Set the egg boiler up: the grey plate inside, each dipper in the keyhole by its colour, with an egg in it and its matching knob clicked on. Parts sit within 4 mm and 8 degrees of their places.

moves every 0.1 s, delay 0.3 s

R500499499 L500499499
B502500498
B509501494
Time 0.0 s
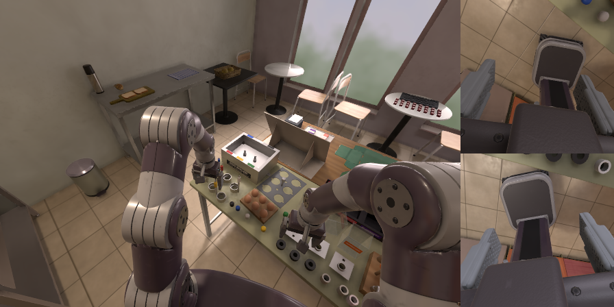C544 R558659314500600501596500470094e557543277 L479660370500600500595500470094e472552322

B518501488
B527501482
B536501477
B544502472
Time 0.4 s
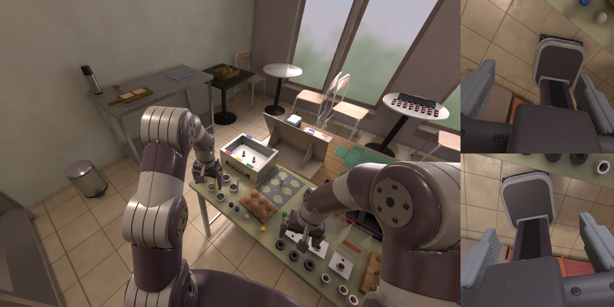C543 R558659315500600501596500470094e557543279 L479659371500600501595500470094e473552324

B550502467
B555502463
B559502460
B563502458
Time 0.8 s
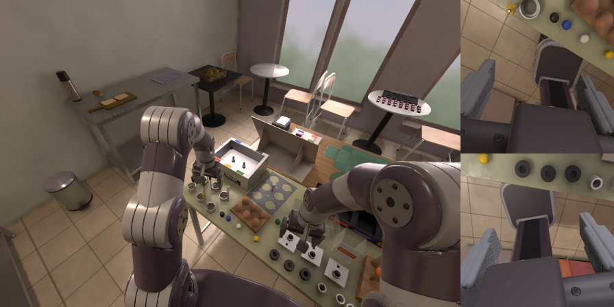C544 R558659315500600501596500470094e557543277 L479659370500600500595500470094e472552322

B565502457
B566501457
B565501457
B563502458
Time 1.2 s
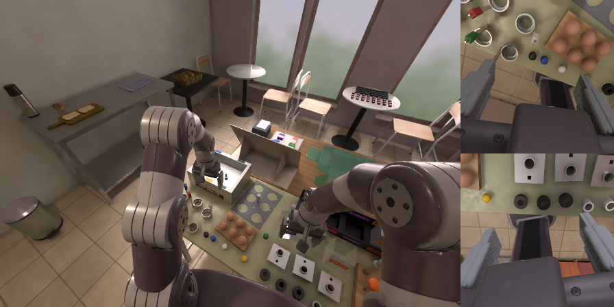C544 R558659315500600501596500470094e556543274 L479660370500600500595500470094e471552318

B560502460
B555502463
B549502467
B543502472
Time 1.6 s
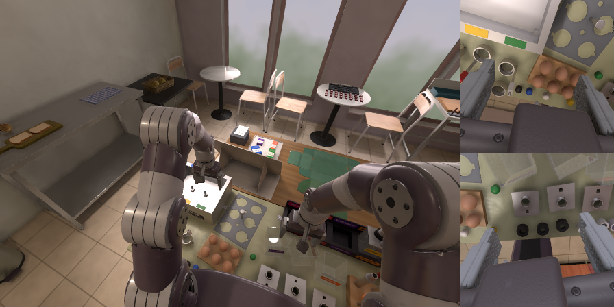C544 R558659314500600501596500470094e556543276 L479660369500600500595500470094e472552321

R500499497 B536501477
B527501482
B517501487
B509501494
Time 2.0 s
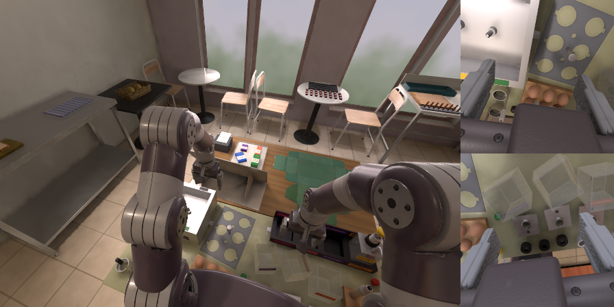C544 R558659314500600501596500470094e556543274 L479660369500600500595500470094e471552318

hold
hold
hold
hold
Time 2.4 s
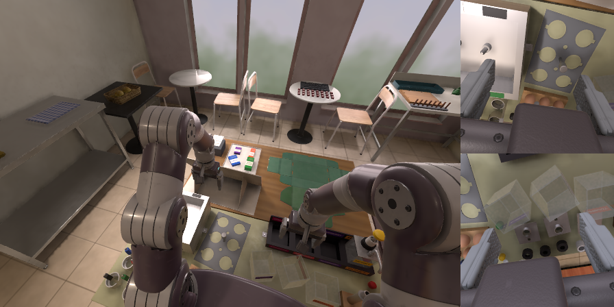C544 R558659313500600501596500470094e556543275 L479659369500600500595500470094e472552320

hold
hold
hold
hold
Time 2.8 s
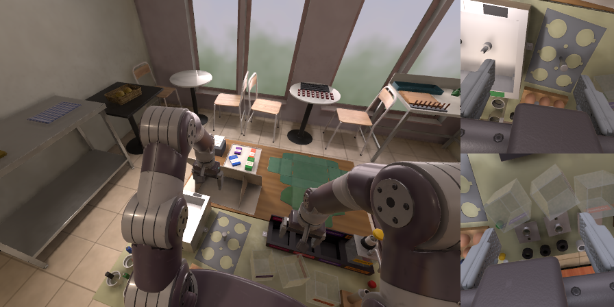C544 R558659314500600501596500470094e557543277 L479660370500600500595500470094e472552322

R507499497500503500500 L502503494500499500500
R517499496500507500500 L505510490500497500462
R538500490500516500500 L511526479500492500500
R558500481500524500500 L517540468500488500500
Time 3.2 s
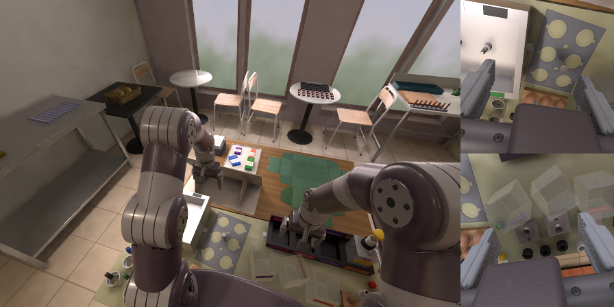C544 R559659314500600501595500469094e557543277 L479660369500600500596500470094e472552322

R568499470500530500500 L521548461500487500500
R570499461500533499500 L521550460500487500500
R565500453500534499500 L520552460500486500500
R558500446499534499500 L518553462501487500500
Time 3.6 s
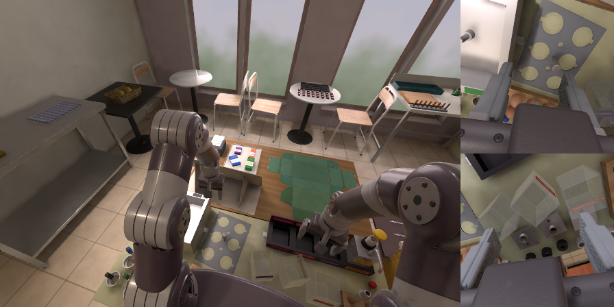C544 R576659309499600501584501446094e564543274 L484673360500600500598500482056e476555323

R550499440499534498500 L514554468501489500500
R542499436498534498500 L511551476500492499500
R533499431498534499500 L506537487
R525499429498534499500e506499482 L501521495e508519511
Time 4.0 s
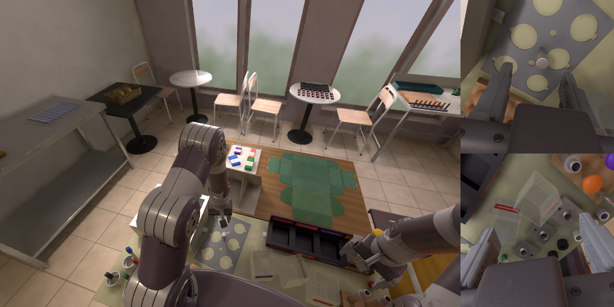C544 R605659286499600502544502410094e578542263 L492698343499600500600501503056e488572331

R515499430498532499500e505499470 L499508499e504508507
R507500435499529499500e503500473 Le502502502
R502499454499520499500e501500481
R499499473498512499500e499500490 L499499500
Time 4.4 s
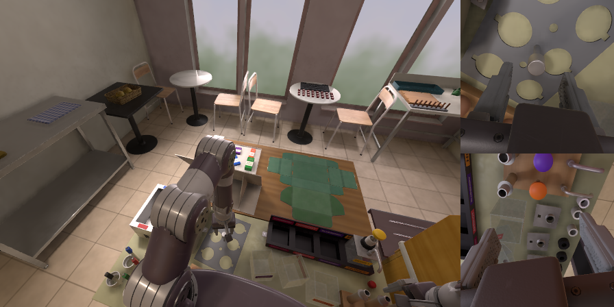C544 R616659258500600502497502400094e582542250 L494709340500600500600500506056e492582336

R499499489e499500497 L499499500500499500500
Re500501500
R499499499499500500500
L499500500
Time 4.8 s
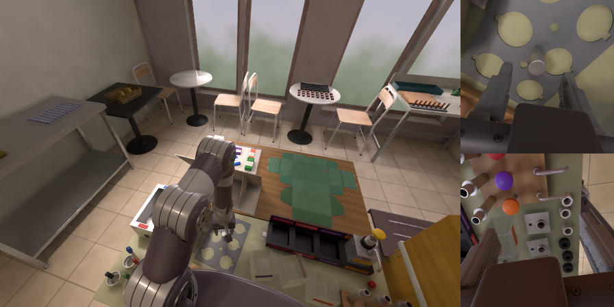C544 R617660245501600501476502403094e583542245 L494709340500600500600500507056e492582336

L499501499
L499506499
L499512500
L499519500500501500500
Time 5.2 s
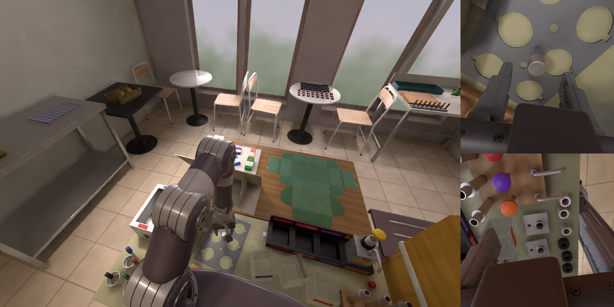C544 R617660245501600500476500403094e582542244 L494709340500600500600500507056e492582336

L499523500500501500477
L499521499
L499516499
L499509499
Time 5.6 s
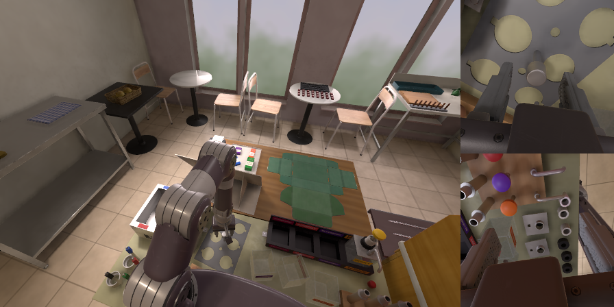C544 R617659245501600500476500403094e582542244 L494716340500600500600500506045e493590338

L500503499501500500467
L500500500
hold
hold
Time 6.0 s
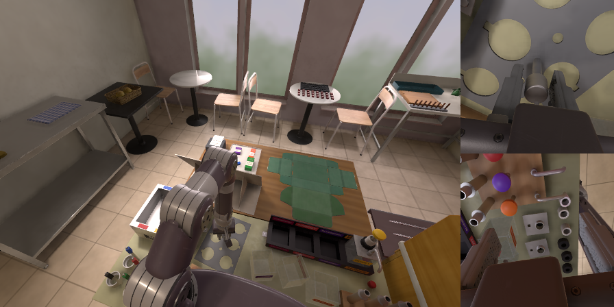C544 R617659245501600500476500403094e582542244 L494721340500600500600500506023e494594339

L499499500
L499494499
L499485499
L500468500
L500451499
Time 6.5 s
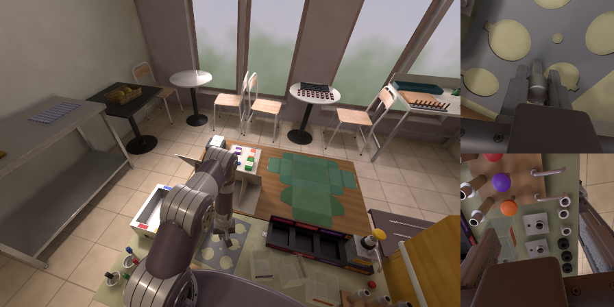C544 R617659245501600500476500403094e582542244 L494721340500600500600500506023e494594339

L500442499
L498441499e487447474
L491444501500504500500e481452472
R499499500 L481449503500511500500e475458474
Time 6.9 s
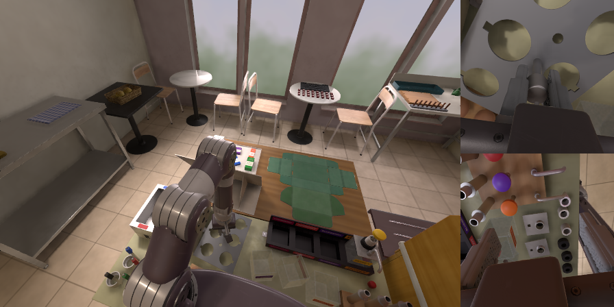C544 R617660245501600500476500403094e582542244 L494703340500600500600500506023e491576333

L466465506500521500500e468472485
L452481510500529500500
L444493514500533500500
L442497517500535500500
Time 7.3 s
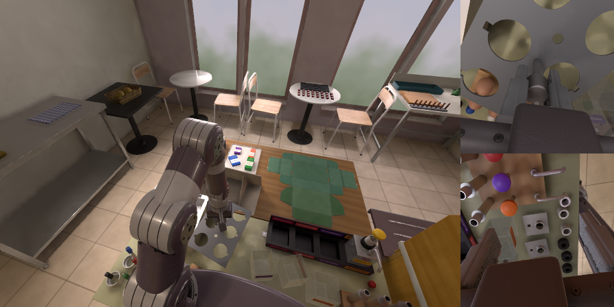C544 R617660245500600500476500403094e582542244 L489684341500600500600500495023e484562325

L442499519500535501500
L442499520500535501500
L444500522501535501500
L445502524501535500500
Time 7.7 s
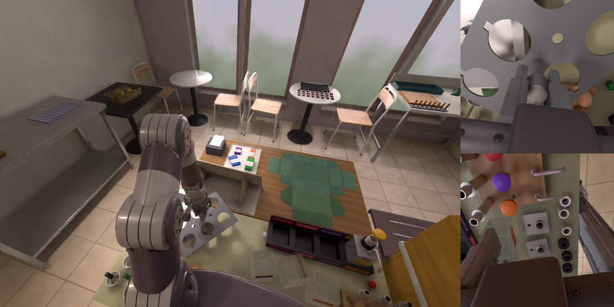C544 R617659245501600500476500403094e583542244 L465682348501600500582499443023e464558326

L447506525501535500500
L452509524501531501500
L465509518501523501500
L479507511501513501500
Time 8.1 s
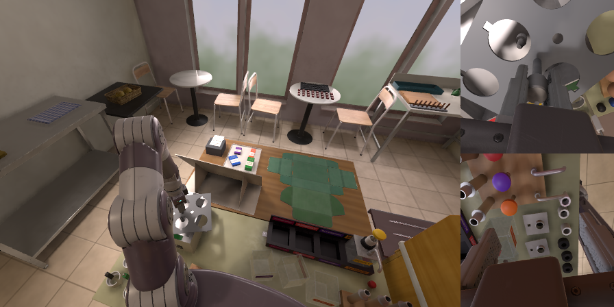C544 R617659245500600500476500403094e583541244 L445683357501600500548499413023e453562328

L491503504501506501500
hold
L500498499500500500500
hold
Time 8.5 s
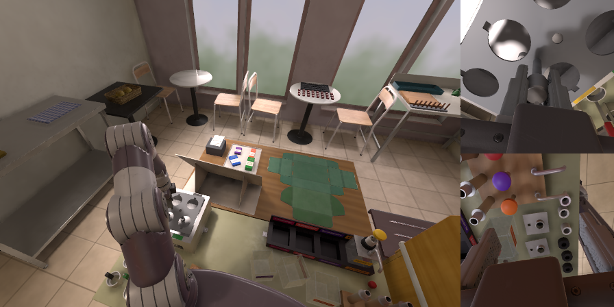C544 R617659245501600500476500403094e583541244 L432687363500600500521500402023e444569331

hold
hold
hold
L501497498
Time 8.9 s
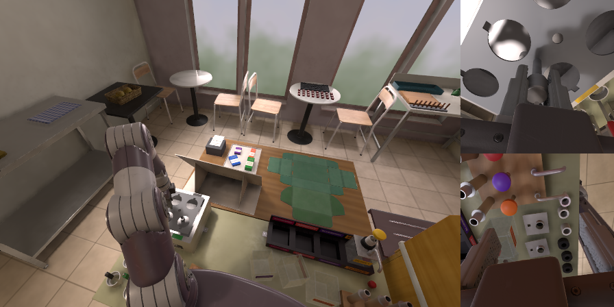C544 R617659245501600500476500403094e583541244 L432687364500600500521500402023e443569332

hold
hold
L500498498
hold
hold
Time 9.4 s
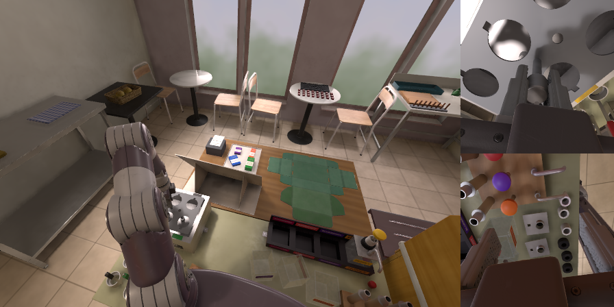C544 R617659245501600500476500403094e583541244 L432687363500600500521500402023e443569332

L500502500
L499506500500501500500
L499513500
L499518499
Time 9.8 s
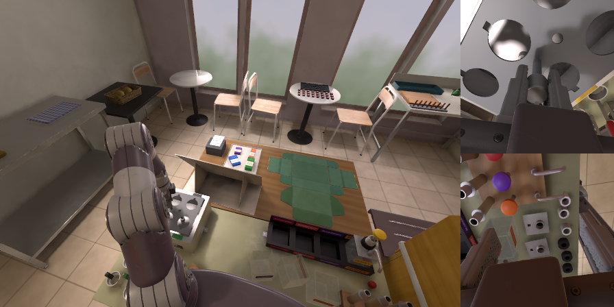C544 R617659245501600500476500403094e583541244 L432687363500600500521500402023e443569332

L500522499
L500523499
L501521499
L501518499
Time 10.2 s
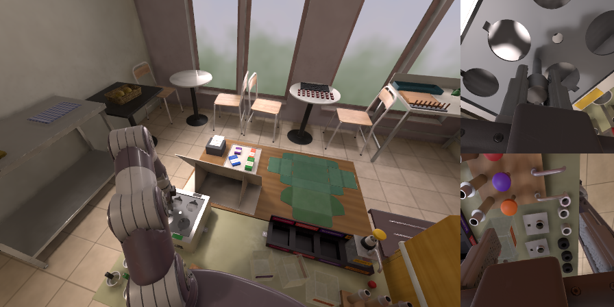C544 R617659245501600500476500403094e583541244 L432693363500600500520500402023e442573334

L500512499
L500507498
L500502499
hold
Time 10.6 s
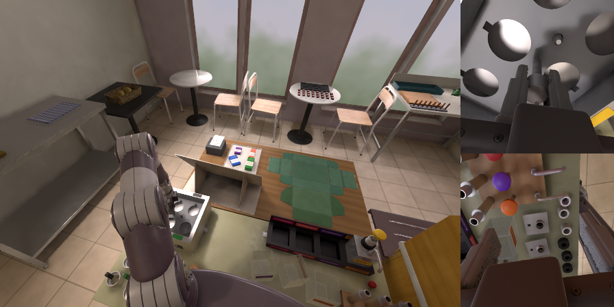C544 R617659245501600500476500403094e583541244 L432704364500600500520500402023e441583338

L500499499
hold
hold
hold
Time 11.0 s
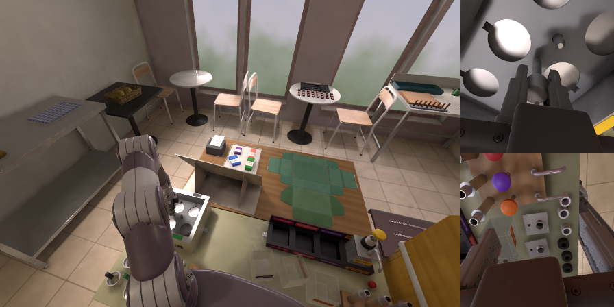C544 R617659245501600500476500403094e583541244 L432705364500600501520501402023e441583339

hold
L500500499499500500521
hold
hold
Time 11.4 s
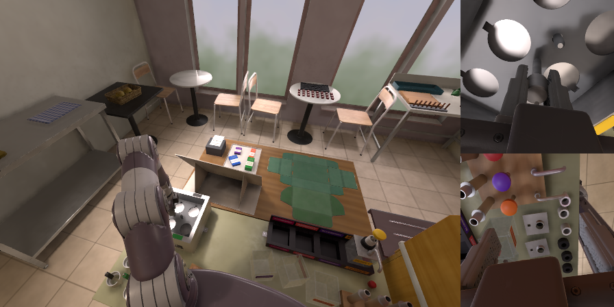C544 R617659245501600500476500403094e583541244 L432705364500600501520501402023e440583339

hold
L500496499
L500490499
L500478498
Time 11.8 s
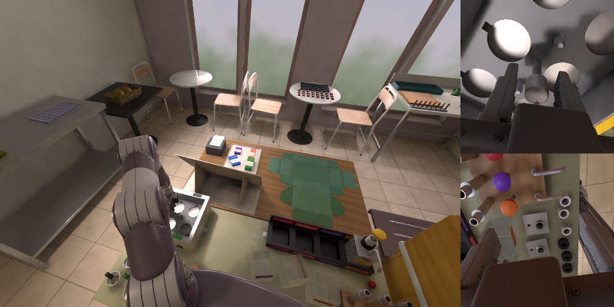C544 R617659245501600500476500403094e583541244 L432705364500600500520500402044e441584339

L500463498501499500500
L495458492500492500500
L488464483500481500500
L481476473500470500496
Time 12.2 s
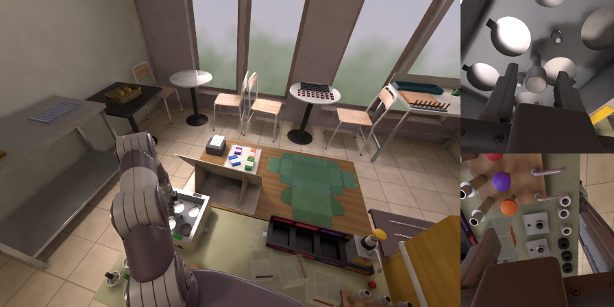C544 R617659245501600500476500403094e583541244 L432697363500600500520500402044e442576335

L474489463499459500500
L469496458499452499500
L468499456499450500500
L468499455499450500500
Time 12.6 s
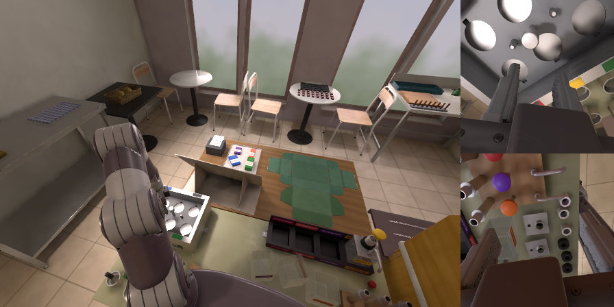C544 R617659245501600500476500403094e583541244 L426686356499600501550501413040e440567329

L469499456499450500500
L469500456499450500500
L469500456499450501500
L473501462499456501500
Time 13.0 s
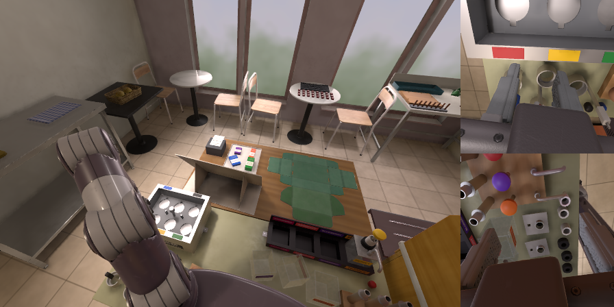C544 R617659245501600500476500403094e583542244 L413685338500600501595500467040e430564319

L480503471499466501500
L488507482499479500500
L494511491499490500500
L498511497
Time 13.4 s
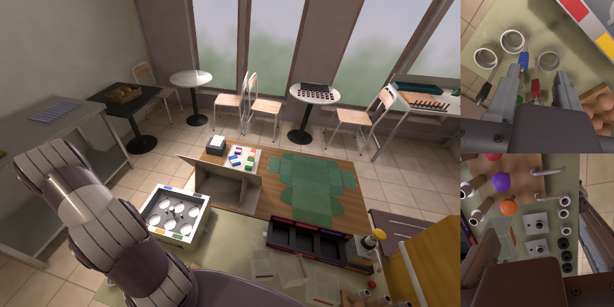C544 R617659245501600500476501403094e583541245 L400686321500600500593500537040e419563307

L500506500500500501500
hold
hold
hold
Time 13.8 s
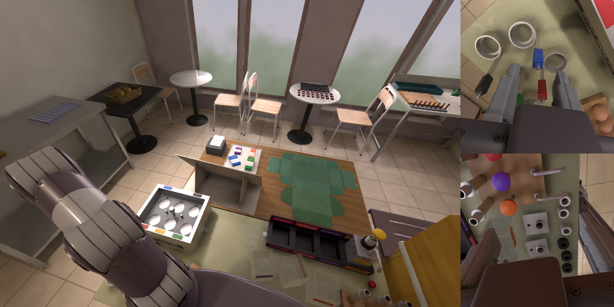C544 R617659245501600500476500403094e583541244 L399690318500600500589500545040e416566306

L500507500
L500516501
L500525501
L500528501500499500483
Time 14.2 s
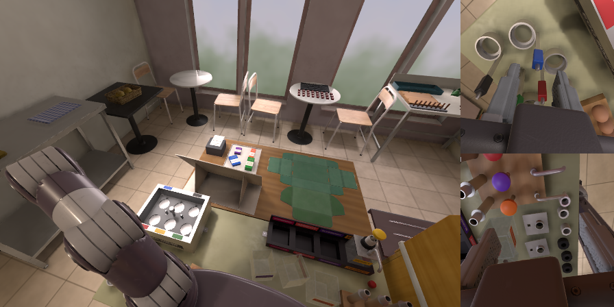C544 R617659245501600500476500403094e583542245 L399691318500600500589500545040e415567307

L501525500
L501519500
L501511500
L500505500500500501477
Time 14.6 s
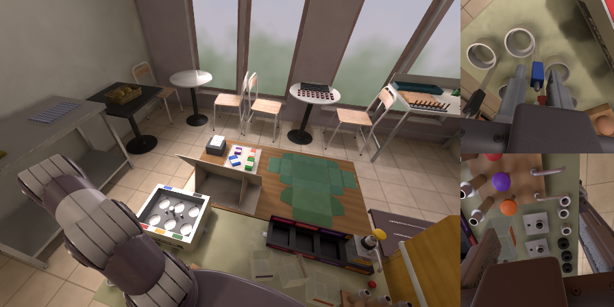C544 R617659245501600500476500403094e583541244 L399702319500600500589500546023e411577310

hold
hold
hold
L500499499
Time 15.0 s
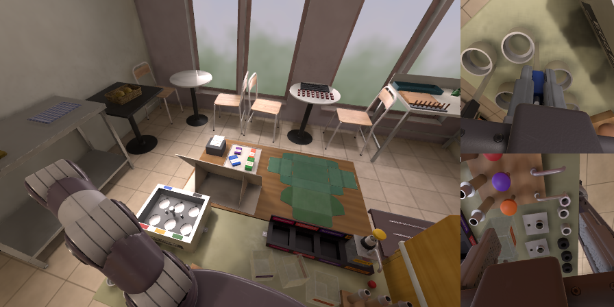C544 R617659245501600500476500403094e583542244 L399705319500600500589500546014e410580311

L500495499
L500487500
L500468500
L501449500
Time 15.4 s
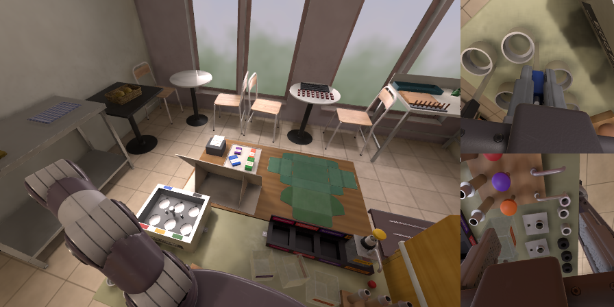C544 R617659245501600500476500403094e583541244 L399705319500600500589500546014e410579311

L501438499
L501436500500500499500
L502445502
L503457507500498500500
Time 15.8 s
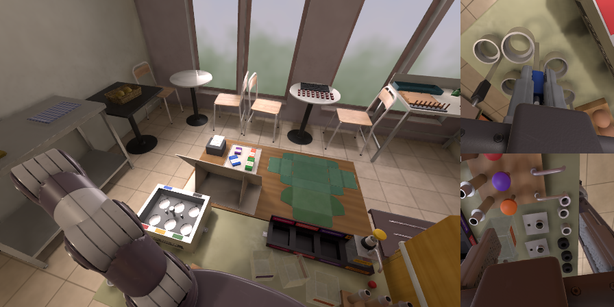C544 R617659245501600500476500403094e583541244 L399690319499600500589501546014e415569307

L506476523500492500500
L510490540500486500500
L514498555500482500500
L516499563501480500500
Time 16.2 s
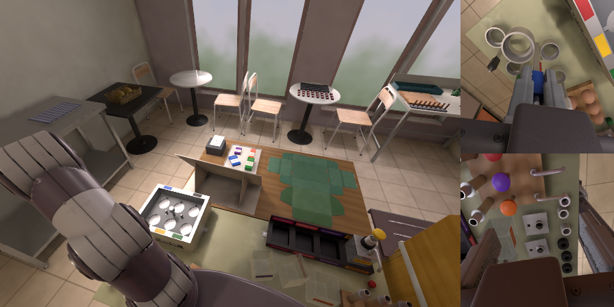C544 R617659245501600500476501403094e583541245 L399669321499600500588501548014e426553300

L517499566501478500500
L518499566501477500500
L518499566501478500500
L518501565502478500500
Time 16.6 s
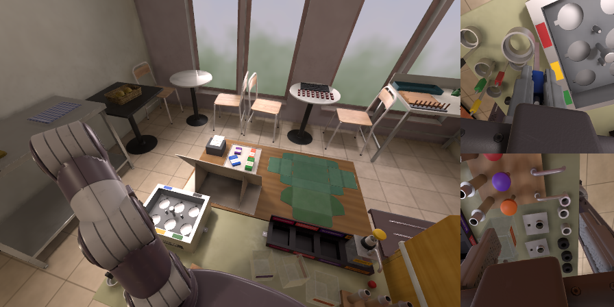C544 R617659245501600500476500403094e583541244 L405668344500600499572501569014e431555310

L517508564502478500500
L516518559501480500500
L512533544501485500500
L508542528501490500500
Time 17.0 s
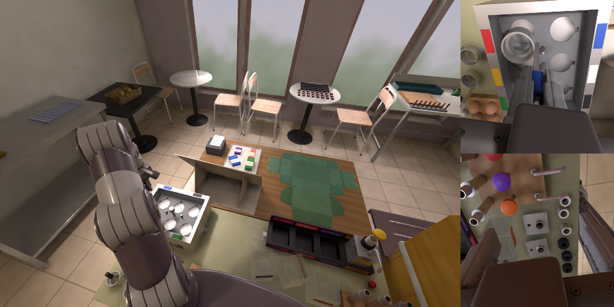C544 R617659245501600500476500403094e583541244 L412669371500600499546501589014e435563324

L503535512
L501521503
L500508499
hold
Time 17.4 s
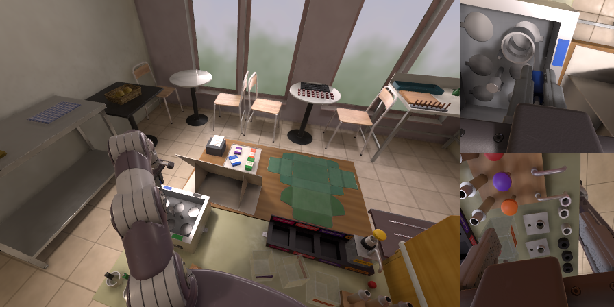C544 R617659245501600500476500403094e583541243 L417684387500600499528501596014e437583338

L500499499
hold
hold
L500500500
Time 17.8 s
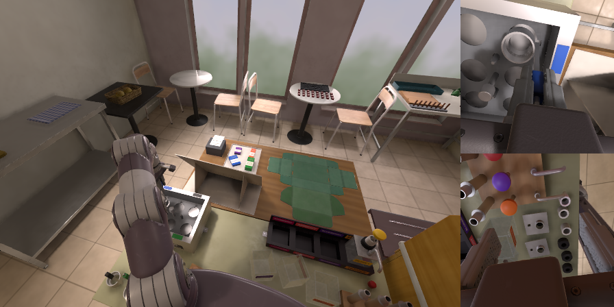C544 R617659245501600500476500403094e583541244 L417687388500600500528500596014e436584339

L501502501
L501503500
L500503499
L500504499
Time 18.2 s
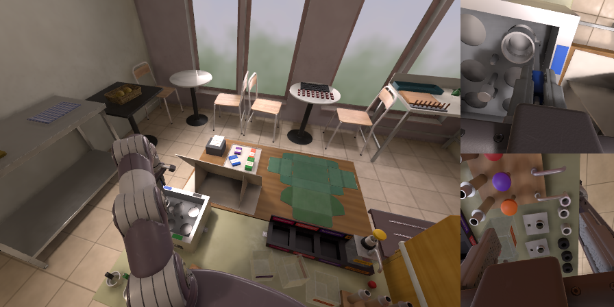C544 R617659245501600500476500403094e583541244 L417688388500600500528500596014e437585340

L500504499
L501504498
L500504498
L500505499
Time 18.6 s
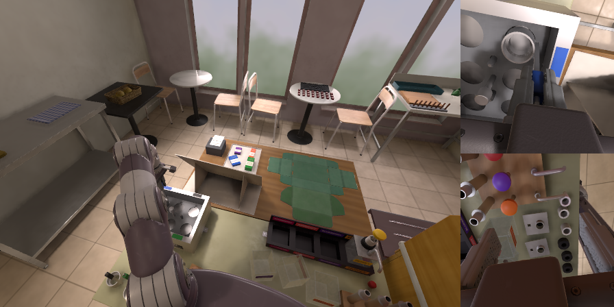C544 R617659245501600500476500403094e583541244 L417690388500600500528500596014e436586340

L500504499
L500504499
L500505499
L500504499
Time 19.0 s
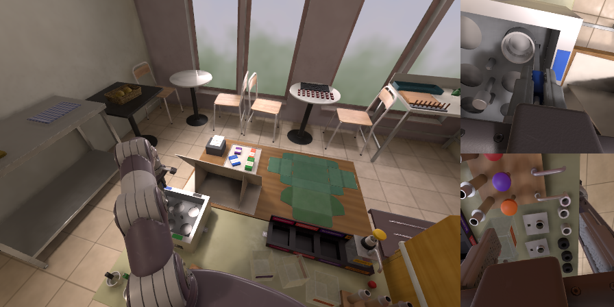C544 R617659245501600500476500403094e583541244 L417692388500600500528500596014e436588341

L501502499
hold
hold
L500500499500500500500
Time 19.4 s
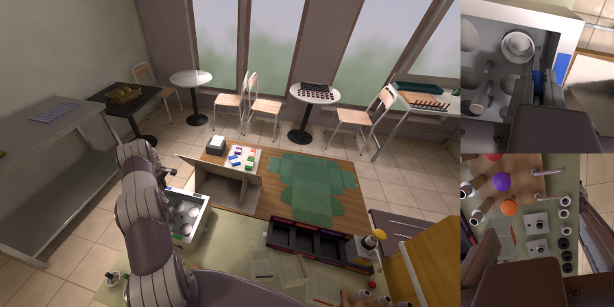C544 R617659245501600500476500403094e583541244 L417694388500600500528500596014e436590341

hold
hold
L500501499500500500526
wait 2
L500499499
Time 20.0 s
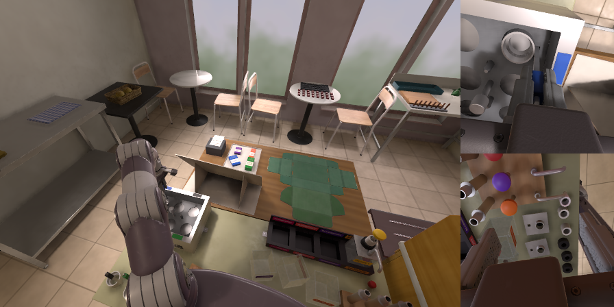C544 R617659245501600500476500403094e583541244 L417694388500600500528500596014e436590341

L500496499
L500490499
L500481498
L501465496500501500500
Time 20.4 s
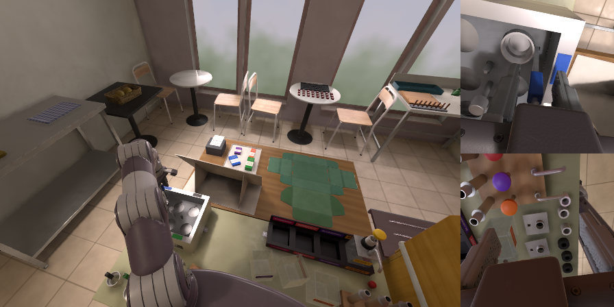C544 R617659245501600500476500403094e583541244 L417695388500600500528500596040e436590341

L503457490500505500500
L507464474500513500500
L511477457500520500500
L515488443500527500500
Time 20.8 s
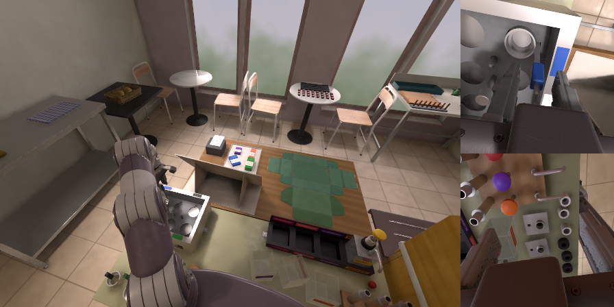C544 R617659245501600500476500403094e583541244 L417687388500600500528500596040e437584339

L517495434499532500500
Re499500500 L518498431499533500500e504468473
L518498430499534499500
L517499431499534499500
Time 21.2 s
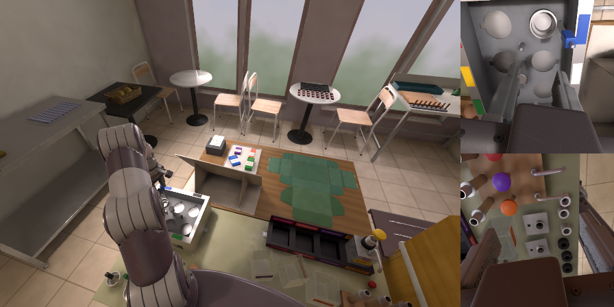C544 R617659245501600500476500403094e583541244 L422676369499600501558500582040e440564326

L517500431499534500500
L518500431499534500500
L518500430499534500500
L517503431498533500500e500494472
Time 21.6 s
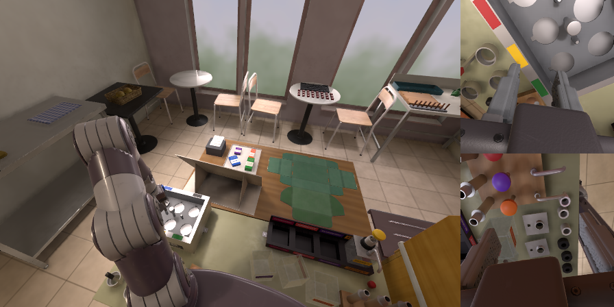C544 R617660245501600500476500403094e583542244 L429676341500600501589500545040e442554314

Re503498500 L516509437498530500500
L513521451499524500500
L509530465499517500500
L505529479499510500500
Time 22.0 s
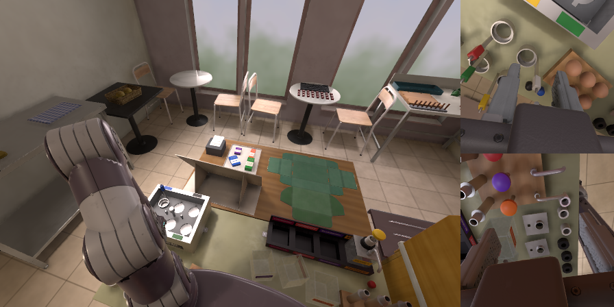C544 R617659245501600500476500403094e582541245 L436676312500600501600501499040e442551302

L501522492
L500512499499501500500
L500504500
hold
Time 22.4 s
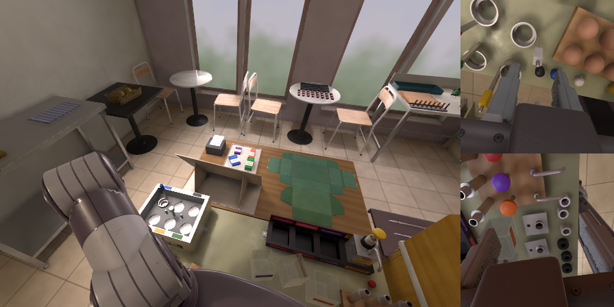C544 R617659245501600500476501403094e583541245 L439686301500600501597500478040e445560294

hold
hold
hold
L499500501
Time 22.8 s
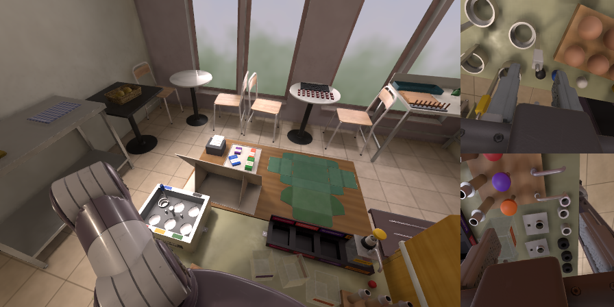C544 R617659245501600500476500403094e583541244 L440689300500600500597500477040e446563293

L499500502
hold
hold
hold
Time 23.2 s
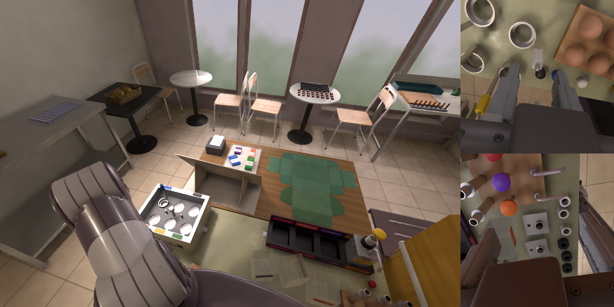C544 R617659245501600500476500403094e583541245 L440690300500600500597500477040e445563294

L500508501
L500517501500499500500
L500526501
L500529501500499500484
L501525501
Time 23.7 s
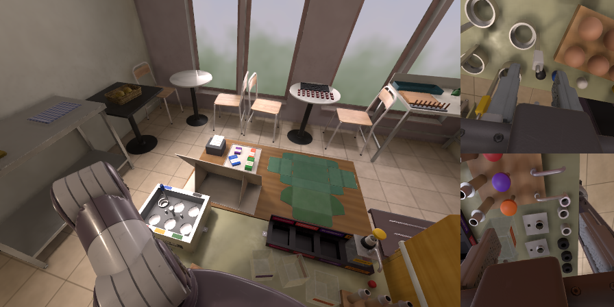C544 R617659245501600500476501403094e583541245 L440692300500600500597500477040e445567294

L500518500e492517507
L500511500e490510510
L499505499500500501476e493505507
L500502500e498502503
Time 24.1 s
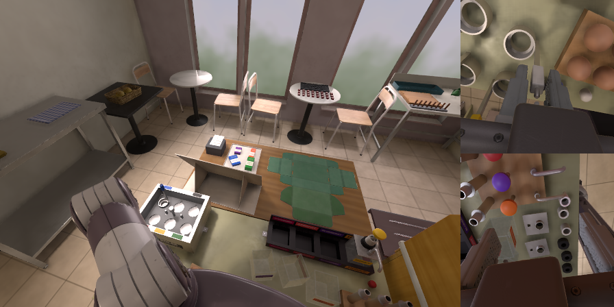C544 R617659245501600500476501403094e583541245 L440703301500600500598500478024e444577296

L500501500e499501501
Le499501500
L499500500
Re500501500 L499494500e499494500
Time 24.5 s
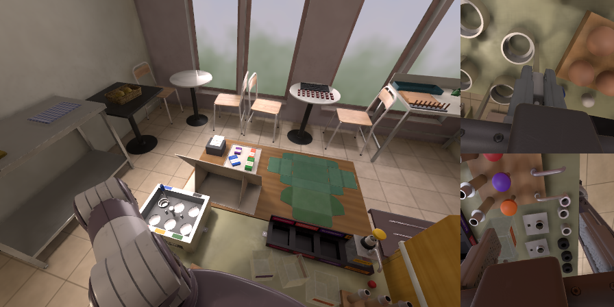C544 R617659245501600500476501403094e584541244 L440705300499600500598501478014e442579297

Re499500500 L500485502e498485504
Re498500500 L500466511500495499500e502467506
L499451520500490499500
L499453525500487500500
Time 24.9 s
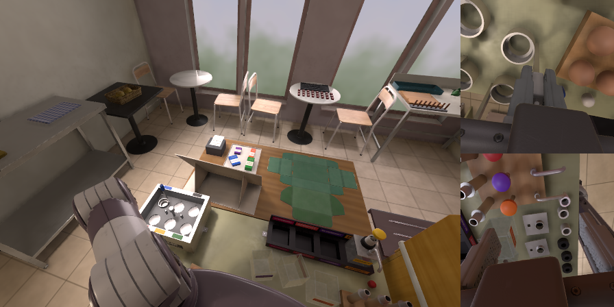C544 R617659245501600500476500403094e584541245 L439704300499600500598501478014e442576298

L500463527500486500500
L499469528500486500500
L499472528500486499500
L499477525500487499500
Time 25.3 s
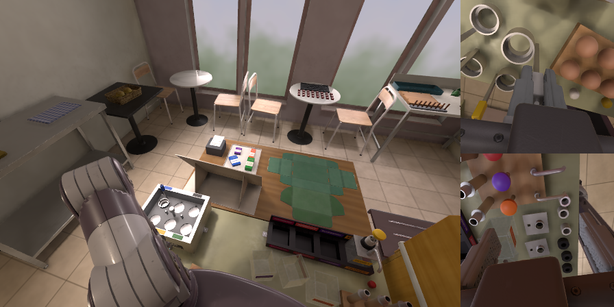C544 R617660245501600500476500403094e583542244 L439688307500600500599500490014e447563297

L499482521500489500500
L498484519500490501500
L498484519501490500500
L499484520501490500500
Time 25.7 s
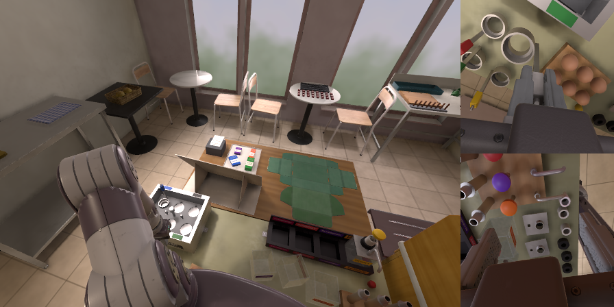C544 R617660245501600500476500403094e583542244 L439676319500600500599500512014e452554296

L499484531500484500500
L498485551500473500500
L497489567500465500500
L497495573501463500500
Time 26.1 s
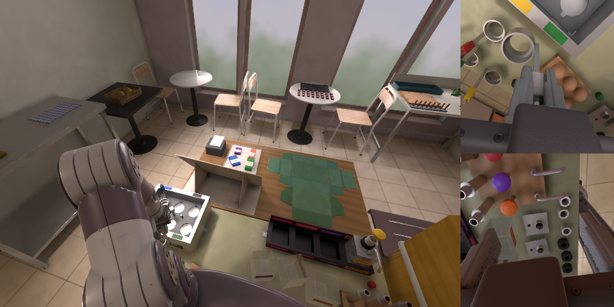C544 R617660245501600500476500403094e583542244 L438670326500600500597500525014e453552296

L497499573501462501500
L497500572502462501500
L497506565502465501500
L498516554502471500500
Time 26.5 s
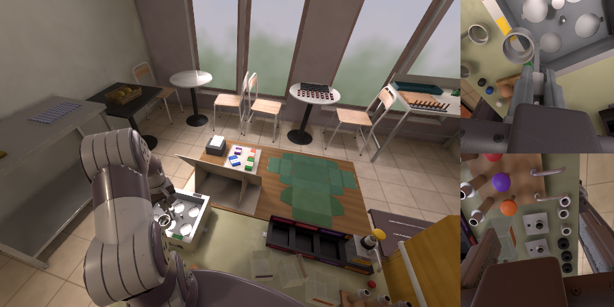C544 R617660245501600500476501403094e583542244 L438666355500600499571501570014e452558314

L498531536502481500500
L498546517502491500500
L499547504501497500500
L499533499
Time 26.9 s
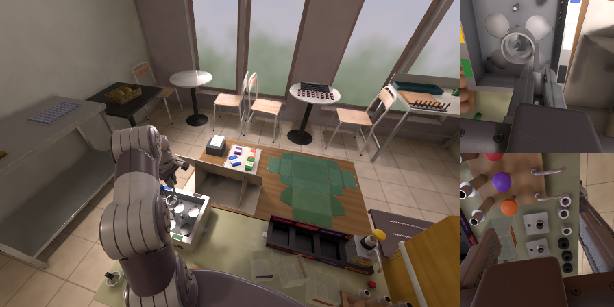C544 R617660245501600500476500403094e583542244 L437671380500600499532501595014e450572330

L499517498
hold
hold
hold
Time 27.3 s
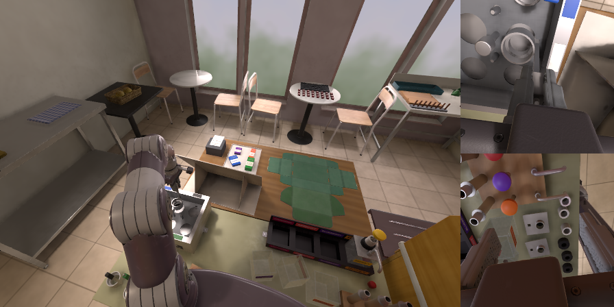C544 R617660245501600500476500403094e583542244 L437687383500600499528501596014e449582335

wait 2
L500498498
hold
Le498487509
L500499498
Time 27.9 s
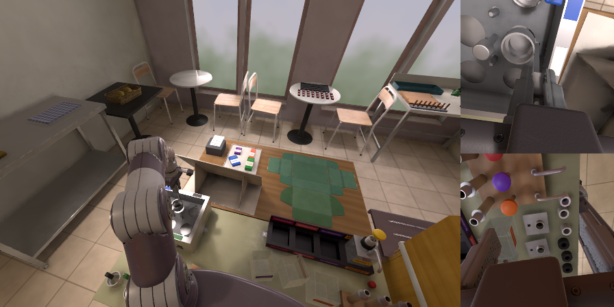C544 R617660245501600500476500403094e583542244 L436688382500600500528500596014e449582335

hold
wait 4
L500500500500499500500
L500502500
L500503500
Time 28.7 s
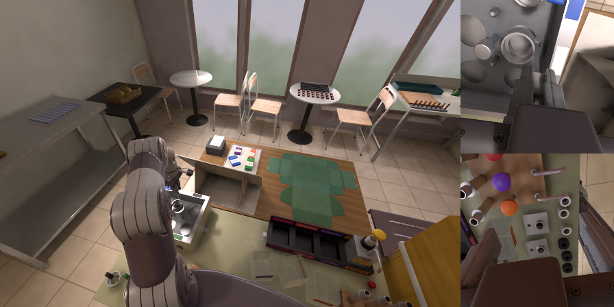C544 R617660245501600500476500403094e583542244 L437688382500600500528500596014e449581335

L500503500
L500504499
L500505499
L500505499
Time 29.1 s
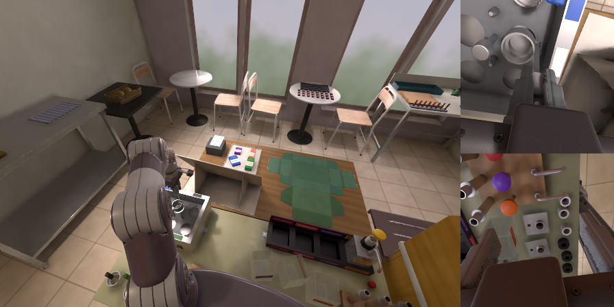C544 R617660245501600500476500403094e583542244 L437689382500600500527500596014e448583335

L500504499
L500504499
L500505499
L500505499
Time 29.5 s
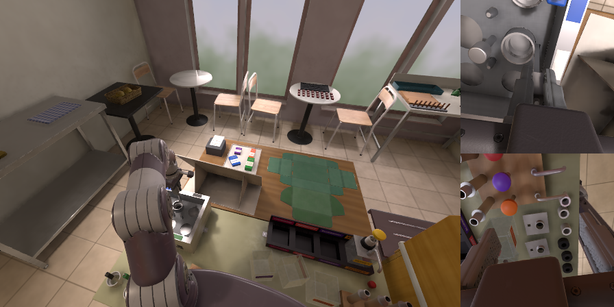C544 R617660245501600500476500403094e583542244 L437692382500600500527500596014e448584336

L500505499
L500503499
hold
hold
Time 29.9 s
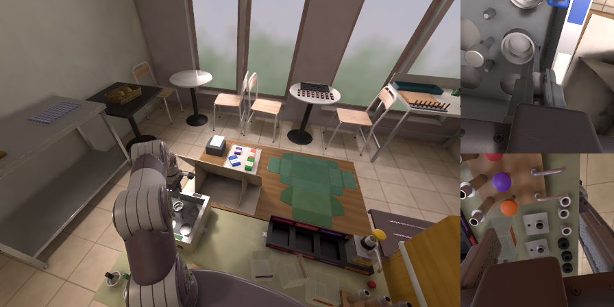C544 R617660245501600500476500403094e583542244 L437694382500600500527500596014e448586336

L500500499500500500527
hold
hold
hold
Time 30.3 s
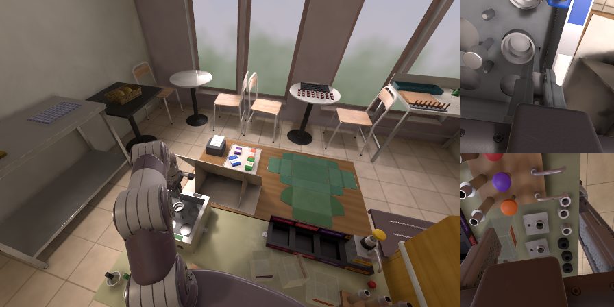C544 R617660245501600500476500403094e583542244 L437695382500600500527500596014e448587337

hold
L500494499
L500488499
L499475498
L498460496500501500500
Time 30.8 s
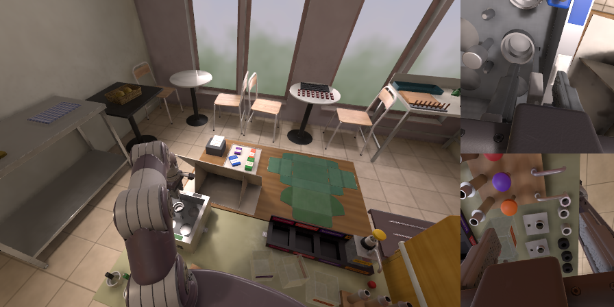C544 R617660245501600500476500403094e583542244 L437694382500600500527500596041e448586337

L493458487500506500500
L486468473500514500500
L477481459500522500500
L471492448500528500500
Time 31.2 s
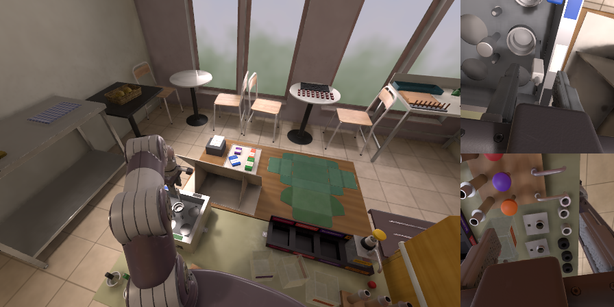C544 R617660245501600500476500403094e583542244 L435681380500600500530500595041e448576331

L468498442499531500500
L467499440499533500500
L467499440499533500500
L467500440499533500500
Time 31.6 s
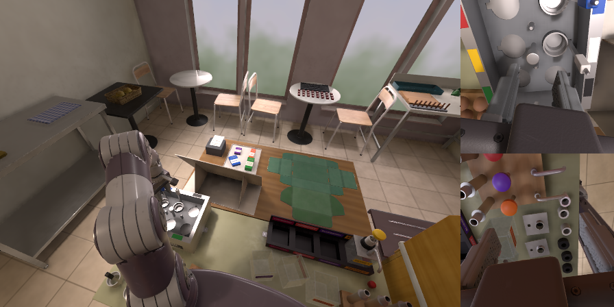C544 R617660245501600500476500403094e583542244 L426676364500600501558499581041e445568323

L467500440499532501500
L467500440499532501500
L467500440499532501500
L467500440499533500500
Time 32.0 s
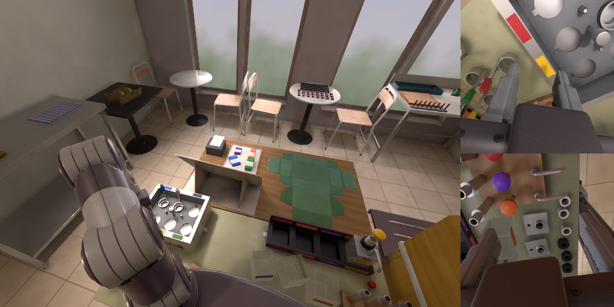C544 R617660245501600500476500403094e583542244 L411676337500600501591499541041e436561307

L467502441499532500500
L468507442499531501500
L474519452499526501500
L481532464499520501500
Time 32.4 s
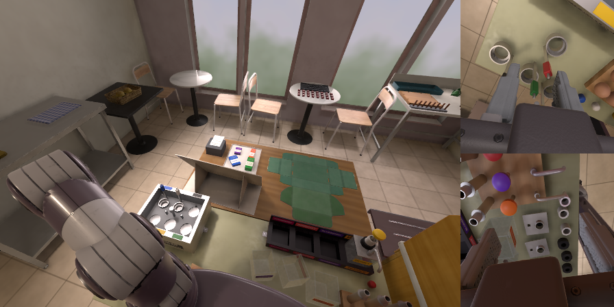C544 R617660245501600500476500403094e583542245 L397676313501600501600499495041e428560294

L489534479499512501500
L495525491
L499513497499501501500
hold
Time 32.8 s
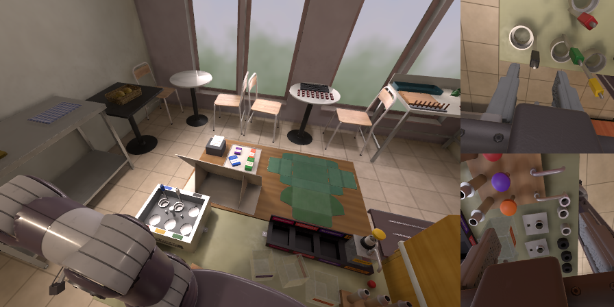C544 R617660245501600500476501403094e583542245 L389686298501600501595500467041e420565288

L501500500
hold
hold
hold
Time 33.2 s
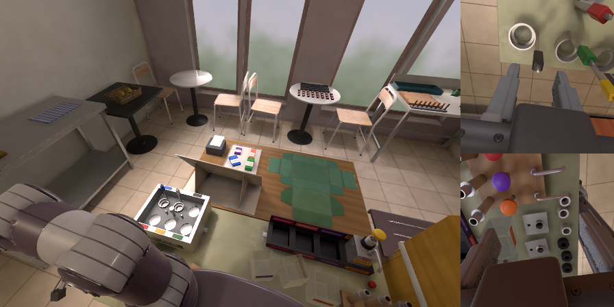C544 R617660245501600500476500403094e584542244 L388691296500600500594500465041e416570287

hold
L501500502
hold
hold
hold
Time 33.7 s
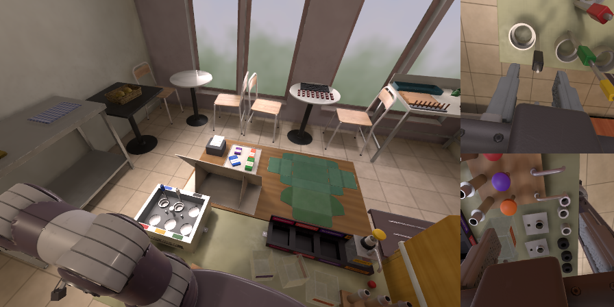C544 R617660245501600500476501403094e584542245 L389691297500600500594500465041e416570288

L500508499
L501517499
L501525500
L500528500500500501483
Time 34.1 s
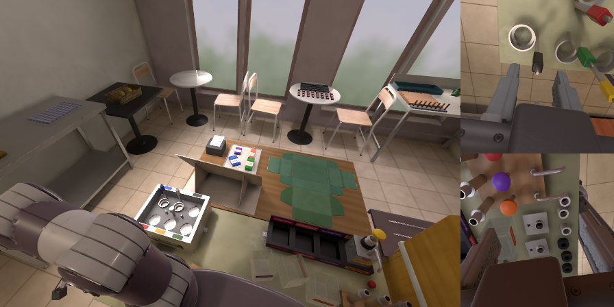C544 R617660245501600500476501403094e583542245 L388692297500600500594500465041e415571288

L500525500
L501519500
L501511500500500500500
L501505500500500500476
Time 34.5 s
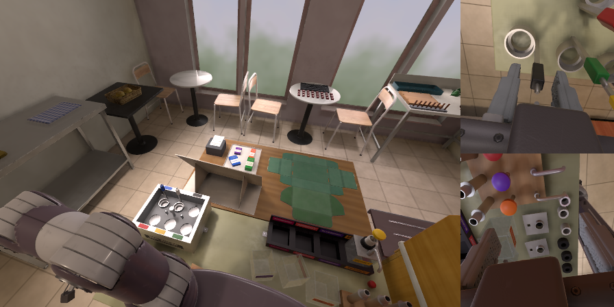C544 R617660245501600500476501403094e584542244 L389703297500600500594500465024e411580289

hold
hold
L500500500
L500499500
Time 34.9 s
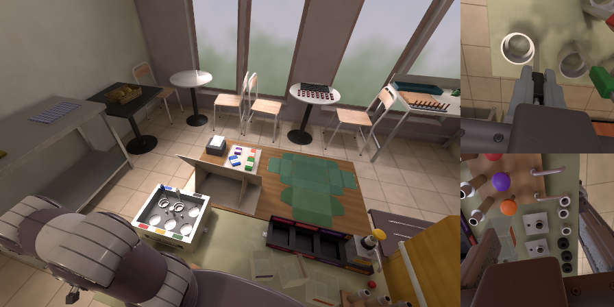C544 R617660245501600500476501403094e583542245 L389706297500600500594500465014e409583290

L500494500
L501486500
L500467500
L501448500
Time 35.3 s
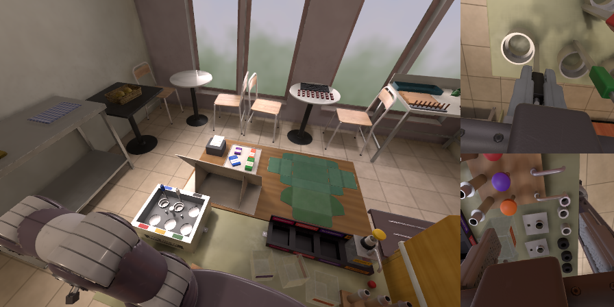C544 R617660245501600500476500403094e584542244 L389705297500600500594500465014e410582290

L501436501
L502434501
L504441504500497499500
L509453511500494499500
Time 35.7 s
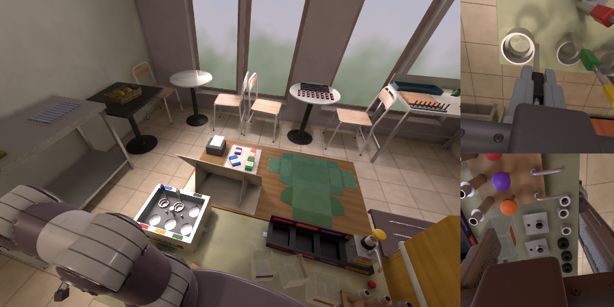C544 R617660245501600500476500403094e584542244 L389690297499600500594501465014e415572288

L520472525500486500500
L531488539500478500500e524492514
L540497548500473499500e523497519
L545499552500470499500e521498521
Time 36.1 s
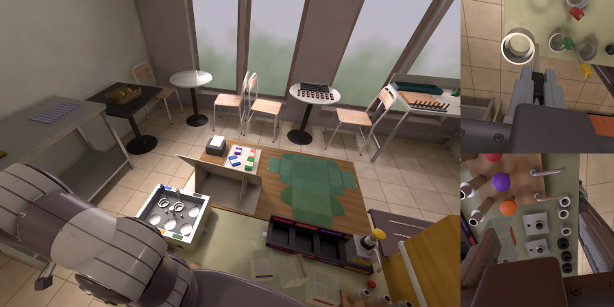C544 R617660245501600500476501403094e583542245 L391668300499600500596501472014e428556285

L546500553501469500500e520499522
L546500553501469500500e520501524
L546500553501469499500e519503525
Re501500500 L546499554501469499500e519505525
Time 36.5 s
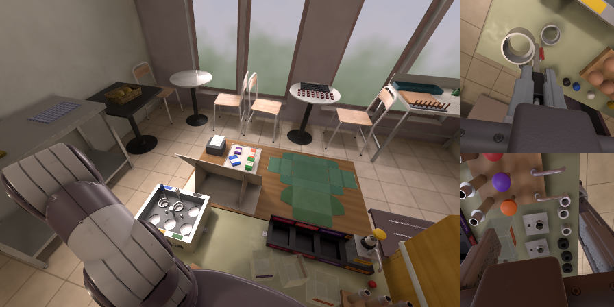C544 R617659245501600500476500403094e583541244 L410666322499600499599502517014e440553295

L546500554502469499500
L546500553502469500500
L546500553501469500500
L546502553501469499500
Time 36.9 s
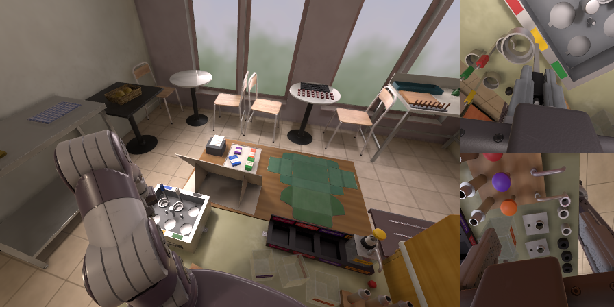C544 R617659245501600500476500403094e583541244 L426666341499600499585502553014e446554303

L544512551501470499500
L540524547502473500500
L531538536502479500500
L521546524501486499500
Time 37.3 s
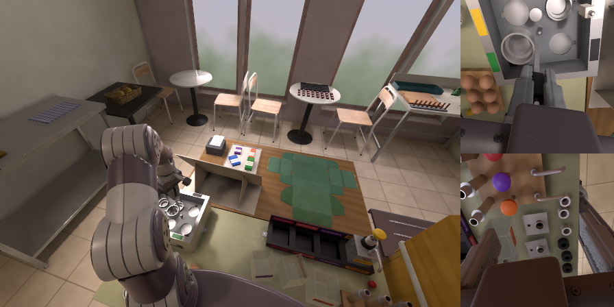C544 R617659245501600500476500403094e583541244 L447668366499600498548502588014e456561320

L510538511501493499500
L503523503
L500509499
hold
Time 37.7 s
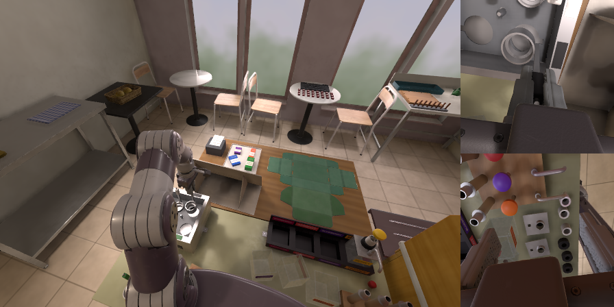C544 R617659245501600500476500403094e582541244 L457683376500600499528501596014e460572330

hold
L500500500
hold
L500501500500499500500
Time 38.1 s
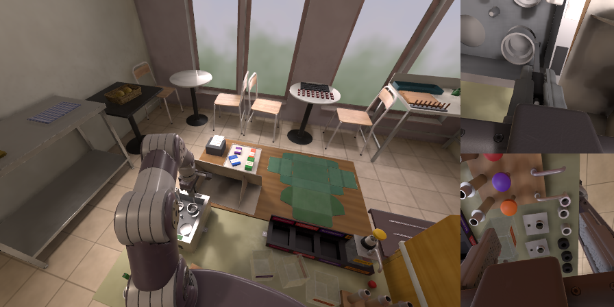C544 R617659245501600500476500403094e583541244 L457687377500600500528500596014e460576333

L500502499
L499503498
L499503499
L500504499
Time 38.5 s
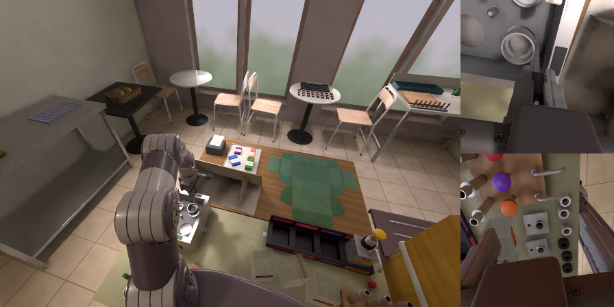C544 R617659245501600500476500403094e583541244 L457688377500600500527500596014e460577333

L500504499
L500504499
L499505499
L499505499
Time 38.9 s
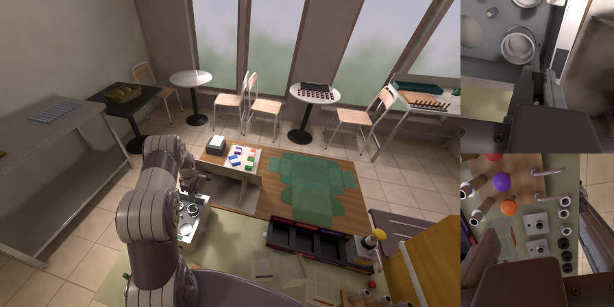C544 R617659245501600500476500403094e583541244 L457690377500600500527500596014e460578334

L499505499
L500504499
L500505499
L500503499
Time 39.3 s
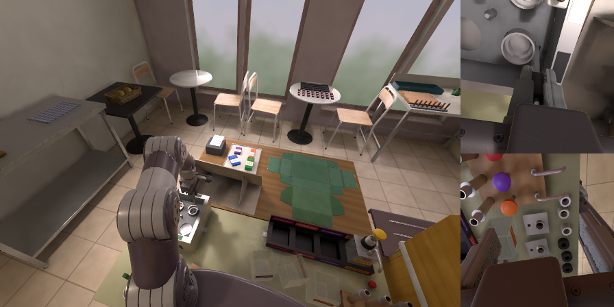C544 R617659245501600500476500403094e583541244 L457693377500600500527500596014e460580335

L500502499
hold
hold
L499501499500500500527
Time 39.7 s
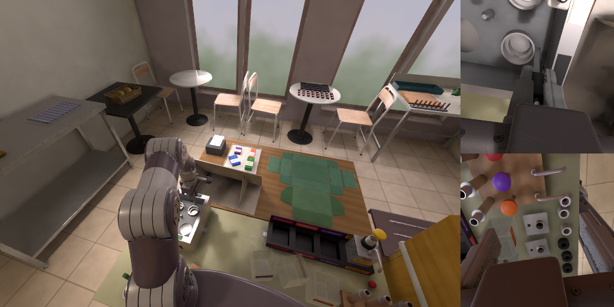C544 R617659245501600500476500403094e583541244 L457694377500600500527500596014e460581335

hold
hold
L500499499
hold
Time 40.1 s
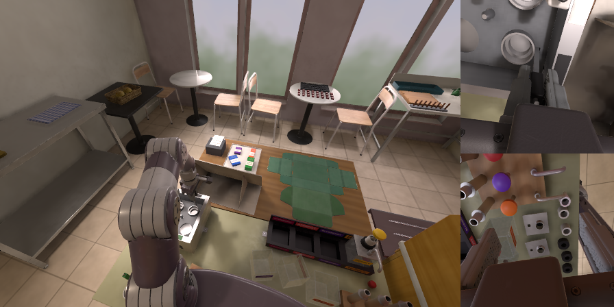C544 R617659245501600500476500403094e583541244 L457695377500600500527500596034e460582335

L500494499
L500489499
L499475499
L498460498
L492459488500503500500
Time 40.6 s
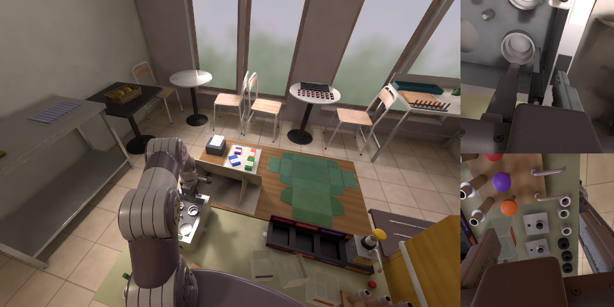C544 R617659245501600500476500403094e583541244 L457694377500600500527500596041e460581335

L483468476500506500500
L473481462499509500500
L466491453499512500500
L462498447499514500500
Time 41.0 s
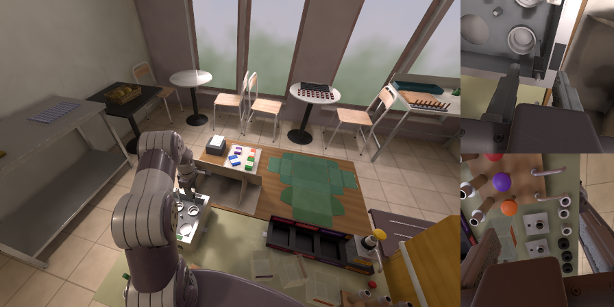C544 R617659245501600500476500403094e583541244 L455679373500600501530500595041e458568326

L461500445499514500500
L461500444499514500500
L461500444499514500500
L461500445499514500500
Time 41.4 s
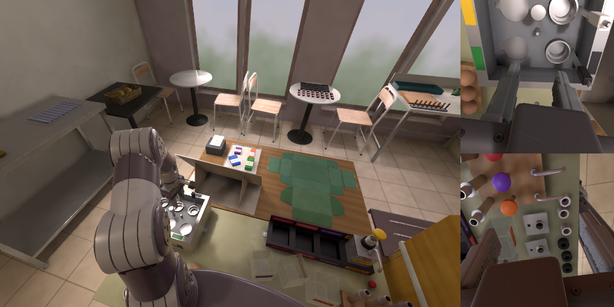C544 R617659245501600500476500403094e583541244 L443676357500600501544500590041e453562318

L461500445499514501500
L461502445499513501500
L462507446499513501500
L468519454499511501500
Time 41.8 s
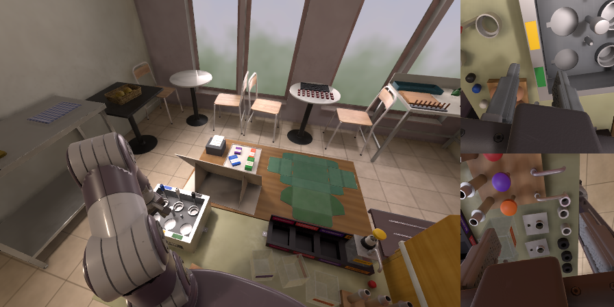C544 R617659245501600500476500403094e583541244 L425676332501600501563499578041e442557303

Re501500500 L477533466499508501500e472524493
Re502500500 L486533481499505501500e478526500
L494524492
L499513498
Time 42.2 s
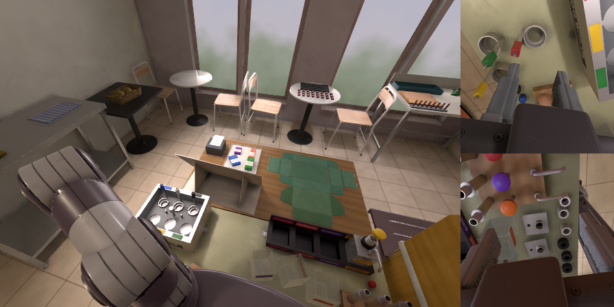C544 R617659245501600500476501403094e583541245 L411681312501600501575499566041e431562296

hold
hold
hold
L500508499
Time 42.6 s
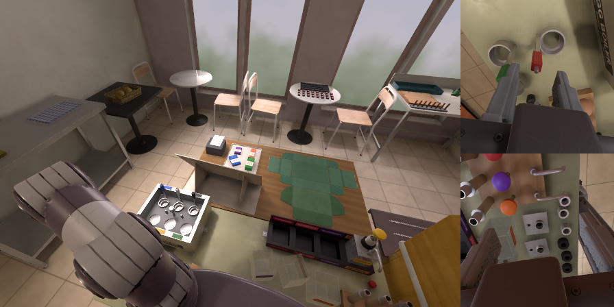C544 R617659245501600500476500403094e583541244 L409690309500600500577500564041e427567297

L500516499
L500524500
L499528500500500500483
L500525500
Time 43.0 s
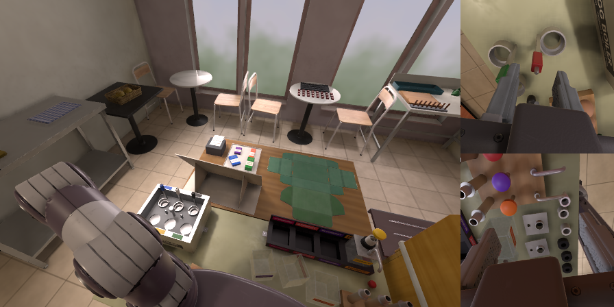C544 R617659245501600500476501403094e583541245 L409693309500600500577500564041e425570298

L500519500
L501511500
L501505499500500500476
hold
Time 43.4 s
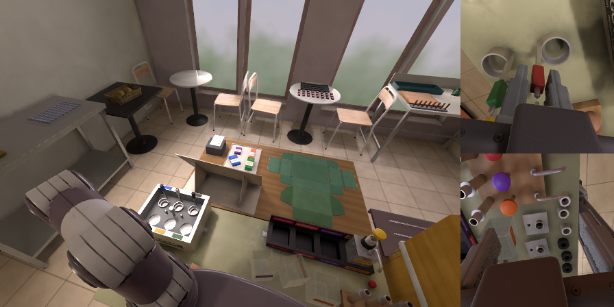C544 R617659245501600500476500403094e584541244 L409703309500600500577500564024e421579301

hold
L500500500
L500499500
L500495500
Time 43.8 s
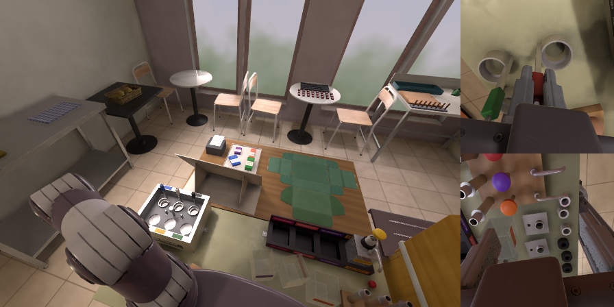C544 R617659245501600500476500403094e583541244 L409705309500600500577500564014e420580301

L500486500
L500468500
L500451502
L500441511500496500500
L500439523500491500500
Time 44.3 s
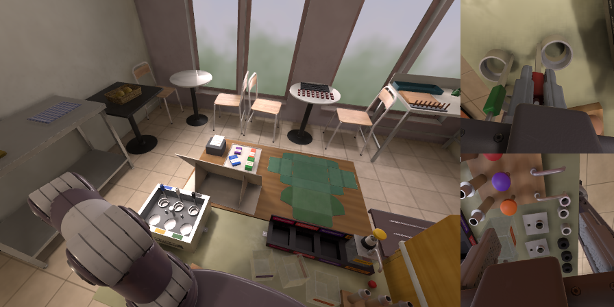C544 R617659245501600500476500403094e584541244 L409703308500600500577500564014e421578300

L498446539500485500500
L497458552500479500500
L496475562500475500500
L496491566501474499500
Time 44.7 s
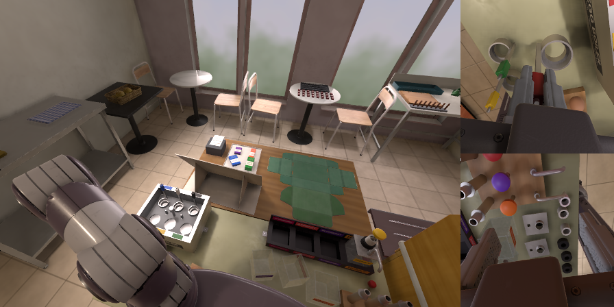C544 R617659245501600500476501403094e583541245 L408678315499600500571501570014e435558297

L496506561501476500500
L497517551501480500500
L498532532501487500500
L499541515502494500500
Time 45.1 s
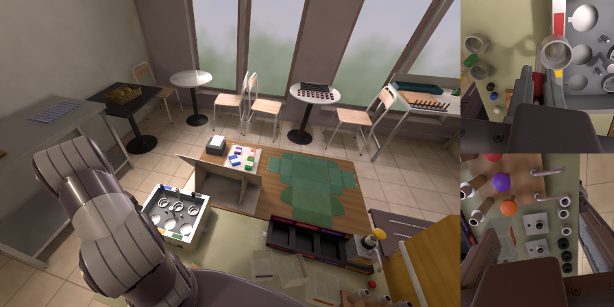C544 R617659245501600500476501403094e583541244 L407669336500600499547501588014e436558305

L500535504
L501521501
L501509500
hold
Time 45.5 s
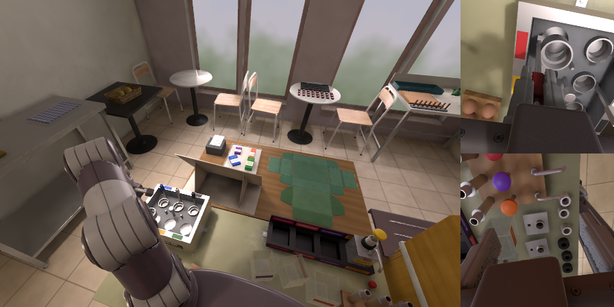C544 R617659245501600500476500403094e583541244 L406681351500600499528501596014e431570316

hold
hold
hold
L500499499
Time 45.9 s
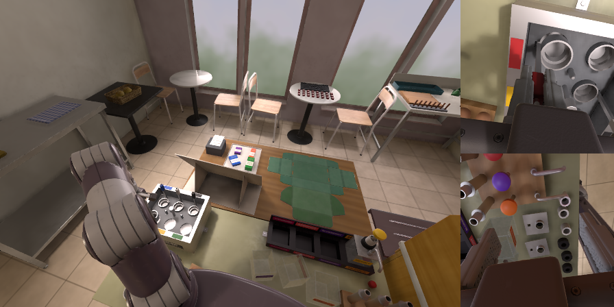C544 R617659245501600500476500403094e583541244 L406687351500600500528500596014e430574319

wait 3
L500499499500499500500
L501501498
L501502498500499500500
L501503499
L500504500
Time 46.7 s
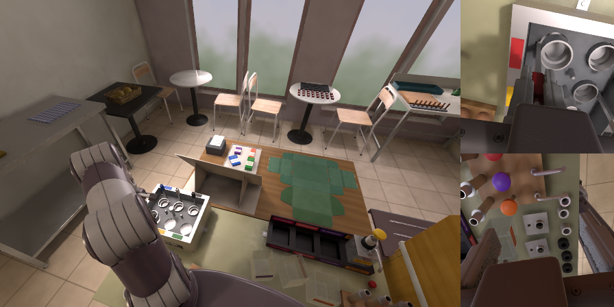C544 R617659245501600500476500403094e583541244 L406688351500600500527500596014e430574319

L500505500
L501505499
L501505499
L501505499
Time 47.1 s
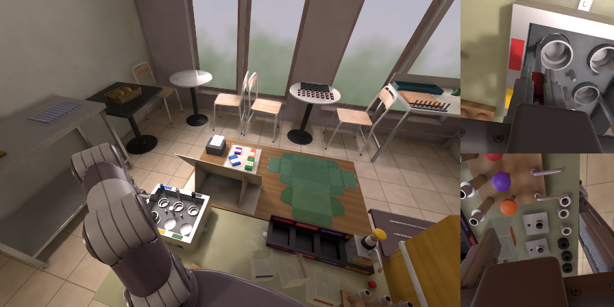C544 R617659245501600500476500403094e583541244 L406689351500600500527500596014e430575319

L500504499
L500504499
L500505500
L500505500
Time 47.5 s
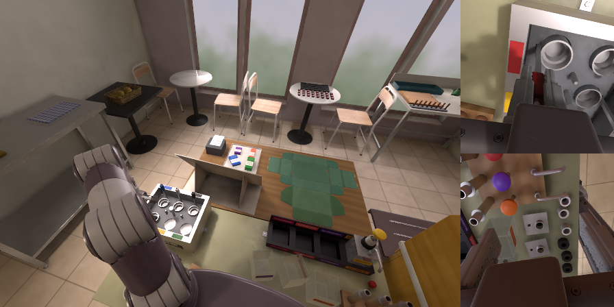C544 R617659245501600500476500403094e583541244 L406692351500600500527500596014e429577320

hold
L501500499
hold
hold
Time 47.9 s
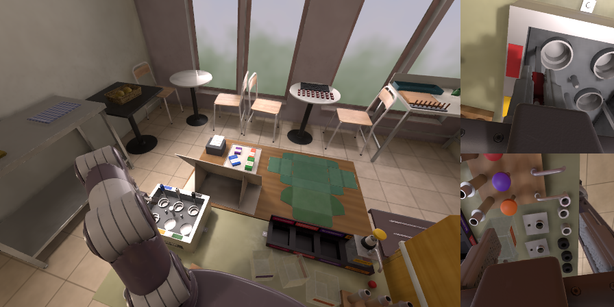C544 R617659245501600500476500403094e583541244 L406694351500600500527500596014e429578321

hold
L500500500500500500526
hold
L500499499
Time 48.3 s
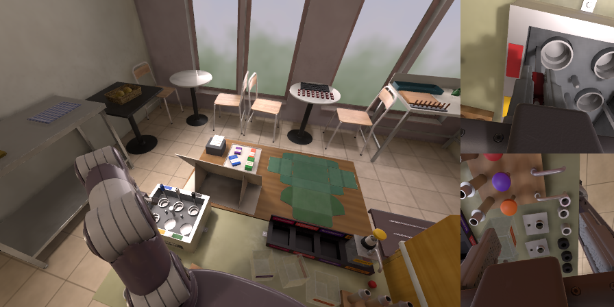C544 R617659245501600500476500403094e583541244 L406694351500600500527500596014e429578321

L500499499
hold
L500495499
L500488499
L501474499
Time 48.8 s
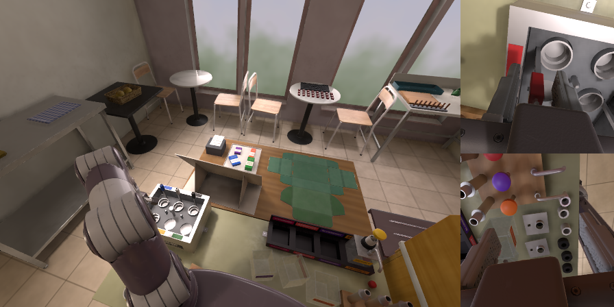C544 R617659245501600500476500403094e583541244 L406694351500600500527500596040e428579321

L501460497500501500500
L502458485500507500500
L504468469500516500500
L506482452500524500500
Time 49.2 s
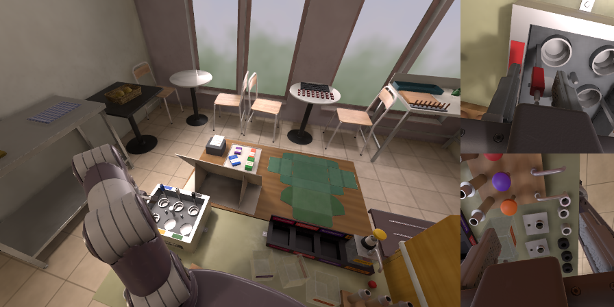C544 R617659245501600500476500403094e583541244 L406689351500600500527500596040e430575319

L507493440499531500500
L507499433499534500500
L508500431499535499500
L509500430499536499500
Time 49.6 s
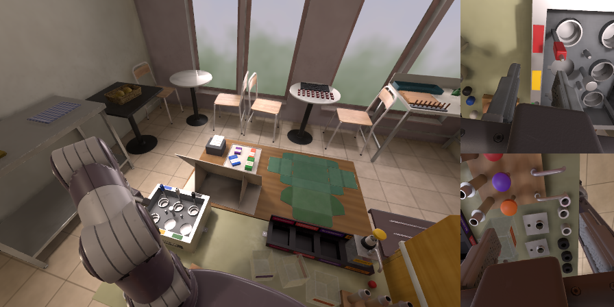C544 R617659245501600500476500403094e583541244 L408676336499600501551500586040e434560305

L509500431499536500500
L508502432499535500500e497491468
Re501500500 L508506433499534500500e488494471
L507518443498529500500e478505476
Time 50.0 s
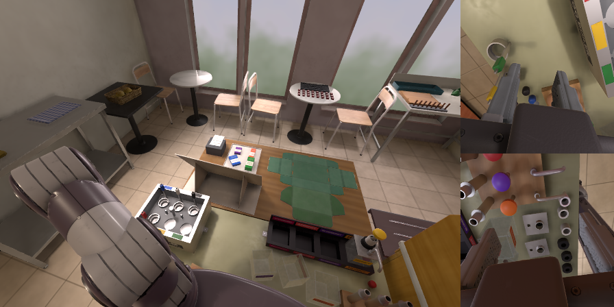C544 R617659245501600500476500403094e583541245 L411676312500600501583499556040e436556293

Re498502500 L505533458498521500500e472523482
Re501499500 L503534476499513500500e477527489
Re502499500 L501525490e490522495
L500512498
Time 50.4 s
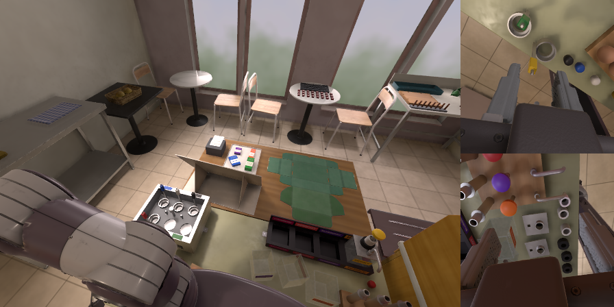C544 R617660245500600500476500403094e583542245 L414680285500600501599500512040e431555281

hold
L501500500
hold
hold
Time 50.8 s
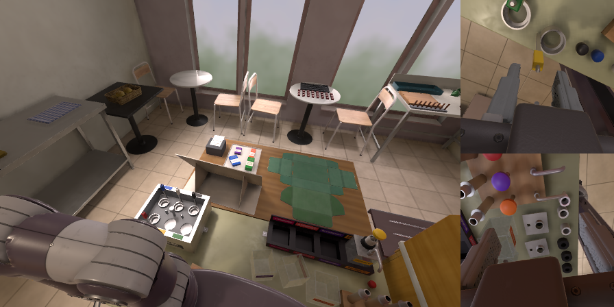C544 R617659245501600500476501403094e584541245 L415690279500600500600500501040e424564278

Re501500500 L500506500e502506500
Re502500500 L500514501e502514501
Re502500500 L500522501e501522501
Re502500500 L500527501499500501484e500528501
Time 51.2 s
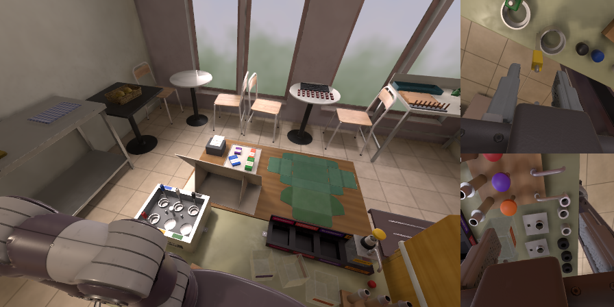C544 R617659245501600500476501403094e584541245 L415690279500600500600500501040e424564278

L500526500
L500521500
L500513500
L500507500500500500476
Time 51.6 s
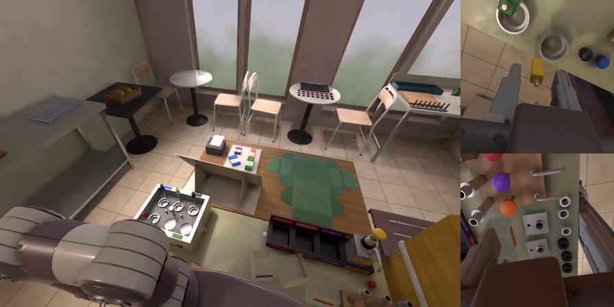C544 R617659245501600500476501403094e584540245 L415700279500600500600500501024e425575278

hold
hold
L500498501
L500494501
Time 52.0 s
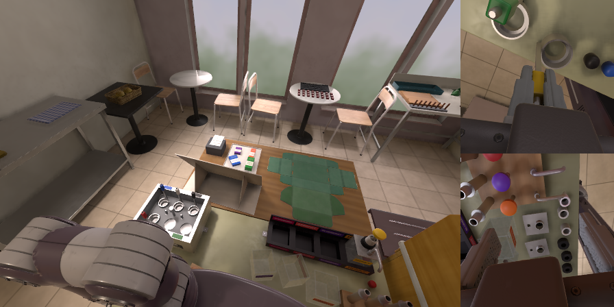C544 R617659245501600500476501403094e584540245 L415705279500600500600500501014e425579278

Re501500500 L500481505500497500500e499481504
Re501500500 L502467512500494500500e501467508
Re495503500 L505458527500486500500e500477507
L508455543500476500500e524460524
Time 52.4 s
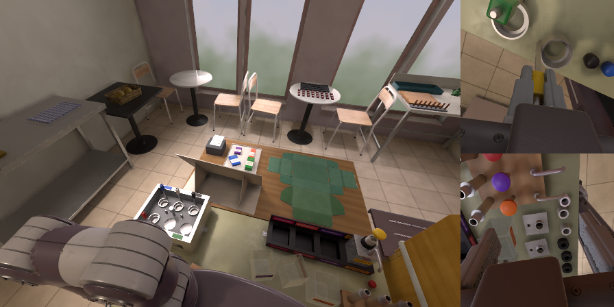C544 R617659245501600500476501403094e585540245 L415703279500600499600500501014e426576278

Re499500500 L511455554500470500500e529463529
Re500499500 L511456560500468500500e526465527
Re498501500 L513462562501467499500e522474524
L512465564501466499500
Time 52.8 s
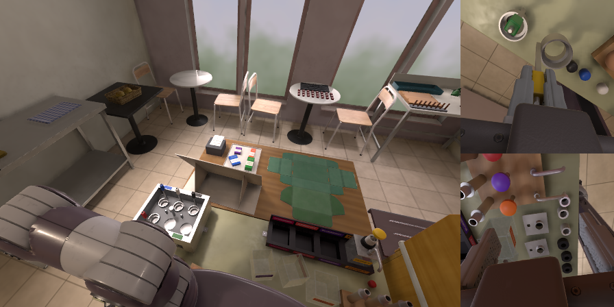C544 R617659245501600500476501403094e584541245 L417686292499600499596501526014e435560287

L512475566501464499500
L512486569501462500500
L512500564502465500500
L511511557502469500500
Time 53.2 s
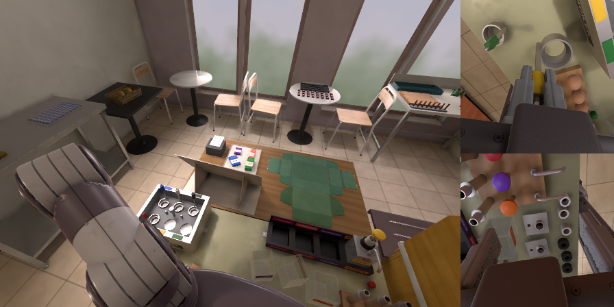C544 R617660245501600500476500403094e583542244 L421672317499600498573502568014e444552297

L507527540502478499500
L504541521501488499500
L501540507
L500527501
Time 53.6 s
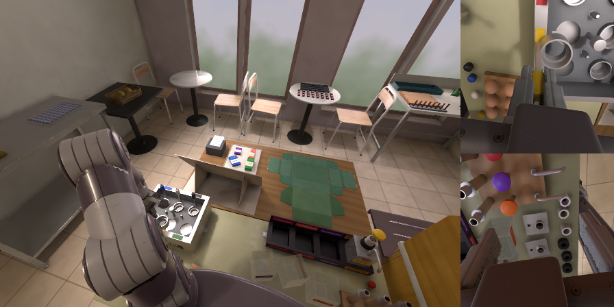C544 R617660245501600500476500403094e583542244 L426673342499600499534501594014e443559312

L501513499
L501504499
hold
hold
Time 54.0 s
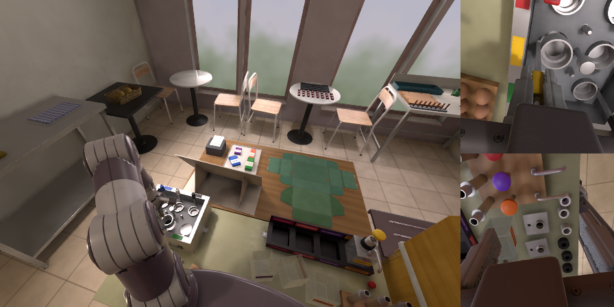C544 R617660245501600500476500403094e584542244 L426687345500600499528501596014e441567318

hold
L500500499
L502501499
L502503500
L501504500
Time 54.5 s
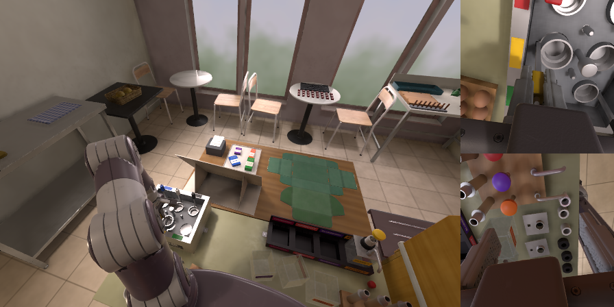C544 R617660245501600500476500403094e583542244 L426688345500600499528501596014e440568319

L500504499
L500504499
L500505499
L500505500
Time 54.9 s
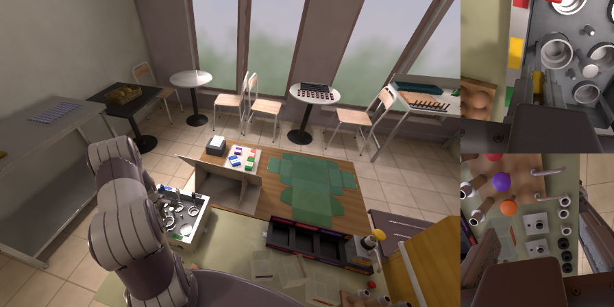C544 R617660245501600500476500403094e583542244 L427690345500600499528501596014e440569319

L500505500
L500505500
L500505499
L500504499
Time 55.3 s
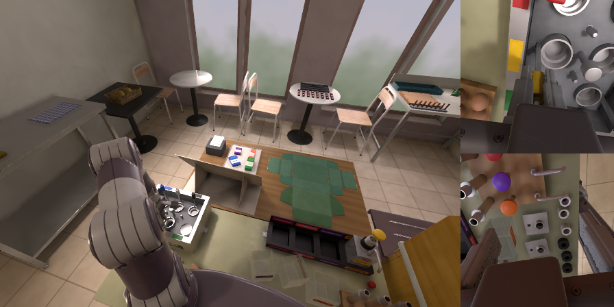C544 R617660245501600500476500403094e583542244 L427692345500600499528501596014e440571320

L500503499
hold
L500500500
hold
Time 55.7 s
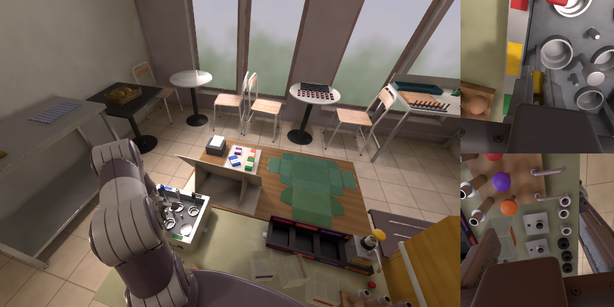C544 R617660245501600500476500403094e583542244 L427694345500600499528501596014e439573321

hold
L500500500500500500526
hold
hold
hold
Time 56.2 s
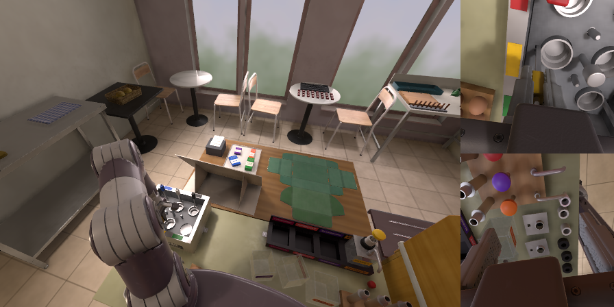C544 R617660245501600500476500403094e583542244 L427695345500600500528500596014e439574322

L500497499
L500490499
L499478498
L498462495
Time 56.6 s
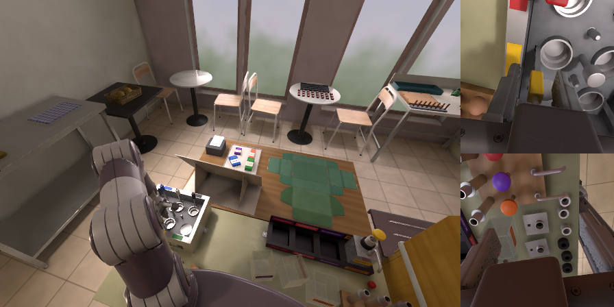C544 R617660245501600500476500403094e583542244 L427695345500600499528501596040e439574322

L494457486
L487467467
L479482449
L473493438
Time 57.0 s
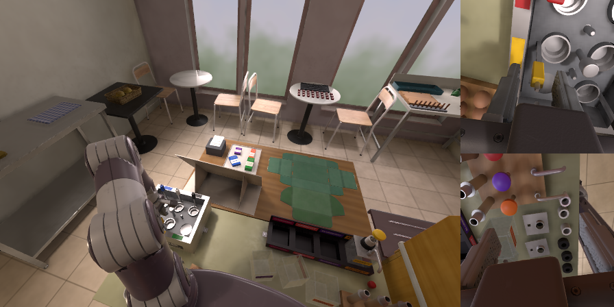C544 R617660245501600500476500403094e583542244 L426684344500600500528500596040e442563314

L471499434499501500500
L471502432
L473510436
L477525446499501501500
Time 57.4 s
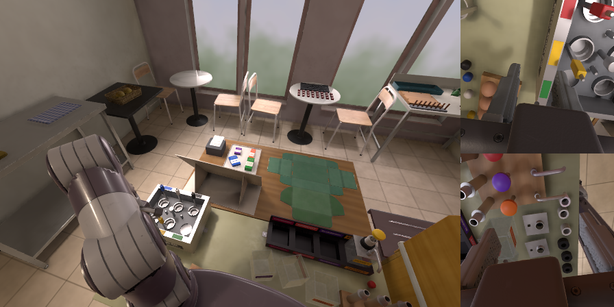C544 R617660245501600500476500403094e583542244 L417677323500600501528499596040e436557299

L483535460
L491531478
L497520492
L500510498
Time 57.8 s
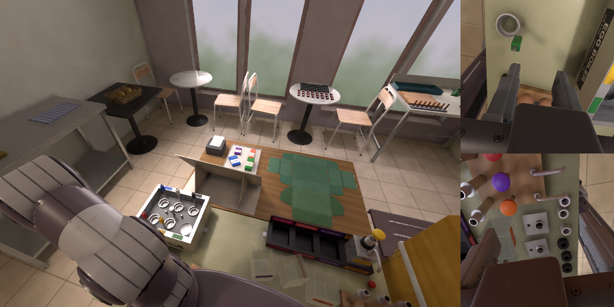C544 R617660245500600500476501403094e583542245 L407684299500600501529499596040e425562290

hold
hold
hold
L500507500
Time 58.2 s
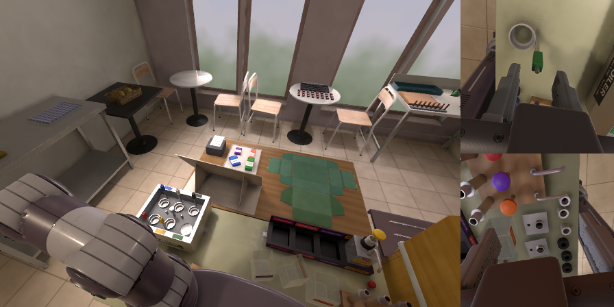C544 R617660245501600500476500403094e584542244 L405691296500600500529500596040e421566289

L500516500
L501525500
L500528501500500500484
L500525500
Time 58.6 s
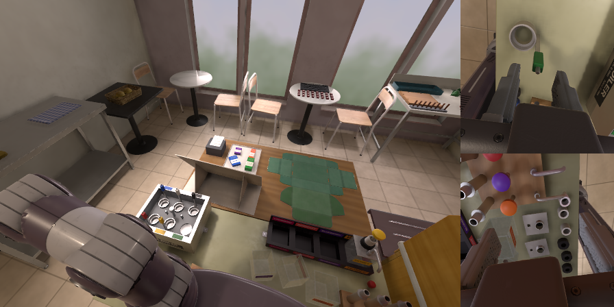C544 R617660245501600500476501403094e583542245 L405692296499600500529500596040e420567290

L500519500
L500511500
L501505500500500500476
hold
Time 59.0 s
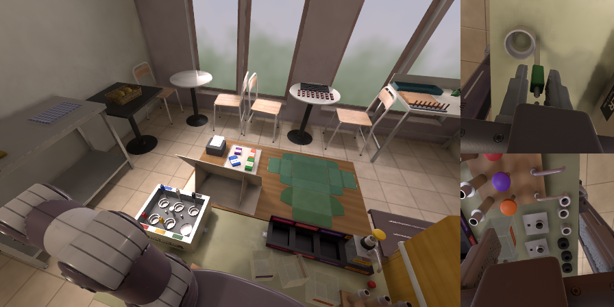C544 R617660245501600500476501403094e584542244 L405703296500600500529500596024e415577292

hold
hold
L500499500
L500496500
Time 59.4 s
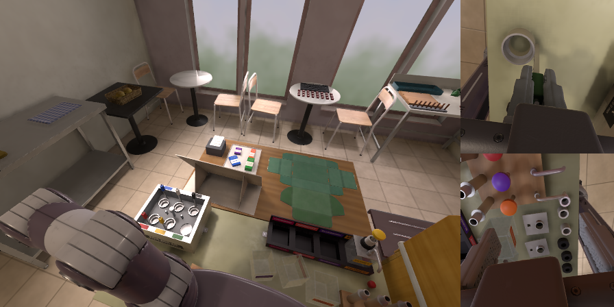C544 R617660245501600500476501403094e583542245 L405706296500600500529500596014e414580292

L501490500500501500500
L504476502500505500500
L507464506500512500500
L515455512500526500500
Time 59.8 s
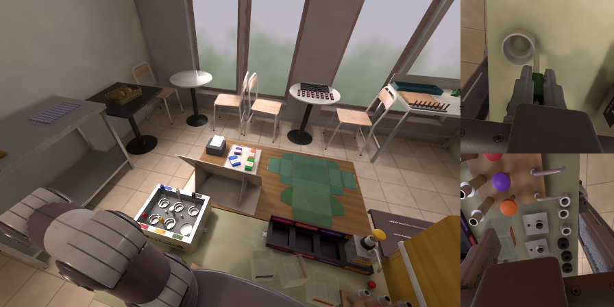C544 R617660245501600500476500403094e584542244 L405705296500600500529500596014e415578292

L522452517500540500500
L527451521500548499500
L528453523500551499500
L528461524500553499500
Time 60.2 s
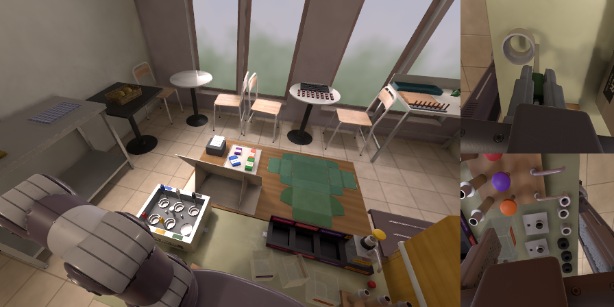C544 R617660245501600500476501403094e584542245 L410690299499600500554501584014e426562292

L527471524500553499500
L526483525500553499500
L525493526500553499500
L524499527500553499500
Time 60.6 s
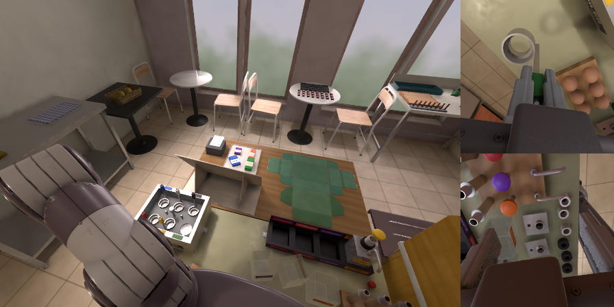C544 R617660245501600500476500403094e583542245 L420672308499600500597501526014e442550292

L523500527500553499500
L523500527500553499500
L523500528501553499500
L523499529501553499500
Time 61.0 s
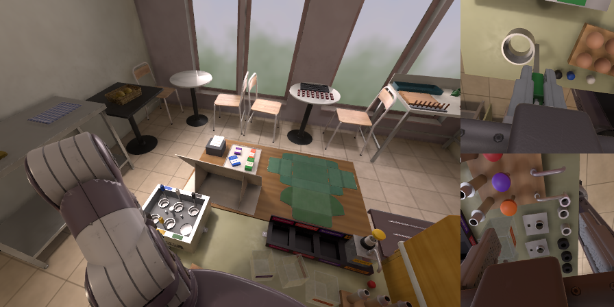C544 R617660245501600500476500403094e583542244 L431670319499600499588500452014e448549297

L522500529500552499500
L520507528500550499500
L517517525501545499500
L511532518501532499500
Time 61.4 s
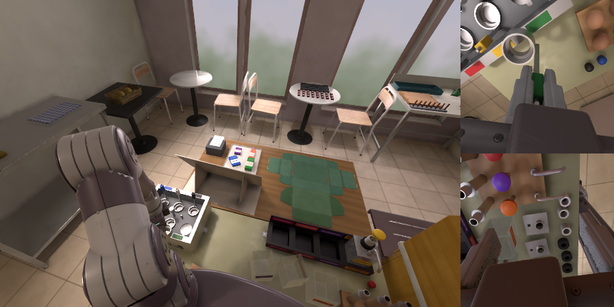C544 R617660245501600500476500403094e583542244 L440670330499600499531499405014e453550303

L506542511501518500500
L502536504501508500500
L501522501
L500509500
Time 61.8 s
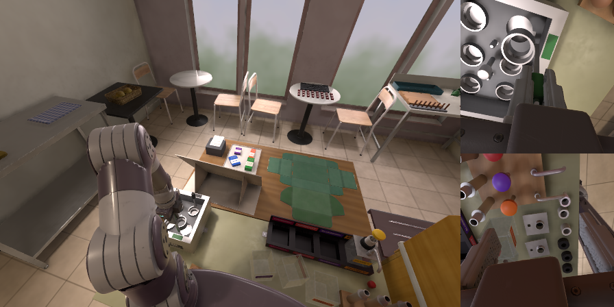C544 R617660245501600500476500403094e583542244 L446679339500600499477499403014e453560316

L500503498
hold
hold
hold
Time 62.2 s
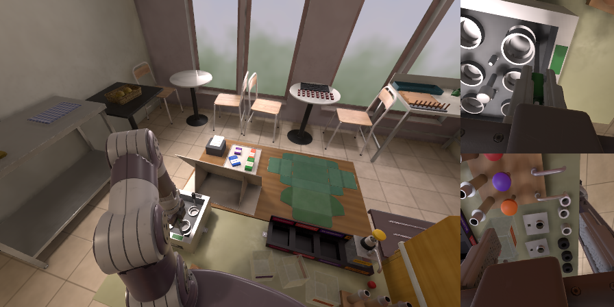C544 R617660245501600500476500403094e583542244 L447688339500600500472500404014e452564319

L500500501
L501502501
L501503500
L500504500
L499505500
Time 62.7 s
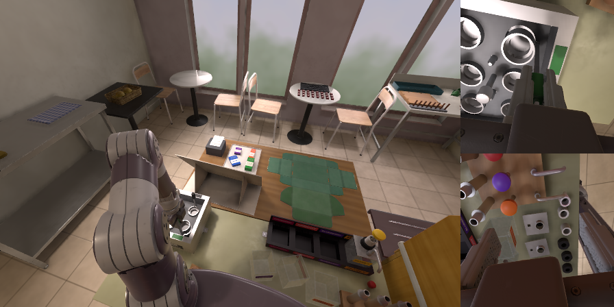C544 R617660245501600500476500403094e583542244 L447688340500600500472500404014e452564320

L499505499
L500505499
L500505499
L500505500
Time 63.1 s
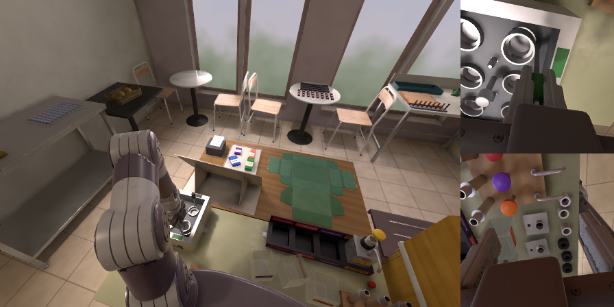C544 R617660245501600500476500403094e583542244 L447691340500600500472500404014e452567321

L500505500
L500505499
L500505499
hold
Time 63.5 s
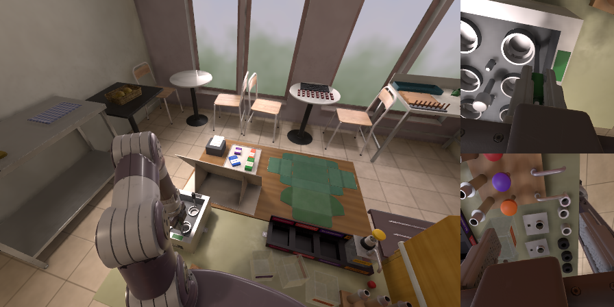C544 R617660245501600500476500403094e583542244 L447693340500600500472500404014e451568323

L500501500
hold
hold
L500500500500500500526
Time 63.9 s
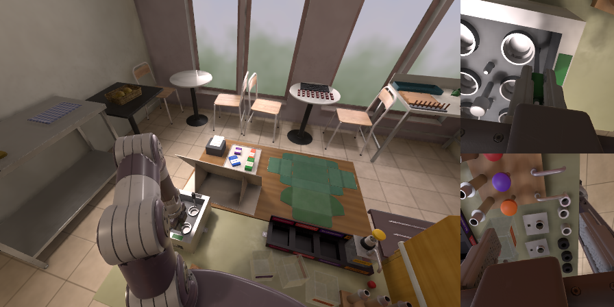C544 R617660245501600500476500403094e583542244 L447695340500600500472500404014e451570324

hold
hold
hold
L499496499
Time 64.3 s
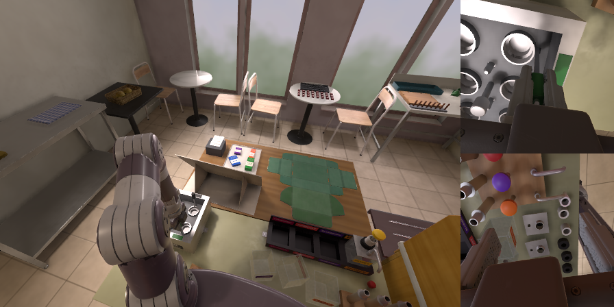C544 R617660245501600500476500403094e583542244 L447695340500600500472500404039e451570324

L499490499
L500479499
L500465500
L500461499
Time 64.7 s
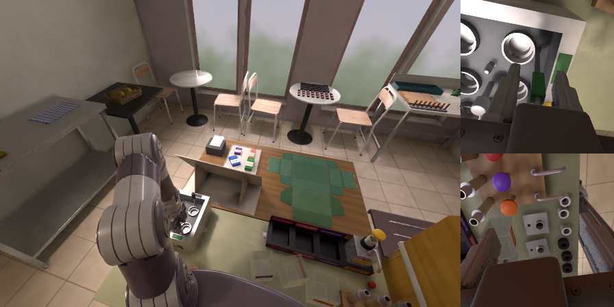C544 R617660245501600500476500403094e583542244 L447693340500600500472500404040e451569323

L500471499
L500484499
L500493500
hold
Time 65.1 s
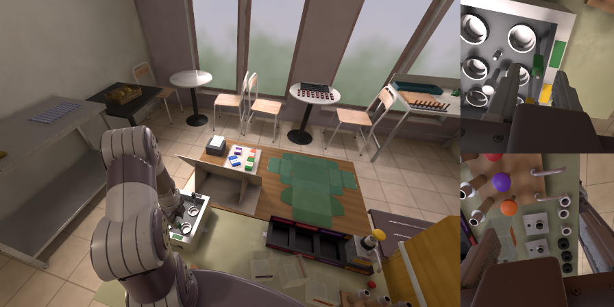C544 R617660245501600500476500403094e583542245 L447680340500600500473500404040e453558315

hold
hold
hold
hold
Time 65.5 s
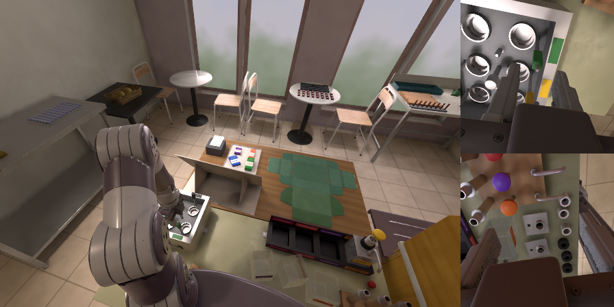C544 R617660245501600500476500403094e583542244 L447678340500600500472500404040e454557313

B497503497
B490510491
B482518483
B475526476
B469533471
L496500498500500499500 B463539465
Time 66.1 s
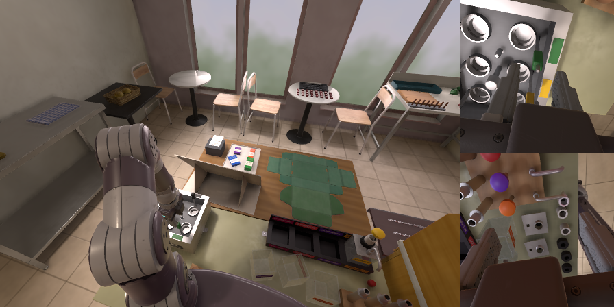C544 R616661244500600500476500403094e580542242 L446678339499600499472499404040e451557312

B458544461
B455547457
B454550455
L499500500 B453551455
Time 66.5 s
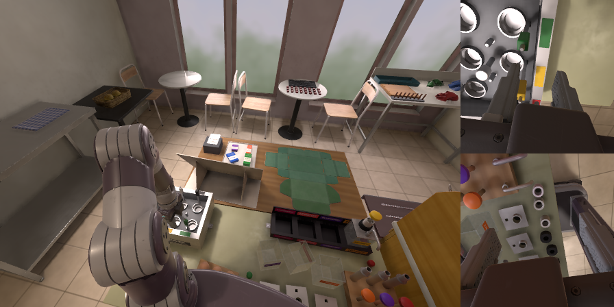C544 R616660245501600500476500403094e580542241 L446678340500600500472500404040e451557313

B453550455
B455548457
B458545459
B462541463
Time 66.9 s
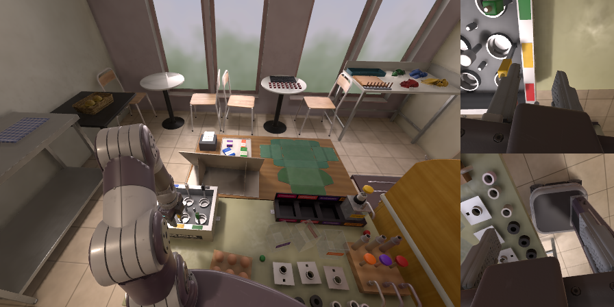C544 R617660245500600500476501403094e583542245 L447678340500600500472500404040e453557314

B467535468
B473528474
B479521481
B486514488
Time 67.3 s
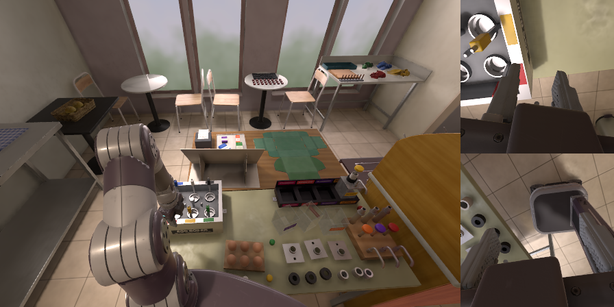C544 R617660245501600501476501403094e582542243 L447678340500600500472500404040e453557314

B494506495
hold
hold
hold
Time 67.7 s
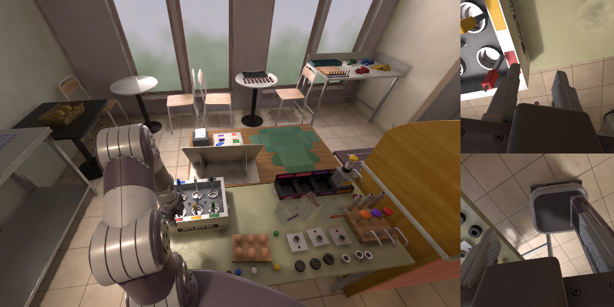C544 R618660245501600501476501403094e585542245 L448678340500600500472500404040e455557315

hold
hold
L503500499500498500500
L512501499500496500500
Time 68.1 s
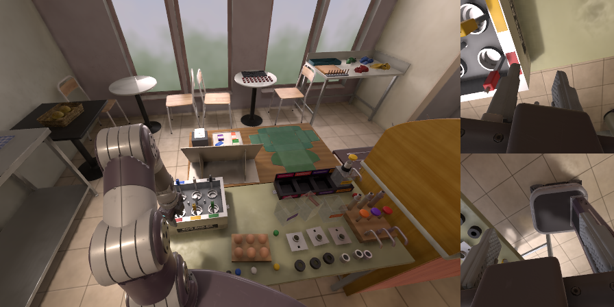C544 R617660245500600500476500403094e582542244 L447678340500600499472499404040e453557313

L530506500500490500500
L546513500500484500512
L556520499500480500500
L560525498500479500500
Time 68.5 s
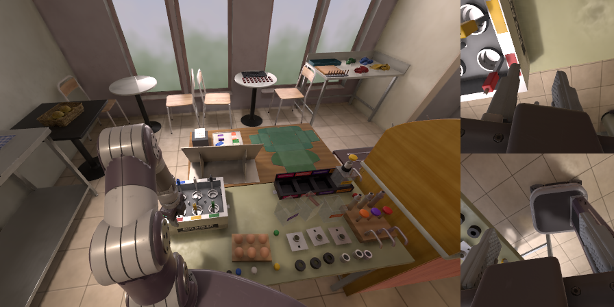C544 R617660245501600500476500403094e584542244 L451679340500600500477500403040e458558315

L561528499501479499500
L561529499501478499500
L561529499500478499500
L560528499500479499500
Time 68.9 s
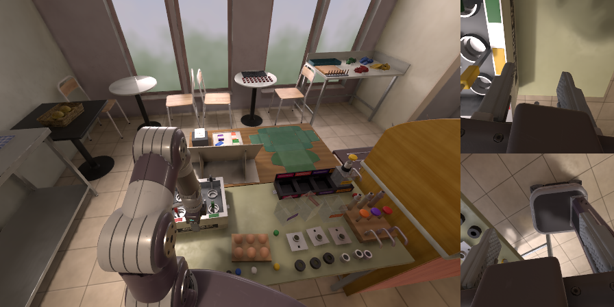C544 R617660245501600500476500403094e583542244 L474688340499600500505500400052e474565321

L557529498501480499500
L551530498501482499500
L536529498500487498500
L519525499500493498500
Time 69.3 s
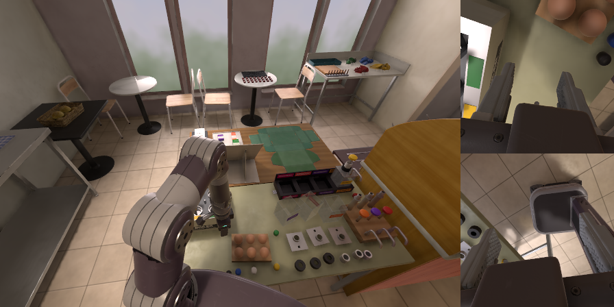C544 R617660245501600500476500403094e583542244 L496699339499600500532500405052e489574324

L507517500
L501509500
L499504500
L499501499
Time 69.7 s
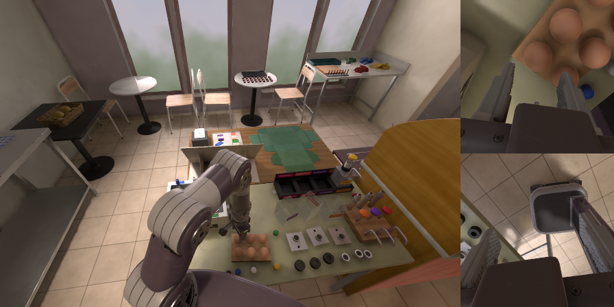C544 R617660245500600500476500403094e582542244 L511712339500600500550500413052e501587326

hold
hold
L500504500
L500509501
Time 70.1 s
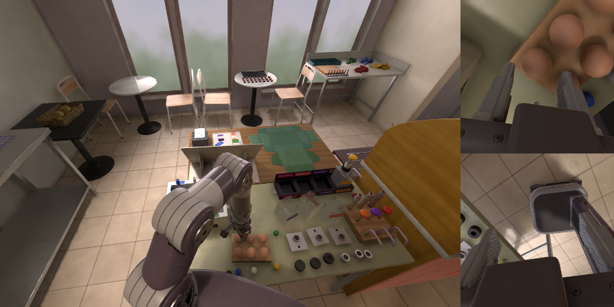C544 R617660245501600500476500403094e583542244 L512713339500600500550500413052e502588326

L500514501
L500516500
L499515500
L499511500
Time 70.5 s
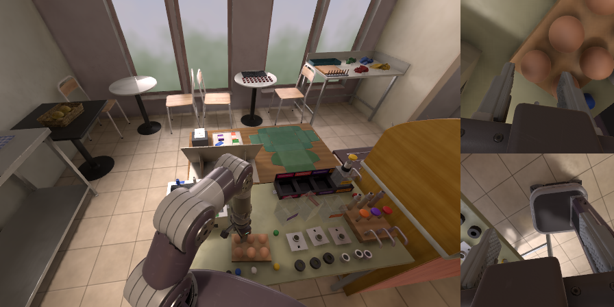C544 R617660245501600500476500403094e583542244 L512716339500600500550500413052e503592327

L499506500
L499503499500500500497
hold
L499499499500500500497
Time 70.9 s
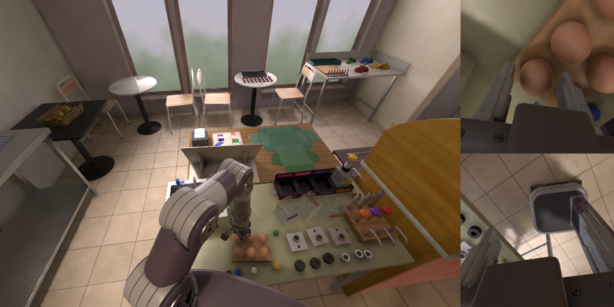C544 R617660245501600500476500403094e583542244 L512722340500600500550500413052e503597328

hold
L499499500500500500497
hold
L499500500500500500497
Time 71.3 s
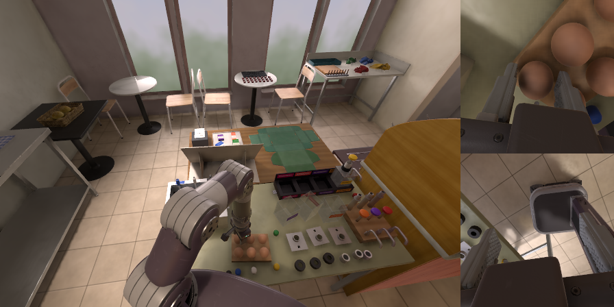C544 R617660245501600500476500403094e583542244 L512722339500600500550500413046e503597328

hold
L499499499501500500497
hold
L499499499500500500497
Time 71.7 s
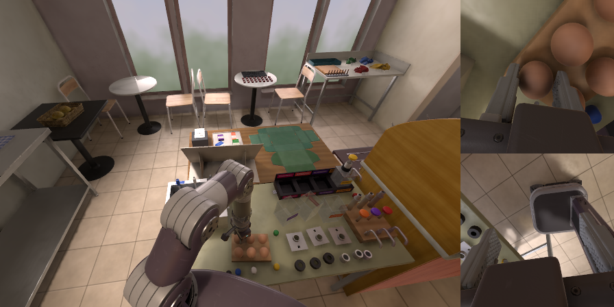C544 R617660245501600500476500403094e583542244 L512722340500600500550500413041e503597328

L499494499
L497484500500499499500
L491466503500496499500
L482450506500492500500
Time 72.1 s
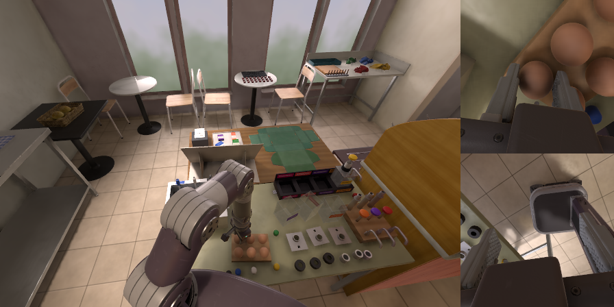C544 R617660245500600500476500403094e583542244 L512722339500600500550500413041e504597328

L469443511500487500500
L458444514499482500500
L452446516499479500500
L450447518499478501500
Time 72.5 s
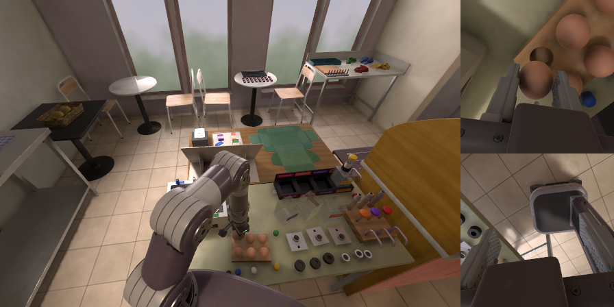C544 R617660245500600500476500403094e583542244 L509709341501600501555500416041e499585326

L448449519500477501500
L446453520500476501500
L442464521499474501500
L436477524499472501500
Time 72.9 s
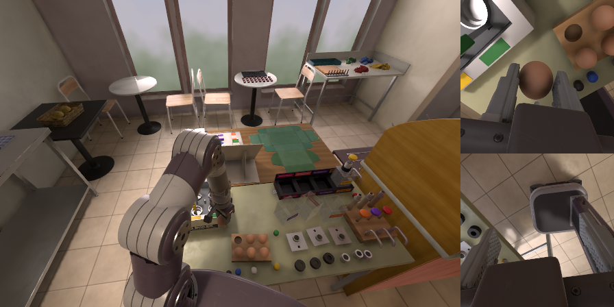C544 R617660245500600500476500403094e583542244 L488684349501600500579499438041e477561320

L433489526500471501500
L433497526500470502500
L438506523499472502500
L446517520500476501500
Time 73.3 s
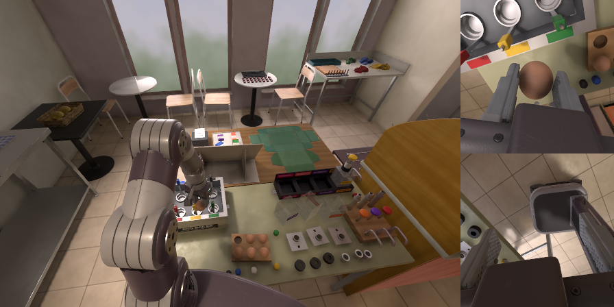C544 R617660245500600500476501403094e583542244 L464671358502600500596499472041e462557319

L464536513500484501500
L482553506500492501500
L494562501
L498560500501499501500
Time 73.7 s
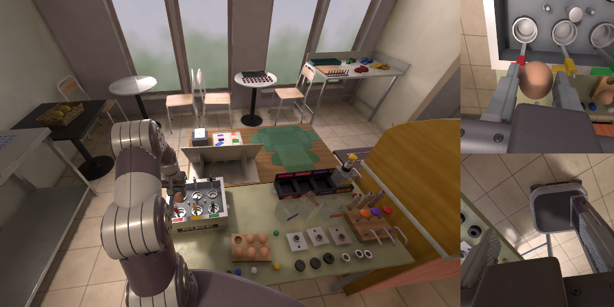C544 R617660245501600500476500403094e583542244 L441675367501600500600499508041e450566327

L499543500
L500524499
L500510498
L500503498
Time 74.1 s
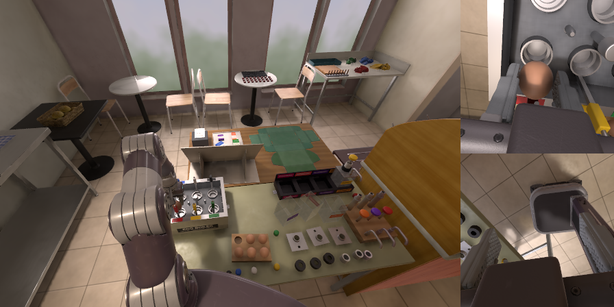C544 R617660245501600500476500403094e583542244 L438697368501600499599499513041e447580335

hold
hold
L500504500
L501509500
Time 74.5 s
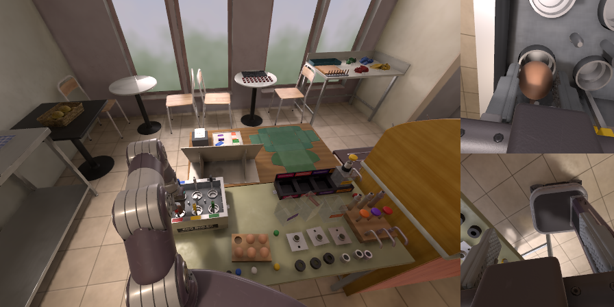C544 R617660245501600500476500403094e583542244 L438704368501600500599499513041e446585337

L501513500
L500515500
L500513499
L500510499
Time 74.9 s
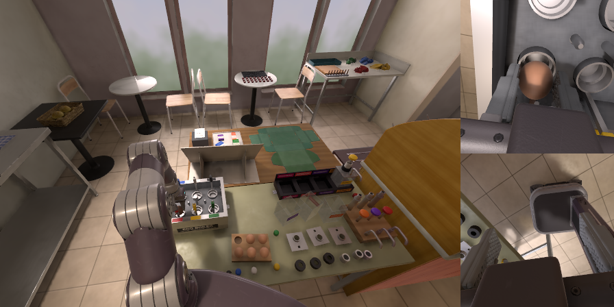C544 R617660245501600500476500403094e583542244 L438706368500600500599500513041e446588338

L500506499
hold
hold
L500500499500500500511
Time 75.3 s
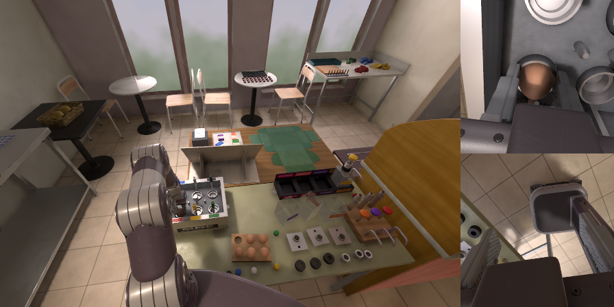C544 R617660245501600500476500403094e583542244 L438712368500600500599500513041e446592339

hold
hold
hold
L500498499
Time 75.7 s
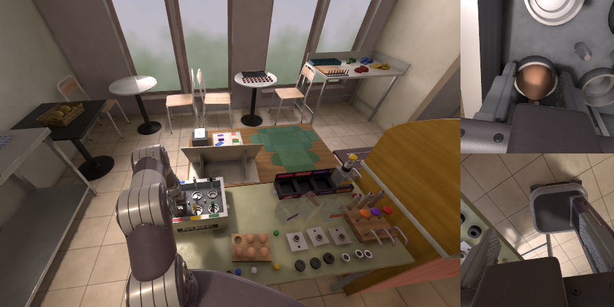C544 R617660245501600500476500403094e583542244 L438712368500600500599500513052e446592339

L500493499
L500484499
L500465499
L501446499
L507435497500499500500
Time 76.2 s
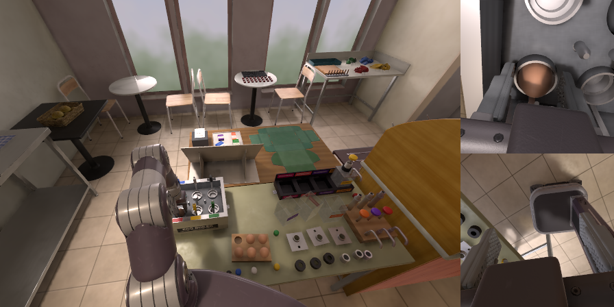C544 R617660245501600500476500403094e583542244 L438709368500600500599500513052e446590338

L516434494500498500500
L534445488499495500500
L552461482499492500500
L563479479499490500500
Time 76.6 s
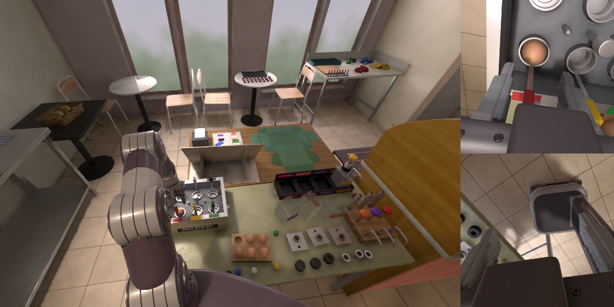C544 R617660245501600500476500403094e583542244 L440689368500600501599500514052e449575332

L567493477499489500500
L568502477499489499500
L567508477499489499500
L564520477500489499500
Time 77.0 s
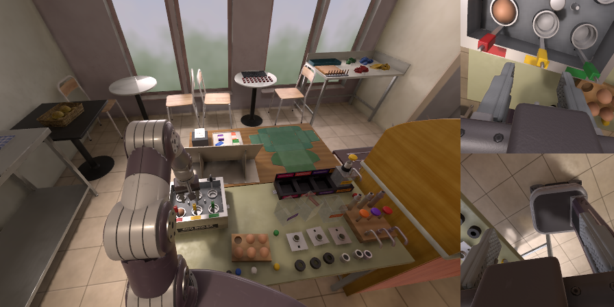C544 R617660245501600500476500403094e583542244 L462675361499600501597501525052e461560323

L562531478500490499500
L560539479500490499500
L559541480500490498500
L557543480500491498500
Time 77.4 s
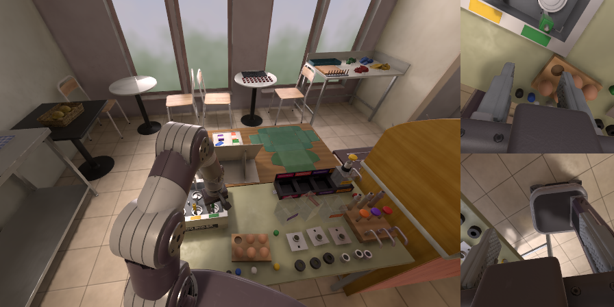C544 R617660245501600500476500403094e583542244 L492682351498600500591501542052e482563321

L554543481500492499500
L543544484500493499500
L529542489500495498500
L515531494
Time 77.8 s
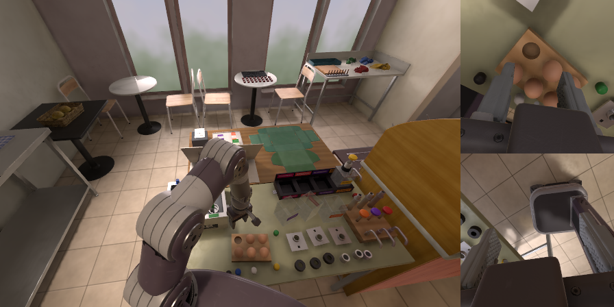C544 R617660245501600500476500403094e583542244 L516700343498600500585502553052e501578322

L505517497
L500507499
hold
hold
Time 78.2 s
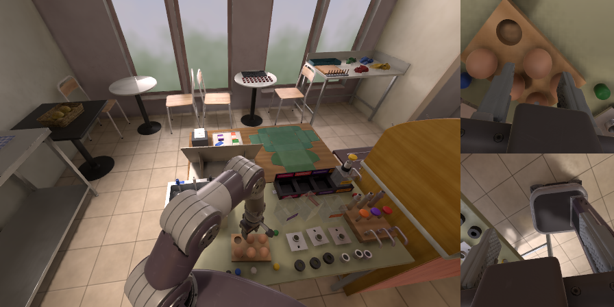C544 R617660245501600500476500403094e582542244 L524713340499600500582501557052e509590323

hold
L499504499500499500500
L498509500
L498514500
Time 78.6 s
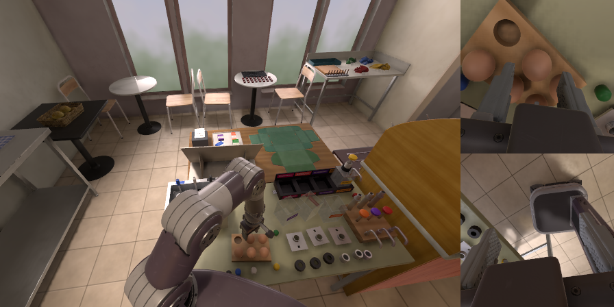C544 R617660245500600500476500403094e583542244 L524714340500600500582500557052e509590323

L499516500
L499514499
L499510500
L499506500
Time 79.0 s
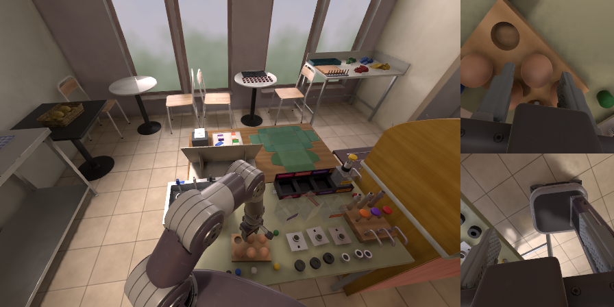C544 R617660245501600500476500403094e583542244 L524719340499600500582501558052e510596324

L499502500500500500497
L499500500
L499499499500500500497
hold
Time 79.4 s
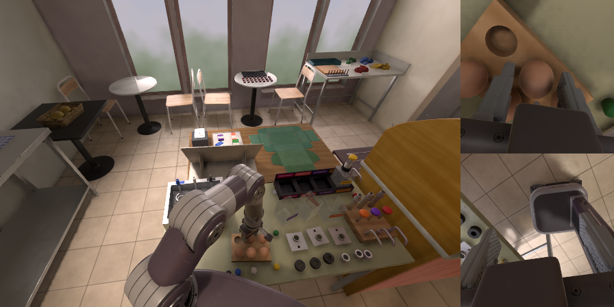C544 R617660245500600500476500403094e583542244 L524722340500600500582501558051e510598325

L499499499500500499497
hold
L498500500500500500497
hold
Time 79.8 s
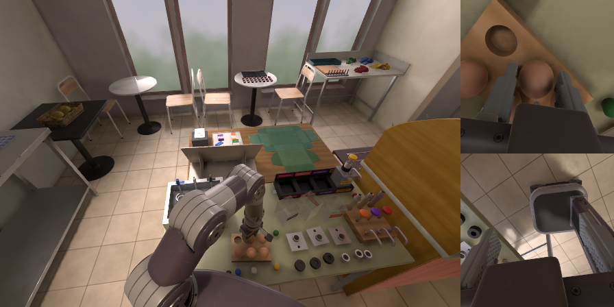C544 R617660245500600500476500403094e583542244 L524722340499600500582501558043e510598325

L499500500500500500497
hold
L499499500501500500497
L499494500
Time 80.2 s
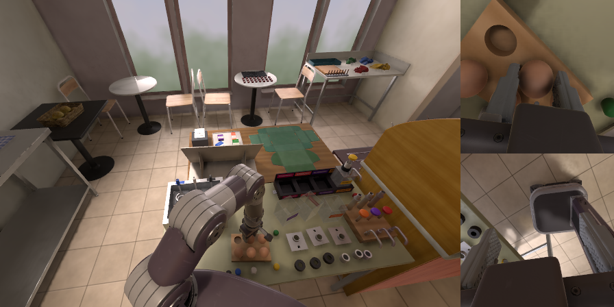C544 R617660245500600500476500403094e583542244 L524722340500600499582500558041e510599325

L498486500
L493469502500501500500
L485453505499503500500
L473445511499506500500
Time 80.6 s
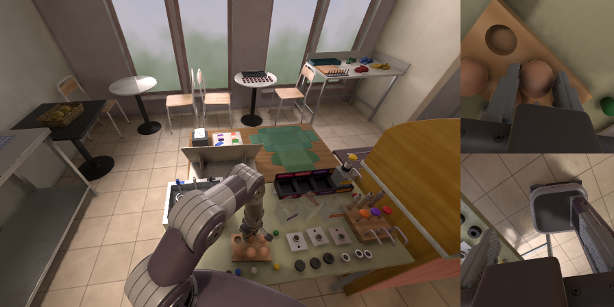C544 R617660245500600500476500403094e583542244 L524721340500600500582500558041e510598325

L463446516500508500500
L457448520500509500500
L455450521500509500500
L454451521499510501500
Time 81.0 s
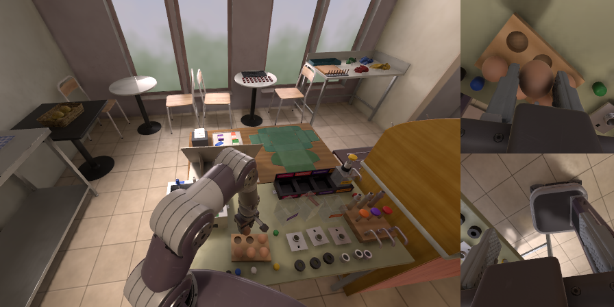C544 R617660245500600500476500403094e583542244 L514699345500600500586500551041e499577324

L453452521499510501500
L449456523500511501500
L445465525500512501500
L441479527500512501500
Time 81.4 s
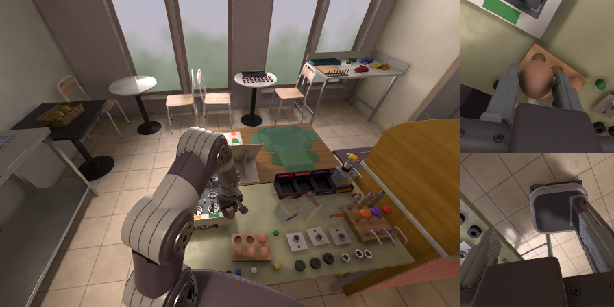C544 R617660245500600500476500403094e583542244 L496679353501600500592499539041e483562320

L440493528500512501500
L444509526500512501500
L452525522500510501500
L469543514500507501500
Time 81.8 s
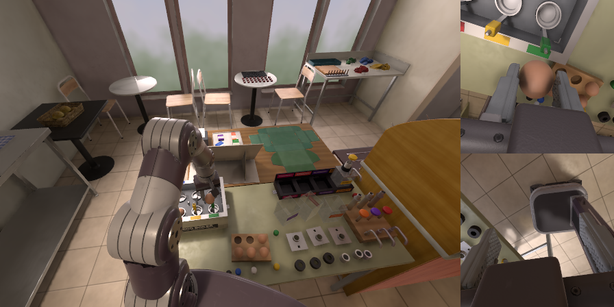C544 R617660245500600500476501403094e583542244 L473670365501600500597499523041e469558322

L485556507
L495561501501501501500
L498557500
L499539499
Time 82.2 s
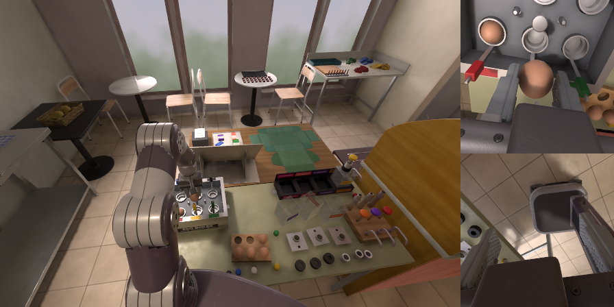C544 R617660245501600500476500403094e583542244 L460682371500600499599500512041e462566329

L499522499
L500508499
hold
hold
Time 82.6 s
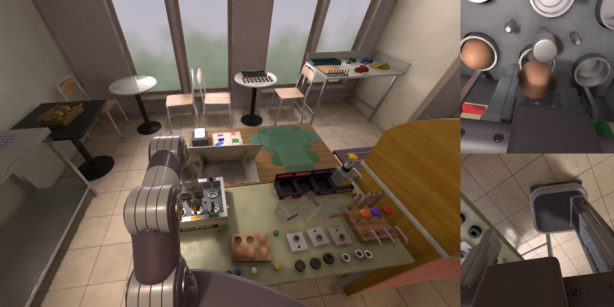C544 R617660245501600500476500403094e583542244 L459703371500600499599500512041e461583338

hold
L499504499
L500509499
L500513499
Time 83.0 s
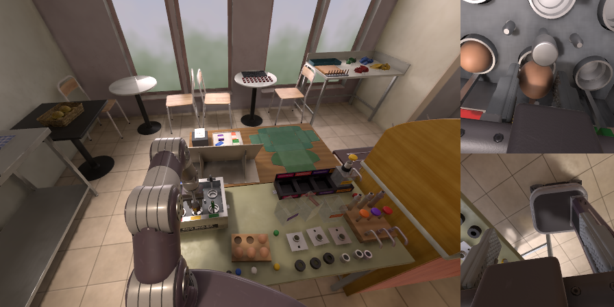C544 R617660245501600500476500403094e583542244 L459704371500600500599500512041e461585339

L500515500
L500513499
L500510499
L499505499
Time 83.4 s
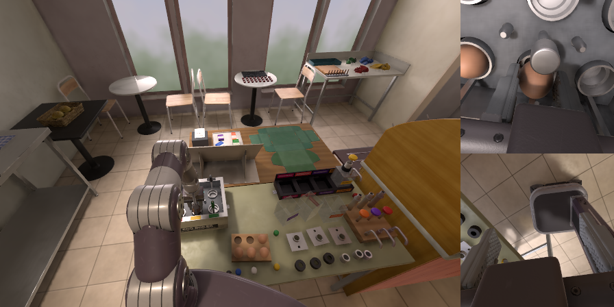C544 R617660245501600500476500403094e583542244 L459708371500600500599500512041e461588340

L499502499
L500500499
hold
hold
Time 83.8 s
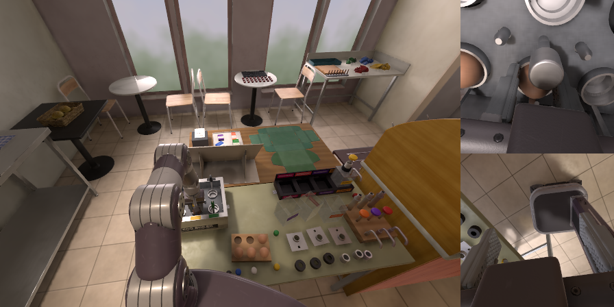C544 R617660245501600500476500403094e583542244 L459712371500600500599500512041e461592341

hold
L500500499500500500511
hold
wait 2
L499496500
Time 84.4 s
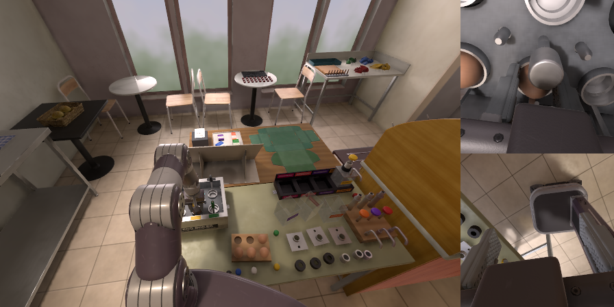C544 R617660245501600500476500403094e583542244 L459712371500600500599500512052e461592342

L499490499
L499476499
L500457499
L503442498
L508435496
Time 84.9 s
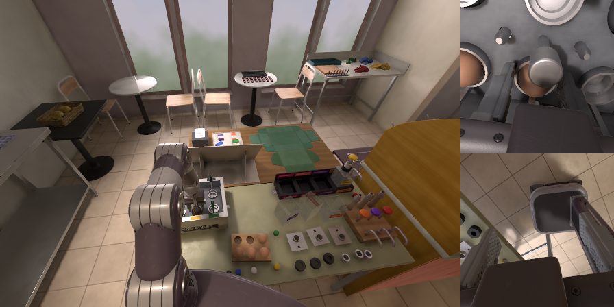C544 R617660245501600500476500403094e583542244 L459711371500600500599500512052e461591341

L521439491
L538450484
L553467479499501500500
L562484476
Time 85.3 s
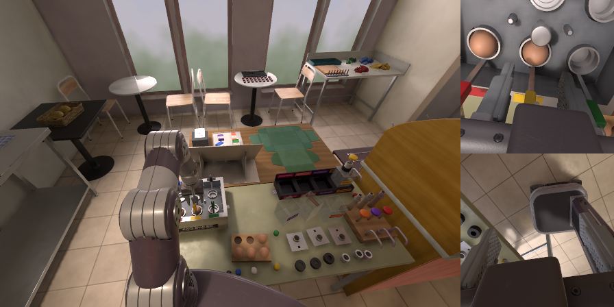C544 R617660245501600500476500403094e583542244 L461689370500600501599500512052e462573333

L565498475499501499500
L565506475
L563516475499501499500
L560527476
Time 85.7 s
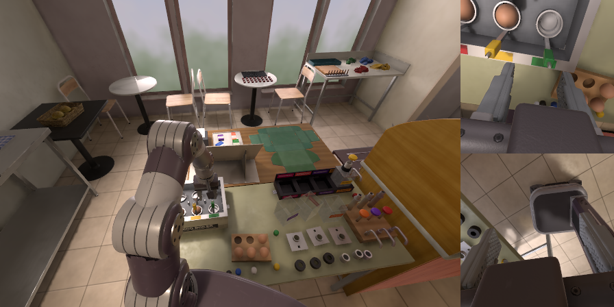C544 R617660245501600500476500403094e583542244 L480675363499600501599501511052e474561323

L557535477500501499500
L556539478
L555541478500501498500
L554542478
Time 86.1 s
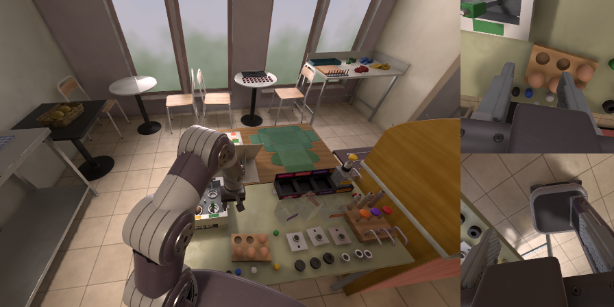C544 R617660245501600500476500403094e583542244 L509683352499600500599501510052e494568321

L547543481
L534543486
L519535491
L507522496
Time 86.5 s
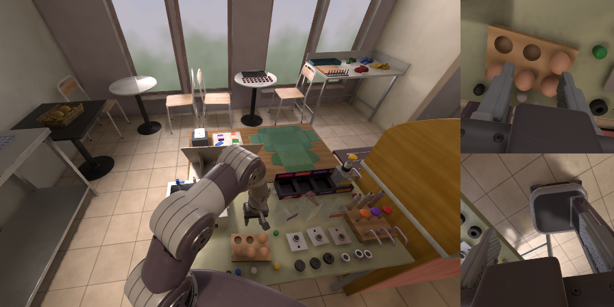C544 R617660245501600500476500403094e583542244 L532700343499600500600501509052e511584320

L501510499
L500503499
hold
hold
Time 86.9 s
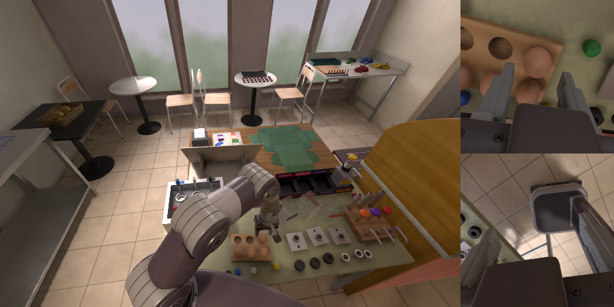C544 R617660245501600500476500403094e582542244 L539713340500600500600500509052e516593320

hold
L498505500500501500500
L498510500
L498514500
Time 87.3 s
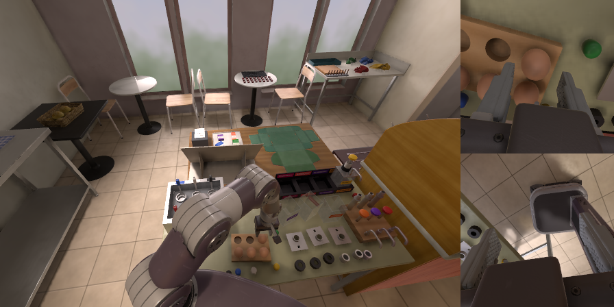C544 R617660245500600500476500403094e583542244 L539713340500600500600500509052e516593320

L499516500
L499515500
L499511500
L499506499
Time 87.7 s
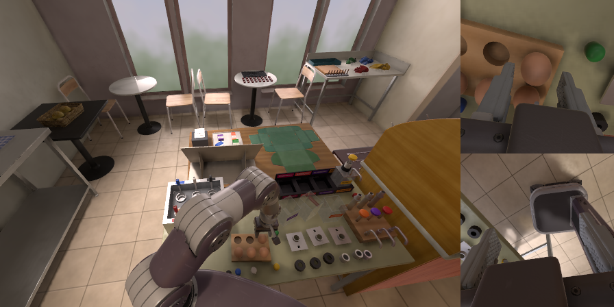C544 R617660245501600500476500403094e583542244 L539718340500600500600500508052e517599321

L499502499500500500497
hold
L499499500500500500497
L499499500
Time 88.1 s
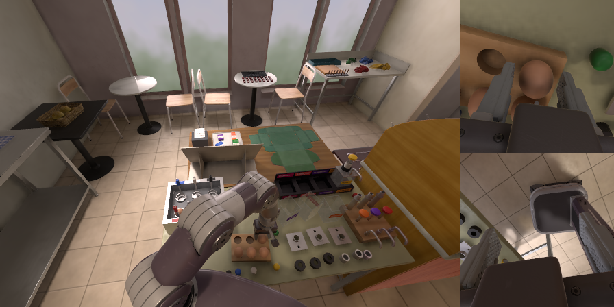C544 R617660245500600500476500403094e583542244 L539722341500600500600500508052e517602321

L499500500500500500497
hold
L499499499500500499497
hold
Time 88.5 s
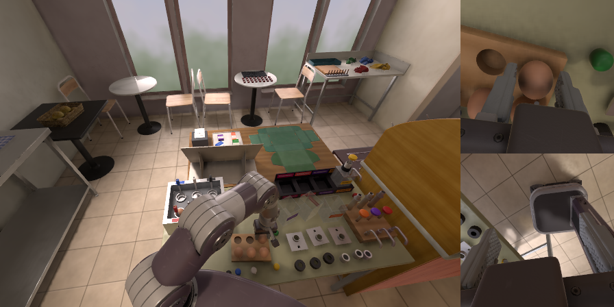C544 R617660245500600500476500403094e583542244 L539723341500600500600500508044e518602321

L499499499500500500497
hold
L499498499500500500497
L498494499
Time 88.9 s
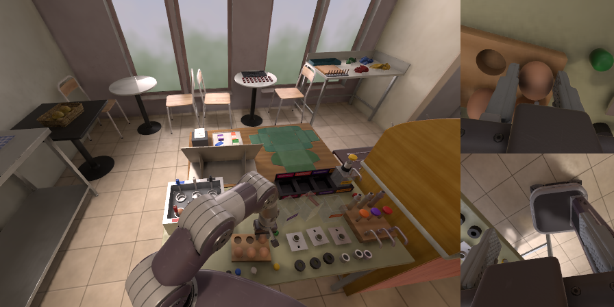C544 R617660245500600500476500403094e583542244 L539723340500600500600500508042e517602321

L498488501
L496475506
L491462513
L480455527
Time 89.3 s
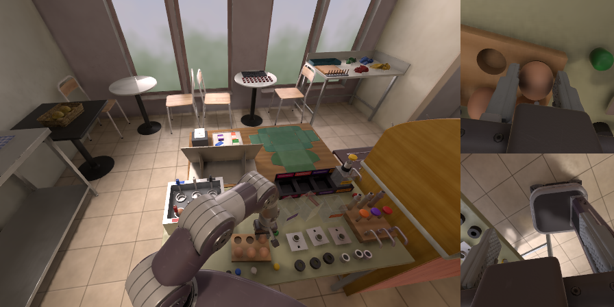C544 R617660245500600500476500403094e583542244 L539721340500600500600500508041e517600321

L470454539500499500500
L464455547
L459458548500499501500
L454465547500498501500
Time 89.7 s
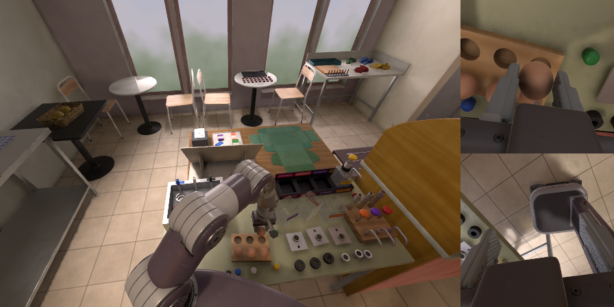C544 R617660245500600500476500403094e582542244 L533706349500600500600500508041e508586325

L448474545
L441485539
L435495529501499500500
L432502512
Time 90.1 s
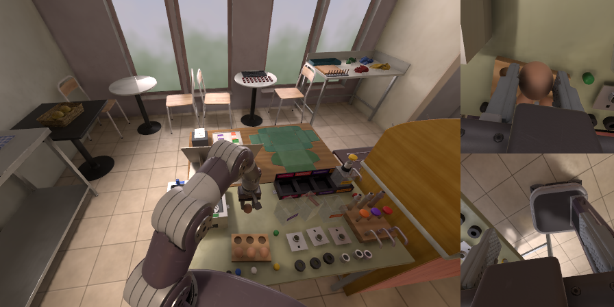C544 R617660245500600500476500403094e583542244 L519692366500600500599500510041e497579330

L435509496500499501500
L451524488500499501500
L470537487
L486535492
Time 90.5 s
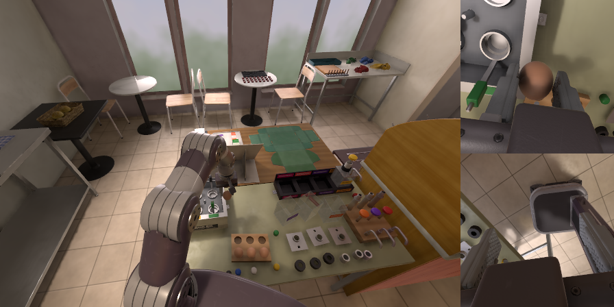C544 R617660245500600500476500403094e583542244 L491689377501600500599499512041e478577335

L495524497
L499512499
hold
hold
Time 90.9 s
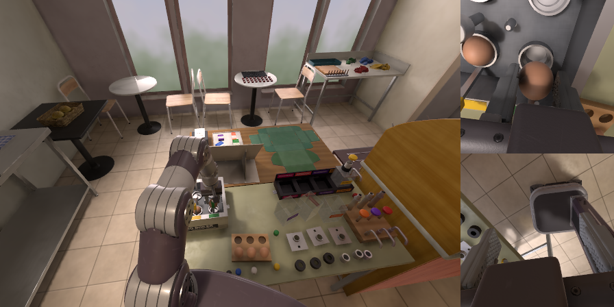C544 R617660245501600500476500403094e583542244 L480701374501600500599499512041e474584339

hold
L500503499
L500508499
L500513499
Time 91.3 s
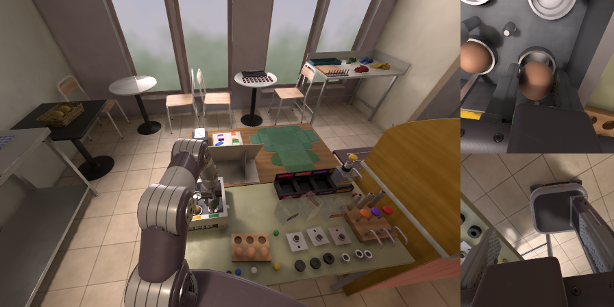C544 R617660245501600500476500403094e583542244 L480704374500600500599500512041e474586340

L500515499
L499513499
L499510499
L499505499
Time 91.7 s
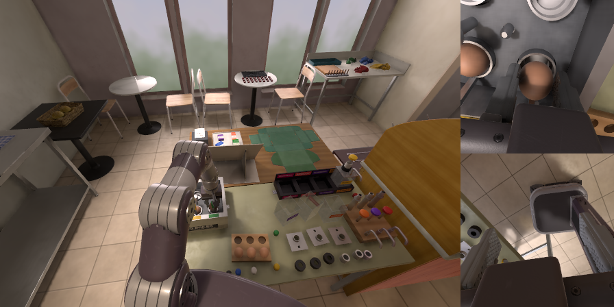C544 R617660245501600500476500403094e583542244 L480708374500600500599500512041e475591341

L500502499
hold
hold
hold
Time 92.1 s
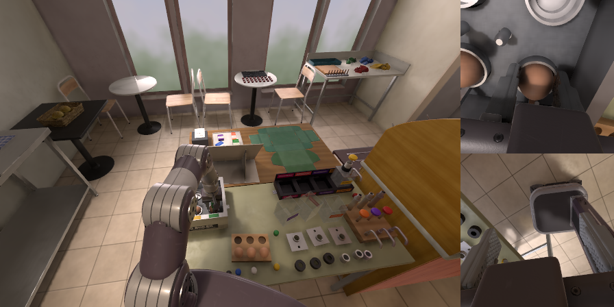C544 R617660245501600500476500403094e583542244 L480712374500600500599500512041e475593342

L499499499500500500511
hold
hold
hold
L499496499
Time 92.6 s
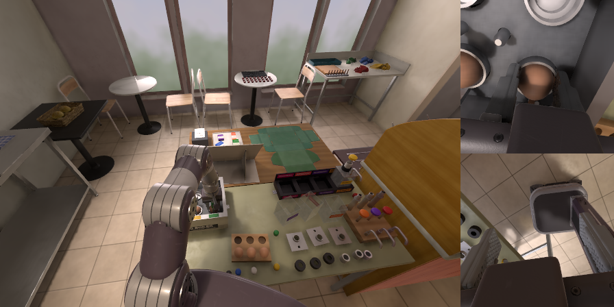C544 R617660245501600500476500403094e583542244 L480712374500600500599500512052e475593342

L499491499
L499478499
L500461499
L501447494500498500500
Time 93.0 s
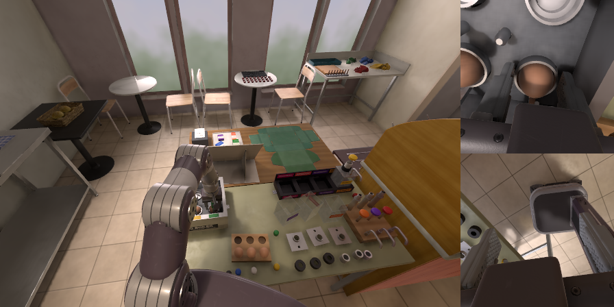C544 R617660245501600500476500403094e583542244 L480711374500600500599500512052e475593342

L502441485500496500500
L506449470500492500500
L511466453499487500500
L518482443499483500500
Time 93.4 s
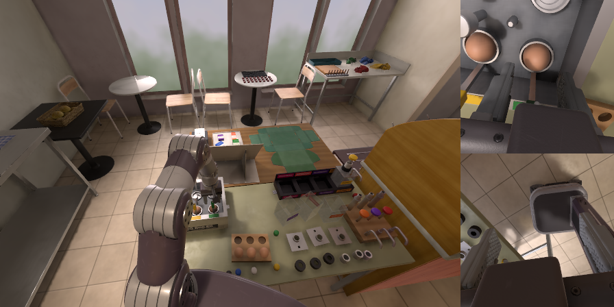C544 R617660245501600500476500403094e583542244 L480691371500600501599500515052e474575334

L525494439499482500500
L531507442499482500500
L534521447499482500500
L535534454499483500500
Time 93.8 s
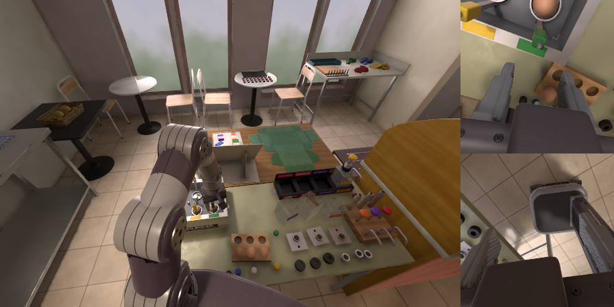C544 R617660245501600500476500403094e583542244 L486682353500600501594500533052e477564324

L535544462499485500500
Re501500500 L531550470499488499500e536543499
Re502500500 L524552478500491499500e526549496
Re502500500 L514544486500494499500e516543496
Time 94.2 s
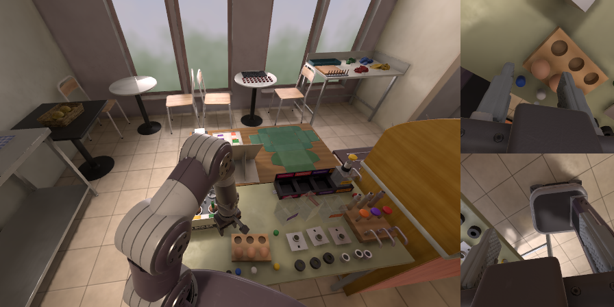C544 R617660245501600500476500403094e583542245 L502694331499600500582501557052e494569318

Re502500500 L506528493e507528498
Re502500500 L501514497e502514500
L499505499
hold
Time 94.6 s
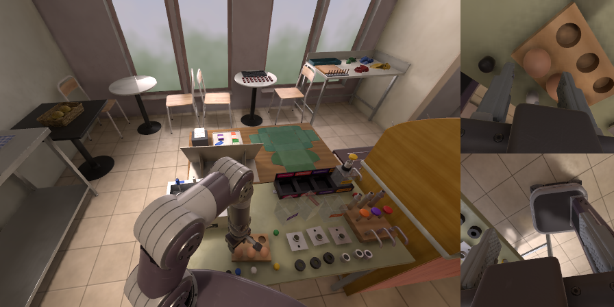C544 R617659245501600500476500403094e583541244 L509710325499600500577501564052e501583316

hold
hold
L499504500
Re501500500 L499509500e499510499
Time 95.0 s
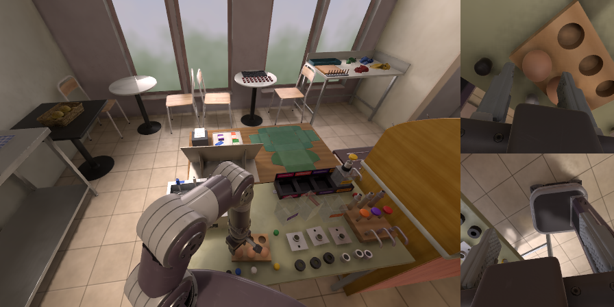C544 R617659245501600500476500403094e584541244 L509713325500600500577500564052e502587316

Re502500500 L499514500e498515498
Re502499500 L499516500e498517498
Re502499500 L499515499e499516499
Re502499500 L499511499e499512498
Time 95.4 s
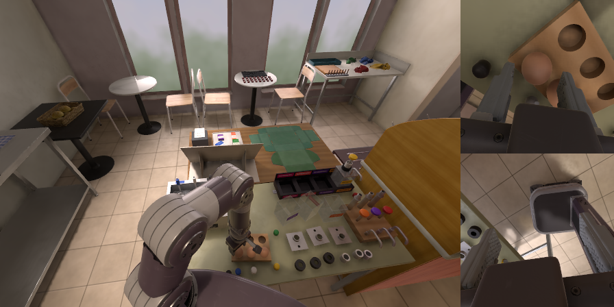C544 R617659245501600500476500403094e584541244 L509715325500600500577500564052e501589316

L499506500e498507498
Re500501500 L499503500500500499497e497504498
Le498502498
L499499500500500500497
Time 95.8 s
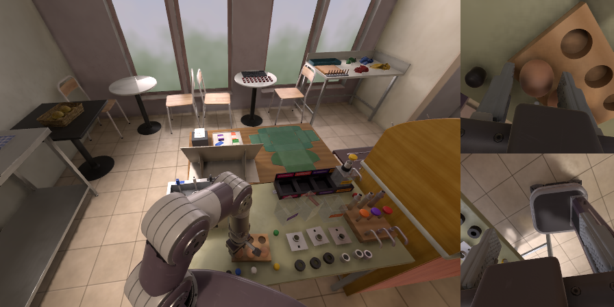C544 R617660245500600500476500403094e584541244 L509722325500600500577500564052e501596315

L499499500500500500497
L500499500500500500497
L499500500500500500497
L499500499500500500497
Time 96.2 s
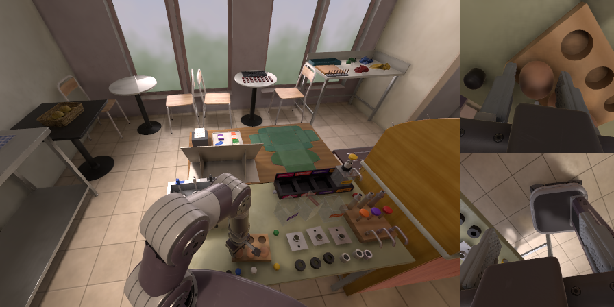C544 R617660245500600500476500403094e584541244 L509722325500600500577500564046e500596315

L499499500500500500497
L499499500500500500497
hold
L499499499500500500497
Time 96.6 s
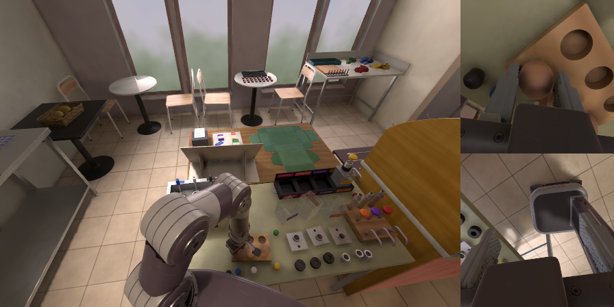C544 R617660245501600500476500403094e584541244 L509722325500600500577500564042e500596315

L499493499
L498484501500499500500
L492465506500493500497
L484449512500486500500
L473442521500477500500
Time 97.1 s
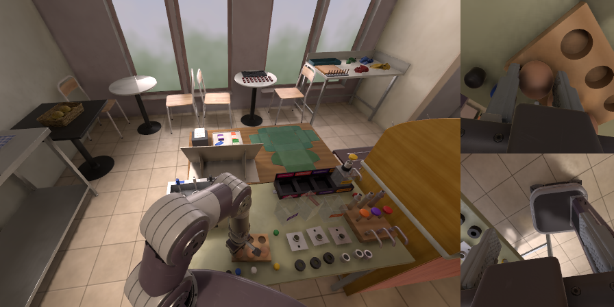C544 R617660245500600500476500403094e584541244 L509720325500600500576501564041e500593315

L464444528500469500500
L460446533500463500500
L458447535500462501500
L457449535499461501500
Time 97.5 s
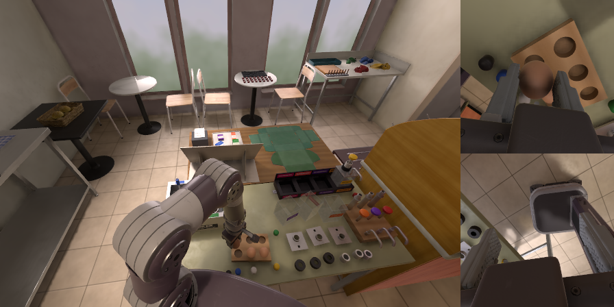C544 R617660245500600500476500403094e584541244 L503702330500600500563500578041e491579313

L455453536499459501500
L451465540500455502500
L446479544500451502500
L444491547500449501500
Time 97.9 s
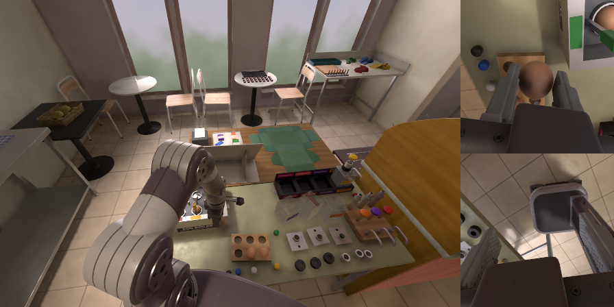C544 R617659245500600500476500403094e584541244 L485678346502600500507500600041e473561310

L443499548500448501500
L443510547500449502500
L446522544500451502500
L451536539500456501500
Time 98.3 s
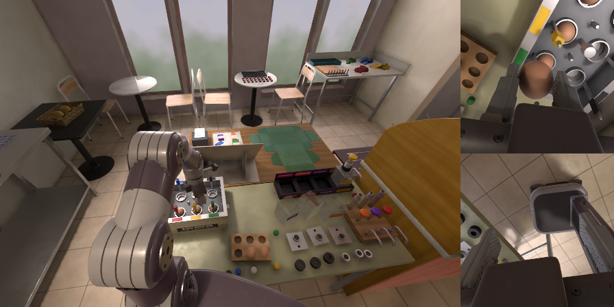C544 R617660245500600500476501403094e584541245 L466670362501600500448501586041e465561316

L458548534501462501500
L469557525501472502500
L480558516502482502500
L491543507502491501500
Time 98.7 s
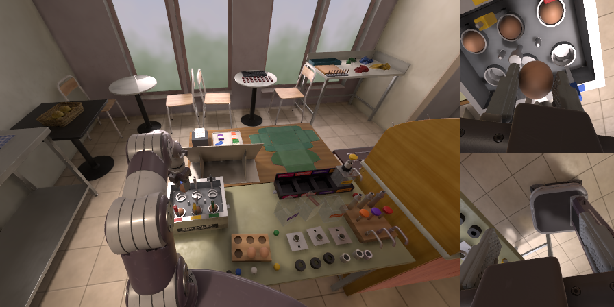C544 R617659245500600500476501403094e585541244 L444679380501600499405502533041e453575330

L497525501
L499510499
hold
hold
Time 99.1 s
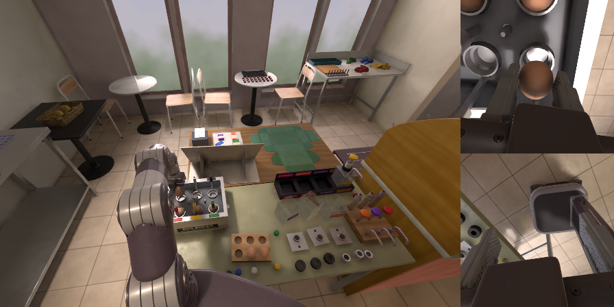C544 R617659245501600500476500403094e585540244 L436701387500600499400500504041e448595339

hold
L501503499
L501508499
L501513499
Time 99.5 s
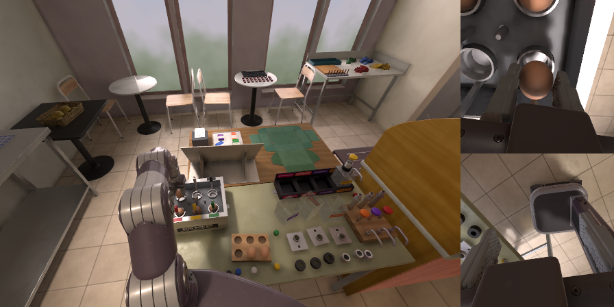C544 R617659245501600500476500403094e585541244 L435703388500600500400500503041e447597340

L500515499
L500513499
L500510499
L500505499
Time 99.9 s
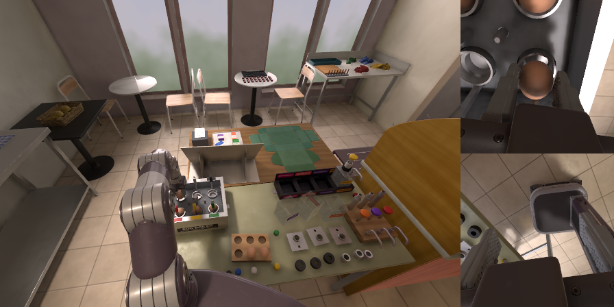C544 R617659245501600500476500403094e585541244 L435708388500600500400500503041e447602341

L500502499
hold
hold
hold
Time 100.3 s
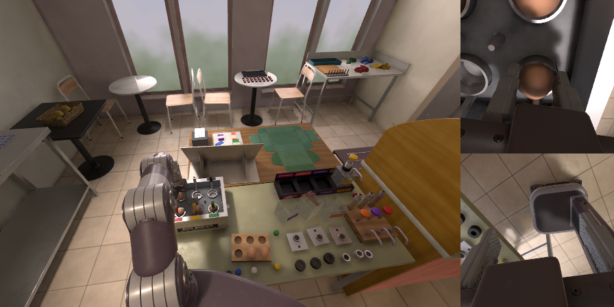C544 R617659245501600500476500403094e585540244 L435712388500600500400500503041e447604341

L500499499500500500511
hold
hold
hold
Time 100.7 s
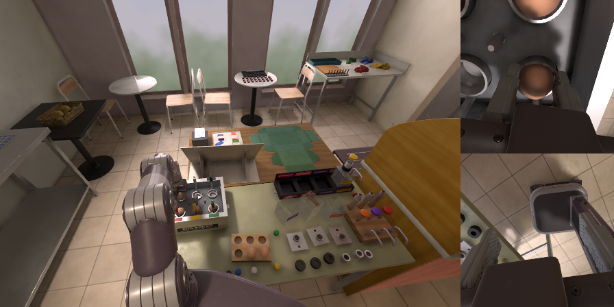C544 R617659245501600500476500403094e585541244 L435712388500600500400500503052e447604341

L500496499
L500490499
L500476498
L502457497500501500500
L509443493500504500500
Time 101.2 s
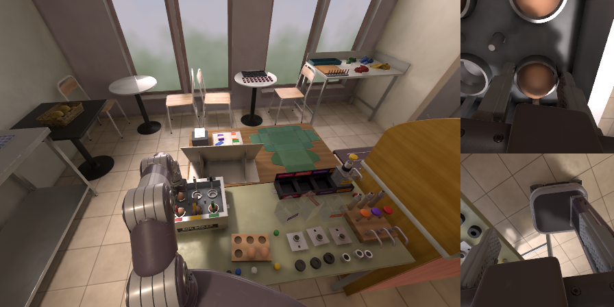C544 R617659245501600500476500403094e585541244 L436710388500600500400500503052e447603341

L521440484500508500500
L534447474499513500500
L545460466499517500500
L552475462499520499500
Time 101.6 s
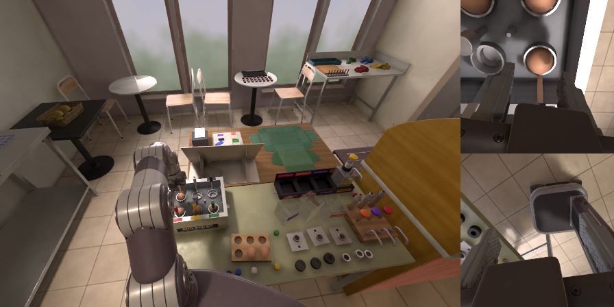C544 R617659245501600500476500403094e585541244 L440690385500600501400500509052e451584335

L554488460499521499500
L555496458499522499500
L556500457499522499500
L557501457499522499500
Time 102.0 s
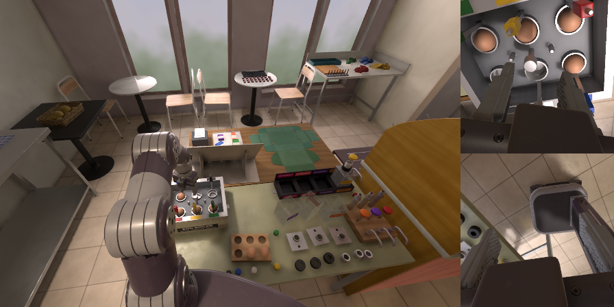C544 R617659245501600500476500403094e584541244 L457678372500600501405499532052e459571327

L557502457499522499500
L555508458499522499500
L554518459499521499500
L552528461499520499500
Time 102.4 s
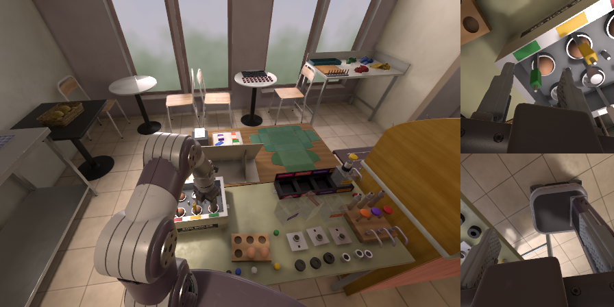C544 R617659245501600500476500403094e584541244 L480678355499600501420499559052e471564317

L549536463499519499500
L547540464499519499500
Re501500500 L547542464499519499500e540534492
L541541469500516498500
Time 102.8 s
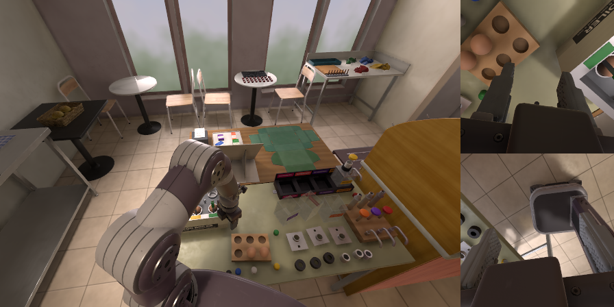C544 R617659245501600500476500403094e584540244 L505689337499600500443499582052e490569312

L530541476500511498500
L517534486500507498500
L506523493
L501511498
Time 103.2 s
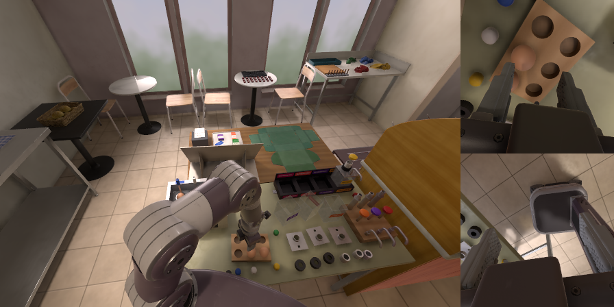C544 R617660245501600500476500403094e584540244 L520704326499600500462499592052e502579310

hold
hold
L499500499500500500500
hold
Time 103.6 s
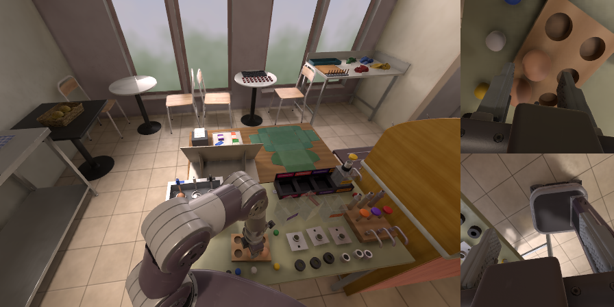C544 R617659245501600500476500403094e584540244 L523713323500600500465500594052e508589310

hold
L499504500
L498509500
L498514500
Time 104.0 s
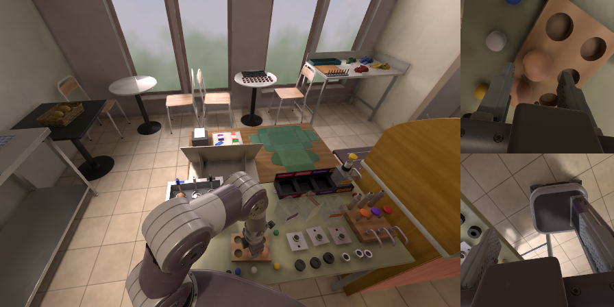C544 R617660245500600500476500403094e584540244 L523713323500600500465500594052e508589310

L499516500
L499515500
L499511500
L499506500
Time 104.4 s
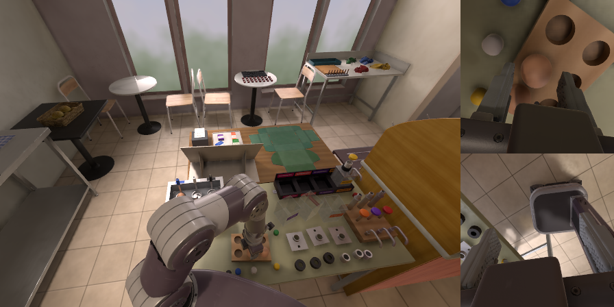C544 R617659245501600500476500403094e584540244 L523718323500600500465500594052e509594311

L499502500500500499497
hold
L499500499500500500497
L499500499500500500497
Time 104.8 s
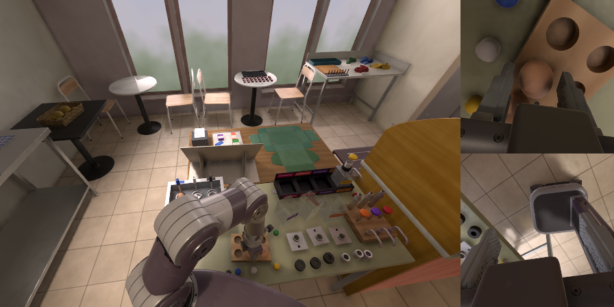C544 R617659245501600500476500403094e584540244 L523722323500600500465500594051e510597312

L499500500500500500497
L499499500500500500497
L499499500500500500497
L499499500500500500497
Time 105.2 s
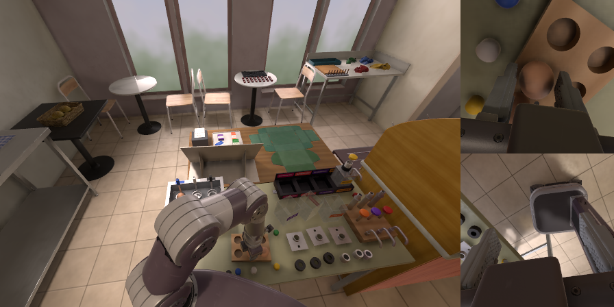C544 R617659245500600500476500403094e584540244 L523722323500600500465500594045e510597312

L498500499500500500497
hold
L499499499500500500497
L499493500
L498484501
L493466506500497500500
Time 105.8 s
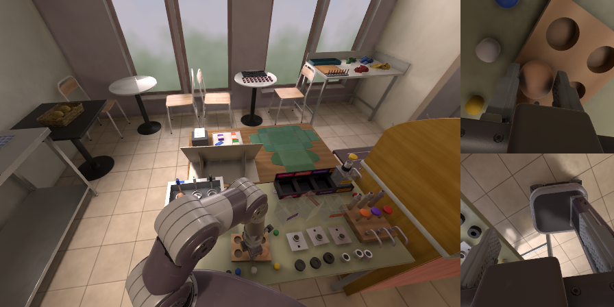C544 R617659245501600500476500403094e584540244 L523722323500600500465500594041e510597312

L485449513500494500500
L476443523500490500500
L467444531500487500500
L463446536499485500500
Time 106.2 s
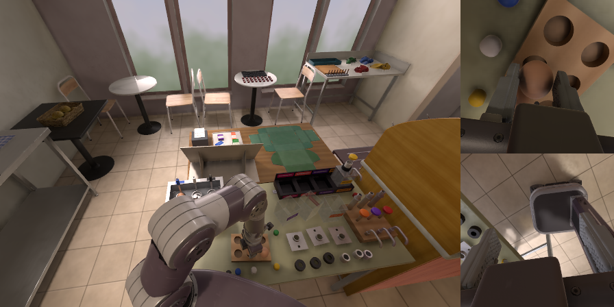C544 R617660245500600500476500403094e584540244 L521712325500600500463500593041e504585311

L462447537499484501500
L461449538500483501500
L459453539500482501500
L454464543500480501500
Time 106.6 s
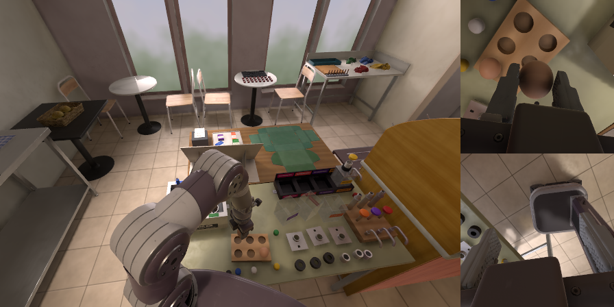C544 R617659245500600500476500403094e585540244 L509689338501600500446501584041e489567312

L450477548500479502500
L448489551500478502500
L448498552500478501500
L449511550500478501500
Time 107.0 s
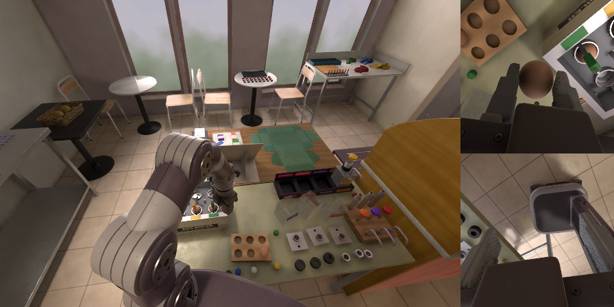C544 R617659245500600500476501403094e584540245 L491672355501600500425501567041e476561315

L451523548501479501500
L455537543501481501500
L462548536501484501500
L473556525501489501500
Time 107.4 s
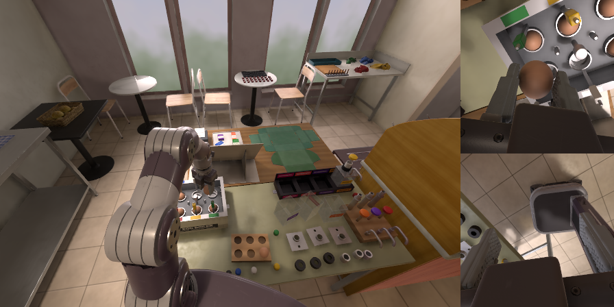C544 R617659245500600500476501403094e585540244 L471673376501600499408501540041e466570328

L483557516502493501500
L491543507
L497525501
L500509500
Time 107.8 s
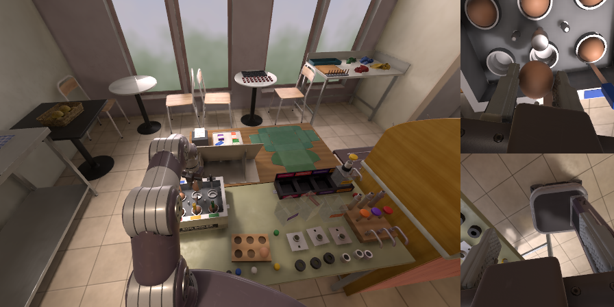C544 R617659245501600500476500403094e585540244 L458691388501600498402501522041e461586338

hold
hold
L500500499
hold
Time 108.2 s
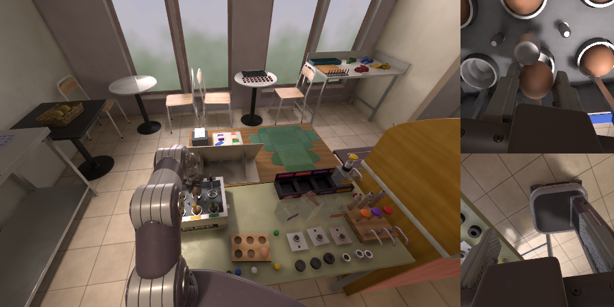C544 R617659245501600500476500403094e585540244 L456703390500600499402500519041e459596342

L500504499
L500508499
L500513499
L500515499
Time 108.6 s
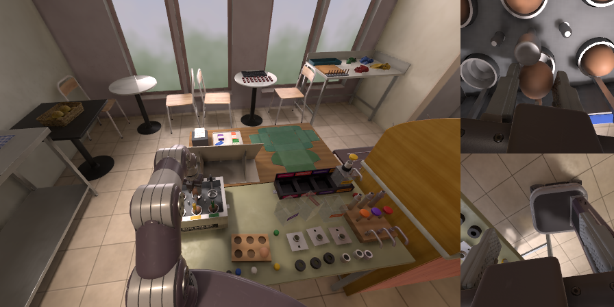C544 R617659245501600500476500403094e585540244 L456704390500600500402500519041e459597342

L500514498
L500510499
L499505499
L499502499
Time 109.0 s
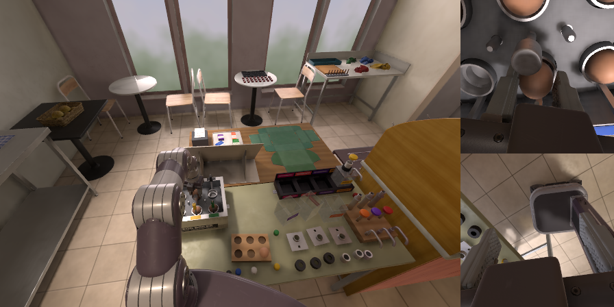C544 R617659245501600500476500403094e585540244 L456710390500600500402500519041e459602343

hold
hold
hold
L500500499499499500511
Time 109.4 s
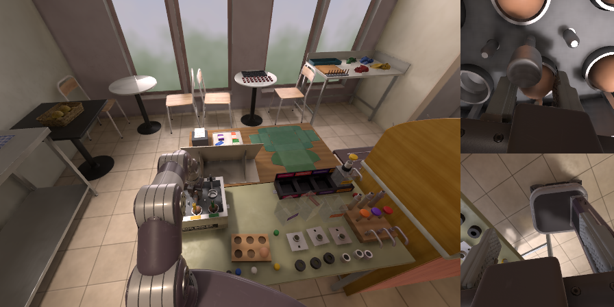C544 R617659245501600500476500403094e585540244 L456712390500600500402500519041e459603344

hold
L500500499500500500500
hold
L499496499
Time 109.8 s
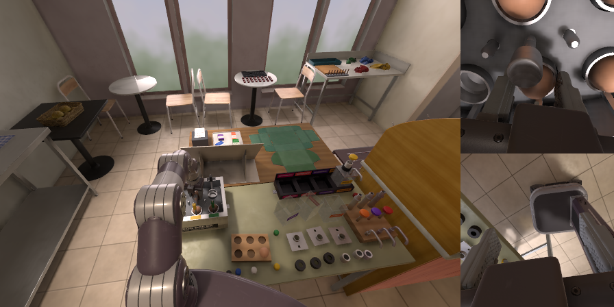C544 R617659245501600500476500403094e585540244 L456712390500600499402500519052e459604344

L499490499
L500476499500501500500
L502457498500502500500
L509443492500510500500
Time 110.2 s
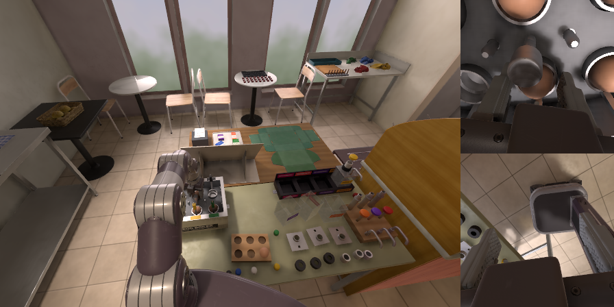C544 R617659245501600500476500403094e585540244 L456711390500600500402500519052e459603343

L519438484500522500500e512450477
L530445476499534500500
L539460469499544500500
L543477466499551499500
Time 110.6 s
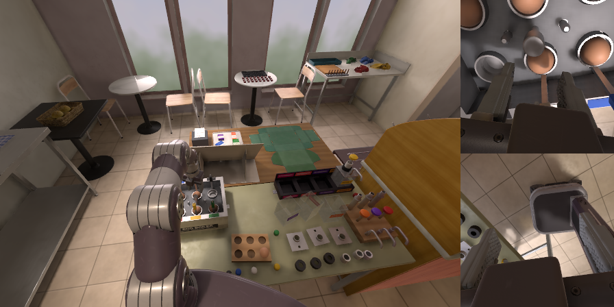C544 R617659245501600500476500403094e585540244 L460690387500600501406500534052e462584337

L545490465499553499500
L545497464499553499500
L545499463499553500500
L546500463499553500500
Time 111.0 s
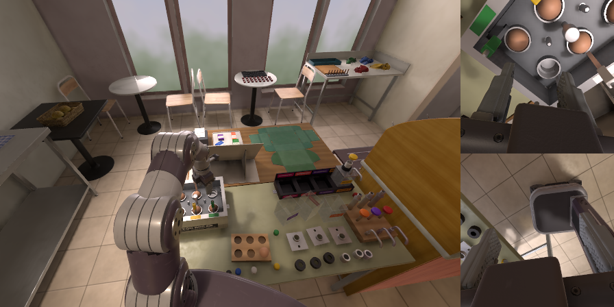C544 R617659245501600500476500403094e584540244 L477678375500600501449499586052e471571327

L546502463499553499500
L545508463498553499500
L545516464499553499500
L545525464499553499500
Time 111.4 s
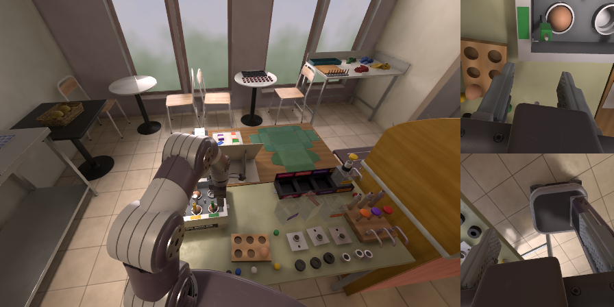C544 R617659245501600500476500403094e584540244 L496678360499600501522499597052e481567319

L545530464499553499500
L545532464499553499500
L545533463499553499500
L544534464499552498500
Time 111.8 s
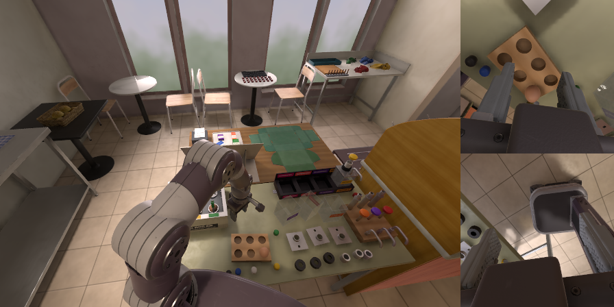C544 R617659245501600500476500403094e584540244 L515688345499600500584501555052e494571315

L542534465499550498500
L534533472499541499500
Re501500500 L522531481500527499500e519529491
L511524490500514498500
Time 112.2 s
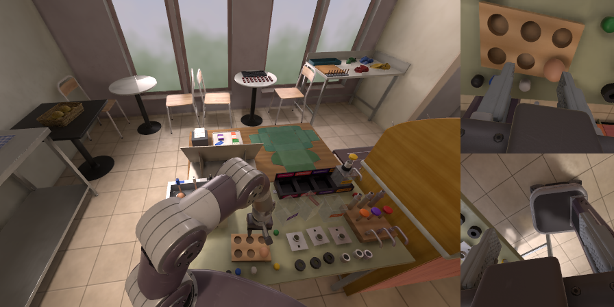C544 R617659245501600500476500403094e584540244 L531700332499600500600501492052e506579312

L504515495500506498500
L500507499
L499503499
L499500499500500500500
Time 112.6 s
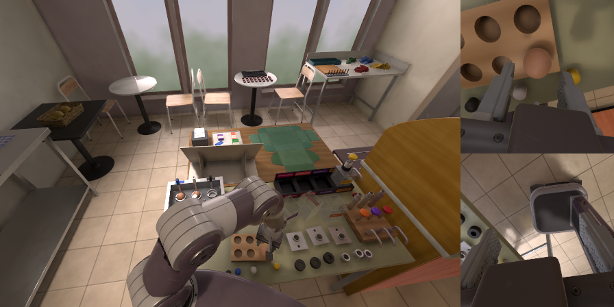C544 R616659245500600500476500403094e584540244 L540711326500600500591500459052e514591308

hold
L499499500
L499502500
L499507500
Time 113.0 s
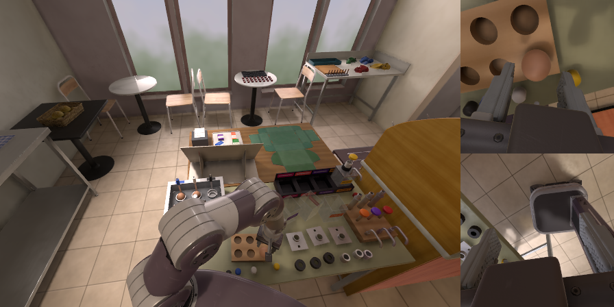C544 R617659245501600500476500403094e584540244 L540713325500600500591500458052e515592308

L499512500
L499516500
L499516500
L499513500
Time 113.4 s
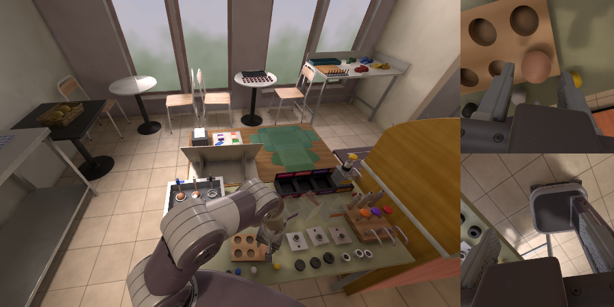C544 R617659245501600500476500403094e584540244 L540715325500600500591500458052e516594309

L498508500
L499504500
L499501500500500500497
hold
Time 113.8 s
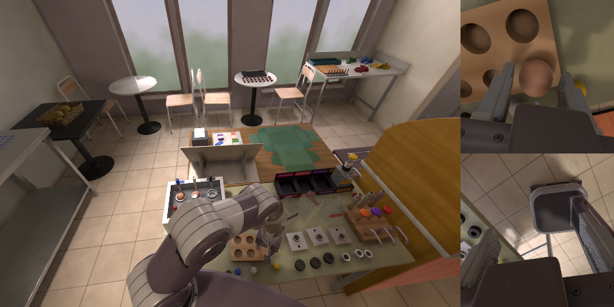C544 R617659245501600500476500403094e584540244 L540721325500600500591500458052e517600310

L499499499500500500497
hold
L499499499500500499497
hold
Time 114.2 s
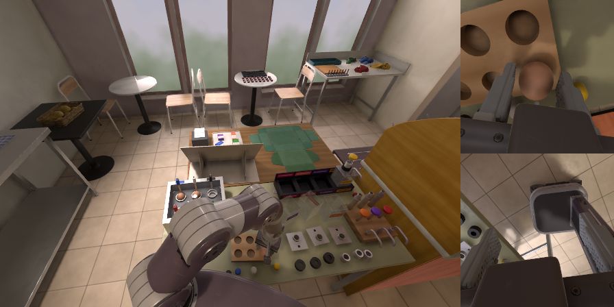C544 R617659245501600500476500403094e584540244 L540722326500600500591500458046e517601310

L499499500500500500497
hold
L499500500500500500497
hold
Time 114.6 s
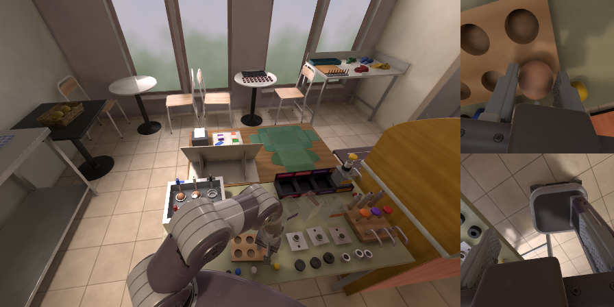C544 R617659245501600500476500403094e584540244 L540722325500600500591500458041e517600310

L499497500500500500497
L499494500
L498485501500502500500
L495473504500505500500
L487463512500513500500
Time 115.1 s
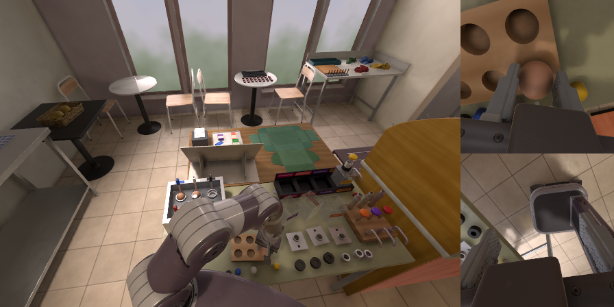C544 R617659245500600500476500403094e584540244 L540721325500600500591500458041e517600310

L476459524500525500500
L467458534500535500500
L462459539500541500500
L460463541500544500500
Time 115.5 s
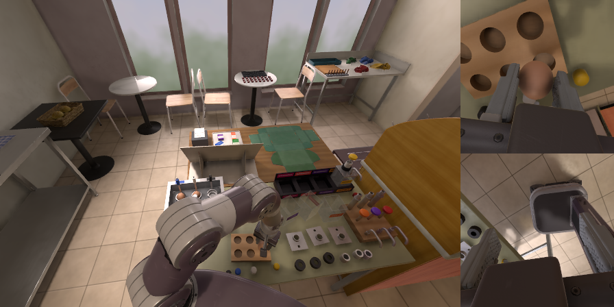C544 R616659245500600500476500403094e584540245 L536709329500600500584500446041e513591310

L458468544500547500500
L456477546500549501500
L455488547500549501500
L454496547500549500500
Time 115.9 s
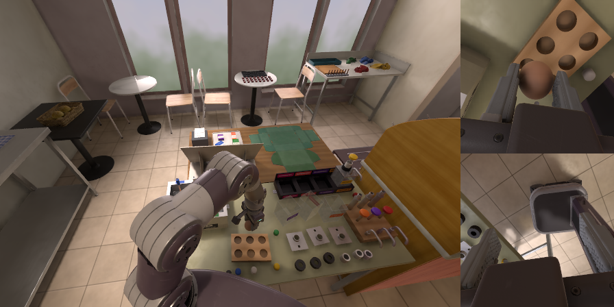C544 R617659245500600500476500403094e584540244 L519692348501600500531499405041e497576318

L454500548501550500500
L454500548501550500500
L454500548501551500500
L455502546501549500500
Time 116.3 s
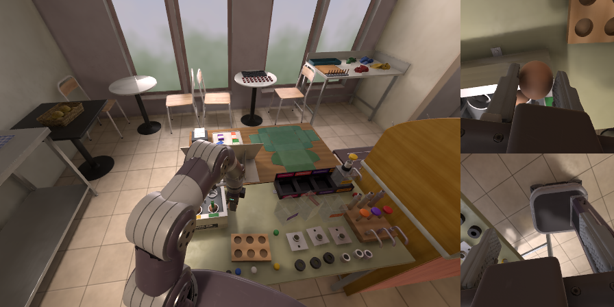C544 R617659245500600500476500403094e584540244 L501689367501600499461499408041e485578327

L457505544501546500500
L465515535501538500500
L477530523502525500500
L488534511502513500500
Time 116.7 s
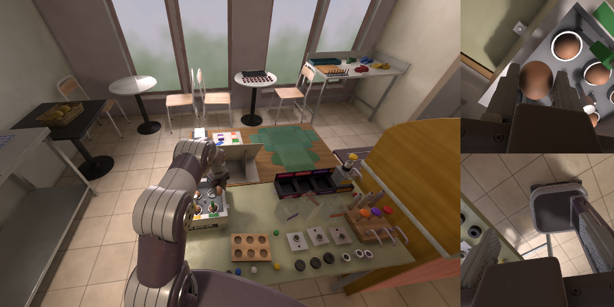C544 R617659245501600500476500403094e585540244 L484690387501600498411500455041e475586337

L495526504
L499514500
hold
hold
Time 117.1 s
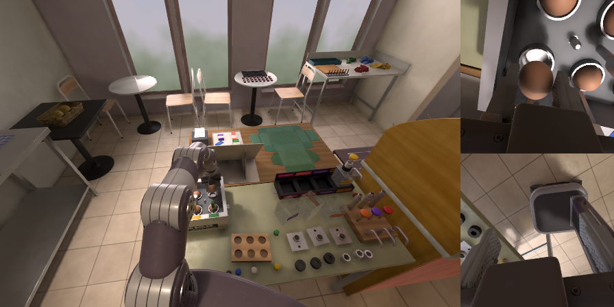C544 R617659245501600500476500403094e585540244 L478701393501600499403500477041e472596342

hold
hold
L499504500
L499509499
L499513499
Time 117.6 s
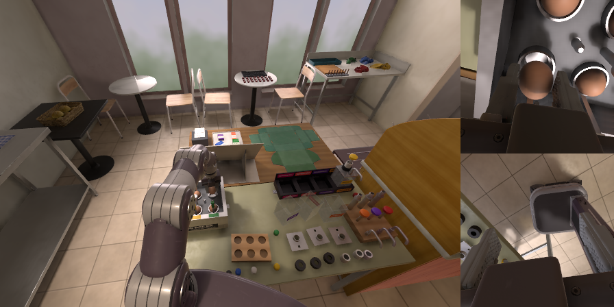C544 R617659245501600500476500403094e584540244 L477703393500600500403500477041e472599343

L499515499
L499513499
L500510499
L500505500
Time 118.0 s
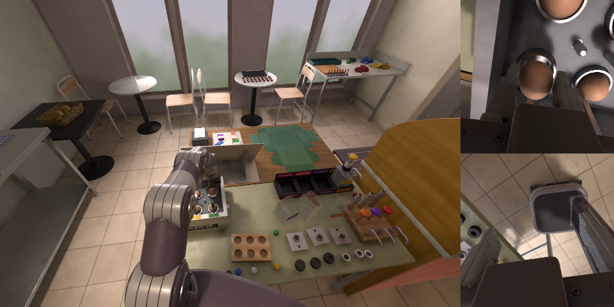C544 R617659245501600500476500403094e584540244 L477707393500600500403500477041e472601344

L500502499
hold
L499500499
hold
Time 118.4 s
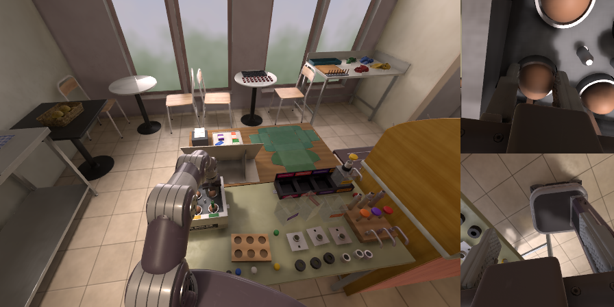C544 R617659245501600500476500403094e585540244 L477712393500600500403500477041e472606344

hold
L499500499500500500511
hold
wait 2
L500495499
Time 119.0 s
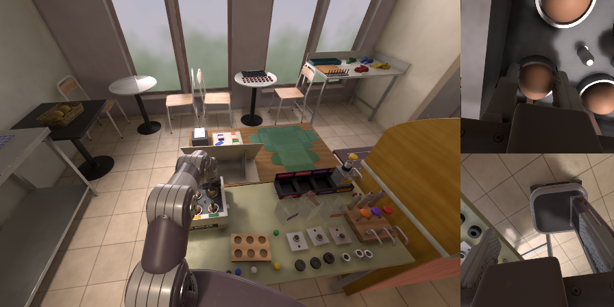C544 R617659245501600500476500403094e584540244 L477712393500600500403500477052e472606344

L500489499
L500477499
L501464497
L509461491
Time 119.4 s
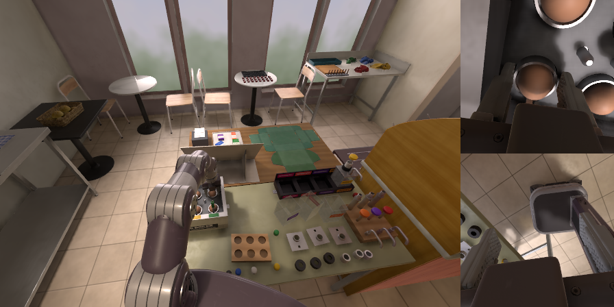C544 R617659245501600500476500403094e585540244 L477711393500600500403500477052e472604344

L521471480
Re501500500 L534484468499499500500e520478481
L543494459499498500500
L548499453499498500497
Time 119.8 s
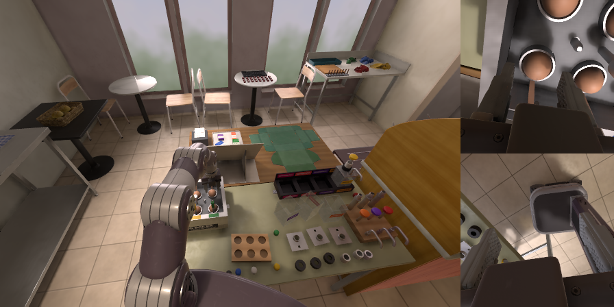C544 R617659245501600500476500403094e585540244 L480698391500600500403500477052e474591340

L549500450499498500500
L548500450499498500497
L547500449500498500497
L546500448500498499496
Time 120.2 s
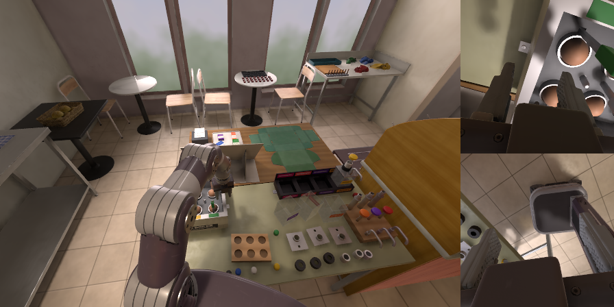C544 R617659245501600500476500403094e585540244 L498695374500600500403500475049e486584330

L545500448499498499500
L545501447
L544503446499498500500
L543511447
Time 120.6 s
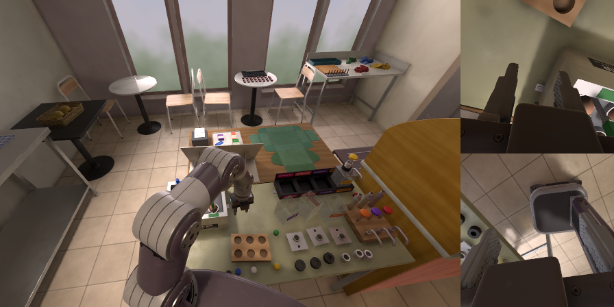C544 R617659245501600500476500403094e584540244 L515695356499600501404500472044e495581322

L540522449499498499500
L537531450
L535537452499498499500
L529540459
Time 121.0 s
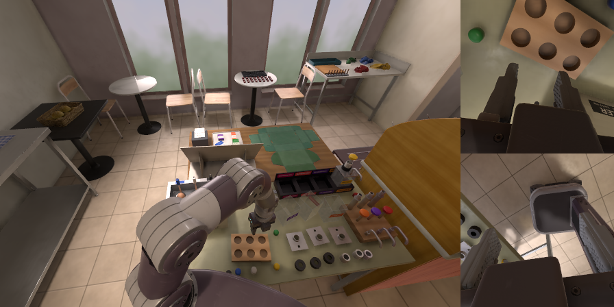C544 R617659245501600500476500403094e584540245 L536699332499600500405499470044e511582308

L521540470
L512532482
L504520493
L500510498
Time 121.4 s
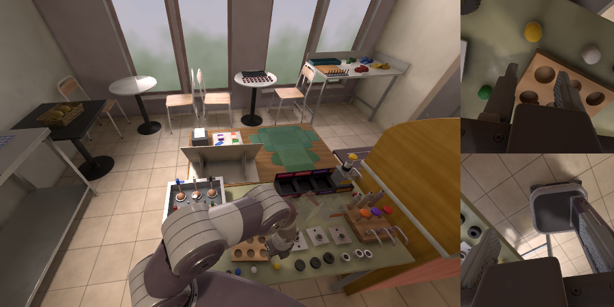C544 R617659245501600500476500403094e584540245 L548712315499600500405499468044e521593301

hold
hold
hold
L500504500
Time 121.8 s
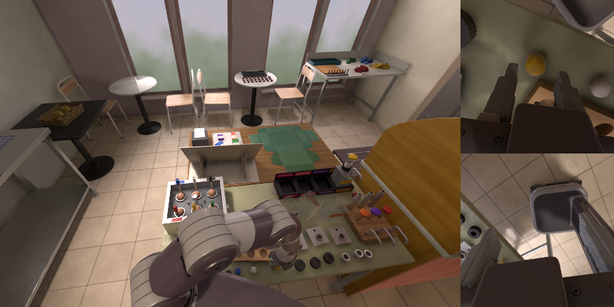C544 R616659245501600500476500403094e584540244 L551722311499600499405499468044e524602299

L500509500501499500500
L500513500
L500515499500500499491
L499513500500500499500
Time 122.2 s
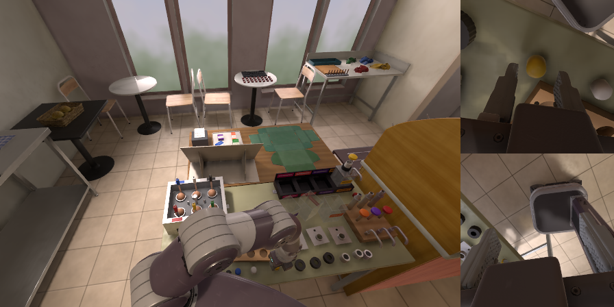C544 R617659245501600500476500403094e584540245 L552724311499600500406499467044e525603299

L499510500
L499505500
L499502499500500500460
L499500500500500500465
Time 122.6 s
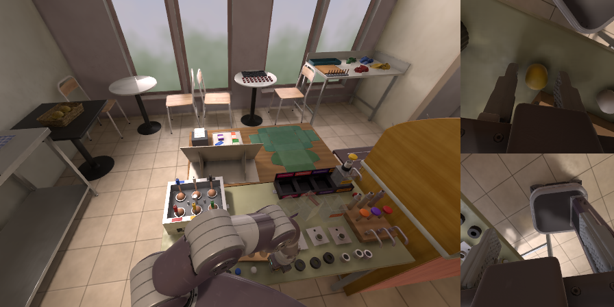C544 R616659245501600500476500403094e584540244 L552730311500600500406500467042e526609300

hold
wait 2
L499497500
L498492500
L494481502500498500500
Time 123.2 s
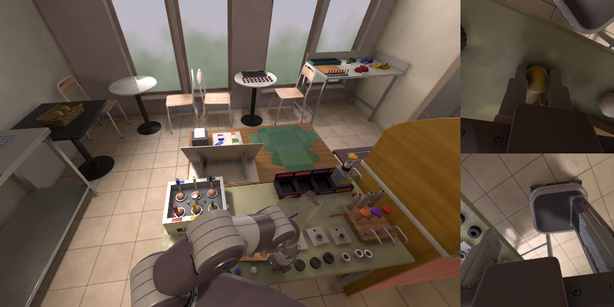C544 R617659245501600500476500403094e584540245 L552730311500600500406500467025e526609300

L488471506500495500500
L472465515500489500500
L456464524500482500500
L446464529500478501500e461463518
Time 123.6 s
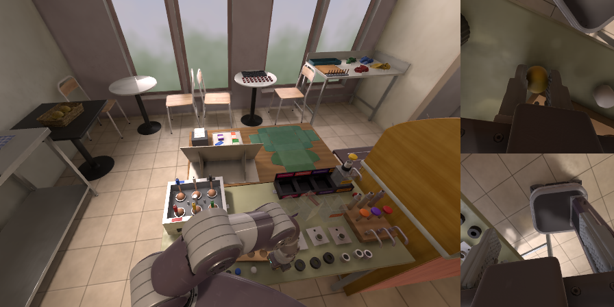C544 R616659245500600500476500403094e584540244 L549723312500600500407500464025e524602300

Re501501500 L442465531500476501500e459465518
L441465531500476501500
L441465531500476502500
L441465531500476502500
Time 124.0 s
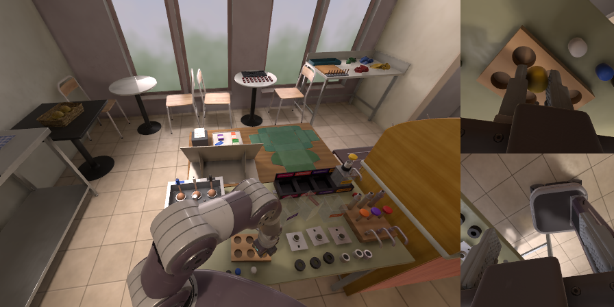C544 R616660245500600500476500403094e584540244 L533710321501600500418501442025e513590306

L441465531500475502500
L441465532500475501500
L441465532500475501500
L441466531500476502500
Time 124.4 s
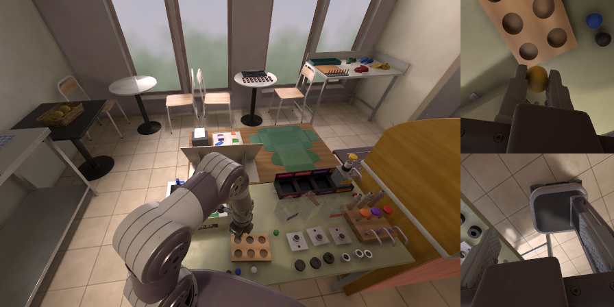C544 R617660245500600500476500403094e585540244 L506694336501600500447500415025e490573313

L441467531500476502500
L440471532500475502500
L441477532500475501500
L450489527500479501500
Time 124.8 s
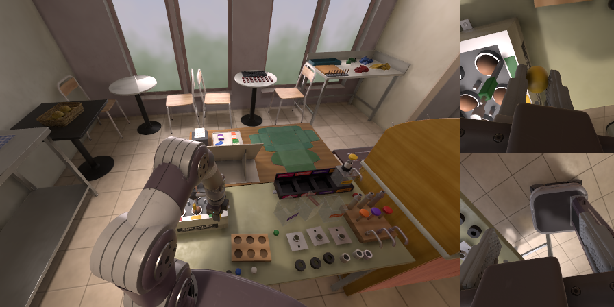C544 R617659245500600500476500403094e585540244 L485681348501600500475500403025e478565314

L462499521500485501500
L478508512500491502500
L491513505
L498510501501499501500
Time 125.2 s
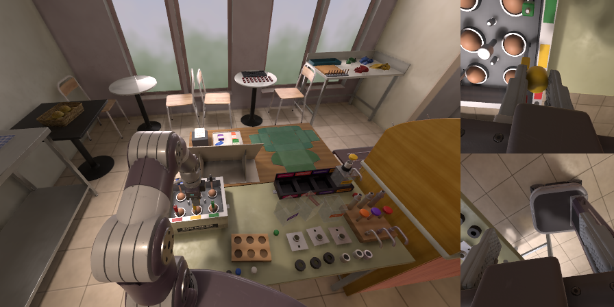C544 R617659245501600500476500403094e585540244 L463674360501600499509499400025e463563317

hold
hold
hold
L500503499
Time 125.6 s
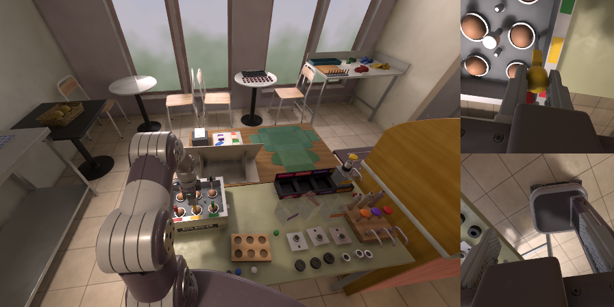C544 R617659245501600500476500403094e585540244 L460678362499600500512500401025e462566320

L500507500
L500510500
L500510499
L500511499
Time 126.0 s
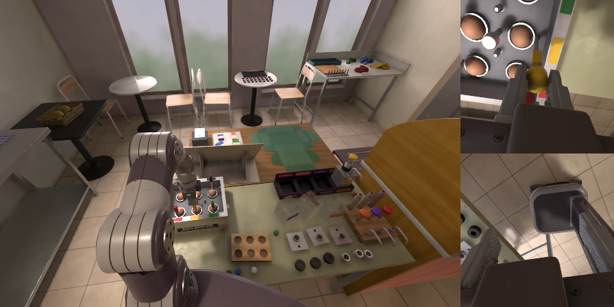C544 R617659245501600500476500403094e585540244 L460680362500600500512500401025e462566321

L499510500
L498512499
L498515499
L498517499
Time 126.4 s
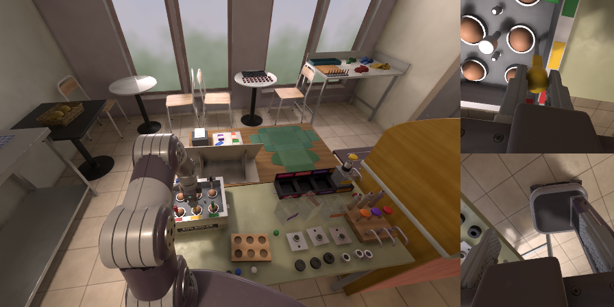C544 R617660245501600500476501403094e585540245 L460683362500600500512500401025e462569323

L498518499
hold
hold
L499514499
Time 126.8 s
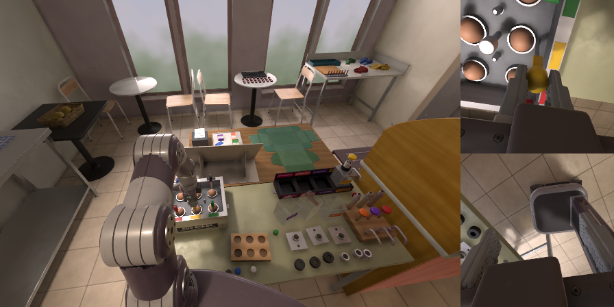C543 R616660246500600501476501403094e584541246 L460683364500600501512501401025e461569325

L499509499
L499504499
L499499499
L500496499
L500494499
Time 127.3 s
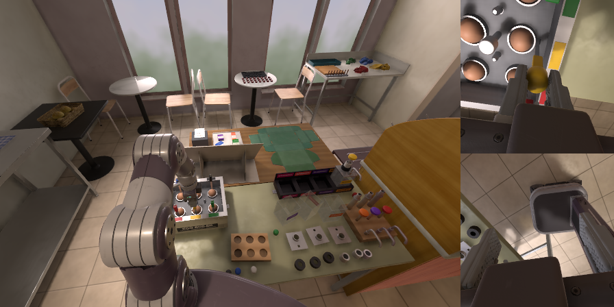C544 R617660245501600500476501403094e584540245 L460683363500600501512501401025e462569324

hold
hold
hold
hold
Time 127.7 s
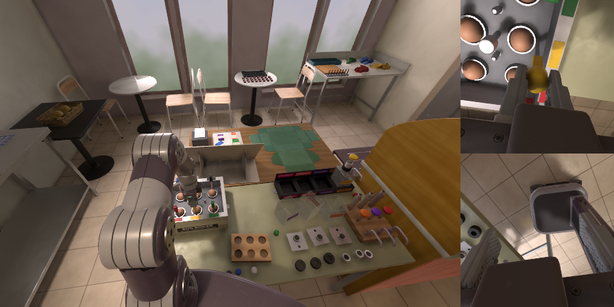C544 R617659245501600500476500403094e585540244 L461682362500600500512500401025e462568322

L499501500
L499502501
L499502501
L500501500500500500519
hold
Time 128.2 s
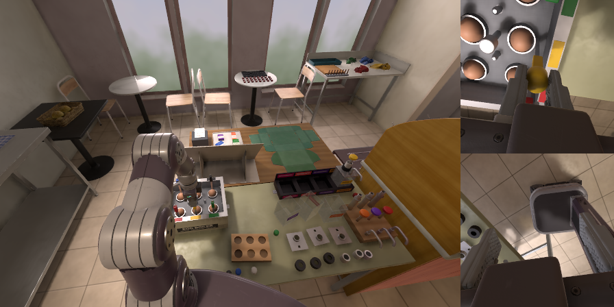C544 R617659245501600500476500403094e585540244 L460682362500600500512500401025e462568322

hold
hold
L499498499
L499491500
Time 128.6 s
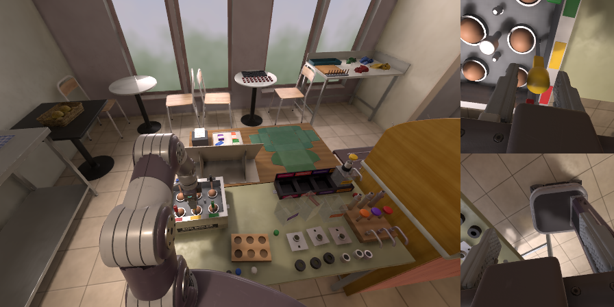C544 R617659245501600500476500403094e585540244 L460683362500600500512500401044e462569323

L500483499
L505477492
L513477483500501500500
L526487469500502500500e513484474
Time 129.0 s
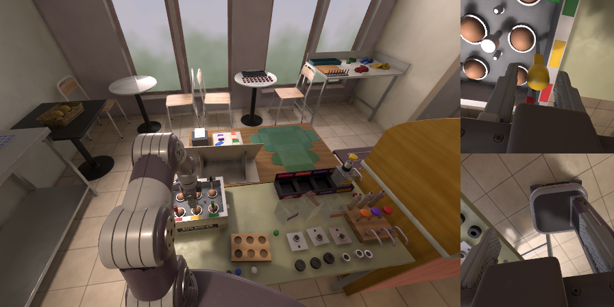C544 R617659245501600500476500403094e585540244 L460679362500600500512500401044e462566321

L538501456500503499500e518490474
L543517450500503499500e522499481
Re501500500 L543530450e525509490
Re502500500 L542539452499502500500e528518497
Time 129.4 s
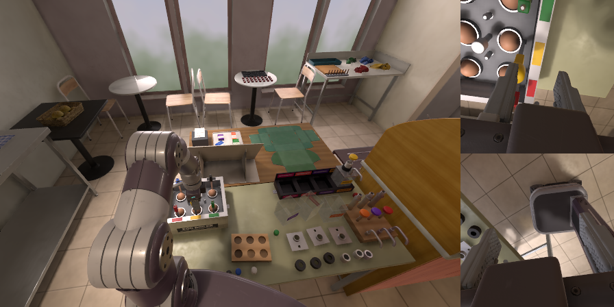C544 R617659245501600500476500403094e584540244 L471674351500600501510501401044e468559311

L541542453499503499500
L540544453499503499500
L539544453500503499500
Re501500500 L539544453e542537488
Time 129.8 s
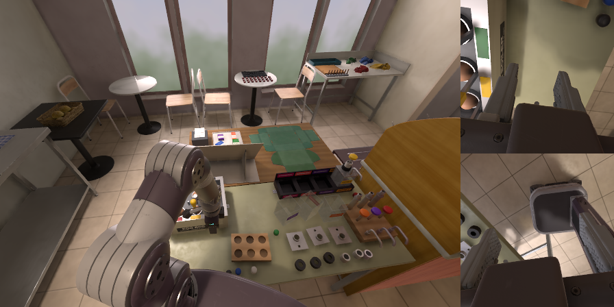C544 R617659245501600500476500403094e584540244 L488688331499600500507500400044e480566309

Re502500500 L538545455500502498500e539541480
Re502500500 L529546464e529544480
L519543476499501499500
L510530489
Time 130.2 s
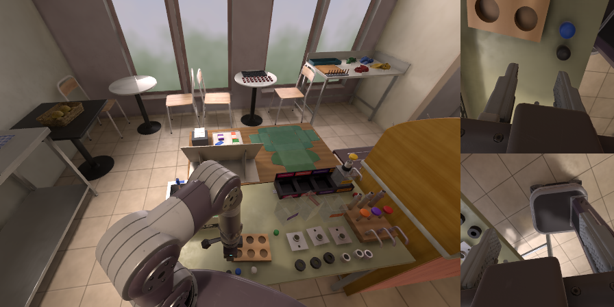C544 R617659245501600500476500403094e584540244 L503704314500600500504500400044e493576307

L503517496500501499500
L500507500
hold
hold
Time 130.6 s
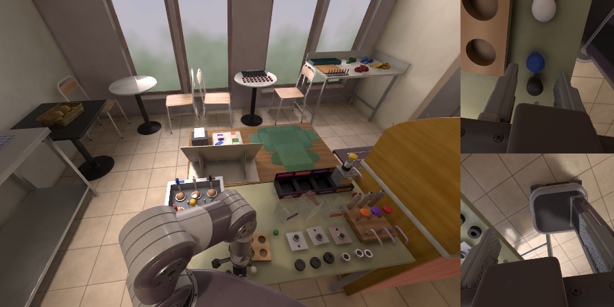C544 R617659245501600500476500403094e584540244 L509720306500600500502500400044e501593300

hold
hold
hold
L498500500
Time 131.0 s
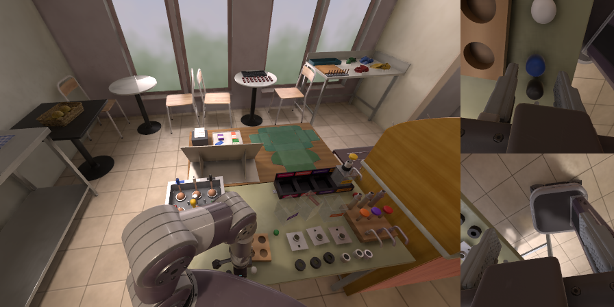C544 R617659245500600500476500403094e585540244 L510721306500600500502500400044e501595300

L498500501
hold
hold
hold
L499504500
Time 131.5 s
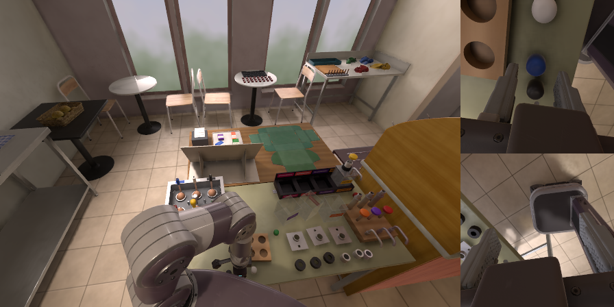C544 R617659245501600500476500403094e585540244 L509721306500600500502500400044e501595300

L499509500
L499514500
L499516501500499500491
L499514501
L499510500
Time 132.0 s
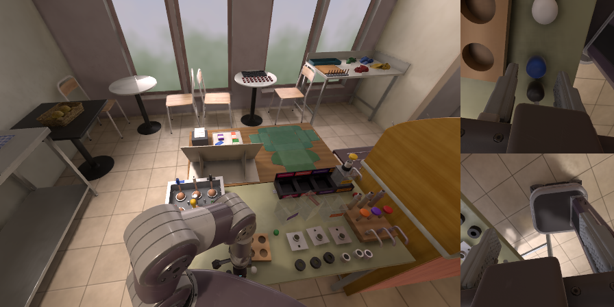C544 R617659245501600500476500403094e585540245 L510724306500600500502500400044e502598301

L499506500
L499503500500500499465
hold
hold
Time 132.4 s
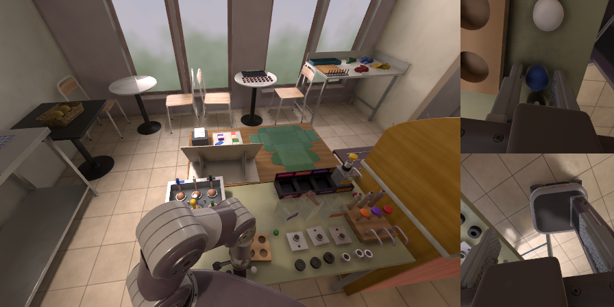C544 R617659245501600500476500403094e585540244 L509729306500600500503500400035e502603301

L499500500500500500500
L499499500
L499494500
L497485502
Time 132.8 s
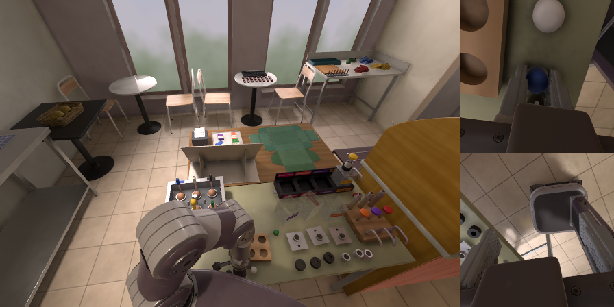C544 R617659245501600500476500403094e585540245 L510730306500600500503500400025e501603301

Re501500500 L490468510e494469510
Re501500501 L482453520e488453519
Re500500500 L474447530500499500500e483447527
Re498500500 L468447536e480447534
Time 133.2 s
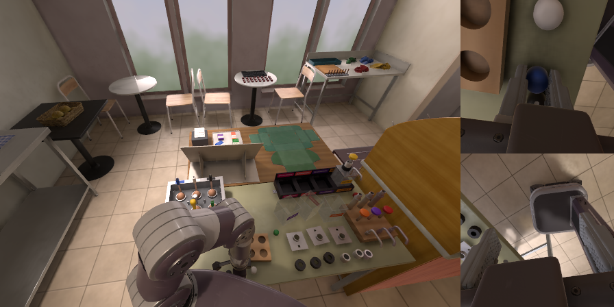C544 R617659245500600500476500403094e585540244 L509725307500600500503500400025e499597301

Re498501500 L465449538500499501500e479448537
Re498501500 L463450538e475451531
L463450539499499501500
L463450540499498501500
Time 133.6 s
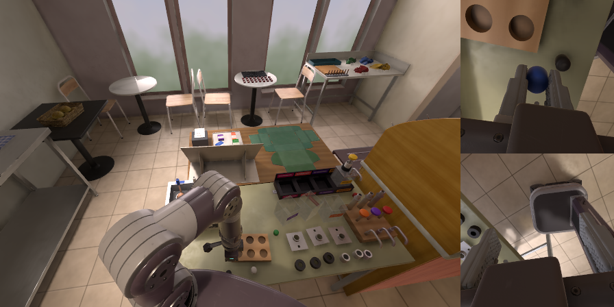C544 R617660245500600500476500403094e585541245 L499704320501600500503500400025e489575311

L462453542500498501500
L460459545
L457472549500499501500
L454485554500498501500
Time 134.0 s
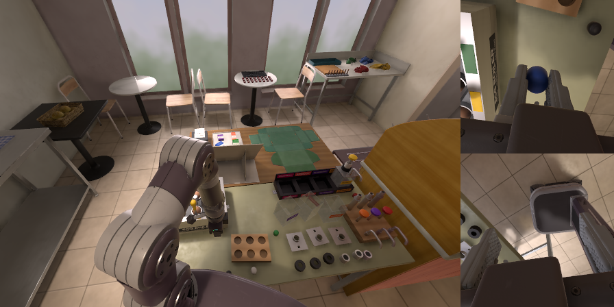C544 R617660245500600500476500403094e584541244 L485683336501600500506500400025e475560313

L453495556
L453499556501498501500
L453500554501498501500
L453500554501498501500
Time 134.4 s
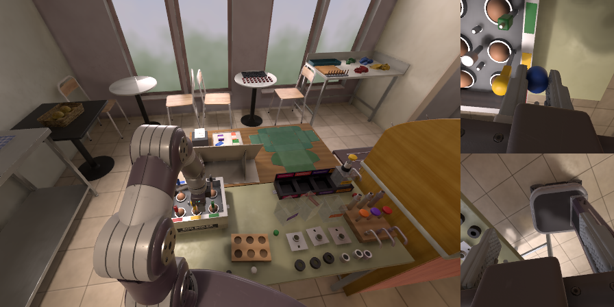C544 R617660245500600500476501403094e584541245 L467673358501600499508499400025e464560320

L453500554501498501500
L455501552501498501500
L463503543
L473506531
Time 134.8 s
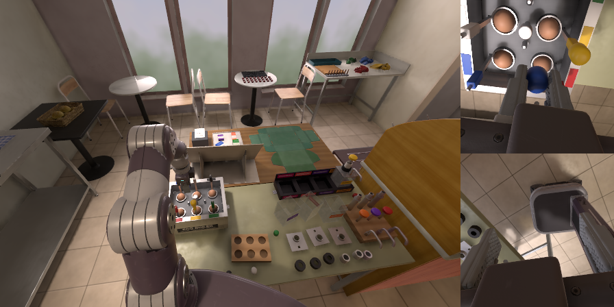C544 R617660245501600500476501403094e584541244 L448674380501600499510499401025e454571332

L485511517
L494514506
L499510500
hold
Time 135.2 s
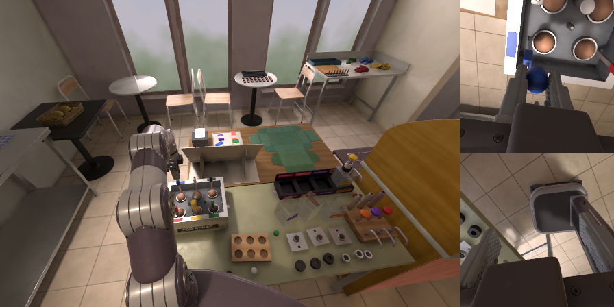C544 R617660245501600500476500403094e585541244 L435676396501600499512499401025e448583340

hold
L500499499500499500500
hold
hold
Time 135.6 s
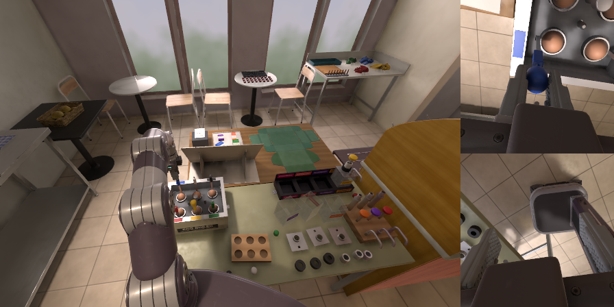C544 R617660245501600500476500403094e584541244 L434679397500600500512500401025e448585341

hold
hold
hold
L501498498
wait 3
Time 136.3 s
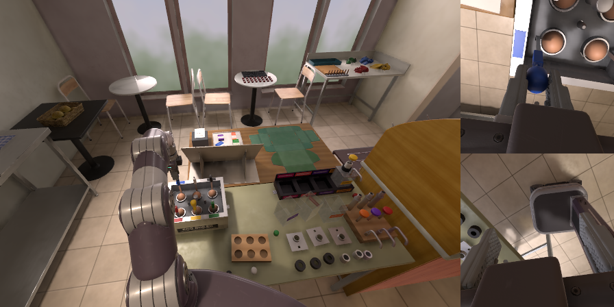C544 R617660245501600500476500403094e585541244 L434679397500600500513500401025e448585340

L499503498
L499507498
L499510499
L500510499
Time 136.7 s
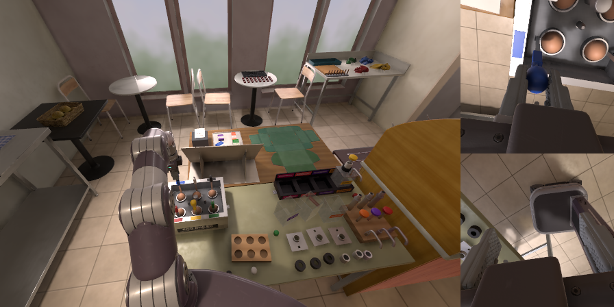C544 R617660245501600500476500403094e584541244 L434679397500600500513500401025e448585340

L500511499
L499512498
L499515496
L499519496
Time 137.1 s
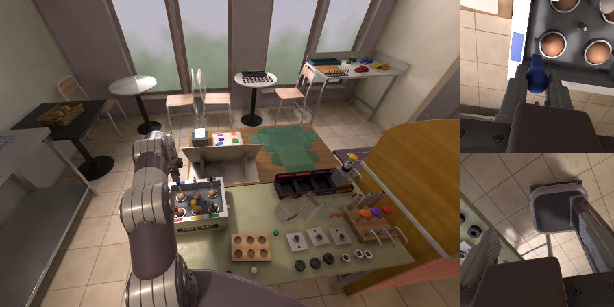C544 R617660245501600500476500403094e585541244 L434683397500600500513499401025e448587341

L499522496
L499523497
L499523496
L499522496
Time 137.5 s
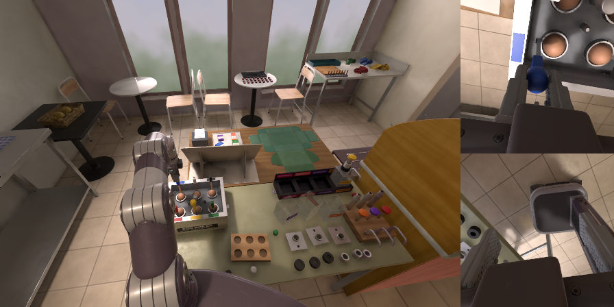C543 R617661245500600501476501403094e584541246 L433684399500600502513502401025e446588344

L499518496
L500512497
L500505498
L500499499
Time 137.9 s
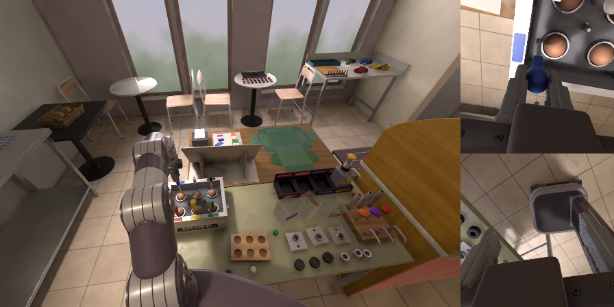C543 R616661246500600501476501403094e584541246 L433684399500600502513502401025e446589344

L500496499
L501494498
hold
L501496498
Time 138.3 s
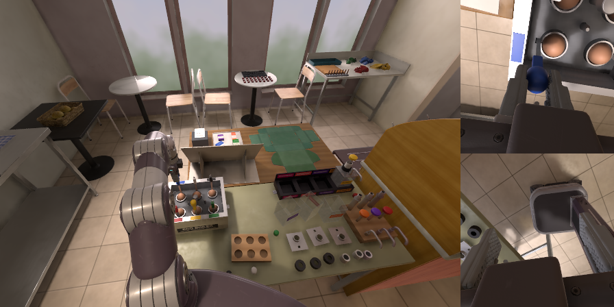C544 R617660245501600500476500403094e585541244 L434684397500600500513500401025e448587341

hold
hold
hold
L499501499
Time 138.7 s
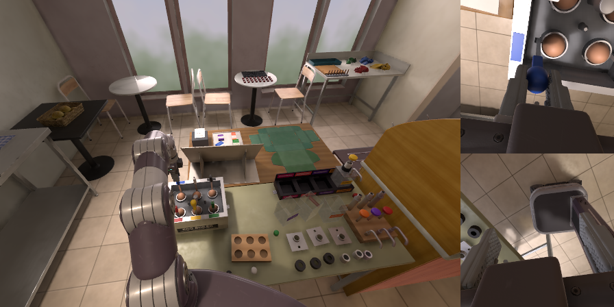C544 R617660245501600500476500403094e584541244 L434683397500600500513500401025e448587341

L499503500
hold
L500500499500500500519
hold
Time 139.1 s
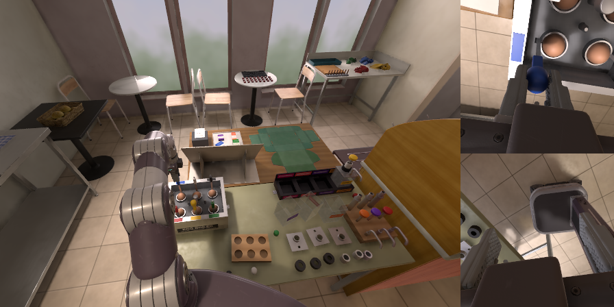C544 R617660245501600500476500403094e584541244 L434684397500600500513500401025e448588341

hold
hold
L499498499
L499492499
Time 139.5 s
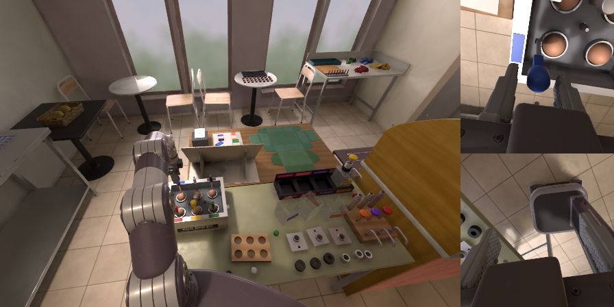C544 R617660245501600500476500403094e584541244 L434684397500600500513499401044e447588342

L500484498
L505473492501501500500
L511467483500502500500
L522474468500503500500
L533487454500504500500
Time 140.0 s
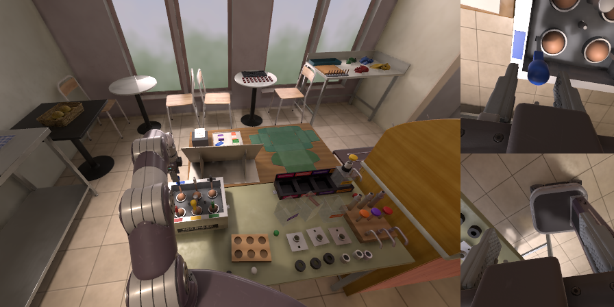C544 R617660245501600500476500403094e585541244 L435678396500600500512500401044e448583339

L538496445499505500500
L540499442499506500500
L541500441499506500500
L540502442499505499500
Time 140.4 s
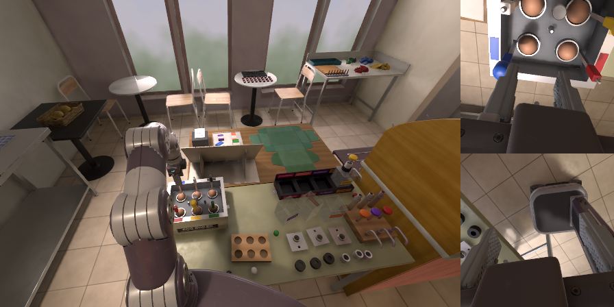C544 R617660245501600500476500403094e584541244 L445671383500600501508501400044e453571332

L539510443499505499500
L538519443499506499500
L537529446499505499500
L535537449499505500500
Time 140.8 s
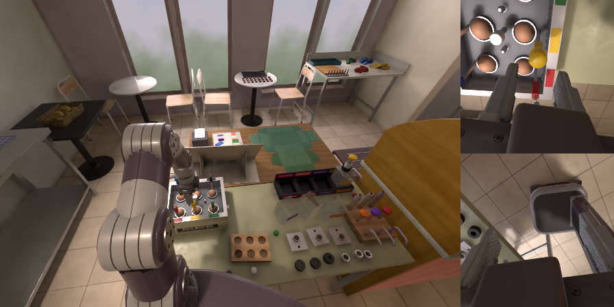C544 R617660245501600500476500403094e584541244 L463673356500600501499501400044e464558316

L534541451499505500500
Re499500500 L534542451499505499500e530528501
Re500501500 L533542451500505499500e532533492
L532542451500504500500e541536496
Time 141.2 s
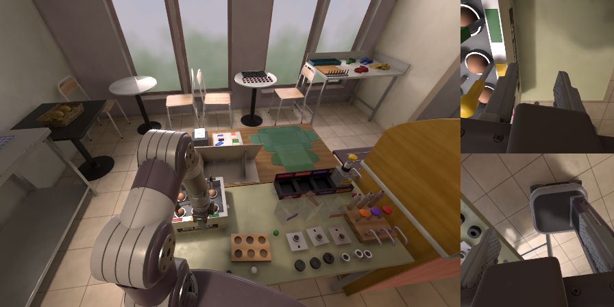C544 R617660245501600500476500403094e584541244 L478687335499600500491500400044e474563315

L533542452500504500500e550539496
Re502499500 L532542456500504500500e550542485
L525543465500504498500
L515541475
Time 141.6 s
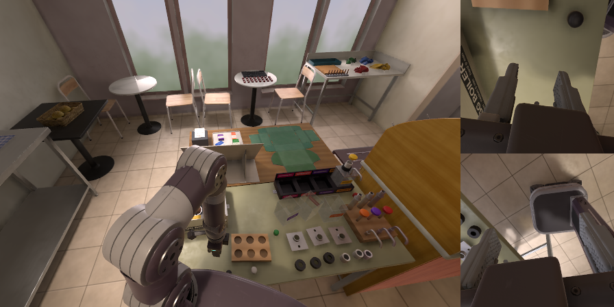C544 R617659245501600500476500403094e584540244 L492704315498600500485500401044e492577314

L506530487499501499500
L501517495499501499500
hold
L499502500
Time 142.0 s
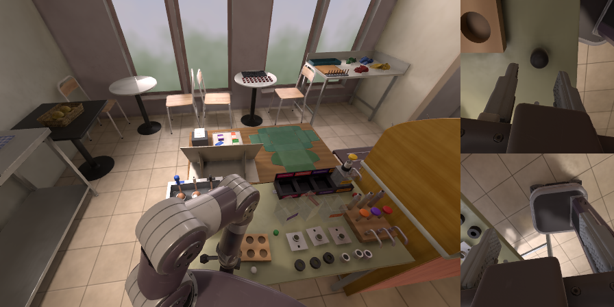C544 R617660245500600500476500403094e584541245 L499720304499600500481500402044e505594310

hold
hold
hold
hold
hold
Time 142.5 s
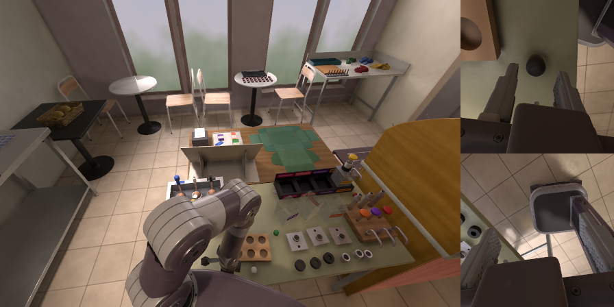C544 R617660245500600500476500403094e584541244 L500722304500600500481500402044e506595310

L498500501
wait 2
L499500500
hold
L500502500
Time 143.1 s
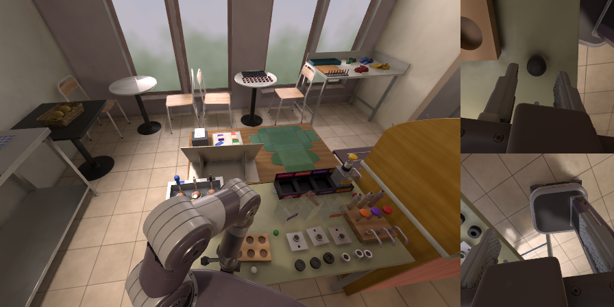C544 R617660245501600500476500403094e584541244 L499722304500600500481500402044e505596310

L500506500
L500511500
L499515500
L499514500500500500491
L499511500
L499508500
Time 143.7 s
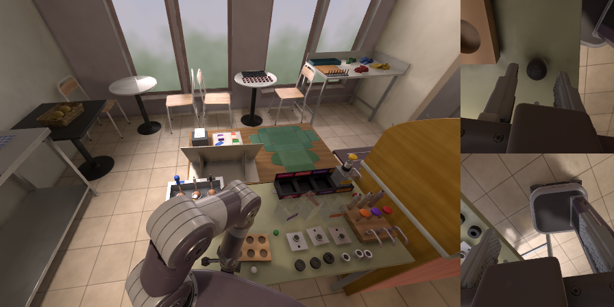C544 R617660245501600500476500403094e584541244 L500725304500600500481500402044e506600311

L499504499
L500501500500500499465
L499500500
hold
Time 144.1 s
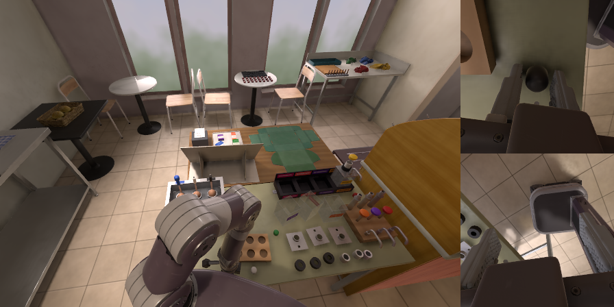C544 R617660245501600500476500403094e584541244 L500730304500600500481500402035e507604311

hold
L499497500
L499491500
L498478507500499500500
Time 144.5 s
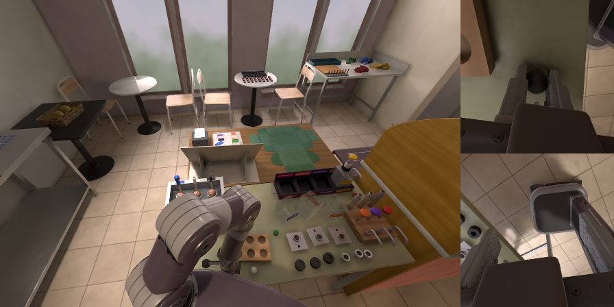C544 R617660245500600500476500403094e584541245 L500730304500600500481500402025e507604312

L495460519500498500500
L491449531500497500500
L488447541500496501500
Re499500500 L488451544500496501500e472452515
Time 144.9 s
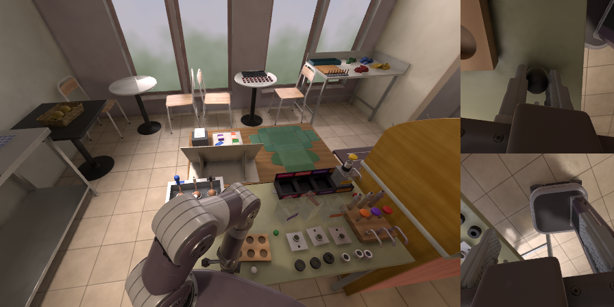C544 R617660245500600500476500403094e584541244 L499724306501600500482500402025e503594313

Re498500500 L489456541500496501500e478459513
Re498500500 L490461539500497501500e483464515
L491460540500497500500
L489456544500496500500
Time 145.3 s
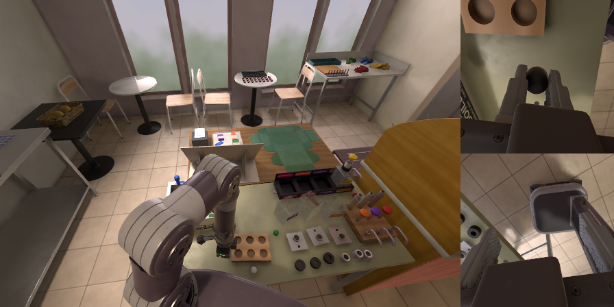C544 R617660245501600500476501403094e584541244 L495703323501600500487500401025e491574319

L487455548500495500500
L485457553500495500500
L484467560500495500500
L483480565500494501500
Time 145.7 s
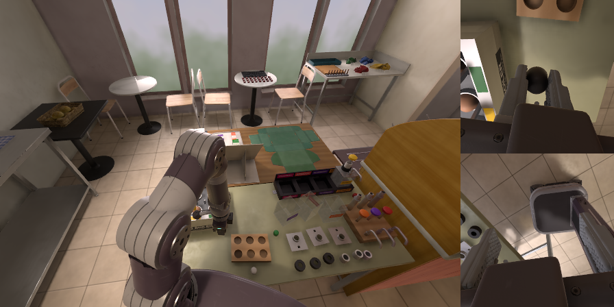C544 R617660245500600500476500403094e584541244 L491686340500600500492500400025e481561319

L483492568500494501500
L483497570501494500500
L482500569501494500500
L482500567501494500500
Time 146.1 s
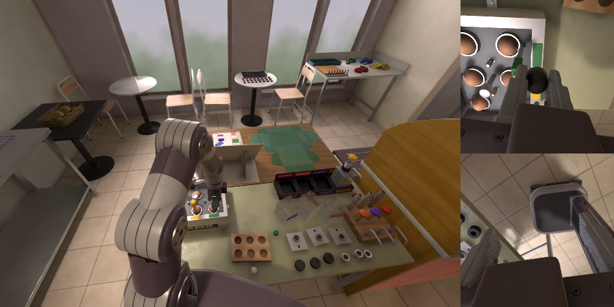C544 R617660245501600500476501403094e584541245 L486675361500600499499499400025e477560324

L484501558501494500500
L488503544502495500500
L493507527
L497512512
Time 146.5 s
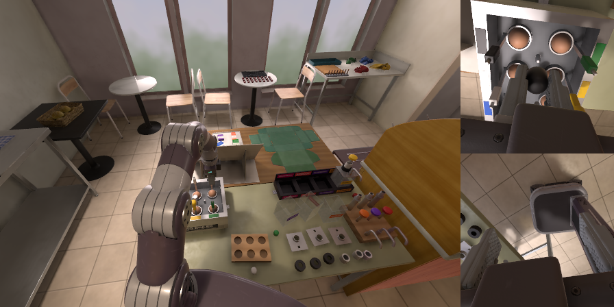C544 R617660245501600500476500403094e584541244 L478674393501600498509498400025e471577340

L499511503
hold
hold
hold
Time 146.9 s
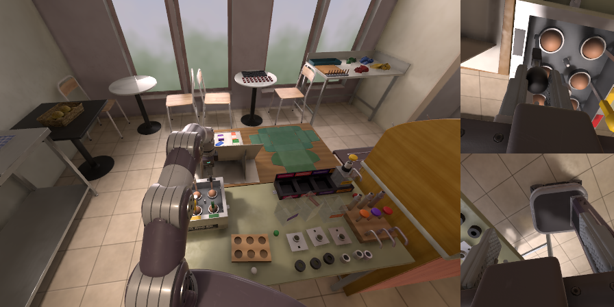C544 R617660245501600500476500403094e584541244 L476678403500600500512500401025e471585344

hold
hold
hold
L500499498
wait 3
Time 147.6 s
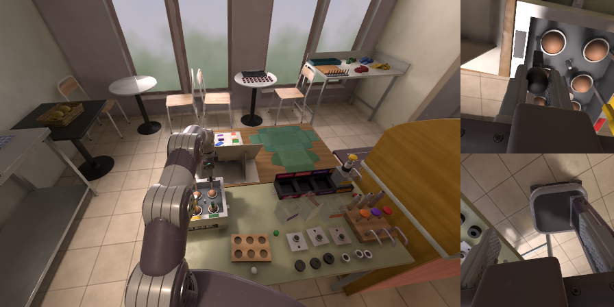C544 R617660245501600500476500403094e584541244 L476679403500600500512500401025e471585344

L499502499
L499506499
L499509499
L499510499
L499511499
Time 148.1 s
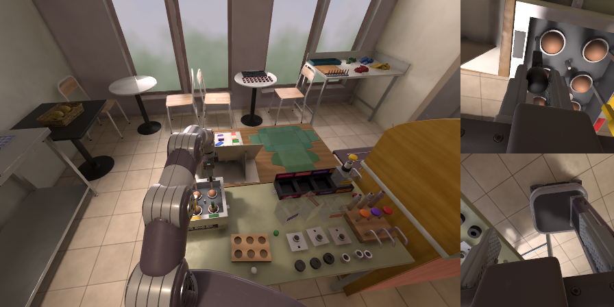C544 R617660245501600500476500403094e584541244 L476680403500600500512500401025e471585344

L499513498
L499514496
L499518496
L498521496
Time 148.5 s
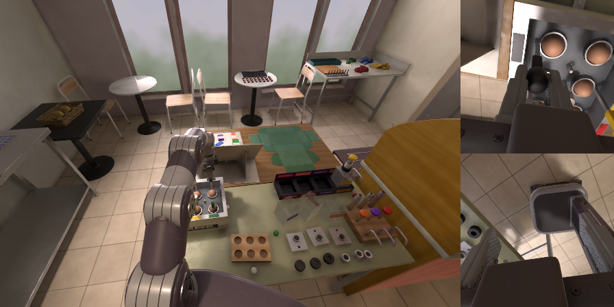C544 R617660245501600500476500403094e584541244 L476684403500600501512500401025e471588346

L498523496
hold
L498522496
L498517497
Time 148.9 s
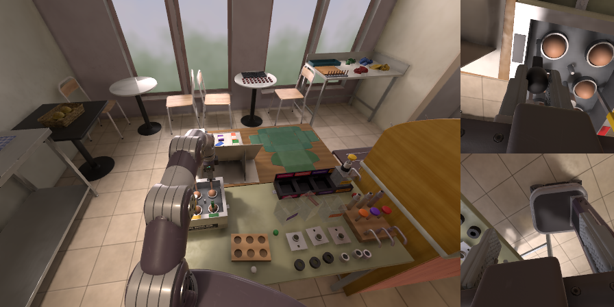C543 R617661245500600501476501403094e584542246 L476684404500600502512502401025e470589347

L499512497
L499505498
L499498499
L500495499
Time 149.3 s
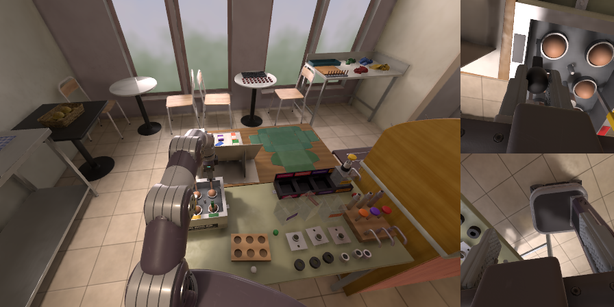C544 R617660245500600501476501403094e584541245 L476684404500600502512502401025e470588347

L500493499
hold
hold
hold
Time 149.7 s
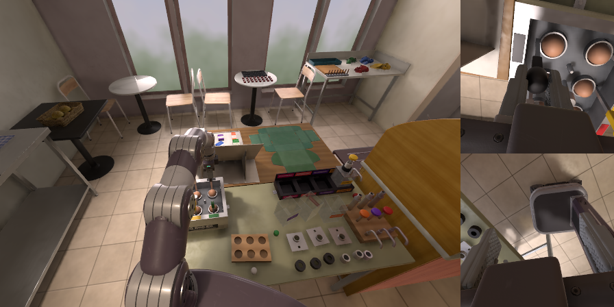C544 R617660245501600500476500403094e584541243 L476683402500600500512500401025e471587345

hold
L500501499
L500503498
L499503498
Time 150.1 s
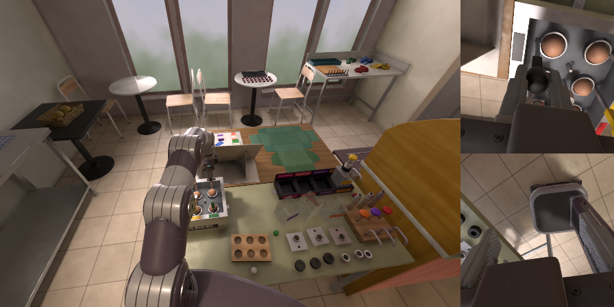C544 R617660245501600500476500403094e584541244 L476682403500600500512500401025e471587345

L499502498500500500520
hold
hold
hold
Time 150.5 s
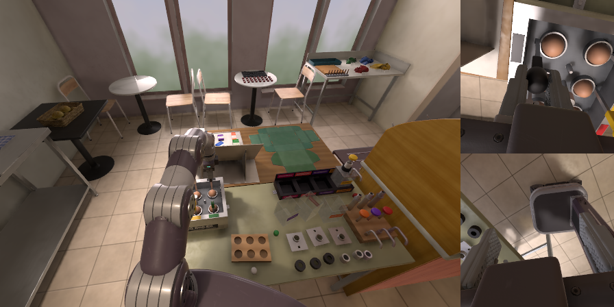C544 R617660245501600500476500403094e584541244 L476684402500600500512500401033e471587345

L500498500
L500491499
L500483497
L504476490500503500500
L510474480500507500500
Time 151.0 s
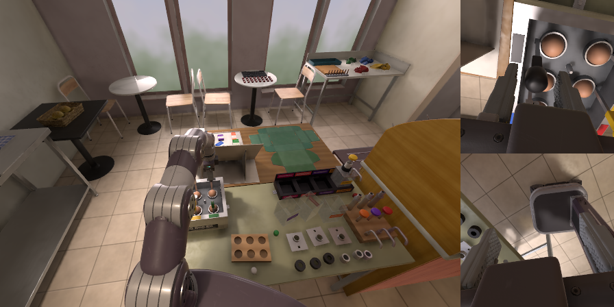C544 R617660245501600500476500403094e584541244 L476683403500600500512500401045e471588345

L519482462500513500500
L528494447499518500500
L532507439499520500500
L533517437499521500500
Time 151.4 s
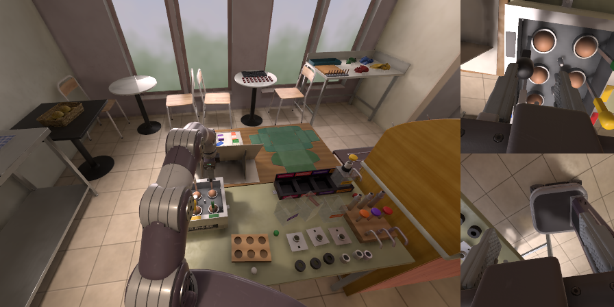C544 R617660245501600500476500403094e584541244 L479674397500600501505501400045e472579341

L532525437500522500500
L531531439500521500500
L530534440499521500500
L531535440499521500500
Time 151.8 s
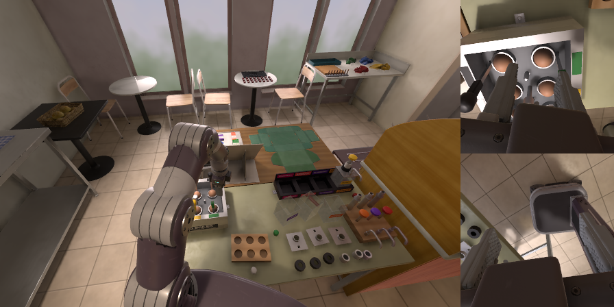C544 R617660245501600500476500403094e584541244 L492678372500600500476500403045e479568331

L531534441499520499500
L531534440499520499500
L530534440500520499500
L530534440500521499500
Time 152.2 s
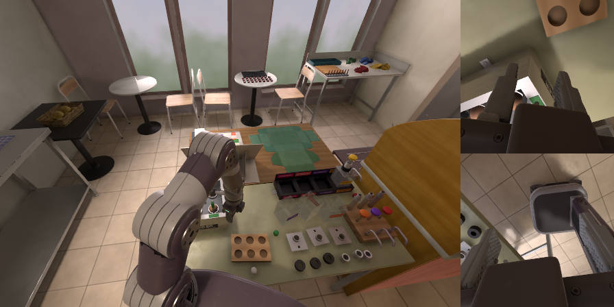C544 R617660245501600500476500403094e584541244 L507694344499600500445500416045e495572323

L530535441499520499500
L528536444499519500500e545532470
L521535458500514500500e538533476
L513532474501509499500e527531484
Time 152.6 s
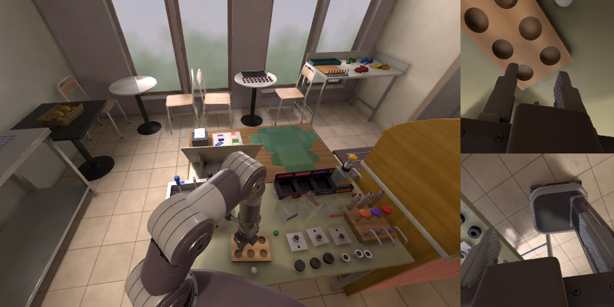C544 R617660245501600500476500403094e584541244 L520709320499600500423499436045e512582314

L506523488500505499500
L502513497
L499505500
hold
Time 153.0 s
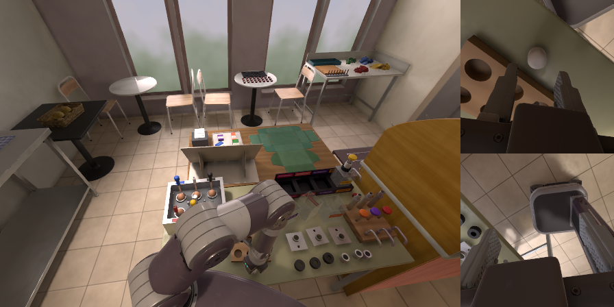C544 R616660245501600500476500403094e583541245 L526721307499600500414499448045e524595307

hold
hold
L500504500
L500509500
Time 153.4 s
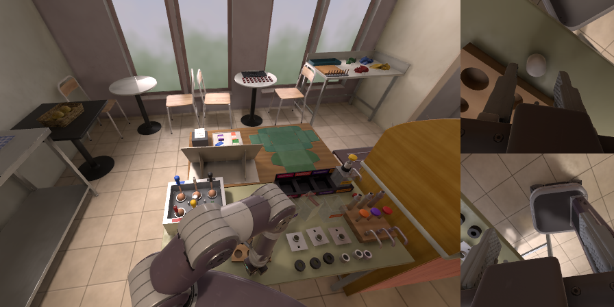C544 R617660245501600500476500403094e584541244 L526723307499600500414499449045e525596307

L500513499
L499514499500500499490
L499513500
L499510500
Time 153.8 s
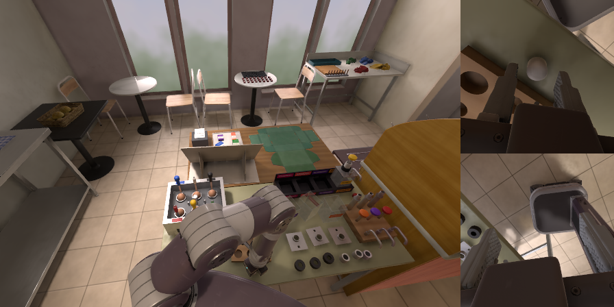C544 R617660245501600500476500403094e584541244 L527725307499600500414499449045e525598307

L499505500
L499502500500499500466
hold
L499500499500500500500
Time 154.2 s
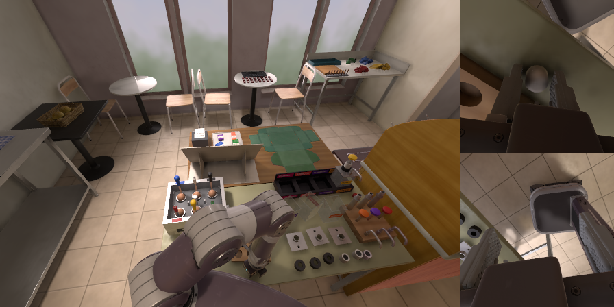C544 R617660245501600500476500403094e584541244 L527731307500600500414500449035e526603307

hold
hold
L499496500
L497490502
L492476509500497500500
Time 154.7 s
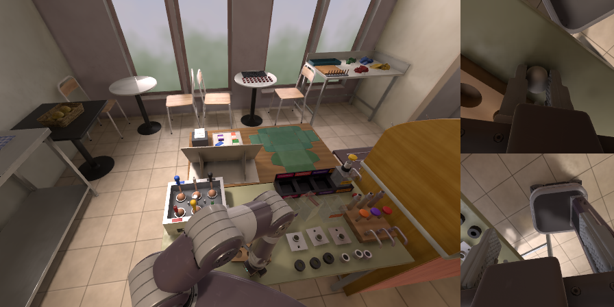C544 R617660245501600500476500403094e584541244 L527731307500600500414500448025e526604307

L485463519500493500500
L475457531500489500500
L467457540500486501500
Re499500500 L464457545500484501500e461459533
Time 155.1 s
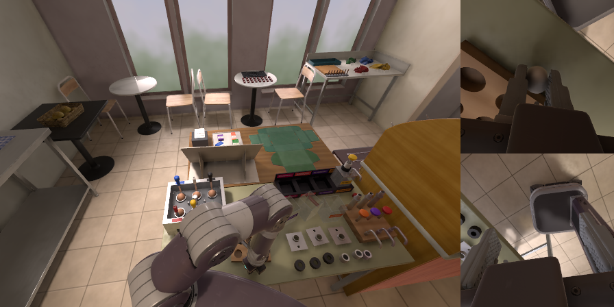C544 R616660245500600500476500403094e583541245 L524722311500600500417500444025e521595311

Re498501500 L464457546500483501500e461459532
L464458546500483500500
L464458546500484500500
L464457546500484500500
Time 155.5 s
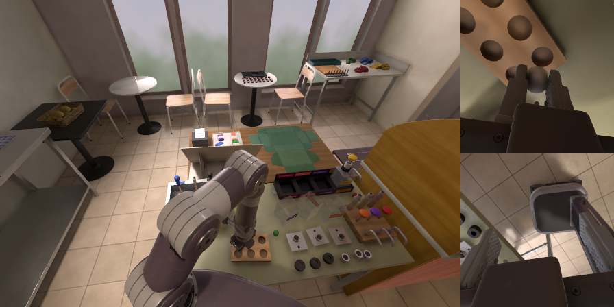C544 R617661245501600500476500403094e584542244 L512706326500600500429500430025e510582320

L463457546500483501500
L462459548500483501500
L461463549500483501500
L459473551500482501500
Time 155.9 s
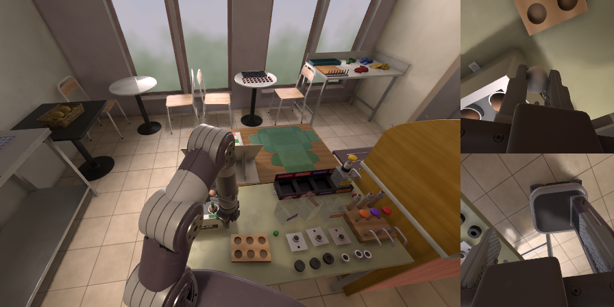C544 R617661245500600500476500403094e584542244 L496687348501600500450500413025e486564327

L457484553500481501500
L456492555500480501500
L455497556501480501500
L455500555501481501500
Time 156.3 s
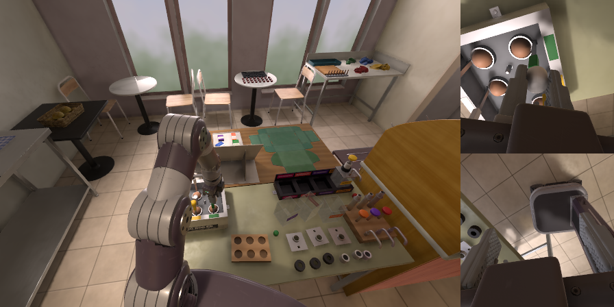C544 R617661245500600500476501403094e584542244 L479676369500600499474499403025e473561330

L458500552501481501500
L466501542501484501500
L475504530502489500500
L486510516502494500500
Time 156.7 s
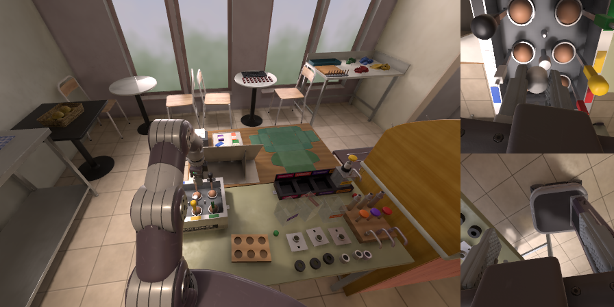C544 R617661245501600500476500403094e584542244 L464675388500600499498499400025e465569337

L494513506
L499509501
hold
hold
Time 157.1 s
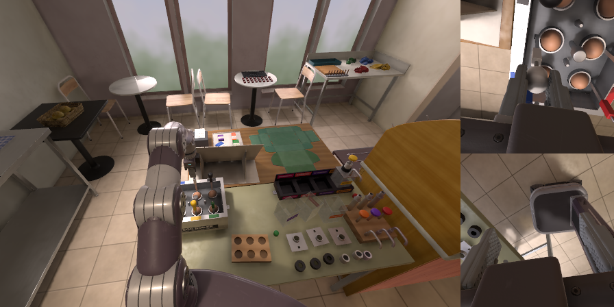C544 R617661245501600500476500403094e584542244 L455679400500600500512500401025e459581344

hold
Re494503500 L501502499
L501505499
L501508498
L500509499
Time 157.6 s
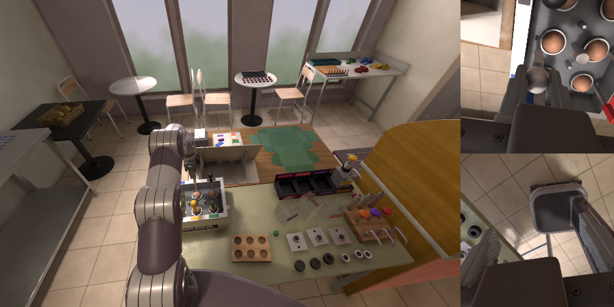C544 R617661245501600500476500403094e583543244 L455680400500600500512500401025e459582344

L499512498
L499512498
L499514496
L499519496499500500500
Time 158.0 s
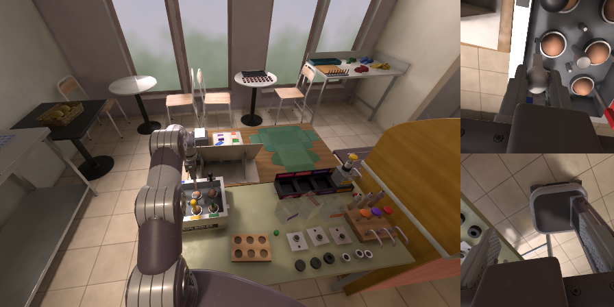C544 R617659245501600500476500403094e582542244 L456682400500600500512500401025e459583345

L498521496
L498523496
hold
hold
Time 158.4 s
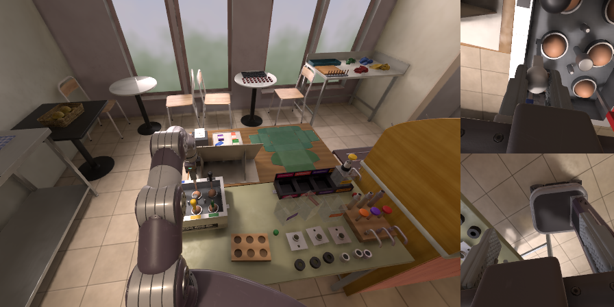C543 R617660245500600501476501403094e582542246 L455683402500600502512502401025e458584347

L499517497
L499512497
L500505498
L500499499
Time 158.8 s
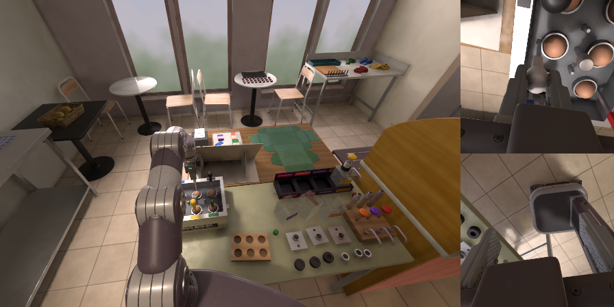C543 R616660245500600501476501403094e582542246 L455683402500600502512502401025e458584347

L500496499
L500494499
L500494498
hold
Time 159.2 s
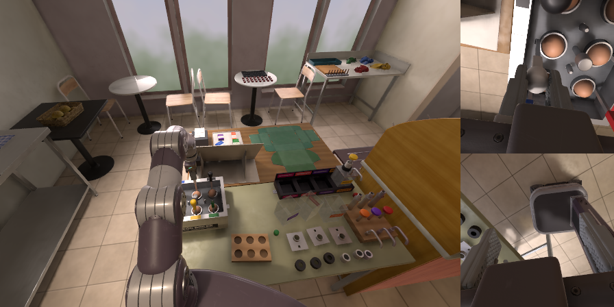C544 R617659245501600500476500403094e582542244 L456683400500600500512500401025e459583345

hold
hold
L500501500
L500503499
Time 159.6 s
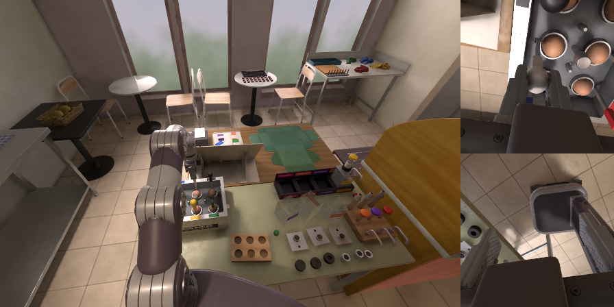C544 R617659245501600500476500403094e582542244 L455682400500600500512500401025e459582345

L500503499
L499501499500500500519
hold
hold
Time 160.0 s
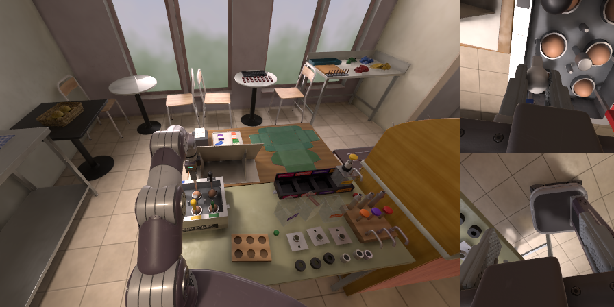C544 R617659245501600500476500403094e582542244 L456683400500600500512500401025e459583345

L500500499
L500498499
L500491498
L500482496
L501478490
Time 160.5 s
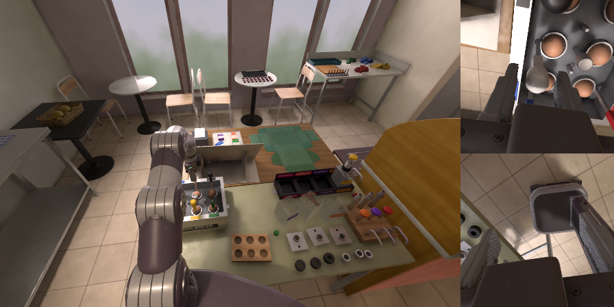C544 R617659245501600500476500403094e582542244 L455683400500600500512500401044e459584345

L501479487
L500487490
hold
hold
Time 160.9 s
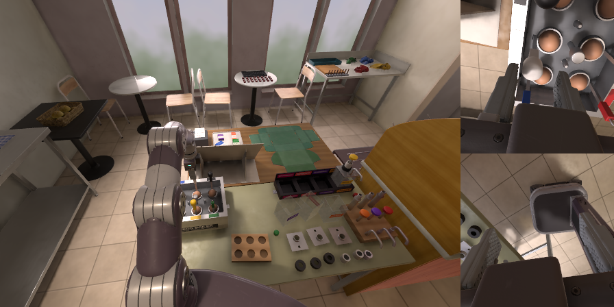C544 R617659245501600500476500403094e582542244 L456675397500600500512500401044e460576342

hold
hold
B503497498
B508491494
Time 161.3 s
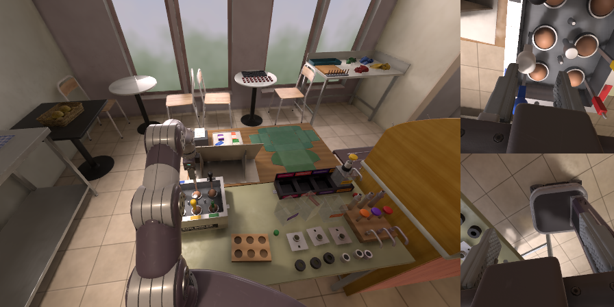C544 R617659245501600500476500403094e582542244 L456674396500600500512500401044e460575341

B514484490
B520477486
B525471482
B530465477
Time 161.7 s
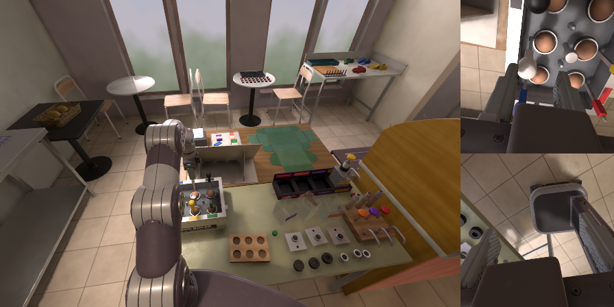C544 R618659245501600500476501403094e583542245 L456674397500600500512500401044e460575341

B534460474
B537456472
L501499499 B540452470
B543448467
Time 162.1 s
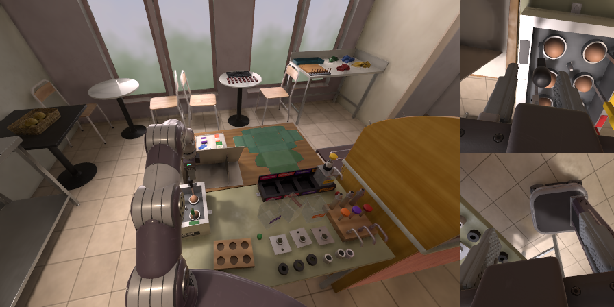C544 R617659245501600500476500403094e581542244 L456674396500600500512500401044e457575340

B545446465
B546445465
B547444464
B546444465
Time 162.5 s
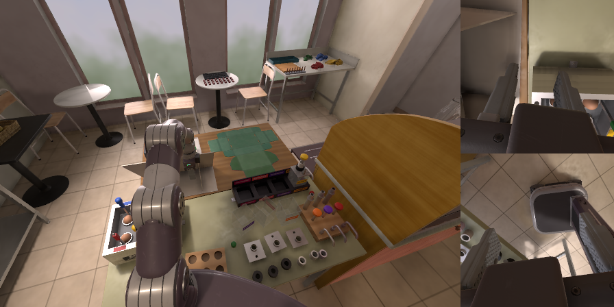C544 R617659245501600500476500403094e583542244 L456674396500600500512500401044e460575341

B546445465
B544447467
B541451469
B538454471
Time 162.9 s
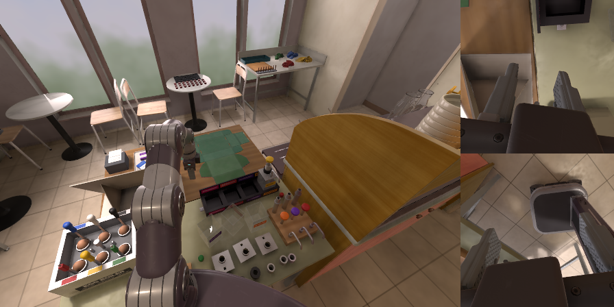C544 R617659244501600500476500403094e582542244 L456674396500600500512500401044e460575341

B535458473
B531463476
B527469480
B522475484
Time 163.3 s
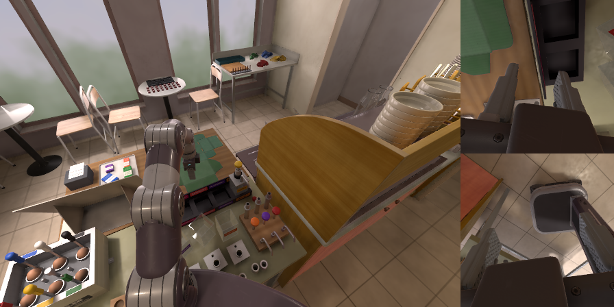C544 R617660244500600500476500403094e579542243 L455674396500600500512500401044e455575339

B516482488
B510489492
B504495497
hold
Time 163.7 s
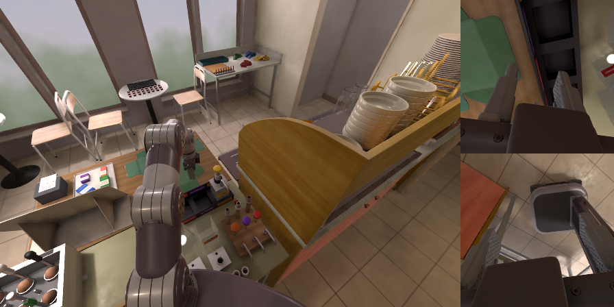C544 R616660244500600500476500403094e581542243 L455674396500600500512500401044e458575340

hold
hold
hold
hold
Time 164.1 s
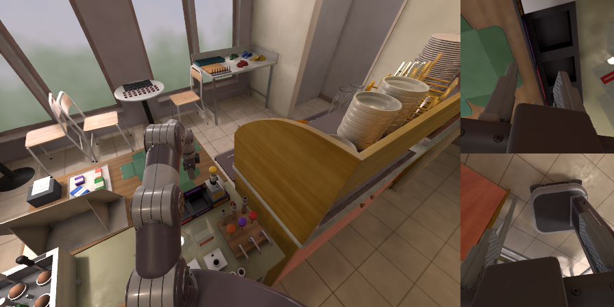C544 R617659244501600500476501403094e582542244 L456674396500600500512500401044e460575341

hold
hold
hold
L501496498500495500500
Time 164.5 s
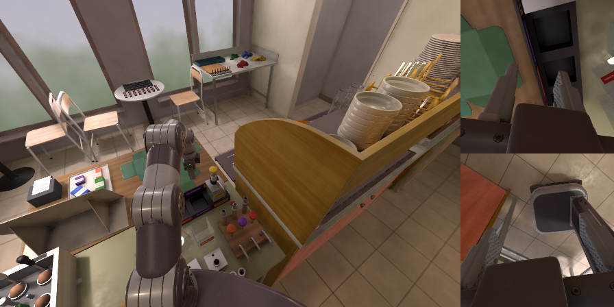C544 R617659245501600500476500403094e582542244 L456674396500600500512500401044e459575341

L505492499500488500500
L512487498500475500500
L518485496500461500500
L522486496500452500500
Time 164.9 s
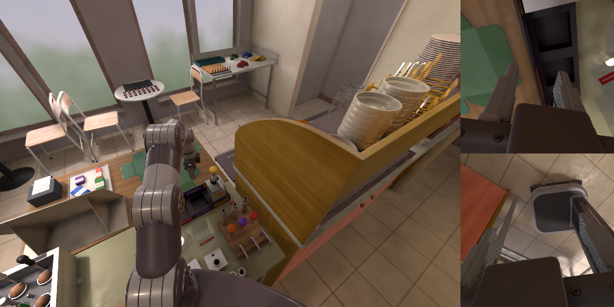C544 R617659245501600500476500403094e583542244 L456673396500600500517500402044e460575341

L524490495500448500488
L524494496500446500500
L523498496500446500500
L523499496500446500500
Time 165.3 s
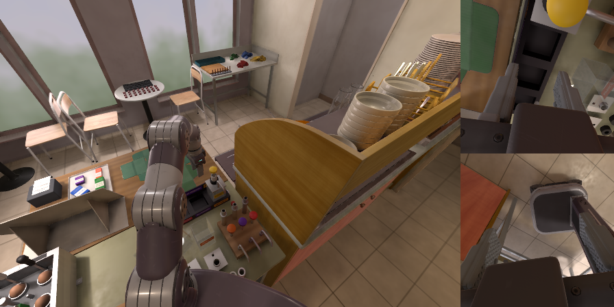C544 R617659245501600500476500403094e582542244 L465668395500600500575500434042e465570338

L524499496500446500500
L524499496500447500500
L523499496500447500500
L523499496500446499500
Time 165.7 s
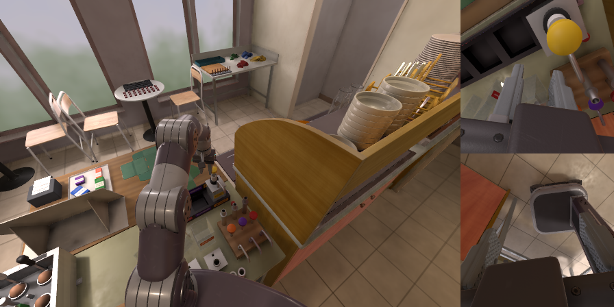C544 R617659245501600500476500403094e582542244 L475667394499600500600501506032e471569337

L523500496500446499500
L523500496500447500500
L523500496500446500500
L524505496500446500500
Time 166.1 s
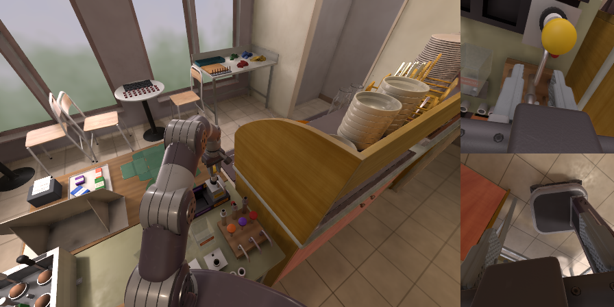C544 R617659245501600500476500403094e582542244 L484667393500600500573500568032e474570337

L524513495500446500500
L523532496501447500500
L522550496501449500500
L518560497501459500500
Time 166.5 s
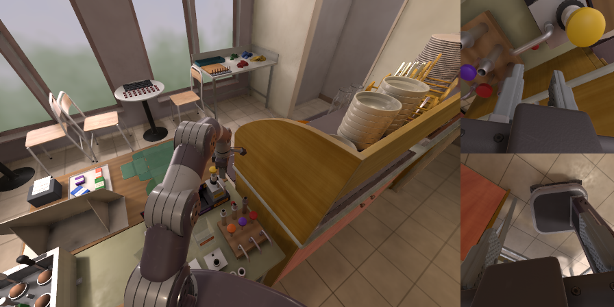C544 R617659245501600500476500403094e582542244 L496670391500600499495501600032e482572337

L512559498501470499500
L506543498501483499500
L501524498
L499509499
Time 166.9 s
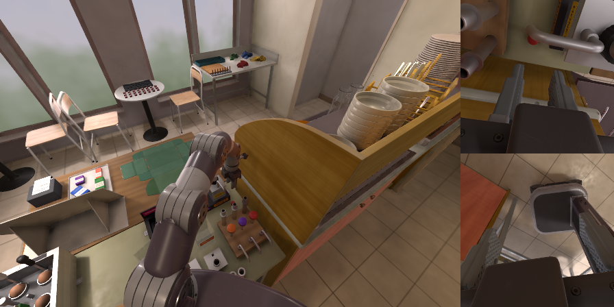C544 R617659245501600500476500403094e582542244 L504693390500600500439500579032e488588342

hold
hold
L499499500500500500500
hold
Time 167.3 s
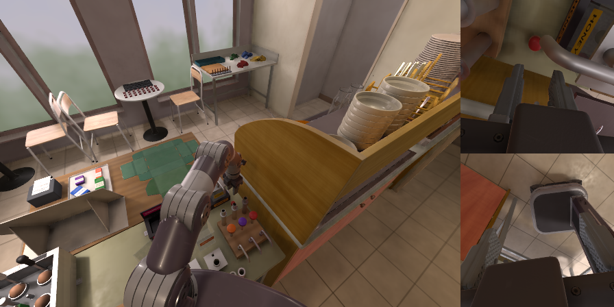C544 R617659245501600500476500403094e582542244 L504700390500600500434500576032e489593344

hold
hold
hold
hold
L498499499
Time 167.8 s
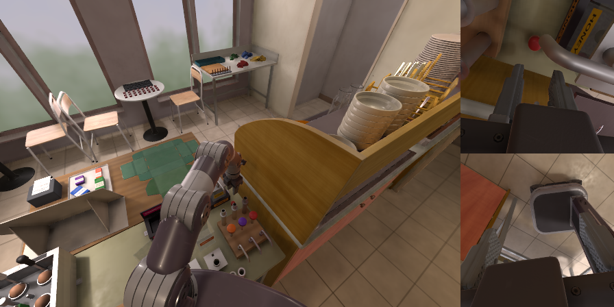C544 R617659245501600500476500403094e582542244 L504699390500600500434500575032e488593344

hold
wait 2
L499493499
L497484499
L491464499
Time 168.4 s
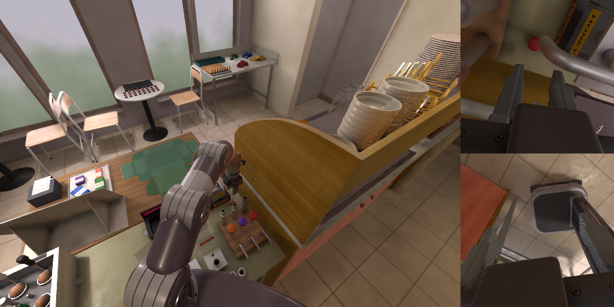C544 R617659245501600500476500403094e582542244 L504699390500600500434500576032e488592344

L484446499
L479437498
L478440497
L482457498
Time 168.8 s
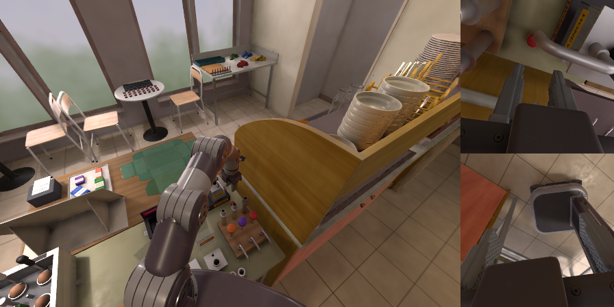C544 R617660245500600500476500403094e582542244 L501686390500600501434500575032e485581340

L488476499
L494490500
hold
L499499499
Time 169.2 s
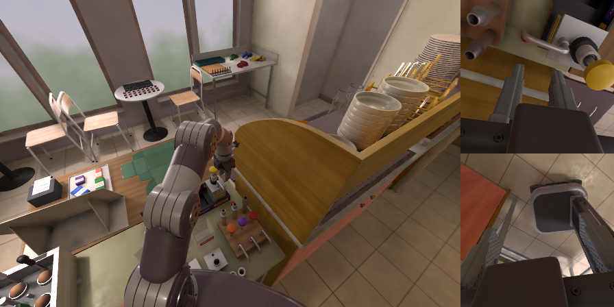C544 R617659245501600500476500403094e582542244 L494668390500600501434500575032e480569336

hold
B500499500
B500490501
B500476503
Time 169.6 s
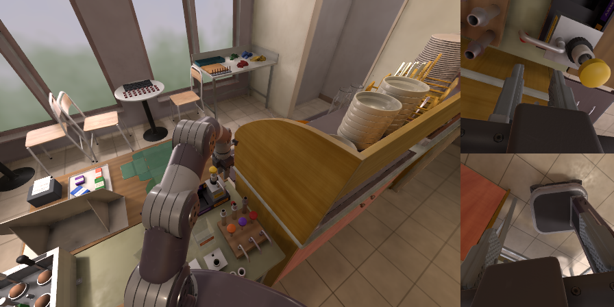C544 R617659245501600500476500403094e582542244 L493667389500600500434500575032e480569335

B500466504
B500465504
B500475503
hold
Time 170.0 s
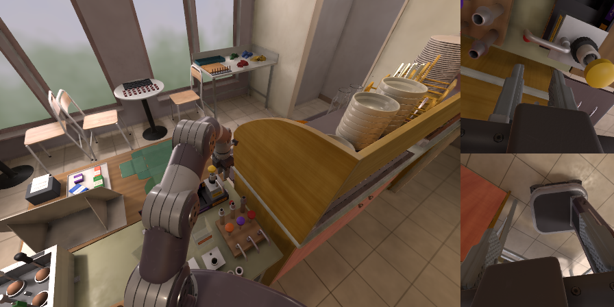C544 R618659244501600500476500403094e585542243 L495667389500600500434500575032e483569334

hold
hold
hold
hold
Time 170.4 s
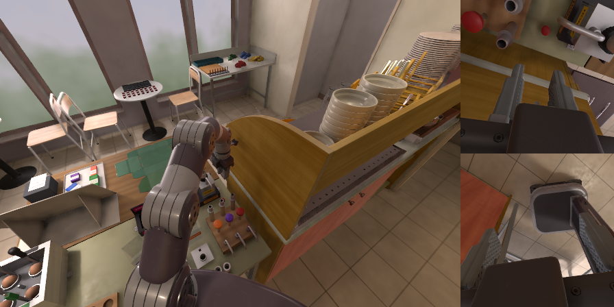C544 R615660245500600501476500403094e578542245 L491667390499600500434499576032e476569336

hold
hold
hold
hold
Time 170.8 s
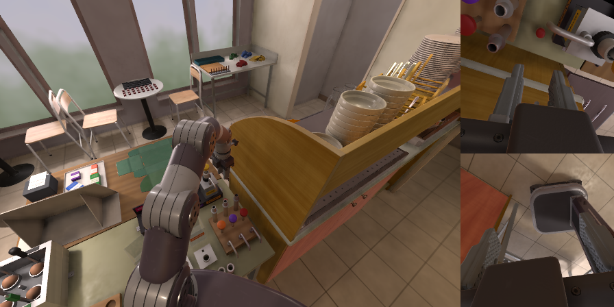C544 R617659245501600500476500403094e583542244 L494667389500600500434500575032e481569335

hold
B503508500
B508521500
B512533501
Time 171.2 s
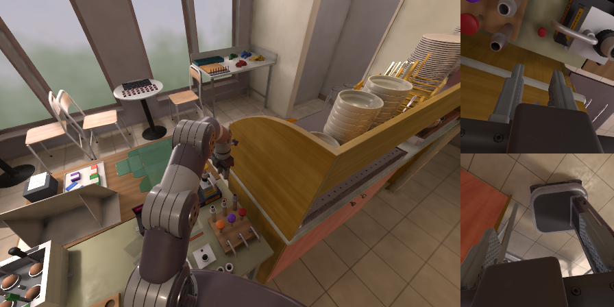C544 R617659245501600500476500403094e582542244 L493667389500600500434500575032e480569335

B513535501
B510528501
hold
hold
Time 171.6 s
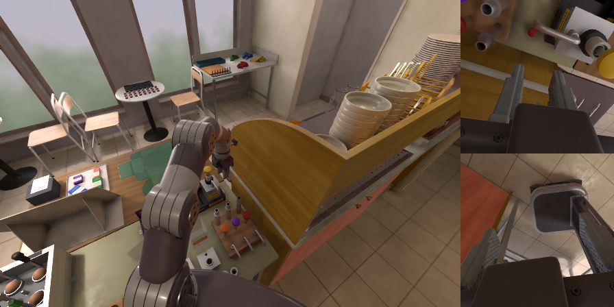C544 R615660245500600501476501403094e581542244 L492667390499600500434499576032e479569335

hold
hold
hold
hold
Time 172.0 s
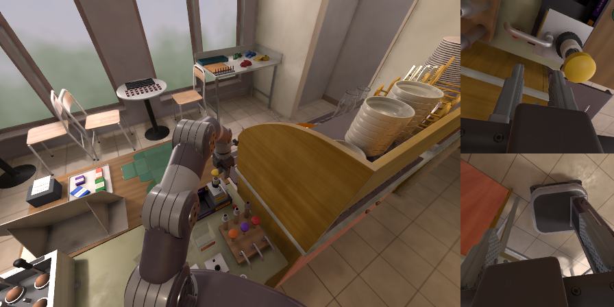C544 R617660244501600500476501403094e583542244 L494667389500600500435500576032e480568335

hold
hold
hold
hold
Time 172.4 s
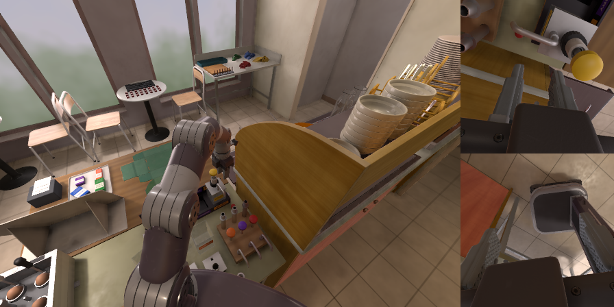C544 R617659245501600500476500403094e583542243 L493667389500600500434500575032e481569335

L501499498500500500508
L503500498500501500500
L507501497
L515504493
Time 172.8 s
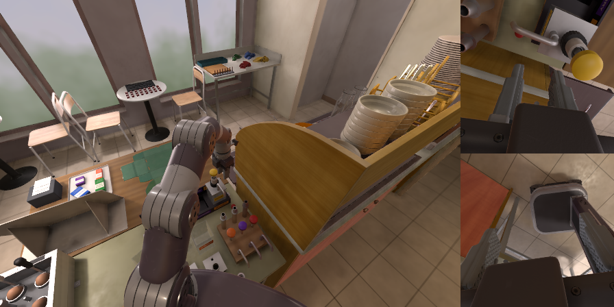C544 R617660245500600500476500403094e582542244 L493667389500600500434500575032e479569335

L522509490
L524519489
L521529490
L515539493
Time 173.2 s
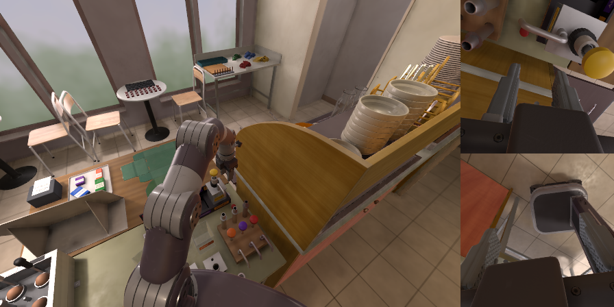C544 R617659245501600500476500403094e582542244 L500669387500600500435500576040e484569334

L509546496
L504550498
L500551499
L499548499
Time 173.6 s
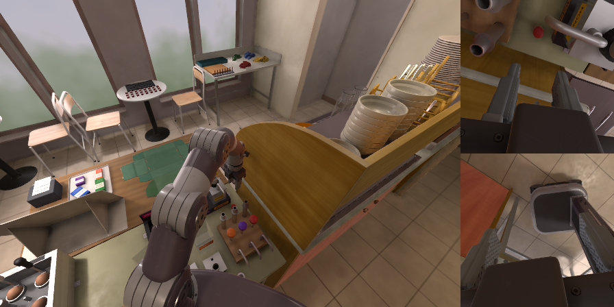C544 R617659245501600500476500403094e582542244 L507685384499600500435500576040e489579338

L499544499
L499536499
L499528500
L499519500
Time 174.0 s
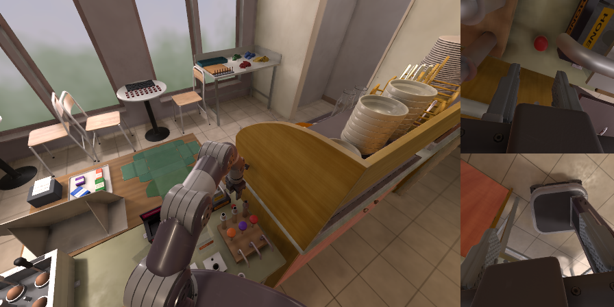C544 R617659245501600500476500403094e582542244 L507703384500600499435500576040e491591342

L499511500
L499504499
L499501499
hold
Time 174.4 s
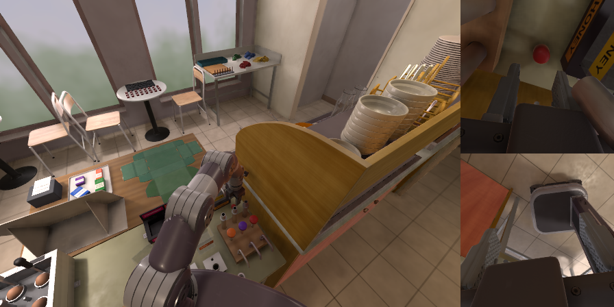C544 R617659245501600500476500403094e582542244 L507715384500600500435500576040e492602344

hold
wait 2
L499505500500501500500
L499511500
L499519499
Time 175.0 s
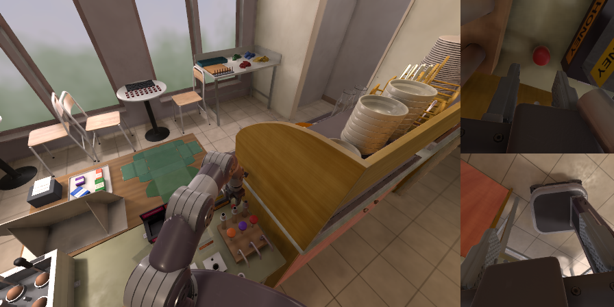C544 R617659245501600500476500403094e582542244 L507715384500600500435500576040e492603344

L498524499
L498524500
L498520500500500500497
L498514499
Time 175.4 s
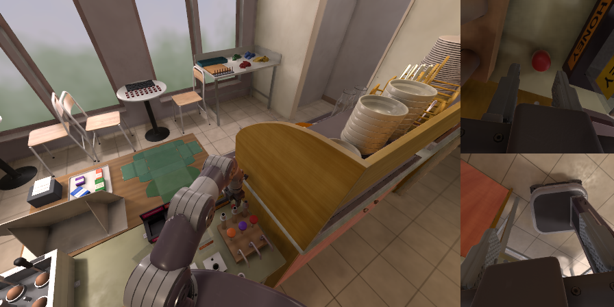C544 R617659245501600500476500403094e582542244 L507722384500600500436500577040e492610345

L498509500501500499500
L498505500
L499502500500500500463
L499500499500500500500
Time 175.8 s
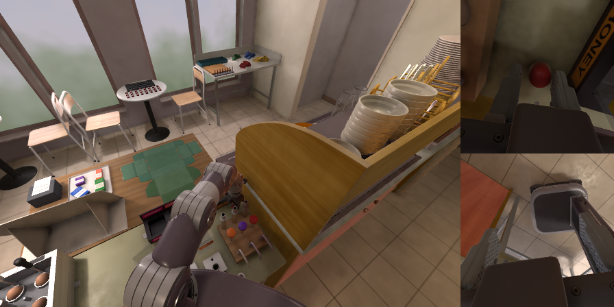C544 R617659245501600500476500403094e582542244 L507729384500600500436500577037e492617345

hold
hold
L499499499
L500496499
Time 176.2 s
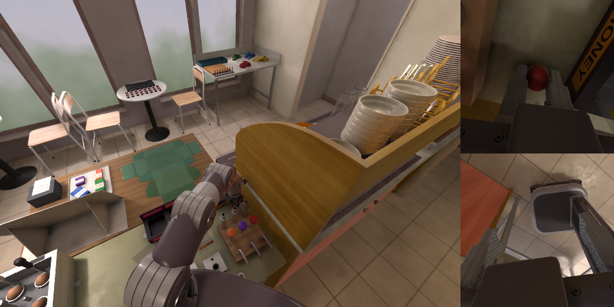C544 R617659245501600500476500403094e582542244 L506730384500600500436500577025e492617345

L500490499
L500478499
L499466498
L500452499
L500444499
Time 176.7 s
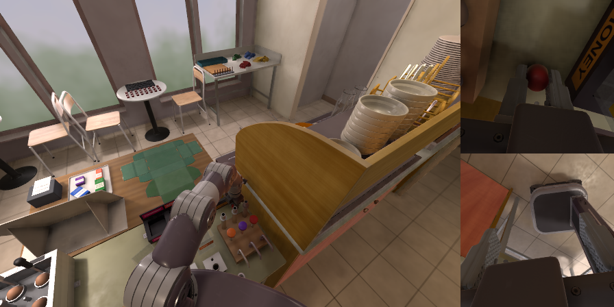C544 R617659245501600500476500403094e582542244 L507728384500600500436500577025e492615345

L499439499
L499438499
L499438499
L499441498
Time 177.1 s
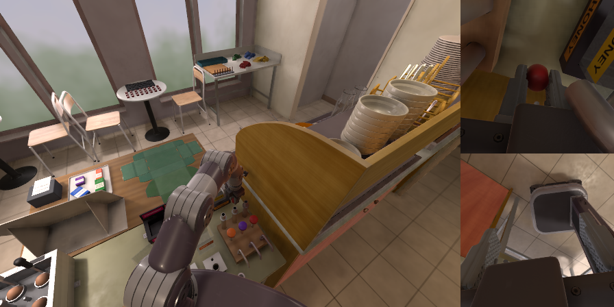C544 R617659245501600500476500403094e582542244 L507707384500600501436500577025e491593342

L498446498499503500500
L496453497499508500500
L489466493499521500500
L483477490500535500500
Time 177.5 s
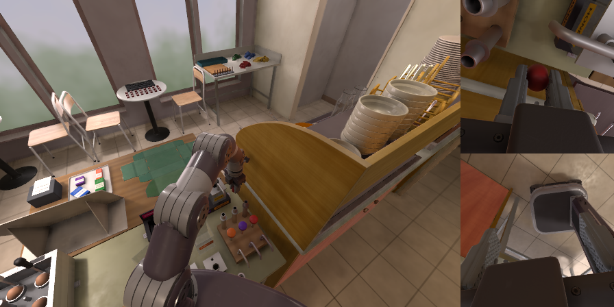C544 R617659245501600500476500403094e582542244 L507682384500600501436500577025e488575336

L476487487500546500500
L472494487500553500500
L469498488500555500500
L467499490500556500500
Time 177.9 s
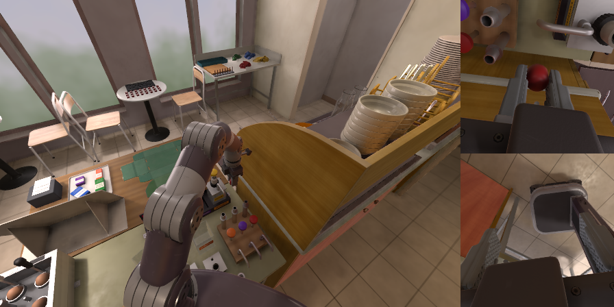C544 R617660245500600500476500403094e582542244 L502670381501600501469500595025e484566331

L465499492500557501500
L464499494500557501500
L463499496500557500500
L461499499500557500500
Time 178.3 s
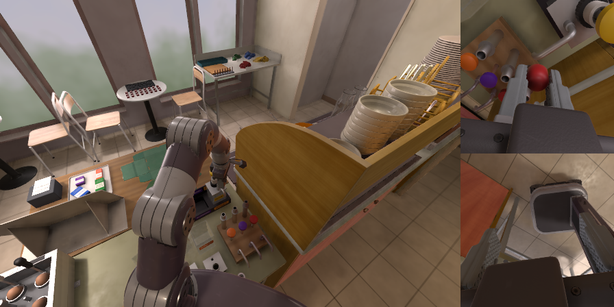C544 R617659245500600500476500403094e582542244 L489669376501600501547499588025e477562329

L459500501500557501500
L457500503500557501500
L455499505500556500500
L454499507500557500500
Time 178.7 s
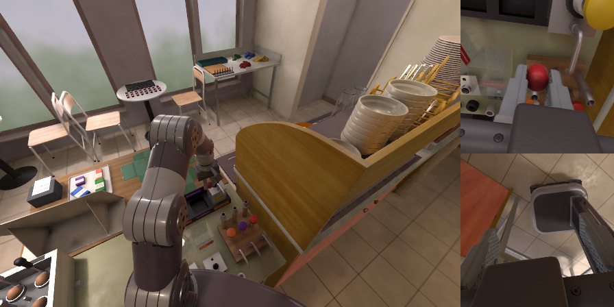C544 R617659245500600500476500403094e582542244 L474669376501600500597499526025e468561328

L452500509501557501500
L451500511501557501500
L449499513501556501500
L448499515501556500500
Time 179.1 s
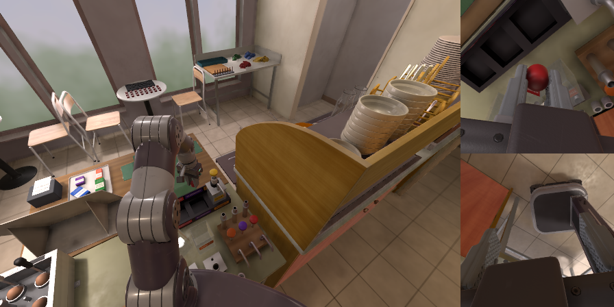C544 R617659245501600500476500403094e582542244 L458669377501600500590499456025e460562330

L452499515501551500500
L459499514501543501500
L472499510501528501500
L485499505500515501500
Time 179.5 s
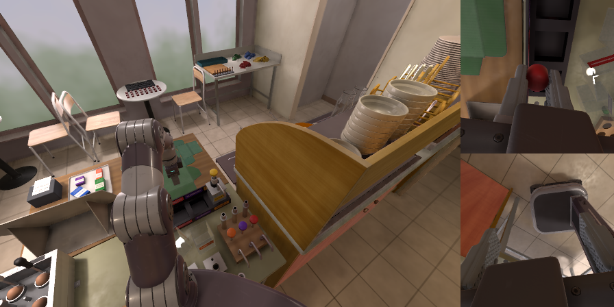C544 R617659245501600500476500403094e582542244 L434669384501600500520500402025e446568333

L495499502500506501500
L499499500
hold
hold
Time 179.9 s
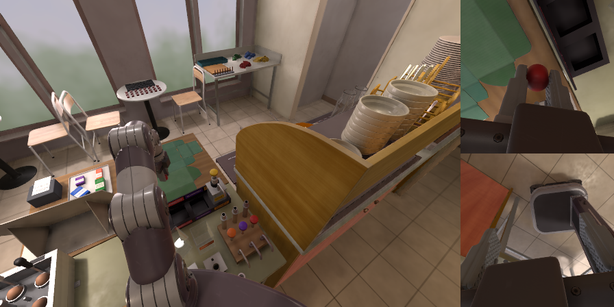C544 R617659245501600500476500403094e583542244 L424669388500600500484500401025e443572334

hold
B500501501
B497504506
B491509517
B483516530
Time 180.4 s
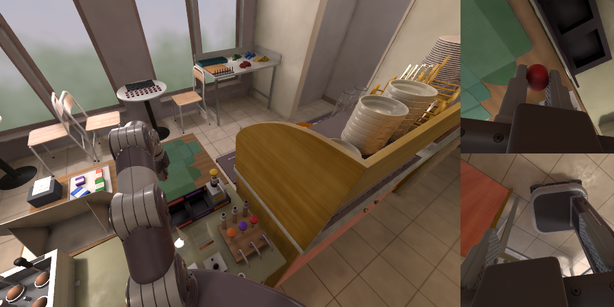C544 R617659245501600500476500403094e583542244 L424669388500600500484500401025e443572334

B476522542
B470528553
B465532563
B461535570
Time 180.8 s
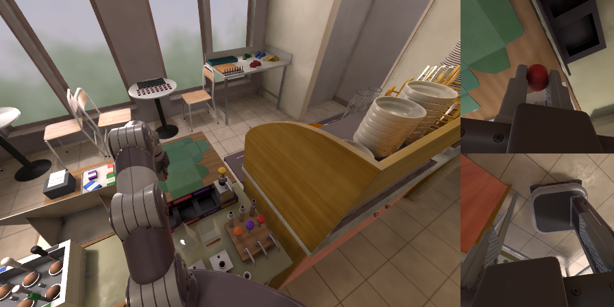C544 R616660244500600500476500403094e580542243 L423669387499600500484499401025e440572333

B458538575
B456539578
B455539579
B455539578
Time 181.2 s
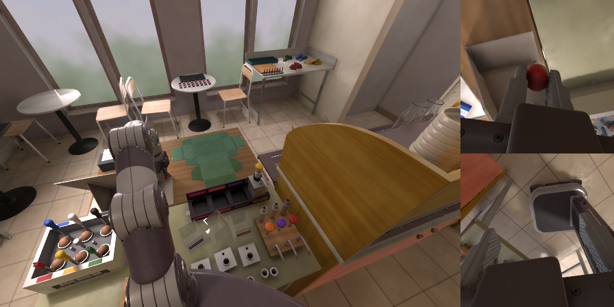C544 R617659244501600500476500403094e585542242 L424669387500600500484500401025e448572337

B457538576
B461535569
B466531562
B471527553
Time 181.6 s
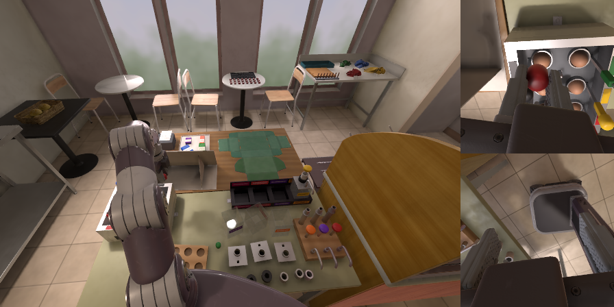C544 R617659244501600500476500403094e586542243 L424669387500600500484500401025e448572337

B477522542
B483516531
B490509518
hold
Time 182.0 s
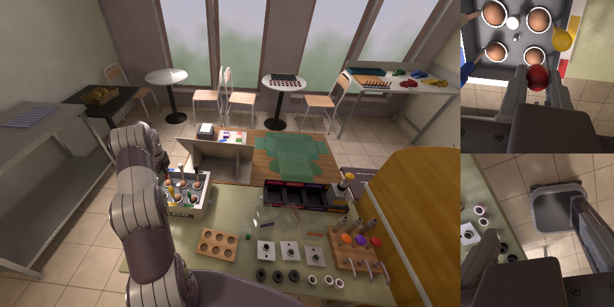C544 R618659245501600500476500403094e584542244 L425669388500600500484500401025e444572335

hold
hold
hold
hold
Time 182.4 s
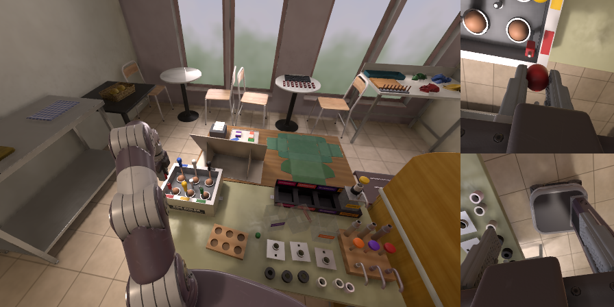C544 R618659245501600500476501403094e584542245 L425669388500600500484500401025e444572335

hold
hold
hold
hold
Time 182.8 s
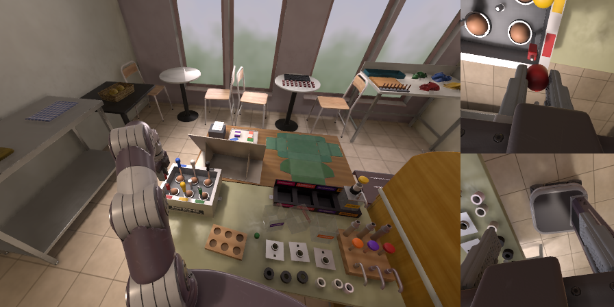C544 R617659245501600500476500403094e582542244 L424669388500600500484500401025e443572334

L500507502
L499516504
L499521504
L499520503501501500500
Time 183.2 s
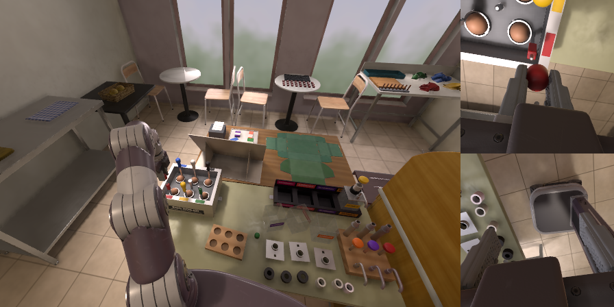C544 R617659245501600500476500403094e582542244 L424669388500600500484500401025e442572334

L500512502
hold
hold
L500499498
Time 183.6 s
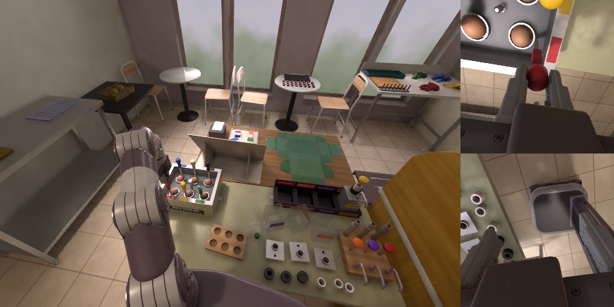C544 R617659245501600500476500403094e583542244 L424678390500600500483500402025e442579338

hold
L499502498
L499506498
L499509499
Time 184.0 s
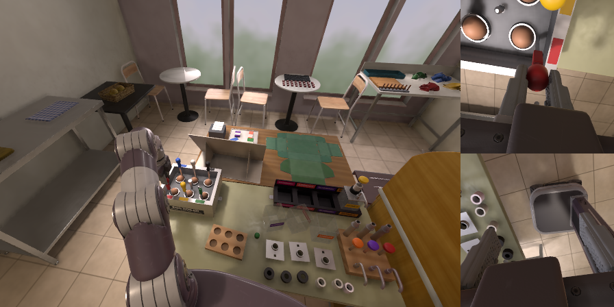C544 R617659245501600500476500403094e582542244 L423678390500600500483500402025e441579338

L499510499
L499511499
L499512498
L500514497
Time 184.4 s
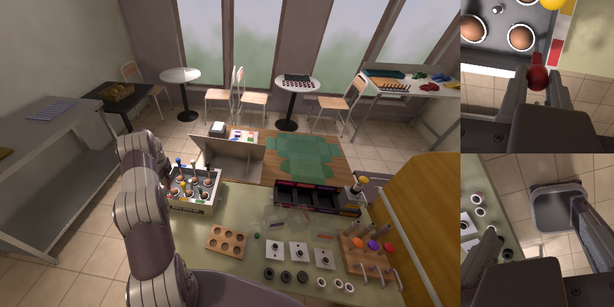C544 R617659245501600500476500403094e583542244 L423681390500600500483500402025e441580338

L499519497
L499521497
L499523497
hold
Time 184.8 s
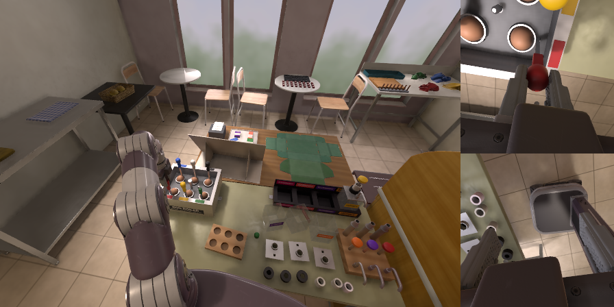C543 R617660245500600501476501403094e582542246 L422683391500600502483502402025e440582341

hold
L500518498
L500512499
L501505499
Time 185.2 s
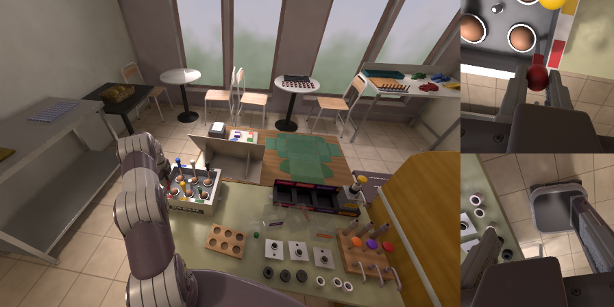C543 R616660246500600501476501403094e581542246 L422683392500600502483502402025e439583341

L501499500
L501496499
L500494498
L500494498
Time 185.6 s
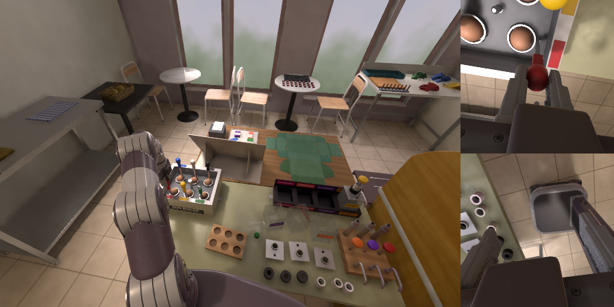C544 R617659245501600500476500403094e582542244 L423683390500600501483501401025e440582339

hold
hold
hold
L500501500
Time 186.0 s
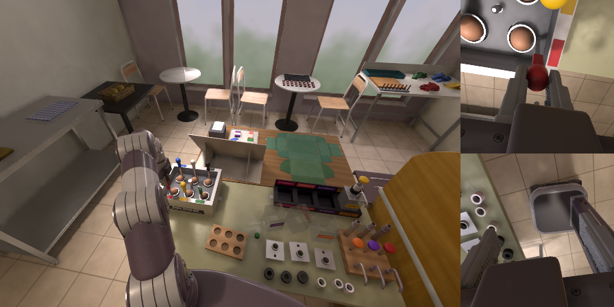C544 R617659245501600500476500403094e582542244 L423682390500600500483500401025e441581339

L500502501
L500502501
L500500500500500500519
hold
L501499498
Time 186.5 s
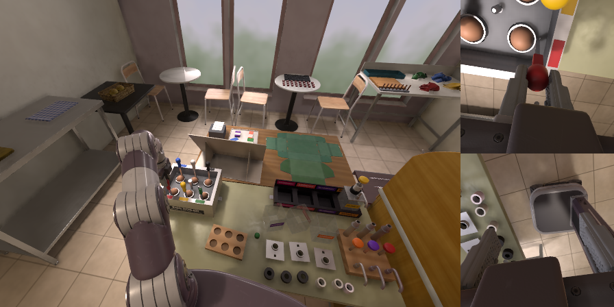C544 R617659245501600500476500403094e583542244 L423682390500600500483500402025e441582339

hold
L500498499
L500492499
L501484498
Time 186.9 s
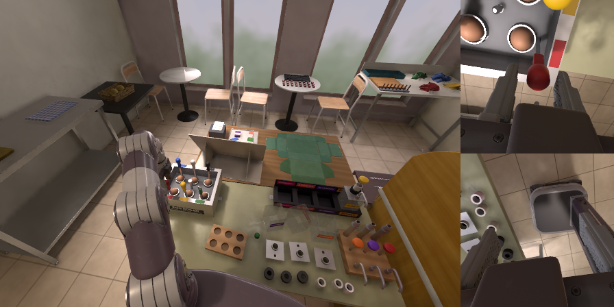C544 R617659245501600500476500403094e582542244 L423683390500600500483500402044e441582339

L508480495500499500500
L519480491500498500500
L537487484500497500500
L553495477500496500500
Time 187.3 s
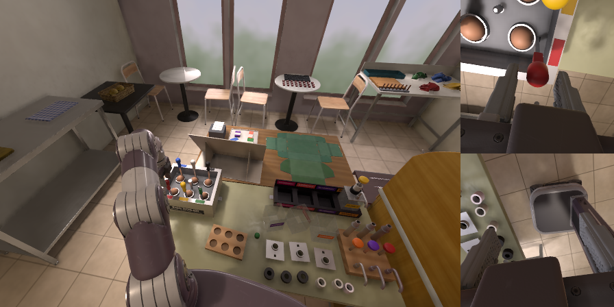C544 R617659245501600500476500403094e583542244 L423680390500600500483500401044e441580338

L562499473500495500500
L565499472500495500500
L565499472499495499500
L565500471499495499500
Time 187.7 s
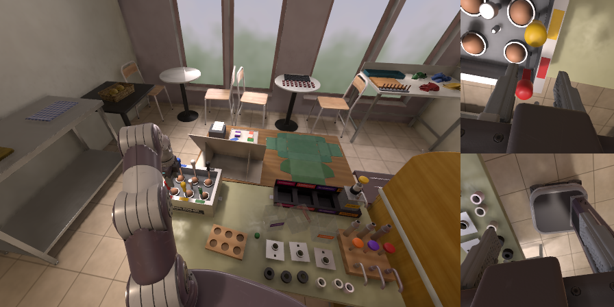C544 R617659245501600500476500403094e583542244 L437674384500600500487500401044e450570334

L565503471499495499500
L565507471500494499500
L563518473500494499500
L560530474499495499500
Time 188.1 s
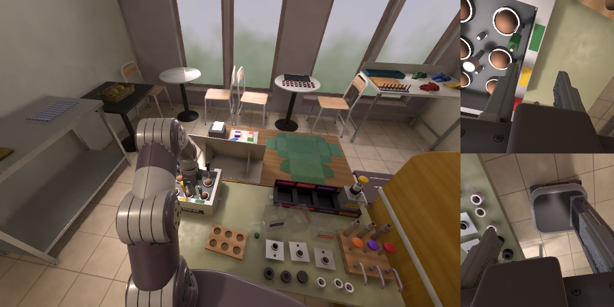C544 R617659245501600500476500403094e582542244 L467674371499600500495500400044e468562328

L557538475499496499500
L555541477500496499500
L555543477500496499500
L555543476500495499500
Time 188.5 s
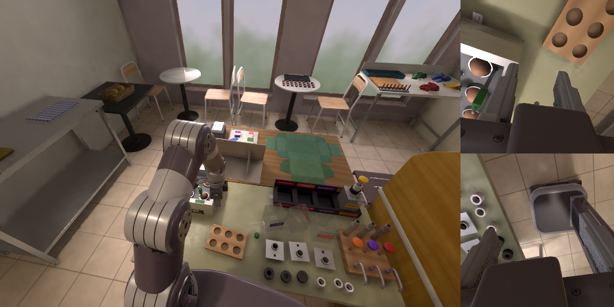C544 R617659245501600500476500403094e582542244 L493684360499600500503500400044e485567328

L554543475500495499500
L552543477500496499500
L541544482500497499500
L529543487501497498500
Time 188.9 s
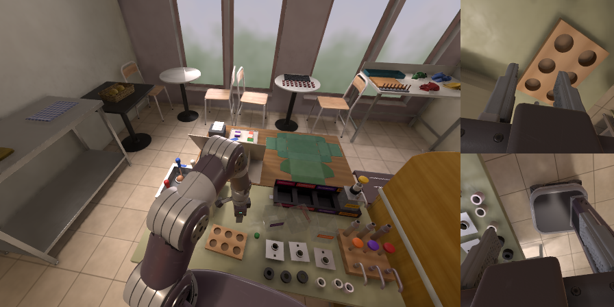C544 R617659245501600500476500403094e582542244 L516701351499600500510500400044e504582327

L514531493
L504517497
L500507499500500499500
hold
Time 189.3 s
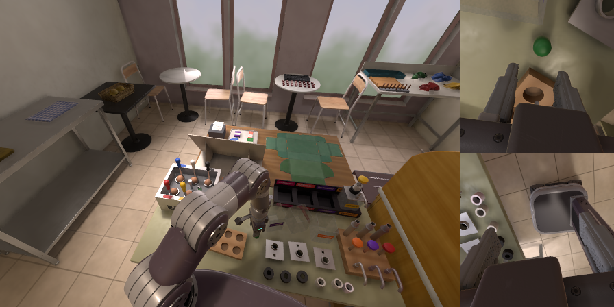C544 R617660245501600500476500403094e582542244 L531717345499600500514500401044e513595326

hold
hold
hold
hold
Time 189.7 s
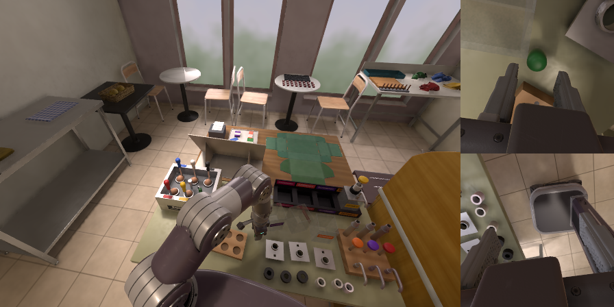C544 R617659245501600500476500403094e582542244 L532722344500600500515500401044e515600326

L498500500
hold
hold
L499499500
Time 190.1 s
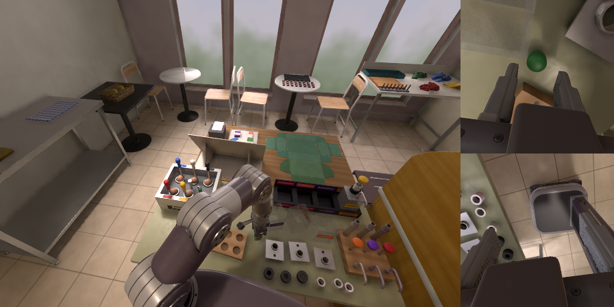C544 R617659245501600500476500403094e582542244 L532722344500600500514500401044e515600326

hold
L499500500
L501503500
L504508501
L504512501
L503515501500501500491
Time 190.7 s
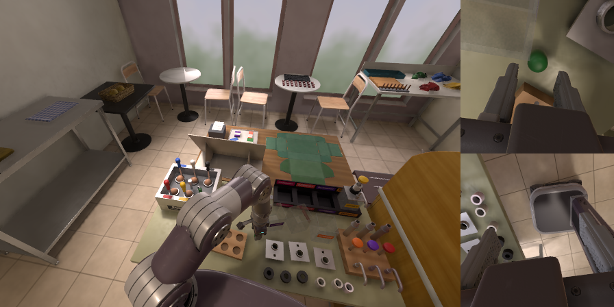C544 R617659245501600500476500403094e582542244 L532723344500600500514500401044e515601326

L501513500
L499510499500500499500
L499505499
L499502499500500500465
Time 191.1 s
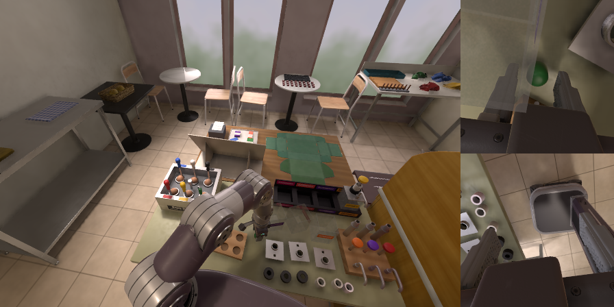C544 R617660245500600500476500403094e582542244 L534728345499600500514500401035e516605326

hold
hold
hold
hold
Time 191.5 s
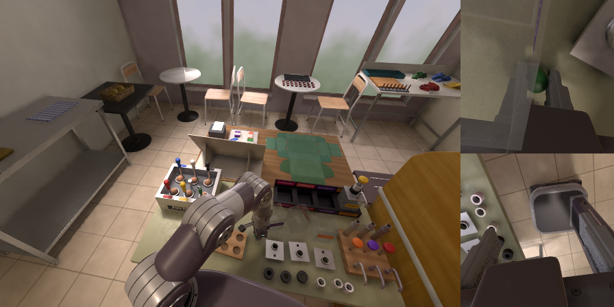C544 R617659245501600500476500403094e582542244 L534730345500600500514500401025e516608326

L498496500
L497490500
L492477503
L484466507500502500500
L471459515500504500500
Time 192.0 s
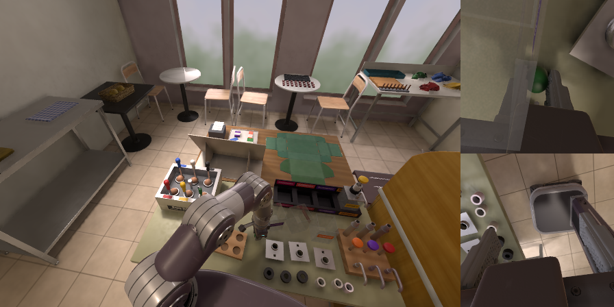C544 R617660245500600500476500403094e582542244 L534730345500600500514500401025e516608326

L460458521500505500500
L453458525499506500500
L450458527500506501500
L450459526500506501500
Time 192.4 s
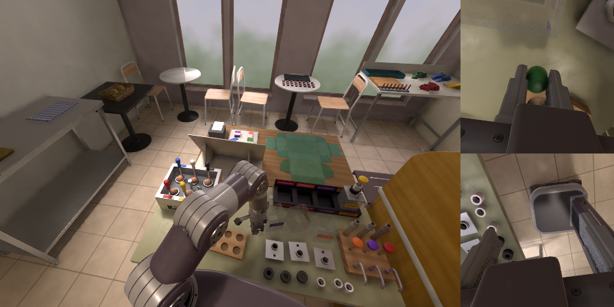C544 R617660245500600500476500403094e582542244 L528717348500600500511500401025e510595328

L451460526500506501500
L450460526500506501500
L450459526500506501500
L449459527500507501500
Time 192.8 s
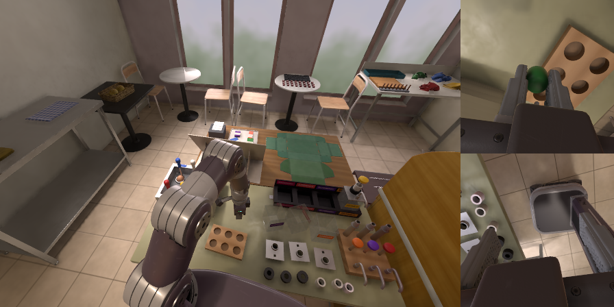C544 R617659245500600500476500403094e582542244 L506698360501600500502500400025e490577332

L449462527500507501500
L447469528500507501500
L448478527500506501500
L458490522500505500500
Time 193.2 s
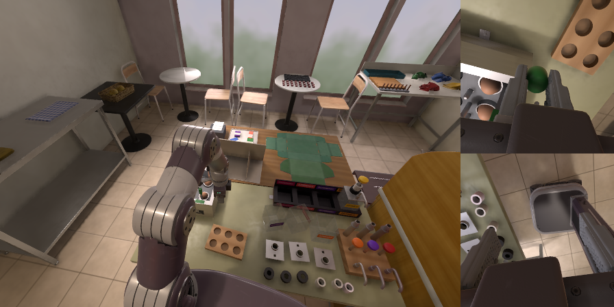C544 R617659245500600500476500403094e582542244 L489684370501600500494500400025e479569332

L471501515500504500500
L484509508
L494512502
L499509499
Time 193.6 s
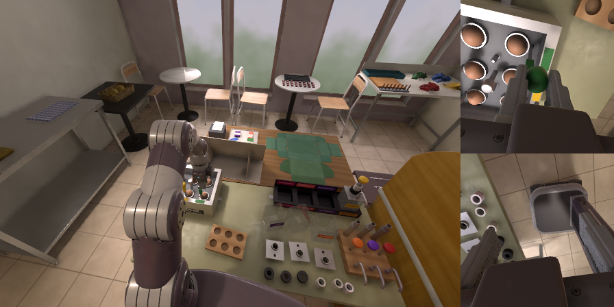C544 R617659245501600500476500403094e583542244 L468674382501600500484500401025e465568334

hold
hold
hold
hold
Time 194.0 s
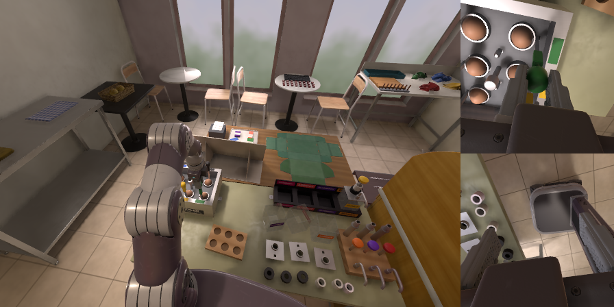C544 R617659245501600500476500403094e582542244 L465679383500600500483500401025e464571335

hold
L500499499
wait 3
L499502499
L499505498
L499508498
L499510499
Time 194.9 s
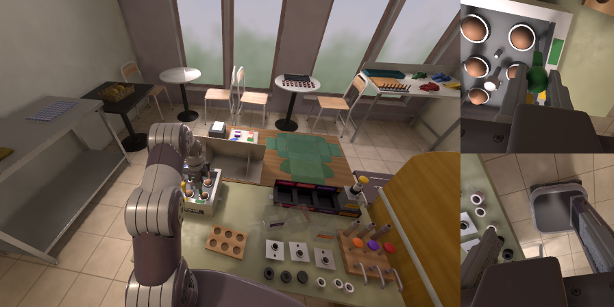C544 R617659245501600500476500403094e582542244 L465679383501600500483500401025e465571336

L499511499
L499511499
L499513498
L499517498
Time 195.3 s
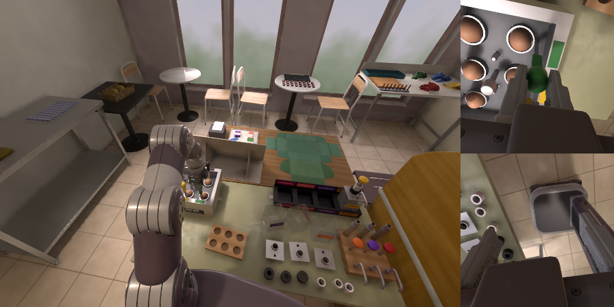C544 R617659245501600500476500403094e582542244 L465683383501600500483500401025e464573337

L498519498499500500500
L498521498
hold
hold
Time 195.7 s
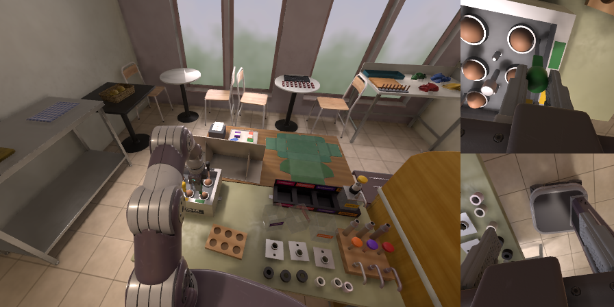C543 R617660245500600501476501403094e582542246 L464683385500600501483501401025e464574339

L499516499
L499511499
L500505499
L500499500
L500496499
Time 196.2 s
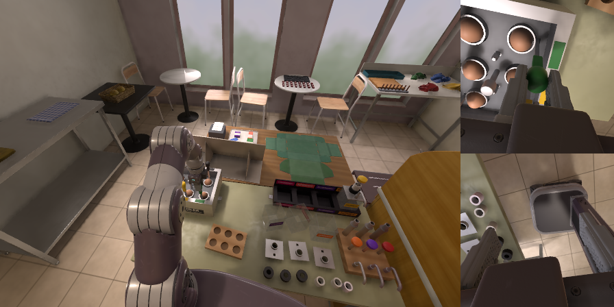C543 R616660246500600501476501403094e582542246 L464683384500600501483501401025e464574339

L500494499
hold
hold
hold
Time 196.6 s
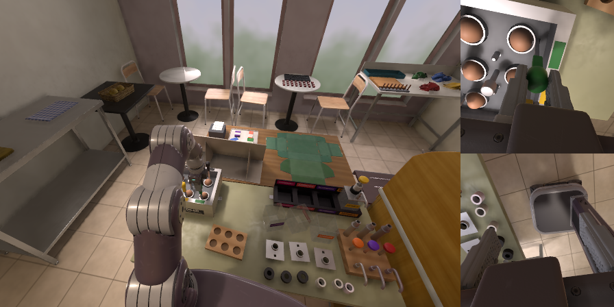C544 R617659245501600500476500403094e582542244 L465683383500600500483500401025e465573336

hold
L499500500
L499502500
hold
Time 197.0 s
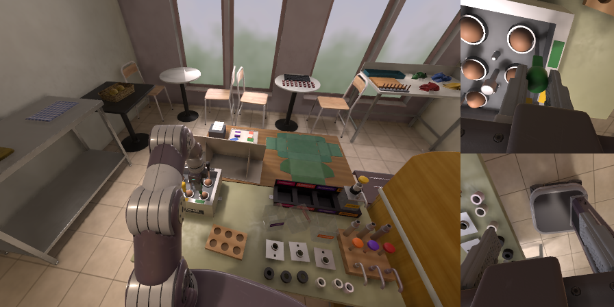C544 R617659245501600500476500403094e582542244 L465682383500600500483500401025e465573337

L500500499500500500520
hold
hold
hold
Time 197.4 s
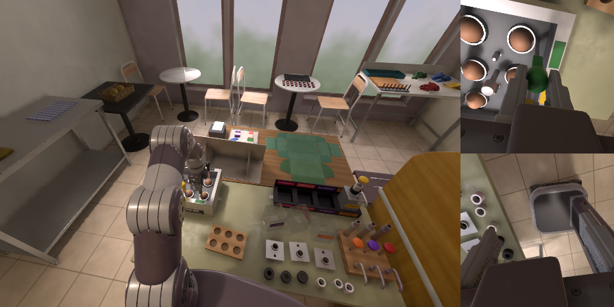C544 R617659245501600500476500403094e582542244 L465683383500600500483500401025e465573337

hold
L499496499
L499489499
L499475497
L499461494500500500540
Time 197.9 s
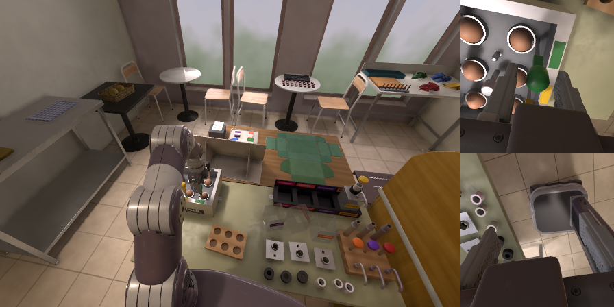C544 R617659245501600500476500403094e582542244 L465682383500600500483500401045e465573337

L498455485500500500540
L496457478500500500531
L496470480
L497484485
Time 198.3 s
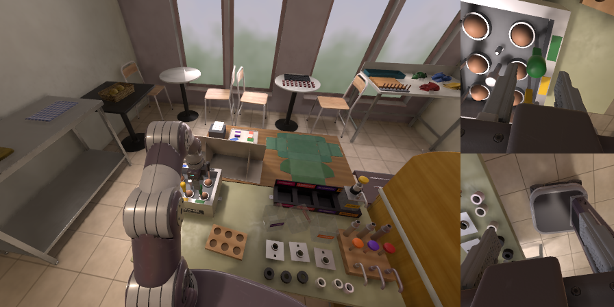C544 R617659245501600500476500403094e582542244 L465673382500600500483500401059e465567333

L499494492
hold
hold
hold
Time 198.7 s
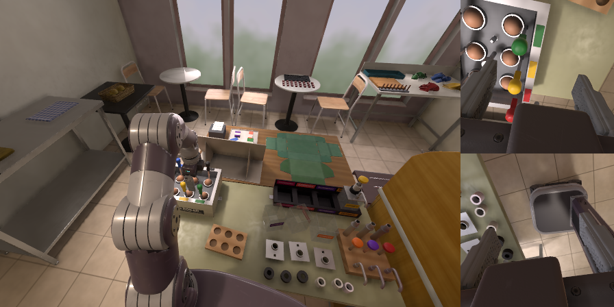C544 R617659245501600500476500403094e582542245 L464660375500600501483501401090e464556324

L499499499
hold
hold
hold
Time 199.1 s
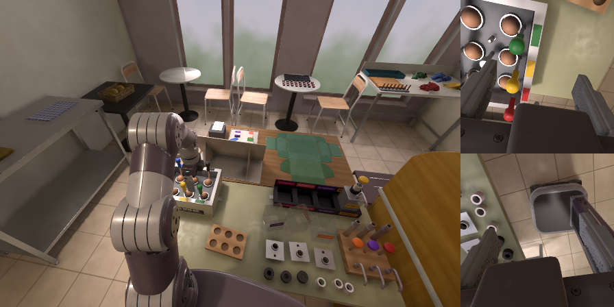C544 R617659245501600500476500403094e582542244 L464660374500600500483500401090e464556323

hold
hold
hold
hold
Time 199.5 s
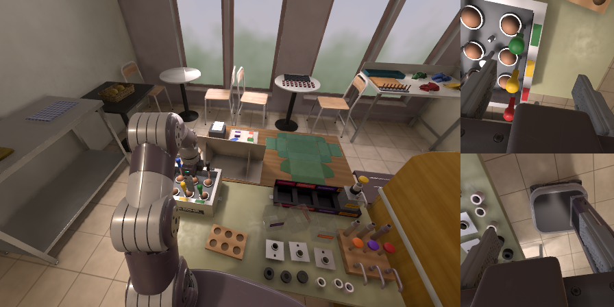C544 R617659245501600500476500403094e582542244 L463660374500600500483500401090e464556323

hold
hold
hold
hold
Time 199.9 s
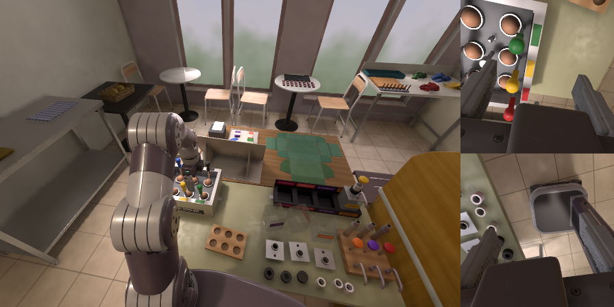C544 R617659245501600500476500403094e582542244 L463660374500600500483500401090e464556323

done
